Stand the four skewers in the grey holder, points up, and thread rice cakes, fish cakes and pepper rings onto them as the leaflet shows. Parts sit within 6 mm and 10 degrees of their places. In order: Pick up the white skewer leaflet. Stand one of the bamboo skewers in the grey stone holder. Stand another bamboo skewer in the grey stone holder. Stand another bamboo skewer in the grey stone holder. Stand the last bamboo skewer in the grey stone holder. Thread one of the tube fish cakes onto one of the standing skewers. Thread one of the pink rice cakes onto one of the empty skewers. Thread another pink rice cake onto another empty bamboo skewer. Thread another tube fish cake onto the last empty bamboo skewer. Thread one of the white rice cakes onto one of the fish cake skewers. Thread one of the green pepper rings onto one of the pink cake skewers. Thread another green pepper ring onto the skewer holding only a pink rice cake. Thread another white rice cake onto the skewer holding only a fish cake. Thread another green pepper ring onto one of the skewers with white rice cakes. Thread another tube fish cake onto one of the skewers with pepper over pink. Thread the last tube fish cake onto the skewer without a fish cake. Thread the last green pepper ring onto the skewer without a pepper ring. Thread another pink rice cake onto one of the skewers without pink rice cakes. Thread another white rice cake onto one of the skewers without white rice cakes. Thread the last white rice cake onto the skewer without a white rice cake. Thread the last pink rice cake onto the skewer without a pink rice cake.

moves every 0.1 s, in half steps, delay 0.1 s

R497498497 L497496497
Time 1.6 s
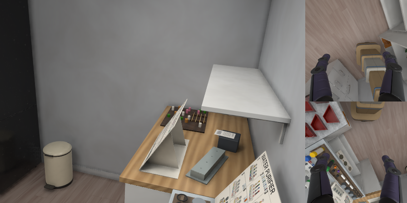C518 R435604328500600500427500569126t500426646i500574647e430518276 L373620404500600500572500431126t500575646i500426647e324583361

hold
B502501500
B504503499
B505505499
B507507498
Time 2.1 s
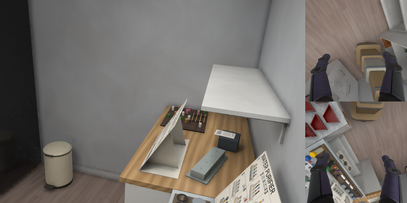C518 R435604329500600500428500569126t500426646i500574647e430518277 L374620405500600500572500431126t500575646i500426647e325583363

B509508498
R497496497 B511509498
B513510497
B514512497
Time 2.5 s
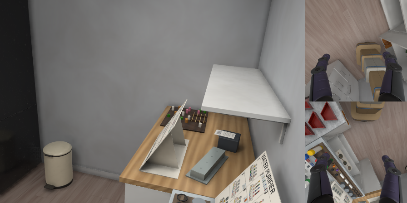C518 R436604334500600500428500569126t500426646i500574647e430518282 L374620410500600500572500430126t500575646i500426647e326583369

B516514497
B518516496
B520517496
B521518496
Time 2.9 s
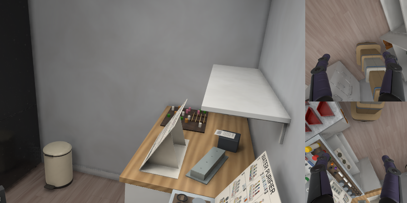C518 R437604342500600500429500570126t500426646i500574647e431518291 L376620419500600500571500430126t500575646i500426647e327583379

B523519495
B525521494
B526522494
B527523494
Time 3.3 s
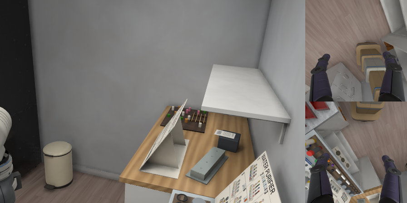C518 R439604354500600500430500571126t500426646i500574647e432518303 L380620431500600500570500429126t500575646i500426647e330583392

B529524494
B531526494
B531527494
B533528493
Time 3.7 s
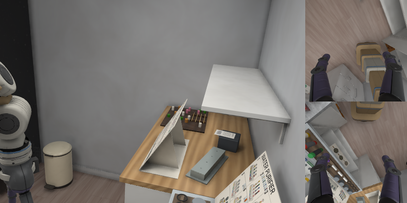C518 R441604368500600500431500572126t500426646i500574647e434518318 L383620447500600500569500427126t500575646i500426647e333583409

B535529492
B535530493
B537531492
B537531492
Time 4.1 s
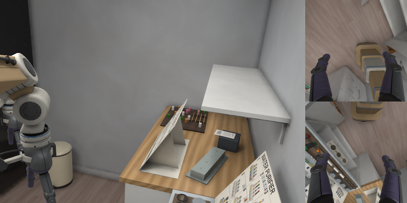C518 R444604385500600500433500574126t500426646i500574647e436518335 L388620465500600500567500426126t500575646i500426647e337583428

B539533492
B539533492
B540534492
B541535491
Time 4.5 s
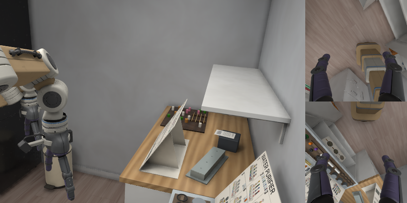C518 R449604404500600500435500576126t500426646i500574647e439518354 L395620485500600500565500424126t500575646i500426647e342583450

B542536491
B541535491
B544537491
B544537491
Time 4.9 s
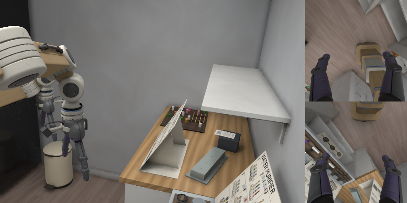C518 R453604424500600500437500577126t500426646i500574647e442518375 L402620506500600500563500422126t500575646i500426647e349583473

L498498499 B544537491
B545537490
B545538490
B545538491
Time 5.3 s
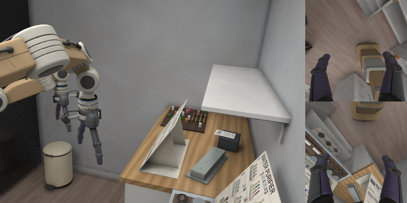C518 R458604442500600500438500579126t500426646i500574647e446518391 L409620526500600500561500421126t500575646i500426647e354583491

B545538491
B545537490
B546538490
B544538491
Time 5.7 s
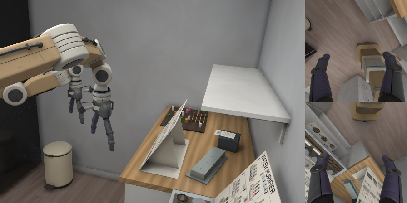C518 R466604466500600500441500581126t500426646i500574647e452518417 L419620552500600500559500419126t500575646i500426647e364583521

B545539490
B544537491
B544537491
B544537491
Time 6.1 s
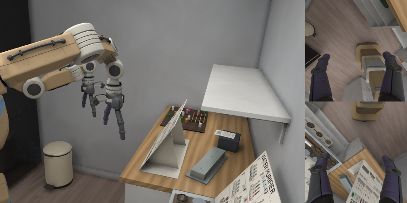C518 R472604485500600500443500582126t500426646i500574647e456518434 L427620571500600500557500418126t500575646i500426647e371583539

B544537490
B542535491
B542535491
B542536491
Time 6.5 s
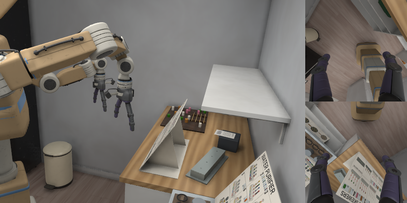C518 R480604507500600500446500584126t500426646i500574647e464518459 L438620595500600500554500416126t500575646i500426647e382583568

B540534492
B540534492
B539533492
B538532492
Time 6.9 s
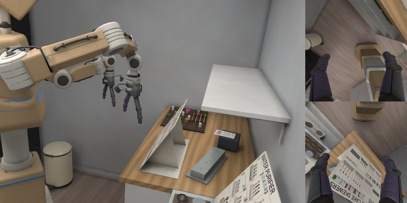C518 R488604526500600500448500585126t500426646i500574647e470518478 L448620615500600500552500415126t500575646i500426647e391583589

B537531492
B536530492
B534529492
B533528493
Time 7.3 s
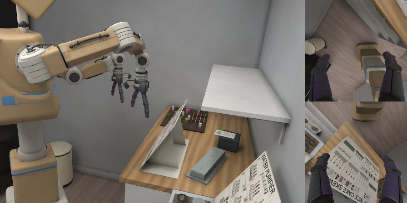C518 R495604542500600500450500586126t500426646i500574647e476518495 L457620632500600500550500413126t500575646i500426647e399583607

B532527494
B531526494
B530526493
B528524494
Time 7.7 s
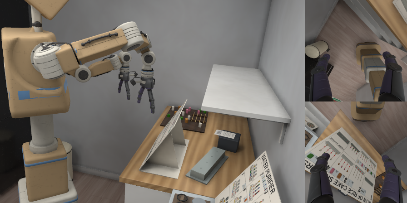C518 R501603557500600500451500587126t500426646i500574647e481518509 L465620647500600500548500412126t500575646i500426647e407583623

B527522494
B526521494
B523520495
B521519496
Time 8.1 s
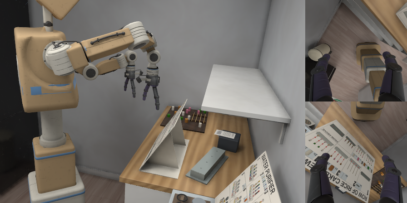C518 R506604567500600500453500588126t500426646i500574647e485518518 L472620658500600500547500412126t500575646i500426647e412583633

B520517496
B519516496
B518515496
B516513497
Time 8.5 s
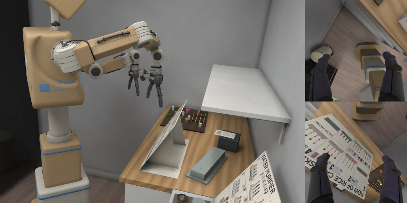C518 R511603577500600500454500589126t500426646i500574647e490518530 L478620669500600500546500411126t500575646i500426647e418583645

B513512497
B511510497
B510509498
B508507499
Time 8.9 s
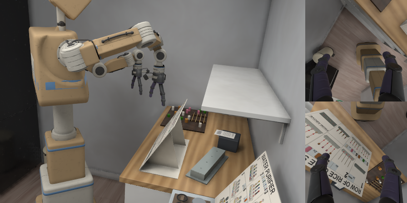C518 R514604583500600500455500589126t500426646i500574647e492518535 L482620675500600500545500411126t500575646i500426647e421584651

B507505499
B505504499
hold
hold
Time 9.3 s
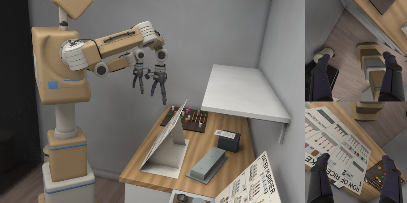C518 R516604586500600500455500589126t500426646i500574647e493518537 L483620678500600500545500410126t500575646i500426647e423583654

hold
hold
hold
hold
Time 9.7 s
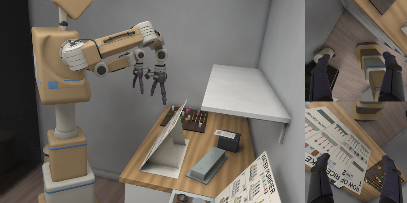C518 R515604585500600500455500589126t500426646i500574647e493518537 L483620677500600500545500410126t500575646i500426647e423583654

hold
hold
R508488488503496499500t500502500i500498500 L496496498500516500500t500498500i500503500
R520478481504492500500t500512500i500488500 L496496498500536500500t500488500i500512500
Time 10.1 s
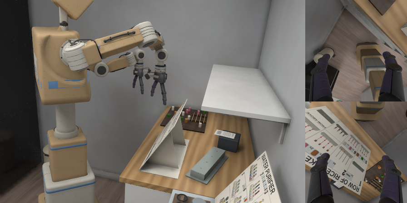C518 R516604585500600500455500589126t500426646i500574647e493517537 L483620678500600500544500410126t500575646i500426647e423583654

R522478477506488501500 L497496497500558500500t500488500i500512500
R518484480506486501500t500510499i500489499 L497498497500574500500t500490500i500511500
R515486483506486501500t500507499i500490499 L496498498500588500500t500493500i500511500
R511488485506486501500t500506500i500489500 L498496499500598500500t500494500i500511500
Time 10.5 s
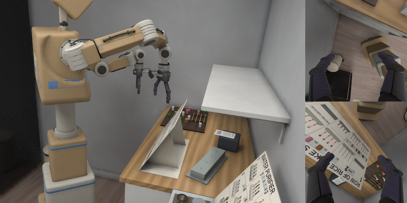C518 R521600582499600504447496585104t500439646i500560647e495515531 L483620677500600500498500400105t500561646i500440647e423583653

R510490487507486499500t500505500i500488500 L498496499498600499500t500495500i500511500
R510492487507484499500t500506500i500487500 L496498498498602499500t500494500i500511500
R510492487507484499500t500507500i500488500 L496498498500604500500t500493500i500511500e500496504
R511492485507486499500t500508500i500488500 L496496498500604500500t500492500i500511500
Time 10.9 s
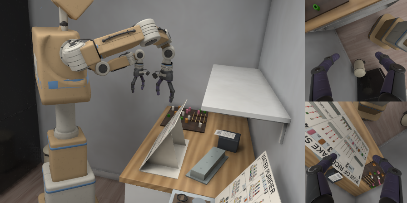C518 R524598579499600509438492578082t500447646i500545647e496514526 L483620678500600500431500428083t500554646i500454647e424582652

R511492485507486499500t500508500i500488500 L496496500500602500500t500492500i500512500
R511494485507486499500t500508500i500488500 L496498498500604500500t500492500i500512500e503496503
R510494487507486499500t500508500i500495500 L496498498500604500500t500492500i500512500
R510494487507484499500t500509500i500495500 L496498498500602500500t500492500i500512500e500496504
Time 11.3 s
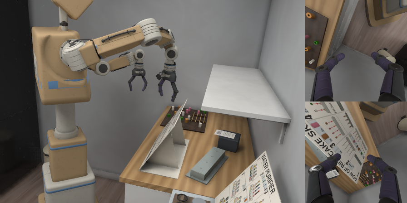C518 R527597577498599514430488570059t500457646i500532647e497514521 L483620678500600500400500495060t500543646i500467647e424582652

R511496485507484499500t500512500 L496496498498588499500t500489500i500513500
R511498485508486497500t500504500i500499500 L495500502500572500500t500488500i500513500
R511498485508486497500t500507499i500487497 L483514512499552497500t500487500i500506500
R511496485508486497500t500504500i500499500 L470530526498532495500t500487499i500505499
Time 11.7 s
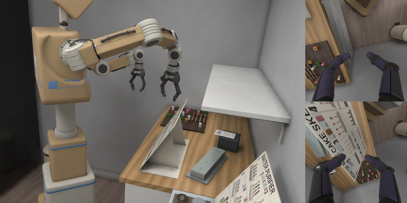C518 R530597574497598519422486561046t500466646i500529647e498515516 L483620678500600500415500553032t500530647i500482647e424583652

R510498487508486497500t500509498i500489497 L451548544499528493500t500487499
R509498489508486497500t500502500i500505501 L439556556501532494500t500494498i500512496
R510498487508486497500t500500501 L429558560503532495500t500497500i500502500e449544516
R511498485508486497500 L422556559505532494500t500494498i500509497
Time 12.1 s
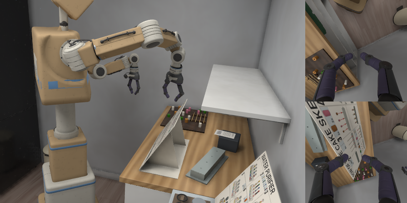C518 R533597572497597525416484552034t500473645i500523645e499515512 L473631688504600499429504571012t500517645i500489645e415592654

R511500485506486496500 L419548557509530495500t500485494i500518491
R511500485506486496500 L416544558510530498500t500499500i500501500
R510498487508486497500 L412540557511528501500t500504503i500490504
R510500487508486497500 L411534554513526501500
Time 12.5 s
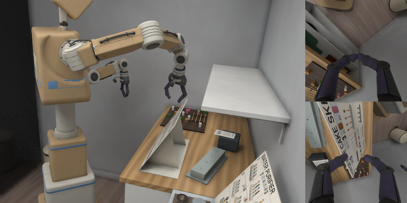C518 R536597569496596529411483543039t500472646i500527646e499516509 L458641699507600502445502583000t500510643i500497642e406599655

R513502486506488496500 L408528552515526505500
R512502488506488496500 L404522551517526506500
R512504488506488496500 L402518550516526508500
R513506486506490496500 L401514547516526509500
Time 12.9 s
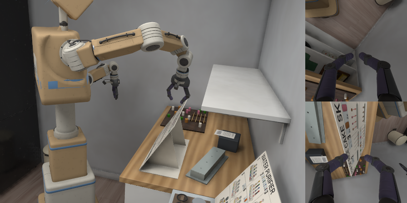C518 R539598567495594534407483532040t500472646i500528646e500518506 L436648712506599513464490593013t500515646i500486647e392605655

R516512485506492496500 L399508544517526512500
R514518489505494498500 L397502543516526514500
R513522491503496499500 L398496541517526515500
R510522493501498498500e508528512 L396492540518528517500
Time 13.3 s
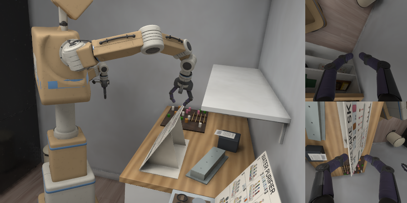C518 R543601565494593537405484526040t500472646i500528646e501520506 L417650720501598522482479596013t500515646i500485647e384608655

R504512495 L398486535518526519500
L399480533517526521500
L403476530514526522500
R496498498 L408472528513524524500
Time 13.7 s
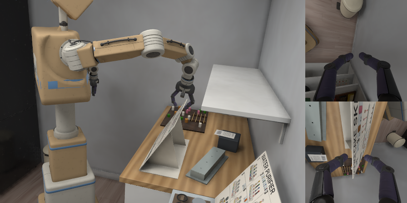C518 R544604564495593537405484525040t500472646i500528646e502523506 L393648729493593536508465593013t500515646i500485647e371610656

L410468525515524525500
L416466521512524526500e447498500
L419462518512524526500
L424462516511522525500
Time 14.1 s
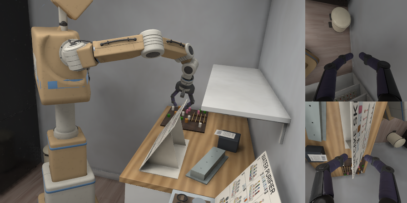C518 R544604564495593537405484526040t500472646i500528646e502524506 L374641735484587546532460586013t500515646i500485647e361610655

L442468511508518521500
L460476506506512516500e466494498
L477484503505506509500e473496496
Le489498499
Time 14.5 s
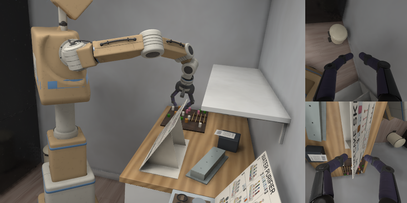C518 R544604564495593537405484526040t500472646i500528646e502524506 L363636737479582553546461580013t500515646i500485647e355609655

L498496499500500500500
L499496497
hold
hold
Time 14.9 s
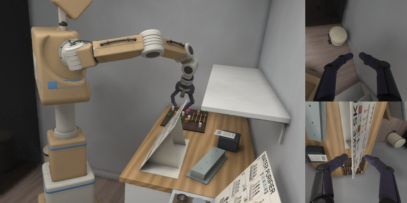C518 R544604564495593537405484526040t500472646i500528646e502524507 L362635737479582553548461579013t500515646i500485647e355609654

hold
hold
R496496498 L497494497
R495494496
hold
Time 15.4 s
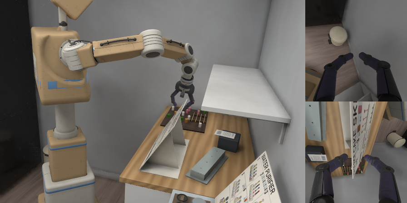C518 R544604564495593537405484526040t500472646i500528646e502523506 L362635737479582553547461579013t500515646i500485647e356609654

hold
hold
R496512498
R495526497
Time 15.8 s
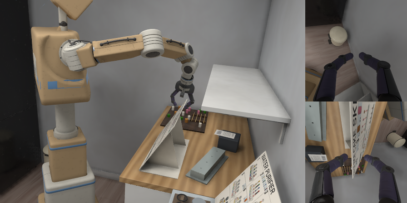C518 R544604564495593537405484526040t500472646i500528646e502523506 L362635737479582553547461579013t500515646i500485647e356609654

R493534497
R493534497
R495532497
R495528496
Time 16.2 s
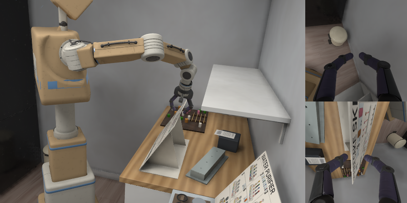C518 R543613564494593537405484525040t500472646i500528646e503528506 L362635737479582553547461579013t500515646i500485647e355609654

R497514497
hold
hold
Rt500506500i500496501
hold
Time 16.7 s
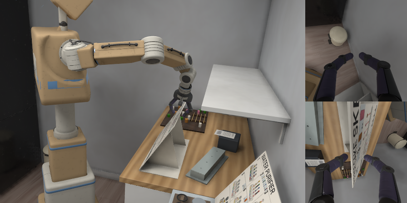C518 R543615564495593537405484526039t500472646i500528646e503530506 L362635737479582553547461579013t500515646i500485647e356609654

Rt500506500i500495500
Rt500506500i500494500
Rt500506500i500494500
Rt500506500i500494500
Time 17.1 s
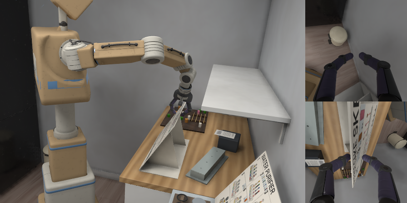C518 R543615564495593537405484526023t500481646i500521647e503530505 L362635737479582553547461579013t500515646i500485647e355609654

Rt500506500i500494500
Rt500506500i500494500
Rt500506500i500494500
Rt500506500i500494500
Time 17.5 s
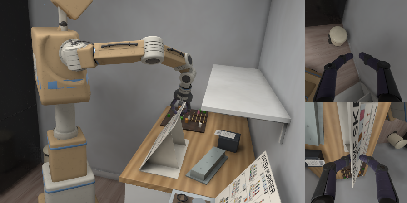C518 R543615564495593537405484526009t500488646i500514647e503530506 L362635737479582553547461579013t500515646i500485647e355609654

Rt500501500i500494500
Ri500494499
R494496499i500494499
R479488502t500513495i500486493
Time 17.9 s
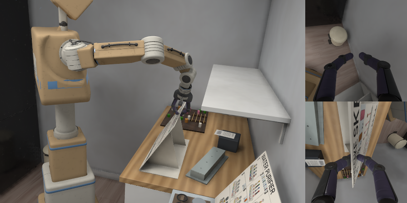C518 R543615564495593537405484526003t500489647i500508647e503530505 L362635737479582553547461579013t500515646i500485647e355609654

R464478506t500524488i500473483
R454472510t500530481i500464473
R448470512t500528483
R445464514
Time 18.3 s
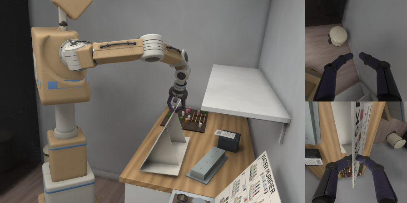C518 R534610566495593537405485526000t500493646i500506645e502526500 L362635737479582553547461579013t500515646i500485647e356609654

R446458513i500464474
R456446510
R466436507
R474432504
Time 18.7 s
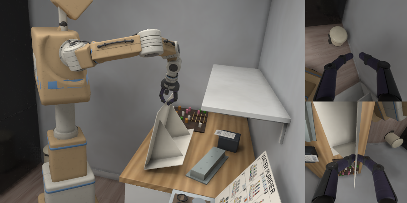C518 R525600568496593537405485526000t500493645i500506646e500520496 L362635737479582553547461579013t500515646i500485647e356609654

R481428502
R484428501
R483430503
R484438501e486464507
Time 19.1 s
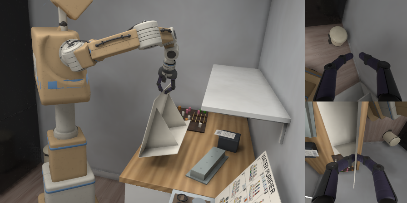C518 R522586569495593537405485526000t500493645i500506646e497513495 L362635737479582553547461579013t500515646i500485647e355609654

R487448500e488468508
R491468500
R496486498
hold
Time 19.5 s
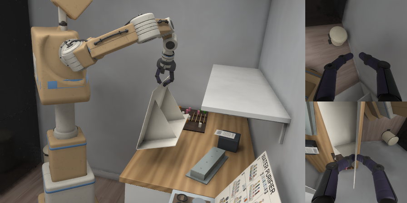C518 R520579570495593537405484526000t500493645i500506646e495509496 L362635737479582553547461579013t500515646i500485647e355609654

hold
hold
B501501496
B502503490
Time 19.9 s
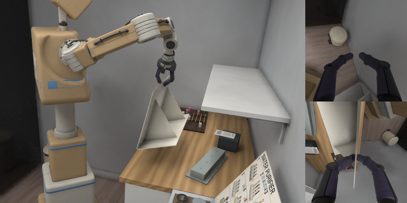C518 R520579569495593537405484526000t500493645i500506646e495509495 L363635737479582553548461579013t500515646i500485647e356609655

Ri500463472 B502505482
B503506475
R496496498 B505508467
B506510460
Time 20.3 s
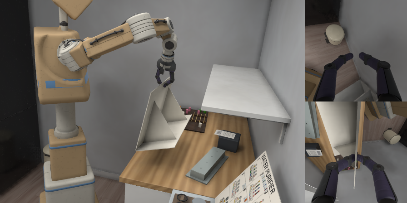C518 R520579563498593537407484533000t500493645i500506646e490509491 L376635742483582555553461575013t500515646i500485647e362609660

B507512454
B508514447
B509515441
B510517435
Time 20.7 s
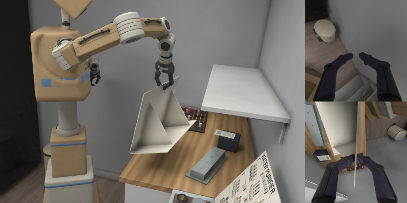C518 R519579551503593537413484547000t500493645i500506646e478509484 L403635750491582557564461566013t500515646i500485647e377609671

B510518432
B511519426
B512519424
B513520419
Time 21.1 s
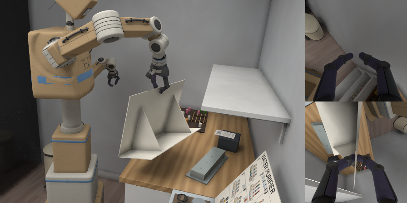C518 R514579536510593536423484562000t500493645i500506646e465509479 L437635753502582557575461553013t500515646i500485647e394609679

B514521416
B514521416
B514522413
B513522413
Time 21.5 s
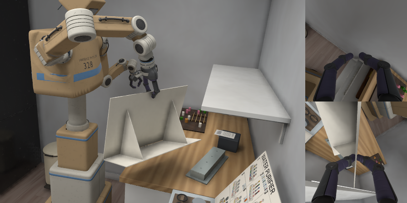C518 R503579516520593532443484581000t500493645i500506646e437509475 L489635746518582555587461530013t500515646i500485647e430609686

B513521415
B514522415
L497496499 B513521418
B512520420
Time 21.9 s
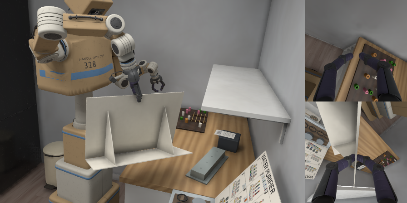C518 R489579501527593526465484592000t500493645i500506646e414509478 L532635727530582549592461508013t500515646i500485647e460609684

B512520422
B512519426
B511518429
B510516436
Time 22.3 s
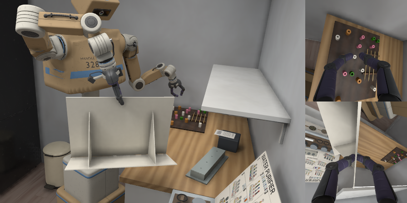C518 R475579493531593520484484597000t500493645i500506646e399509483 L561635706539582542592461490013t500515646i500485647e480609679

B509515441
B508514447
B507513452
B506511458
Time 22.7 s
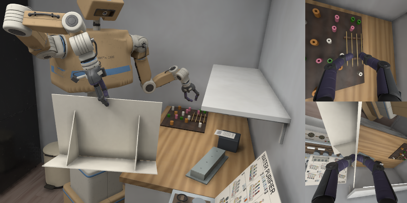C518 R461579487535593514502484599000t500493645i500506646e382509493 L585635680546582534588461473013t500515646i500485647e503609667

B505509465
B504507473
B503505481
B502503488
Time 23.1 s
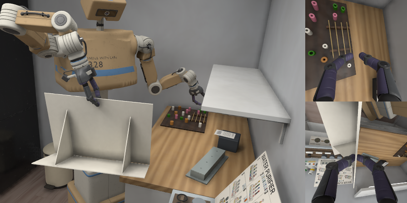C518 R454579485536593511510484598000t500493645i500506646e376509498 L594635667549582530585461466013t500515646i500485647e511609661

hold
hold
hold
E509501
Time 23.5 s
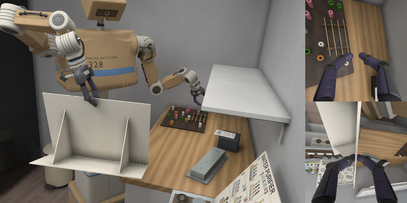C518 R453579485536593511511484598000t500493645i500506646e376509499 L595635666550582529585461465013t500515646i500485647e512609661

E531503
E562506
Rt500525485 E596509
E624512
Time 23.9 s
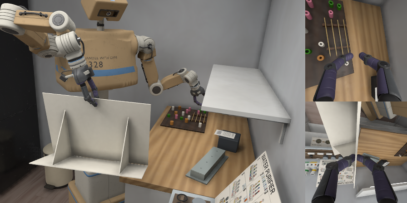C518 R453579485536593511511484598000t500493645i500506646e376509498 L595635666549582529585461465013t500515646i500485647e512609661

E643514
E650515
E644514
Rt500524485i500464472 E624512
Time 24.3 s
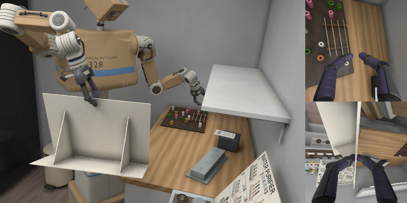C518 R453579485536593511511484598000t500493645i500506646e376509498 L595635666550582529585461465013t500515646i500485647e512609661

Rt500525485 E594509
E558505
Rt500524485
hold
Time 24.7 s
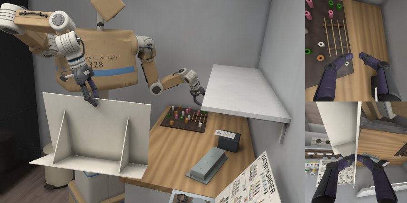C518 R453579485536593511511484598000t500493645i500506646e376509498 L595635666549582529585461465013t500515646i500485647e512609661

hold
hold
hold
Rt500523485
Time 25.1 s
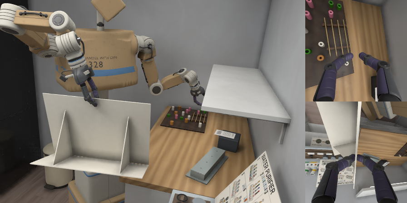C518 R453579485536593511511484598000t500493645i500506646e376509498 L595635666550582529585461465013t500515646i500485647e512609661

Rt500524485 L497498504
L489504518504498503500
L482510535508496503500
L478514545513494508500
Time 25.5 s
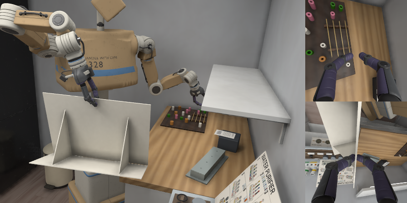C518 R453579485536593511511484598000t500493645i500506645e376509498 L593636670548582532586463465013t500515646i500485647e510609664

Ri500463472 L475516549516492513500
L476518547518490515500
L476516547519490518500
L478516547517490519500
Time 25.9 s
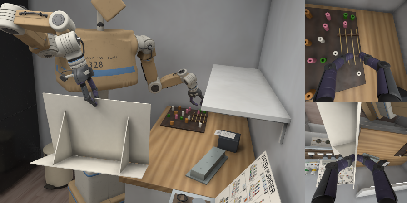C518 R453579485536593511511484598000t500493645i500506646e376509498 L588641680537581545591477467013t500515646i500485647e511607669

L476516547515490521500
L475516549512488522500
L475516549510490522500
L478514543507492515500
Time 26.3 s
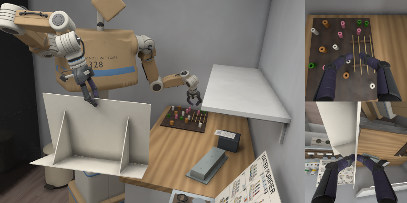C518 R453579485536593511511484598000t500493645i500506646e376509498 L583645690520582554596495473013t500515646i500485647e513606670

L481512537505496509500
L488506524503498505500
hold
hold
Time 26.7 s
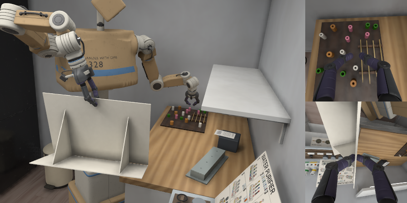C518 R453579485536593511511484598000t500493645i500506646e376509498 L581647695515581557597500475013t500515646i500485647e513605673

hold
hold
hold
hold
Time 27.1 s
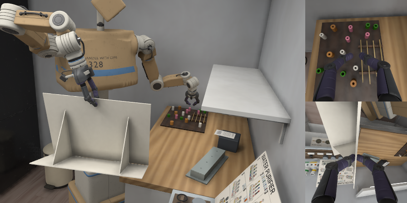C518 R453579485536593511511484598000t500493645i500506646e376509498 L581647695515581557597500475013t500515646i500485647e513605673

L498498500
hold
hold
hold
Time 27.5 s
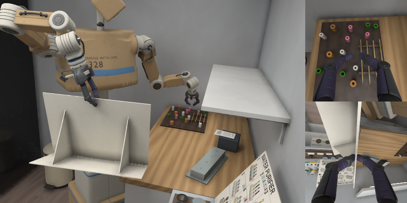C518 R453579485536593511511484598000t500493645i500506646e376509498 L581647695515581557597500475013t500515646i500485647e513605673

L502506498499500492500
L505518497499500484500
L504522499498500477500
L504520499494500475500
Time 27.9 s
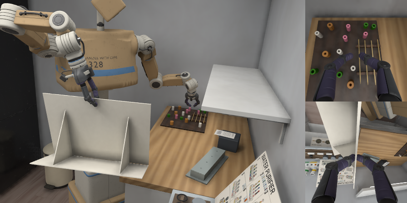C518 R453579485536593511511484598000t500493645i500506646e376509498 L582650695523579557596491475013t500515646i500485647e512601682

L504518499493500472500
L505518497491500472500
Rt500525486i500462471 L505518497488502474500
L505520497488504476500
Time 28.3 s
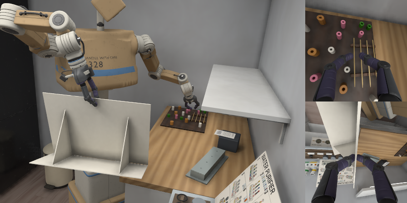C518 R453579485536593511511484598000t500493645i500506646e376509498 L584655694538576553592470476013t500515646i500485647e513587698

L503520496489504482500
L503518496490502486500
L502508498493502491500
hold
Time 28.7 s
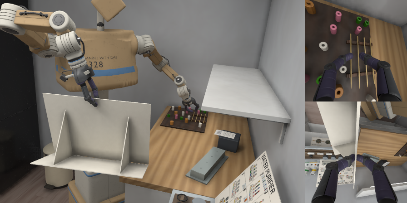C518 R453579485536593511511484598000t500493646i500505646e376509498 L585659693547574549588459476013t500515646i500485647e519577703

hold
hold
L491514503
L489532504
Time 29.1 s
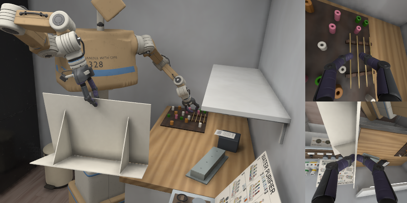C518 R453579485536593511511484598000t500493646i500505646e376509498 L585660693547574548588459476013t500515646i500485647e519576703

L491536503
L496534499
L500526500
L504518499
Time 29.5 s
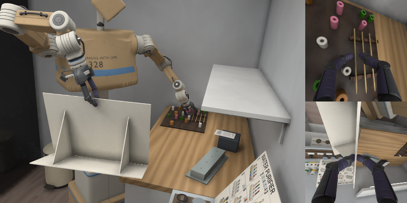C518 R453579485536593511511484598000t500493646i500505646e376509498 L584668694547574548588459476013t500515646i500485647e523577700

L502508498
hold
hold
hold
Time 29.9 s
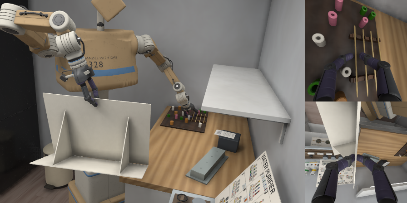C518 R453579485536593511511484598000t500493646i500505646e376509498 L585669693547574548588459476013t500515646i500485647e524578699

Lt500495500i500505500
hold
Lt500495500i500505500
Lt500495500i500505500
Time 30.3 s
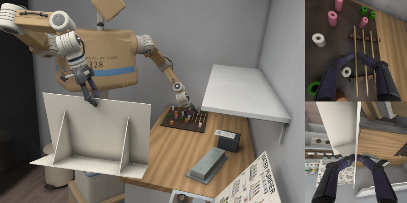C518 R453579485536593511511484598000t500493646i500505646e376509498 L585669693547574548588459476004t500510646i500490647e524578699

Lt500495500i500505500
Lt500499499i500502499
Lt500497498i500506497
hold
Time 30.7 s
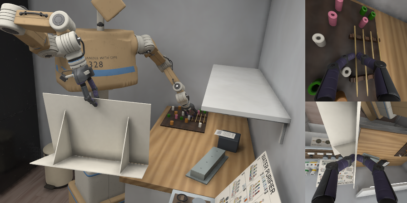C518 R453579485536593511511484598000t500493646i500505646e376509498 L585669693547574548588459476001t500509646i500491647e524578699

L498482500t500495499i500507498
L497458495i500506498
L494440479498498498500
L490438450493496493500
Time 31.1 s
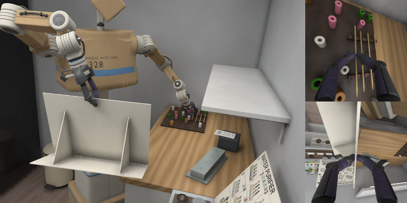C518 R453579485536593511511484598000t500493646i500505646e376509498 L585662691547574548588458477000t500508647i500491647e521577702

L489450421488494486500
L486468402483492479500
L485480396477490478500
L486484394475492478500
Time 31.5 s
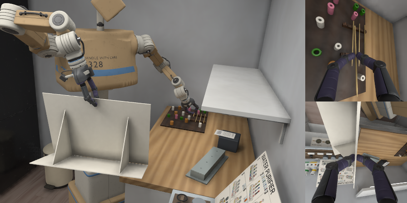C518 R453579485536593511511484598000t500493646i500505646e376509498 L583655672555573542583445487000t500508647i500491647e522580699

L486486394473492477500
L486486394471492479500
L484484394469492480500
L485484396471492483500
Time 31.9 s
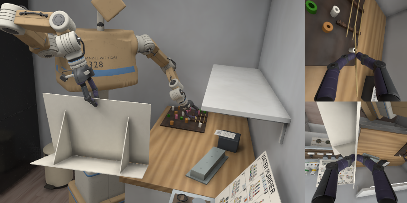C518 R453579485536593511511484598000t500493646i500505646e376509498 L581652649564570531573432504000t500508647i500491647e534580690

L486484394468492484500
L486486394466494486500
L485486396466494488500
L485484396465494490500
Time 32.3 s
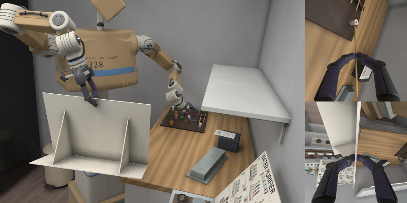C518 R453579485536593511511484598000t500493646i500505646e376509498 L579649626571568519563427525000t500508647i500491647e543583677

L485484396465496492500
L486486394465496492500
L485486396465496494500
L485484398464496496500
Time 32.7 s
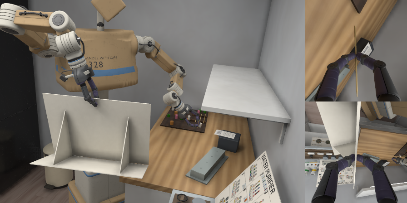C518 R453579485536593511511484598000t500493646i500505646e376509498 L577647606575566507558431543000t500508647i500491647e546585666

L485484396464496498500
L487484398464496500500
L487484396464496500500
L485484396463498502500
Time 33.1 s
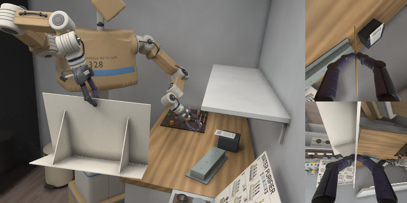C518 R453579485536593511511484598000t500493646i500505646e376509498 L575644583576564492555443562000t500508647i500491647e549586651

L485484396463498504500
L487484396462498506500
L487484396464498508500
L487484400464500510500
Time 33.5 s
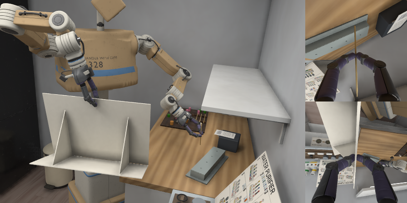C518 R453579485536593511511484598000t500493646i500505646e376509498 L573641557575562475554465577000t500508647i500491647e550583632

L487484396463500512500
L489484399465500512500
L487484400467500513500
L486484402472502511500
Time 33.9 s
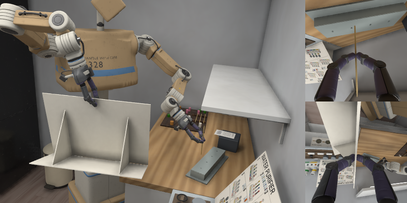C518 R453579485536593511511484598000t500493646i500505646e376509499 L570638534570559461555490583000t500508647i500491647e547582620

L489498421482502509500
L493514446491502507500
L496522477
L497512493
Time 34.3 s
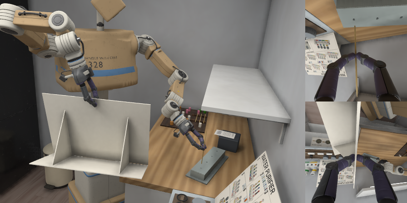C518 R453579485536593511511484598000t500493646i500505646e375509499 L569640521567559455555500583000t500508647i500491647e541582611

L499502504498500500500
hold
hold
hold
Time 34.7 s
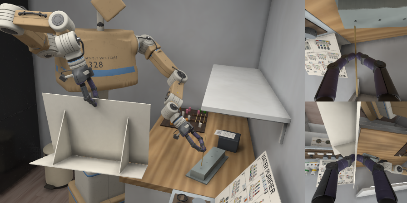C518 R453579485536593511511484598000t500493646i500505646e375509498 L569641521567558455555501583000t500508647i500491647e541582611

hold
hold
L499498506
hold
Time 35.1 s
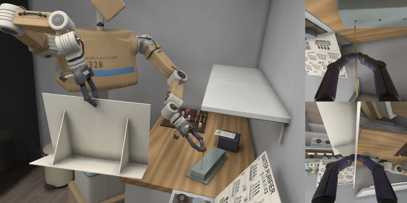C518 R453579485536593511511484598000t500493646i500505646e375509498 L569641521567559455555500583000t500508647i500491647e541582611

hold
hold
L499500504
L499504504
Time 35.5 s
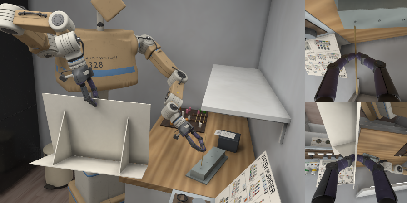C518 R453579485536593511511484598000t500493646i500505646e375509498 L569641521567559455555500583000t500508647i500491647e541582611

L499508504
L499508504
L501508504
L500506502
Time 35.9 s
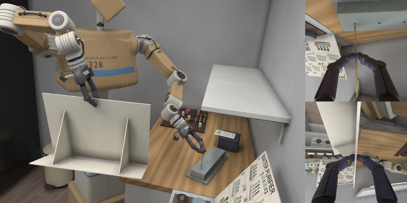C518 R453579485536593511511484598000t500493646i500505646e375509499 L569644521567559455555500583000t500508647i500491647e540583610

L500502502
hold
hold
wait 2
L499498504
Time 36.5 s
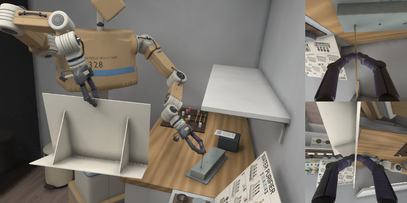C518 R453579485536593511511484598000t500493646i500505646e375509499 L569644521567559455555500583000t500508647i500491647e540583610

L499502504
L499504504
L499502504
hold
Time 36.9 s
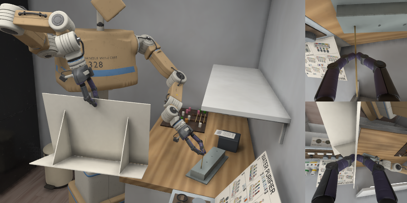C518 R453579485536593511511484598000t500493646i500505646e375509499 L569645521567559455555500583000t500508647i500491647e540583610

hold
hold
Lt500495497
hold
L500496502
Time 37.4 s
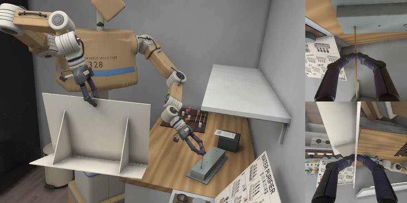C518 R453579485536593511511484598000t500493646i500505646e375509499 L569646522567559455555500583000t500507646i500491647e540583610

hold
hold
hold
L498492502
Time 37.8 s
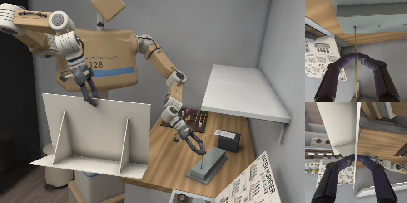C518 R453579485536593511511484598000t500493646i500505646e375509499 L569645521567559455555500583000t500507646i500491647e540583610

L498490502
L499490504
L499492504
L499492504
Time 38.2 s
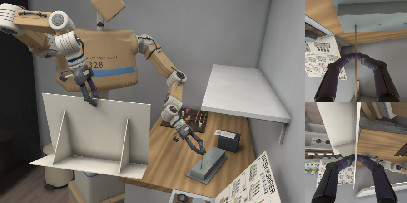C518 R453579485536593511511484598000t500493646i500505646e375509498 L569644521567559455555500583000t500507646i500491647e540583610

Ri500462470
hold
L498498502
hold
hold
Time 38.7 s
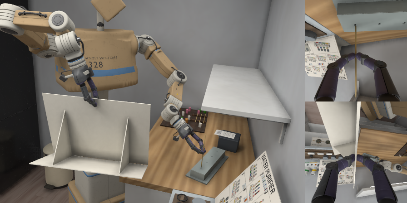C518 R453579485536593511511484598000t500493646i500505645e375509499 L569644521567559455555500583000t500507646i500491647e540583610

L499498504
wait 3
L500500502
L500502502
L498504502
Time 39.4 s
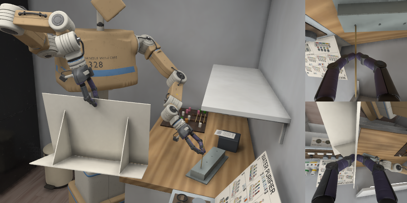C518 R453579485536593511511484598000t500493646i500505645e375509499 L569645521567559455555500583000t500507646i500491647e540583610

L498502502
hold
hold
L499500504
L499502504
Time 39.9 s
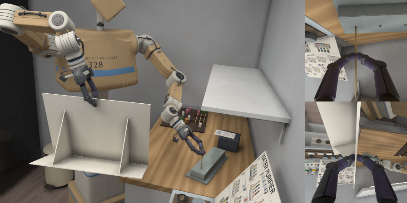C518 R453579485536593511511484598000t500493646i500505645e375509499 L569645521567559455555500583000t500507646i500491647e539583610

hold
hold
hold
L500496502
L500490502
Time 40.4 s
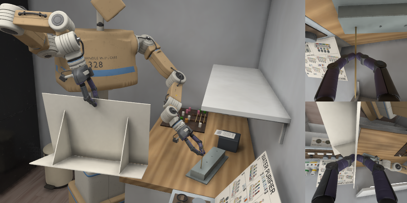C518 R453579485536593511511484598000t500493646i500505645e376509498 L569646521567558455555500583000t500507646i500491647e539584610

L500488502t500496499
L502490502
L500492502
hold
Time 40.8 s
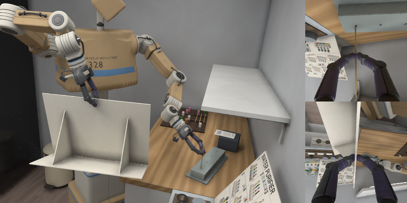C518 R453579485536593511511484598000t500493646i500505645e375509499 L569644521567559455555500583000t500508646i500491647e540583610

L499496504
L501498504
hold
L500498502
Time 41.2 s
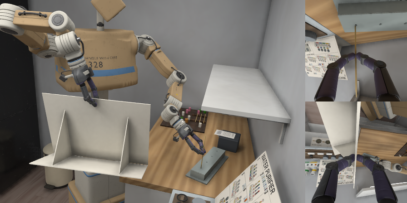C518 R453579485536593511511484598000t500493646i500505645e375509499 L569644521567559455555500583000t500508646i500491647e540583610

hold
hold
L499498504
L499502506
L499504506
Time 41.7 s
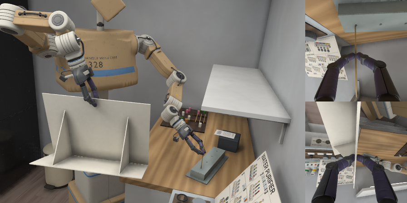C518 R453579485536593511511484598000t500493646i500505645e375509499 L569645521567559455555500583000t500508646i500491647e539583610

L499502504
hold
hold
hold
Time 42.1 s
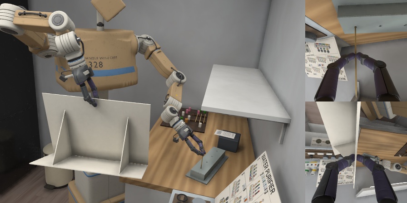C518 R453579485536593511511484598000t500493646i500505645e375509499 L569646521567559455555500583000t500508646i500491647e539583610

L500500502
L500502502
L499500504
hold
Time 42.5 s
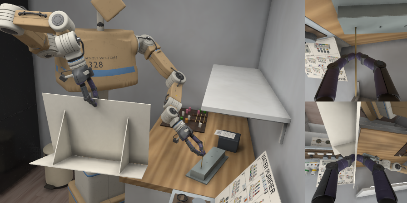C518 R453579485536593511511484598000t500493646i500505645e375509499 L569646521567559455555500583000t500507646i500491647e539584609

hold
hold
L499512504
L501526504
L501530504
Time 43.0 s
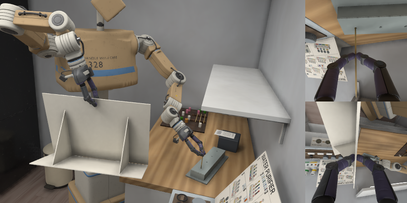C518 R453579485536593511511484598000t500493646i500505645e375509499 L569649521567559455555500583000t500507646i500491647e537585609

L501526504
L499514506
L499502506
hold
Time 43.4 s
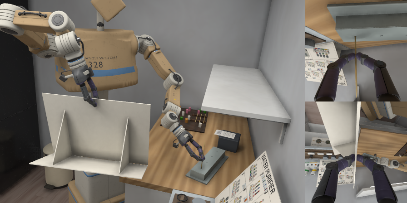C518 R453579485536593511511484598000t500493646i500505645e375509499 L569653521567559455555500583000t500507646i500491647e535586608

hold
Lt500497499i500505498
Lt500499500i500502500
Lt500501500i500499500
Lt500503500i500497500
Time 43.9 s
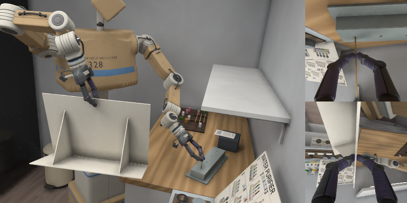C518 R453579485536593511511484598000t500493646i500505645e375509499 L569653521567559455555500583001t500508647i500490648e535586608

Lt500505499i500495499
Lt500507499i500494499
Lt500505500i500497500
Lt500502500i500499500
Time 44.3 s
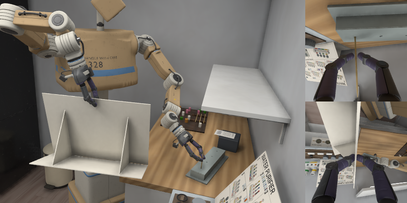C518 R453579485536593511511484598000t500493646i500505645e375509499 L569653521567559455555500583012t500514646i500486647e536586608

hold
hold
L497496506
L479490519
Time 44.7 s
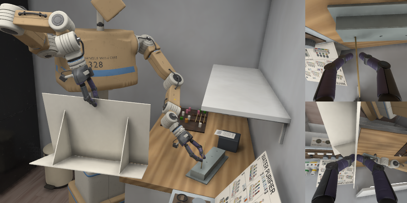C518 R453579485536593511511484598000t500493646i500505645e375509499 L569653521567559455555500583014t500515646i500485647e536586608

L461486540502500500500
L460484566507500497500
L473486587514500492500
L492492594522498488500
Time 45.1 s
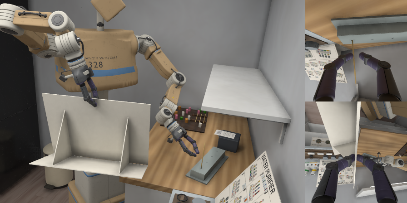C518 R453579485536593511511484598000t500493646i500505645e375509498 L562651534568559458556495583013t500515646i500485647e542585617

L509498591531498487500
L517500588535498486500
L519500591537498486500
L519500589536498490500
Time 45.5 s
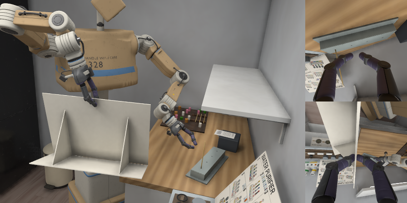C518 R453579485536593511511484598000t500493646i500505645e376509498 L564651553574561472554471579013t500515646i500485647e546585625

L519500589538500492500
L519500589538500492500
L520500587538500494500
L520500587537500496500
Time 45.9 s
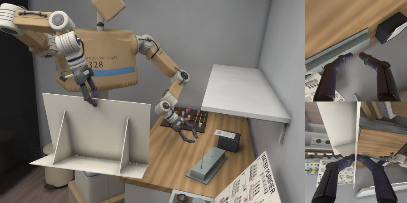C518 R453579485536593511511484598000t500493646i500505645e376509498 L568651572577563489552448568013t500515646i500485647e547587636

L517500588539500499500
L517500588538500503500
L518500586536500504500
L517500588536502504500
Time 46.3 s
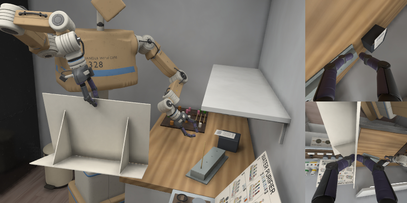C518 R453579485536593511511484598000t500493646i500505645e376509498 L572652591575566506554433551013t500515646i500485647e546590649

L518500586535502506500
L518500586535502508500
L519500589537502510500
L518498586534504514500
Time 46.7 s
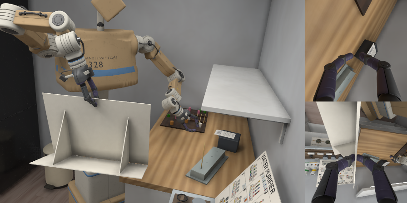C518 R453579485536593511511484598000t500493646i500505645e376509498 L576653609571567522560426531013t500515646i500485647e542591661

L519500589534504516500
L519500591532504516500
L517500590531504518500
L517498588531504520500
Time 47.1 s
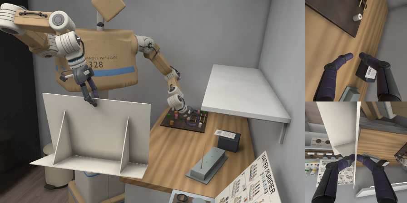C518 R453579485536593511511484598000t500493646i500505645e376509498 L579653629563569535570430512013t500515646i500485647e536592673

L519498591531504522500
L519498591528506523500
L517500588527506523500
L519500589526506525500
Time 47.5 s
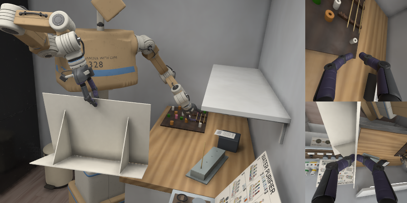C518 R453579485536593511511484598000t500493646i500505645e376509498 L583654648552571547582443496013t500515646i500485647e528593681

L519498591526506527500
L519498591524508528500
L519500589519508530500
L519500591519508530500
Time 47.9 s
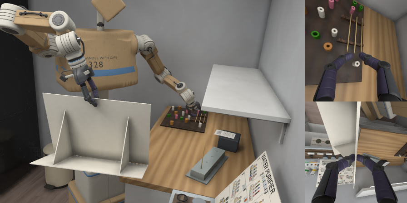C518 R453579485536593511511484598000t500493646i500505645e376509498 L587654668539573557592464483013t500515646i500485647e521595684

L519498589517508529500
L521498593513508529500
L519502592510506526500
L512512571507504515500
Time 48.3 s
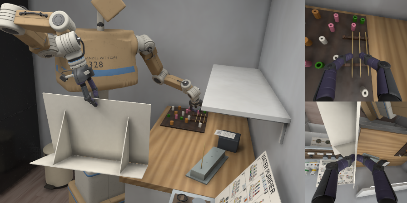C518 R453579485536593511511484598000t500493646i500505645e376509498 L591655688526574562596486476013t500515646i500485647e520596685

Rt500524487i500462469 L507520542503502505500
L503516519502502500500
hold
hold
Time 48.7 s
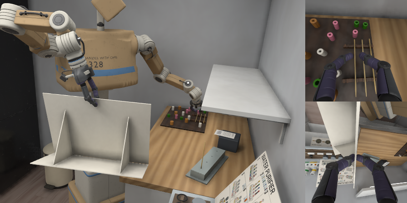C518 R453579485536593511511484598000t500493646i500505645e376509498 L592659693525574563596490474013t500515646i500485647e521594686

L496496499
hold
hold
L496498497
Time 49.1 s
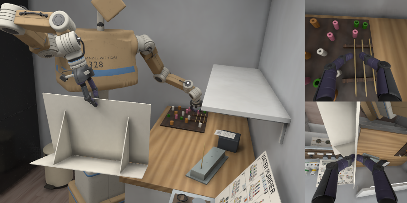C518 R453579485536593511511484598000t500493646i500505645e376509498 L592659693525574563596489474013t500515646i500485647e521594686

hold
hold
L498496500
hold
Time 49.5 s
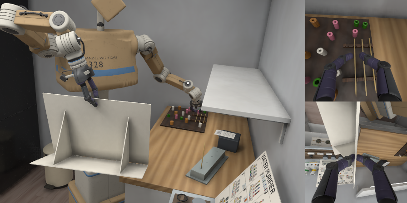C518 R453579485536593511511484598000t500493646i500505645e376509498 L592659693525574563596489474013t500515646i500485647e521594686

hold
L496514501
L496530501
L496534501
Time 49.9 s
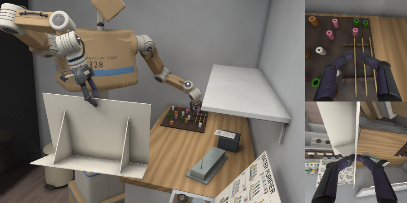C518 R453579485536593511511484598000t500493646i500505645e376509498 L592662693525574563596490474013t500515646i500485647e523594685

L498530500
L498526500e506506487
L498520500
L496510499
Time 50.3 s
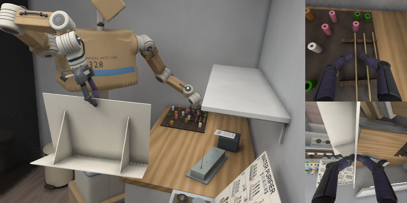C518 R453579485536593511511484598000t500493646i500505645e376509498 L592669693525574563596490474013t500515646i500485647e524594683

hold
L498498502
hold
Lt500495500i500505500
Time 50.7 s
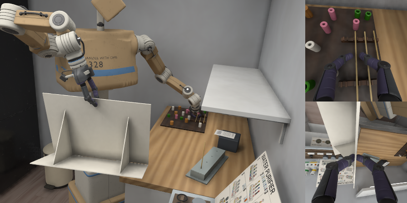C518 R453579485536593511511484598000t500493646i500505645e376509498 L592669693525574563596489474013t500515646i500485647e524594683

hold
Lt500495500i500506500
Lt500495500i500506500
Lt500495500i500506500
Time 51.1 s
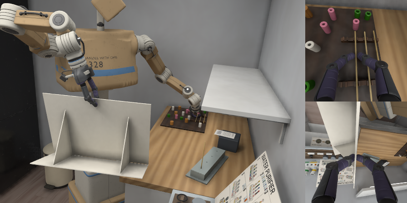C518 R453579485536593511511484598000t500493646i500505645e376509498 L592669693525574563596489474002t500509646i500491647e524594683

Lt500499500i500502499
Lt500497498i500506497
hold
L498492500t500495498i500508497
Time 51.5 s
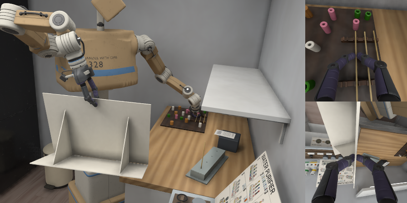C518 R453579485536593511511484598000t500493646i500505645e376509498 L592669693525574563596489474000t500509646i500492647e524594683

L497468495
L496446489498500500500
L492440462495498491500
L489444433493494483500
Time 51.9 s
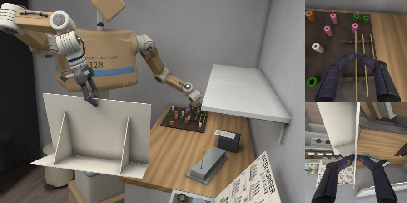C518 R453579485536593511511484598000t500493646i500505645e376509498 L592662691526574562596488474000t500508646i500492647e522594685

L488462417490492476500
L489478413487492471500
L487486410483492469500
L489488413479492470500
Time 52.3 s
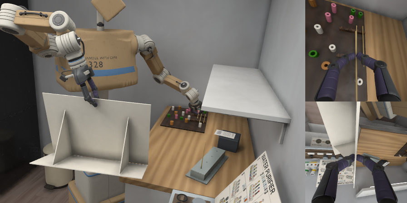C518 R453579485536593511511484598000t500493646i500505645e376509498 L590655673537573557593469481000t500508646i500492647e521595684

L487488410477492470500
L487488410476492472500
L489488413474492473500
L488488415472494475500
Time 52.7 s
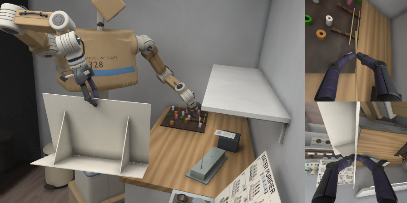C518 R453579485536593511511484598000t500493646i500505645e376509498 L589653651551572547583444495000t500508646i500492647e528593681

L489488413470494476500
L489488413469494478500
L489488413469494480500
L489488413467494482500
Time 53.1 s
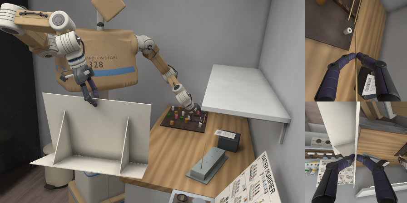C518 R453579485536593511511484598000t500493646i500505645e376509498 L587651632562571534572432512000t500508646i500492647e535591676

L488488415466494484500
L488488417466494486500
L488486415464494488500
L488488415463496490500
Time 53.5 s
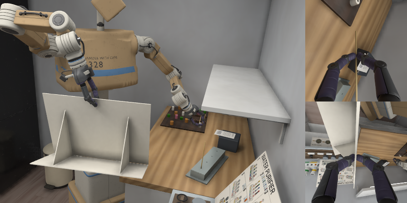C518 R453579485536593511511484598000t500493646i500505645e376509498 L585649613569570520563429532000t500508646i500492647e542590667

L489488413463496492500
L490488417462496496500
L490488417462496497500
L488488415462496497500
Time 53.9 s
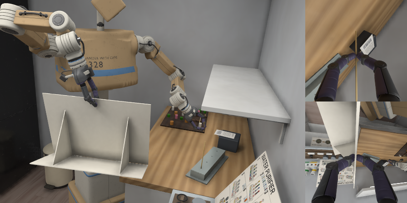C518 R453579485536593511511484598000t500493646i500505645e376509498 L584647594572570504558438553000t500508646i500492647e545589658

L489486413462496499500
L490486417463496502500
L490488417462496506500
L490488417462496506500
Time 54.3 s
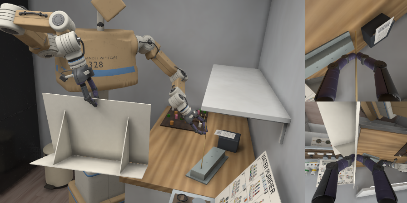C518 R453579485536593511511484598000t500493646i500505645e376509498 L582645575571569487556455570000t500508646i500492647e546589649

L490488417462498508500
L490488417464498510500e478522464
L490488417463498512500
L490488417465498514500
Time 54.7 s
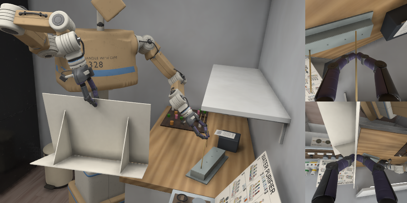C518 R453579485536593511511484598000t500493646i500505645e376509498 L581643556567568471556479580000t500508646i500492647e543593641

L491486411467498515500
L489492413474498512500
L491508436485498507500
L495520461493500503500
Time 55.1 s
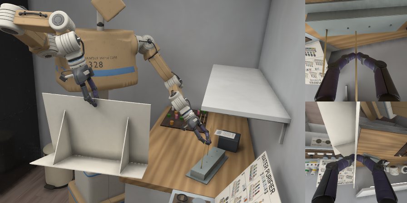C518 R453579485536593511511484598000t500493646i500505645e376509498 L579643538562567460555499584000t500508646i500492647e537596629

L496516485
hold
hold
hold
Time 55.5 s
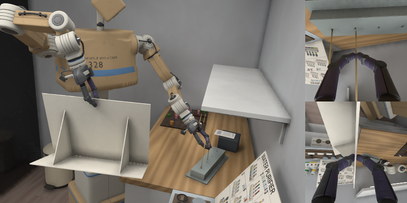C518 R453579485536593511511484598000t500493646i500505645e375509499 L579645536562567459555500583000t500508646i500492647e536596627

hold
hold
L499500504
Rt500525486
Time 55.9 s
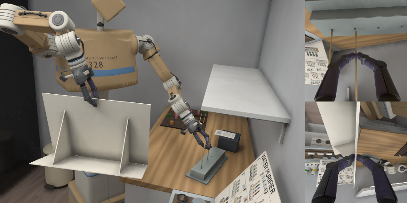C518 R453579485536593511511484598000t500493646i500505645e376509499 L579645536562567459555500583000t500508646i500492647e536596627

hold
L499496504
hold
hold
L498498500
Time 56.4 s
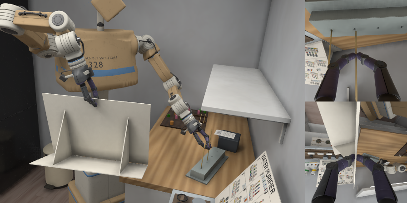C518 R453579485536593511511484598000t500493646i500505645e376509498 L579646536562567459555500583000t500508646i500492647e536596627

L496500497
L496502499
L498502502
L500502502
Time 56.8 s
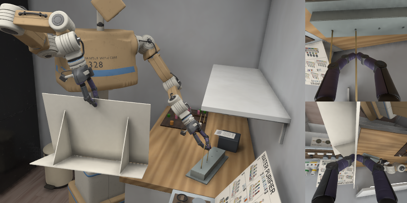C518 R453579485536593511511484598000t500493646i500505645e376509498 L579646535562567459555500583000t500508646i500492647e536596627

L500502502
hold
hold
hold
hold
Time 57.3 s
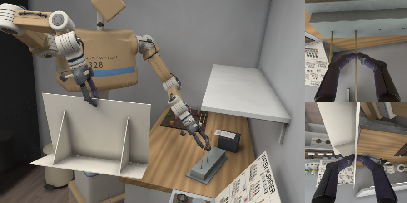C518 R453579485536593511511484598000t500493646i500505645e376509498 L579647535562567459555500583000t500508646i500492647e536596626

L498500502
L498502502
L500502502
L499500504
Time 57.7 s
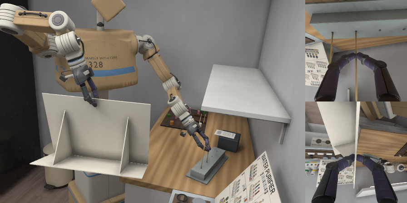C518 R453579485536593511511484598000t500493646i500505645e376509498 L579648535562567459555500583000t500508646i500492647e536596626

hold
L499498504
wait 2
L500498502
L500500502
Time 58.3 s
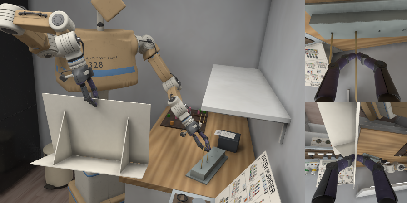C518 R453579485536593511511484598000t500493646i500505645e376509498 L579648535562567459555500583000t500508646i500492647e536596626

hold
L498498502
hold
hold
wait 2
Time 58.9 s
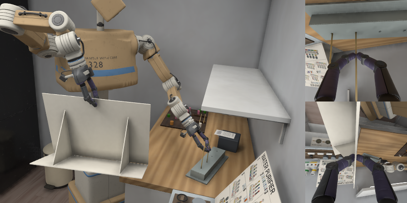C518 R453579485536593511511484598000t500493646i500505645e376509498 L579649535562567459555500583000t500508646i500492647e535596626

L499512504
L499526506
L499530506
L499526506
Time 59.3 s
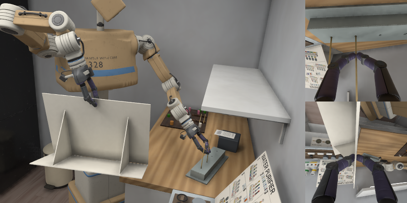C518 R453579485536593511511484598000t500493646i500505645e376509498 L579653536562567459555500583000t500508646i500492647e534597625

L499516506
hold
hold
hold
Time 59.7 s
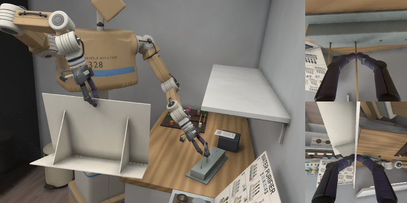C518 R453579485536593511511484598000t500493646i500505645e376509498 L579656536562567459555500583000t500508646i500492647e533597625

hold
hold
L502494502
hold
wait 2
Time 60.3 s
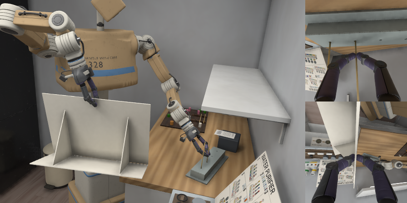C518 R453579485536593511511484598000t500493646i500505645e376509498 L579656536562567459555500583000t500508646i500492647e534597625

Lt500497499i500503499
Lt500499500i500501500
Lt500502500i500498500
Lt500504500i500496500
Lt500507499i500493499
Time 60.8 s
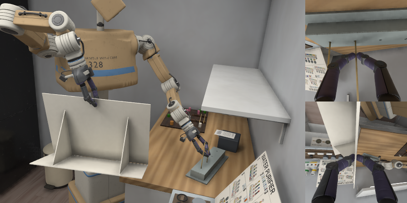C518 R453579485536593511511484598000t500493646i500505645e376509498 L579656536562567459555500583003t500510647i500490648e534597625

Li500495499
Lt500503500
hold
Lt500499500
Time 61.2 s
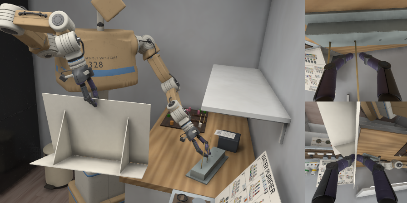C518 R453579485536593511511484598000t500493646i500505645e376509498 L579656536562567459555500583014t500516646i500485646e534597625

hold
L486494512
L467488527
L459484552502500498500
L464484579509502495500
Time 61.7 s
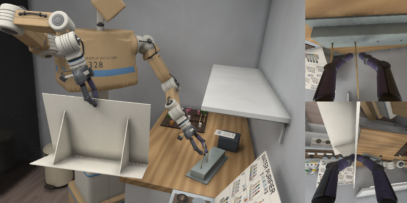C518 R453579485536593511511484598000t500493646i500505645e375509498 L574654541562567460555499583013t500515646i500485646e535598631

L480488592516502491500
L500496595525502486500
L515500592533504483500
L519500591535504484500
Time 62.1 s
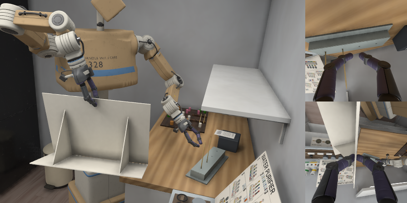C518 R453579485536593511511484598000t500493646i500505645e376509498 L572653561567568469557480580013t500515646i500485646e542594642

L517498588537504486500
L517498588537504488500
L517498590536504492500
L519498591538504492500
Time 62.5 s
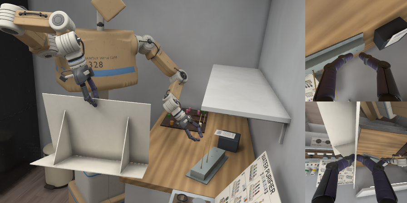C518 R453579485536593511511484598000t500493646i500505645e376509498 L576653580572568484557456570013t500515646i500485646e548588650

L517498588538504494500
L517500588539504497500
L517500588539504499500
L517498590538504501500
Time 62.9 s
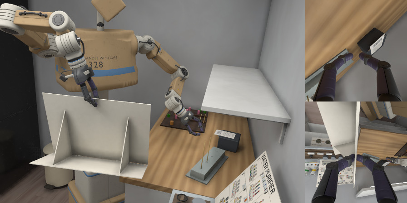C518 R453579485536593511511484598000t500493646i500505645e376509498 L580653599573568501558438553013t500515646i500485646e549585659

L517498588536504504500
L518500586535504506500
L517500588537506506500
L517498588537506508500
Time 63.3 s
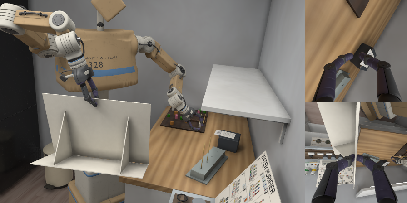C518 R453579485536593511511484598000t500493646i500505645e376509498 L584654615570569514562430535013t500515646i500485646e546585667

L518498586535504510500
L519498589534504512500
L519498589532506512500
L519498589532506514500
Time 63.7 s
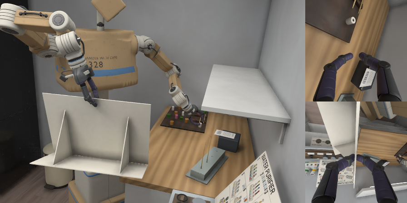C518 R453579485536593511511484598000t500493646i500505645e376509498 L588654637564570531571430511013t500515646i500485646e537586680

L519498589532506516500
L518498586531506520500
L517496588531506522500
L517496588529506521500
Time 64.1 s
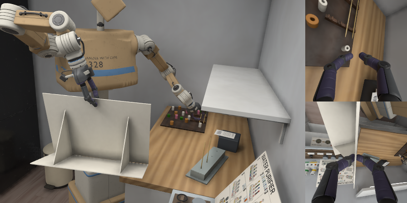C518 R453579485536593511511484598000t500493646i500505645e376509498 L592655656555571544581441493013t500515646i500485646e528589686

L520498587527506521500
L520498587526506525500
L519498591524506524500
L518498594520506524500
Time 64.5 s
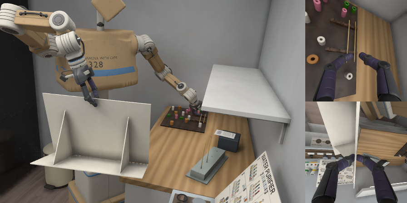C518 R453579485536593511511484598000t500493646i500505645e376509498 L596655675545571554589459480013t500515646i500485646e522591688

L516506582515504519500
L511518557508502510500
L505518529
L500508512e501502496
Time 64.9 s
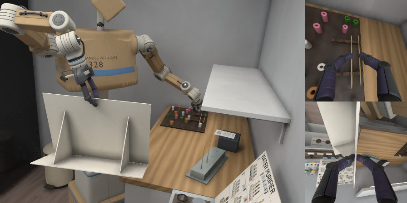C518 R453579485536593511511484598000t500493646i500505645e376509498 L598658688539571558592469475013t500515646i500485646e522591688

hold
hold
hold
hold
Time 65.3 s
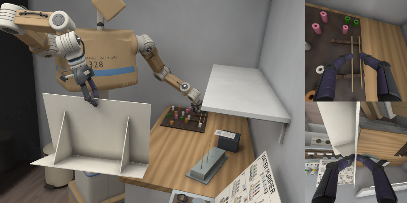C518 R453579485536593511511484598000t500493646i500505645e376509498 L598659689540571558592469475013t500515646i500485646e521592688

hold
L498496498
hold
hold
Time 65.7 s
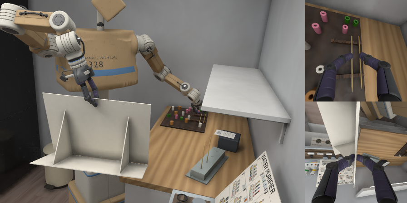C518 R453579485536593511511484598000t500493646i500505645e376509498 L598659688540571558592469475013t500515646i500485646e522592688

hold
L493514503
L491530505
L493536503
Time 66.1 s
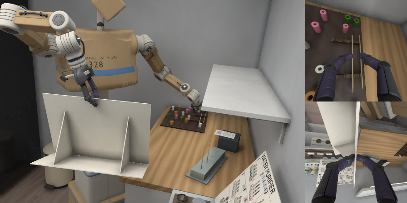C518 R453579485536593511511484598000t500493646i500505645e376509498 L598662689540571559592469475013t500515646i500485646e522592688

L496534499
L498526500
L502518500500500500500
L500510500
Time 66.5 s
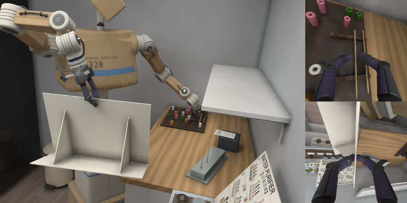C518 R453579485536593511511484598000t500493646i500505645e376509498 L598668689540571559592469475013t500515646i500485646e524593685

hold
hold
hold
hold
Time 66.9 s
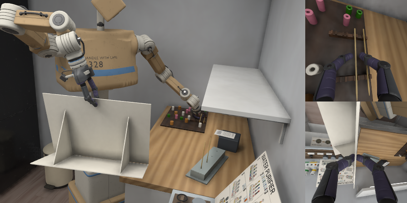C518 R453579485536593511511484598000t500493646i500505645e376509498 L598669688540571559592469475013t500515646i500485646e524593684

hold
hold
L496498501
hold
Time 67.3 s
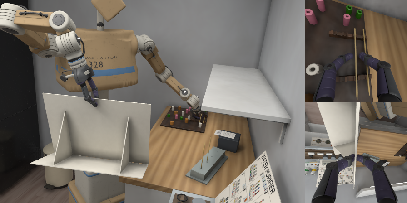C518 R453579485536593511511484598000t500493646i500505645e376509498 L598669688540571559592469475013t500515646i500485646e524593684

hold
hold
L498496500t500495500i500505500
hold
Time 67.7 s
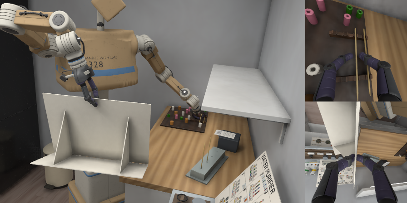C518 R453579485536593511511484598000t500493646i500505645e376509498 L598670688540571559592469475012t500514646i500486646e524593684

Lt500495500
Lt500495500i500505500
Lt500495500i500505500
Lt500499500i500502500
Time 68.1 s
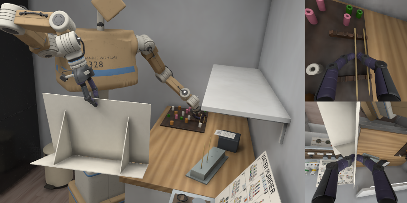C518 R453579485536593511511484598000t500493646i500505645e376509498 L598669688540571559592469475001t500508646i500490647e524593684

Lt500497498i500505497
hold
L498482500t500495498i500506497
L496456497
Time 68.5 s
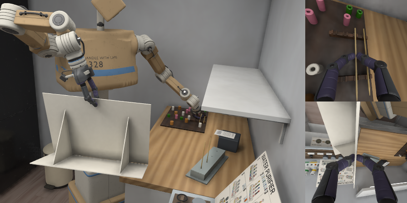C518 R453579485536593511511484598000t500493646i500505645e376509498 L598668688540571559592469475000t500508646i500491646e524593685

Rt500525485i500462470 L496440479497500495500i500506499
L492438450492498488500
L491450425487494482500
L490468417482492477500
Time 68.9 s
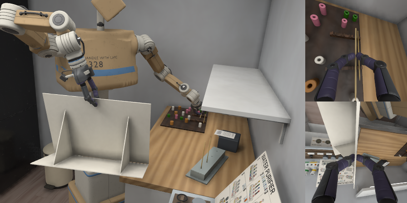C518 R453579485536593511511484598000t500493646i500505645e376509498 L597657679544571555590461479000t500508646i500491647e523591688

L490480417478494474500
L490484417474494473500
L490486419472494475500
L490486419472494477500
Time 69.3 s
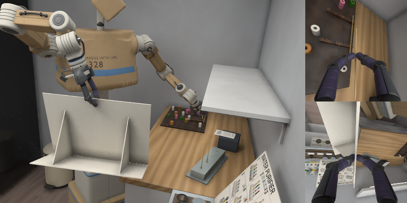C518 R453579485536593511511484598000t500493646i500505645e376509498 L596654661555570545581442492000t500508646i500491647e527589687

L490486419471494479500
L490486419469494480500
L491484421467494482500
L492484419466494484500
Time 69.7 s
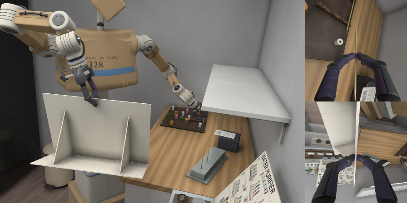C518 R453579485536593511511484598000t500493646i500505645e376509498 L595651643564569533571430509000t500508646i500491647e534587683

L490486419466494486500
L489486421466496488500
L490486419463496490500
L491486421465494492500
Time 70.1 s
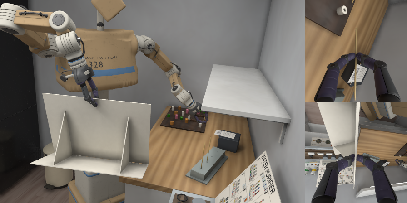C518 R453579485536593511511484598000t500493646i500505645e376509498 L594649627569569520564428527000t500508646i500491647e539586678

L490484419463494492500
L490484419463496494500
L490484419462496497500
L489486421464496500500e490530464
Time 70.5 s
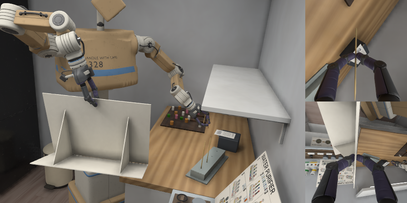C518 R453579485536593511511484598000t500493646i500505645e376509498 L593647610573568505558435548000t500508646i500491647e543585671

L490486419464496500500
L492486419463496502500
L491486421463496504500
L491486423462496506500
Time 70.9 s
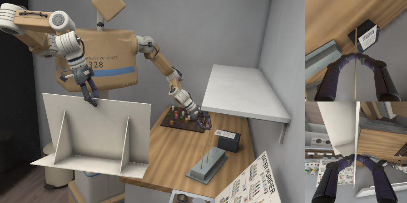C518 R453579485536593511511484598000t500493646i500505645e376509498 L591644589572568487556453568000t500508646i500491647e540594662

L491484423464496508500
L491486421464496510500
L491486421464496510500
L491486423465496512500
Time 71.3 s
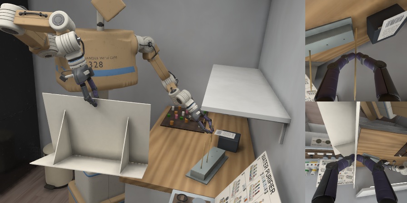C518 R453579485536593511511484598000t500493646i500505645e376509498 L590642574569568474556473578000t500508646i500491647e534600656

L492486417467498515500
L493486413471498513500t500497499i500507497
L491496423480498511500
L492514450
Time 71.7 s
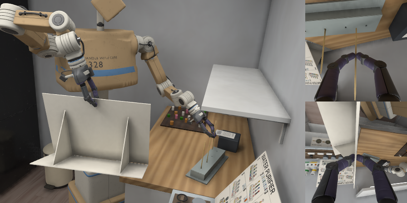C518 R453579485536593511511484598000t500493646i500505645e376509498 L589640554562567460555498584000t500508646i500491647e526605640

L496518477496500501500
L497508493
hold
hold
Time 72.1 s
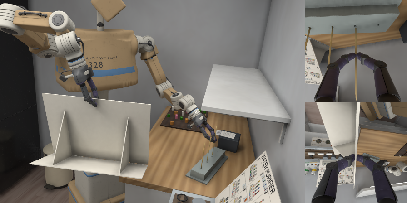C518 R453579485536593511511484598000t500493646i500505645e376509498 L588643550562567459555500584000t500508646i500492647e525605637

L500498502
hold
hold
hold
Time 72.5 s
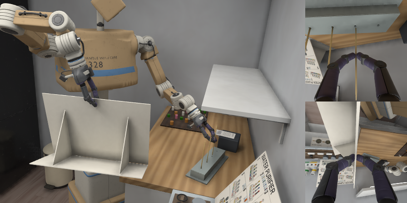C518 R453579485536593511511484598000t500493646i500505645e376509498 L589643550562567459555500584000t500508646i500492647e525605637

hold
L499498506
hold
hold
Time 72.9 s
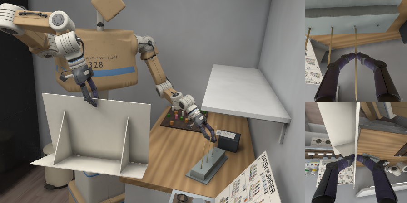C518 R453579485536593511511484598000t500493646i500505645e376509498 L589643551562567459555500584000t500508646i500492647e525605637

L500496502
hold
hold
L498498500
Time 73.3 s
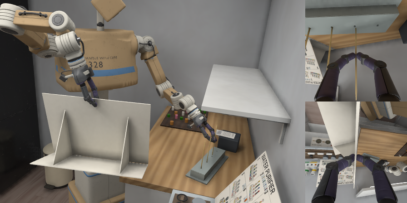C518 R453579485536593511511484598000t500493646i500505645e376509498 L589643551562567459555500584000t500508646i500492647e525605637

L498500498
L498500500
L498502502
L498502502
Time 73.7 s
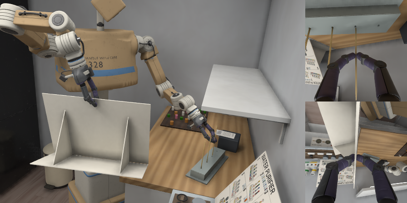C518 R453579485536593511511484598000t500493646i500505645e376509498 L589643550562567459555500584000t500508646i500492647e525605637

hold
hold
L498500502
L498504502
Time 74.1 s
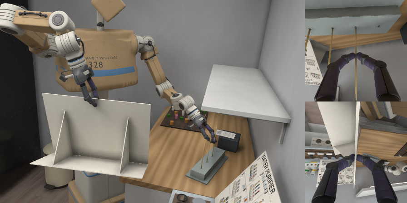C518 R453579485536593511511484598000t500493646i500505645e376509498 L588644550562567459555500584000t500508646i500492647e525605637

L500504502
L500502502
hold
hold
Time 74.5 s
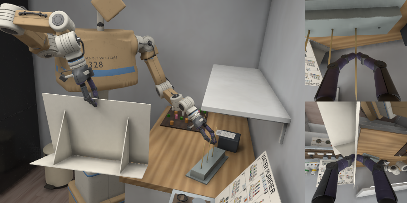C518 R453579485536593511511484598000t500493646i500505645e376509498 L589645550562567459555500584000t500508646i500492647e525605636

hold
L497500504
L497502504
L500502502
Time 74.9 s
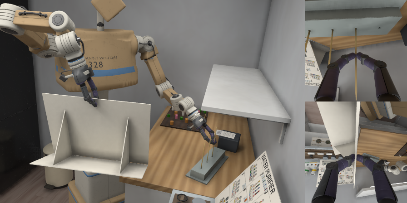C518 R453579485536593511511484598000t500493646i500505645e376509498 L588646550562567459555500584000t500508646i500492647e525605636

hold
hold
hold
L497510504
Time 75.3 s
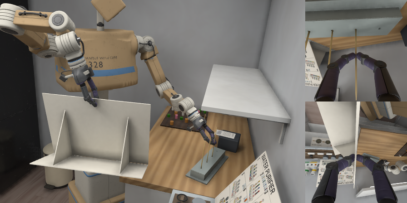C518 R453579485536593511511484598000t500493646i500505645e376509498 L589646550562567459555500584000t500508646i500492647e525605636

L499524506
L499530506
L499526504
L499514504
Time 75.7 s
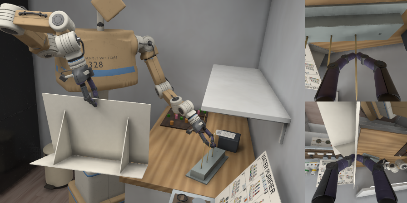C518 R453579485536593511511484598000t500493646i500505645e376509498 L589652550562567459555500584000t500508646i500492647e524606636

hold
hold
L498498502
Lt500497499i500504498
Lt500499500i500501500
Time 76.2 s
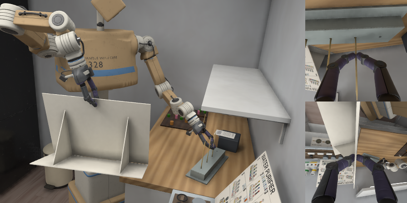C518 R453579485536593511511484598000t500493646i500505645e376509498 L589653550562567459555500584000t500508646i500492647e524606636

L500496502t500501500i500499500
Lt500503500i500497500
Lt500505500i500495500
Lt500506499i500494499
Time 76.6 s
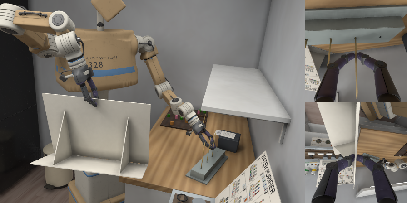C518 R453579485536593511511484598000t500493646i500505645e376509498 L589653550562567459555500584004t500510647i500490647e524606636

Li500496500
Lt500502500i500499500
hold
hold
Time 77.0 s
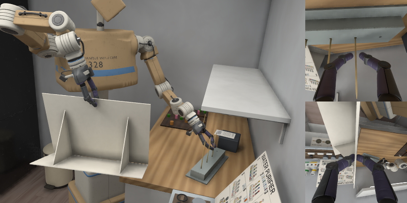C518 R453579485536593511511484598000t500493646i500505645e376509498 L589653550562567459555500584014t500516646i500485647e524606636

L495496505
L477490518
L459484540502500498500
L462484569509500495500e492508559
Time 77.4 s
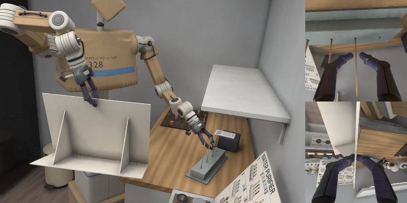C518 R453579485536593511511484598000t500493646i500505645e376509498 L585652553562567459555500584013t500515647i500486647e523607641

L473488589516502491500
L491494590524504488500
L508500583531504485500
L517502580535502486500
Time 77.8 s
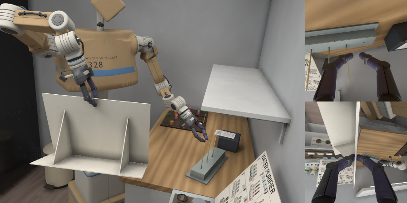C518 R453579485536593511511484598000t500493646i500505645e376509499 L581650570566568466557485581013t500515647i500486647e526605654

L519502578537502486500
L517500578539504488500
L517500578538504490500
L517498580540504493500
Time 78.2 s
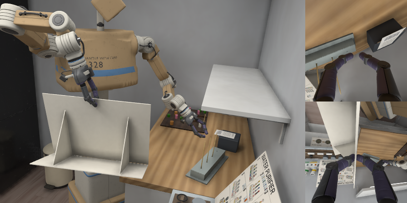C518 R453579485536593511511484598000t500493646i500505645e376509498 L584651586571568482557460572013t500515647i500486647e534598660

L517500578539504495500
L517500576539504499500
L517498578538504501500
L517498578538504503500
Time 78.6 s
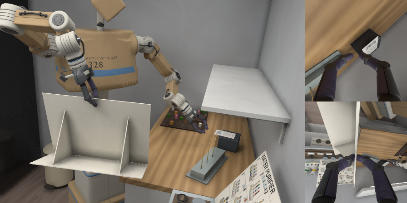C518 R453579485536593511511484598000t500493646i500505645e376509498 L588652603572569499558440556013t500515647i500486647e540592665

L515500576538504504500
L515500578537504506500
L515500578537504508500
L517500578537506510500
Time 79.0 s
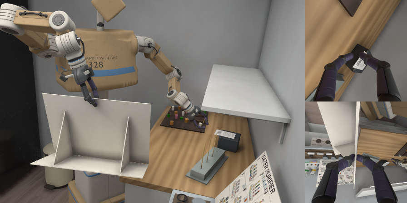C518 R453579485536593511511484598000t500493646i500505645e376509498 L591652620569570515563430535013t500515647i500486647e539589672

L515500576536506512500
L515500578536506514500
L515500576534506516500
L517500576531506518500
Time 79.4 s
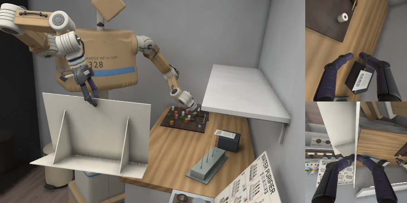C518 R453579485536593511511484598000t500493646i500505645e376509498 L595653637563571531571431513013t500515647i500486647e534591678

L515500576531506518500
L515498576531506520500
L517498578528506523500
L517500578526506525500
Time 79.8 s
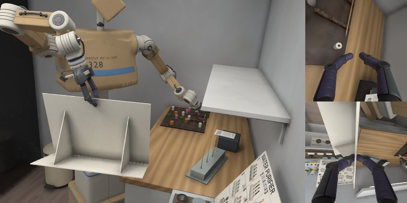C518 R453579485536593511511484598000t500493646i500505645e376509498 L599654654554572544581442495013t500515647i500486647e528593680

L515500578526508525500
L515498576524508526500
L517498578524506528500
L518500582520506528500
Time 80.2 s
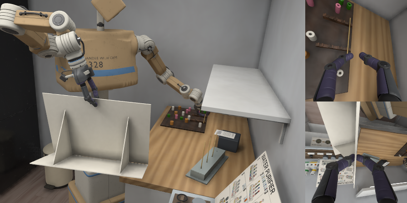C518 R453579485536593511511484598000t500493646i500505645e376509498 L602655671542573555591462481013t500515647i500486647e526595680

L518502584516506525500
L511514567509504516500
L507522544505502507500
L501516520
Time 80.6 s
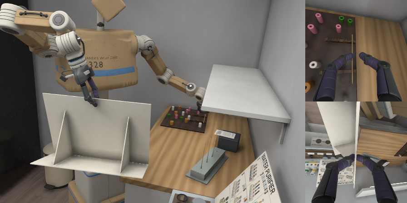C518 R453579485536593511511484598000t500493646i500505645e376509498 L605657686532573560595479475013t500515647i500486647e527595679

hold
hold
hold
hold
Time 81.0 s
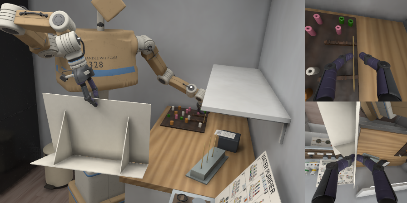C518 R453579485536593511511484598000t500493646i500505645e376509498 L605659688532573561595479475013t500515647i500486647e528595679

hold
L498496500
hold
hold
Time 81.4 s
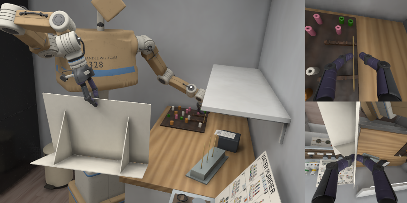C518 R453579485536593511511484598000t500493646i500505645e376509498 L605659687532573561595479475013t500515647i500486647e528595679

L498496500
hold
hold
L496512501
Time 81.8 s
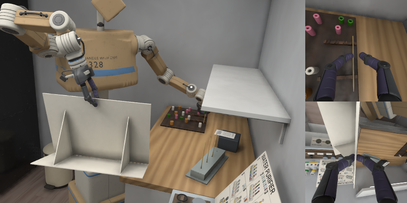C518 R453579485536593511511484598000t500493646i500505645e376509498 L606659687532573561595479475013t500515647i500486647e528595679

L493530503
L493536503
L496530501
L498526500
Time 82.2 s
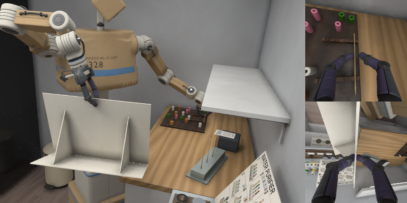C518 R453579485536593511511484598000t500493646i500505645e376509498 L605665688532573561595479475013t500515647i500486647e529595677

L500520500
hold
L498500500
hold
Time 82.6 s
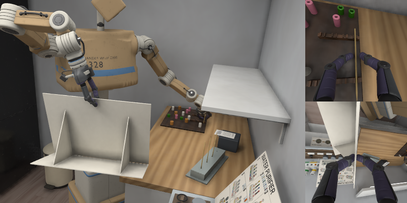C518 R453579485536593511511484598000t500493646i500505645e376509498 L605669688532573561595479475013t500515647i500486647e530596675

hold
Lt500494500i500505500
hold
Lt500494500i500506500
Lt500494500i500506500
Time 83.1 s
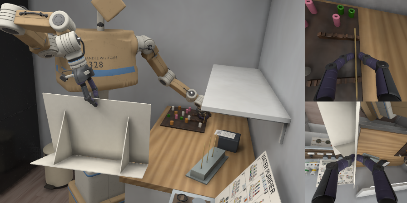C518 R453579485536593511511484598000t500493646i500505645e376509498 L605669687532573561595479475004t500510647i500489647e530596675

L496492499i500506500
L496468497t500496498i500505498
L495444491i500506496
L492434466495498491500
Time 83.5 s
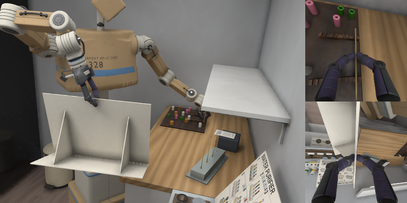C518 R453579485536593511511484598000t500493646i500505645e376509498 L605667687532573560594479475000t500508647i500491648e529596676

L488442439491496482500i500505497
L485460424484494475500
L486478427480492472500
L484484428479492470500
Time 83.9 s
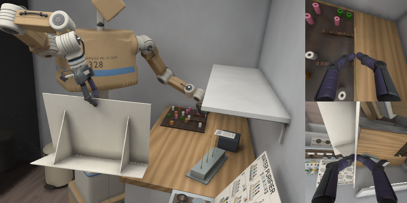C518 R453579485536593511511484598000t500493646i500505645e376509498 L604656674541573555591464480000t500508646i500491646e526595680

L486484431476492472500
L486486429474492473500
L486486429472492475500
L486486429470492476500
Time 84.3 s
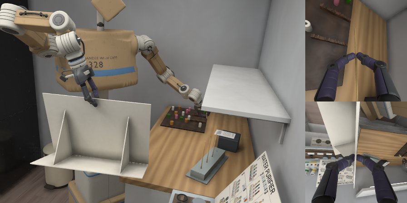C518 R453579485536593511511484598000t500493646i500505645e376509498 L602653658553572546582444494000t500508646i500491646e528593681

L486486431469494478500
L486486431469494480500
L486486429467494482500
L488484429466494484500
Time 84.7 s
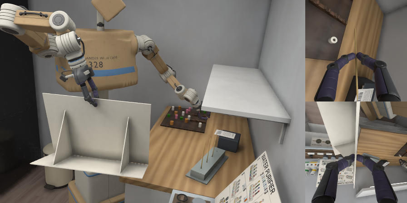C518 R453579485536593511511484598000t500493646i500505645e376509498 L599651643562571533572432512000t500508646i500491646e532591680

L488486431466494486500
L488486431464494488500
L488486431463494490500
L488486431463494494500
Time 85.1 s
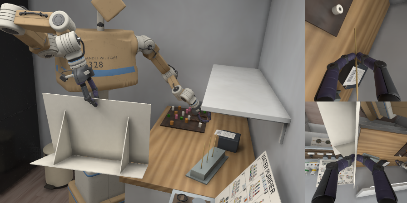C518 R453579485536593511511484598000t500493646i500505645e376509498 L598648627568571518564430533000t500508646i500491646e535591677

L488486431463494494500
L490484431464494496500e485526469
L492484432464494498500
L493486434462494499500
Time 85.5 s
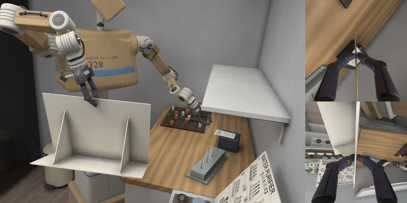C518 R453579485536593511511484598000t500493646i500505645e376509498 L596646611570571502559440554000t500508646i500491646e532596671

L493486432462496499500
L495486432463496502500
L497486433463496504500
L499488433462494508500
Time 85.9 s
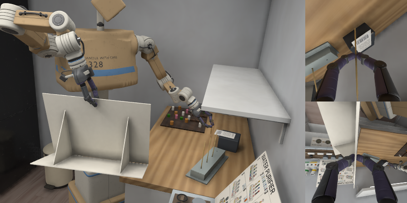C518 R453579485536593511511484598000t500493646i500505645e376509498 L596643596570570485557458571000t500508646i500491646e523604663

L501488435464496508500
L503486434464496510500
L506484432463496512500
L509484424467496513500e477512419
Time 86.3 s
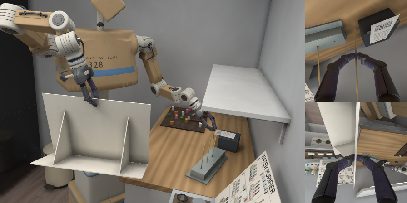C518 R453579485536593511511484598000t500493646i500505645e376509498 L596642583567569472556478580000t500508646i500491646e517609653

L507488422472498511500
L503504436483500507500
L500520464493500503500
L498516486
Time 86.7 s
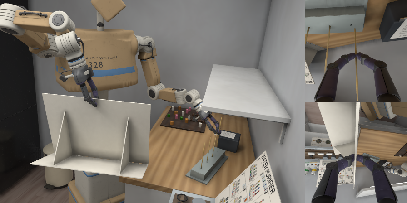C518 R453579485536593511511484598000t500493646i500505645e376509498 L598641566562567459555499583000t500508646i500491646e514610638

hold
hold
hold
hold
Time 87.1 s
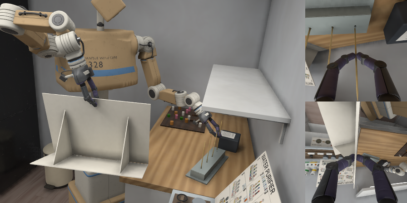C518 R453579485536593511511484598000t500493646i500505645e376509499 L598643565562567459555500584000t500508646i500491646e514610637

hold
hold
L499498504
hold
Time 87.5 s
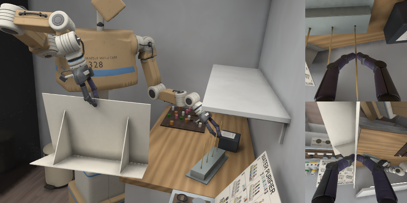C518 R453579485536593511511484598000t500493646i500505645e376509498 L598643565562567459555500583000t500508646i500491646e514610637

hold
hold
L500498502
L500500502
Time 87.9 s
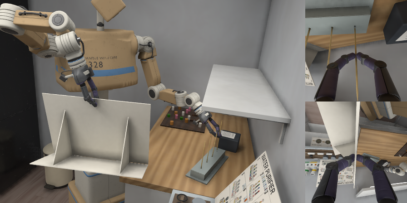C518 R453579485536593511511484598000t500493646i500505645e376509498 L598643565562567459555500583000t500508646i500491646e514610638

L500502502
L500502502
L500504502
L500506502
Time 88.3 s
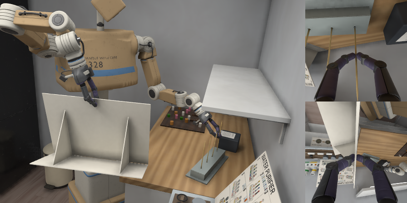C518 R453579485536593511511484598000t500493646i500505645e376509498 L599644565562567459555500583000t500508646i500491646e514610637

L498506502
L498504502
hold
hold
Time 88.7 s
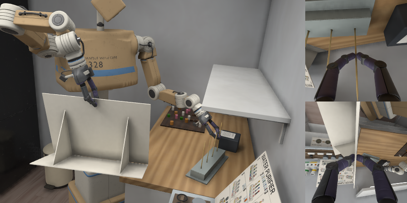C518 R453579485536593511511484598000t500493646i500505645e376509498 L599646565562567459555500583000t500508646i500491646e514610637

hold
L500500502
Lt500496498i500504499
L500500502
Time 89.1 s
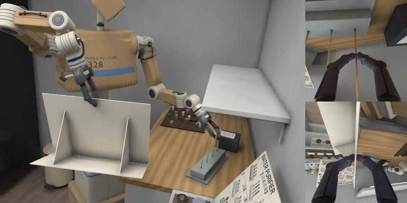C518 R453579485536593511511484598000t500493646i500505645e376509498 L599646565562567459555500583000t500508646i500491646e514610637

hold
hold
hold
L497510504
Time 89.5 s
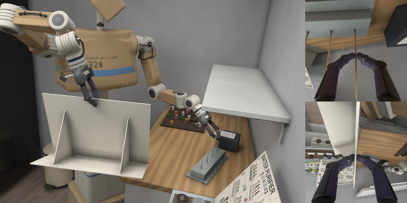C518 R453579485536593511511484598000t500493646i500505645e376509498 L599646565562567459555500583000t500508646i500491647e514610637

L497526504
L497532504
L497526504
L497514504
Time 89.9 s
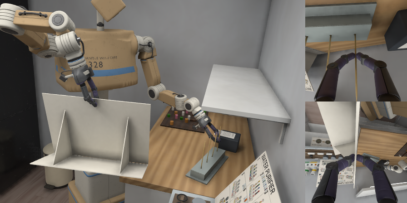C518 R453579485536593511511484598000t500493646i500505645e376509498 L599652565562567459555500583000t500508646i500491647e514610637

hold
L498498502
hold
Lt500498499i500504498
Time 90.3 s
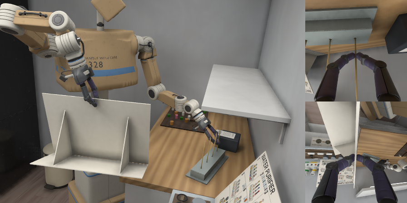C518 R453579485536593511511484598000t500493646i500505645e376509498 L598653565562567459555500583000t500508646i500491647e514610637

Lt500499500i500501500
Lt500501500i500499500
Lt500503500i500496500
Lt500505500i500495500
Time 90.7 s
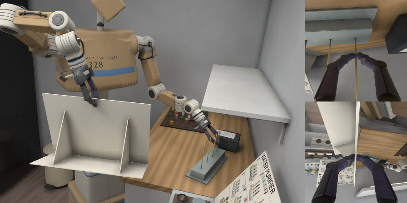C518 R453579485536593511511484598000t500493646i500505645e376509498 L598653565562567459555500583003t500509646i500490647e514610637

Lt500516500i500484500
Li500487500
hold
hold
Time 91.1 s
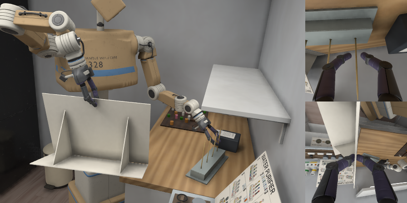C518 R453579485536593511511484598000t500493646i500505645e376509498 L598653565562567459555500583030t500524646i500477647e514610637

hold
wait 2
L495496505
L477490518
L457486537
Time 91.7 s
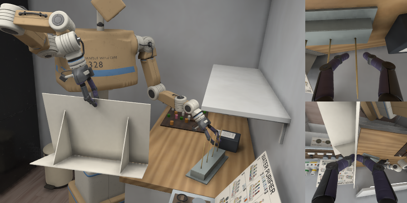C518 R453579485536593511511484598000t500493646i500505645e376509498 L598653566562567459555500584034t500525646i500475647e512611639

L447484562500498500500e450514554
L449488585500496502500e444510565
L463496599502492502500e450504568
L475502609501490504500e456498567
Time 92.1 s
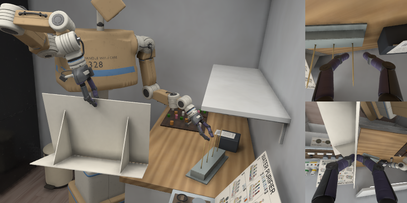C518 R453579485536593511511484598000t500493646i500505645e376509498 L588651577562568460554500584034t500525646i500475647e504613649

L483504609501490504500e459494562
L483504611503490505500e459490560
L483504613503488505500
L483504613503488505500
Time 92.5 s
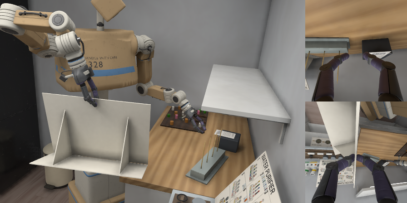C518 R453579485536593511511484598000t500493646i500505645e376509498 L583652603563571467547500588034t500525646i500475647e492610667

L483504611501490504500
L483504609501490506500
L483504613503488507500
L483502611503488505500e473470550
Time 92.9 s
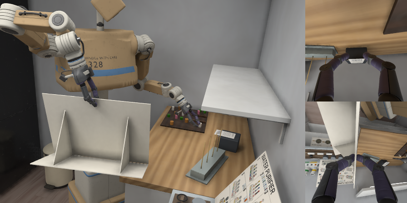C518 R453579485536593511511484598000t500493646i500505645e376509498 L579653626562573473540501592034t500525646i500475647e485605680

L481504610503490505500e473466550
L481504608501490506500e479464549
L483504611503490507500
L483504611503490507500
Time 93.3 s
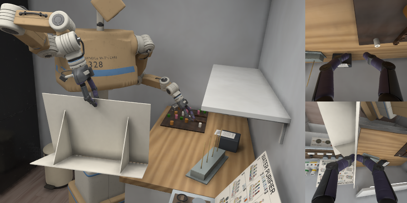C518 R453579485536593511511484598000t500493646i500505645e376509498 L575655650561576479532500595034t500525646i500475647e479597690

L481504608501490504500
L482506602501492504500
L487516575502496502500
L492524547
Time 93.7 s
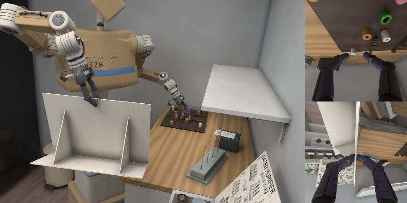C518 R453579485536593511511484598000t500493646i500505645e376509498 L571656671560579484526500596034t500525646i500475647e476590697

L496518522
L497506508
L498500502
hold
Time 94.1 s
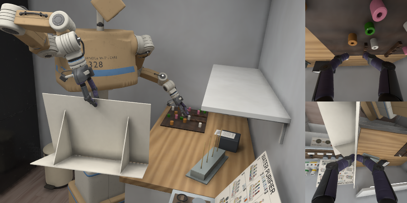C518 R453579485536593511511484598000t500493646i500505645e376509498 L571660675560579484526500597034t500525646i500475647e476590697

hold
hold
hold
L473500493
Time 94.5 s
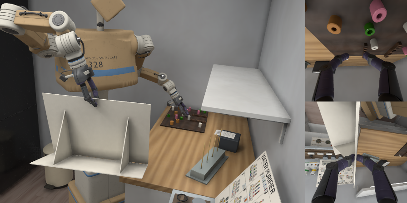C518 R453579485536593511511484598000t500493646i500505645e376509498 L571660675560579484526500597034t500525646i500475647e476590697

L446504485
L426518481
L423532479
L446542485
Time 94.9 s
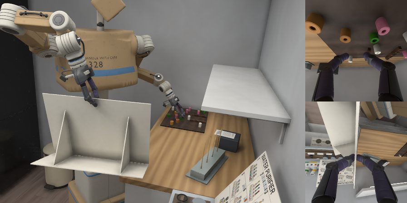C518 R453579485536593511511484598000t500493646i500505645e376509498 L559663672559579484526500597034t500525646i500475647e463589692

L475544494
L494530501
hold
hold
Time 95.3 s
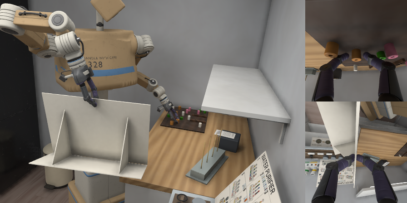C518 R453579485536593511511484598000t500493646i500505645e376509498 L554670670560579484526500597034t500525646i500475647e462591688

hold
Lt500495500i500506500
hold
Lt500495500i500506500
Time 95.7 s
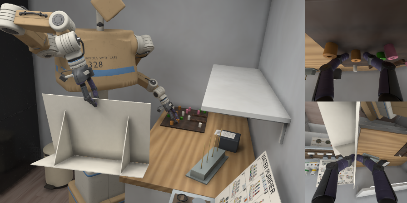C518 R453579485536593511511484598000t500493646i500505645e376509498 L554670670560579484526500597029t500523646i500477647e462591688

Lt500495500i500506500
Lt500495500i500506500
Lt500495500i500506500
Lt500497499i500505498
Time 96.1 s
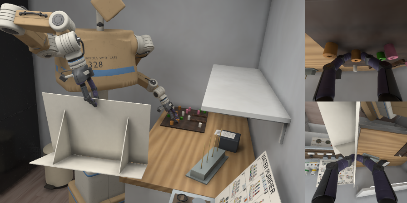C518 R453579485536593511511484598000t500493646i500505645e376509498 L554670670560579484526500597019t500518647i500482648e462591689

Lt500496498i500508497
L500496502i500508496e497504493
L500472498t500493498i500509497
L499444492
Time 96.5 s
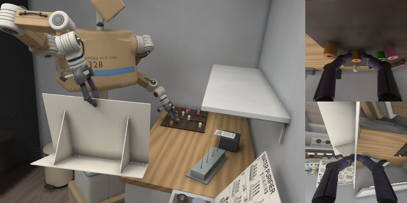C518 R453579485536593511511484598000t500493646i500505645e376509498 L554669670560579484526500597017t500518646i500484647e461591688

L502432464500502500500
L505434434500506500500
L509448410498510500500
L511464398498514500500
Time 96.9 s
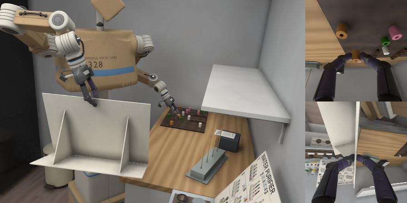C518 R453579485536593511511484598000t500493646i500505645e376509498 L555656660559579483528499596015t500516646i500484647e461590689

L512468395500516500500
L510468396500516500500
L510468394498516500500
L510468394498514500500e545546453
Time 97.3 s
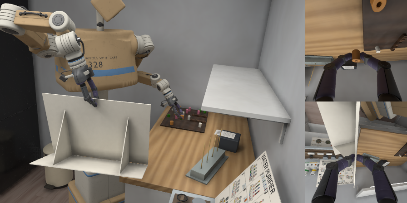C518 R453579485536593511511484598000t500493646i500505645e376509498 L558650637557579476539500592015t500516646i500484647e469598684

L510470396500514500500
L510470396500516500500
L510468394500516500500
L510468392500516500500
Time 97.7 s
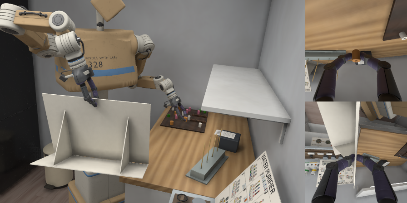C518 R453579485536593511511484598000t500493646i500505645e376509498 L561643615554579470549500587015t500516646i500485647e480608672

L510470396500516500500
L508470394498516500500
L508468394498514502500
L508470394500514502500
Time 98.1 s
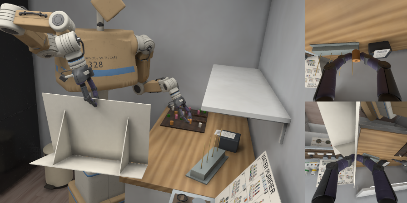C518 R453579485536593511511484598000t500493646i500505645e376509498 L563637592551579464558499581015t500516646i500485647e494612659

L508470394500516500500
L510468396500516500500
L510468394498516500500
L508468396498516500500
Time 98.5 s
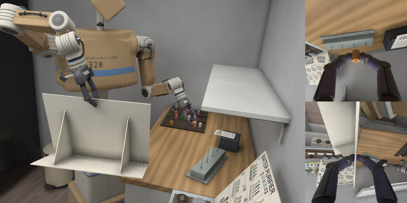C518 R453579485536593511511484598000t500493646i500505645e376509498 L566631569546579459567500575015t500516646i500485647e507612641

L509470400498514500500
L509474402498514502500
L508480404498514502500
L508484406498514500500
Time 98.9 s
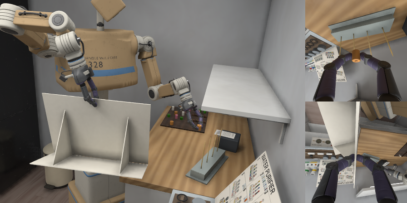C518 R453579485536593511511484598000t500493646i500505645e376509498 L568626546541579455574500567015t500516646i500485647e518606625

L509488410500510500500
L508492416500506500500
L506494428
L505496448e515470462
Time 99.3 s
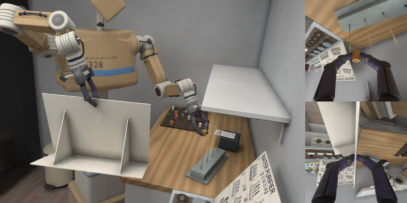C518 R453579485536593511511484598000t500493646i500505645e375509498 L570624527539579453578499562015t500516646i500485647e526597614

L500498474
hold
hold
L499498504
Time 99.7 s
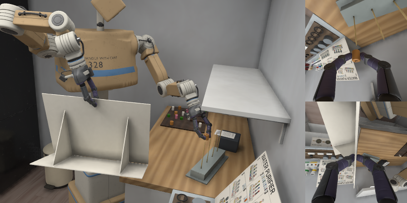C518 R453579485536593511511484598000t500493646i500505645e375509499 L571624521539579453578499562015t500516646i500485647e527595611

L502500502
L499510504
L499520506
L499532506
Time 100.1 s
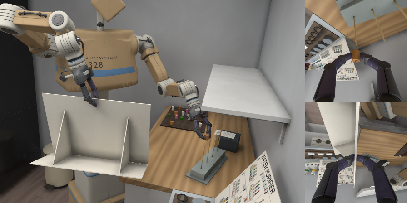C518 R453579485536593511511484598000t500493646i500505645e375509499 L571626521539579452578499562015t500516646i500485647e527596612

L497542504
L494562501
L494578499
L496586499
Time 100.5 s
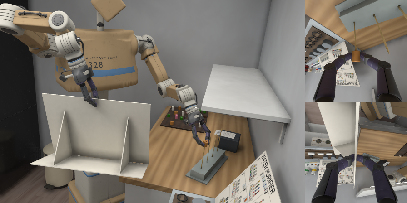C518 R453579485536593511511484598000t500493646i500505645e375509499 L570637521539579452578499562015t500516646i500485647e527597614

L498586502498500500500
L497582504
L499574506
L499554504
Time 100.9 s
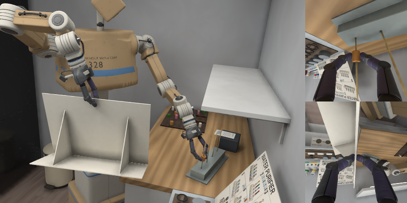C518 R453579485536593511511484598000t500493646i500505645e375509499 L570656521539579452578500562014t500516646i500485647e526596612

L497532504
L498514502
hold
hold
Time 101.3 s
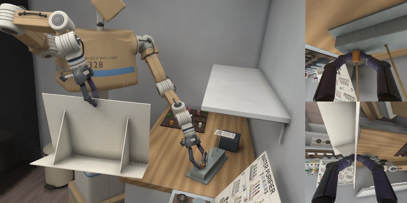C518 R453579485536593511511484598000t500493646i500505645e375509499 L570663521539579452578500562014t500516646i500485647e525596611

hold
Lt500497499i500503499
Lt500501500i500501500
Lt500502500i500498500
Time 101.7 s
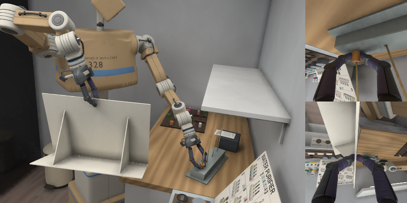C518 R453579485536593511511484598000t500493646i500505645e376509499 L570663521539579452578500562015t500516646i500484647e525596610

Lt500504500i500496500
Lt500507500i500492500
hold
hold
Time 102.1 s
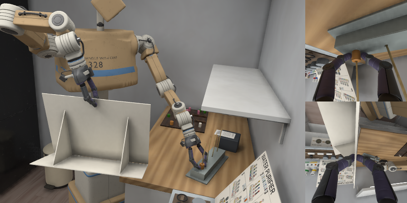C518 R453579485536593511511484598000t500493646i500505645e375509499 L570663520539579452578500562026t500522646i500479647e525596610

hold
hold
hold
L491492517
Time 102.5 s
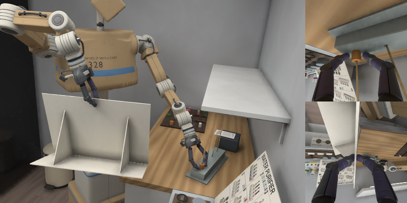C518 R453579485536593511511484598000t500493646i500505645e375509499 L570663521539579452578500562032t500524646i500476647e525596610

L475486538
L468484566500496500500i500501500
L475482589500490500500
L488486605500482500500e490534592
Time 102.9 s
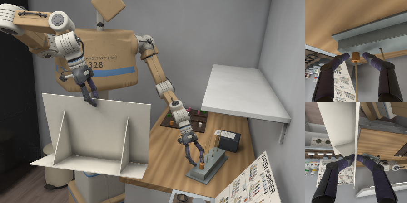C518 R453579485536593511511484598000t500493646i500505645e375509499 L565661530540579453577500564032t500524646i500476647e524603626

L505492611500472500500
L517496611500464500500
L522496607500462500500
L521496611500462500500
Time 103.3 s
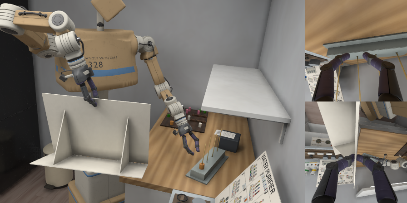C518 R453579485536593511511484598000t500493646i500505645e376509498 L567659553548579462562500578031t500524646i500477647e523607644

L521496611500462500500
L521496611500462500500
L521496611500460498500
L522498609500460498500
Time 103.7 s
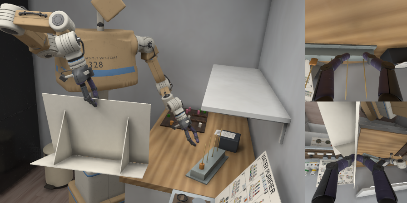C518 R453579485536593511511484598000t500493646i500505645e376509498 L571658576556579475539501592031t500524646i500477647e526604658

L523498612502460500500
L523496612502460500500
L521496611500462498500
L522496609500462498500
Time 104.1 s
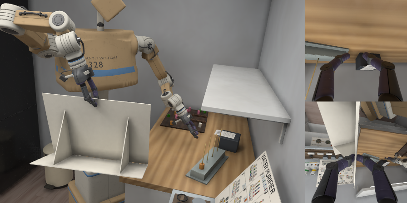C518 R453579485536593511511484598000t500493646i500505645e376509498 L576658600561579492512501599031t500524646i500477647e529599669

L524496610502460500500
L524496610502460500500
L522496609500462498500
L522494607500462498500
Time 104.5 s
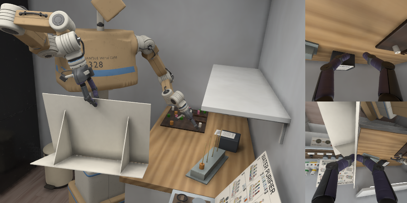C518 R453579485536593511511484598000t500493646i500505645e376509498 L581658623561579509484500599031t500524646i500477647e526596679

L523494612502460500500
L524496610502462500500
L524496610500462498500
L524496610500460498500
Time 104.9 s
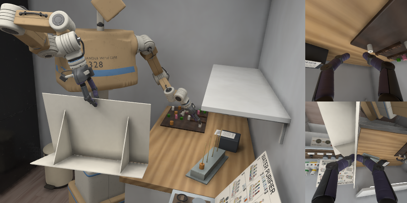C518 R453579485536593511511484598000t500493646i500505645e376509498 L585657646556579525458500591031t500524646i500477647e515598684

L525496612502460498500
L525496614502462500500
L523496612502462500500
L522496609500462498500
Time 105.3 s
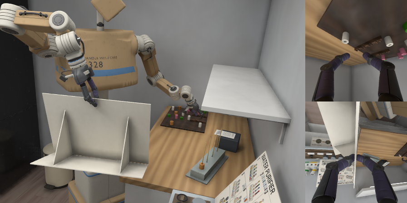C518 R453579485536593511511484598000t500493646i500505645e376509498 L590656670546579540435500576031t500524646i500477647e509602682

L522496609500462498500
L523496614502460500500
L523496612502460500500
L524496608500464498500
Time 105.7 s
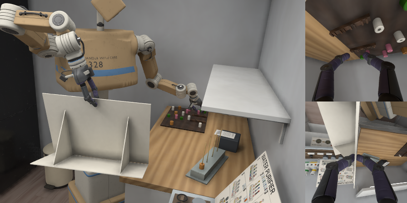C518 R453579485536593511511484598000t500493646i500505645e376509498 L594656691535579550418500557031t500524646i500477647e510603679

L522496609500468500500
L517502590502478500500
L510518563502488500500
L502520533500494498500
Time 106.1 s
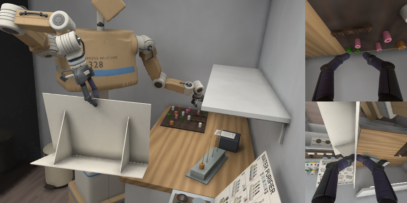C518 R453579485536593511511484598000t500493646i500505645e376509498 L599657714523579557407500537031t500524646i500477647e520601675

L500510512
hold
hold
hold
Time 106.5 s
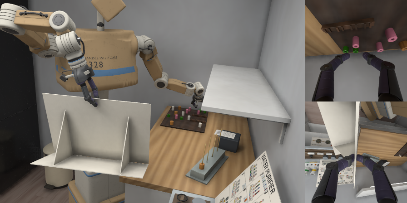C518 R453579485536593511511484598000t500493646i500505645e376509498 L599659717522579558406500535031t500524646i500477647e521601675

hold
hold
L496496499
hold
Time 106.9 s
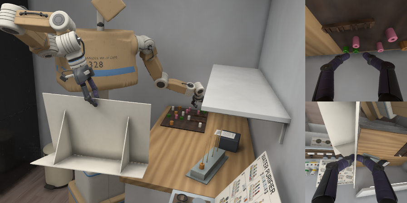C518 R453579485536593511511484598000t500493646i500505645e376509498 L599659717522579558406500535031t500524646i500477647e521601675

hold
hold
L496520499
L496542499
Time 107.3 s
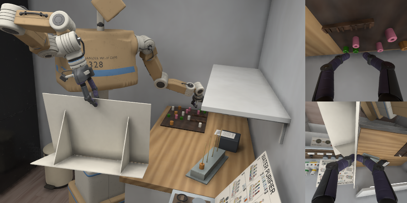C518 R453579485536593511511484598000t500493646i500505645e376509498 L599659717522579558407500535031t500524646i500477647e521601675

L496548499
L498540500
L498522500
hold
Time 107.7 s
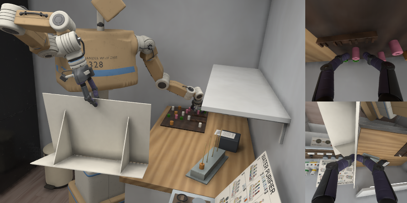C518 R453579485536593511511484598000t500493646i500505645e376509498 L599670716522579558406500535031t500524646i500477647e524601671

hold
L496496501
hold
hold
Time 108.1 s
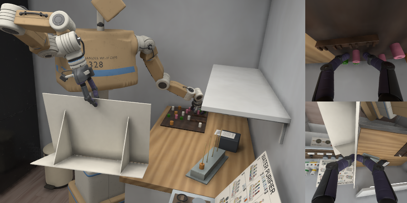C518 R453579485536593511511484598000t500493646i500505645e376509498 L599670716522579558407500535031t500524646i500477647e524601671

Lt500494500i500506500
hold
Lt500494500i500506500
Lt500494500i500506500
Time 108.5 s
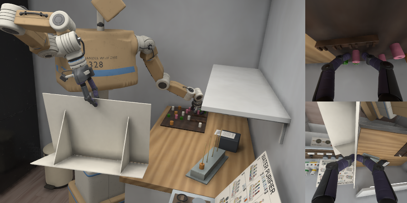C518 R453579485536593511511484598000t500493646i500505645e376509498 L599670716522579558407500535021t500519646i500481647e524601671

Lt500494500i500506500
Lt500499499i500502499
Lt500496498i500507497
Li500508496
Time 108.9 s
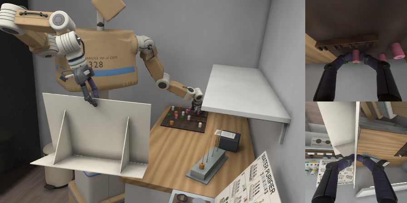C518 R453579485536593511511484598000t500493646i500505645e376509498 L599670716522579558407500535016t500517647i500484647e524601671

L498482500t500495498i500507497
L496456497t500495498i500506498e491502505
L494440479500504500500e480504511
L490434450500510500500e470506519
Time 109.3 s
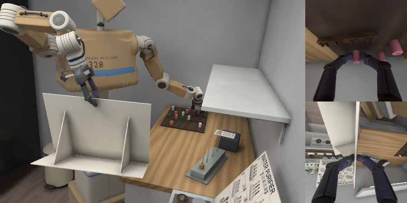C518 R453579485536593511511484598000t500493646i500505645e376509498 L599664716523579557407501536013t500516646i500486646e521602672

L487444423500518502500
L486460406500526502500
L483472398500530500500
L482476393500532500500
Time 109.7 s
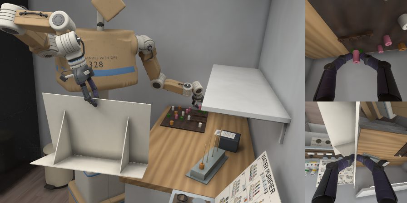C518 R453579485536593511511484598000t500493646i500505645e376509498 L597654698531579553413500550013t500515646i500486646e514603677

L483476396500534500500
L484474394500536502500
L484474394500534502500
L483476396500532500500
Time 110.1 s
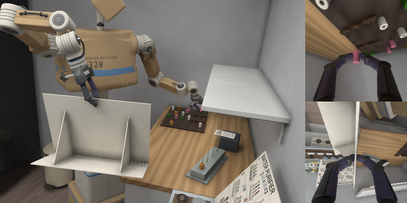C518 R453579485536593511511484598000t500493646i500505645e376509498 L595649676543578545428500569013t500515646i500486646e514599683

L482476395498534500500
L483474396498534502500
L483474396500534502500
L484474394500536502500
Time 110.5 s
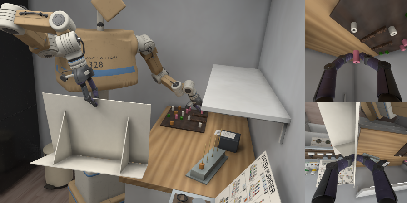C518 R453579485536593511511484598000t500493646i500505645e376509498 L593645656551578535444500583013t500515646i500486646e520595685

L483474396498534502500
L484472392498534500500
L484472394498534500500
L486472394500536500500
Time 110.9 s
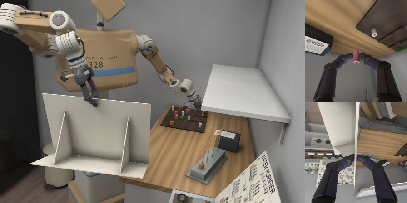C518 R453579485536593511511484598000t500493646i500505645e376509498 L590640634558578522465500594013t500515646i500486646e529592681

L484474394500536502500
L485474396498534502500
L485474396498534500500
L484472394498536500500
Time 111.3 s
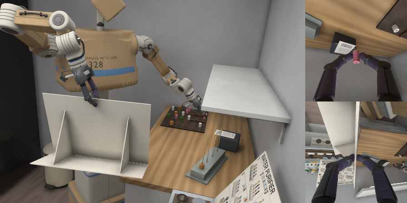C518 R453579485536593511511484598000t500493646i500505645e376509498 L588635608561579505493500600013t500515646i500486646e534596668

L483474396498536500500
L485474398498534500500
L485474398500534500500
L485474398500534500500
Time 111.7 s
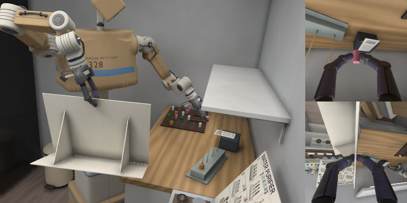C518 R453579485536593511511484598000t500493646i500505645e376509498 L585630585561579490518499598013t500515646i500486646e534600653

L487476400498534500500
L487478400498532500500
L486482406498530500500
L487486410498530500500
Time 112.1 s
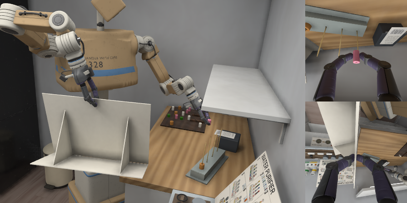C518 R453579485536593511511484598000t500493646i500505645e376509498 L583626563557579476540499592013t500515646i500486646e530602637

L487488410498526500500
L489492413500518500500
L489494423500510500500
L490494437
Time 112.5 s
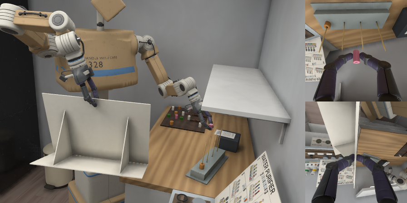C518 R453579485536593511511484598000t500493646i500505645e376509498 L580624543552579467555499584013t500515646i500486646e529599622

L494496462
L496496485
hold
Ri500463471
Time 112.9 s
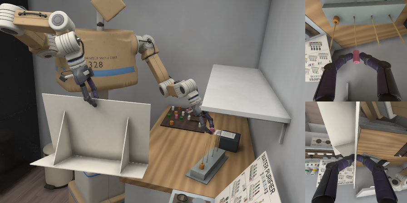C518 R453579485536593511511484598000t500493646i500505645e375509498 L579624536552579467555499583013t500515646i500486646e529597618

hold
hold
hold
L499498506
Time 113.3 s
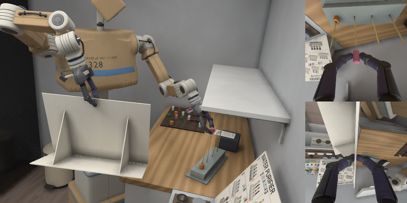C518 R453579485536593511511484598000t500493646i500505645e375509498 L580624536552579466555499583013t500515646i500486646e529597618

hold
L501498504
hold
hold
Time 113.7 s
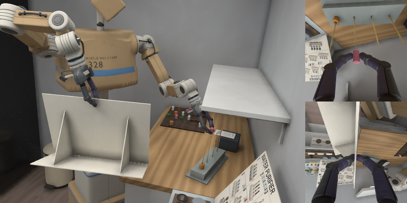C518 R453579485536593511511484598000t500493646i500505645e375509498 L580624536552579466555499583013t500515646i500486646e529597619

L498508502
L498522502
L497532504
L497542504e486508498
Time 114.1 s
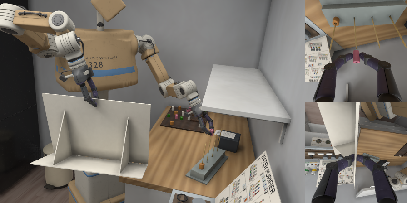C518 R453579485536593511511484598000t500493646i500505645e375509498 L580628536552579466555499583013t500515646i500486646e529598619

L498560500
L496578499
L496586499
L498590502
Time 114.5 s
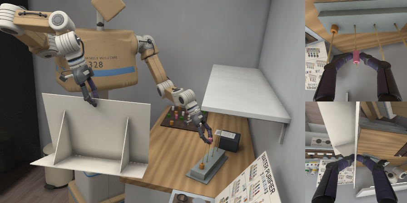C518 R453579485536593511511484598000t500493646i500505645e375509498 L579642535552579467555499583013t500515646i500486646e525600619

L499582504
L497574504
L497554504
L497534504
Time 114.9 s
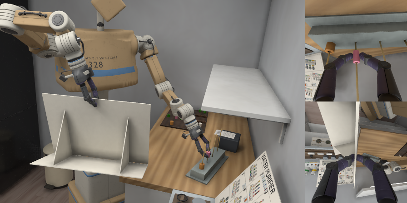C518 R453579485536593511511484598000t500493646i500505645e375509498 L579659535552579467555499583013t500515646i500486646e523600617

L497514504
hold
L499498504
hold
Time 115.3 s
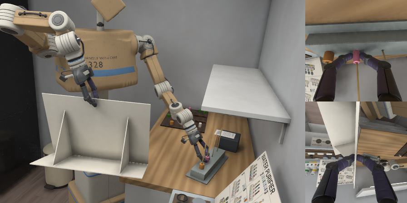C518 R453579485536593511511484598000t500493646i500505645e375509498 L579663535552579466555500583013t500515646i500486646e523600617

Li500504499
Lt500499500i500501500
Lt500501500i500499500
Lt500503500i500497500
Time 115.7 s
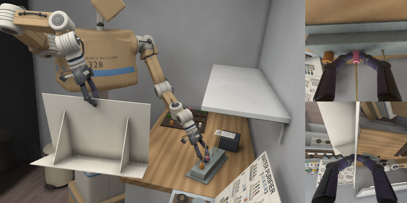C518 R453579485536593511511484598000t500493646i500505645e375509498 L579663535552579466555500583013t500515646i500485646e523600617

Lt500505500i500495500
Lt500506500i500493500
hold
Li500497500
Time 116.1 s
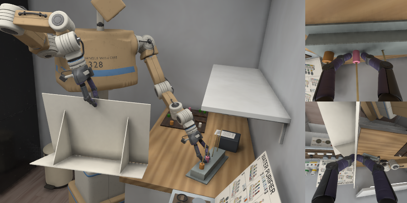C518 R453579485536593511511484598000t500493646i500505645e376509498 L579663535552579466555500583025t500522646i500480646e523600617

hold
hold
L495496505
L479490519
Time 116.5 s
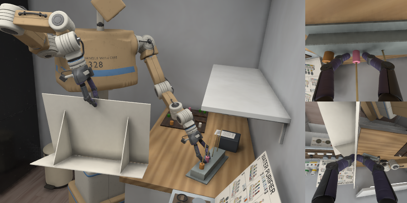C518 R453579485536593511511484598000t500493646i500505645e375509498 L579663535552579466555500583028t500523646i500478646e522601617

L461484540
L456482567498494500500
L464486591498488500500
L484492603500478502500
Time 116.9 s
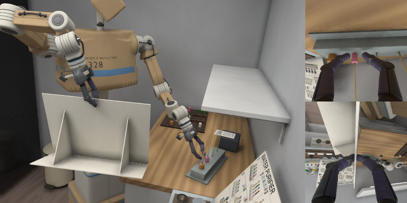C518 R453579485536593511511484598000t500493646i500505645e375509498 L571660545552579467553500585028t500523646i500478646e521606632

L503496610500470502500
L513498614500466500500
L513498612500464500500
L513498612500464500500
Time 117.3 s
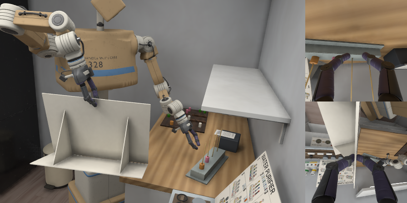C518 R453579485536593511511484598000t500493646i500505645e376509498 L572659568557579478535501594028t500523646i500478646e523607647

L513496614500464500500
L513498612502464500500e523482545
L513498612502464498500e523480541
L515498612502464498500e528474539
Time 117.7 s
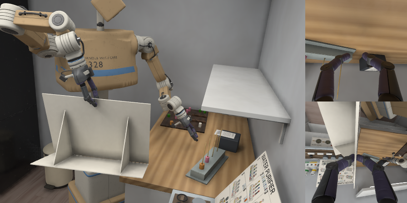C518 R453579485536593511511484598000t500493646i500505645e376509498 L574659589560579491513502599029t500523646i500478646e527604657

L515498612502462498500e530472540
L513496612502462498500e526472539
L513496614502462498500
L513496616502462498500
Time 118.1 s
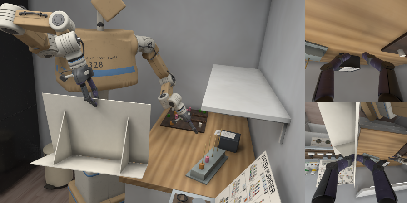C518 R453579485536593511511484598000t500493646i500505645e376509498 L576659612561579507487501599028t500523646i500478646e531598667

L513496614502462498500
L511496612502462498500
L511496612504462499500e482488548
L511496612504462499500
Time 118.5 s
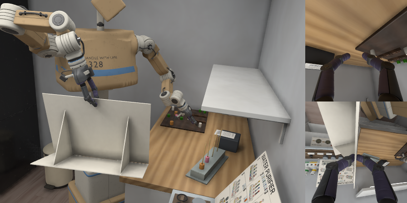C518 R453579485536593511511484598000t500493646i500505645e376509498 L578659636557579524461501592028t500523646i500478646e530594677

L513496612505462497500
L511496612503462496500
L510494609503462496500
L509494615505462497500
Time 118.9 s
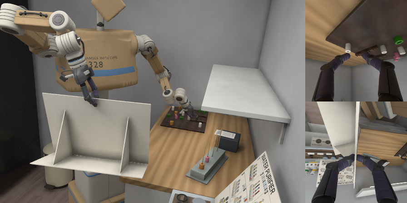C518 R453579485536593511511484598000t500493646i500505645e376509498 L580658663548578541435499576028t500523646i500478646e518595686

L509496613505462497500
L509496613505462497500
L507496611505462497500
L508494609505462497500
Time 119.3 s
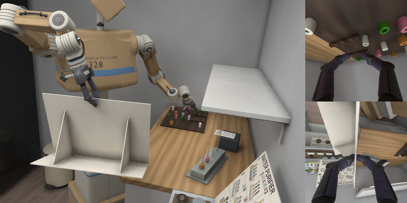C518 R453579485536593511511484598000t500493646i500505645e376509498 L582657684537576553419499558028t500523646i500478646e511599685

L507494611505462497500
L508494609505462497500
L506494609505462497500
L506494605505466497500
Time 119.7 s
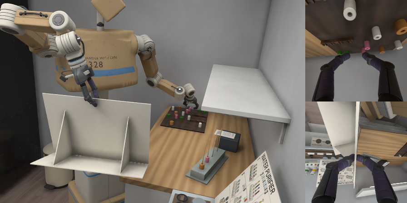C518 R453579485536593511511484598000t500493646i500505645e376509498 L583656711520574565405499530028t500523646i500478646e511602680

L507496603505470497500
L505510578502480498500
L502520547
L500516522
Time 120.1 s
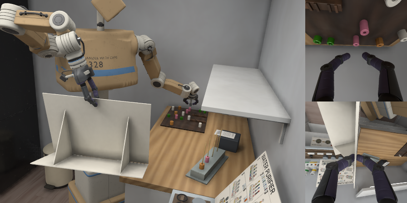C518 R453579485536593511511484598000t500493646i500505645e376509498 L584658729508572569401500512028t500523646i500478646e518601677

hold
hold
hold
hold
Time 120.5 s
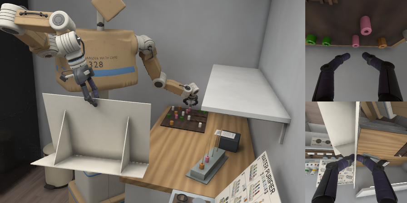C518 R453579485536593511511484598000t500493646i500505645e376509498 L584659731508572569401500512028t500523646i500478646e518601677

hold
L496498499
L496498497
hold
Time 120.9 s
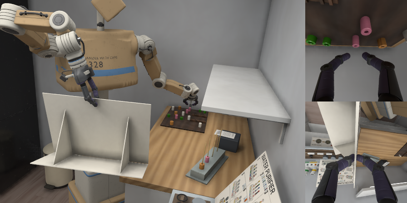C518 R453579485536593511511484598000t500493646i500505645e376509498 L584660731509572569401500512028t500523646i500478646e518601677

L498496500
hold
hold
L498518502
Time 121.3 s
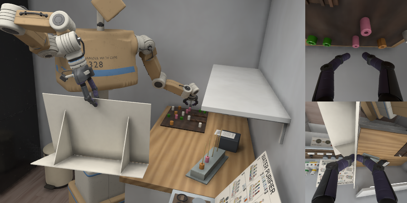C518 R453579485536593511511484598000t500493646i500505645e376509498 L584660730509572569401500512028t500523646i500478646e518601677

L498540502
L496548499
L498540500
L498524500
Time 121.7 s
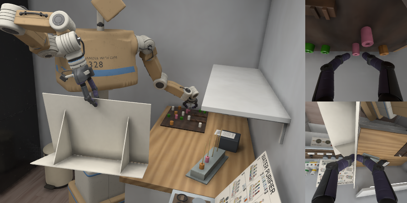C518 R453579485536593511511484598000t500493646i500505645e376509498 L584668730508572569401500512028t500523646i500478646e521602672

hold
hold
hold
hold
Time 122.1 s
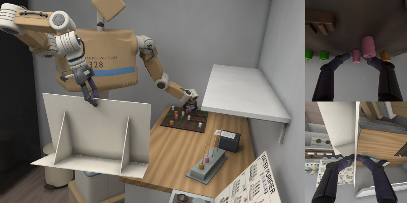C518 R453579485536593511511484598000t500493646i500505645e376509498 L584670730509572569401500512028t500523646i500478646e522602672

Lt500495500i500505500
hold
Lt500495500
Lt500495500i500505500
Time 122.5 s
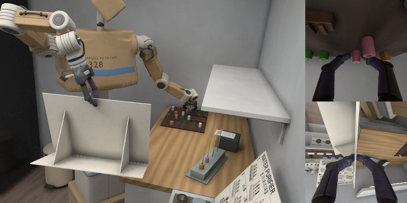C518 R453579485536593511511484598000t500493646i500505645e376509498 L584670730509572569401500512020t500519646i500482646e522602672

Lt500495500i500505500
Lt500498500i500502500
Lt500498499i500505498
Lt500496498i500507497
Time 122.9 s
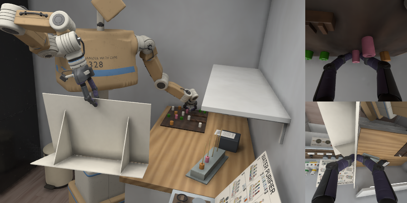C518 R453579485536593511511484598000t500493646i500505645e376509498 L584670730509572569401500512016t500516646i500484647e522602672

L496492499t500495498i500508497
L496468497i500506498
L497444491
L500432465500506500500t500495498
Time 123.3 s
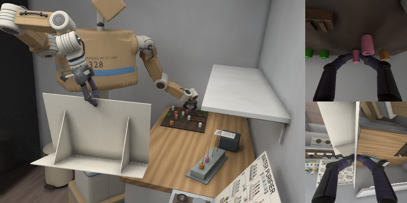C518 R453579485536593511511484598000t500493646i500505645e376509498 L584666730509572569401500513013t500515646i500485646e519602674

L501436435500516502500
L501452413497526504500
L501468403495534503500
L501474401495536503500
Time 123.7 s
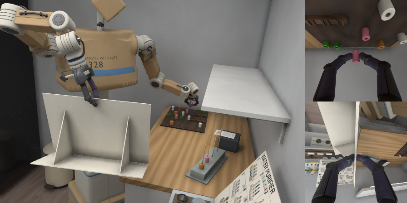C518 R453579485536593511511484598000t500493646i500505645e376509498 L585655718516573567403499523013t500515646i500485646e514602679

L501476401498538502500
L501476399498538502500
L499476398496538501500
L499474398496538501500
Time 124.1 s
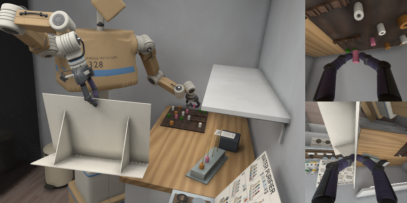C518 R453579485536593511511484598000t500493646i500505645e376509498 L586650694534575557415499552013t500515645i500485646e513596688

L500474396496538499500
L500474394498538500500
L500474392498538500500
L500474396498538500500e559468490
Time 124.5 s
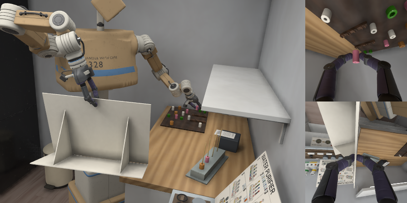C518 R453579485536593511511484598000t500493646i500505645e376509498 L587646674547575547430500571013t500515645i500485646e520590692

L498472394496538499500
L498472394498538498500
L498474394498538498500
L498472394498540498500
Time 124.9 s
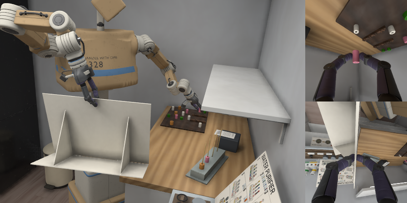C518 R453579485536593511511484598000t500493646i500505645e376509498 L588641649560574530454501589013t500515645i500485646e535582688

L496472392498540500500
L498472394498538500500
L498472392498540498500
L496472392498540498500
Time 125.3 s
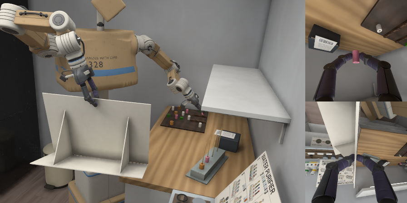C518 R453579485536593511511484598000t500493646i500505645e376509498 L588636626566574513480501598013t500515645i500485646e539584680

L497472390498540498500
L499472390498540498500
L499472390498540498500
L498474394498538498500
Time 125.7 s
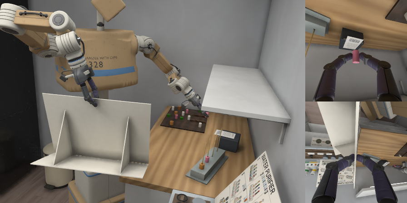C518 R453579485536593511511484598000t500493646i500505645e376509498 L589631603568573494508501600013t500515645i500485646e537593669

L500474394501538496500
L500476396501538496500
L499478400498538498500
L499482400498536498500
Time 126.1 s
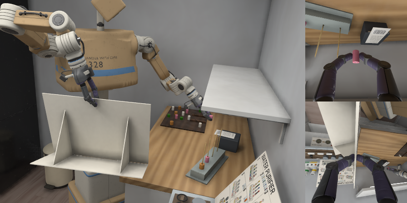C518 R453579485536593511511484598000t500493646i500505645e376509498 L589626580565572476534500594013t500515645i500485646e528604652

L499486402500534498500
L500488405500526498500
L499492411498516500500e497492420
L500494427498508500500e507484436
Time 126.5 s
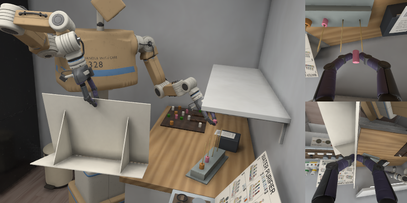C518 R453579485536593511511484598000t500493646i500505645e376509498 L590624559559572464553500585013t500515645i500485646e524605634

L499496447e510484453
L499496471
L499496492
hold
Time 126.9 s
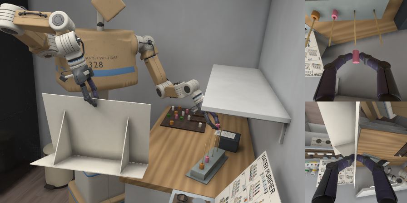C518 R453579485536593511511484598000t500493646i500505645e375509498 L590624549558572462555500584013t500515645i500485646e526603628

hold
hold
hold
hold
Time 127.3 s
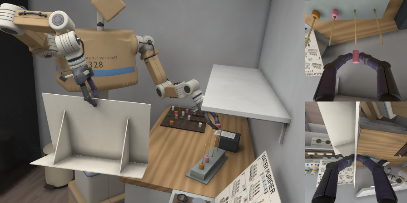C518 R453579485536593511511484598000t500493646i500505645e376509499 L590624549558572462555500584013t500515645i500485646e526603628

L499498504
hold
hold
hold
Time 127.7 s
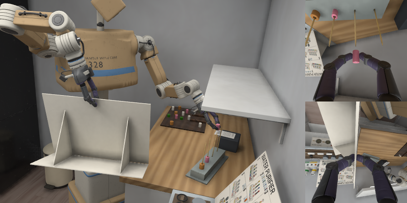C518 R453579485536593511511484598000t500493646i500505645e376509499 L590624549558572462555500584013t500515645i500485646e526603629

L498508502
L497522504
L497534504
L497542504
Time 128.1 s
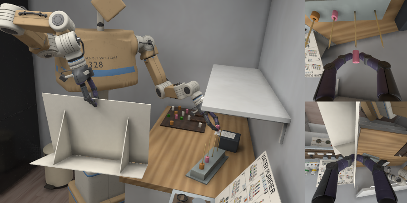C518 R453579485536593511511484598000t500493646i500505645e376509499 L590628549558572462555500584013t500515645i500485646e524604629

L495558505
L492578509
L495586507
L497590506
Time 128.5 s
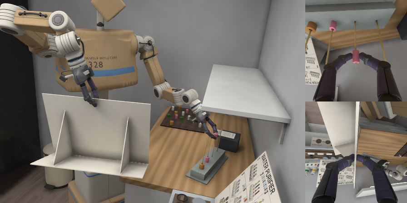C518 R453579485536593511511484598000t500493646i500505645e376509499 L589642550558572462555500584013t500515645i500485646e521606631

L497582504
L498570502
L498554502
L497532504
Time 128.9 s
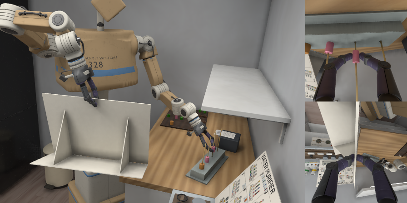C518 R453579485536593511511484598000t500493646i500505645e376509498 L589659550558572462555500584013t500515645i500485646e519607629

L497514504
hold
hold
hold
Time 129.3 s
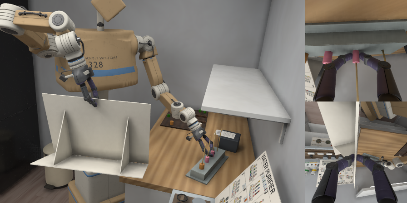C518 R453579485536593511511484598000t500493646i500505645e376509499 L589663550558572462555500584013t500515645i500485646e519607629

hold
hold
L500496502
hold
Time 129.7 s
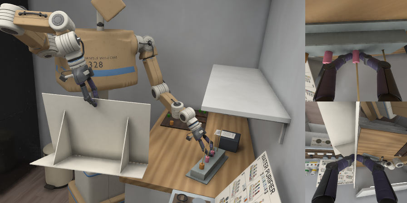C518 R453579485536593511511484598000t500493646i500505645e376509498 L589663550558572462555500584013t500515645i500485646e519607629

L500496502
hold
hold
Lt500497499i500504499
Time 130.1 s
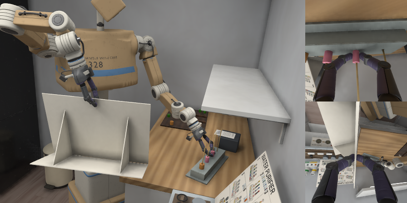C518 R453579485536593511511484598000t500493646i500505645e376509498 L589662550558572462555500584013t500515645i500485646e519607629

Lt500499500i500501500
Lt500501500i500499500
Lt500503500i500497500
Lt500505500i500495500
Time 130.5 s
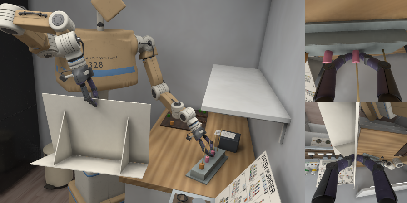C518 R453579485536593511511484598000t500493646i500505645e376509498 L589662550558572462555500584015t500516646i500484646e519607629

Lt500509500i500491500
hold
Li500495500
hold
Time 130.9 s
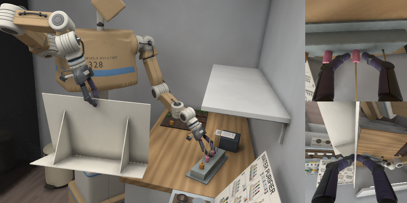C518 R453579485536593511511484598000t500493646i500505645e376509498 L589662550558572462555500584032t500524646i500476646e519607629

hold
hold
hold
L495496505
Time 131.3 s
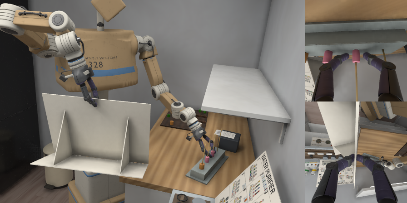C518 R453579485536593511511484598000t500493646i500505645e376509498 L589662550558572462555500584034t500525646i500475646e519607629

L479490519e483510515
L459484538
L453482563507502497500
L457484582513504496500
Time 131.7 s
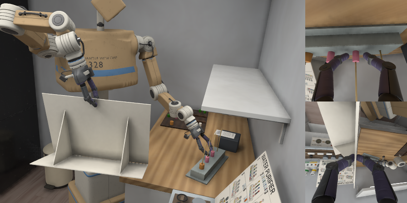C518 R453579485536593511511484598000t500493646i500505645e376509499 L583661555558572462555500583034t500525646i500475646e514610638

L474488591521506496500
L490494594532508493500
L499496591536510492500
L499496589536510494500
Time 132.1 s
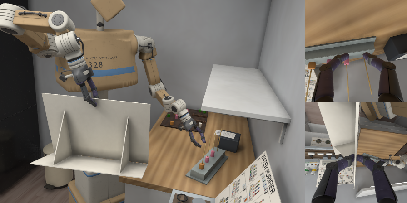C518 R453579485536593511511484598000t500493646i500505645e376509498 L578659574559576472559483579034t500525646i500475646e517609653

L497496589536510494500
L495498588538510494500
L496498584537508496500
L496498583537508496500
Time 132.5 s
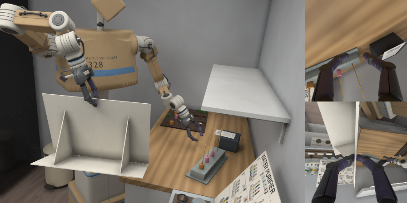C518 R453579485536593511511484598000t500493646i500505645e376509498 L577659590560578485564464568034t500525646i500475646e523605662

L494498580537508496500
L492498582539508499500
L492498584538508501500
L490496581538506503500
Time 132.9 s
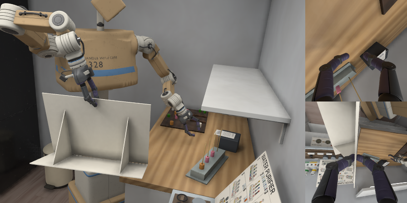C518 R453579485536593511511484598000t500493646i500505645e376509498 L575659610561579504567445550034t500525646i500475646e535594671

L488496579538506503500
L488498579538506504500
L489498577537506506500
L486500579537506508500e504488513
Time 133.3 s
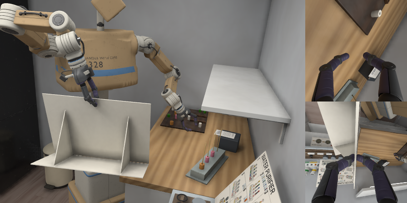C518 R453579485536593511511484598000t500493646i500505645e376509498 L573659627560577522571436530034t500525646i500475646e539588675

L486500579537506508500
L487498577535504510500
L484498578534502512500
L484498578534502514500
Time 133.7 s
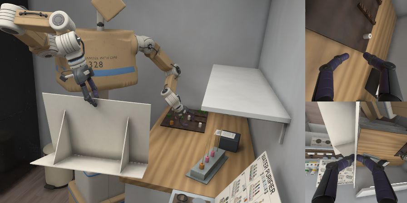C518 R453579485536593511511484598000t500493646i500505645e376509498 L570659644555574539577437510034t500525646i500475646e538586679

L484498578534502516500
L484498578533502518500
L482498578531500520500
L482496578529500521500
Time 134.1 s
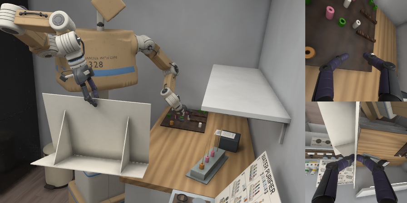C518 R453579485536593511511484598000t500493646i500505645e376509498 L567660661547569556585447494034t500525646i500475646e535585685

L482496578528500523500
L480494578528498525500
L481494578526496525500
L481492578524496526500e477500518
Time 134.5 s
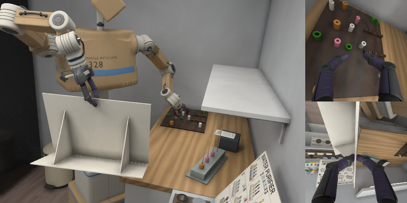C518 R453579485536593511511484598000t500493646i500505645e376509498 L563659676536564568592463487034t500525646i500475646e530585689

L480492578522496528500e477500518
L479490577519496530500
L480490582517494529500e457504525
L480492582514494527500e447506527
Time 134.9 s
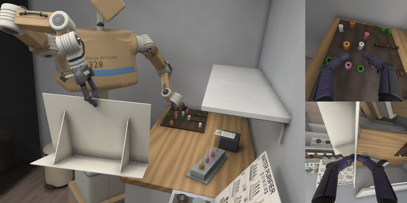C518 R453579485536593511511484598000t500493646i500505645e376509498 L558657695518559579598488486034t500525646i500475646e521585695

L483506566509496518500e450510518
L489518543e467512504
L495516519502500500500
hold
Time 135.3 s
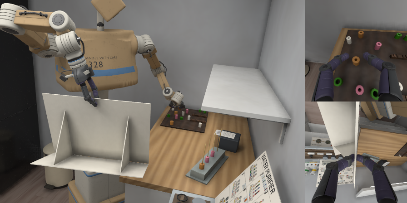C518 R453579485536593511511484598000t500493646i500505645e376509498 L555660707510556582599500488034t500525646i500475646e513587697

hold
L498496502
hold
L498500502
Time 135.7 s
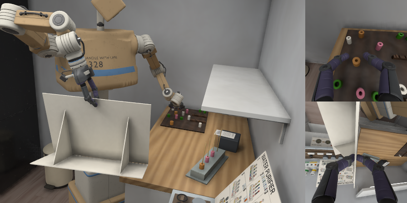C518 R453579485536593511511484598000t500493646i500505645e376509498 L555660707510556583599500488034t500525646i500475646e513587697

L498520500
L498540500
L498546500
L498540500
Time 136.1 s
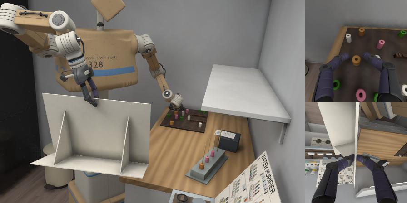C518 R453579485536593511511484598000t500493646i500505645e376509498 L555666707510555583599500488034t500525646i500475646e512592693

L498524502
hold
hold
hold
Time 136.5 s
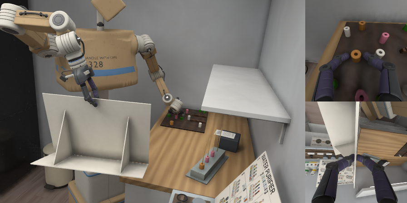C518 R453579485536593511511484598000t500493646i500505645e376509498 L555671707510555583599500488034t500525646i500475646e512594691

Lt500496500i500504500
L498498500
Lt500496500i500504500
Lt500496500i500504500
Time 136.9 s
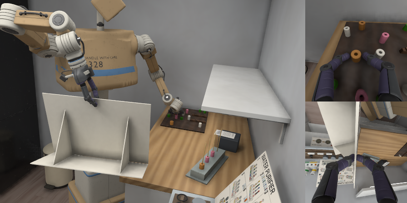C518 R453579485536593511511484598000t500493646i500505645e376509498 L555671707510556582599500488027t500522646i500478646e512594691

Lt500496500i500504500
Lt500496500i500504500
Lt500496500i500505500
Lt500498499i500504499
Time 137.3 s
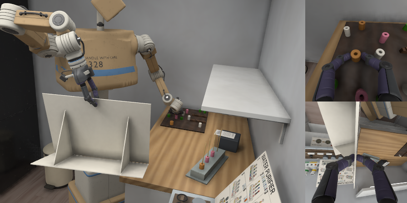C518 R453579485536593511511484598000t500493646i500505645e376509498 L555671707510556582599500488021t500518646i500481647e512594691

Lt500497499i500506498
Lt500497498
L498482500t500494499i500507498
L498456498
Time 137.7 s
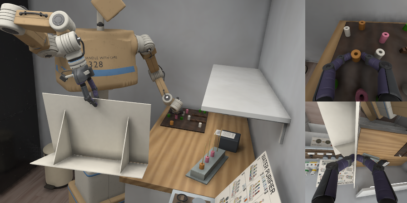C518 R453579485536593511511484598000t500493646i500505645e376509498 L555670707510556582599500488019t500518646i500483646e512593692

L505440483500506500500t500495499
L514436456498514500500
L521448435498522502500
L524466429500530502500
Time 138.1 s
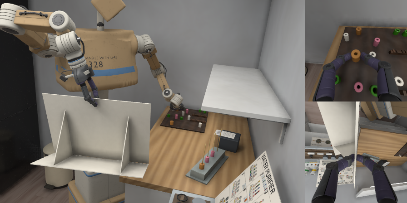C518 R453579485536593511511484598000t500493646i500505645e376509498 L557659700516557581598499481017t500517646i500483646e518586696

L525478427500534500500
L525480425498538500500
L523480425498538502500
L521480424498536502500
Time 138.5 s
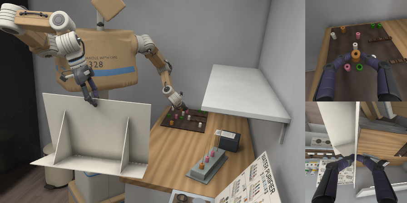C518 R453579485536593511511484598000t500493646i500505645e376509498 L564654684536557573590500456017t500517646i500483646e528582693

L523478423498536500500e546488471
L524476419498536500500e546488469
L522476421500536500500
L522476419500538502500
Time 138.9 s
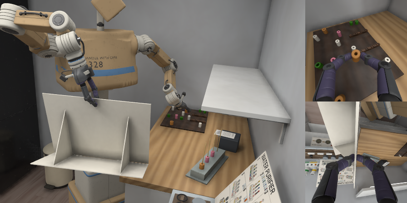C518 R453579485536593511511484598000t500493646i500505645e376509498 L570650667554558561575500434016t500517646i500484646e537579687

L522476419500538502500
L523474417500536500500
L521472416500536500500
L521470416500538502500
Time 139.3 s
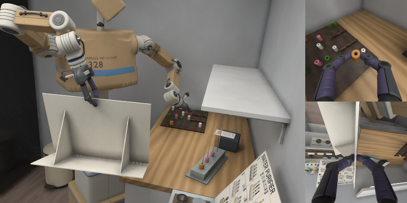C518 R453579485536593511511484598000t500493646i500505645e376509498 L575645649568558545554500416016t500517646i500484646e543579681

L521470416500538502500
L521472416500538500500
L521470414500538500500
L521470416500536502500
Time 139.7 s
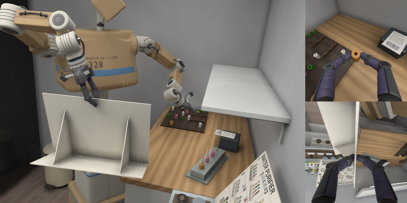C518 R453579485536593511511484598000t500493646i500505645e376509498 L580640632577558527532501405016t500517646i500484646e546578677

L521468414500538502500
L520468418500538500500
L520468420500538500500
L520468418500538502500
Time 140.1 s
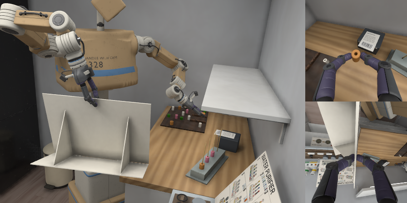C518 R453579485536593511511484598000t500493646i500505645e376509498 L586634612581558503502502400016t500517646i500484646e551576671

L520470422500538502500
L519470424498538500500
L518474430496536499500
L520478432496534499500
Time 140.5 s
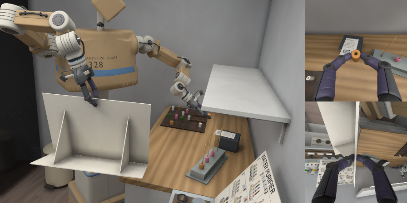C518 R453579485536593511511484598000t500493646i500505645e376509499 L591628594579558481475502403016t500517646i500484646e558566664

L519482438496534499500
L516484440496534499500
L519486434496530497500
L521488424496524497500
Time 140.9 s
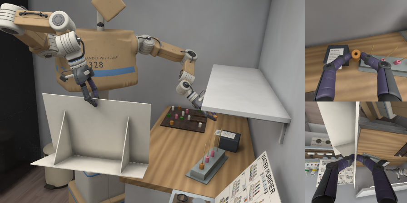C518 R453579485536593511511484598000t500493646i500505645e376509498 L595625580573557462453501412016t500517646i500484646e561559661

L519490426496516497500
L515494438
L509496461
L503496484
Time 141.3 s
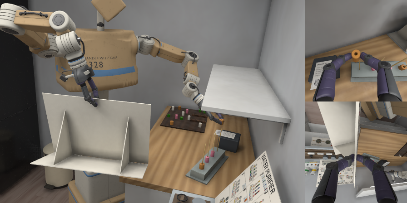C518 R453579485536593511511484598000t500493646i500505645e376509498 L600624565570556455445501416016t500517646i500484646e562561653

hold
hold
hold
hold
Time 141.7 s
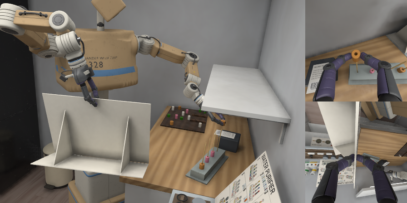C518 R453579485536593511511484598000t500493646i500505645e376509499 L600624564570556455445500416016t500517646i500484646e562562652

hold
L496498499
hold
hold
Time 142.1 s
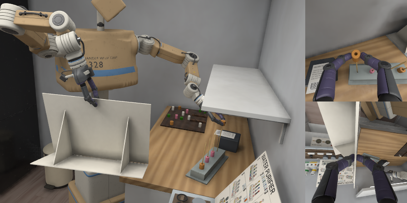C518 R453579485536593511511484598000t500493646i500505645e376509499 L600624564570556455445500416016t500517646i500484646e562562652

hold
L497508504
L497522504
L496532501
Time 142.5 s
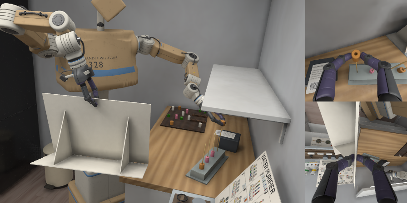C518 R453579485536593511511484598000t500493646i500505645e376509498 L600626564570556455445500416016t500517646i500484646e561563651

L496540501e498510477
L493560505e498508465
L491576505e496512453
L493586505e489522443
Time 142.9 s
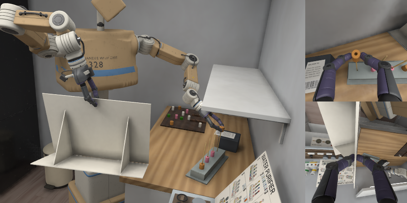C518 R453579485536593511511484598000t500493646i500505645e376509498 L599638564570556455445500416016t500517646i500484646e561565645

L495588503t500495498i500504499e481538446
L498582502e475546455
L495574503
L495552503
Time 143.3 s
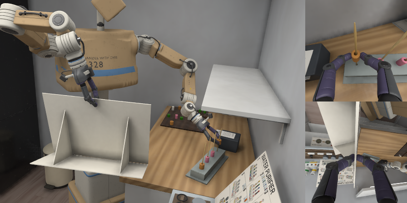C518 R453579485536593511511484598000t500493646i500505645e376509498 L599654564570556455445500416016t500516646i500483646e558571637

L495534503
L497514504
L498502502
hold
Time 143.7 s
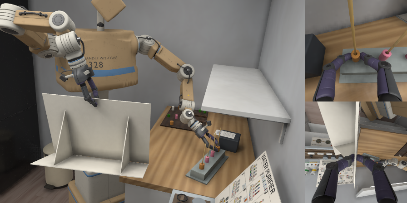C518 R453579485536593511511484598000t500493646i500505645e376509499 L599663564570555455445500416016t500516646i500483647e554577634

hold
hold
hold
hold
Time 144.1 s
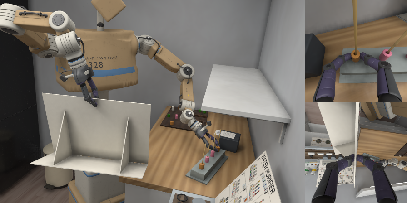C518 R453579485536593511511484598000t500493646i500505645e376509499 L599663564570556455445500416016t500516646i500483647e554577633

Lt500497499
Lt500498499i500502499
Lt500501500i500499500
Lt500503500i500497500
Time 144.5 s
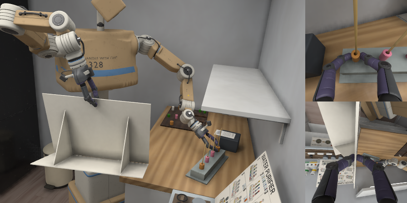C518 R453579485536593511511484598000t500493646i500505645e376509499 L599663564570556455445500416017t500516646i500483647e554577633

Lt500505500i500496500
Lt500506500i500494500
Lt500505500i500496500
hold
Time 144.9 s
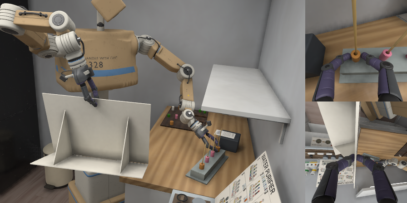C518 R453579485536593511511484598000t500493646i500505645e376509499 L599663564570556455445500416028t500522646i500478647e554577633

hold
hold
hold
L483492513
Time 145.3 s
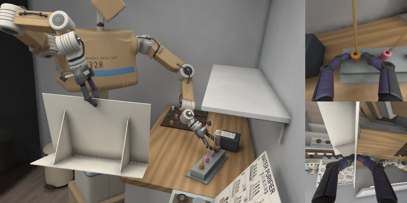C518 R453579485536593511511484598000t500493646i500505645e376509499 L599663564570556455445500416031t500524646i500477647e554577633

L462486530
L455482547495494503500
L458482558488484508500
L470488554484476511500
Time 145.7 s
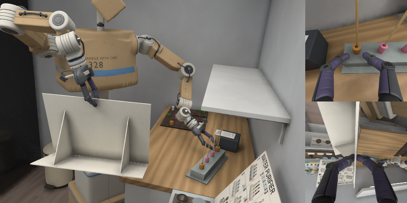C518 R453579485536593511511484598000t500493646i500505645e376509499 L592661571570556456448497415031t500524646i500476647e557575640

L485492542483472513500
L495494530481470515500
L498494526481468515500
L498496524482470513500
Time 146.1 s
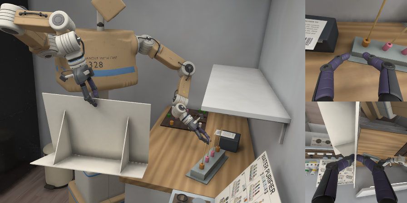C518 R453579485536593511511484598000t500493646i500505645e376509499 L589660580572558463468481407031t500524646i500476647e556575645

L498496524480470511500
L498496524480468511500
L498496522480468511500
L500496522482470511500
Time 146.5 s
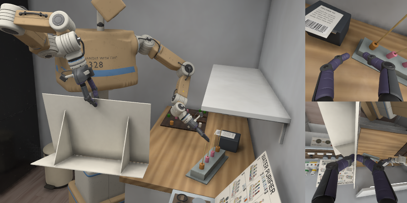C518 R453579485536593511511484598000t500493646i500505645e376509499 L589659584574560470489468406031t500524646i500476647e556576648

L498494522482470511500
L498494522480470509500
L498496522480470509500
L500496522480468509500
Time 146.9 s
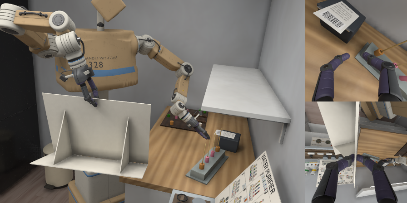C518 R453579485536593511511484598000t500493646i500505645e376509499 L589659589576562479515453413031t500524646i500476647e554579653

L500496524480468509500
L498496522481470507500
L498496522481468507500
L498496522481468505500
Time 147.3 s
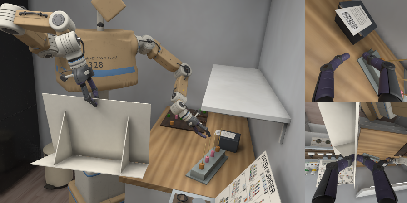C518 R453579485536593511511484598000t500493646i500505645e376509499 L590659594576564487535444425031t500524646i500476647e552581656

L498496522481470505500
L498496522479470504500
L498496524479468504500
L498496522481468505500
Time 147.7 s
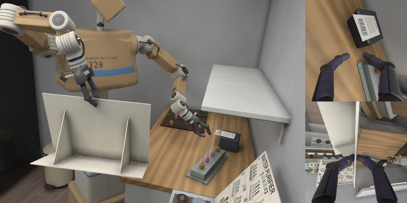C518 R453579485536593511511484598000t500493646i500505645e376509499 L590659599575566496554435447031t500524646i500476647e549584660

L500496522481468503500
L500494522481468503500
L500494522481468503500
L498496522482468501500
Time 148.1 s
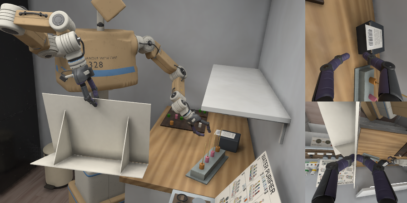C518 R453579485536593511511484598000t500493646i500505645e376509499 L590658604573568504566431471031t500524646i500476647e545588663

L500496522480468501500
L500494522480466501500
L498496522482468501500
L500496522482468499500
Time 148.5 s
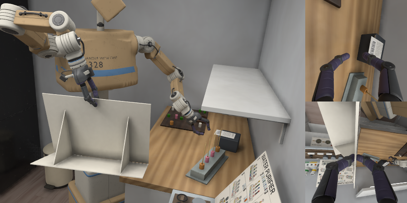C518 R453579485536593511511484598000t500493646i500505645e376509499 L590658608570570511571429498031t500524646i500476647e542591664

L500496522482466499500
L500496522482468499500
L500496524480468499500
L500494522482468499500
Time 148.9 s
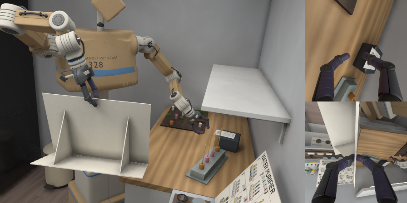C518 R453579485536593511511484598000t500493646i500505645e376509498 L590658613567572518568431525031t500524646i500476647e539593666

L498496522482466499500
L500496522482466497500
L500496524483466495500
L498496524483466495500
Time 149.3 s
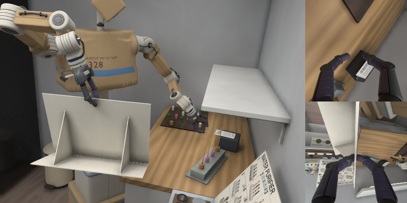C518 R453579485536593511511484598000t500493646i500505645e376509498 L590658617563574523559435547031t500524646i500476647e537595666

L500494522482466497500
L500494522484468497500
L500496524485468495500
L500496522485466495500
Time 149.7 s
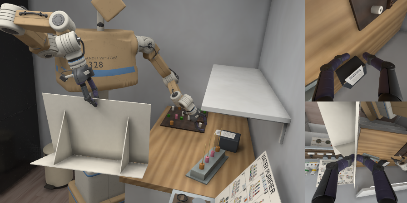C518 R453579485536593511511484598000t500493646i500505645e376509498 L591657622559576529543441568031t500524646i500476647e535596666

L500496522483466495500
L500496522485466493500
L500496524485466493500
L500494522485466493500
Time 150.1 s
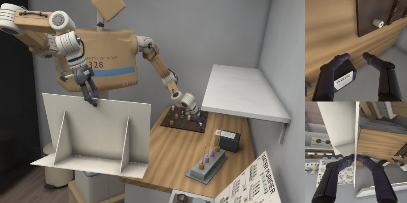C518 R453579485536593511511484598000t500493646i500505645e376509498 L591657627554577534519449584031t500524646i500476647e533597666

L498496522485466493500e498504486
L500496524485466493500
L500496524485466493500
L500496522487466494500
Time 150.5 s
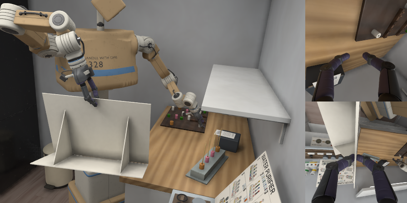C518 R453579485536593511511484598000t500493646i500505645e376509498 L591657632549579537498458591031t500524646i500476647e533598665

L500496522487466492500
L500494524487464492500
L500494524487466492500
L499496516491476494500
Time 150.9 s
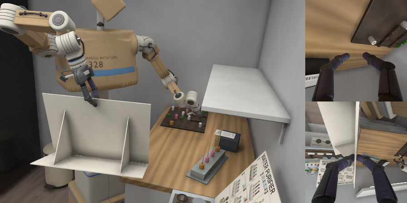C518 R453579485536593511511484598000t500493646i500505645e376509498 L591656637542581542469470590031t500524646i500476647e533598665

L499498508
hold
hold
L498496510495486495500
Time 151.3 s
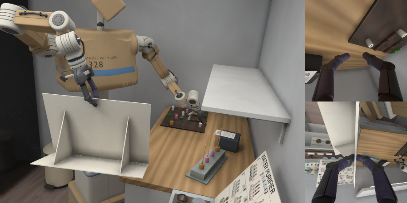C518 R453579485536593511511484598000t500493646i500505645e376509498 L591657639540581542462473588031t500524646i500476647e532598664

L501494520489470492500
L500496524487464492500
L500496524489466492500
L500496524489466492500
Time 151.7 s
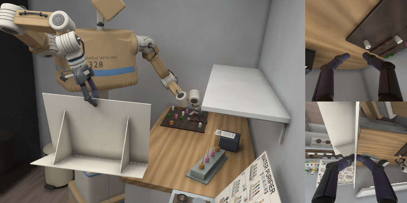C518 R453579485536593511511484598000t500493646i500505645e376509498 L591656642536582544444481580031t500524646i500476647e532598664

L500494524490464490500
L500494524490464490500
L501494529490466490500
L500496536490466490500
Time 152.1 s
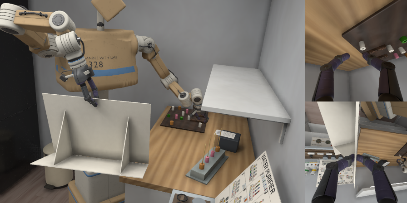C518 R453579485536593511511484598000t500493646i500505645e376509498 L592656647530583546426491566031t500524646i500476647e533598664

L499498540492468490500
L499510538495478495500
L500522533496488497500
L499516518498494498500
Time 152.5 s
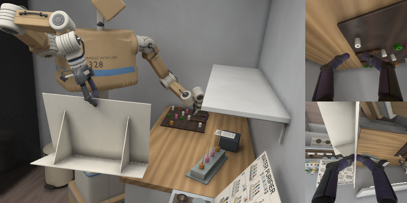C518 R453579485536593511511484598000t500493646i500505645e376509498 L592657655525585547413499549031t500524646i500476647e531599664

L497504508
hold
hold
hold
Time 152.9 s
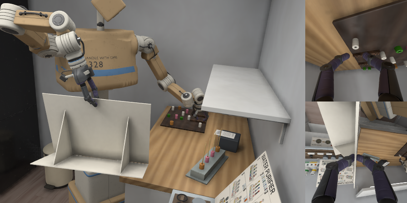C518 R453579485536593511511484598000t500493646i500505645e376509498 L592659657525585547411500546031t500524646i500476647e528601663

hold
L498518500
L498540500
L496548499
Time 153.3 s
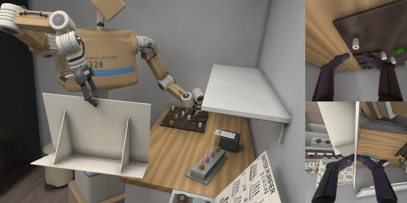C518 R453579485536593511511484598000t500493646i500505645e376509498 L592662657525585547411500546031t500524646i500476647e526604659

L496542499
L496524501
hold
L498500502
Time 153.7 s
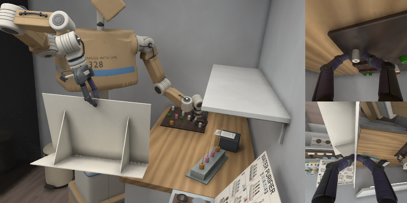C518 R453579485536593511511484598000t500493646i500505645e376509498 L592670657524585547411500546031t500524646i500476647e523606654

hold
hold
Lt500496500i500505500
hold
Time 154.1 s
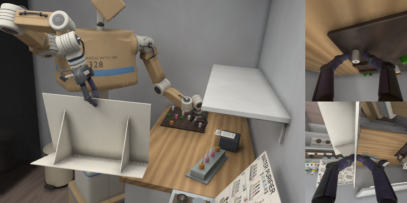C518 R453579485536593511511484598000t500493646i500505645e376509498 L592670657525585547412500547031t500524646i500477647e522606654

L498496502t500496500i500505500
Lt500496500i500505500
Lt500496500i500505500
Lt500496500i500505500
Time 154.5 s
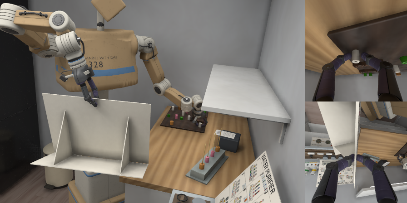C518 R453579485536593511511484598000t500493646i500505645e376509498 L592670657525585547412500547019t500518646i500483647e522606654

Lt500496500i500505500
Lt500499500i500502499
Lt500496498i500507497
hold
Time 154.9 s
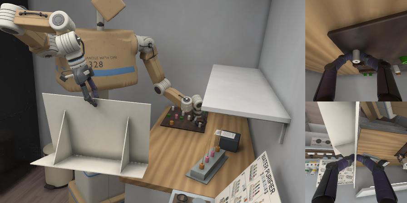C518 R453579485536593511511484598000t500493646i500505645e376509498 L592670657525585547412500547015t500516646i500485647e522606654

L498492502t500495498i500507497
L498468500i500507498
L497442491500502500500
L494432462500510500500
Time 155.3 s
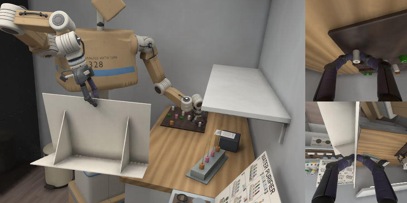C518 R453579485536593511511484598000t500493646i500505645e376509498 L592666656525585547412501547012t500515645i500486646e526604659

L487434433500518500500e556456540
L480446415500526502500
L477460411500534502500
L479464407500538502500
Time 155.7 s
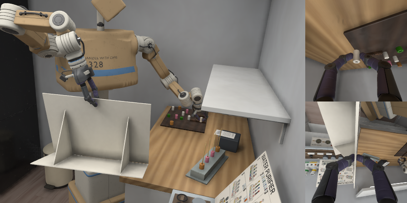C518 R453579485536593511511484598000t500493646i500505645e376509498 L590654642532585542420500560012t500515645i500487646e535596665

L479466407500538502500
L480466403500540500500
L480468403498540500500
L480468405498538502500
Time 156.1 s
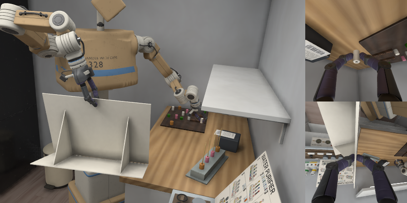C518 R453579485536593511511484598000t500493646i500505645e376509498 L586648621543584533440500580012t500515645i500487646e540594660

L480466405500538502500
L480466405500540500500
L480468405498540500500
L482468406498540502500
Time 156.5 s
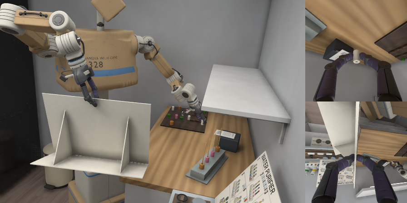C518 R453579485536593511511484598000t500493646i500505645e376509498 L583641601550584519465499594012t500515645i500487646e542594651

L481468408498538502500
L482468406498538500500
L481468408498540500500
L481468409500538500500
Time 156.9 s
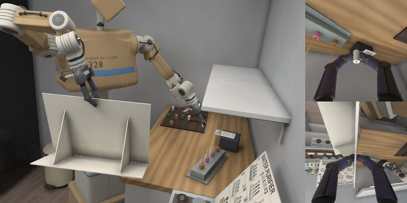C518 R453579485536593511511484598000t500493646i500505645e376509498 L580635580553585504492500600012t500515645i500487646e540596640

L481468409500538500500
L483468408498538500500
L483470410498538500500
L483472410498538500500
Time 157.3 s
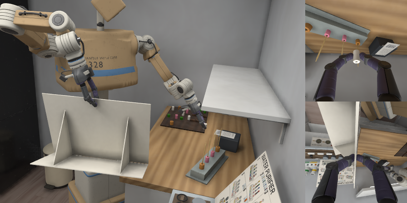C518 R453579485536593511511484598000t500493646i500505645e376509498 L577629559552585490520500598012t500515645i500487646e535597627

L483474412498538500500
L484480414498536500500
L484484414498534500500
L485488412498526500500
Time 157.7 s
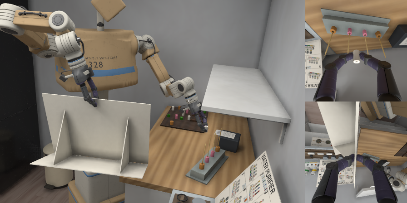C518 R453579485536593511511484598000t500493646i500505645e376509499 L574625540547585476546500589012t500515645i500487646e528596613

L484492416498516500500
L486494429498508500500
L489494447498504498500
L493496472
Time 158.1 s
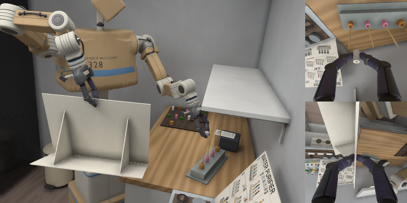C518 R453579485536593511511484598000t500493646i500505645e375509498 L571624522544585471555500584012t500515645i500487646e524589601

hold
hold
hold
hold
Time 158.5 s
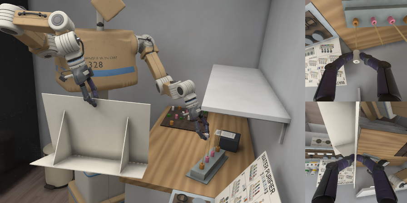C518 R453579485536593511511484598000t500493646i500505645e375509499 L570624520545585471555500583012t500515645i500487646e524589600

hold
L503496505
L503496507
hold
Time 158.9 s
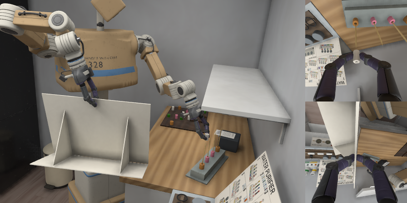C518 R453579485536593511511484598000t500493646i500505645e375509499 L571624520545585471555500583012t500515645i500487646e524589600

hold
L501498504
hold
L500502502
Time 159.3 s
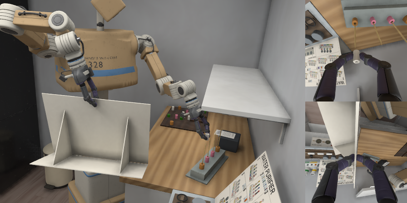C518 R453579485536593511511484598000t500493646i500505645e375509499 L571624520545585471555500583012t500515645i500487646e524589600

L498514502
L498528502
L497540504e481504493
L495556507
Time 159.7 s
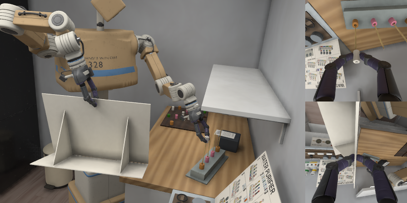C518 R453579485536593511511484598000t500493646i500505645e375509499 L571630520544585471555500583012t500515645i500487646e522590600

L492574509
L494588511
L497586508
L499574506
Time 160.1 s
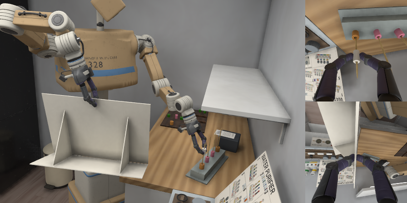C518 R453579485536593511511484598000t500493646i500505645e375509498 L570648521545585471555499583012t500515645i500487646e518592600

L497550504
L497530504
hold
hold
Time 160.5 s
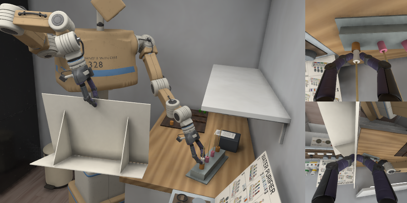C518 R453579485536593511511484598000t500493646i500505645e375509498 L570656520545585471555500583012t500515645i500487646e517591599

hold
hold
hold
hold
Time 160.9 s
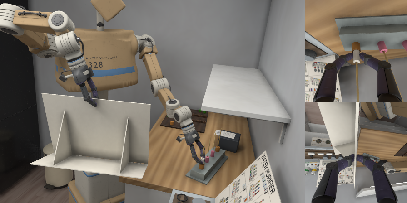C518 R453579485536593511511484598000t500493646i500505645e375509498 L570656520545585471555500583011t500515645i500487646e517591599

L499496506
hold
hold
Lt500497499i500504499
Lt500499500i500502500
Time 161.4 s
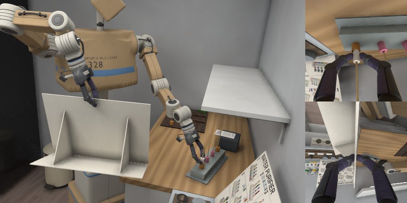C518 R453579485536593511511484598000t500493646i500505645e375509498 L570656521545585471555500583012t500515645i500487646e517591599

Lt500501500i500499500
Lt500503500i500497500
Lt500505500i500495500
Lt500508500i500490500
Lt500505500i500492500
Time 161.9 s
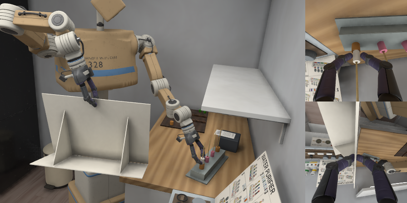C518 R453579485536593511511484598000t500493646i500505645e375509498 L570656521545585471555500583023t500521646i500482647e517591599

Lt500503500
hold
hold
L499494506
L482490519
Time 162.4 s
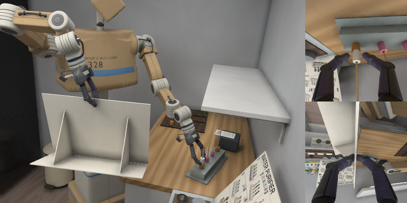C518 R453579485536593511511484598000t500493646i500505645e375509498 L570656521545585471555500583031t500524646i500476647e517591599

L463484538
L454484565504502499500
L455486586509506495500
L469492598516512491500
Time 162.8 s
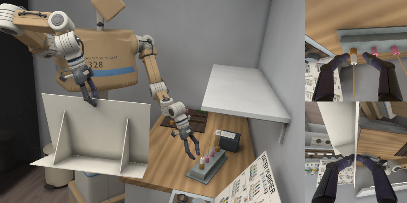C518 R452579485536593511511484598000t500493646i500505645e375509498 L561653532545585472557497582031t500524646i500476647e516602614

L484500607522518488500
L491504610529520487500
L493504608531520487500
L494504606531518487500
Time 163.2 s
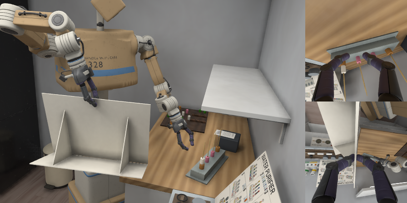C518 R453579485536593511511484598000t500493646i500505645e376509498 L558653554550585481567477571031t500524646i500476647e525604632

L493502608531518487500
L494502606532518489500
L492504604534518492500
L492504604534518494500
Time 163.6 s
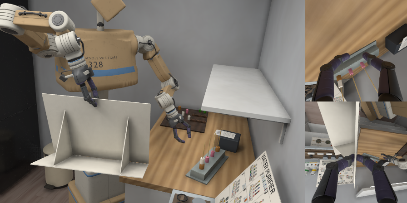C518 R453579485536593511511484598000t500493646i500505645e376509498 L556654577555583492572457554031t500524646i500476647e536599646

L490504604534516494500e533470542
L490504604535516496500e528472537
L492504604535516498500
L490504604537514498500
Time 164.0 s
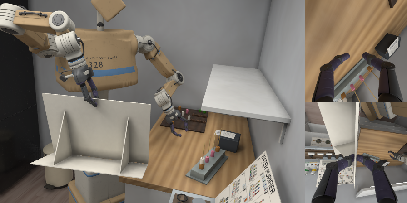C518 R453579485536593511511484598000t500493646i500505645e376509498 L555656596557582504576445535031t500524646i500476647e542593653

L488504604536514500500
L489504600534514502500
L488504604536514504500
L489502600535512506500
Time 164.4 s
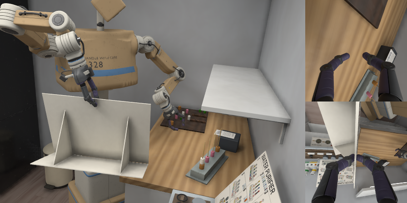C518 R453579485536593511511484598000t500493646i500505645e376509498 L552657620558579519580440509031t500524646i500476647e545587666

L487502601537510508500
L487502599535510510500
L488502595535510510500
L488500593534508512500e495486530
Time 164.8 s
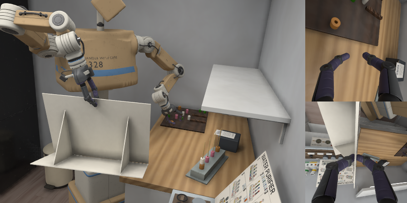C518 R453579485536593511511484598000t500493646i500505645e376509498 L549658641554577535584446488031t500524646i500476647e544583675

L488500595534508516500e493486529
L486498591531506518500
L485498589531506518500
L487496587531504520500
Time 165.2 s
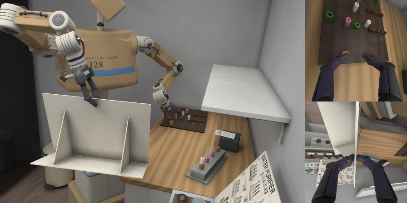C518 R453579485536593511511484598000t500493646i500505645e376509498 L547658659548574548588460474031t500524646i500476647e543580680

L486496583531504520500
L484494582531502522500
L486492581528500523500
L486492583527500523500
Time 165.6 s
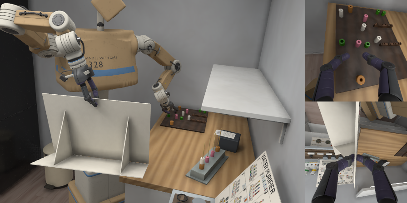C518 R453579485536593511511484598000t500493646i500505645e376509498 L543657679536568564592485465031t500524646i500476647e538578688

L486494583525500521500
L486508567516498515500
L490522545507498507500
L496518522
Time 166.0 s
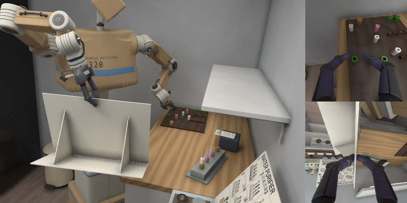C518 R453579485536593511511484598000t500493646i500505645e376509498 L541659694527563572594500465031t500524646i500476647e532579693

hold
L498498500
hold
hold
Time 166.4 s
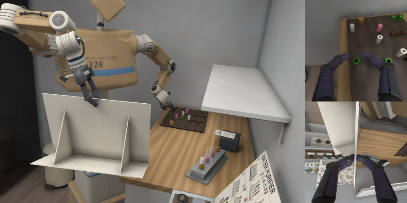C518 R453579485536593511511484598000t500493646i500505645e376509498 L541660694527563572594500465031t500524646i500476647e532580693

L498498502
hold
L496500499
hold
L498498500
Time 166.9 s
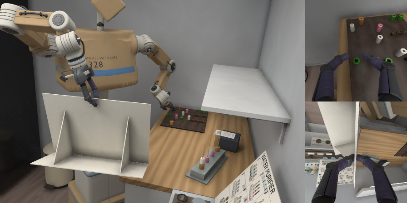C518 R453579485536593511511484598000t500493646i500505645e376509498 L540660694527563572594500465031t500524646i500476647e531580693

hold
hold
L498520500
L498540500
L498546502e454540498
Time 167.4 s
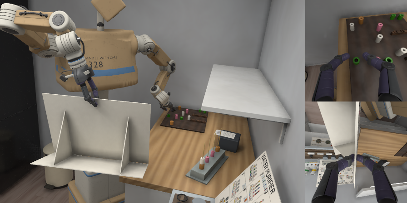C518 R453579485536593511511484598000t500493646i500505645e376509498 L541663694527563572594500465031t500524646i500476647e528584692

L498540502500502500500e455532500
L498524502e473518501
hold
hold
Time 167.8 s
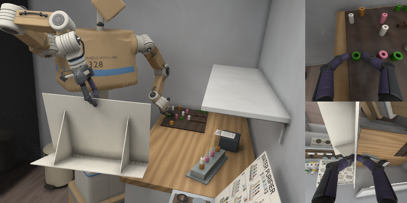C518 R453579485536593511511484598000t500493646i500505645e376509498 L541671694528563573593500464031t500524646i500476647e522588692

hold
Lt500496500i500505500
hold
Lt500496500i500505500
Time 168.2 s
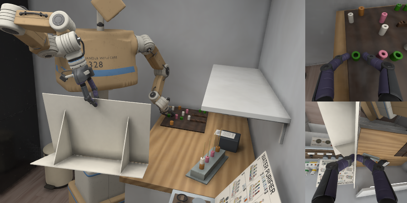C518 R453579485536593511511484598000t500493646i500505645e376509498 L541671694528563572593500464025t500521646i500479647e522588692

Lt500496500i500505500
Lt500496500i500505500
Lt500496500i500505500
Lt500499500i500503499
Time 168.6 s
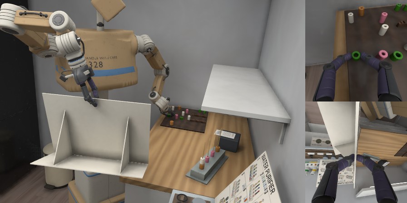C518 R453579485536593511511484598000t500493646i500505645e376509498 L541671694528563572593500464018t500518646i500483647e522588692

Lt500496498i500507497
L498494502
L498470498t500494498i500507497
L501446492i500506498
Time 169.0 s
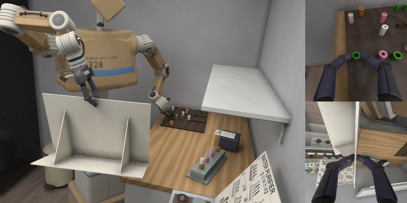C518 R453579485536593511511484598000t500493646i500505645e376509498 L540668694528563572593500464016t500517646i500485646e524586693

L510436467498508500500t500495499
L516440442496518501500
L522454429493528503500
L523472425492532501500
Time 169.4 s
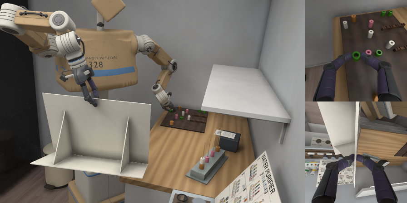C518 R453579485536593511511484598000t500493646i500505645e376509498 L544657683536566566588499453016t500517646i500484646e536577690

L524480421492536501500
L522480421492536501500
L522478419492536499500
L523478415492538497500
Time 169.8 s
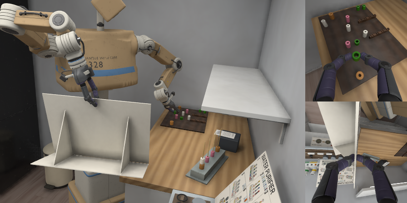C518 R453579485536593511511484598000t500493646i500505645e376509498 L550653666552569551573496432016t500517646i500484646e542575685

L522478410494538497500
L522478410494536497500
L521476404495536495500
L521476404497538495500
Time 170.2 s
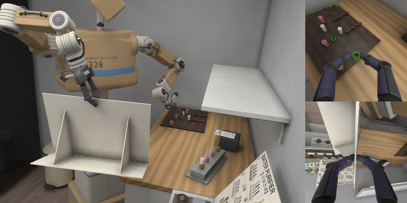C518 R453579485536593511511484598000t500493646i500505645e376509498 L556649645565568532551491415016t500517646i500484646e546576679

L521476404497538493500e515510458
L521474402497538493500e516508456
L521474400499536494500e514510456
L519474400499536494500
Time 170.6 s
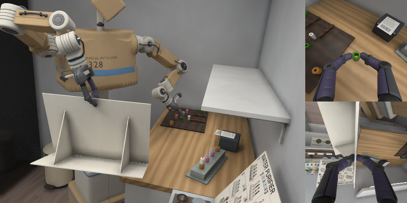C518 R453579485536593511511484598000t500493646i500505645e376509498 L561644624574566512526489404016t500517646i500484646e549579670

L519472400499536492500
L519472400501536492500
L519470400501536494500
L517470399501536494500
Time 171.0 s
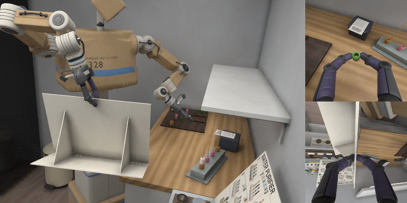C518 R453579485536593511511484598000t500493646i500505645e376509498 L567639601578562493499489401016t500517646i500484646e551580661

L517470399503534494500
L517468399505534495500
L517468401505534497500
L517466399504534499500
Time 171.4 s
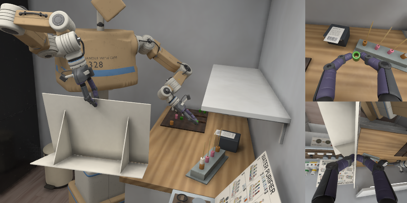C518 R453579485536593511511484598000t500493646i500505645e376509498 L571633579577559475474493404016t500517646i500484646e553580651

L517468403504532499500
L516470405506530499500
L514472407508528501500
L514476407508526503500
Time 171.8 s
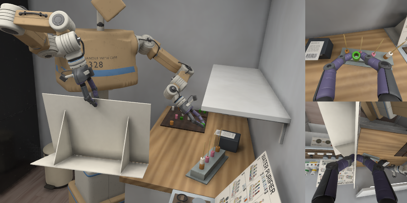C518 R453579485536593511511484598000t500493646i500505645e376509499 L575627557570561463454499411016t500517646i500484646e554580641

L515482411504520503500
L515484415502514502500e503466425
L512490433e500466431
L511492449e495478446
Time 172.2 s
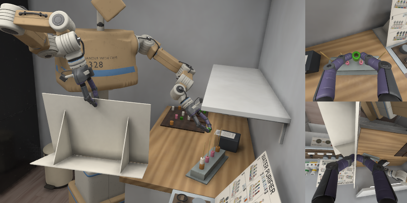C518 R453579485536593511511484598000t500493646i500505645e376509498 L578625539565563457445500416016t500517646i500484646e554574627

L507494473
hold
hold
hold
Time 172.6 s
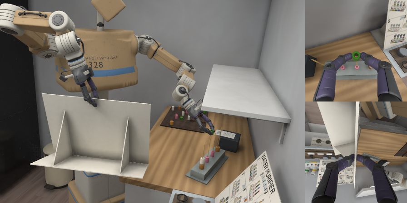C518 R453579485536593511511484598000t500493646i500505645e375509499 L579624536565563457445500416016t500517646i500484646e554573624

hold
hold
L498510502
L498524502
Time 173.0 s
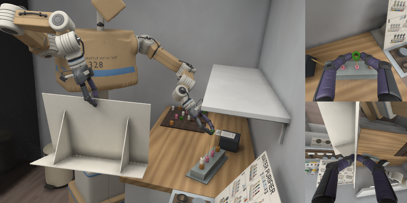C518 R453579485536593511511484598000t500493646i500505645e375509499 L579626535565563457445500416016t500517646i500484646e554573624

L498536502
L497546504e497492483
L499566504
L502582502
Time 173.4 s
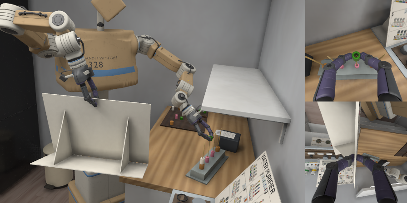C518 R453579485536593511511484598000t500493646i500505645e375509498 L579637535565563457445500416016t500517646i500484646e553573621

L499584504
L497578504e474518465
L497558504
L498536502
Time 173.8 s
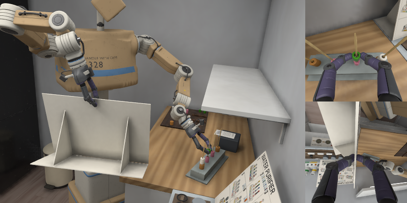C518 R453579485536593511511484598000t500493646i500505645e375509499 L580653535565563457445500416016t500517646i500484646e548576616

L497516504
hold
L499498504
hold
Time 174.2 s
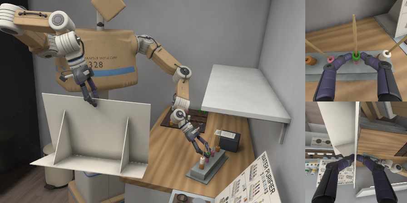C518 R453579485536593511511484598000t500493646i500505645e375509499 L580656536565563457445500416016t500517646i500484646e547577615

Li500504499
Lt500499500i500501500
Lt500501500i500499500
Lt500503500i500497500
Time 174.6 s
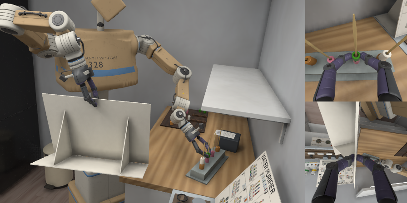C518 R453579485536593511511484598000t500493646i500505645e375509499 L579656535565563457445500416018t500518646i500483647e547577615

Lt500505500i500495500
Lt500506500i500494500
hold
Lt500502500
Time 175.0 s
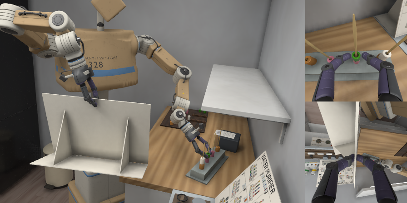C518 R453579485536593511511484598000t500493646i500505645e375509499 L579656535565563457445500416030t500524646i500478647e547577615

hold
hold
L495496505
L476490520
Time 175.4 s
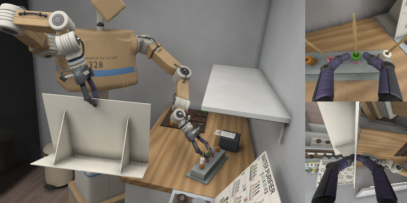C518 R453579485536593511511484598000t500493646i500505645e375509499 L579656536565563457445500416031t500524646i500477647e548577615

L459484540500498500500
L453484559495492505500
L459486572490484510500
L474490569485476514500
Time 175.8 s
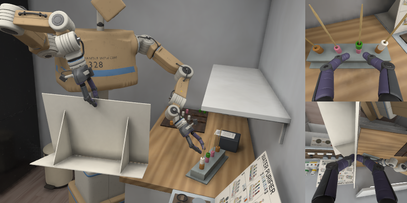C518 R453579485536593511511484598000t500493646i500505645e375509499 L570653547565564459450495414031t500524646i500477647e552577624

L490494555483470515500
L498496546483470517500
L500496547483470517500
L500496547481470515500
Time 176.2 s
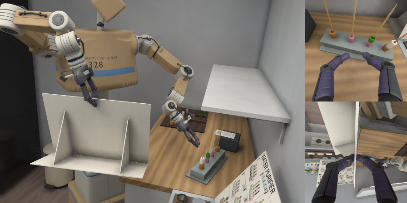C518 R453579485536593511511484598000t500493646i500505645e376509498 L569652556565567464468480407031t500524646i500477647e553579631

L500498547481470515500
L500498547481470515500
L500496547481468515500
L500496545482470513500
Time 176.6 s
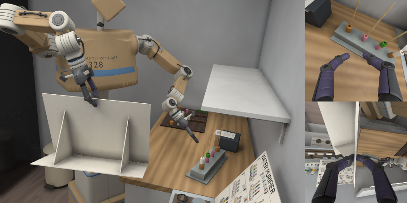C518 R453579485536593511511484598000t500493646i500505645e376509499 L569652567565570470496463407031t500524646i500477647e552582643

L500498547482470513500
L500498547482470513500
L500498547482470513500
L502498549482468513500
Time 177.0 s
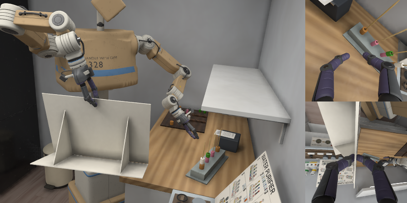C518 R453579485536593511511484598000t500493646i500505645e376509498 L569652577564572474521452415031t500524646i500477647e551583652

L500498547482470513500
L500500547482470513500
L500500549482468511500
L502498549480468511500
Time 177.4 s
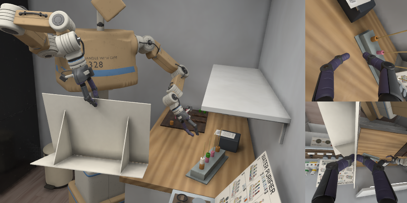C518 R453579485536593511511484598000t500493646i500505645e376509498 L570653587562575479544444430031t500524646i500477647e548584662

L500498549480468509500
L500500549482468509500
L500500549482468509500
L499500551480468509500
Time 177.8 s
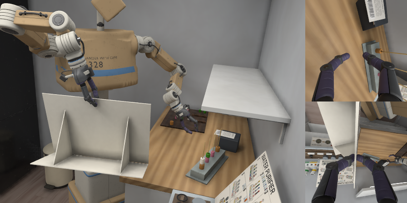C518 R453579485536593511511484598000t500493646i500505645e376509498 L570653597561577482562439450031t500524646i500477647e546583670

L499498551480466509500e479500539
L500498549483466507500e477502537
L498500548483468507500e484496532
L497500550481468505500e491488531
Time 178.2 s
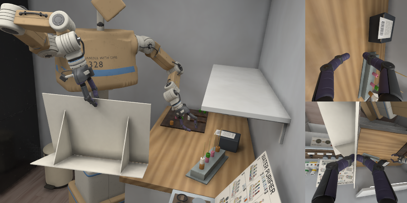C518 R453579485536593511511484598000t500493646i500505645e376509498 L570653606560579486574438473031t500524646i500477647e542583677

L497500550481466505500e489488531
L497500550481466505500e491486529
L499500551481468505500e493482527
L497500550481466503500e494482525
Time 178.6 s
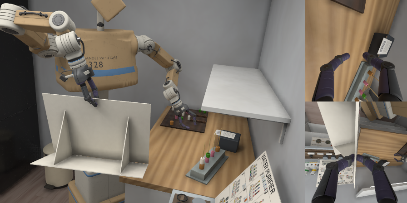C518 R453579485536593511511484598000t500493646i500505645e376509498 L570654618560579489580440504031t500524646i500477647e540578686

L497500550481466503500e494482521
L495500552481466503500e492484521
L495500550482468501500e495484519
L495500550482468501500
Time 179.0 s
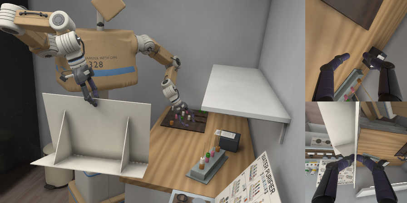C518 R453579485536593511511484598000t500493646i500505645e376509498 L569655629560580493577445532031t500524646i500477647e539574690

L495500552480466501500
L495498552480466499500
L495500552480468499500
L495500550480468499500
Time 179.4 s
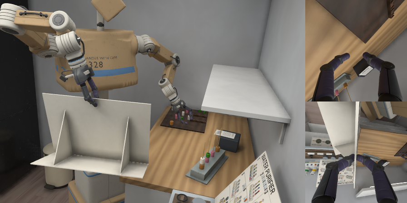C518 R453579485536593511511484598000t500493646i500505645e376509498 L568655640561579496566452557031t500524646i500477647e538570694

L495500550480466499500
L493500552480466497500
L493500554480468497500
L493500554480468497500
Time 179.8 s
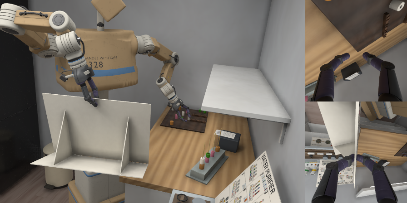C518 R453579485536593511511484598000t500493646i500505645e376509498 L567656649563578499551460576031t500524646i500477647e536568697

L493498552480468497500
L493498552479466494500
L491500551479468494500
L491500553479468494500
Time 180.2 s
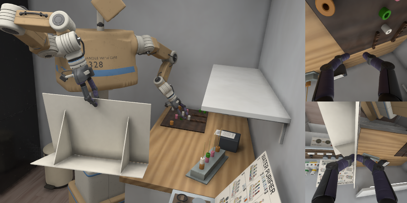C518 R453579485536593511511484598000t500493646i500505645e376509498 L566656661565576502528474592031t500524646i500477647e532565701

L491498553479468494500
L491498553479468494500e500492502
L491500553479470494500e513490494
L492500559479472492500e515490494
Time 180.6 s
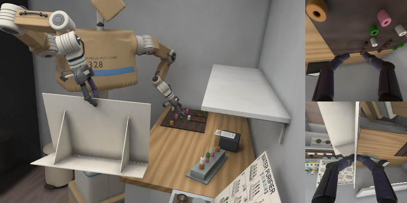C518 R453579485536593511511484598000t500493646i500505645e376509498 L564656673567574505505489599031t500524646i500477647e532563702

L491502565479472492500e506492499
L492512557485480495500
L493522543492490497500e498508500
L494516525
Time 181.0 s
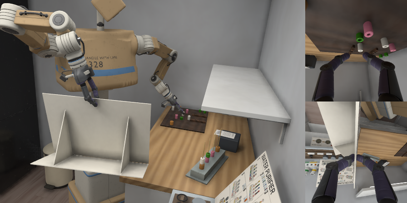C518 R453579485536593511511484598000t500493646i500505645e376509498 L563659685569572507490500599031t500524646i500477647e532563702

hold
L498498502
L498498500
L498502500
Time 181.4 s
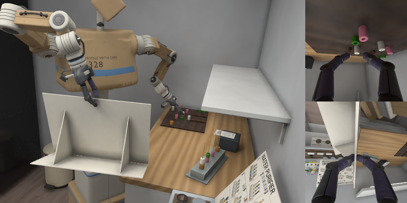C518 R453579485536593511511484598000t500493646i500505645e376509498 L563660686569572507490500599031t500524646i500477647e532563702

L496520501
L496540501
L498546502
L498542502
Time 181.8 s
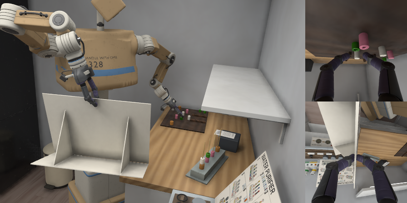C518 R453579485536593511511484598000t500493646i500505645e376509498 L563667686570571507490500599031t500524646i500477647e528569702

L496524501
hold
hold
hold
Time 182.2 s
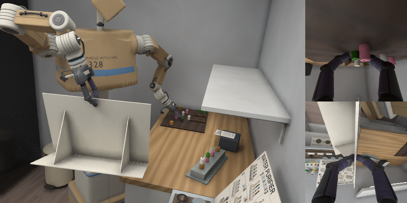C518 R453579485536593511511484598000t500493646i500505645e376509498 L562671686569572507490500599031t500524646i500477647e526571702

hold
Lt500494500i500505500
hold
Lt500494500i500505500
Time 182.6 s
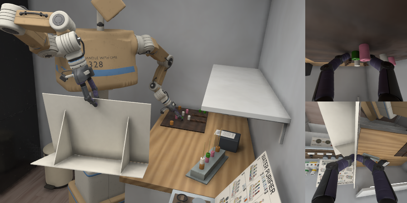C518 R453579485536593511511484598000t500493646i500505645e376509498 L562671686569572507490500599026t500521646i500479647e526571702

Lt500494500i500505500
Lt500494500i500505500
Lt500498499i500502499
Lt500496498i500507497
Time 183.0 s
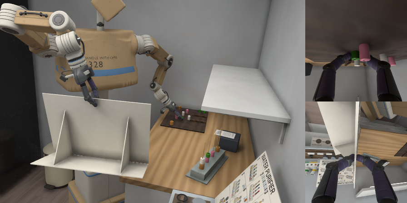C518 R453579485536593511511484598000t500493646i500505645e376509498 L562671686569572507490500599018t500516647i500482647e526571702

Li500508497
L498482500i500507498
L498456498i500505499
L502436478500502500500
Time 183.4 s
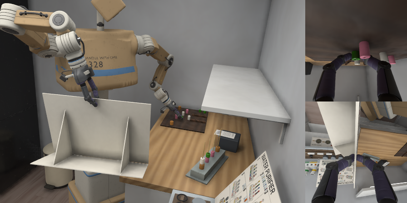C518 R453579485536593511511484598000t500493646i500505645e376509498 L562667685569572507490500599017t500516646i500483646e529568702

L509430447500506500500
L514440421500510500500
L517452403500514498500
L518462396500516498500i500506498
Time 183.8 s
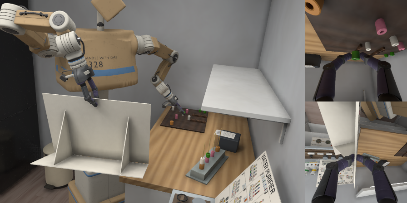C518 R453579485536593511511484598000t500493646i500505645e376509498 L565655670569572503496500600017t500516646i500483647e535564700

L518466398500516498500t500495498i500507498
L518464396498516500500i500506498
L518464394498516500500t500496499
L516466397500514500500
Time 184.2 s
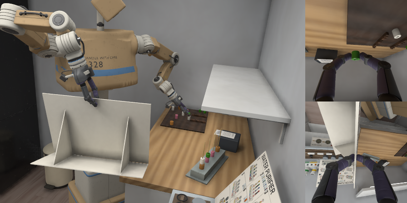C518 R453579485536593511511484598000t500493646i500505645e376509498 L570648648569572495507500600016t500516646i500483647e536569696

L516464395500514500500
L516464395498514500500
L516462395498514500500
L514464395498514500500e515550434
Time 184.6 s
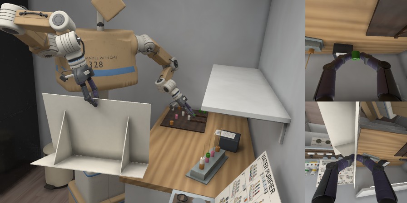C518 R453579485536593511511484598000t500493646i500505645e376509498 L575641625568572488517500599016t500516646i500483646e536580689

L514464395498514500500e534530421
L516464395500512500500e532526422
L516462397500512500500
L512462396498512500500
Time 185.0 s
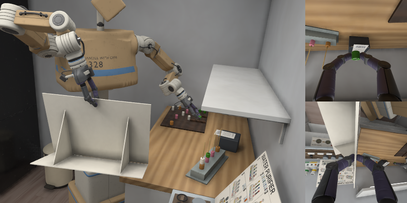C518 R453579485536593511511484598000t500493646i500505645e376509498 L579635602567572483526499597016t500516646i500483646e541587673

L511462398498512500500
L512464396498514500500
L511470400500512500500t500495498
L513476403500512500500i500507498
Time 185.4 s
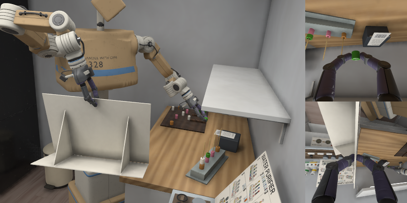C518 R453579485536593511511484598000t500493646i500505645e376509498 L583628580565572477534499594016t500516646i500483646e539596655

L514480405498512500500
L512486407498510500500
L511488413498506500500
L511492423498504500500e473502412
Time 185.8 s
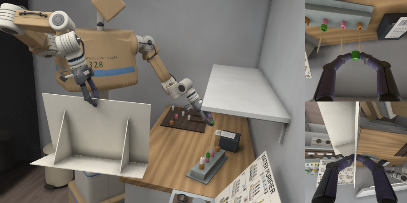C518 R453579485536593511511484598000t500493646i500505645e376509498 L586625562563572473540499592016t500516646i500483646e534600640

L509496437
L505498458
L503498484
L500498500i500506498
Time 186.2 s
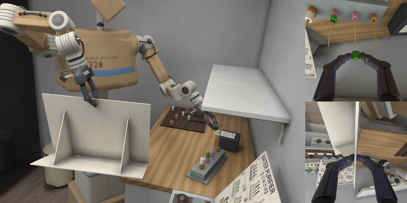C518 R453579485536593511511484598000t500493646i500505645e375509498 L589625550563572472541500591016t500516646i500483646e530599625

Lt500496499i500505499
hold
hold
L499510504i500506498
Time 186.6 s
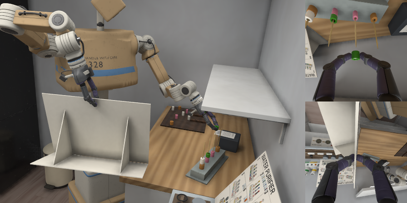C518 R453579485536593511511484598000t500493646i500505645e376509498 L589625550563572471541500591016t500516646i500483647e530599625

L501524506
L499536506
L499546504
L499566504
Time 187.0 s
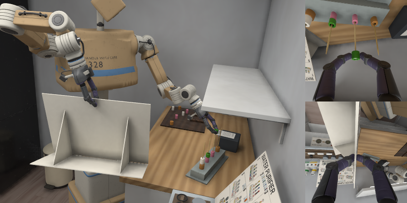C518 R453579485536593511511484598000t500493646i500505645e376509498 L589633550563572472541500591016t500516646i500483647e526602625

L499582504
L497588504
L497578504
L497560504
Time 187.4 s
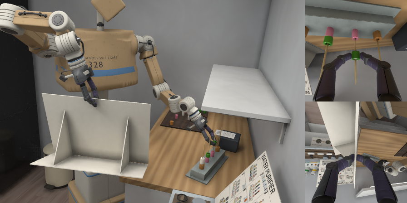C518 R453579485536593511511484598000t500493646i500505645e376509498 L589650550563572472541500591016t500516646i500483647e519605625

L497536504i500506498
L497516504t500495498i500507498
Lt500496498i500505498
hold
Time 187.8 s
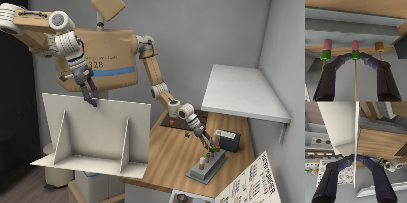C518 R453579485536593511511484598000t500493646i500505645e376509498 L589656550563572471541500591016t500516646i500483647e518606624

hold
hold
hold
L500496502
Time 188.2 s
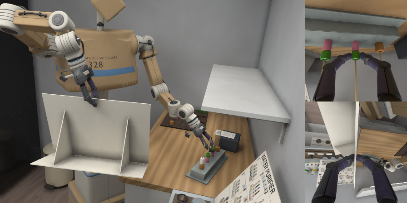C518 R453579485536593511511484598000t500493646i500505645e376509498 L589656550563572471541500591016t500516646i500483646e518606624

L502496502
hold
hold
hold
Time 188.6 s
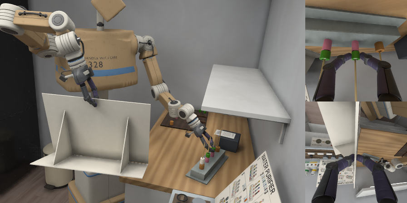C518 R453579485536593511511484598000t500493646i500505645e376509498 L589656550563572471541500591016t500516646i500483646e518605624

Lt500498499i500503499
Lt500501500i500501500
Lt500502500i500498500
Lt500504500i500496500
Lt500504500i500495500
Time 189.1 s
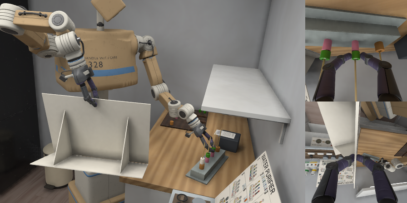C518 R453579485536593511511484598000t500493646i500505645e376509498 L589656550563572471541500591021t500518646i500481646e518605624

Lt500505500i500497500
Lt500503500
Rt500526484i500463472 Li500499500
hold
hold
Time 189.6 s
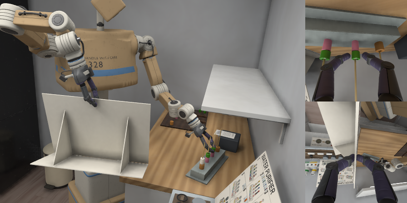C518 R453579485536593511511484598000t500493646i500506646e376509498 L589656550563572471541500591029t500523646i500478647e518605624

L486492510
L464486522
L451484546502502498500e482520544
L455488573509504497500
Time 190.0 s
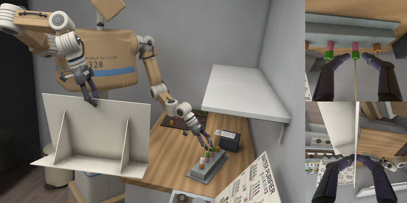C518 R453579485536593511511484598000t500493646i500506646e376509498 L583654555563572471542499591029t500523646i500477647e516608630

L472494591518508499500
L495500599529512499500
L510506595533514496500
L512508593535514496500
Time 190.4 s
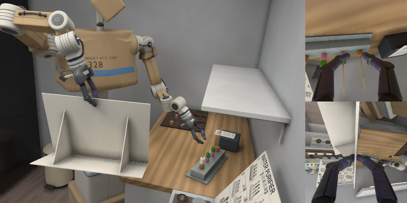C518 R453579485536593511511484598000t500493646i500506646e376509499 L580654572562575478548486587029t500523646i500477647e517609643

L511506589535512498500
L509504589537512498500
L505504586537510498500
L504504584537508498500
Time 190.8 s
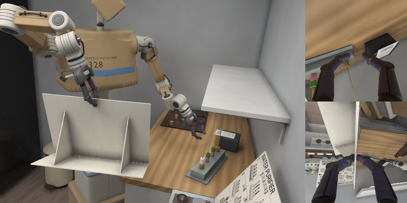C518 R453579485536593511511484598000t500493646i500506646e376509498 L582656593562578494556461573029t500523646i500477647e526604658

L503504580536508500500
L501504577538508503500
L499504577538508503500
L497502577536508504500
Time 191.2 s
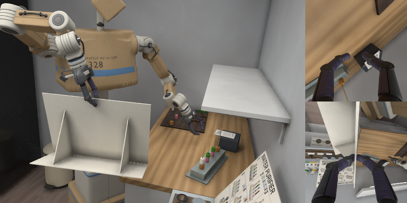C518 R453579485536593511511484598000t500493646i500506646e376509498 L582657610562578511561444557029t500523646i500477647e534597665

L495502576535506506500
L495502576537506508500
L495502576537504508500
L493500576537504510500
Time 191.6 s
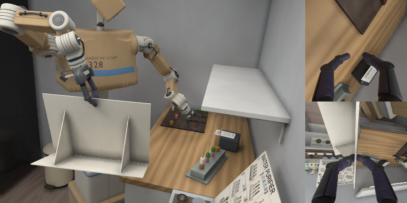C518 R453579485536593511511484598000t500493646i500506646e376509498 L581658627558576528566435537029t500523646i500477647e537592670

L491500576534504512500
L491500576534502514500e498496512
L491500576534502516500e496498510
L491500578533502518500
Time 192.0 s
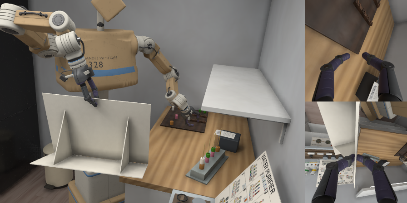C518 R453579485536593511511484598000t500493646i500506646e376509498 L579659643552573546574435519029t500523646i500477647e537591675

L491500576533500520500
L490500580533500522500
L489498577528500523500
L488496579528498523500
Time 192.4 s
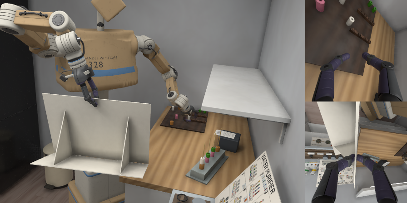C518 R453579485536593511511484598000t500493646i500506646e376509498 L577659660540568561584446505029t500523646i500477647e533591679

L487496577528498525500
L487494577525498529500
L487494577521496530500
L487492577519496530500
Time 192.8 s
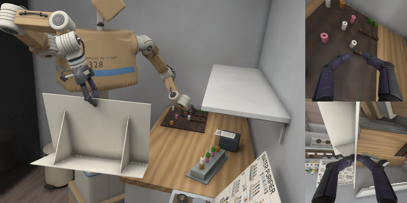C518 R453579485536593511511484598000t500493646i500506646e376509498 L574659676526563573593464498029t500523646i500477647e529591683

L486490579519496532500
L486488579517496533500
L484488578515496533500
L486488583511496530500e471504515
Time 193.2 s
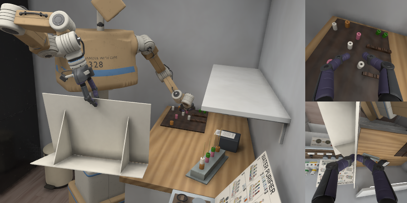C518 R453579485536593511511484598000t500493646i500506646e376509498 L571657691510559580599485498029t500523646i500477647e525592686

L487498575508496524500e470508511
L490514557506498513500e477510502
L495518530
L496510511500500500500
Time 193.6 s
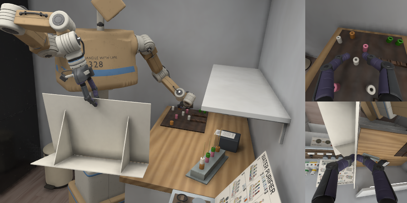C518 R453579485536593511511484598000t500493646i500506646e376509498 L569659705500556583600500500029t500523646i500477647e519594688

hold
hold
hold
hold
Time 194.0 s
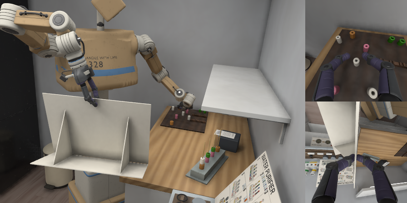C518 R453579485536593511511484598000t500493646i500506646e376509498 L569660706500556583600500500029t500523646i500477647e518594688

hold
hold
L498498500
hold
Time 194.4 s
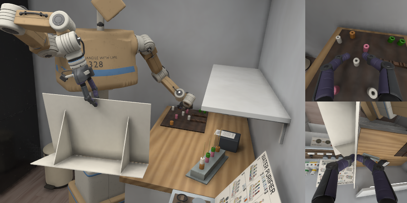C518 R453579485536593511511484598000t500493646i500506646e376509498 L569660705500556583600500500029t500523646i500477647e518594688

L498496500
hold
L498500500
L498520500
L498540500
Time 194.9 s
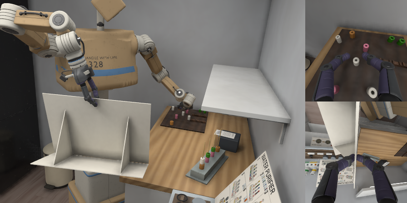C518 R453579485536593511511484598000t500493646i500506646e376509498 L569662705500556583600500500029t500523646i500477647e519595686

L498544500
L498540500
L496522501
L496506501
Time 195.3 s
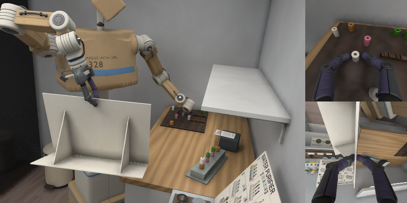C518 R453579485536593511511484598000t500493646i500506646e376509498 L569670705500555583600500500029t500523646i500477647e520598681

hold
hold
Lt500495500i500505500
hold
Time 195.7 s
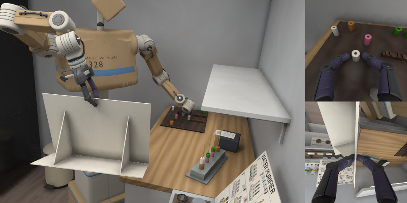C518 R453579485536593511511484598000t500493646i500506646e376509498 L569670705500556583600500500029t500523646i500478647e519598681

Lt500495500i500505500
Lt500495500i500505500
Lt500495500i500505500
Lt500495500i500505500
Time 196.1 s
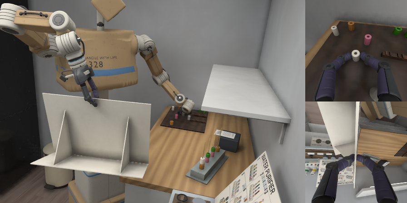C518 R453579485536593511511484598000t500493646i500506646e376509498 L569670705500556583600500500016t500516646i500483647e519598681

Lt500498499i500504499
Lt500496498i500507497
L498492500
L498468498t500494498i500508497
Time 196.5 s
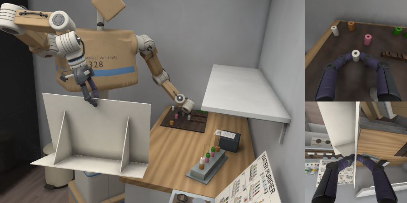C518 R453579485536593511511484598000t500493646i500506646e376509498 L569670705500556583600500500013t500515646i500485646e519598681

L499442492500502500500i500507498
L506434466498510500500t500494498
L513438439498522500500
L515454425498530500500
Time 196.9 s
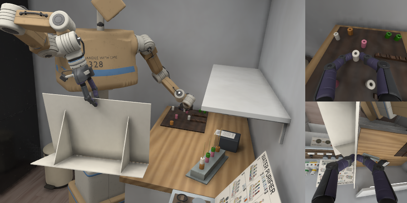C518 R453579485536593511511484598000t500493646i500506646e376509498 L571658698507557582600500492012t500514646i500486646e520593688

L515470425498536500500
L515478425498538500500
L515478423498540500500e537480496
L514476421498540500500
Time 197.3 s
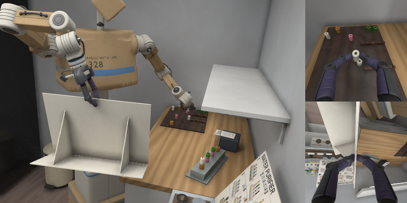C518 R453579485536593511511484598000t500493646i500506646e376509498 L575653682529558576594499465012t500514646i500486646e525589689

L514476421498538500500
L514476419498538498500
L514474419500538498500
L514474419500540500500
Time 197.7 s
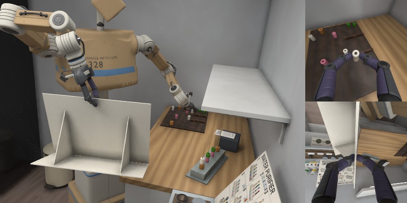C518 R453579485536593511511484598000t500493646i500506646e376509498 L579648664550558565580498440012t500514646i500486646e533585686

L514472419498540500500
L512472417498540500500
L512472419500538500500
L513470415500538498500
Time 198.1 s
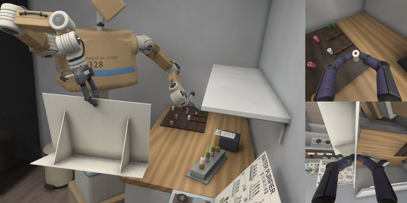C518 R453579485536593511511484598000t500493646i500506646e376509498 L583643646567557548560498420012t500514646i500486646e540583681

L513472415500538498500
L513470415500540500500
L512470417500538500500
L512470417500538498500
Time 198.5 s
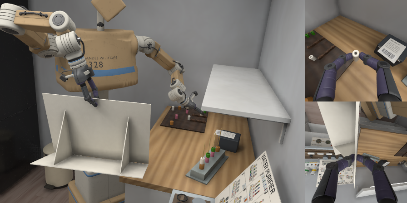C518 R453579485536593511511484598000t500493646i500506646e376509498 L587637627578557528535498406012t500514646i500486646e545581675

L513470413500540498500
L513470413500540500500
L513468413500540500500
L514470417500538500500
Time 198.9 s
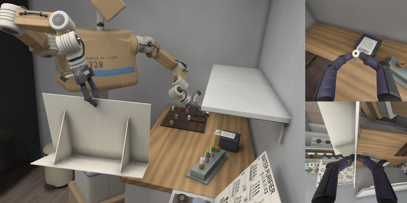C518 R453579485536593511511484598000t500493646i500506646e376509498 L590631608583556505507499400012t500514646i500486646e550579668

L515470415500538500500
L514474417500538500500
L512476417500538500500
L514480419502536502500e536438457
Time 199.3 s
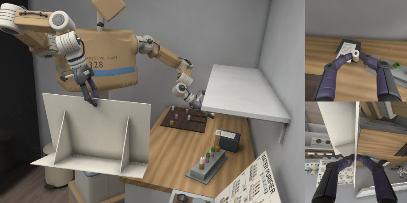C518 R453579485536593511511485598000t500493646i500506646e376509498 L594626589581555482479499402012t500514646i500486646e557570659

L516482422502534502500e525448464
L514486419500528500500
L514488417498520500500
L513490425
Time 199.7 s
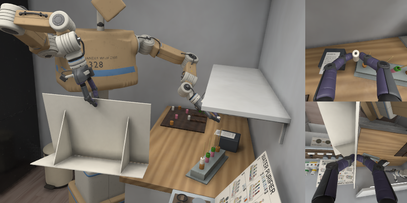C518 R453579485536593511511485598000t500493646i500506646e376509498 L598624571576556467461501408012t500514646i500486646e561563650

L508494441
L501496468500502500500
hold
hold
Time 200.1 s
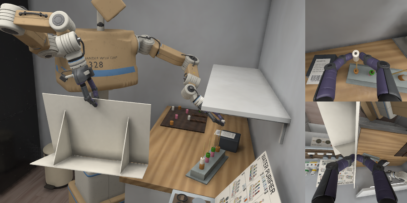C518 R453579485536593511511484598000t500493646i500506646e376509499 L599624562576556466459501409012t500514646i500486646e561565644

hold
hold
hold
L498510500
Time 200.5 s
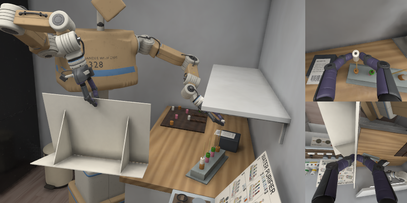C518 R453579485536593511511484598000t500493646i500506646e375509499 L599624563576556466459500409012t500514646i500486646e561565644

L496524501
L495536503
L495546507
L496566510
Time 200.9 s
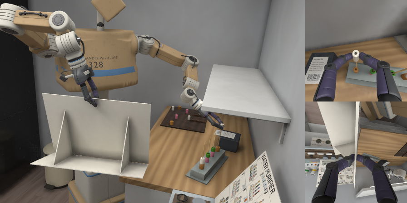C518 R453579485536593511511484598000t500493646i500506646e376509499 L599632563576556466459500409012t500514646i500486646e560566642

L496582511
L494586509
L495580505
L497562504
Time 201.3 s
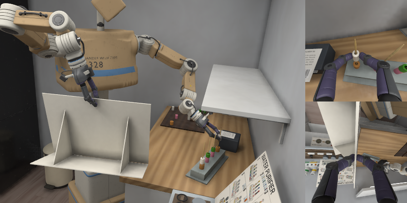C518 R453579485536593511511484598000t500493646i500506646e376509499 L599650564576556466459501409012t500514646i500486646e557572636

L498538502
L496518501
L495504503
hold
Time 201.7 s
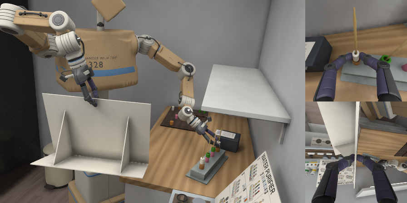C518 R453579485536593511511484598000t500493646i500506646e375509499 L599656564576556466459500409012t500514646i500486646e555575633

hold
hold
hold
Lt500497499i500503499
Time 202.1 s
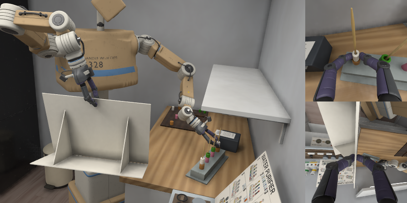C518 R453579485536593511511484598000t500493646i500506646e376509499 L598656564576556466459500409012t500514646i500486646e555575633

Lt500499500i500501500
Lt500502500i500498500
Lt500504500i500496500
Lt500510500i500491500
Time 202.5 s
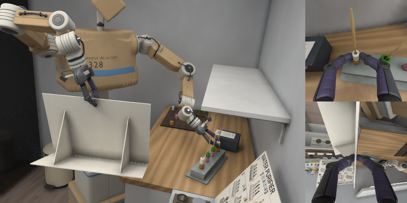C518 R453579485536593511511484598000t500493646i500506646e376509499 L598656564576556466459500409016t500516646i500484647e555575633

hold
Lt500505500i500495500
hold
hold
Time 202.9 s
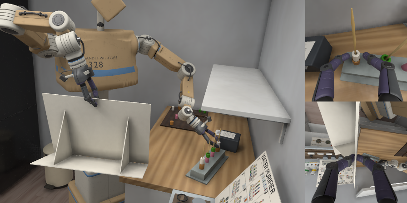C518 R453579485536593511511484598000t500493646i500506646e376509499 L599656564576556466459500409031t500524646i500477647e555575633

hold
L486494508
L464488520
L450482544500498500500
L451480571502492500500
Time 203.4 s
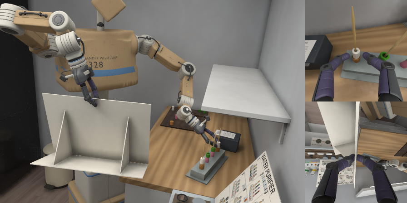C518 R453579485536593511511484598000t500493646i500506646e376509499 L594655567576556466459500409031t500524646i500477647e557573637

L464484591502484498500
L482488604504476499500
L495490609506470499500
L501492610508468499500
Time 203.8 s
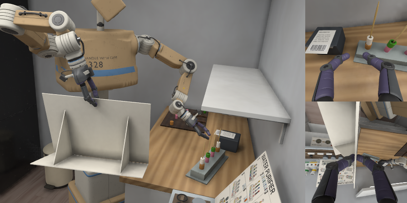C518 R453579485536593511511484598000t500493646i500506646e376509498 L588652586579557477471502404031t500524646i500477647e559570646

L503494610508468501500
L505494611508468501500
L508498607508470501500
L510500607506472503500
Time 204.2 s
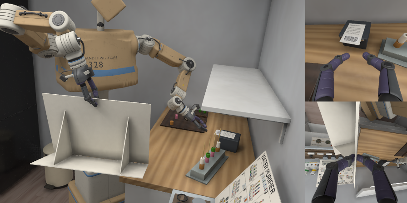C518 R453579485536593511511484598000t500493646i500506646e376509498 L589651610581559499493507401031t500524646i500477647e557571660

L512502608506474503500
L514504608506476501500
L515506604504478501500
L517506604504478501500
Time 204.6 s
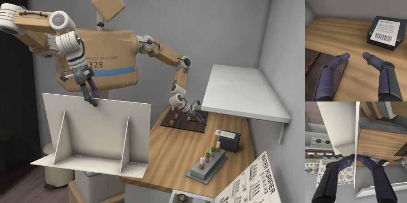C518 R453579485536593511511484598000t500493646i500506646e376509498 L591652633578560516511511401031t500524646i500477647e552570674

L516506606504480501500
L516508608502482500500
L516508608500484500500
L516508608500486500500
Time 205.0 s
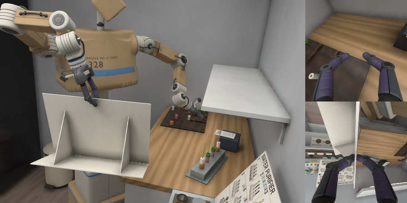C518 R453579485536593511511484598000t500493646i500506646e376509498 L595655656575561528525513404031t500524646i500477647e547567685

L515508604500488500500
L514508608498490500500
L514506608496492499500
L514504606496492497500
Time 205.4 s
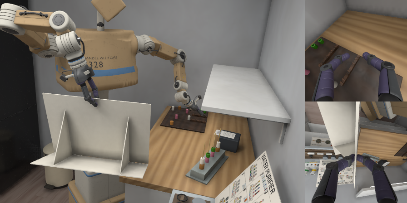C518 R453579485536593511511484598000t500493646i500506646e376509498 L599657678572561533532512406031t500524646i500477647e547560690

L512502608496494497500
L510500609494496499500
L510496609492498499500
L508494607490500498500
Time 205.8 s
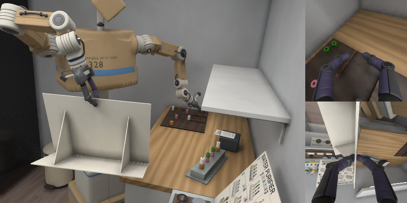C518 R453579485536593511511484598000t500493646i500506646e376509498 L601658699572561533536508407031t500524646i500477647e547556691

L508490607490502498500
L506488607492504499500
L503498590494502499500
L502514561
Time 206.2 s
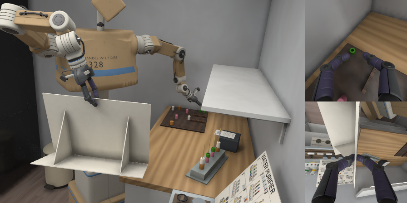C518 R453579485536593511511484598000t500493646i500506646e376509498 L604657724573563528534501406031t500524646i500477647e543558695

Rt500525485i500462471 L499518530498500500500
hold
hold
hold
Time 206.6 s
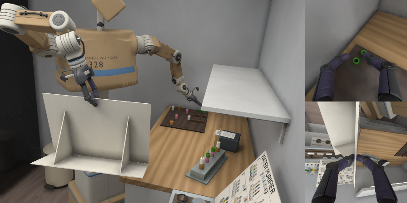C518 R453579485536593511511484598000t500493646i500506645e376509498 L604660730573563526534500406031t500524646i500477647e539562696

hold
L498520502
L497540504
L496546501
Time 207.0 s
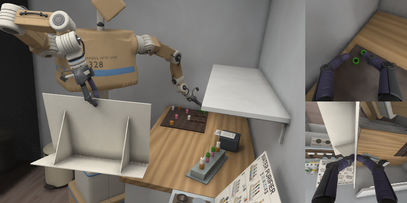C518 R453579485536593511511484598000t500493646i500506645e376509498 L604663730573563527535500406031t500524646i500477647e536568696

L496542499
L496524499
hold
hold
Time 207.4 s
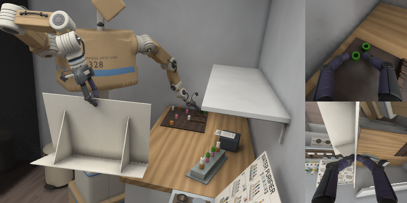C518 R453579485536593511511484598000t500493646i500506645e376509498 L604671730573563526534500406031t500524646i500477647e532576695

hold
Lt500494500i500505500
hold
Lt500494500i500505500
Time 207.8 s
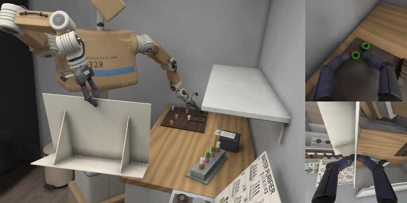C518 R453579485536593511511484598000t500493646i500506645e376509498 L604671730573563527534500406029t500523646i500477647e532576695

Lt500494500i500505500
Lt500494500i500505500
Lt500494500i500505500
Lt500497498i500505498
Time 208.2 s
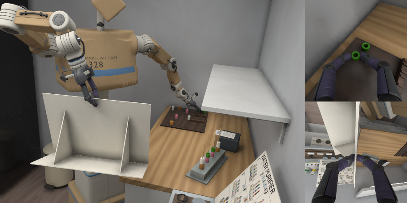C518 R453579485536593511511484598000t500493646i500506645e376509498 L604671730573563527534500406017t500516647i500482647e532576695

Lt500496497i500508496
L496492499
L496468497t500493498i500509497
L498444489i500508498
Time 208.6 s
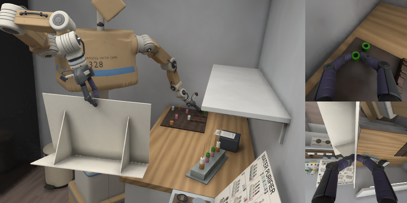C518 R453579485536593511511484598000t500493646i500506645e376509498 L604670729573563527535500406015t500515646i500484646e534572696

L495442459502500500500
L493452424504502501500
L491472399506504501500
L490490391506504501500
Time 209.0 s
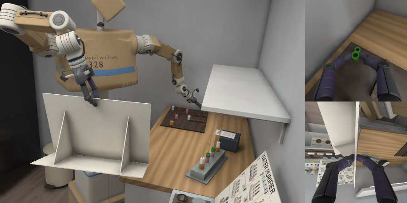C518 R453579485536593511511485598000t500493646i500506645e376509498 L603659718573563527534502406015t500514646i500483647e544557693

L491496389506504503500
L490494391506506503500
L488490390503508505500
L486486390503510505500
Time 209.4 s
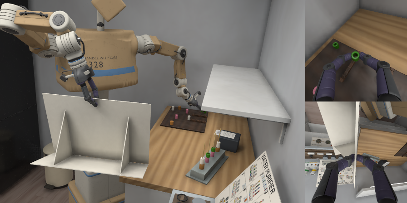C518 R453579485536593511511484598000t500493646i500506645e376509498 L602659695573563527530507405015t500514646i500483647e548556690

L486482390503510505500
L484480392501510504500
L482478393499510504500
L480478393499512504500
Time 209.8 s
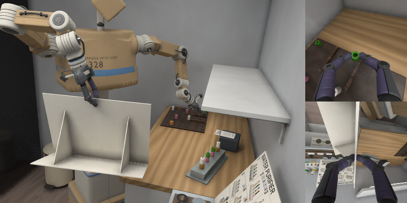C518 R453579485536593511511484598000t500493646i500506645e376509498 L599655671572565523523509403015t500514646i500483647e549557688

L480476393499514504500e495528495
L480472395499514504500e491538494
L479472397497514504500
L478470395497514504500
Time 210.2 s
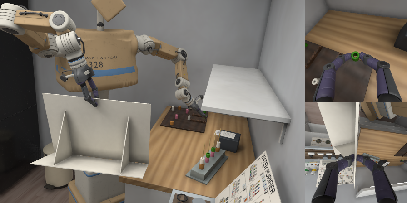C518 R453579485536593511511484598000t500493646i500506645e376509498 L596651648572567516513510401015t500514646i500483647e547565686

L477470397497516504500
L475470396495516503500
L475468398495516503500
L473468398496518501500
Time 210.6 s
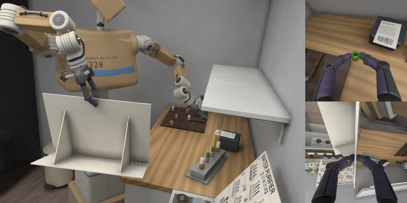C518 R453579485536593511511484598000t500493646i500506645e376509498 L591645625572570506502508400015t500514646i500483647e543579681

L473468398496518501500
L475468396496518499500
L473468396494520499500
L473468396494520499500e501532421
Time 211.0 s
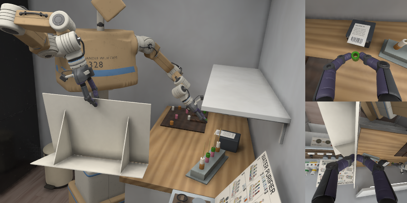C518 R453579485536593511511484598000t500493646i500506645e376509498 L587639602571570495489505401015t500514646i500483647e542588669

L473470398494520499500e500528417
L473470398496520499500e506516420
L473470398496520499500e510504419
L473470398494520497500e516492418
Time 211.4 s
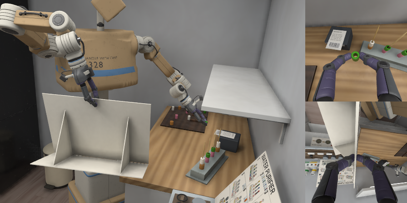C518 R453579485536593511511484598000t500493646i500506645e376509498 L581633579570569483474502403015t500514646i500483647e543593652

L473472398494522497500e522482421
L473472398494522497500
L475474400496522497500
L477478401497522495500
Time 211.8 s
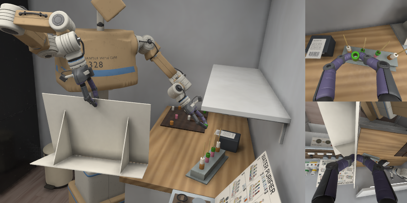C518 R453579485536593511511484598000t500493646i500506645e376509498 L576628557569566470460500408015t500514646i500483647e547588635

L476482405497520495500
L477486409496518497500
L479490411496514497500e501450421
L482492416498510498500e492454419
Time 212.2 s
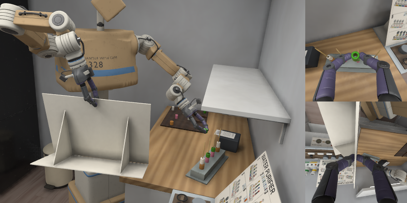C518 R453579485536593511511484598000t500493646i500506645e375509499 L572625535566564460448501415015t500514646i500483647e549578619

L486494431498506500500e483466432
L487494445
L491496472
L495496495
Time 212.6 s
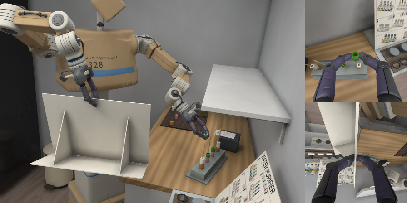C518 R453579485536593511511484598000t500493646i500506645e375509498 L570625522566563458445501416015t500514646i500483647e546573609

hold
hold
hold
L500498502
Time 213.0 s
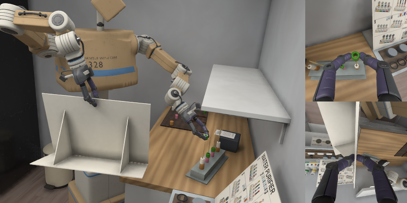C518 R453579485536593511511484598000t500493646i500506645e375509499 L570624521565563457445500416015t500514646i500483647e546573608

L500504502
L498514502
L498522502
L498528502
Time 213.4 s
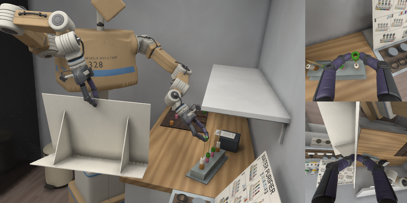C518 R453579485536593511511484598000t500493646i500506645e375509498 L569628520565563457445500416015t500514646i500483647e545573608

L499542504
L499558504
L499566504
L497566504
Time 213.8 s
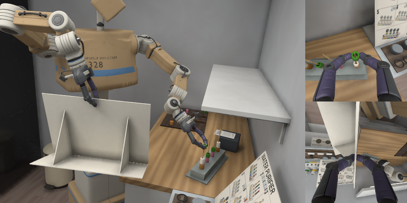C518 R453579485536593511511484598000t500493646i500506645e375509498 L569638520565563457445500416015t500514646i500483647e544574606

L499552504
L499538504
L497520504
L497506504
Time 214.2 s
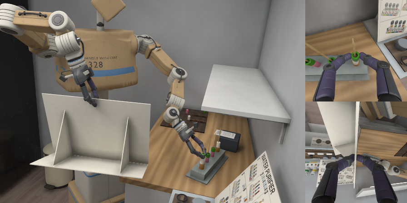C518 R453579485536593511511484598000t500493646i500506645e375509499 L569649520565563457445500416015t500514646i500483647e540577604

L499498504
hold
hold
hold
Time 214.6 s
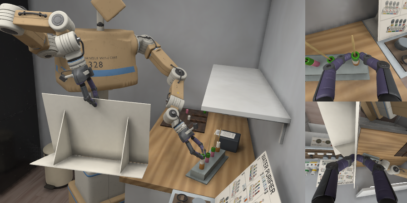C518 R453579485536593511511484598000t500493646i500506645e375509498 L569649520565563457445500416015t500514646i500483647e539577603

L499496504
L499496506
hold
hold
hold
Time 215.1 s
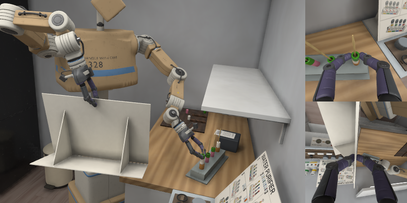C518 R453579485536593511511484598000t500493646i500506645e375509498 L569649521565563457445500417015t500514646i500483647e539577604

Lt500497499i500505499
Lt500501500i500501500
Lt500502500i500498500
Lt500504500i500496500
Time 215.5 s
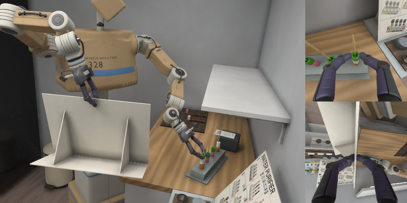C518 R453579485536593511511484598000t500493646i500506645e375509498 L569649521565563457445500416018t500516647i500482647e539577604

Lt500511499i500490499
Li500492500
Lt500506500i500496500
hold
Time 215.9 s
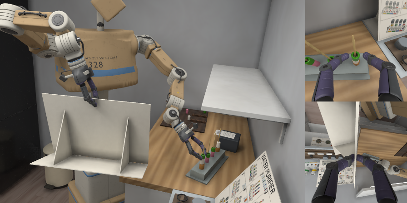C518 R453579485536593511511484598000t500493646i500506645e375509498 L569649521565563457445500416036t500526646i500474647e539577604

Li500501500
hold
L488492512
L469486529
L456486553500496500500
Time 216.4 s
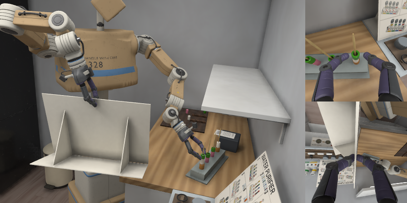C518 R453579485536593511511484598000t500493646i500506645e375509498 L566648523565563457445500417035t500526646i500475647e541578606

L460486580500490500500
L475492597500480500500
L498498603500470500500
L512502606500464498500
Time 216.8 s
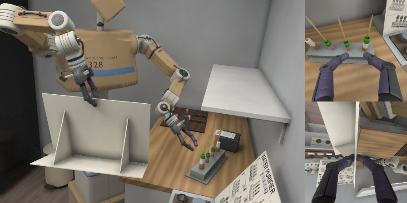C518 R453579485536593511511484598000t500493646i500506645e375509498 L561646542570563466456499410034t500526646i500475647e545582618

L516504608502462498500
L513506612502462498500
L513506612500462498500
L513504612500464498500
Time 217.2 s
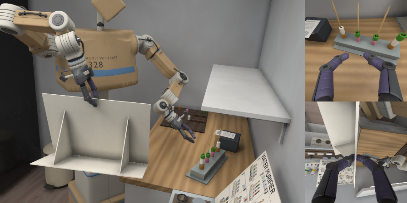C518 R453579485536593511511484598000t500493646i500506645e376509498 L564648564576563485481500402034t500526646i500475647e545589631

L511506613502466498500
L511506613502466498500
L510504609500468498500
L509506611500468498500
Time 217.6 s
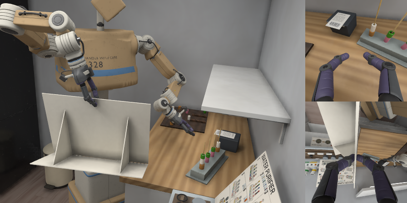C518 R453579485536593511511484598000t500493646i500506645e376509498 L566649588578563504505500400034t500526646i500475647e544592646

L508506609502470498500
L507506611502470498500
L506504607502472500500e502486559
L506504609502474500500
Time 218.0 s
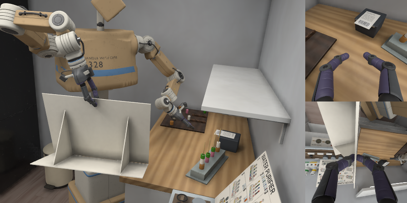C518 R453579485536593511511484598000t500493646i500506645e376509498 L568651612575563521526501403034t500526646i500475647e543591660

L505506611502474498500
L504506608500474498500
L504506608500474498500
L503504610502474498500
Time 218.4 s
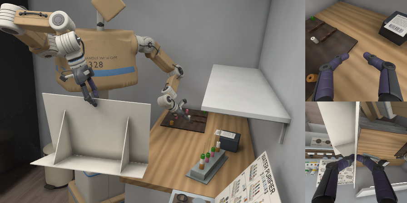C518 R453579485536593511511484598000t500493646i500506645e376509498 L568653636570562535544501410034t500526646i500475647e543585674

L502504608502476498500
L501504610500478498500
L501504610500478500500
L500504608502478500500
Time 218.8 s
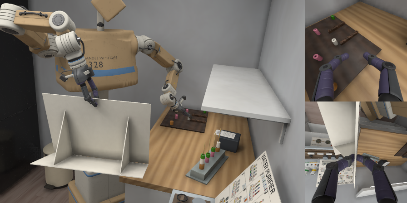C518 R453579485536593511511484598000t500493646i500506645e376509498 L569654659563562546558501419034t500526646i500475647e541577685

L499504611502480498500
L497502611500480498500
L495502609500482498500
L493504608500482500500
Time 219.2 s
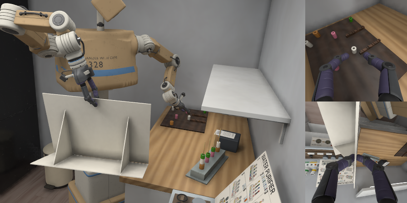C518 R453579485536593511511484598000t500493646i500506645e376509498 L568655682556561555569502428034t500526646i500475647e536571695

L493502610500484500500
L493500612500486498500
L491500610498486498500
L491498612498488498500
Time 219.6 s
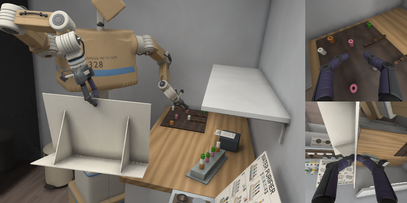C518 R453579485536593511511484598000t500493646i500506645e376509498 L567656706549562561577501437034t500526646i500475647e517570707

L489498614498490500500
L489498612498492500500e407502521
L488498605498494500500e419508508
L489508589498496500500e443514498
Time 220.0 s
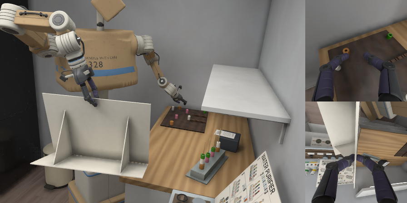C518 R453579485536593511511484598000t500493646i500506645e376509498 L565656729545563564581500442034t500526646i500475647e497570712

L489522563e473518493
L493526529
L496514510
hold
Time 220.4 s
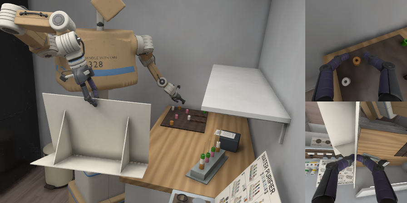C518 R453579485536593511511484598000t500493646i500506645e376509498 L564660738545563564582500443034t500526646i500475647e494573711

hold
hold
L496500501
L496502501
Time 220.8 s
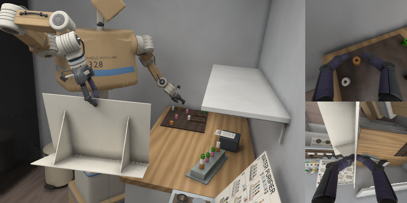C518 R453579485536593511511484598000t500493646i500506645e376509498 L564660738545563564582500443034t500526646i500475647e494573711

L498520500
L498540500e521524485
L498548500e531524485
L498540500e531520487
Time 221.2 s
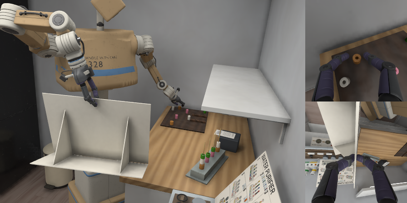C518 R453579485536593511511484598000t500493646i500506645e376509498 L564667738545563564582500443034t500526646i500475647e498577709

L498522500e518512491
hold
hold
hold
hold
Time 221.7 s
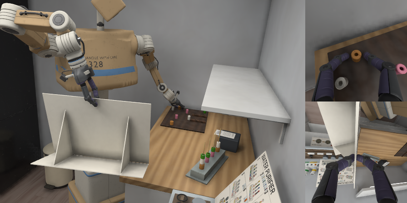C518 R453579485536593511511484598000t500493646i500506645e376509498 L564670738545563564582500443034t500526646i500475647e500578707

hold
L496500499
hold
L498498500
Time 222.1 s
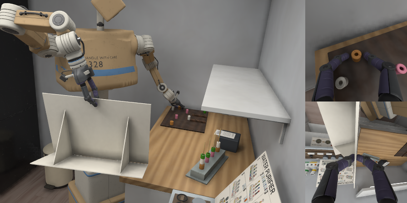C518 R453579485536593511511484598000t500493646i500506645e376509498 L564671738545563564582500443034t500526646i500475647e500578707

hold
hold
Lt500494500i500505500
hold
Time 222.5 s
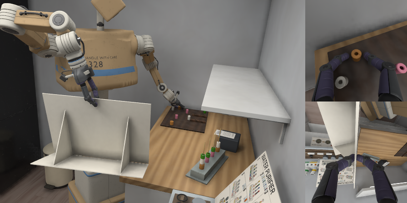C518 R453579485536593511511484598000t500493646i500506645e376509498 L564671738545563564582500443034t500526646i500475647e500578707

Lt500494500i500505500
Lt500494500i500505500
Lt500494500i500505500
Lt500499499i500502499
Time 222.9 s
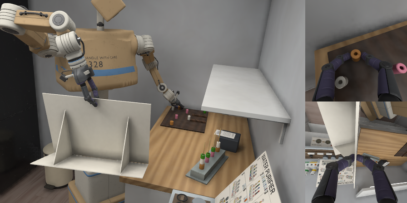C518 R453579485536593511511484598000t500493646i500506645e376509498 L564671738545563564582500443022t500518647i500480647e500578707

Lt500496498i500507497
Li500508497
L498482500t500495498
L499454496
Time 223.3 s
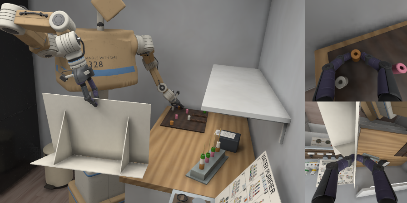C518 R453579485536593511511484598000t500493646i500506645e376509498 L564670738545563564582500443019t500518646i500482646e500577708

L500438476
L504438442502502502500t500496499
L509452414502504502500
L514470397502508502500
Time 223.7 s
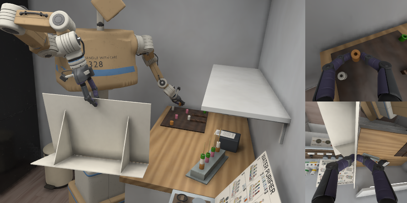C518 R453579485536593511511484598000t500493646i500506645e376509498 L565659729545563563581501442018t500517646i500482646e501570712

L515480389501510504500
L513482389501512504500
L509482388500516502500
L505480387500518500500
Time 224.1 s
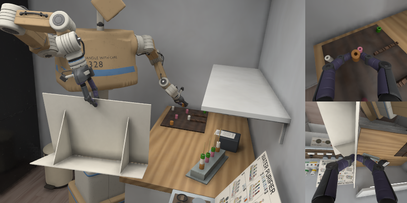C518 R453579485536593511511484598000t500493646i500506645e376509498 L568655709547564561577503437018t500517646i500482646e511569710

L503478387500520500500
L505476387500520502500
L503476387500522502500
L501476391498524500500
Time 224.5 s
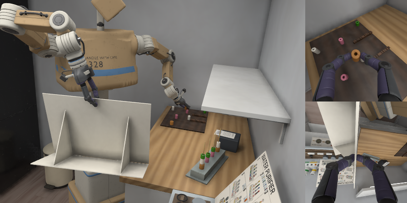C518 R453579485536593511511484598000t500493646i500506645e376509498 L570651682556564552566503425018t500517646i500483646e535567698

L503474391498526498500
L503474391498526500500
L501476391498526500500
L499476390498526500500
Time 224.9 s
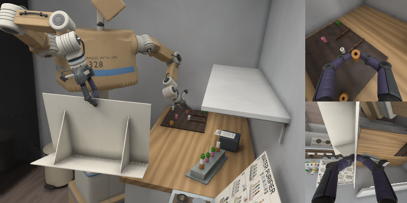C518 R453579485536593511511484598000t500493646i500506645e376509498 L572646661565564542552502415018t500517646i500483646e541569692

L500476392498528498500
L501474391498530498500
L502474393496528497500
L500474392496528497500
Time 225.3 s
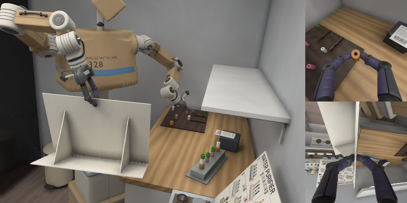C518 R453579485536593511511484598000t500493646i500506645e376509498 L573641635573563526532501405018t500517646i500483646e543580680

L500476392498530498500
L503476391498530498500
L503474391498528500500
L502474395498528500500
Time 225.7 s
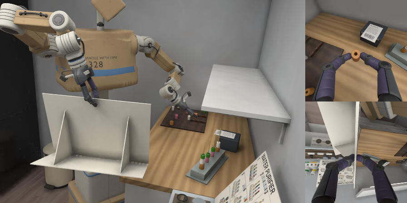C518 R453579485536593511511484598000t500493646i500506645e376509498 L574637614578562511514500401018t500517646i500483646e544585671

L502474395498530498500
L504474393500530498500
L504474393500528500500
L504474393498528500500
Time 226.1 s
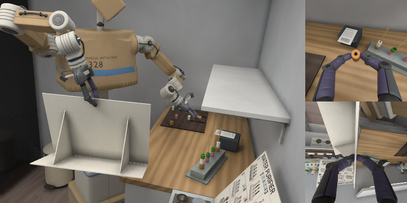C518 R453579485536593511511484598000t500493646i500506645e376509498 L575631587579561493491500400018t500517646i500483646e545590653

L504474395498528500500
L505476397500526502500
L505480401499526504500
L505482401500526502500
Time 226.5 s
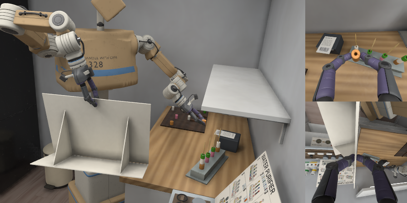C518 R453579485536593511511484598000t500493646i500506645e376509498 L577627564576562478472501404018t500517646i500483646e547588639

L506486406500520502500
L505490410499514504500
L504492419500510502500e503460423
L503494436
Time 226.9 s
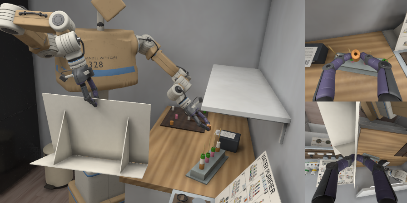C518 R453579485536593511511484598000t500493646i500506645e376509498 L578625545572563470461501408017t500517646i500483646e548583627

L501496458
L499498484
L498496500498500502500
hold
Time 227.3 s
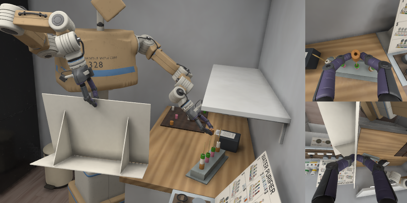C518 R453579485536593511511484598000t500493646i500506645e375509498 L579625535571563468459501409018t500517646i500483646e548578618

hold
hold
L500508502
L500520502
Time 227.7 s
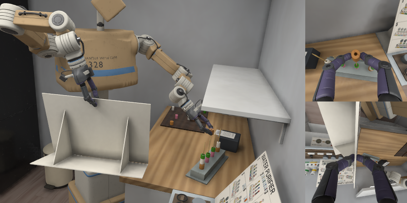C518 R453579485536593511511484598000t500493646i500506645e375509499 L579625535571563468459500409018t500517646i500483646e548578618

L499530504
L499536504
L499552504
L497568504
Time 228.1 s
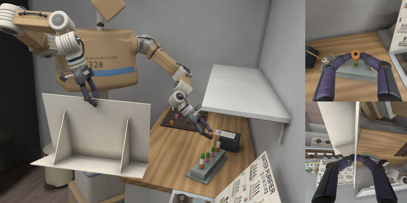C518 R453579485536593511511484598000t500493646i500506645e375509499 L579631535571563468459500409018t500517646i500483646e548577617

L497570504
L499564504
L499546504
L497530504
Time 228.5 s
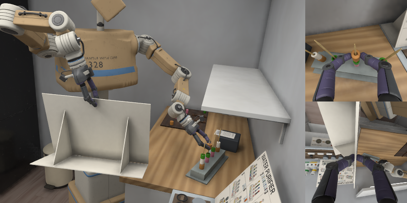C518 R453579485536593511511484598000t500493646i500506645e375509499 L579648535571563468459500409017t500517646i500483646e545579613

L497514504
hold
hold
hold
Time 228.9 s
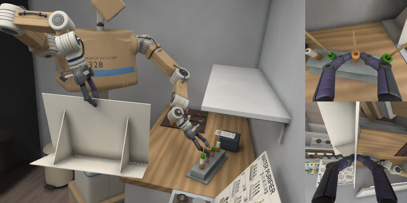C518 R453579485536593511511484598000t500493646i500506645e375509499 L579651535571563468459500409017t500517646i500483646e545579612

hold
hold
hold
hold
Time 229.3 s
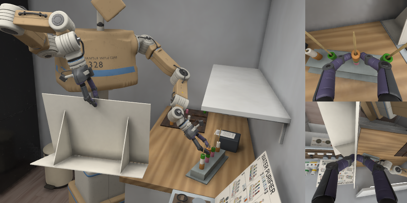C518 R453579485536593511511484598000t500493646i500506645e375509499 L579651535571563468459500409017t500517646i500483646e545579612

L499496504t500498499i500503499
Lt500501500i500501500
Lt500502500i500498500
Lt500504500i500495500
Lt500507500i500492500
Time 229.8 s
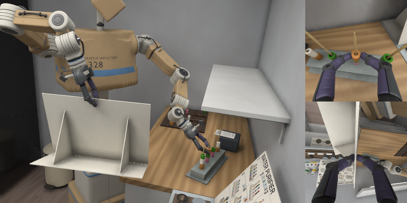C518 R453579485536593511511484598000t500493646i500506645e375509499 L579651535571563468459500409021t500519646i500481646e545579613

Lt500507500i500494500
Lt500504500i500497500
hold
hold
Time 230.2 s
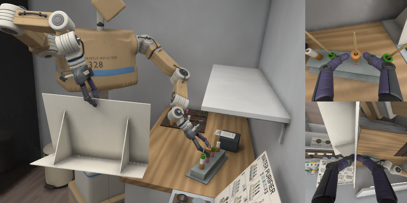C518 R453579485536593511511484598000t500493646i500506645e375509499 L579651535571563468459500409034t500525646i500475646e545579613

hold
L484492509
L461486524
L449484548500496500500
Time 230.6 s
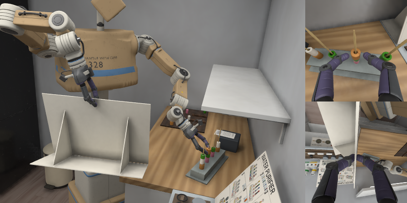C518 R453579485536593511511484598000t500493646i500506645e375509499 L575649537571563468459500409034t500525646i500475646e546580615

L452488577500490500500
L467494600500482498500
L487500611501474496500
L501506614501468496500
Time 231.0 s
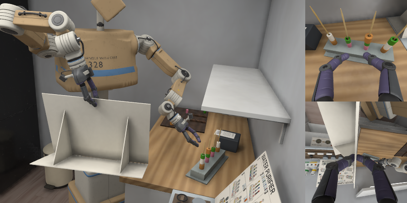C518 R453579485536593511511484598000t500493646i500506645e375509498 L568648553574563474467500406034t500525646i500475646e548583624

L503508612500466498500
L504506616501464496500
L505506614501466496500e498512559
L502506616501466496500e498508557
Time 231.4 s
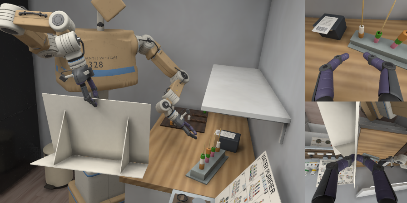C518 R453579485536593511511484598000t500493646i500506645e376509498 L569650580579561494493500400034t500525646i500475646e547588641

L503506614503466496500e497506554
L503506612503466496500
L503506614501464496500
L503506612501466496500
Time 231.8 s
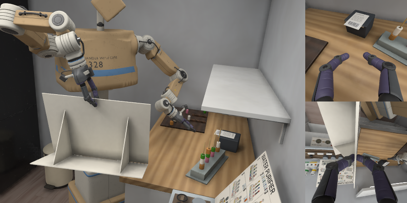C518 R453579485536593511511484598000t500493646i500506645e376509498 L569652605579560514518501402034t500525646i500475646e547588653

L503506614501466496500
L503506612502466498500
L503504612502466498500
L503506612501466496500
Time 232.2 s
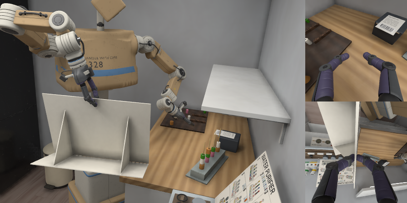C518 R453579485536593511511484598000t500493646i500506645e376509498 L570653629574559534541501409034t500525646i500475646e545586666

L503506612501466496500
L503504612500466498500
L503504612502466498500
L503506610503468496500
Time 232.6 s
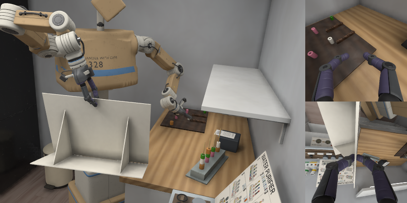C518 R453579485536593511511484598000t500493646i500506645e376509498 L570655651565558549560500420034t500525646i500475646e543583675

L501506610503470496500e485484542
L500510591500478498500
L500522561
L498522534
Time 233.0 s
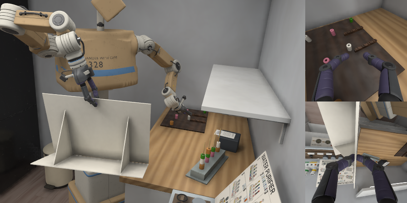C518 R453579485536593511511484598000t500493646i500506645e376509498 L570658673555556561574500433034t500525646i500475646e538580686

L498510514
hold
L498498500500498500500
hold
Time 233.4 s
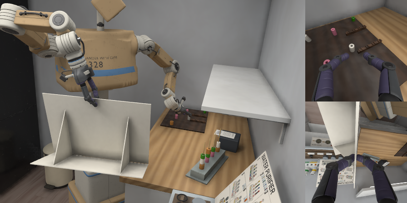C518 R453579485536593511511484598000t500493646i500506645e376509498 L570660674555556561574500433034t500525646i500475646e537581686

hold
hold
hold
hold
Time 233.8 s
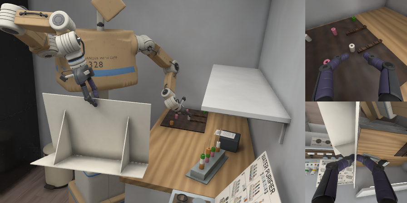C518 R453579485536593511511484598000t500493646i500506645e376509498 L570660674555556562575500434034t500525646i500475646e537581686

L498498498
hold
hold
hold
Rt500525486i500462470 L479494490
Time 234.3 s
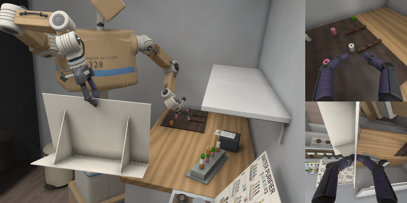C518 R453579485536593511511484598000t500493646i500506645e376509498 L571660674555556562575500434034t500525646i500475646e537581686

L457492480500502500500
L438490471500506500500
L429488467498510502500
L428486467495516505500
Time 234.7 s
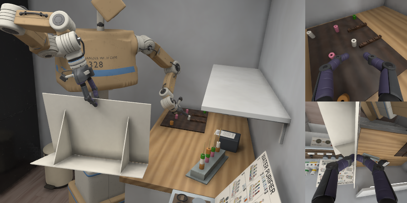C518 R453579485536593511511484598000t500493646i500505645e376509498 L561659669557556560573500431034t500525646i500475646e540582683

L432488472495524507500
L434490472495526507500
L436494473495524507500
L451506479497514506500
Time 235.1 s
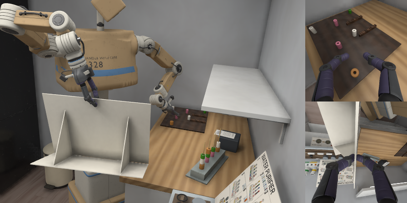C518 R453579485536593511511484598000t500493646i500505645e376509498 L548657662564561547560500420034t500525646i500475646e541582680

L470518487
L487516496
hold
hold
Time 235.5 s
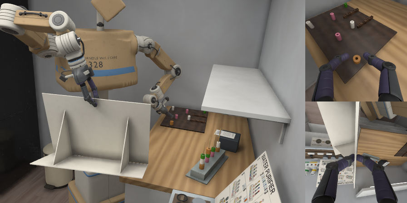C518 R453579485536593511511484598000t500493646i500505645e376509498 L542660659564563544556500417034t500525646i500475646e540586678

hold
hold
hold
hold
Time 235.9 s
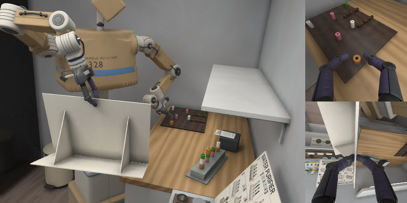C518 R453579485536593511511484598000t500493646i500505645e376509498 L542660660564563544557500418034t500525646i500475646e540585678

L497498504
hold
hold
hold
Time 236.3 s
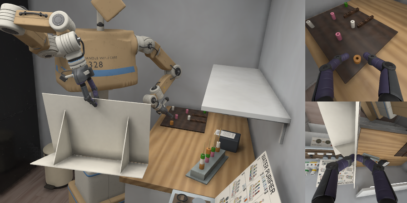C518 R453579485536593511511484598000t500493646i500505645e376509498 L542660660564563544557500418034t500525646i500475646e540585678

L502520500
L506542503
L504548503
L500542502
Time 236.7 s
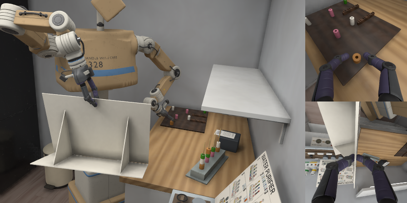C518 R453579485536593511511484598000t500493646i500505645e376509498 L543667660564562544557500418034t500525646i500475646e538588676

L498522500
L498506500
hold
hold
Lt500495500i500504500
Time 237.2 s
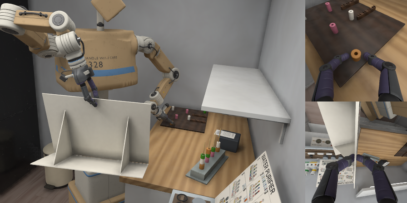C518 R453579485536593511511484598000t500493646i500505645e376509498 L543671660564563544557500418034t500525646i500475646e537590675

hold
Lt500495500i500504500
Lt500495500i500504500
Lt500495500i500504500
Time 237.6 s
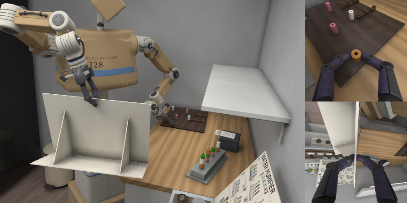C518 R453579485536593511511484598000t500493646i500505645e376509498 L543671660564563544557500418024t500520646i500479646e537590675

Lt500495500i500504500
Lt500499499i500503499
Lt500497498i500507497
L500484502
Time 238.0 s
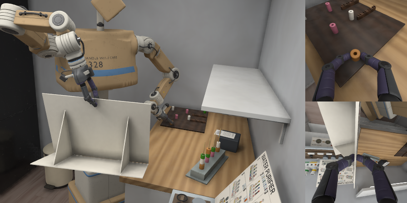C518 R453579485536593511511484598000t500493646i500505645e376509498 L543671660564563544557500418021t500517646i500480647e537590675

L500458500t500495499i500507498e517480507
L507438483498506502500i500506499
L522432457497514504500
L533440437495522503500
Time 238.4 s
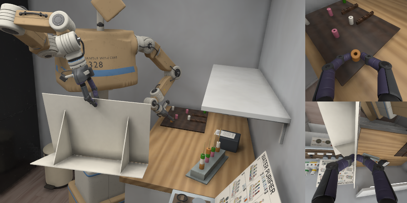C518 R453579485536593511511484598000t500493646i500505645e376509498 L545662657565564541554500416019t500517646i500482646e542584677

L539454426495532503500
L540466422495536503500
L539468417496538501500
L537464415496538499500
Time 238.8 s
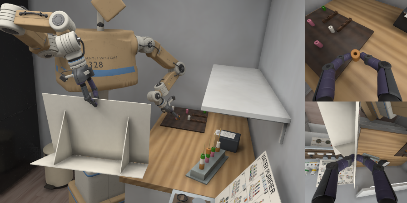C518 R453579485536593511511484598000t500493646i500505645e376509498 L553653641570567524534498406018t500516646i500482646e547579674

L535462415496536497500
L534462408498538498500
L532460408498538498500t500496499i500507498
L532458408498538498500
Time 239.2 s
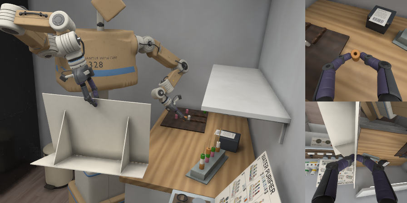C518 R453579485536593511511484598000t500493646i500505645e376509498 L562646621575566503506497400018t500516646i500482646e551576670

L532460410499538496500
L532458408501538496500e521478471
L532458408501538496500e519478473
L532456408501538496500e519478473
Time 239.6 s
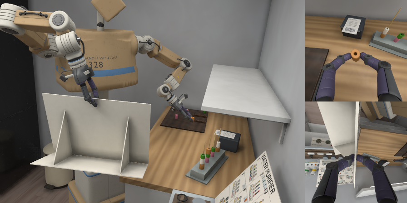C518 R453579485536593511511484598000t500493646i500505645e376509498 L569637601574565482479498402017t500516646i500482646e555572664

L532458408500538498500
L532460408500536498500e531452452
L531466412500536498500e533438451
L533468412500536498500e525446464
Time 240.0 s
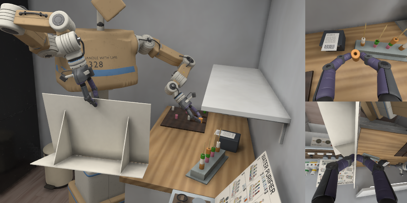C518 R453579485536593511511484598000t500493646i500505645e376509498 L577630580568563464454499411017t500516646i500482646e561563656

L535474415500534500500
L533476414498528500500
L533482416498520500500
L527490426500512500500
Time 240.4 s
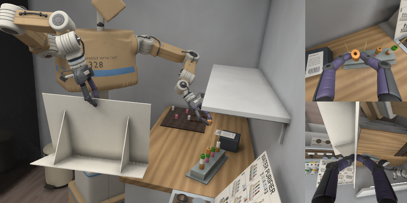C518 R453579485536593511511485598000t500493646i500505645e376509499 L584625562560563450436500423017t500516646i500482646e562559649

L521494437
L513494460
hold
L498496500
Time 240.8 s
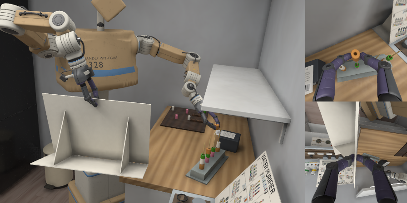C518 R453579485536593511511484598000t500493646i500505645e375509499 L589625550558563448433501426017t500516646i500482646e562560642

hold
L498498502
L498504502
L498514502
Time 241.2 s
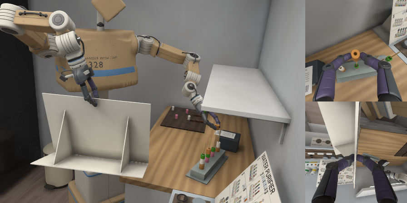C518 R453579485536593511511484598000t500493646i500505645e376509499 L589625550558563448433500426017t500516646i500482646e562561641

L498524502
L498532502
L498544502498502500500
L497562504e492518478
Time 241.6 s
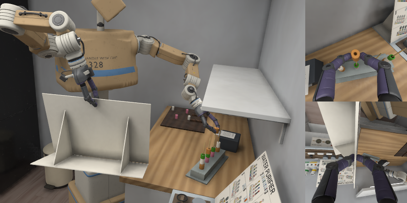C518 R453579485536593511511484598000t500493646i500505645e376509499 L589631550557563448433500426017t500516646i500482646e561564640

L497572506e490516466
L499570504e489516459
L497558504e488520465
L498536502e490514476
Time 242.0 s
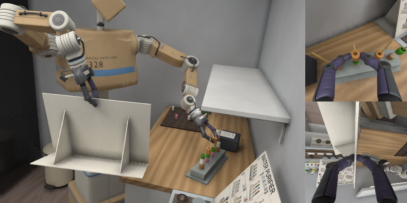C518 R453579485536593511511484598000t500493646i500505645e376509498 L589646550557563447432500426017t500516646i500482646e559567634

L498520502
hold
L495500503
hold
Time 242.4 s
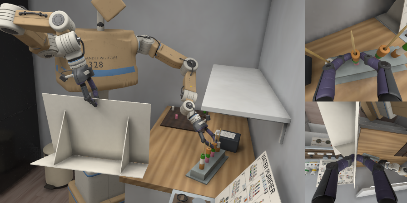C518 R453579485536593511511484598000t500493646i500505645e375509498 L589651550557563447432500426017t500516646i500482646e558568632

hold
hold
hold
hold
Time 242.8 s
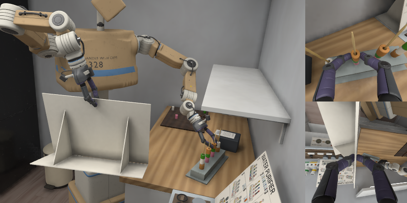C518 R453579485536593511511484598000t500493646i500505645e376509498 L589651550557563447432500426017t500516646i500482646e558568632

Lt500497499i500506498
Lt500499499i500502499
Lt500501500i500499500
Lt500503500i500497500
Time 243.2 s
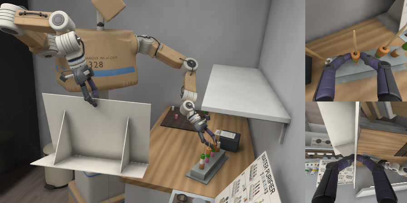C518 R453579485536593511511484598000t500493646i500505645e376509498 L589651550557563447432500426018t500516646i500482646e558568632

Lt500505500i500495500
Lt500507500i500494500
Lt500505500i500497500
hold
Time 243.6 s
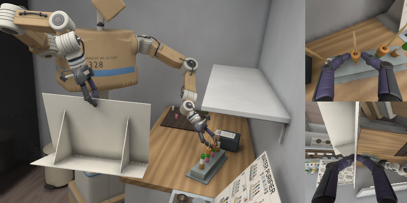C518 R453579485536593511511484598000t500493646i500505645e376509498 L589651550557563447432500426030t500523646i500477647e558568632

hold
hold
L497496504
L482492519
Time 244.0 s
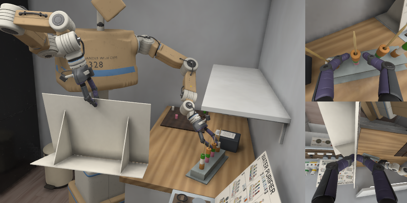C518 R453579485536593511511484598000t500493646i500505645e376509498 L589651550557563447432500426031t500524646i500476647e558568632

L465486541500498500500
L464484569500494498500
L470486594500488498500
L486492605501476496500
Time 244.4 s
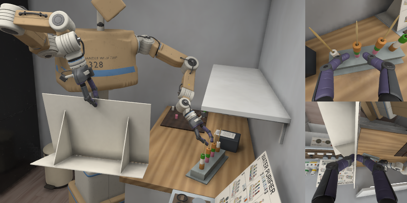C518 R453579485536593511511484598000t500493646i500505645e375509499 L583648561559563449434501425031t500524646i500476647e561566642

L501500612501466494500
L510502609501462492500
L511504612503460492500e499500516
L514502610503460494500e501496516
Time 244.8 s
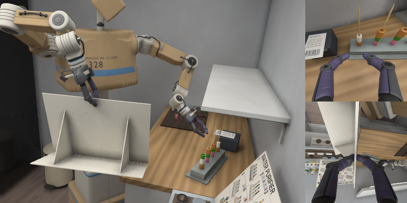C518 R453579485536593511511484598000t500493646i500505645e376509498 L583649584571561465454503411031t500524646i500476647e561565649

L517502613503460494500e500498526
L517502615505460495500e495504540
L519502615505460495500e491508551
L519502615503462496500e487512561
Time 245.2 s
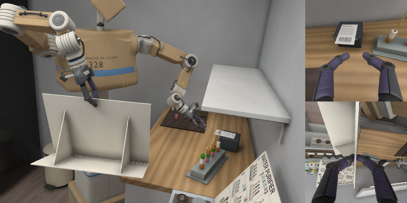C518 R453579485536593511511484598000t500493646i500505645e376509498 L587649607580559488481507402031t500524646i500476647e560564656

L519504615503464496500
L521504615505466497500
L522504609503468496500
L521504611502468498500
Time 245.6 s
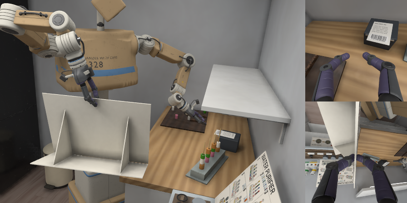C518 R453579485536593511511484598000t500493646i500505645e376509498 L592651632581558511507509401031t500524646i500476647e556566670

L522504607502470498500
L523504612501472496500
L525504612501474496500
L523504612498476498500
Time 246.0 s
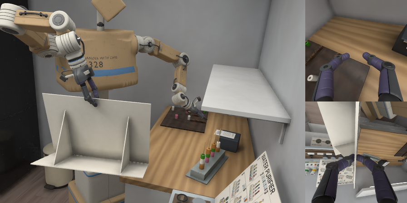C518 R453579485536593511511484598000t500493646i500505645e376509498 L597653656578556528528510404031t500524646i500476647e549566683

L523502612498478498500e474490542
L525502612498480498500e480490533
L523504612498480498500e485488526
L523504612497482495500e491486519
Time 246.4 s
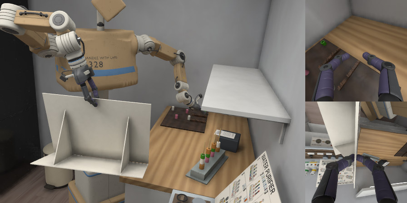C518 R453579485536593511511484598000t500493646i500505645e376509498 L602654680573556539542509410031t500524646i500476647e545563690

L524502610495484495500
L525502612494486497500
L522504609494488497500
L522504607494492497500
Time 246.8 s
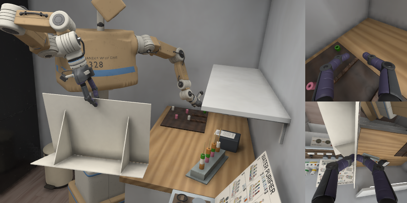C518 R453579485536593511511484598000t500493646i500505645e376509498 L608656704570555545552504415031t500524646i500476647e544561693

L520504605494494497500
L514512584496496499500
L507522556498498500500
L502518523
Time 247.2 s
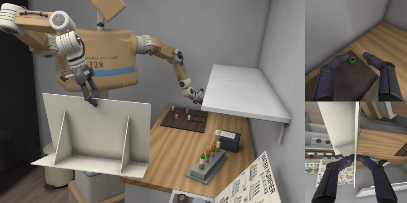C518 R453579485536593511511484598000t500493646i500505645e376509498 L612658724569556546556500417031t500524646i500476647e540566694

hold
hold
hold
hold
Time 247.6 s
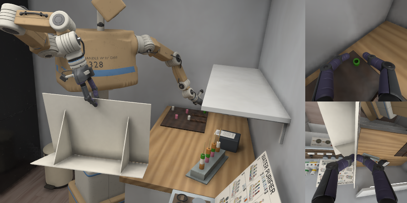C518 R453579485536593511511484598000t500493646i500505645e376509498 L612661725569556546556500417031t500524646i500476647e539568694

hold
hold
L496496499
hold
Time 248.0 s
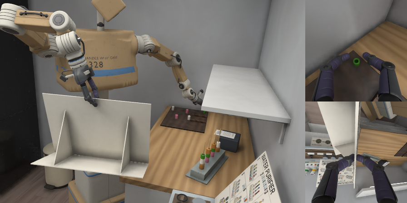C518 R453579485536593511511484598000t500493646i500505645e376509498 L612661725569556546556500417031t500524646i500476647e539568694

hold
L496518501
L495540503
L496546501
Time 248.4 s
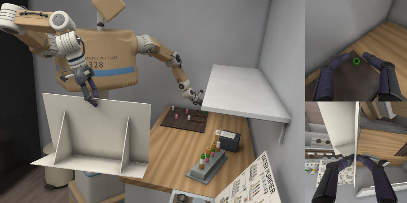C518 R453579485536593511511484598000t500493646i500505645e376509498 L612664725568556546556500417031t500524646i500476647e537574693

L496540499
L496522497
hold
hold
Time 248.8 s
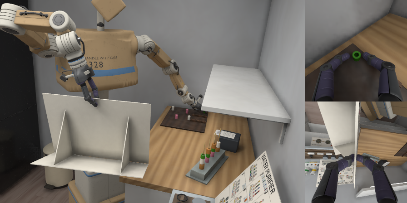C518 R453579485536593511511484598000t500493646i500505645e376509498 L612671725569556546556500417031t500524646i500476647e534582689

hold
Lt500495500i500505500
hold
Lt500495500i500505500
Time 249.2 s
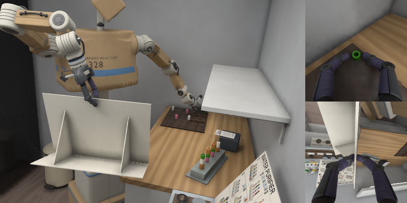C518 R453579485536593511511484598000t500493646i500505645e376509498 L612671725569556546556500417029t500523646i500477647e534581689

Lt500495500i500505500
Lt500495500i500505500
Lt500495500i500505500
Lt500499499i500503499
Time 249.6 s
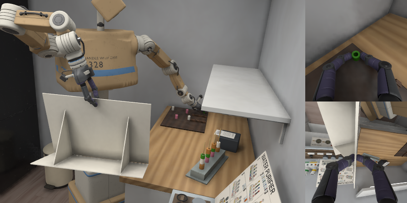C518 R453579485536593511511484598000t500493646i500505645e376509498 L612671725569556546556500417017t500516646i500483647e534581689

Lt500497498i500507497
L498494502
L498470500t500495499i500507498
L497444491
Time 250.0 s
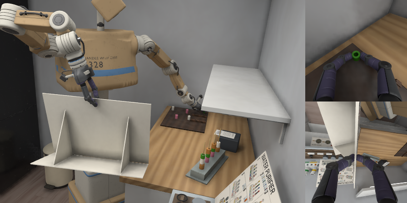C518 R453579485536593511511484598000t500493646i500505645e376509498 L612670725569556546556500417016t500516646i500484646e535579690

L495434461502500500500
L492440428504502503500e535426510
L490454403506504503500
L488468392506506503500
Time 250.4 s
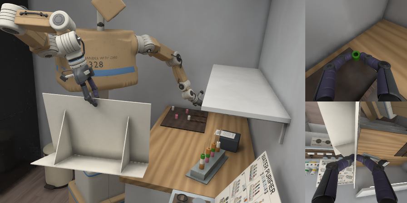C518 R453579485536593511511484598000t500493646i500505645e376509498 L611658715569556546555502416015t500516646i500484647e542563694

L488476392506508503500
L488476394506510503500
L488472392504512503500
L486470390504512503500
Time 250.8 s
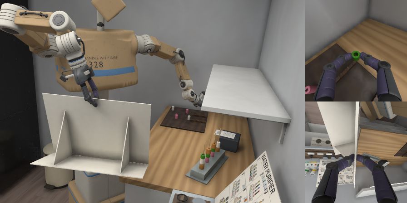C518 R453579485536593511511484598000t500493646i500505645e376509498 L609654692570556544549507413015t500516646i500484647e545562691

L485470396501514504500
L484468394501516504500
L484468394502516502500
L483468396500518502500
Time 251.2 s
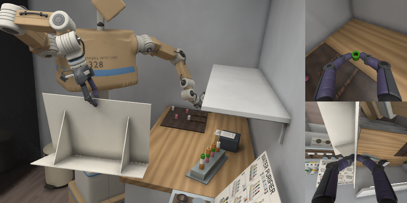C518 R453579485536593511511484598000t500493646i500505645e376509498 L607648669573557538539510409015t500516646i500484647e546565688

L483466396498520500500
L483468400498520500500
L483466398498522500500
L483466396498524500500
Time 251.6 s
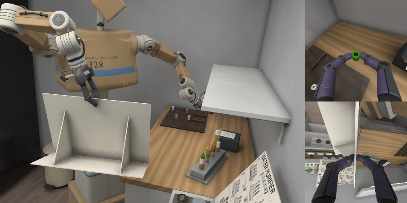C518 R453579485536593511511485598000t500493646i500505645e376509498 L604642646577558526526509404015t500516646i500484647e547569683

L485466400496524499500
L485466398496526499500
L485466398496528499500
L485466398494530499500
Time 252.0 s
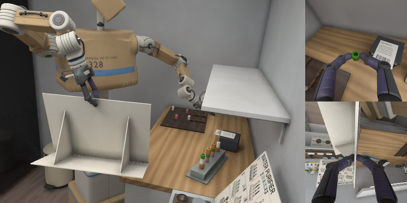C518 R453579485536593511511485598000t500493646i500505645e376509498 L602635623581558511508507401015t500516646i500484647e551571676

L487468400494530499500
L489468399494532497500
L491470399494534499500
L493470401494534499500
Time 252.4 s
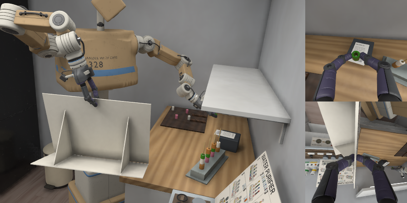C518 R453579485536593511511485598000t500493646i500505645e376509498 L600629601582556490486504401015t500516646i500484647e557567666

L492478405496532499500
L494482406496532501500
L495488410496524501500
L494492416496516501500e506506442
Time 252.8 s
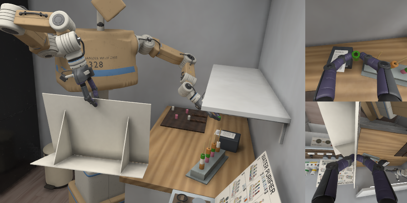C518 R453579485536593511511484598000t500493646i500505645e376509498 L599625580577556471464502407015t500516646i500484647e559566657

L491494425
L491494444
L493496468
hold
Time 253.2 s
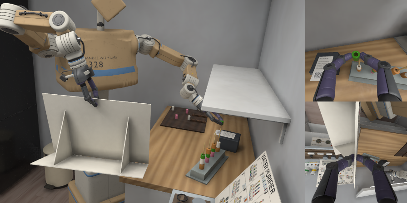C518 R453579485536593511511484598000t500493646i500505645e376509498 L598625565576556466459500409015t500516646i500484647e559568648

L497496504500502500500
hold
hold
L500508500
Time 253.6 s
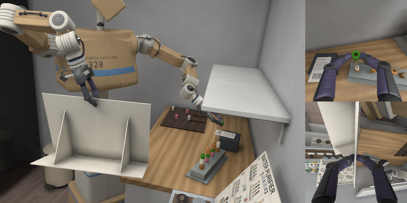C518 R453579485536593511511484598000t500493646i500505645e376509498 L598625565575556466458500409015t500516646i500484647e560568648

L500520500
L500528502e503494482
L497532504e504492478
L495548503e499500469
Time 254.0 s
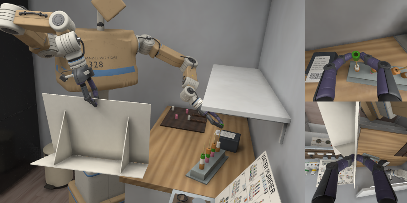C518 R453579485536593511511484598000t500493646i500505645e376509498 L599630564575556466458500409015t500516646i500484647e560567645

L494564501e495508461
L496568501
L498562502
L497546504
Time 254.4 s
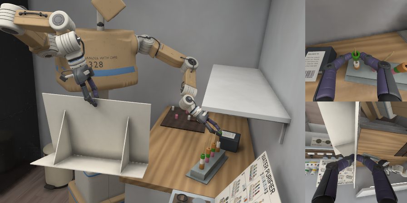C518 R453579485536593511511484598000t500493646i500505645e376509498 L598643564576556466459500409015t500516646i500484647e559570638

L495528503
L495512503
hold
hold
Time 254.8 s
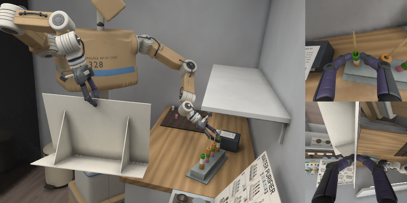C518 R453579485536593511511484598000t500493646i500505645e375509498 L598649565575556466459500409015t500516646i500484647e557572637

Lt500497499i500505498
Lt500499500i500502500
Lt500501500i500499500
Lt500503500i500497500
Lt500505500i500495500
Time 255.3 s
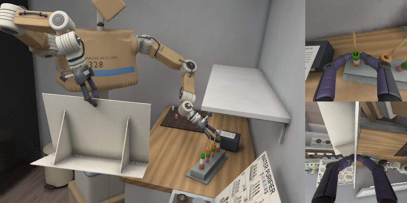C518 R453579485536593511511484598000t500493646i500505645e376509498 L598649565575556466458500409018t500517646i500483647e557572637

Lt500507500i500494500
Lt500504500i500496500
hold
hold
hold
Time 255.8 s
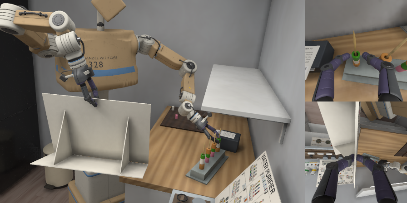C518 R453579485536593511511484598000t500493646i500505645e376509498 L598649565575556466458500409029t500523646i500477647e557572637

L495496503
L475490514
L452486528500498500500
L442486553500492500500
L440490575500486502500e508488524
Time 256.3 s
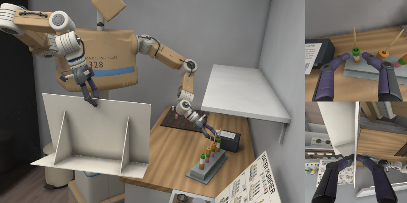C518 R453579485536593511511484598000t500493646i500505645e376509498 L591648568576556467460500409029t500523646i500477647e559570640

L454496588501476504500
L468504594503466505500
L475508595503462505500
L477508600504462503500
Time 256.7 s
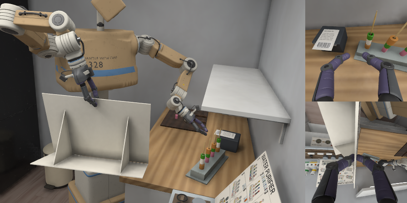C518 R453579485536593511511484598000t500493646i500505645e376509499 L583648587578559482478500403029t500523646i500477647e557573649

L476508601502462500500
L474510605502462500500
L472510603502462500500
L472510605502462500500e486512532
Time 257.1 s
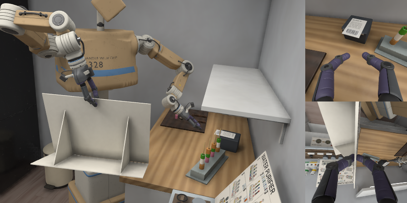C518 R453579485536593511511484598000t500493646i500505645e376509498 L577650609579561504504501400029t500523646i500477647e554577659

Rt500526485i500463471 L472508603500464498500
L472508605500464498500
L472510605500464498500
L472508605500464498500
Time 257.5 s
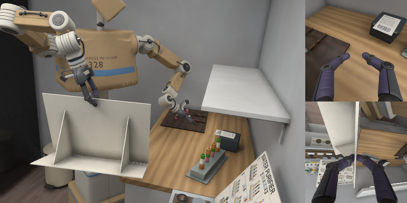C518 R453579485536593511511484598000t500493646i500506645e376509498 L572652628576561522527501404029t500523646i500477647e552577664

L470506602501464496500
L470506604501464496500
L468506604500462498500
L468506604502462498500
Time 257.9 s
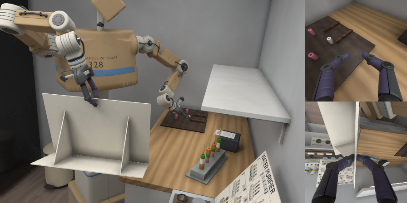C518 R453579485536593511511484598000t500493646i500506645e376509498 L565654654568559544554500416029t500523646i500477647e548577674

L469504600503464496500
L470500594503464496500e483502526
L468500594503466496500e484502524
L468504590505470497500
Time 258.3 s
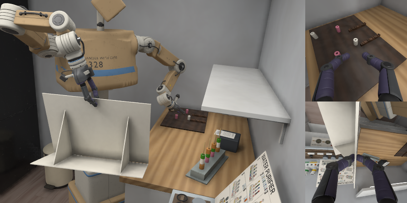C518 R453579485536593511511484598000t500493646i500506645e376509498 L558656675554558561575500434029t500523646i500477647e545576681

L477514565502482498500
L485522540502492498500
L493516519
hold
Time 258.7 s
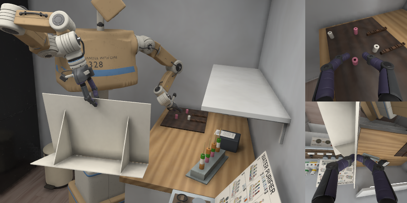C518 R453579485536593511511484598000t500493646i500506645e376509498 L554659688547556568582500443029t500523646i500477647e540579684

L498498500
hold
L498502500
L498520500
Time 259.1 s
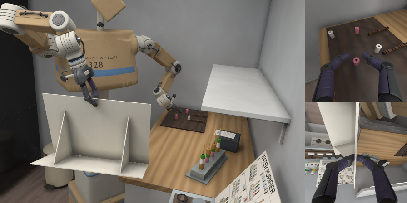C518 R453579485536593511511484598000t500493646i500506645e376509498 L554660688547556568582500443029t500523646i500477647e540580684

L498540500
L498546500
L498540500
L496524501
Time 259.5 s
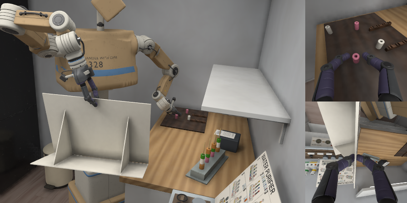C518 R453579485536593511511484598000t500493646i500506645e376509498 L554668688547555569582500443029t500523646i500477647e533588683

hold
hold
hold
hold
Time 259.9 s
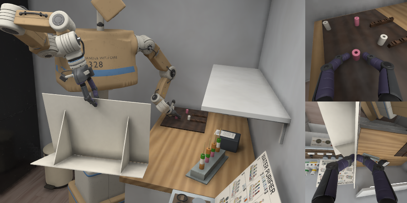C518 R453579485536593511511484598000t500493646i500506645e376509498 L554670688547556568582500443029t500523646i500477647e532589683

hold
L500498502
hold
hold
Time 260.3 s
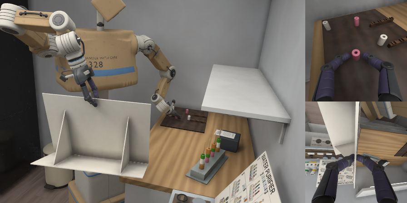C518 R453579485536593511511484598000t500493646i500506645e376509498 L554670688547556568582500443029t500523646i500477647e532589684

L498498502
hold
hold
Lt500494500i500506500
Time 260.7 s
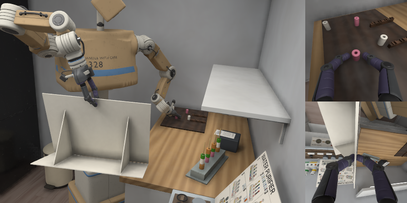C518 R453579485536593511511484598000t500493646i500506645e376509498 L554670688547556568582500443029t500523646i500477647e532589684

hold
Lt500494500i500506500
Lt500494500i500506500
Lt500494500i500506500
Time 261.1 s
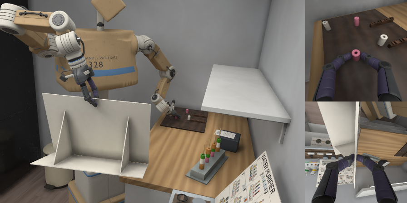C518 R453579485536593511511484598000t500493646i500506645e376509498 L554670688547556568582500443018t500517646i500482647e532589684

Lt500498499i500504498
Lt500496497i500509496
Li500508496
L498484500t500493498i500509497
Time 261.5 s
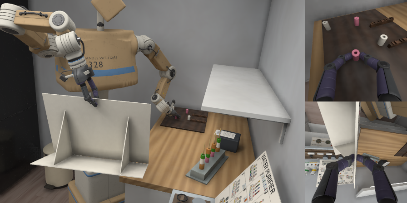C518 R453579485536593511511484598000t500493646i500506645e376509498 L554670688547556568582500443015t500515646i500484647e532589684

L499458496i500508498
L502440478498504502500
L506434452497512504500
L512442429495520503500
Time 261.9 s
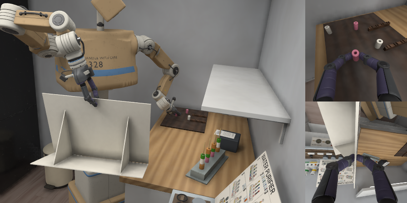C518 R453579485536593511511484598000t500493646i500506645e376509498 L554662684549557566581500441012t500513646i500485647e541580682

L514460417493528503500
L513474411491534503500
L514476405491536503500
L513476403492536501500
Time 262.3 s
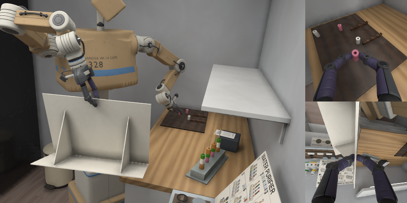C518 R453579485536593511511484598000t500493646i500506645e376509498 L558654666561561551566498425012t500513646i500485647e548574677

L513476401494536501500
L511476398494536499500
L510474396494534497500
L507474400494532497500
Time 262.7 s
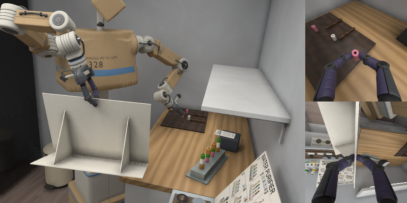C518 R453579485536593511511484598000t500493646i500506645e376509498 L562650644572563531544494410012t500513646i500485647e551575670

L507474398494534497500
L506476397497534495500
L506474397497532493500
L505474399497530493500t500497499i500509497e509504447
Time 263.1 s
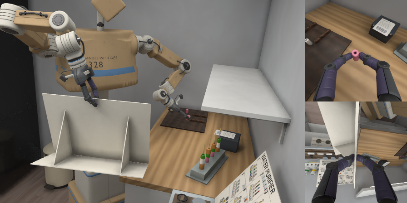C518 R453579485536593511511484598000t500493646i500506645e376509498 L564645621578561511521491403012t500513646i500485647e553577662

L506474397499530494500
L503474399499530494500
L503472401499530496500
L501470399501530496500
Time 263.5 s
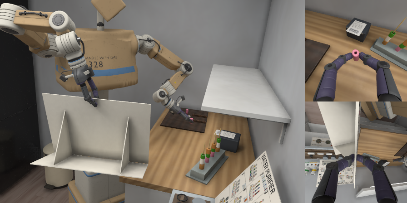C518 R453579485536593511511484598000t500493646i500506645e376509498 L566640601581558495502490401012t500514646i500485647e555577653

L502472397501530494500
L501472399501528494500
L503470401501528494500
L501470401503528496500
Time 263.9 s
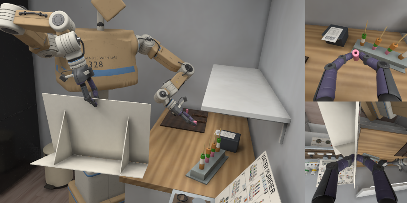C518 R453579485536593511511484598000t500493646i500506645e376509498 L567634576581555477478492403012t500514646i500485647e555577640

L501470399505528497500
L501470403504526499500
L501470403504524499500
L500476407504524499500
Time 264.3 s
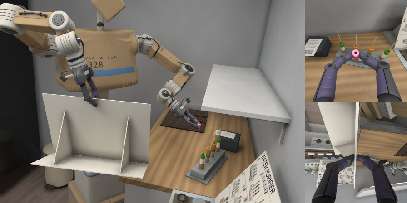C518 R453579485536593511511484598000t500493646i500506645e376509498 L568628554576554464460496409012t500514646i500485647e553577630

L500476405506524499500
L501482411506518501500
L502488415504512503500
L503490425500508502500
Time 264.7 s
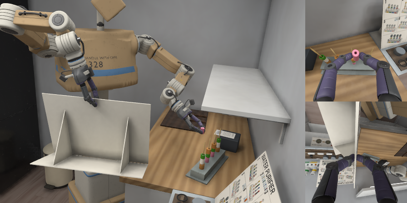C518 R453579485536593511511484598000t500493646i500506645e376509498 L569625533571556456447500415012t500514646i500485647e550575617

L503492438
L503494462
L500496486
hold
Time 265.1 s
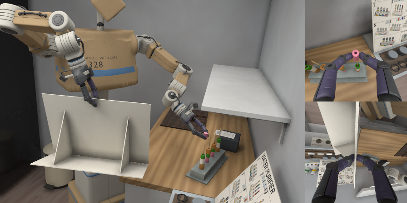C518 R453579485536593511511484598000t500493646i500506645e375509498 L569624521569556455445500416012t500514646i500485647e547573610

L499498504
hold
hold
L500510502
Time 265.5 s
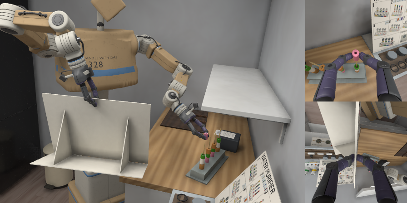C518 R453579485536593511511484598000t500493646i500506645e375509498 L569624521569556454445500417012t500514646i500485647e547573610

L500522502
L497534504
L497542504
L499556504
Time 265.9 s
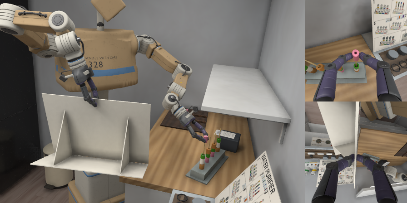C518 R453579485536593511511484598000t500493646i500506645e375509498 L569630521569556454445500416012t500514646i500485647e546573608

L499564504
L499552504
L497534504
L497514504
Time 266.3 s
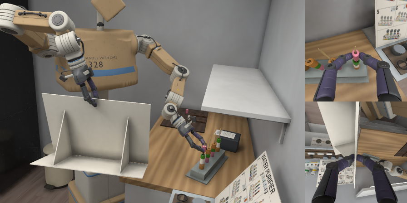C518 R453579485536593511511484598000t500493646i500506645e375509498 L570642521569556454445500416012t500514646i500485647e542575605

hold
hold
hold
hold
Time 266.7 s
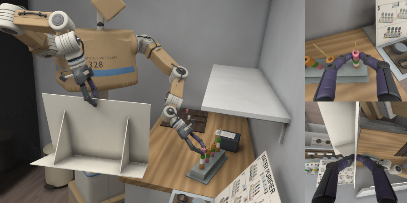C518 R453579485536593511511484598000t500493646i500506645e375509498 L569644521569556454445500417012t500514646i500485647e542576605

hold
L501496504
hold
L499496504
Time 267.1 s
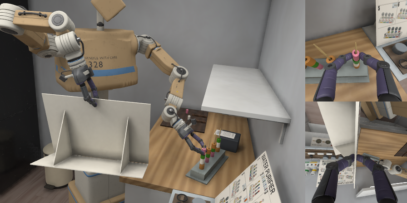C518 R453579485536593511511484598000t500493646i500506645e375509498 L569644521569556454445500416012t500514646i500485647e542576605

hold
hold
hold
hold
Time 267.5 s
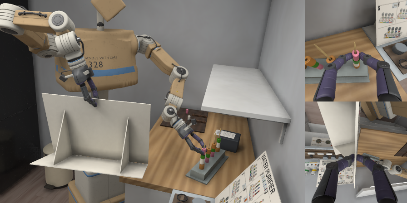C518 R453579485536593511511484598000t500493646i500506645e375509498 L569644521569556454445500417012t500514646i500485647e542576605

Li500507498
Lt500499499i500503499
Lt500501500i500499500
Lt500503500i500497500
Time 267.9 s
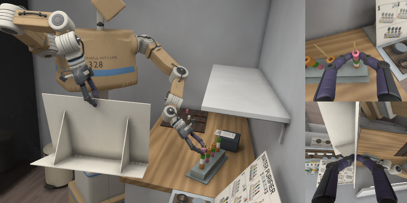C518 R453579485536593511511484598000t500493646i500506645e375509498 L569644521569556454445500417014t500515646i500485647e542576605

Lt500505500i500495500
Lt500509500i500492499
Lt500506500i500494499
Li500497500
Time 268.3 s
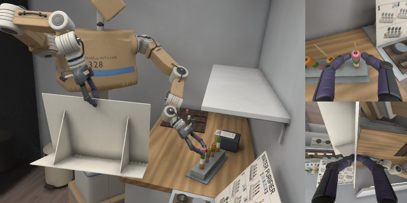C518 R453579485536593511511484598000t500493646i500506645e375509498 L569644521569556454445500417028t500523646i500478647e542576605

hold
hold
L497496506
L480490519
L461486538
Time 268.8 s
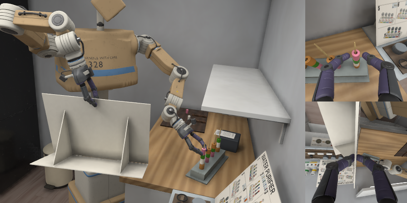C518 R453579485536593511511484598000t500493646i500506645e375509498 L569643521569556454445500417029t500523646i500477647e542576605

L459488562495496505500
L468492582490490512500
L488498583485484518500
L506504570480480521500
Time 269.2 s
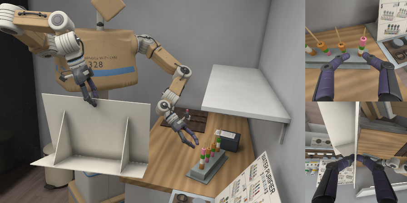C518 R453579485536593511511484598000t500493646i500506645e375509498 L561642536567558454450490414029t500523646i500477647e549576617

L513510563478478523500
L514508561478476523500
L512508561478476521500
L512508561478478521500
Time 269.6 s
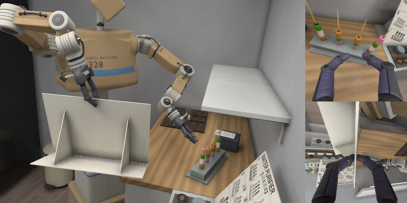C518 R453579485536593511511484598000t500493646i500506645e376509498 L564644550565562456469469410029t500523646i500477647e554576629

L512508561478478521500
L512510561479476519500
L512510561477476518500
L512510561477476518500
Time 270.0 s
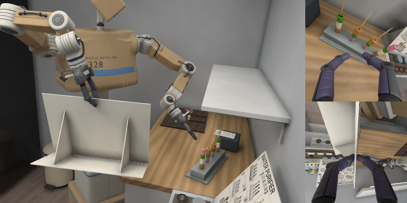C518 R453579485536593511511484598000t500493646i500506645e376509498 L566646562564564456490451414029t500523646i500477647e557573638

L510508561479476519500e507494544
L508508562479476519500e505498543
L508510562477476518500
L510510561477476516500
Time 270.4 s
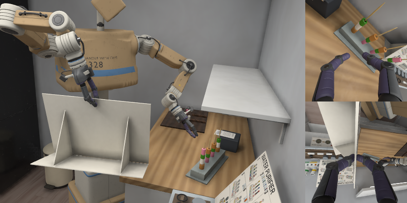C518 R453579485536593511511484598000t500493646i500506645e376509499 L568649575562565457513437423029t500523646i500477647e558571647

L508510560477476516500
L508510560477476516500
L508508562477474516500
L508508562477474516500
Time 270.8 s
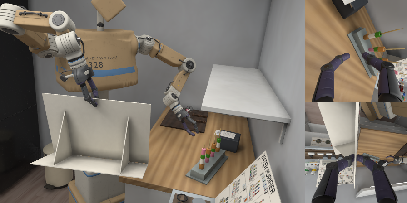C518 R453579485536593511511484598000t500493646i500506645e376509499 L571651587562566457534429439029t500523646i500477647e558570656

L508508562477474518500
L508508562477476518500
L506508562479476517500
L505508564479476517500
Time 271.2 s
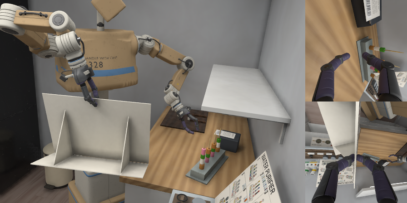C518 R453579485536593511511484598000t500493646i500506645e376509499 L572654600561567457553426459029t500523646i500477647e557569665

L507508564477474516500
L507508564477474516500
L505506564479476517500
L505504564479476519500
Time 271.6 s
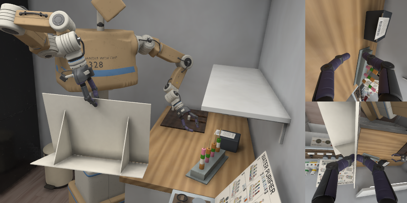C518 R453579485536593511511484598000t500493646i500506645e376509498 L574656612561567458566428480029t500523646i500477647e555567670

L505504566477474518500
L505504566477476516500
L505504566479476517500
L504502570479476519500
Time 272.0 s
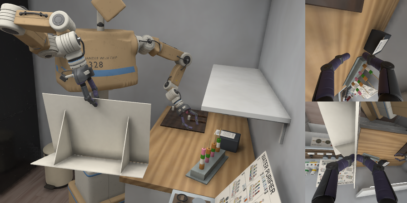C518 R453579485536593511511484598000t500493646i500506645e376509498 L576657628559568457578437508029t500523646i500477647e553562678

L502500569479476519500
L502500571477474518500
L502500569479476519500
L502500571479476519500
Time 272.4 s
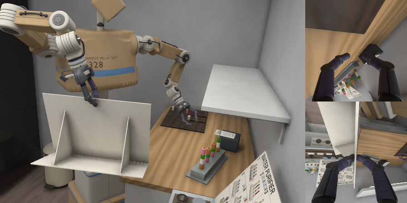C518 R453579485536593511511484598000t500493646i500506645e376509498 L576658643558569457582452532029t500523646i500477647e552559683

L502496573479476519500
L501496575479476519500
L501494579478476521500
L498492581478476521500
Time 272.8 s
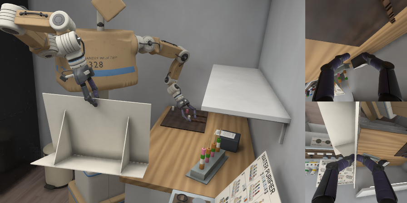C518 R453579485536593511511484598000t500493646i500506645e376509498 L577658659555570455580471553029t500523646i500477647e550557686

L498490583480476521500
L496490583480478521500e485506518
L497490591480478519500e478514523
L496492595483480517500e471524525
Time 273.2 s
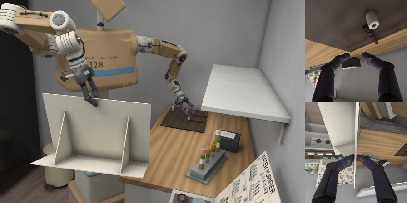C518 R453579485536593511511484598000t500493646i500506645e376509498 L577657674552572454574489567029t500523646i500477647e548558688

L497506575488486512500e468534523
L500520549495492505500
L500518524
L499506508
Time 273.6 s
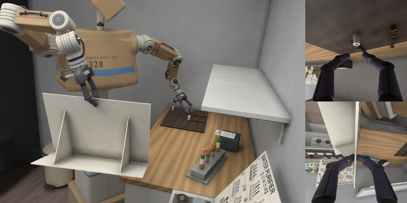C518 R453579485536593511511484598000t500493646i500506645e376509498 L577659688550572452568500573029t500523646i500477647e541565693

hold
L498496502500500500500
L498496502
hold
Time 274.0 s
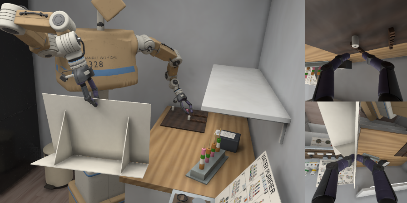C518 R453579485536593511511484598000t500493646i500506645e376509498 L577659689550572453568500573029t500523646i500477647e541566693

hold
hold
L496498497
hold
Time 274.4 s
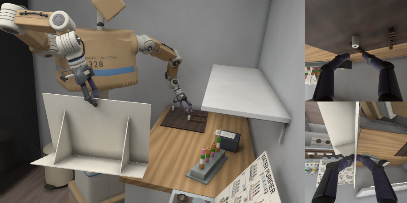C518 R453579485536593511511484598000t500493646i500506645e376509498 L577660688550572453568500573029t500523646i500477647e541566693

hold
L498496500
hold
hold
L498518502
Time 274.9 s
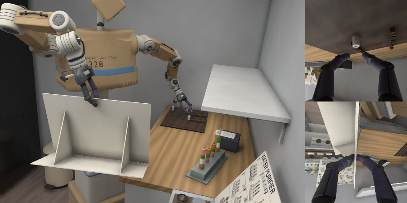C518 R453579485536593511511484598000t500493646i500506645e376509498 L577660688551572453568500573029t500523646i500477647e541566693

L498540502
L496548501
L498542502
L498524502
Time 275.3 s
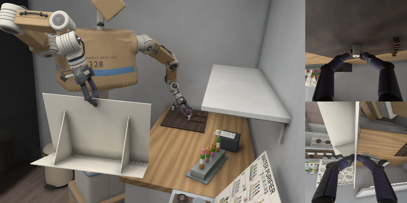C518 R453579485536593511511484598000t500493646i500506645e376509498 L577669688550572452569501573029t500523646i500477647e534575694

L498506502500498498500
hold
hold
Lt500494500i500506500
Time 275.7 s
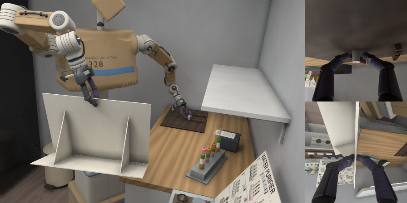C518 R453579485536593511511484598000t500493646i500506645e376509498 L577670688551572453568500573029t500523646i500477647e533576694

hold
Lt500494500i500506500
Lt500494500i500506500
Lt500495500i500506500
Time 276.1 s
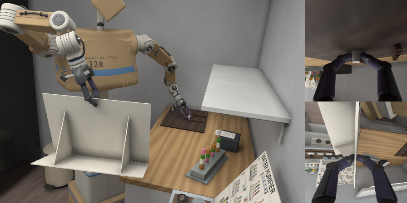C518 R453579485536593511511484598000t500493646i500506645e376509498 L577670688551572453568500573016t500516646i500483647e533576693

Lt500499499i500503499
Lt500496498i500507497
Li500508496
L496492499t500494498i500508497
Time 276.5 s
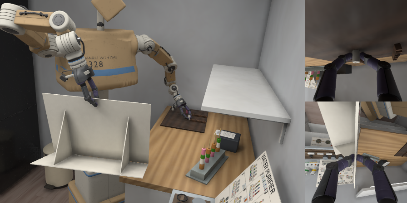C518 R453579485536593511511484598000t500493646i500506645e376509498 L577670688551572453568500573013t500515646i500486647e533576693

L496468497
L500442490i500506498
L504428464502500502500
L508426432503500507500
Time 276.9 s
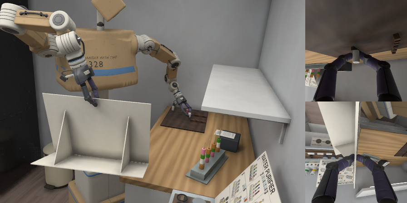C518 R453579485536593511511485598000t500493646i500506645e376509498 L577661685551572454567499574012t500514646i500486647e543564692

L509436410505500509500
L510444396505500509500
L508450392503500509500
L507452392503500509500
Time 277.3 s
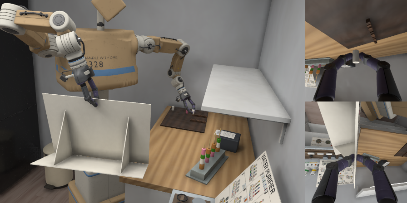C518 R453579485536593511511484598000t500493646i500506645e376509498 L580649664548577457566500575012t500514646i500486647e551542689

L503454391503500509500
L499456390503500507500
L497458388503498505500
L497460390502496502500
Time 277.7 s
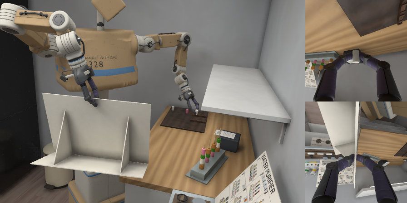C518 R453579485536593511511485598000t500493646i500506645e376509498 L581641641545580460565501576011t500514646i500486647e551532688

L494464391500496500500
L493466389500496500500
L491468389500496498500
L490470391501496496500
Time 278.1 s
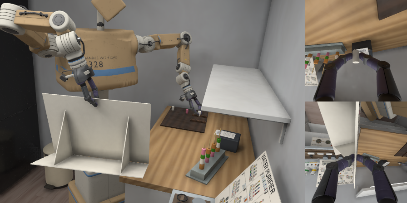C518 R453579485536593511511485598000t500493646i500506645e376509498 L581635621547579461563501578011t500514646i500486647e552534687

L491472389501496496500
L492474391501494496500
L492476391499494496500
L492478391499494496500e521592388
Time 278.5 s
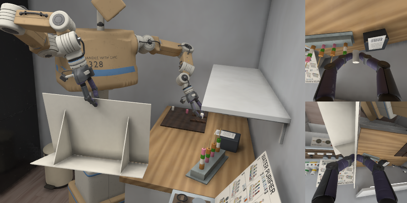C518 R453579485536593511511485598000t500493646i500506645e376509498 L580630596550578462560500580011t500514646i500486647e556551679

L490480391499496496500
L491480389499496494500
L492484391499496494500
L492488395499496496500
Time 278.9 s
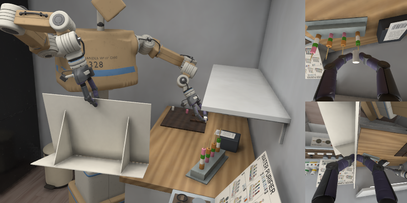C518 R453579485536593511511485598000t500493646i500506645e376509498 L579625570555575462557500582011t500514646i500486647e559570648

L493492397497496495500
L494496404497496495500
L496498406
L495500410498500498500
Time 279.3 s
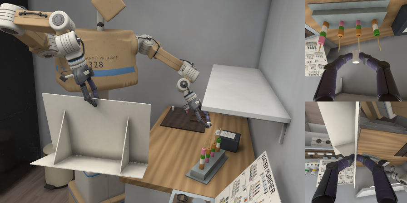C518 R453579485536593511511485598000t500493646i500506645e375509499 L579624547557573462555500584011t500514646i500486647e555573628

L496498428
L497498445
L499500471
hold
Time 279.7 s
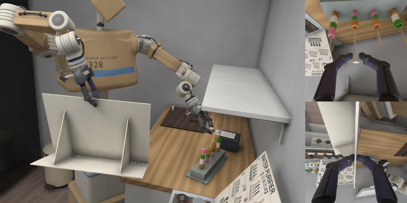C518 R453579485536593511511484598000t500493646i500506645e375509499 L579624535558572462555500584011t500514646i500486647e552572618

L497500506
hold
L499500504
L499510504
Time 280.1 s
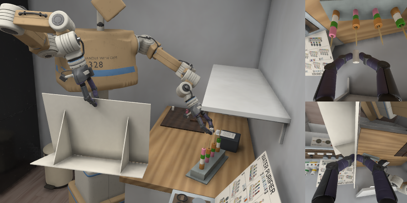C518 R453579485536593511511484598000t500493646i500506645e375509499 L579624535558572462555500583011t500514646i500486647e552572618

L499522504
L499534506
L499542506
L499554504
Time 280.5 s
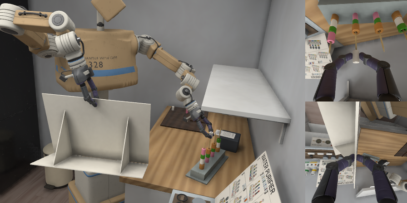C518 R453579485536593511511484598000t500493646i500506645e375509498 L579632535558572462555500583011t500514646i500486647e552573620

L500562502e492508490
L498552502e492506488
L497536504
L497514504
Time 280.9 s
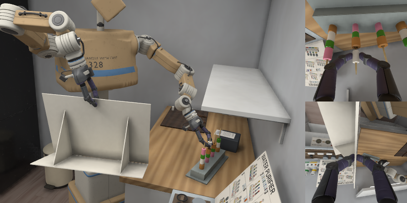C518 R453579485536593511511484598000t500493646i500506645e375509499 L580643535558572462555500583011t500514646i500486647e551575619

hold
hold
hold
hold
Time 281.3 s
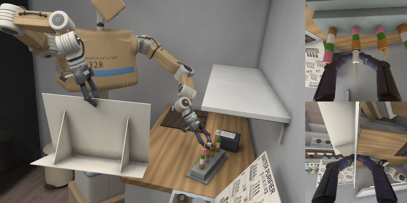C518 R453579485536593511511484598000t500493646i500506645e375509499 L580644535558572462555500583011t500514646i500486647e551575619

L499498504
hold
L497498506
hold
hold
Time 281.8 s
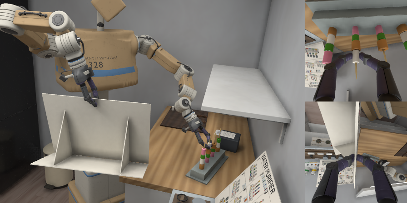C518 R453579485536593511511484598000t500493646i500506645e375509499 L579644536558572462555500583011t500514646i500486647e551575619

hold
hold
Lt500498499i500503499
Lt500501500i500501500
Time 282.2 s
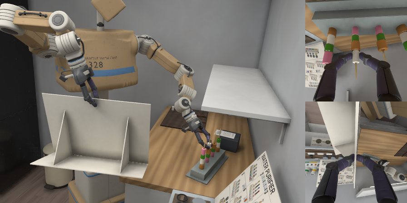C518 R453579485536593511511484598000t500493646i500506645e375509499 L579644536558572462555500583012t500514646i500486647e551575619

Lt500502500i500498500
Lt500504500i500496500
Lt500508500i500492500
hold
hold
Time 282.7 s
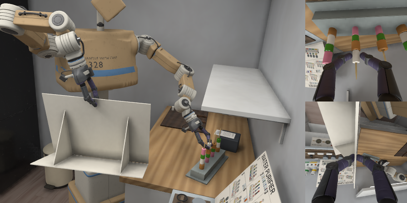C518 R453579485536593511511484598000t500493646i500506645e375509499 L579644536558572462555500583024t500521646i500480647e551575619

Lt500501500
hold
hold
L488492510
L467486527
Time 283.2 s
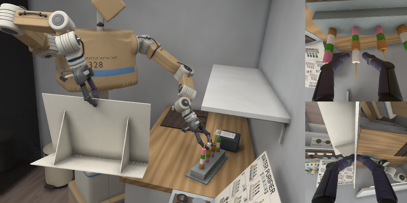C518 R453579485536593511511484598000t500493646i500506645e375509499 L579644536558572462555500583029t500523646i500477647e551576620

L450486552500496500500
L450488579500492500500
L459492596502486500500
L473500607502478500500
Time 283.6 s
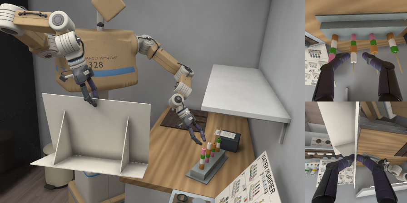C518 R453579485536593511511484598000t500493646i500506645e375509499 L570642548559572464552500585029t500523646i500477647e551581631

L485504609502472500500
L489506612502470500500
L491508614504470499500
L490510616504468499500
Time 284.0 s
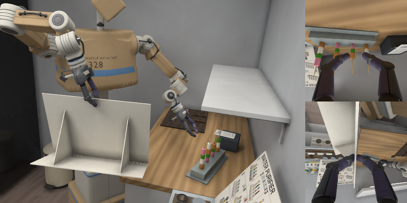C518 R453579485536593511511484598000t500493646i500506645e376509498 L566643571564573476536500593029t500523646i500477647e541595646

L491510614504468499500
L489510614505468497500
L489510614505470497500e462510565
L489512610503470496500e469500564
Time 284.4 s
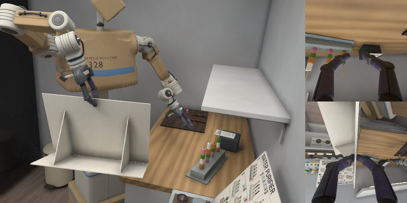C518 R453579485536593511511484598000t500493646i500506645e376509498 L564645595568573492515497599029t500523646i500477647e530601662

L489514612503468496500
L489512612505468497500
L489512612505470497500
L489514612505470497500
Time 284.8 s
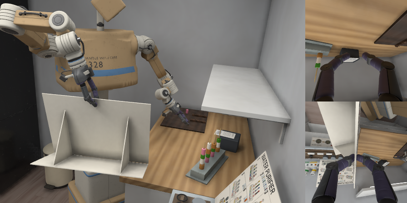C518 R453579485536593511511484598000t500493646i500506645e376509498 L561648619569572509493495600029t500523646i500477647e525597677

L490514608505470497500
L489514610505468497500
L489512612503468496500
L489512612503470496500
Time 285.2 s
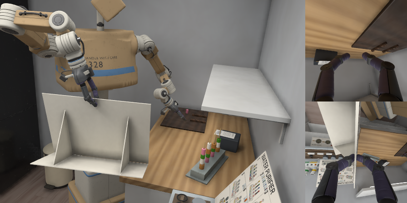C518 R453579485536593511511484598000t500493646i500506645e376509498 L559652642567570525471493595029t500523646i500477647e524590689

L490512608503472496500e493464541
L489514610502470498500
L489512612500470498500
L489508610501472496500
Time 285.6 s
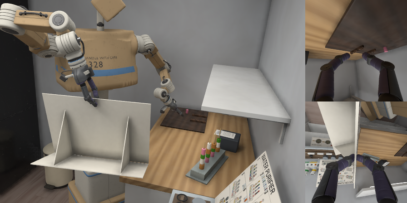C518 R453579485536593511511484598000t500493646i500506645e376509498 L557655666561569540451493587029t500523646i500477647e524580698

L489506610501472496500
L489506612498472498500
L489504612498474500500
L489502612496476499500
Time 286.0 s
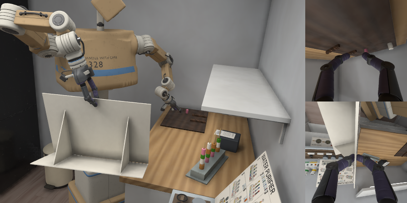C518 R453579485536593511511484598000t500493646i500506645e376509498 L554656690554568550435495576029t500523646i500477647e530566702

L489502612494476499500e571430468
L489498612494476501500e580436447
L487496611493478503500e561450450
L489492614494480501500e539460464
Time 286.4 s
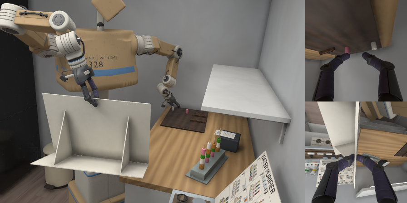C518 R453579485536593511511484598000t500493646i500506645e376509498 L552656713545569556423498564029t500523646i500477647e546553693

L489500598494486501500e515482484
L493514564496494501500e495504505
L494520534
hold
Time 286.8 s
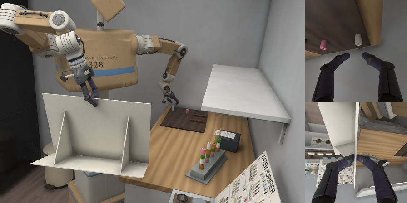C518 R453579485536593511511484598000t500493646i500506645e376509498 L551659731540572557418500557029t500523646i500477647e546552693

L498500502
hold
hold
hold
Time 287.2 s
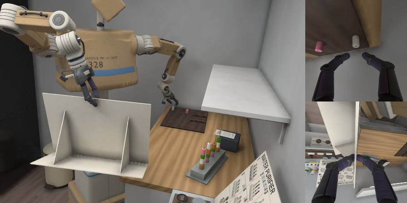C518 R453579485536593511511484598000t500493646i500506645e376509498 L551660731540572557418500557029t500523646i500477647e546552694

L496520501
L496542501e477536514
L494548501
L496540499
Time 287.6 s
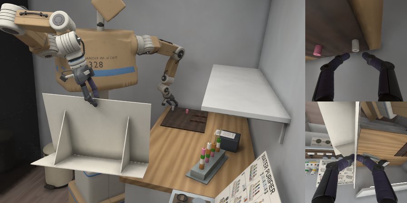C518 R453579485536593511511484598000t500493646i500506645e376509498 L550666731540572557418500557029t500523646i500477647e541559696

L496522499
hold
L498498500
hold
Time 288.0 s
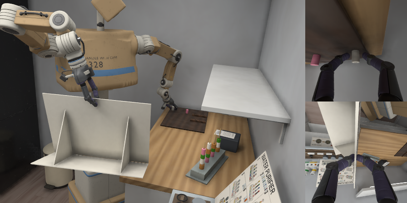C518 R453579485536593511511484598000t500493646i500506645e376509498 L550670731540572557418500557029t500523646i500477647e539561697

Lt500495500i500506500
hold
Lt500495500i500506500
Lt500495500i500506500
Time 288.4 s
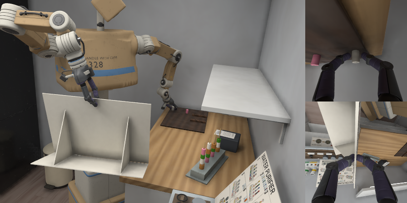C518 R453579485536593511511484598000t500493646i500506645e376509498 L550670731540572557418500557020t500519646i500482647e539561697

Lt500495500i500506500
Lt500495500i500506500
Lt500498499i500505498
Lt500497498i500507496
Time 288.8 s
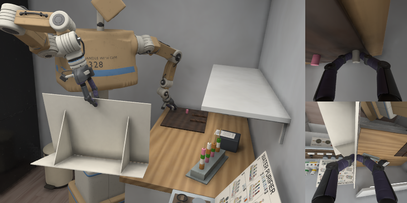C518 R453579485536593511511484598000t500493646i500506645e376509498 L550670731540572557418500557014t500515647i500485648e539561697

L498492502
L498470498t500493498i500508497
L500446490i500507498
L503440462502504498500
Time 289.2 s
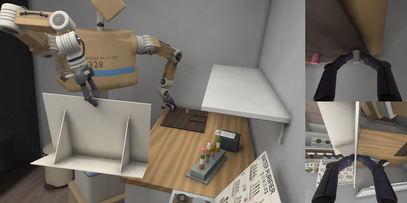C518 R453579485536593511511484598000t500493646i500506645e376509498 L550668731540572557418500557012t500516646i500487646e541559696

L506448430505510497500
L508468406507516495500
L510484396509522493500
L513490391509526495500
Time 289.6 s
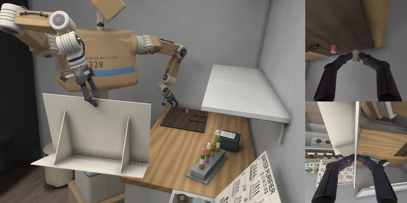C518 R453579485536593511511484598000t500493646i500506645e376509498 L552657715546569556423499564011t500514646i500486646e546555692

L512488393509528497500
L514484395507528497500
L516478397505528497500
L518474396505528497500
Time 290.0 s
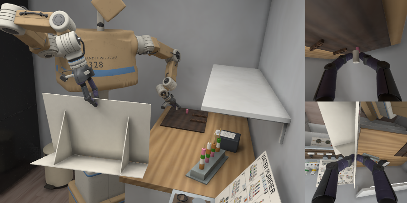C518 R453579485536593511511484598000t500493646i500506645e376509498 L556655691557566548438497578011t500514646i500486646e533568699

L518472396504530499500
L518470394502532500500e474548487
L516470395500532502500
L518468398498532502500
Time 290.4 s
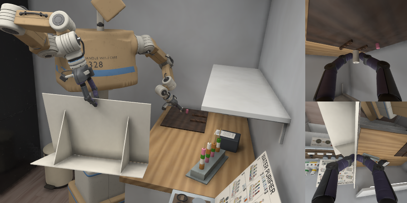C518 R453579485536593511511484598000t500493646i500506645e376509498 L561650669566566536456495590011t500514646i500486646e526578698

L520468398497532504500
L520466396497532504500
L520466398497532504500
L519466402497530504500
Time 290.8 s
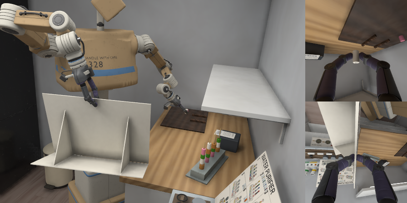C518 R453579485536593511511484598000t500493646i500506645e376509498 L565644649570568522475495597011t500514646i500486646e525584694

L520464398497532504500
L520464398495532503500e492546452
L521466400495530503500e491546446
L522466398497530504500
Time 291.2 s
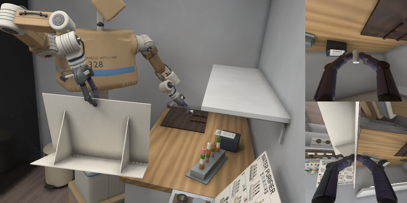C518 R453579485536593511511484598000t500493646i500506645e376509498 L571637624571570503500496600011t500514646i500486646e522595683

L521466400497530504500
L524468397495532503500
L524470399496530501500
L524470399496530501500
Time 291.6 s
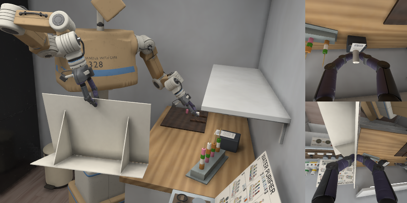C518 R453579485536593511511484598000t500493646i500506645e376509498 L576631602568572487521498598011t500514646i500486646e522604667

L522470398496530501500
L521474402498528500500
L523480404498526500500
L522486406498524500500
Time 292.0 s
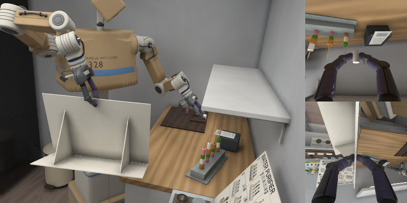C518 R453579485536593511511484598000t500493646i500506645e376509498 L582626580563573473541499591011t500514646i500486646e528604650

L522490408498524500500
L521492414498518500500
L518494418498512500500
L514496431
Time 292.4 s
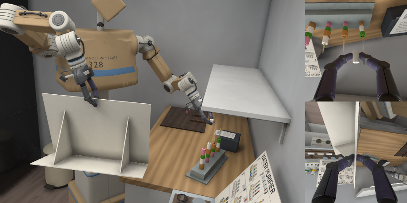C518 R453579485536593511511484598000t500493646i500506645e376509498 L587624560559572463554499584011t500514646i500486646e540595641

L509498449
L504498474
hold
hold
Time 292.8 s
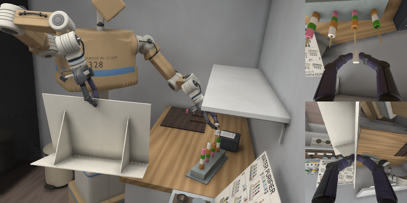C518 R453579485536593511511484598000t500493646i500506645e375509498 L589624550558572462555499584011t500514646i500486646e543592636

hold
L499510504
L498524502
L498534502
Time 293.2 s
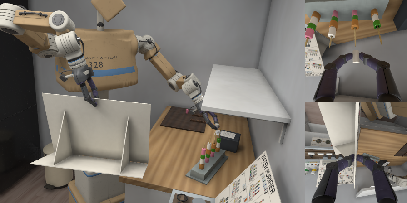C518 R453579485536593511511484598000t500493646i500506645e375509498 L589625550558572462555500584011t500514646i500486646e543592636

L497542504
L497554504
L499564504
L500554502
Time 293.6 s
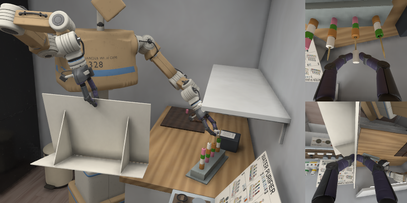C518 R453579485536593511511484598000t500493646i500506645e376509498 L589637550558572462555500584011t500514646i500486646e545590639

L497534504
L497514504
hold
L498498502
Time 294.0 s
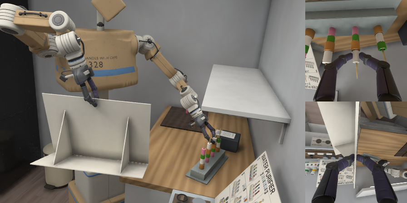C518 R453579485536593511511484598000t500493646i500506645e376509498 L589644550558572462555500584011t500514646i500486646e545590639

hold
Lt500496499i500505499
Lt500499500i500502500
Lt500501500i500499500
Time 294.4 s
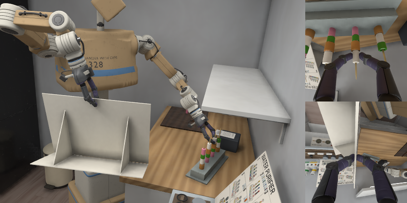C518 R453579485536593511511484598000t500493646i500506645e376509498 L589644550558572462555500584011t500514646i500486647e545590639

Lt500503500i500497500
Lt500505499i500495499
Lt500509499i500492499
Lt500506500i500494500
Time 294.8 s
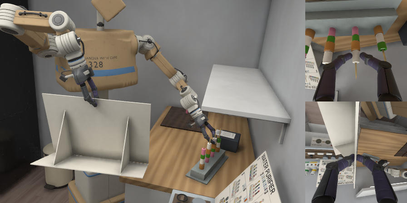C518 R453579485536593511511484598000t500493646i500506645e376509498 L589644550558572462555500584022t500520646i500481646e545590639

hold
hold
hold
L495494505
L477490518
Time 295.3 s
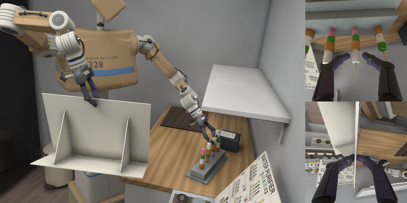C518 R453579485536593511511484598000t500493646i500506645e376509498 L589644550558572462555500584029t500523646i500477647e545590639

L459486538
L452486565505502495500
L457490586514506490500
L474498591521508485500
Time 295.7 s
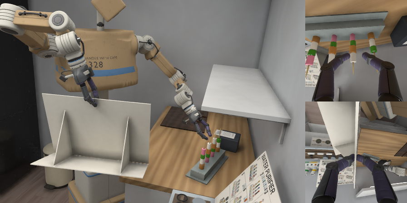C518 R453579485536593511511484598000t500493646i500506645e375509498 L580642563560572464557494582029t500523646i500477647e546590651

L489504587527510482500
L498506585532512481500
L498506583534512481500
L498506585533510483500
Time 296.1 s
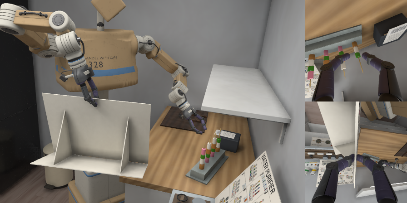C518 R453579485536593511511484598000t500493646i500506645e376509498 L579643581566570474561470573029t500523646i500477647e550582660

L498508585533510485500
L498508585535510486500
L498508583537510488500
L498508583536510490500
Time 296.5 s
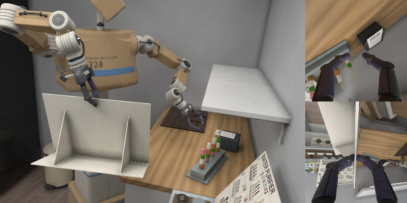C518 R453579485536593511511484598000t500493646i500506645e376509498 L578644599572568486562447558029t500523646i500477647e554574666

L496508583536510490500
L498508585538510492500
L498508583538508494500
L496508583537506496500
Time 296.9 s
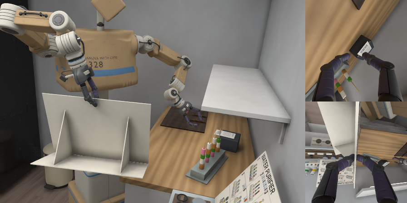C518 R453579485536593511511484598000t500493646i500506645e376509498 L578646616574567498563431537029t500523646i500477647e553571671

L496508583537508496500
L498508583537508498500
L500506583538508501500
L498506581538506503500
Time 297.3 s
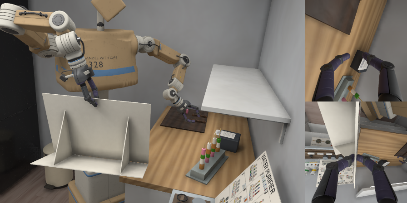C518 R453579485536593511511484598000t500493646i500506645e376509498 L578648634575565512564424513029t500523646i500477647e551568678

L496506583538506503500
L496506581536506504500
L498506581535506506500
L498506581537506508500
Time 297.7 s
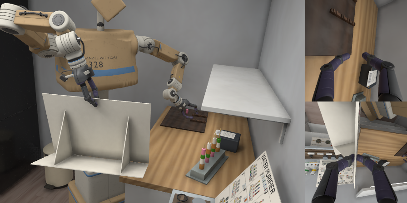C518 R453579485536593511511484598000t500493646i500506645e376509498 L578650651573563525567426489029t500523646i500477647e549566683

L498506581537506510500
L498506581536506512500
L496506581536506514500
L496506581534504514500
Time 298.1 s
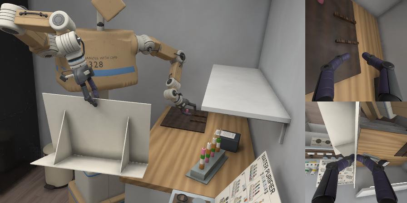C518 R453579485536593511511484598000t500493646i500506645e376509498 L578651669569561539572439468029t500523646i500477647e545564690

L496504581534504516500
L498504581533504518500
L498504581533506520500
L498504581533506520500
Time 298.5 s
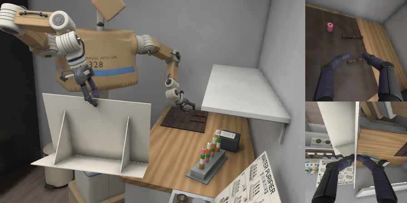C518 R453579485536593511511484598000t500493646i500506645e376509498 L577653686562560551578459453029t500523646i500477647e536565698

L499504579531504520500
L499504579528502523500
L498504581528502525500
L498504585527504523500e464508518
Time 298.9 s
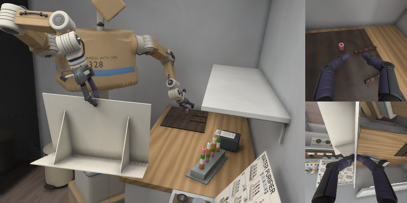C518 R453579485536593511511484598000t500493646i500506645e376509498 L577655701554558561582481446029t500523646i500477647e529567703

L498506583521504520500e474506512
L498518569514502515500e489508502
L496526544507500507500
L499518520
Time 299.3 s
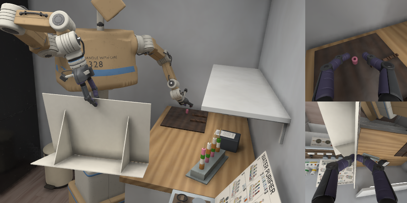C518 R453579485536593511511484598000t500493646i500506645e376509498 L577659718547556568582500443029t500523646i500477647e523569705

hold
hold
hold
hold
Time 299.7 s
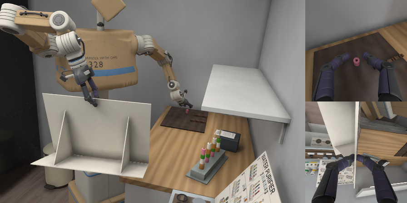C518 R453579485536593511511484598000t500493646i500506645e376509498 L577660719547556568582500443029t500523646i500477647e524569705

hold
hold
L498496498
hold
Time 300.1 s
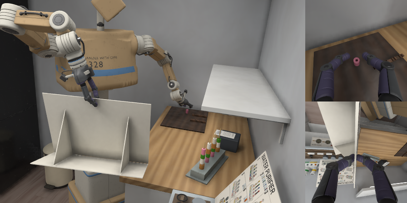C518 R453579485536593511511484598000t500493646i500506645e376509498 L577660718547556568582500443029t500523646i500477647e524569705

hold
hold
L498520502
L498542502
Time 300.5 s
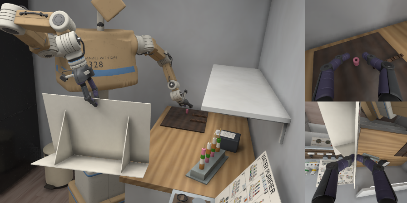C518 R453579485536593511511484598000t500493646i500506645e376509498 L577661718547556568582500443029t500523646i500477647e524570704

L498548500
L496540499
L496522499
hold
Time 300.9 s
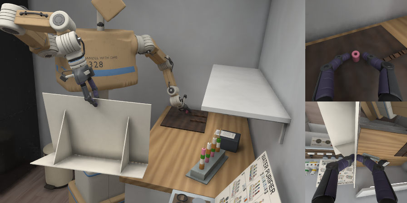C518 R453579485536593511511484598000t500493646i500506645e376509498 L577670718547556568582500443029t500523646i500477647e526577699

hold
hold
Lt500495500i500505500
hold
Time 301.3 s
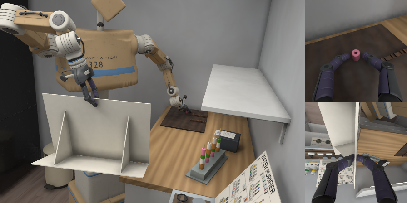C518 R453579485536593511511484598000t500493646i500506645e376509498 L577670718547556568582500443027t500522646i500478647e526577699

Lt500495500i500505500
Lt500495500i500505500
Lt500495500i500505500
Lt500495500i500505500
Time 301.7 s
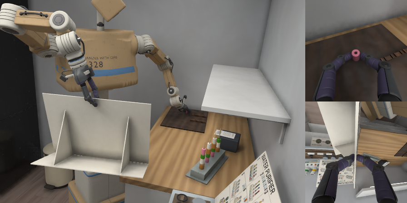C518 R453579485536593511511484598000t500493646i500506645e376509498 L577670718547556568582500443015t500516646i500484647e526577699

Lt500498499i500504498
Lt500496498i500508497
L498494502
L498472500t500495498
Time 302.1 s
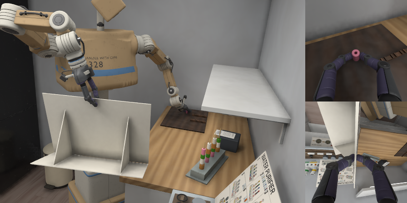C518 R453579485536593511511484598000t500493646i500506645e376509498 L577670718547556568582500443013t500515646i500485647e526577699

L499446492
L502434466500506500500
L505434438500512498500
L506446416500520498500
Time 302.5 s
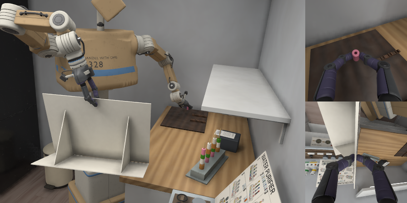C518 R453579485536593511511484598000t500493646i500506645e376509498 L578658711550556566580500439012t500514646i500486646e526569703

L509460402502526500500
L511468398502530500500
L511472400500530500500
L509470400500530500500
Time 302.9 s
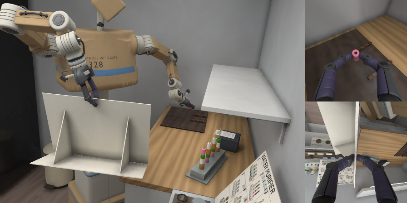C518 R453579485536593511511484598000t500493646i500506645e376509498 L581651690563556554565500424012t500514646i500486646e536564699

L507470398500530500500
L509470400500530500500
L511470402500530500500
L509470402500530500500
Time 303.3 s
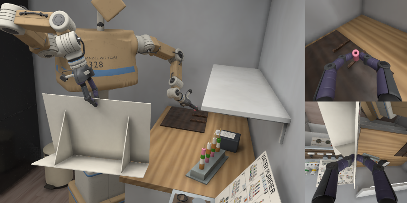C518 R453579485536593511511484598000t500493646i500506645e376509498 L584646671572556541549501413012t500514646i500486646e543563693

L509470400498530500500
L511470400498530500500
L511470398500530500500
L509472400500530500500
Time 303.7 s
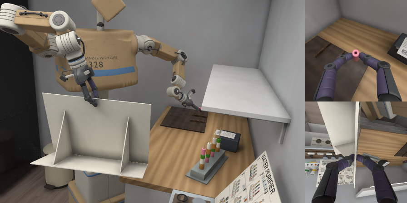C518 R453579485536593511511485598000t500493646i500506645e376509498 L587640646580556522527500404012t500514646i500486646e549565684

L509470400500530500500
L511468400500530500500
L509470400498530500500
L511468400498530500500
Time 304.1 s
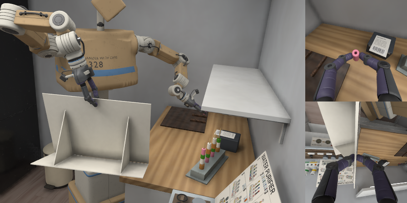C518 R453579485536593511511485598000t500493646i500506645e376509498 L590634624583556504505500400012t500514646i500486646e552569676

L511468400500530500500
L508472404500530502500
L508472406498528502500
L509472410498526500500
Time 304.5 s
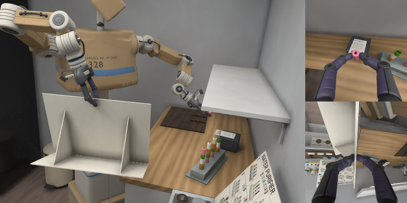C518 R453579485536593511511485598000t500493646i500506645e376509498 L593629602582556486484500401012t500514646i500486646e558566663

L509474412500526500500
L511476411500528500500
L512480409500528500500
L509484410498522500500
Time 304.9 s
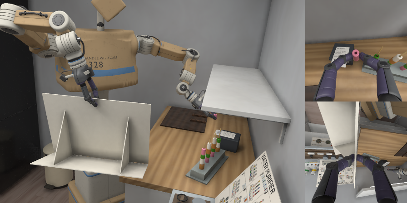C518 R453579485536593511511484598000t500493646i500506645e376509498 L596625583578556472465501406012t500514646i500486646e563555653

L507490412498516502500
L505492424
L502494440
L500496465
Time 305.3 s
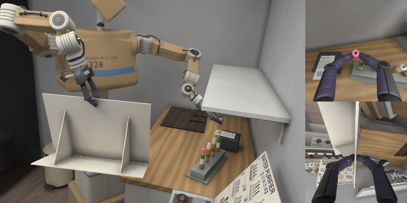C518 R453579485536593511511484598000t500493646i500506645e376509499 L598624568576556466459500409012t500514646i500486646e564555644

L498496487
hold
hold
hold
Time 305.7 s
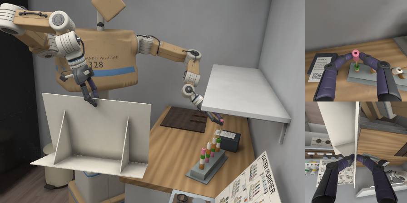C518 R453579485536593511511484598000t500493646i500506645e375509499 L598624565575556466459500409012t500514646i500486646e563556640

hold
L498510500
L496522499
L496532501
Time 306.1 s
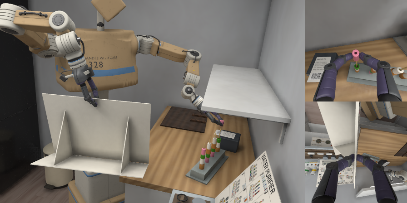C518 R453579485536593511511484598000t500493646i500506645e376509498 L598627564576556466459500409012t500514646i500486646e563557639

L497542504
L498556502
L498562502
L498552502
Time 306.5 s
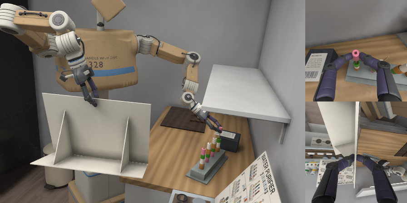C518 R453579485536593511511484598000t500493646i500506645e376509498 L598639564576556466459500409012t500514646i500486646e561561635

L497536504
L498516502
hold
hold
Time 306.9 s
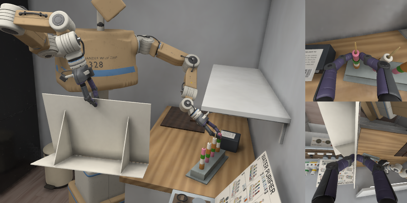C518 R453579485536593511511484598000t500493646i500506645e375509498 L598644564576556466459500409012t500514646i500486646e560563633

hold
hold
Lt500497499i500505498
Lt500499500i500502500
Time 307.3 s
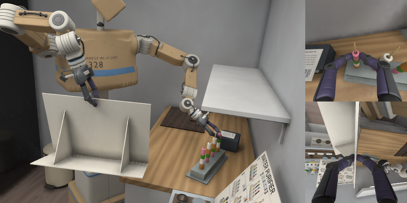C518 R453579485536593511511484598000t500493646i500506645e376509498 L598644564575556466459500409012t500514646i500486646e560563633

Lt500501500i500499500
Lt500503500i500497500
Lt500505500i500495500
Lt500510500i500490500
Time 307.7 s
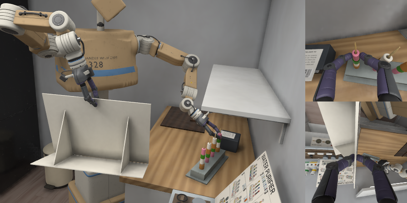C518 R453579485536593511511484598000t500493646i500506645e376509498 L598644564575556466459500409018t500517646i500483647e560563633

Li500492500
hold
hold
hold
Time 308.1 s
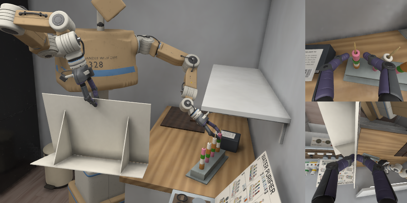C518 R453579485536593511511484598000t500493646i500506645e376509498 L598644564575556466459500409034t500525646i500475647e560563633

hold
hold
R497496506 L493496503
R495496517 L472490511
R493496529 L449482515
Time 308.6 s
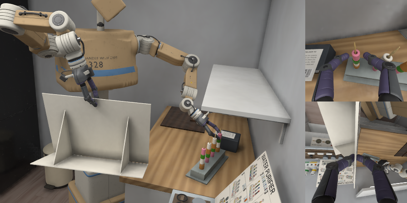C518 R453579485536593511511484598000t500493646i500506645e375509498 L598644565576556466459500409034t500526646i500475647e561563633

R491496539 L433468503501494496500
R489496539 L430458484499488492500
R492496535 L438452459498482487500
R493496529 L449454444499476484500
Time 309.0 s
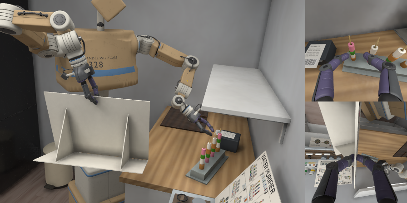C518 R451579493536593510511485598000t500493646i500506645e372509499 L584637563579553470464501407034t500526646i500475647e557571632

R495496519 L453456441501472484500
R496496510 L453456441500472486500
L460460450502480490500
L468468462501488492500
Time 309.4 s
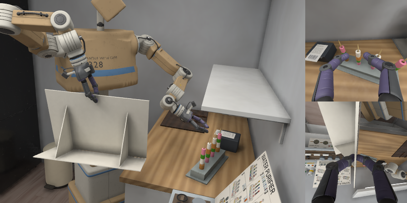C518 R451579496536593510511485598000t500493646i500506645e371509499 L576629552587546484480503402034t500526646i500475647e548581621

L481480480
hold
L500496502
hold
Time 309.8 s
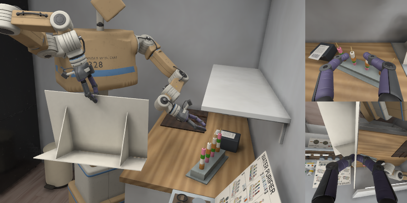C518 R451579496536593511511484598000t500493646i500506645e371509499 L572624547590543489485505401034t500526646i500475647e543582613

hold
hold
B500500501
B499499506
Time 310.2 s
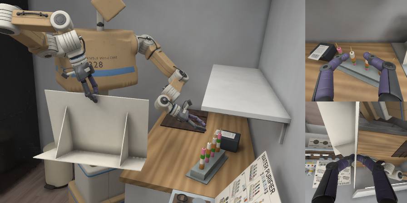C518 R451579496536593511511484598000t500493646i500506645e371509499 L572624547590543489485505401034t500526646i500475647e543582613

R499496504 B498497515
B498494523
B497492531
B496491538
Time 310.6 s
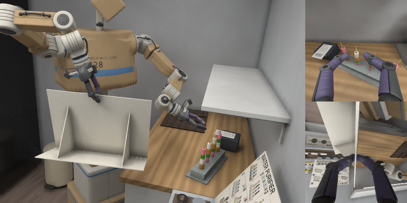C518 R455579497535593512506484599000t500493646i500506645e376509494 L574624554590543493490505401034t500526646i500475647e540582620

B495490545
B494488552
B494486560
B494485565
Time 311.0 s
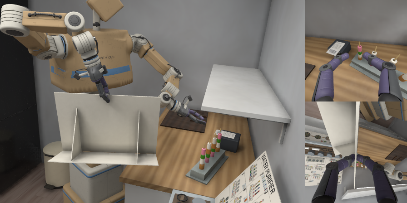C518 R465579500533593517492484598000t500493646i500506645e388509486 L575624573590543506504505400034t500526646i500475647e532582635

B493484570
B492483573
B492481578
B492481582
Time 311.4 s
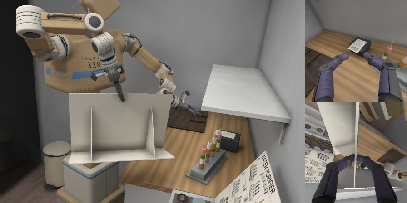C518 R480579507529593524472484595000t500493646i500506645e408509478 L572624602587543525525505403034t500526646i500475647e516582654

B492481582
B492480586
B492480585
B492480584
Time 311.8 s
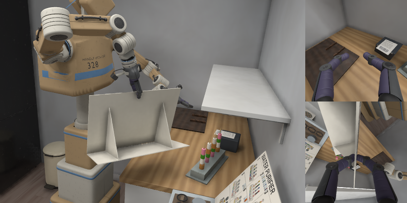C518 R495579520522593530449484585000t500493646i500506645e433509474 L561624634578543545548505412034t500526646i500475647e494582671

B492480584
B492480583
B492481580
B492482578
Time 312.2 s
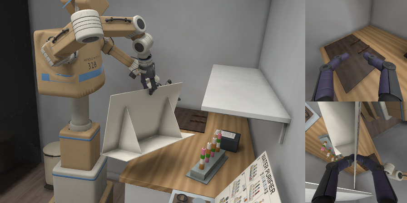C518 R506579536514593535430484570000t500493646i500506645e457509476 L542624662565543563568505427034t500526646i500475647e468582682

B493483574
B493484570
B493485563
B494486557
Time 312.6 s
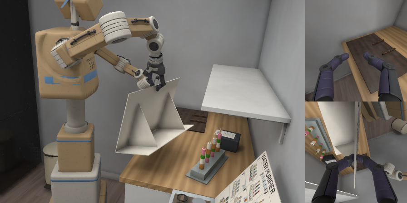C518 R512579551506593537417484553000t500493646i500506645e476509482 L520624682550543575582505443034t500526646i500475647e445582686

B495488552
B495490544
B496491538
B497493531
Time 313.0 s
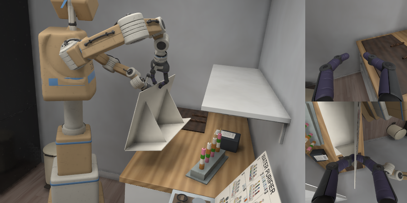C518 R515579561501593537411484542000t500493646i500506645e486509487 L505624692540543581589505454034t500526646i500475647e433582686

B498495522
B498497514
hold
hold
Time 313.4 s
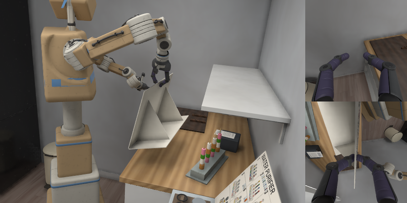C518 R515579567498593537408484535000t500493646i500506645e492509491 L496624697533543584592505461034t500526646i500475647e424582685

hold
hold
E494500
E476499
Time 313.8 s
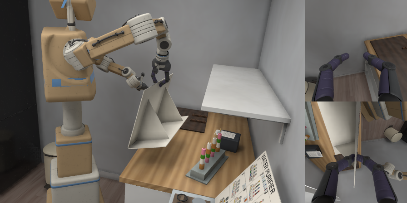C518 R515579567499593537408484535000t500493646i500506645e492509490 L496624697533543584592505461034t500526646i500475647e424582685

E447497
E413494
E382492
E361490
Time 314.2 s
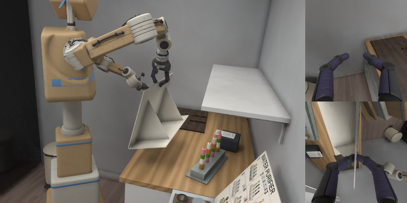C518 R515579567499593537408484535000t500493646i500506645e492509490 L496624697533543584592505461034t500526646i500475647e424582685

E348489
Rt500525485 E348489
Rt500525484i500464472 E358490
Rt500524484i500465472 E379492
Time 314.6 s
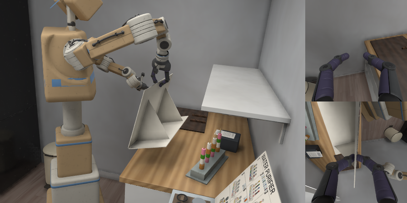C518 R515579567499593537408484535000t500493646i500506645e492509490 L496624697533543584592505461034t500526646i500475647e424582685

Rt500525484i500464472 E409494
Rt500524484i500465472 E444496
Rt500524485
hold
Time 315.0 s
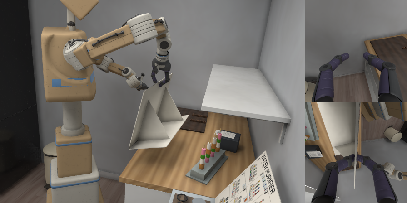C518 R515579567499593537408484535000t500493645i500506645e492509490 L496624697533543584592505461034t500526646i500475647e424582685

Ri500465473
hold
hold
Rt500523485
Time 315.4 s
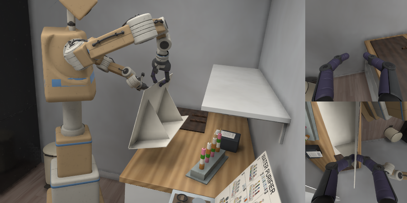C518 R515579567499593537408484535000t500493645i500506645e492509490 L496624697533543584592505461034t500526646i500475647e424582685

R498498500t500524485
R506512501500498500500
R516528503
R528548504500494500500t500525485i500464473
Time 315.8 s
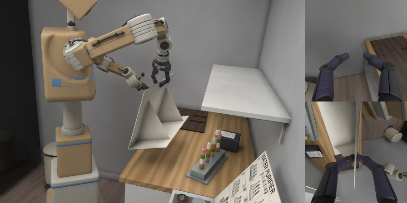C518 R516581567498593537407484535000t500493645i500506645e494511492 L496624697533543584592505461034t500526646i500475647e424582685

R536562504500488498500t500524485i500465473
R538568504500488498500t500525485i500464473
R536568506500490498500
R522554503500494498500
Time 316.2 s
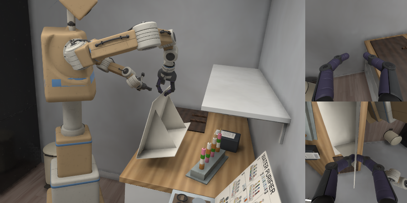C518 R524595568495593537405484528000t500493645i500506645e498519497 L496624697533543584592505461034t500526646i500475647e424582685

R508542500
R502532498
R507532497
R515526495500500500500
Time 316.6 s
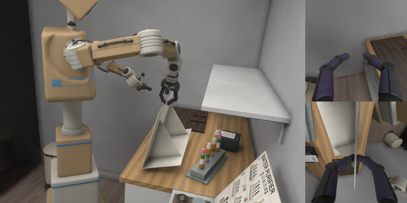C518 R527605568495593537405484526000t500493645i500506645e500524499 L496624697533543584592505461034t500526646i500475647e424582685

R526518493
R530514492
R531516490
R526516491
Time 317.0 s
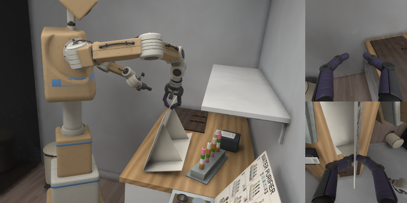C518 R534609567494593537405484525000t500493645i500505645e501526501 L496624697533543584592505461034t500526646i500475647e424582685

R522518492
R522518492
R520520492
R516520493
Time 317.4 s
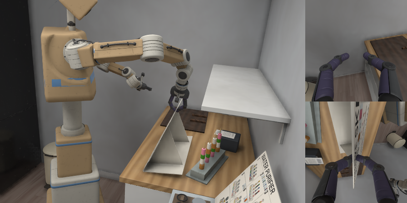C518 R540612565495593537405484526000t500492645i500505644e502528505 L496624697533543584592505461034t500526646i500475647e424582685

R511518494
R505516497
hold
Rt500528484i500465475
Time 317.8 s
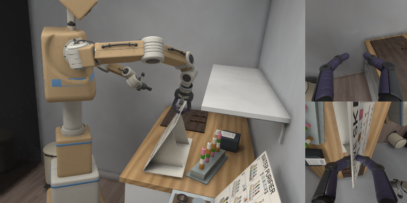C518 R544614564495593537405484526000t500491646i500505644e502530507 L496624697533543584592505461034t500526646i500475647e424582685

hold
Rt500523488i500471481
Rt500509496i500488494
R490508500t500499500i500501500
Rt500497499i500503500
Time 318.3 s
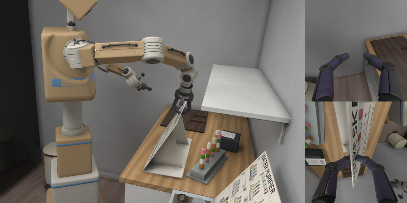C518 R544614564495593537405484526000t500489646i500505644e502530507 L496624697533543584592505461034t500526646i500475647e424582685

Rt500496499i500505500
Rt500487499i500516501
Rt500486500i500516502
Rt500492501
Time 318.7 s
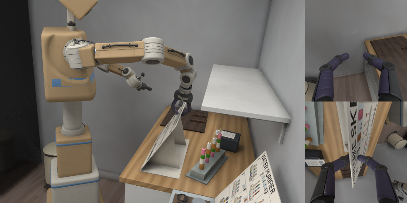C518 R543615564495593537405484526023t500478646i500517645e502530507 L496624697533543584592505461034t500526646i500475647e424582685

hold
Rt500501500
Rt500501500
hold
R496494499
R498478500
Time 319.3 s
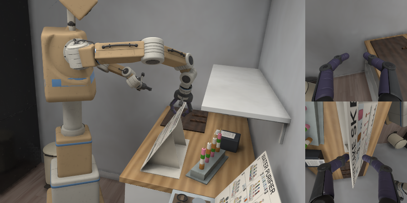C518 R544615564495593537405484526030t500476646i500523646e502530507 L496624697533543584592505461034t500526646i500475647e424582685

R500460498
R500444498
R496434499
R481432504e489456502
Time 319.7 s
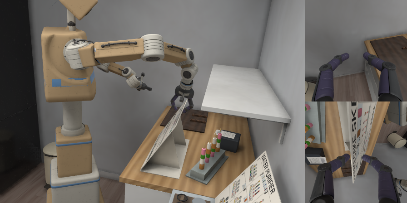C518 R544606564495593537405485526030t500476646i500523646e501524506 L496624697533543584592505461034t500526646i500475647e424582685

R465432509
R461444510
R465456509
R479476504
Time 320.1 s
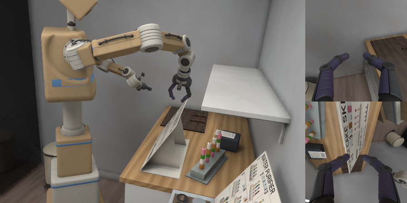C518 R538594566495593537405485526030t500476646i500523646e498516503 L496624697533543584592505461034t500526646i500475647e424582685

hold
hold
hold
hold
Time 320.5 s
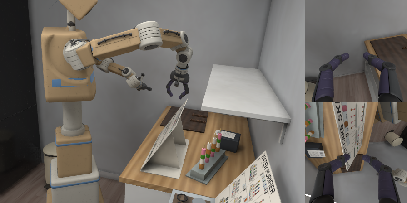C518 R537592566495593537405484526030t500476646i500523646e498516503 L496624697533543584592505461034t500526646i500475647e424582685

hold
R496498501
R495498503
hold
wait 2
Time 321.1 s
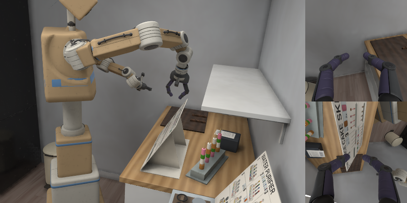C518 R537592566495593537405484526030t500476646i500523646e498516503 L496624697533543584592505461034t500526646i500475647e424582685

hold
hold
hold
hold
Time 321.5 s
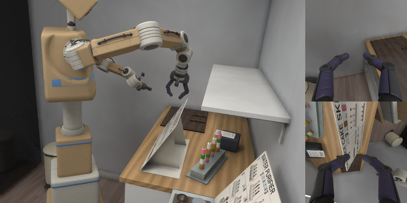C518 R537592566495593537405484526030t500476646i500523646e498516503 L496624697533543584592505461034t500526646i500475647e424582685

hold
hold
hold
hold
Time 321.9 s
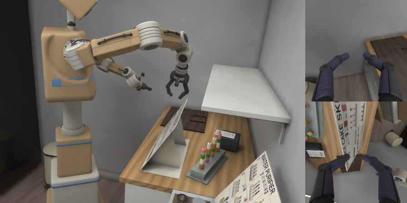C518 R537592566495593537405484526030t500476646i500523646e498516503 L496624697533543584592505461034t500526646i500475647e424582685

done
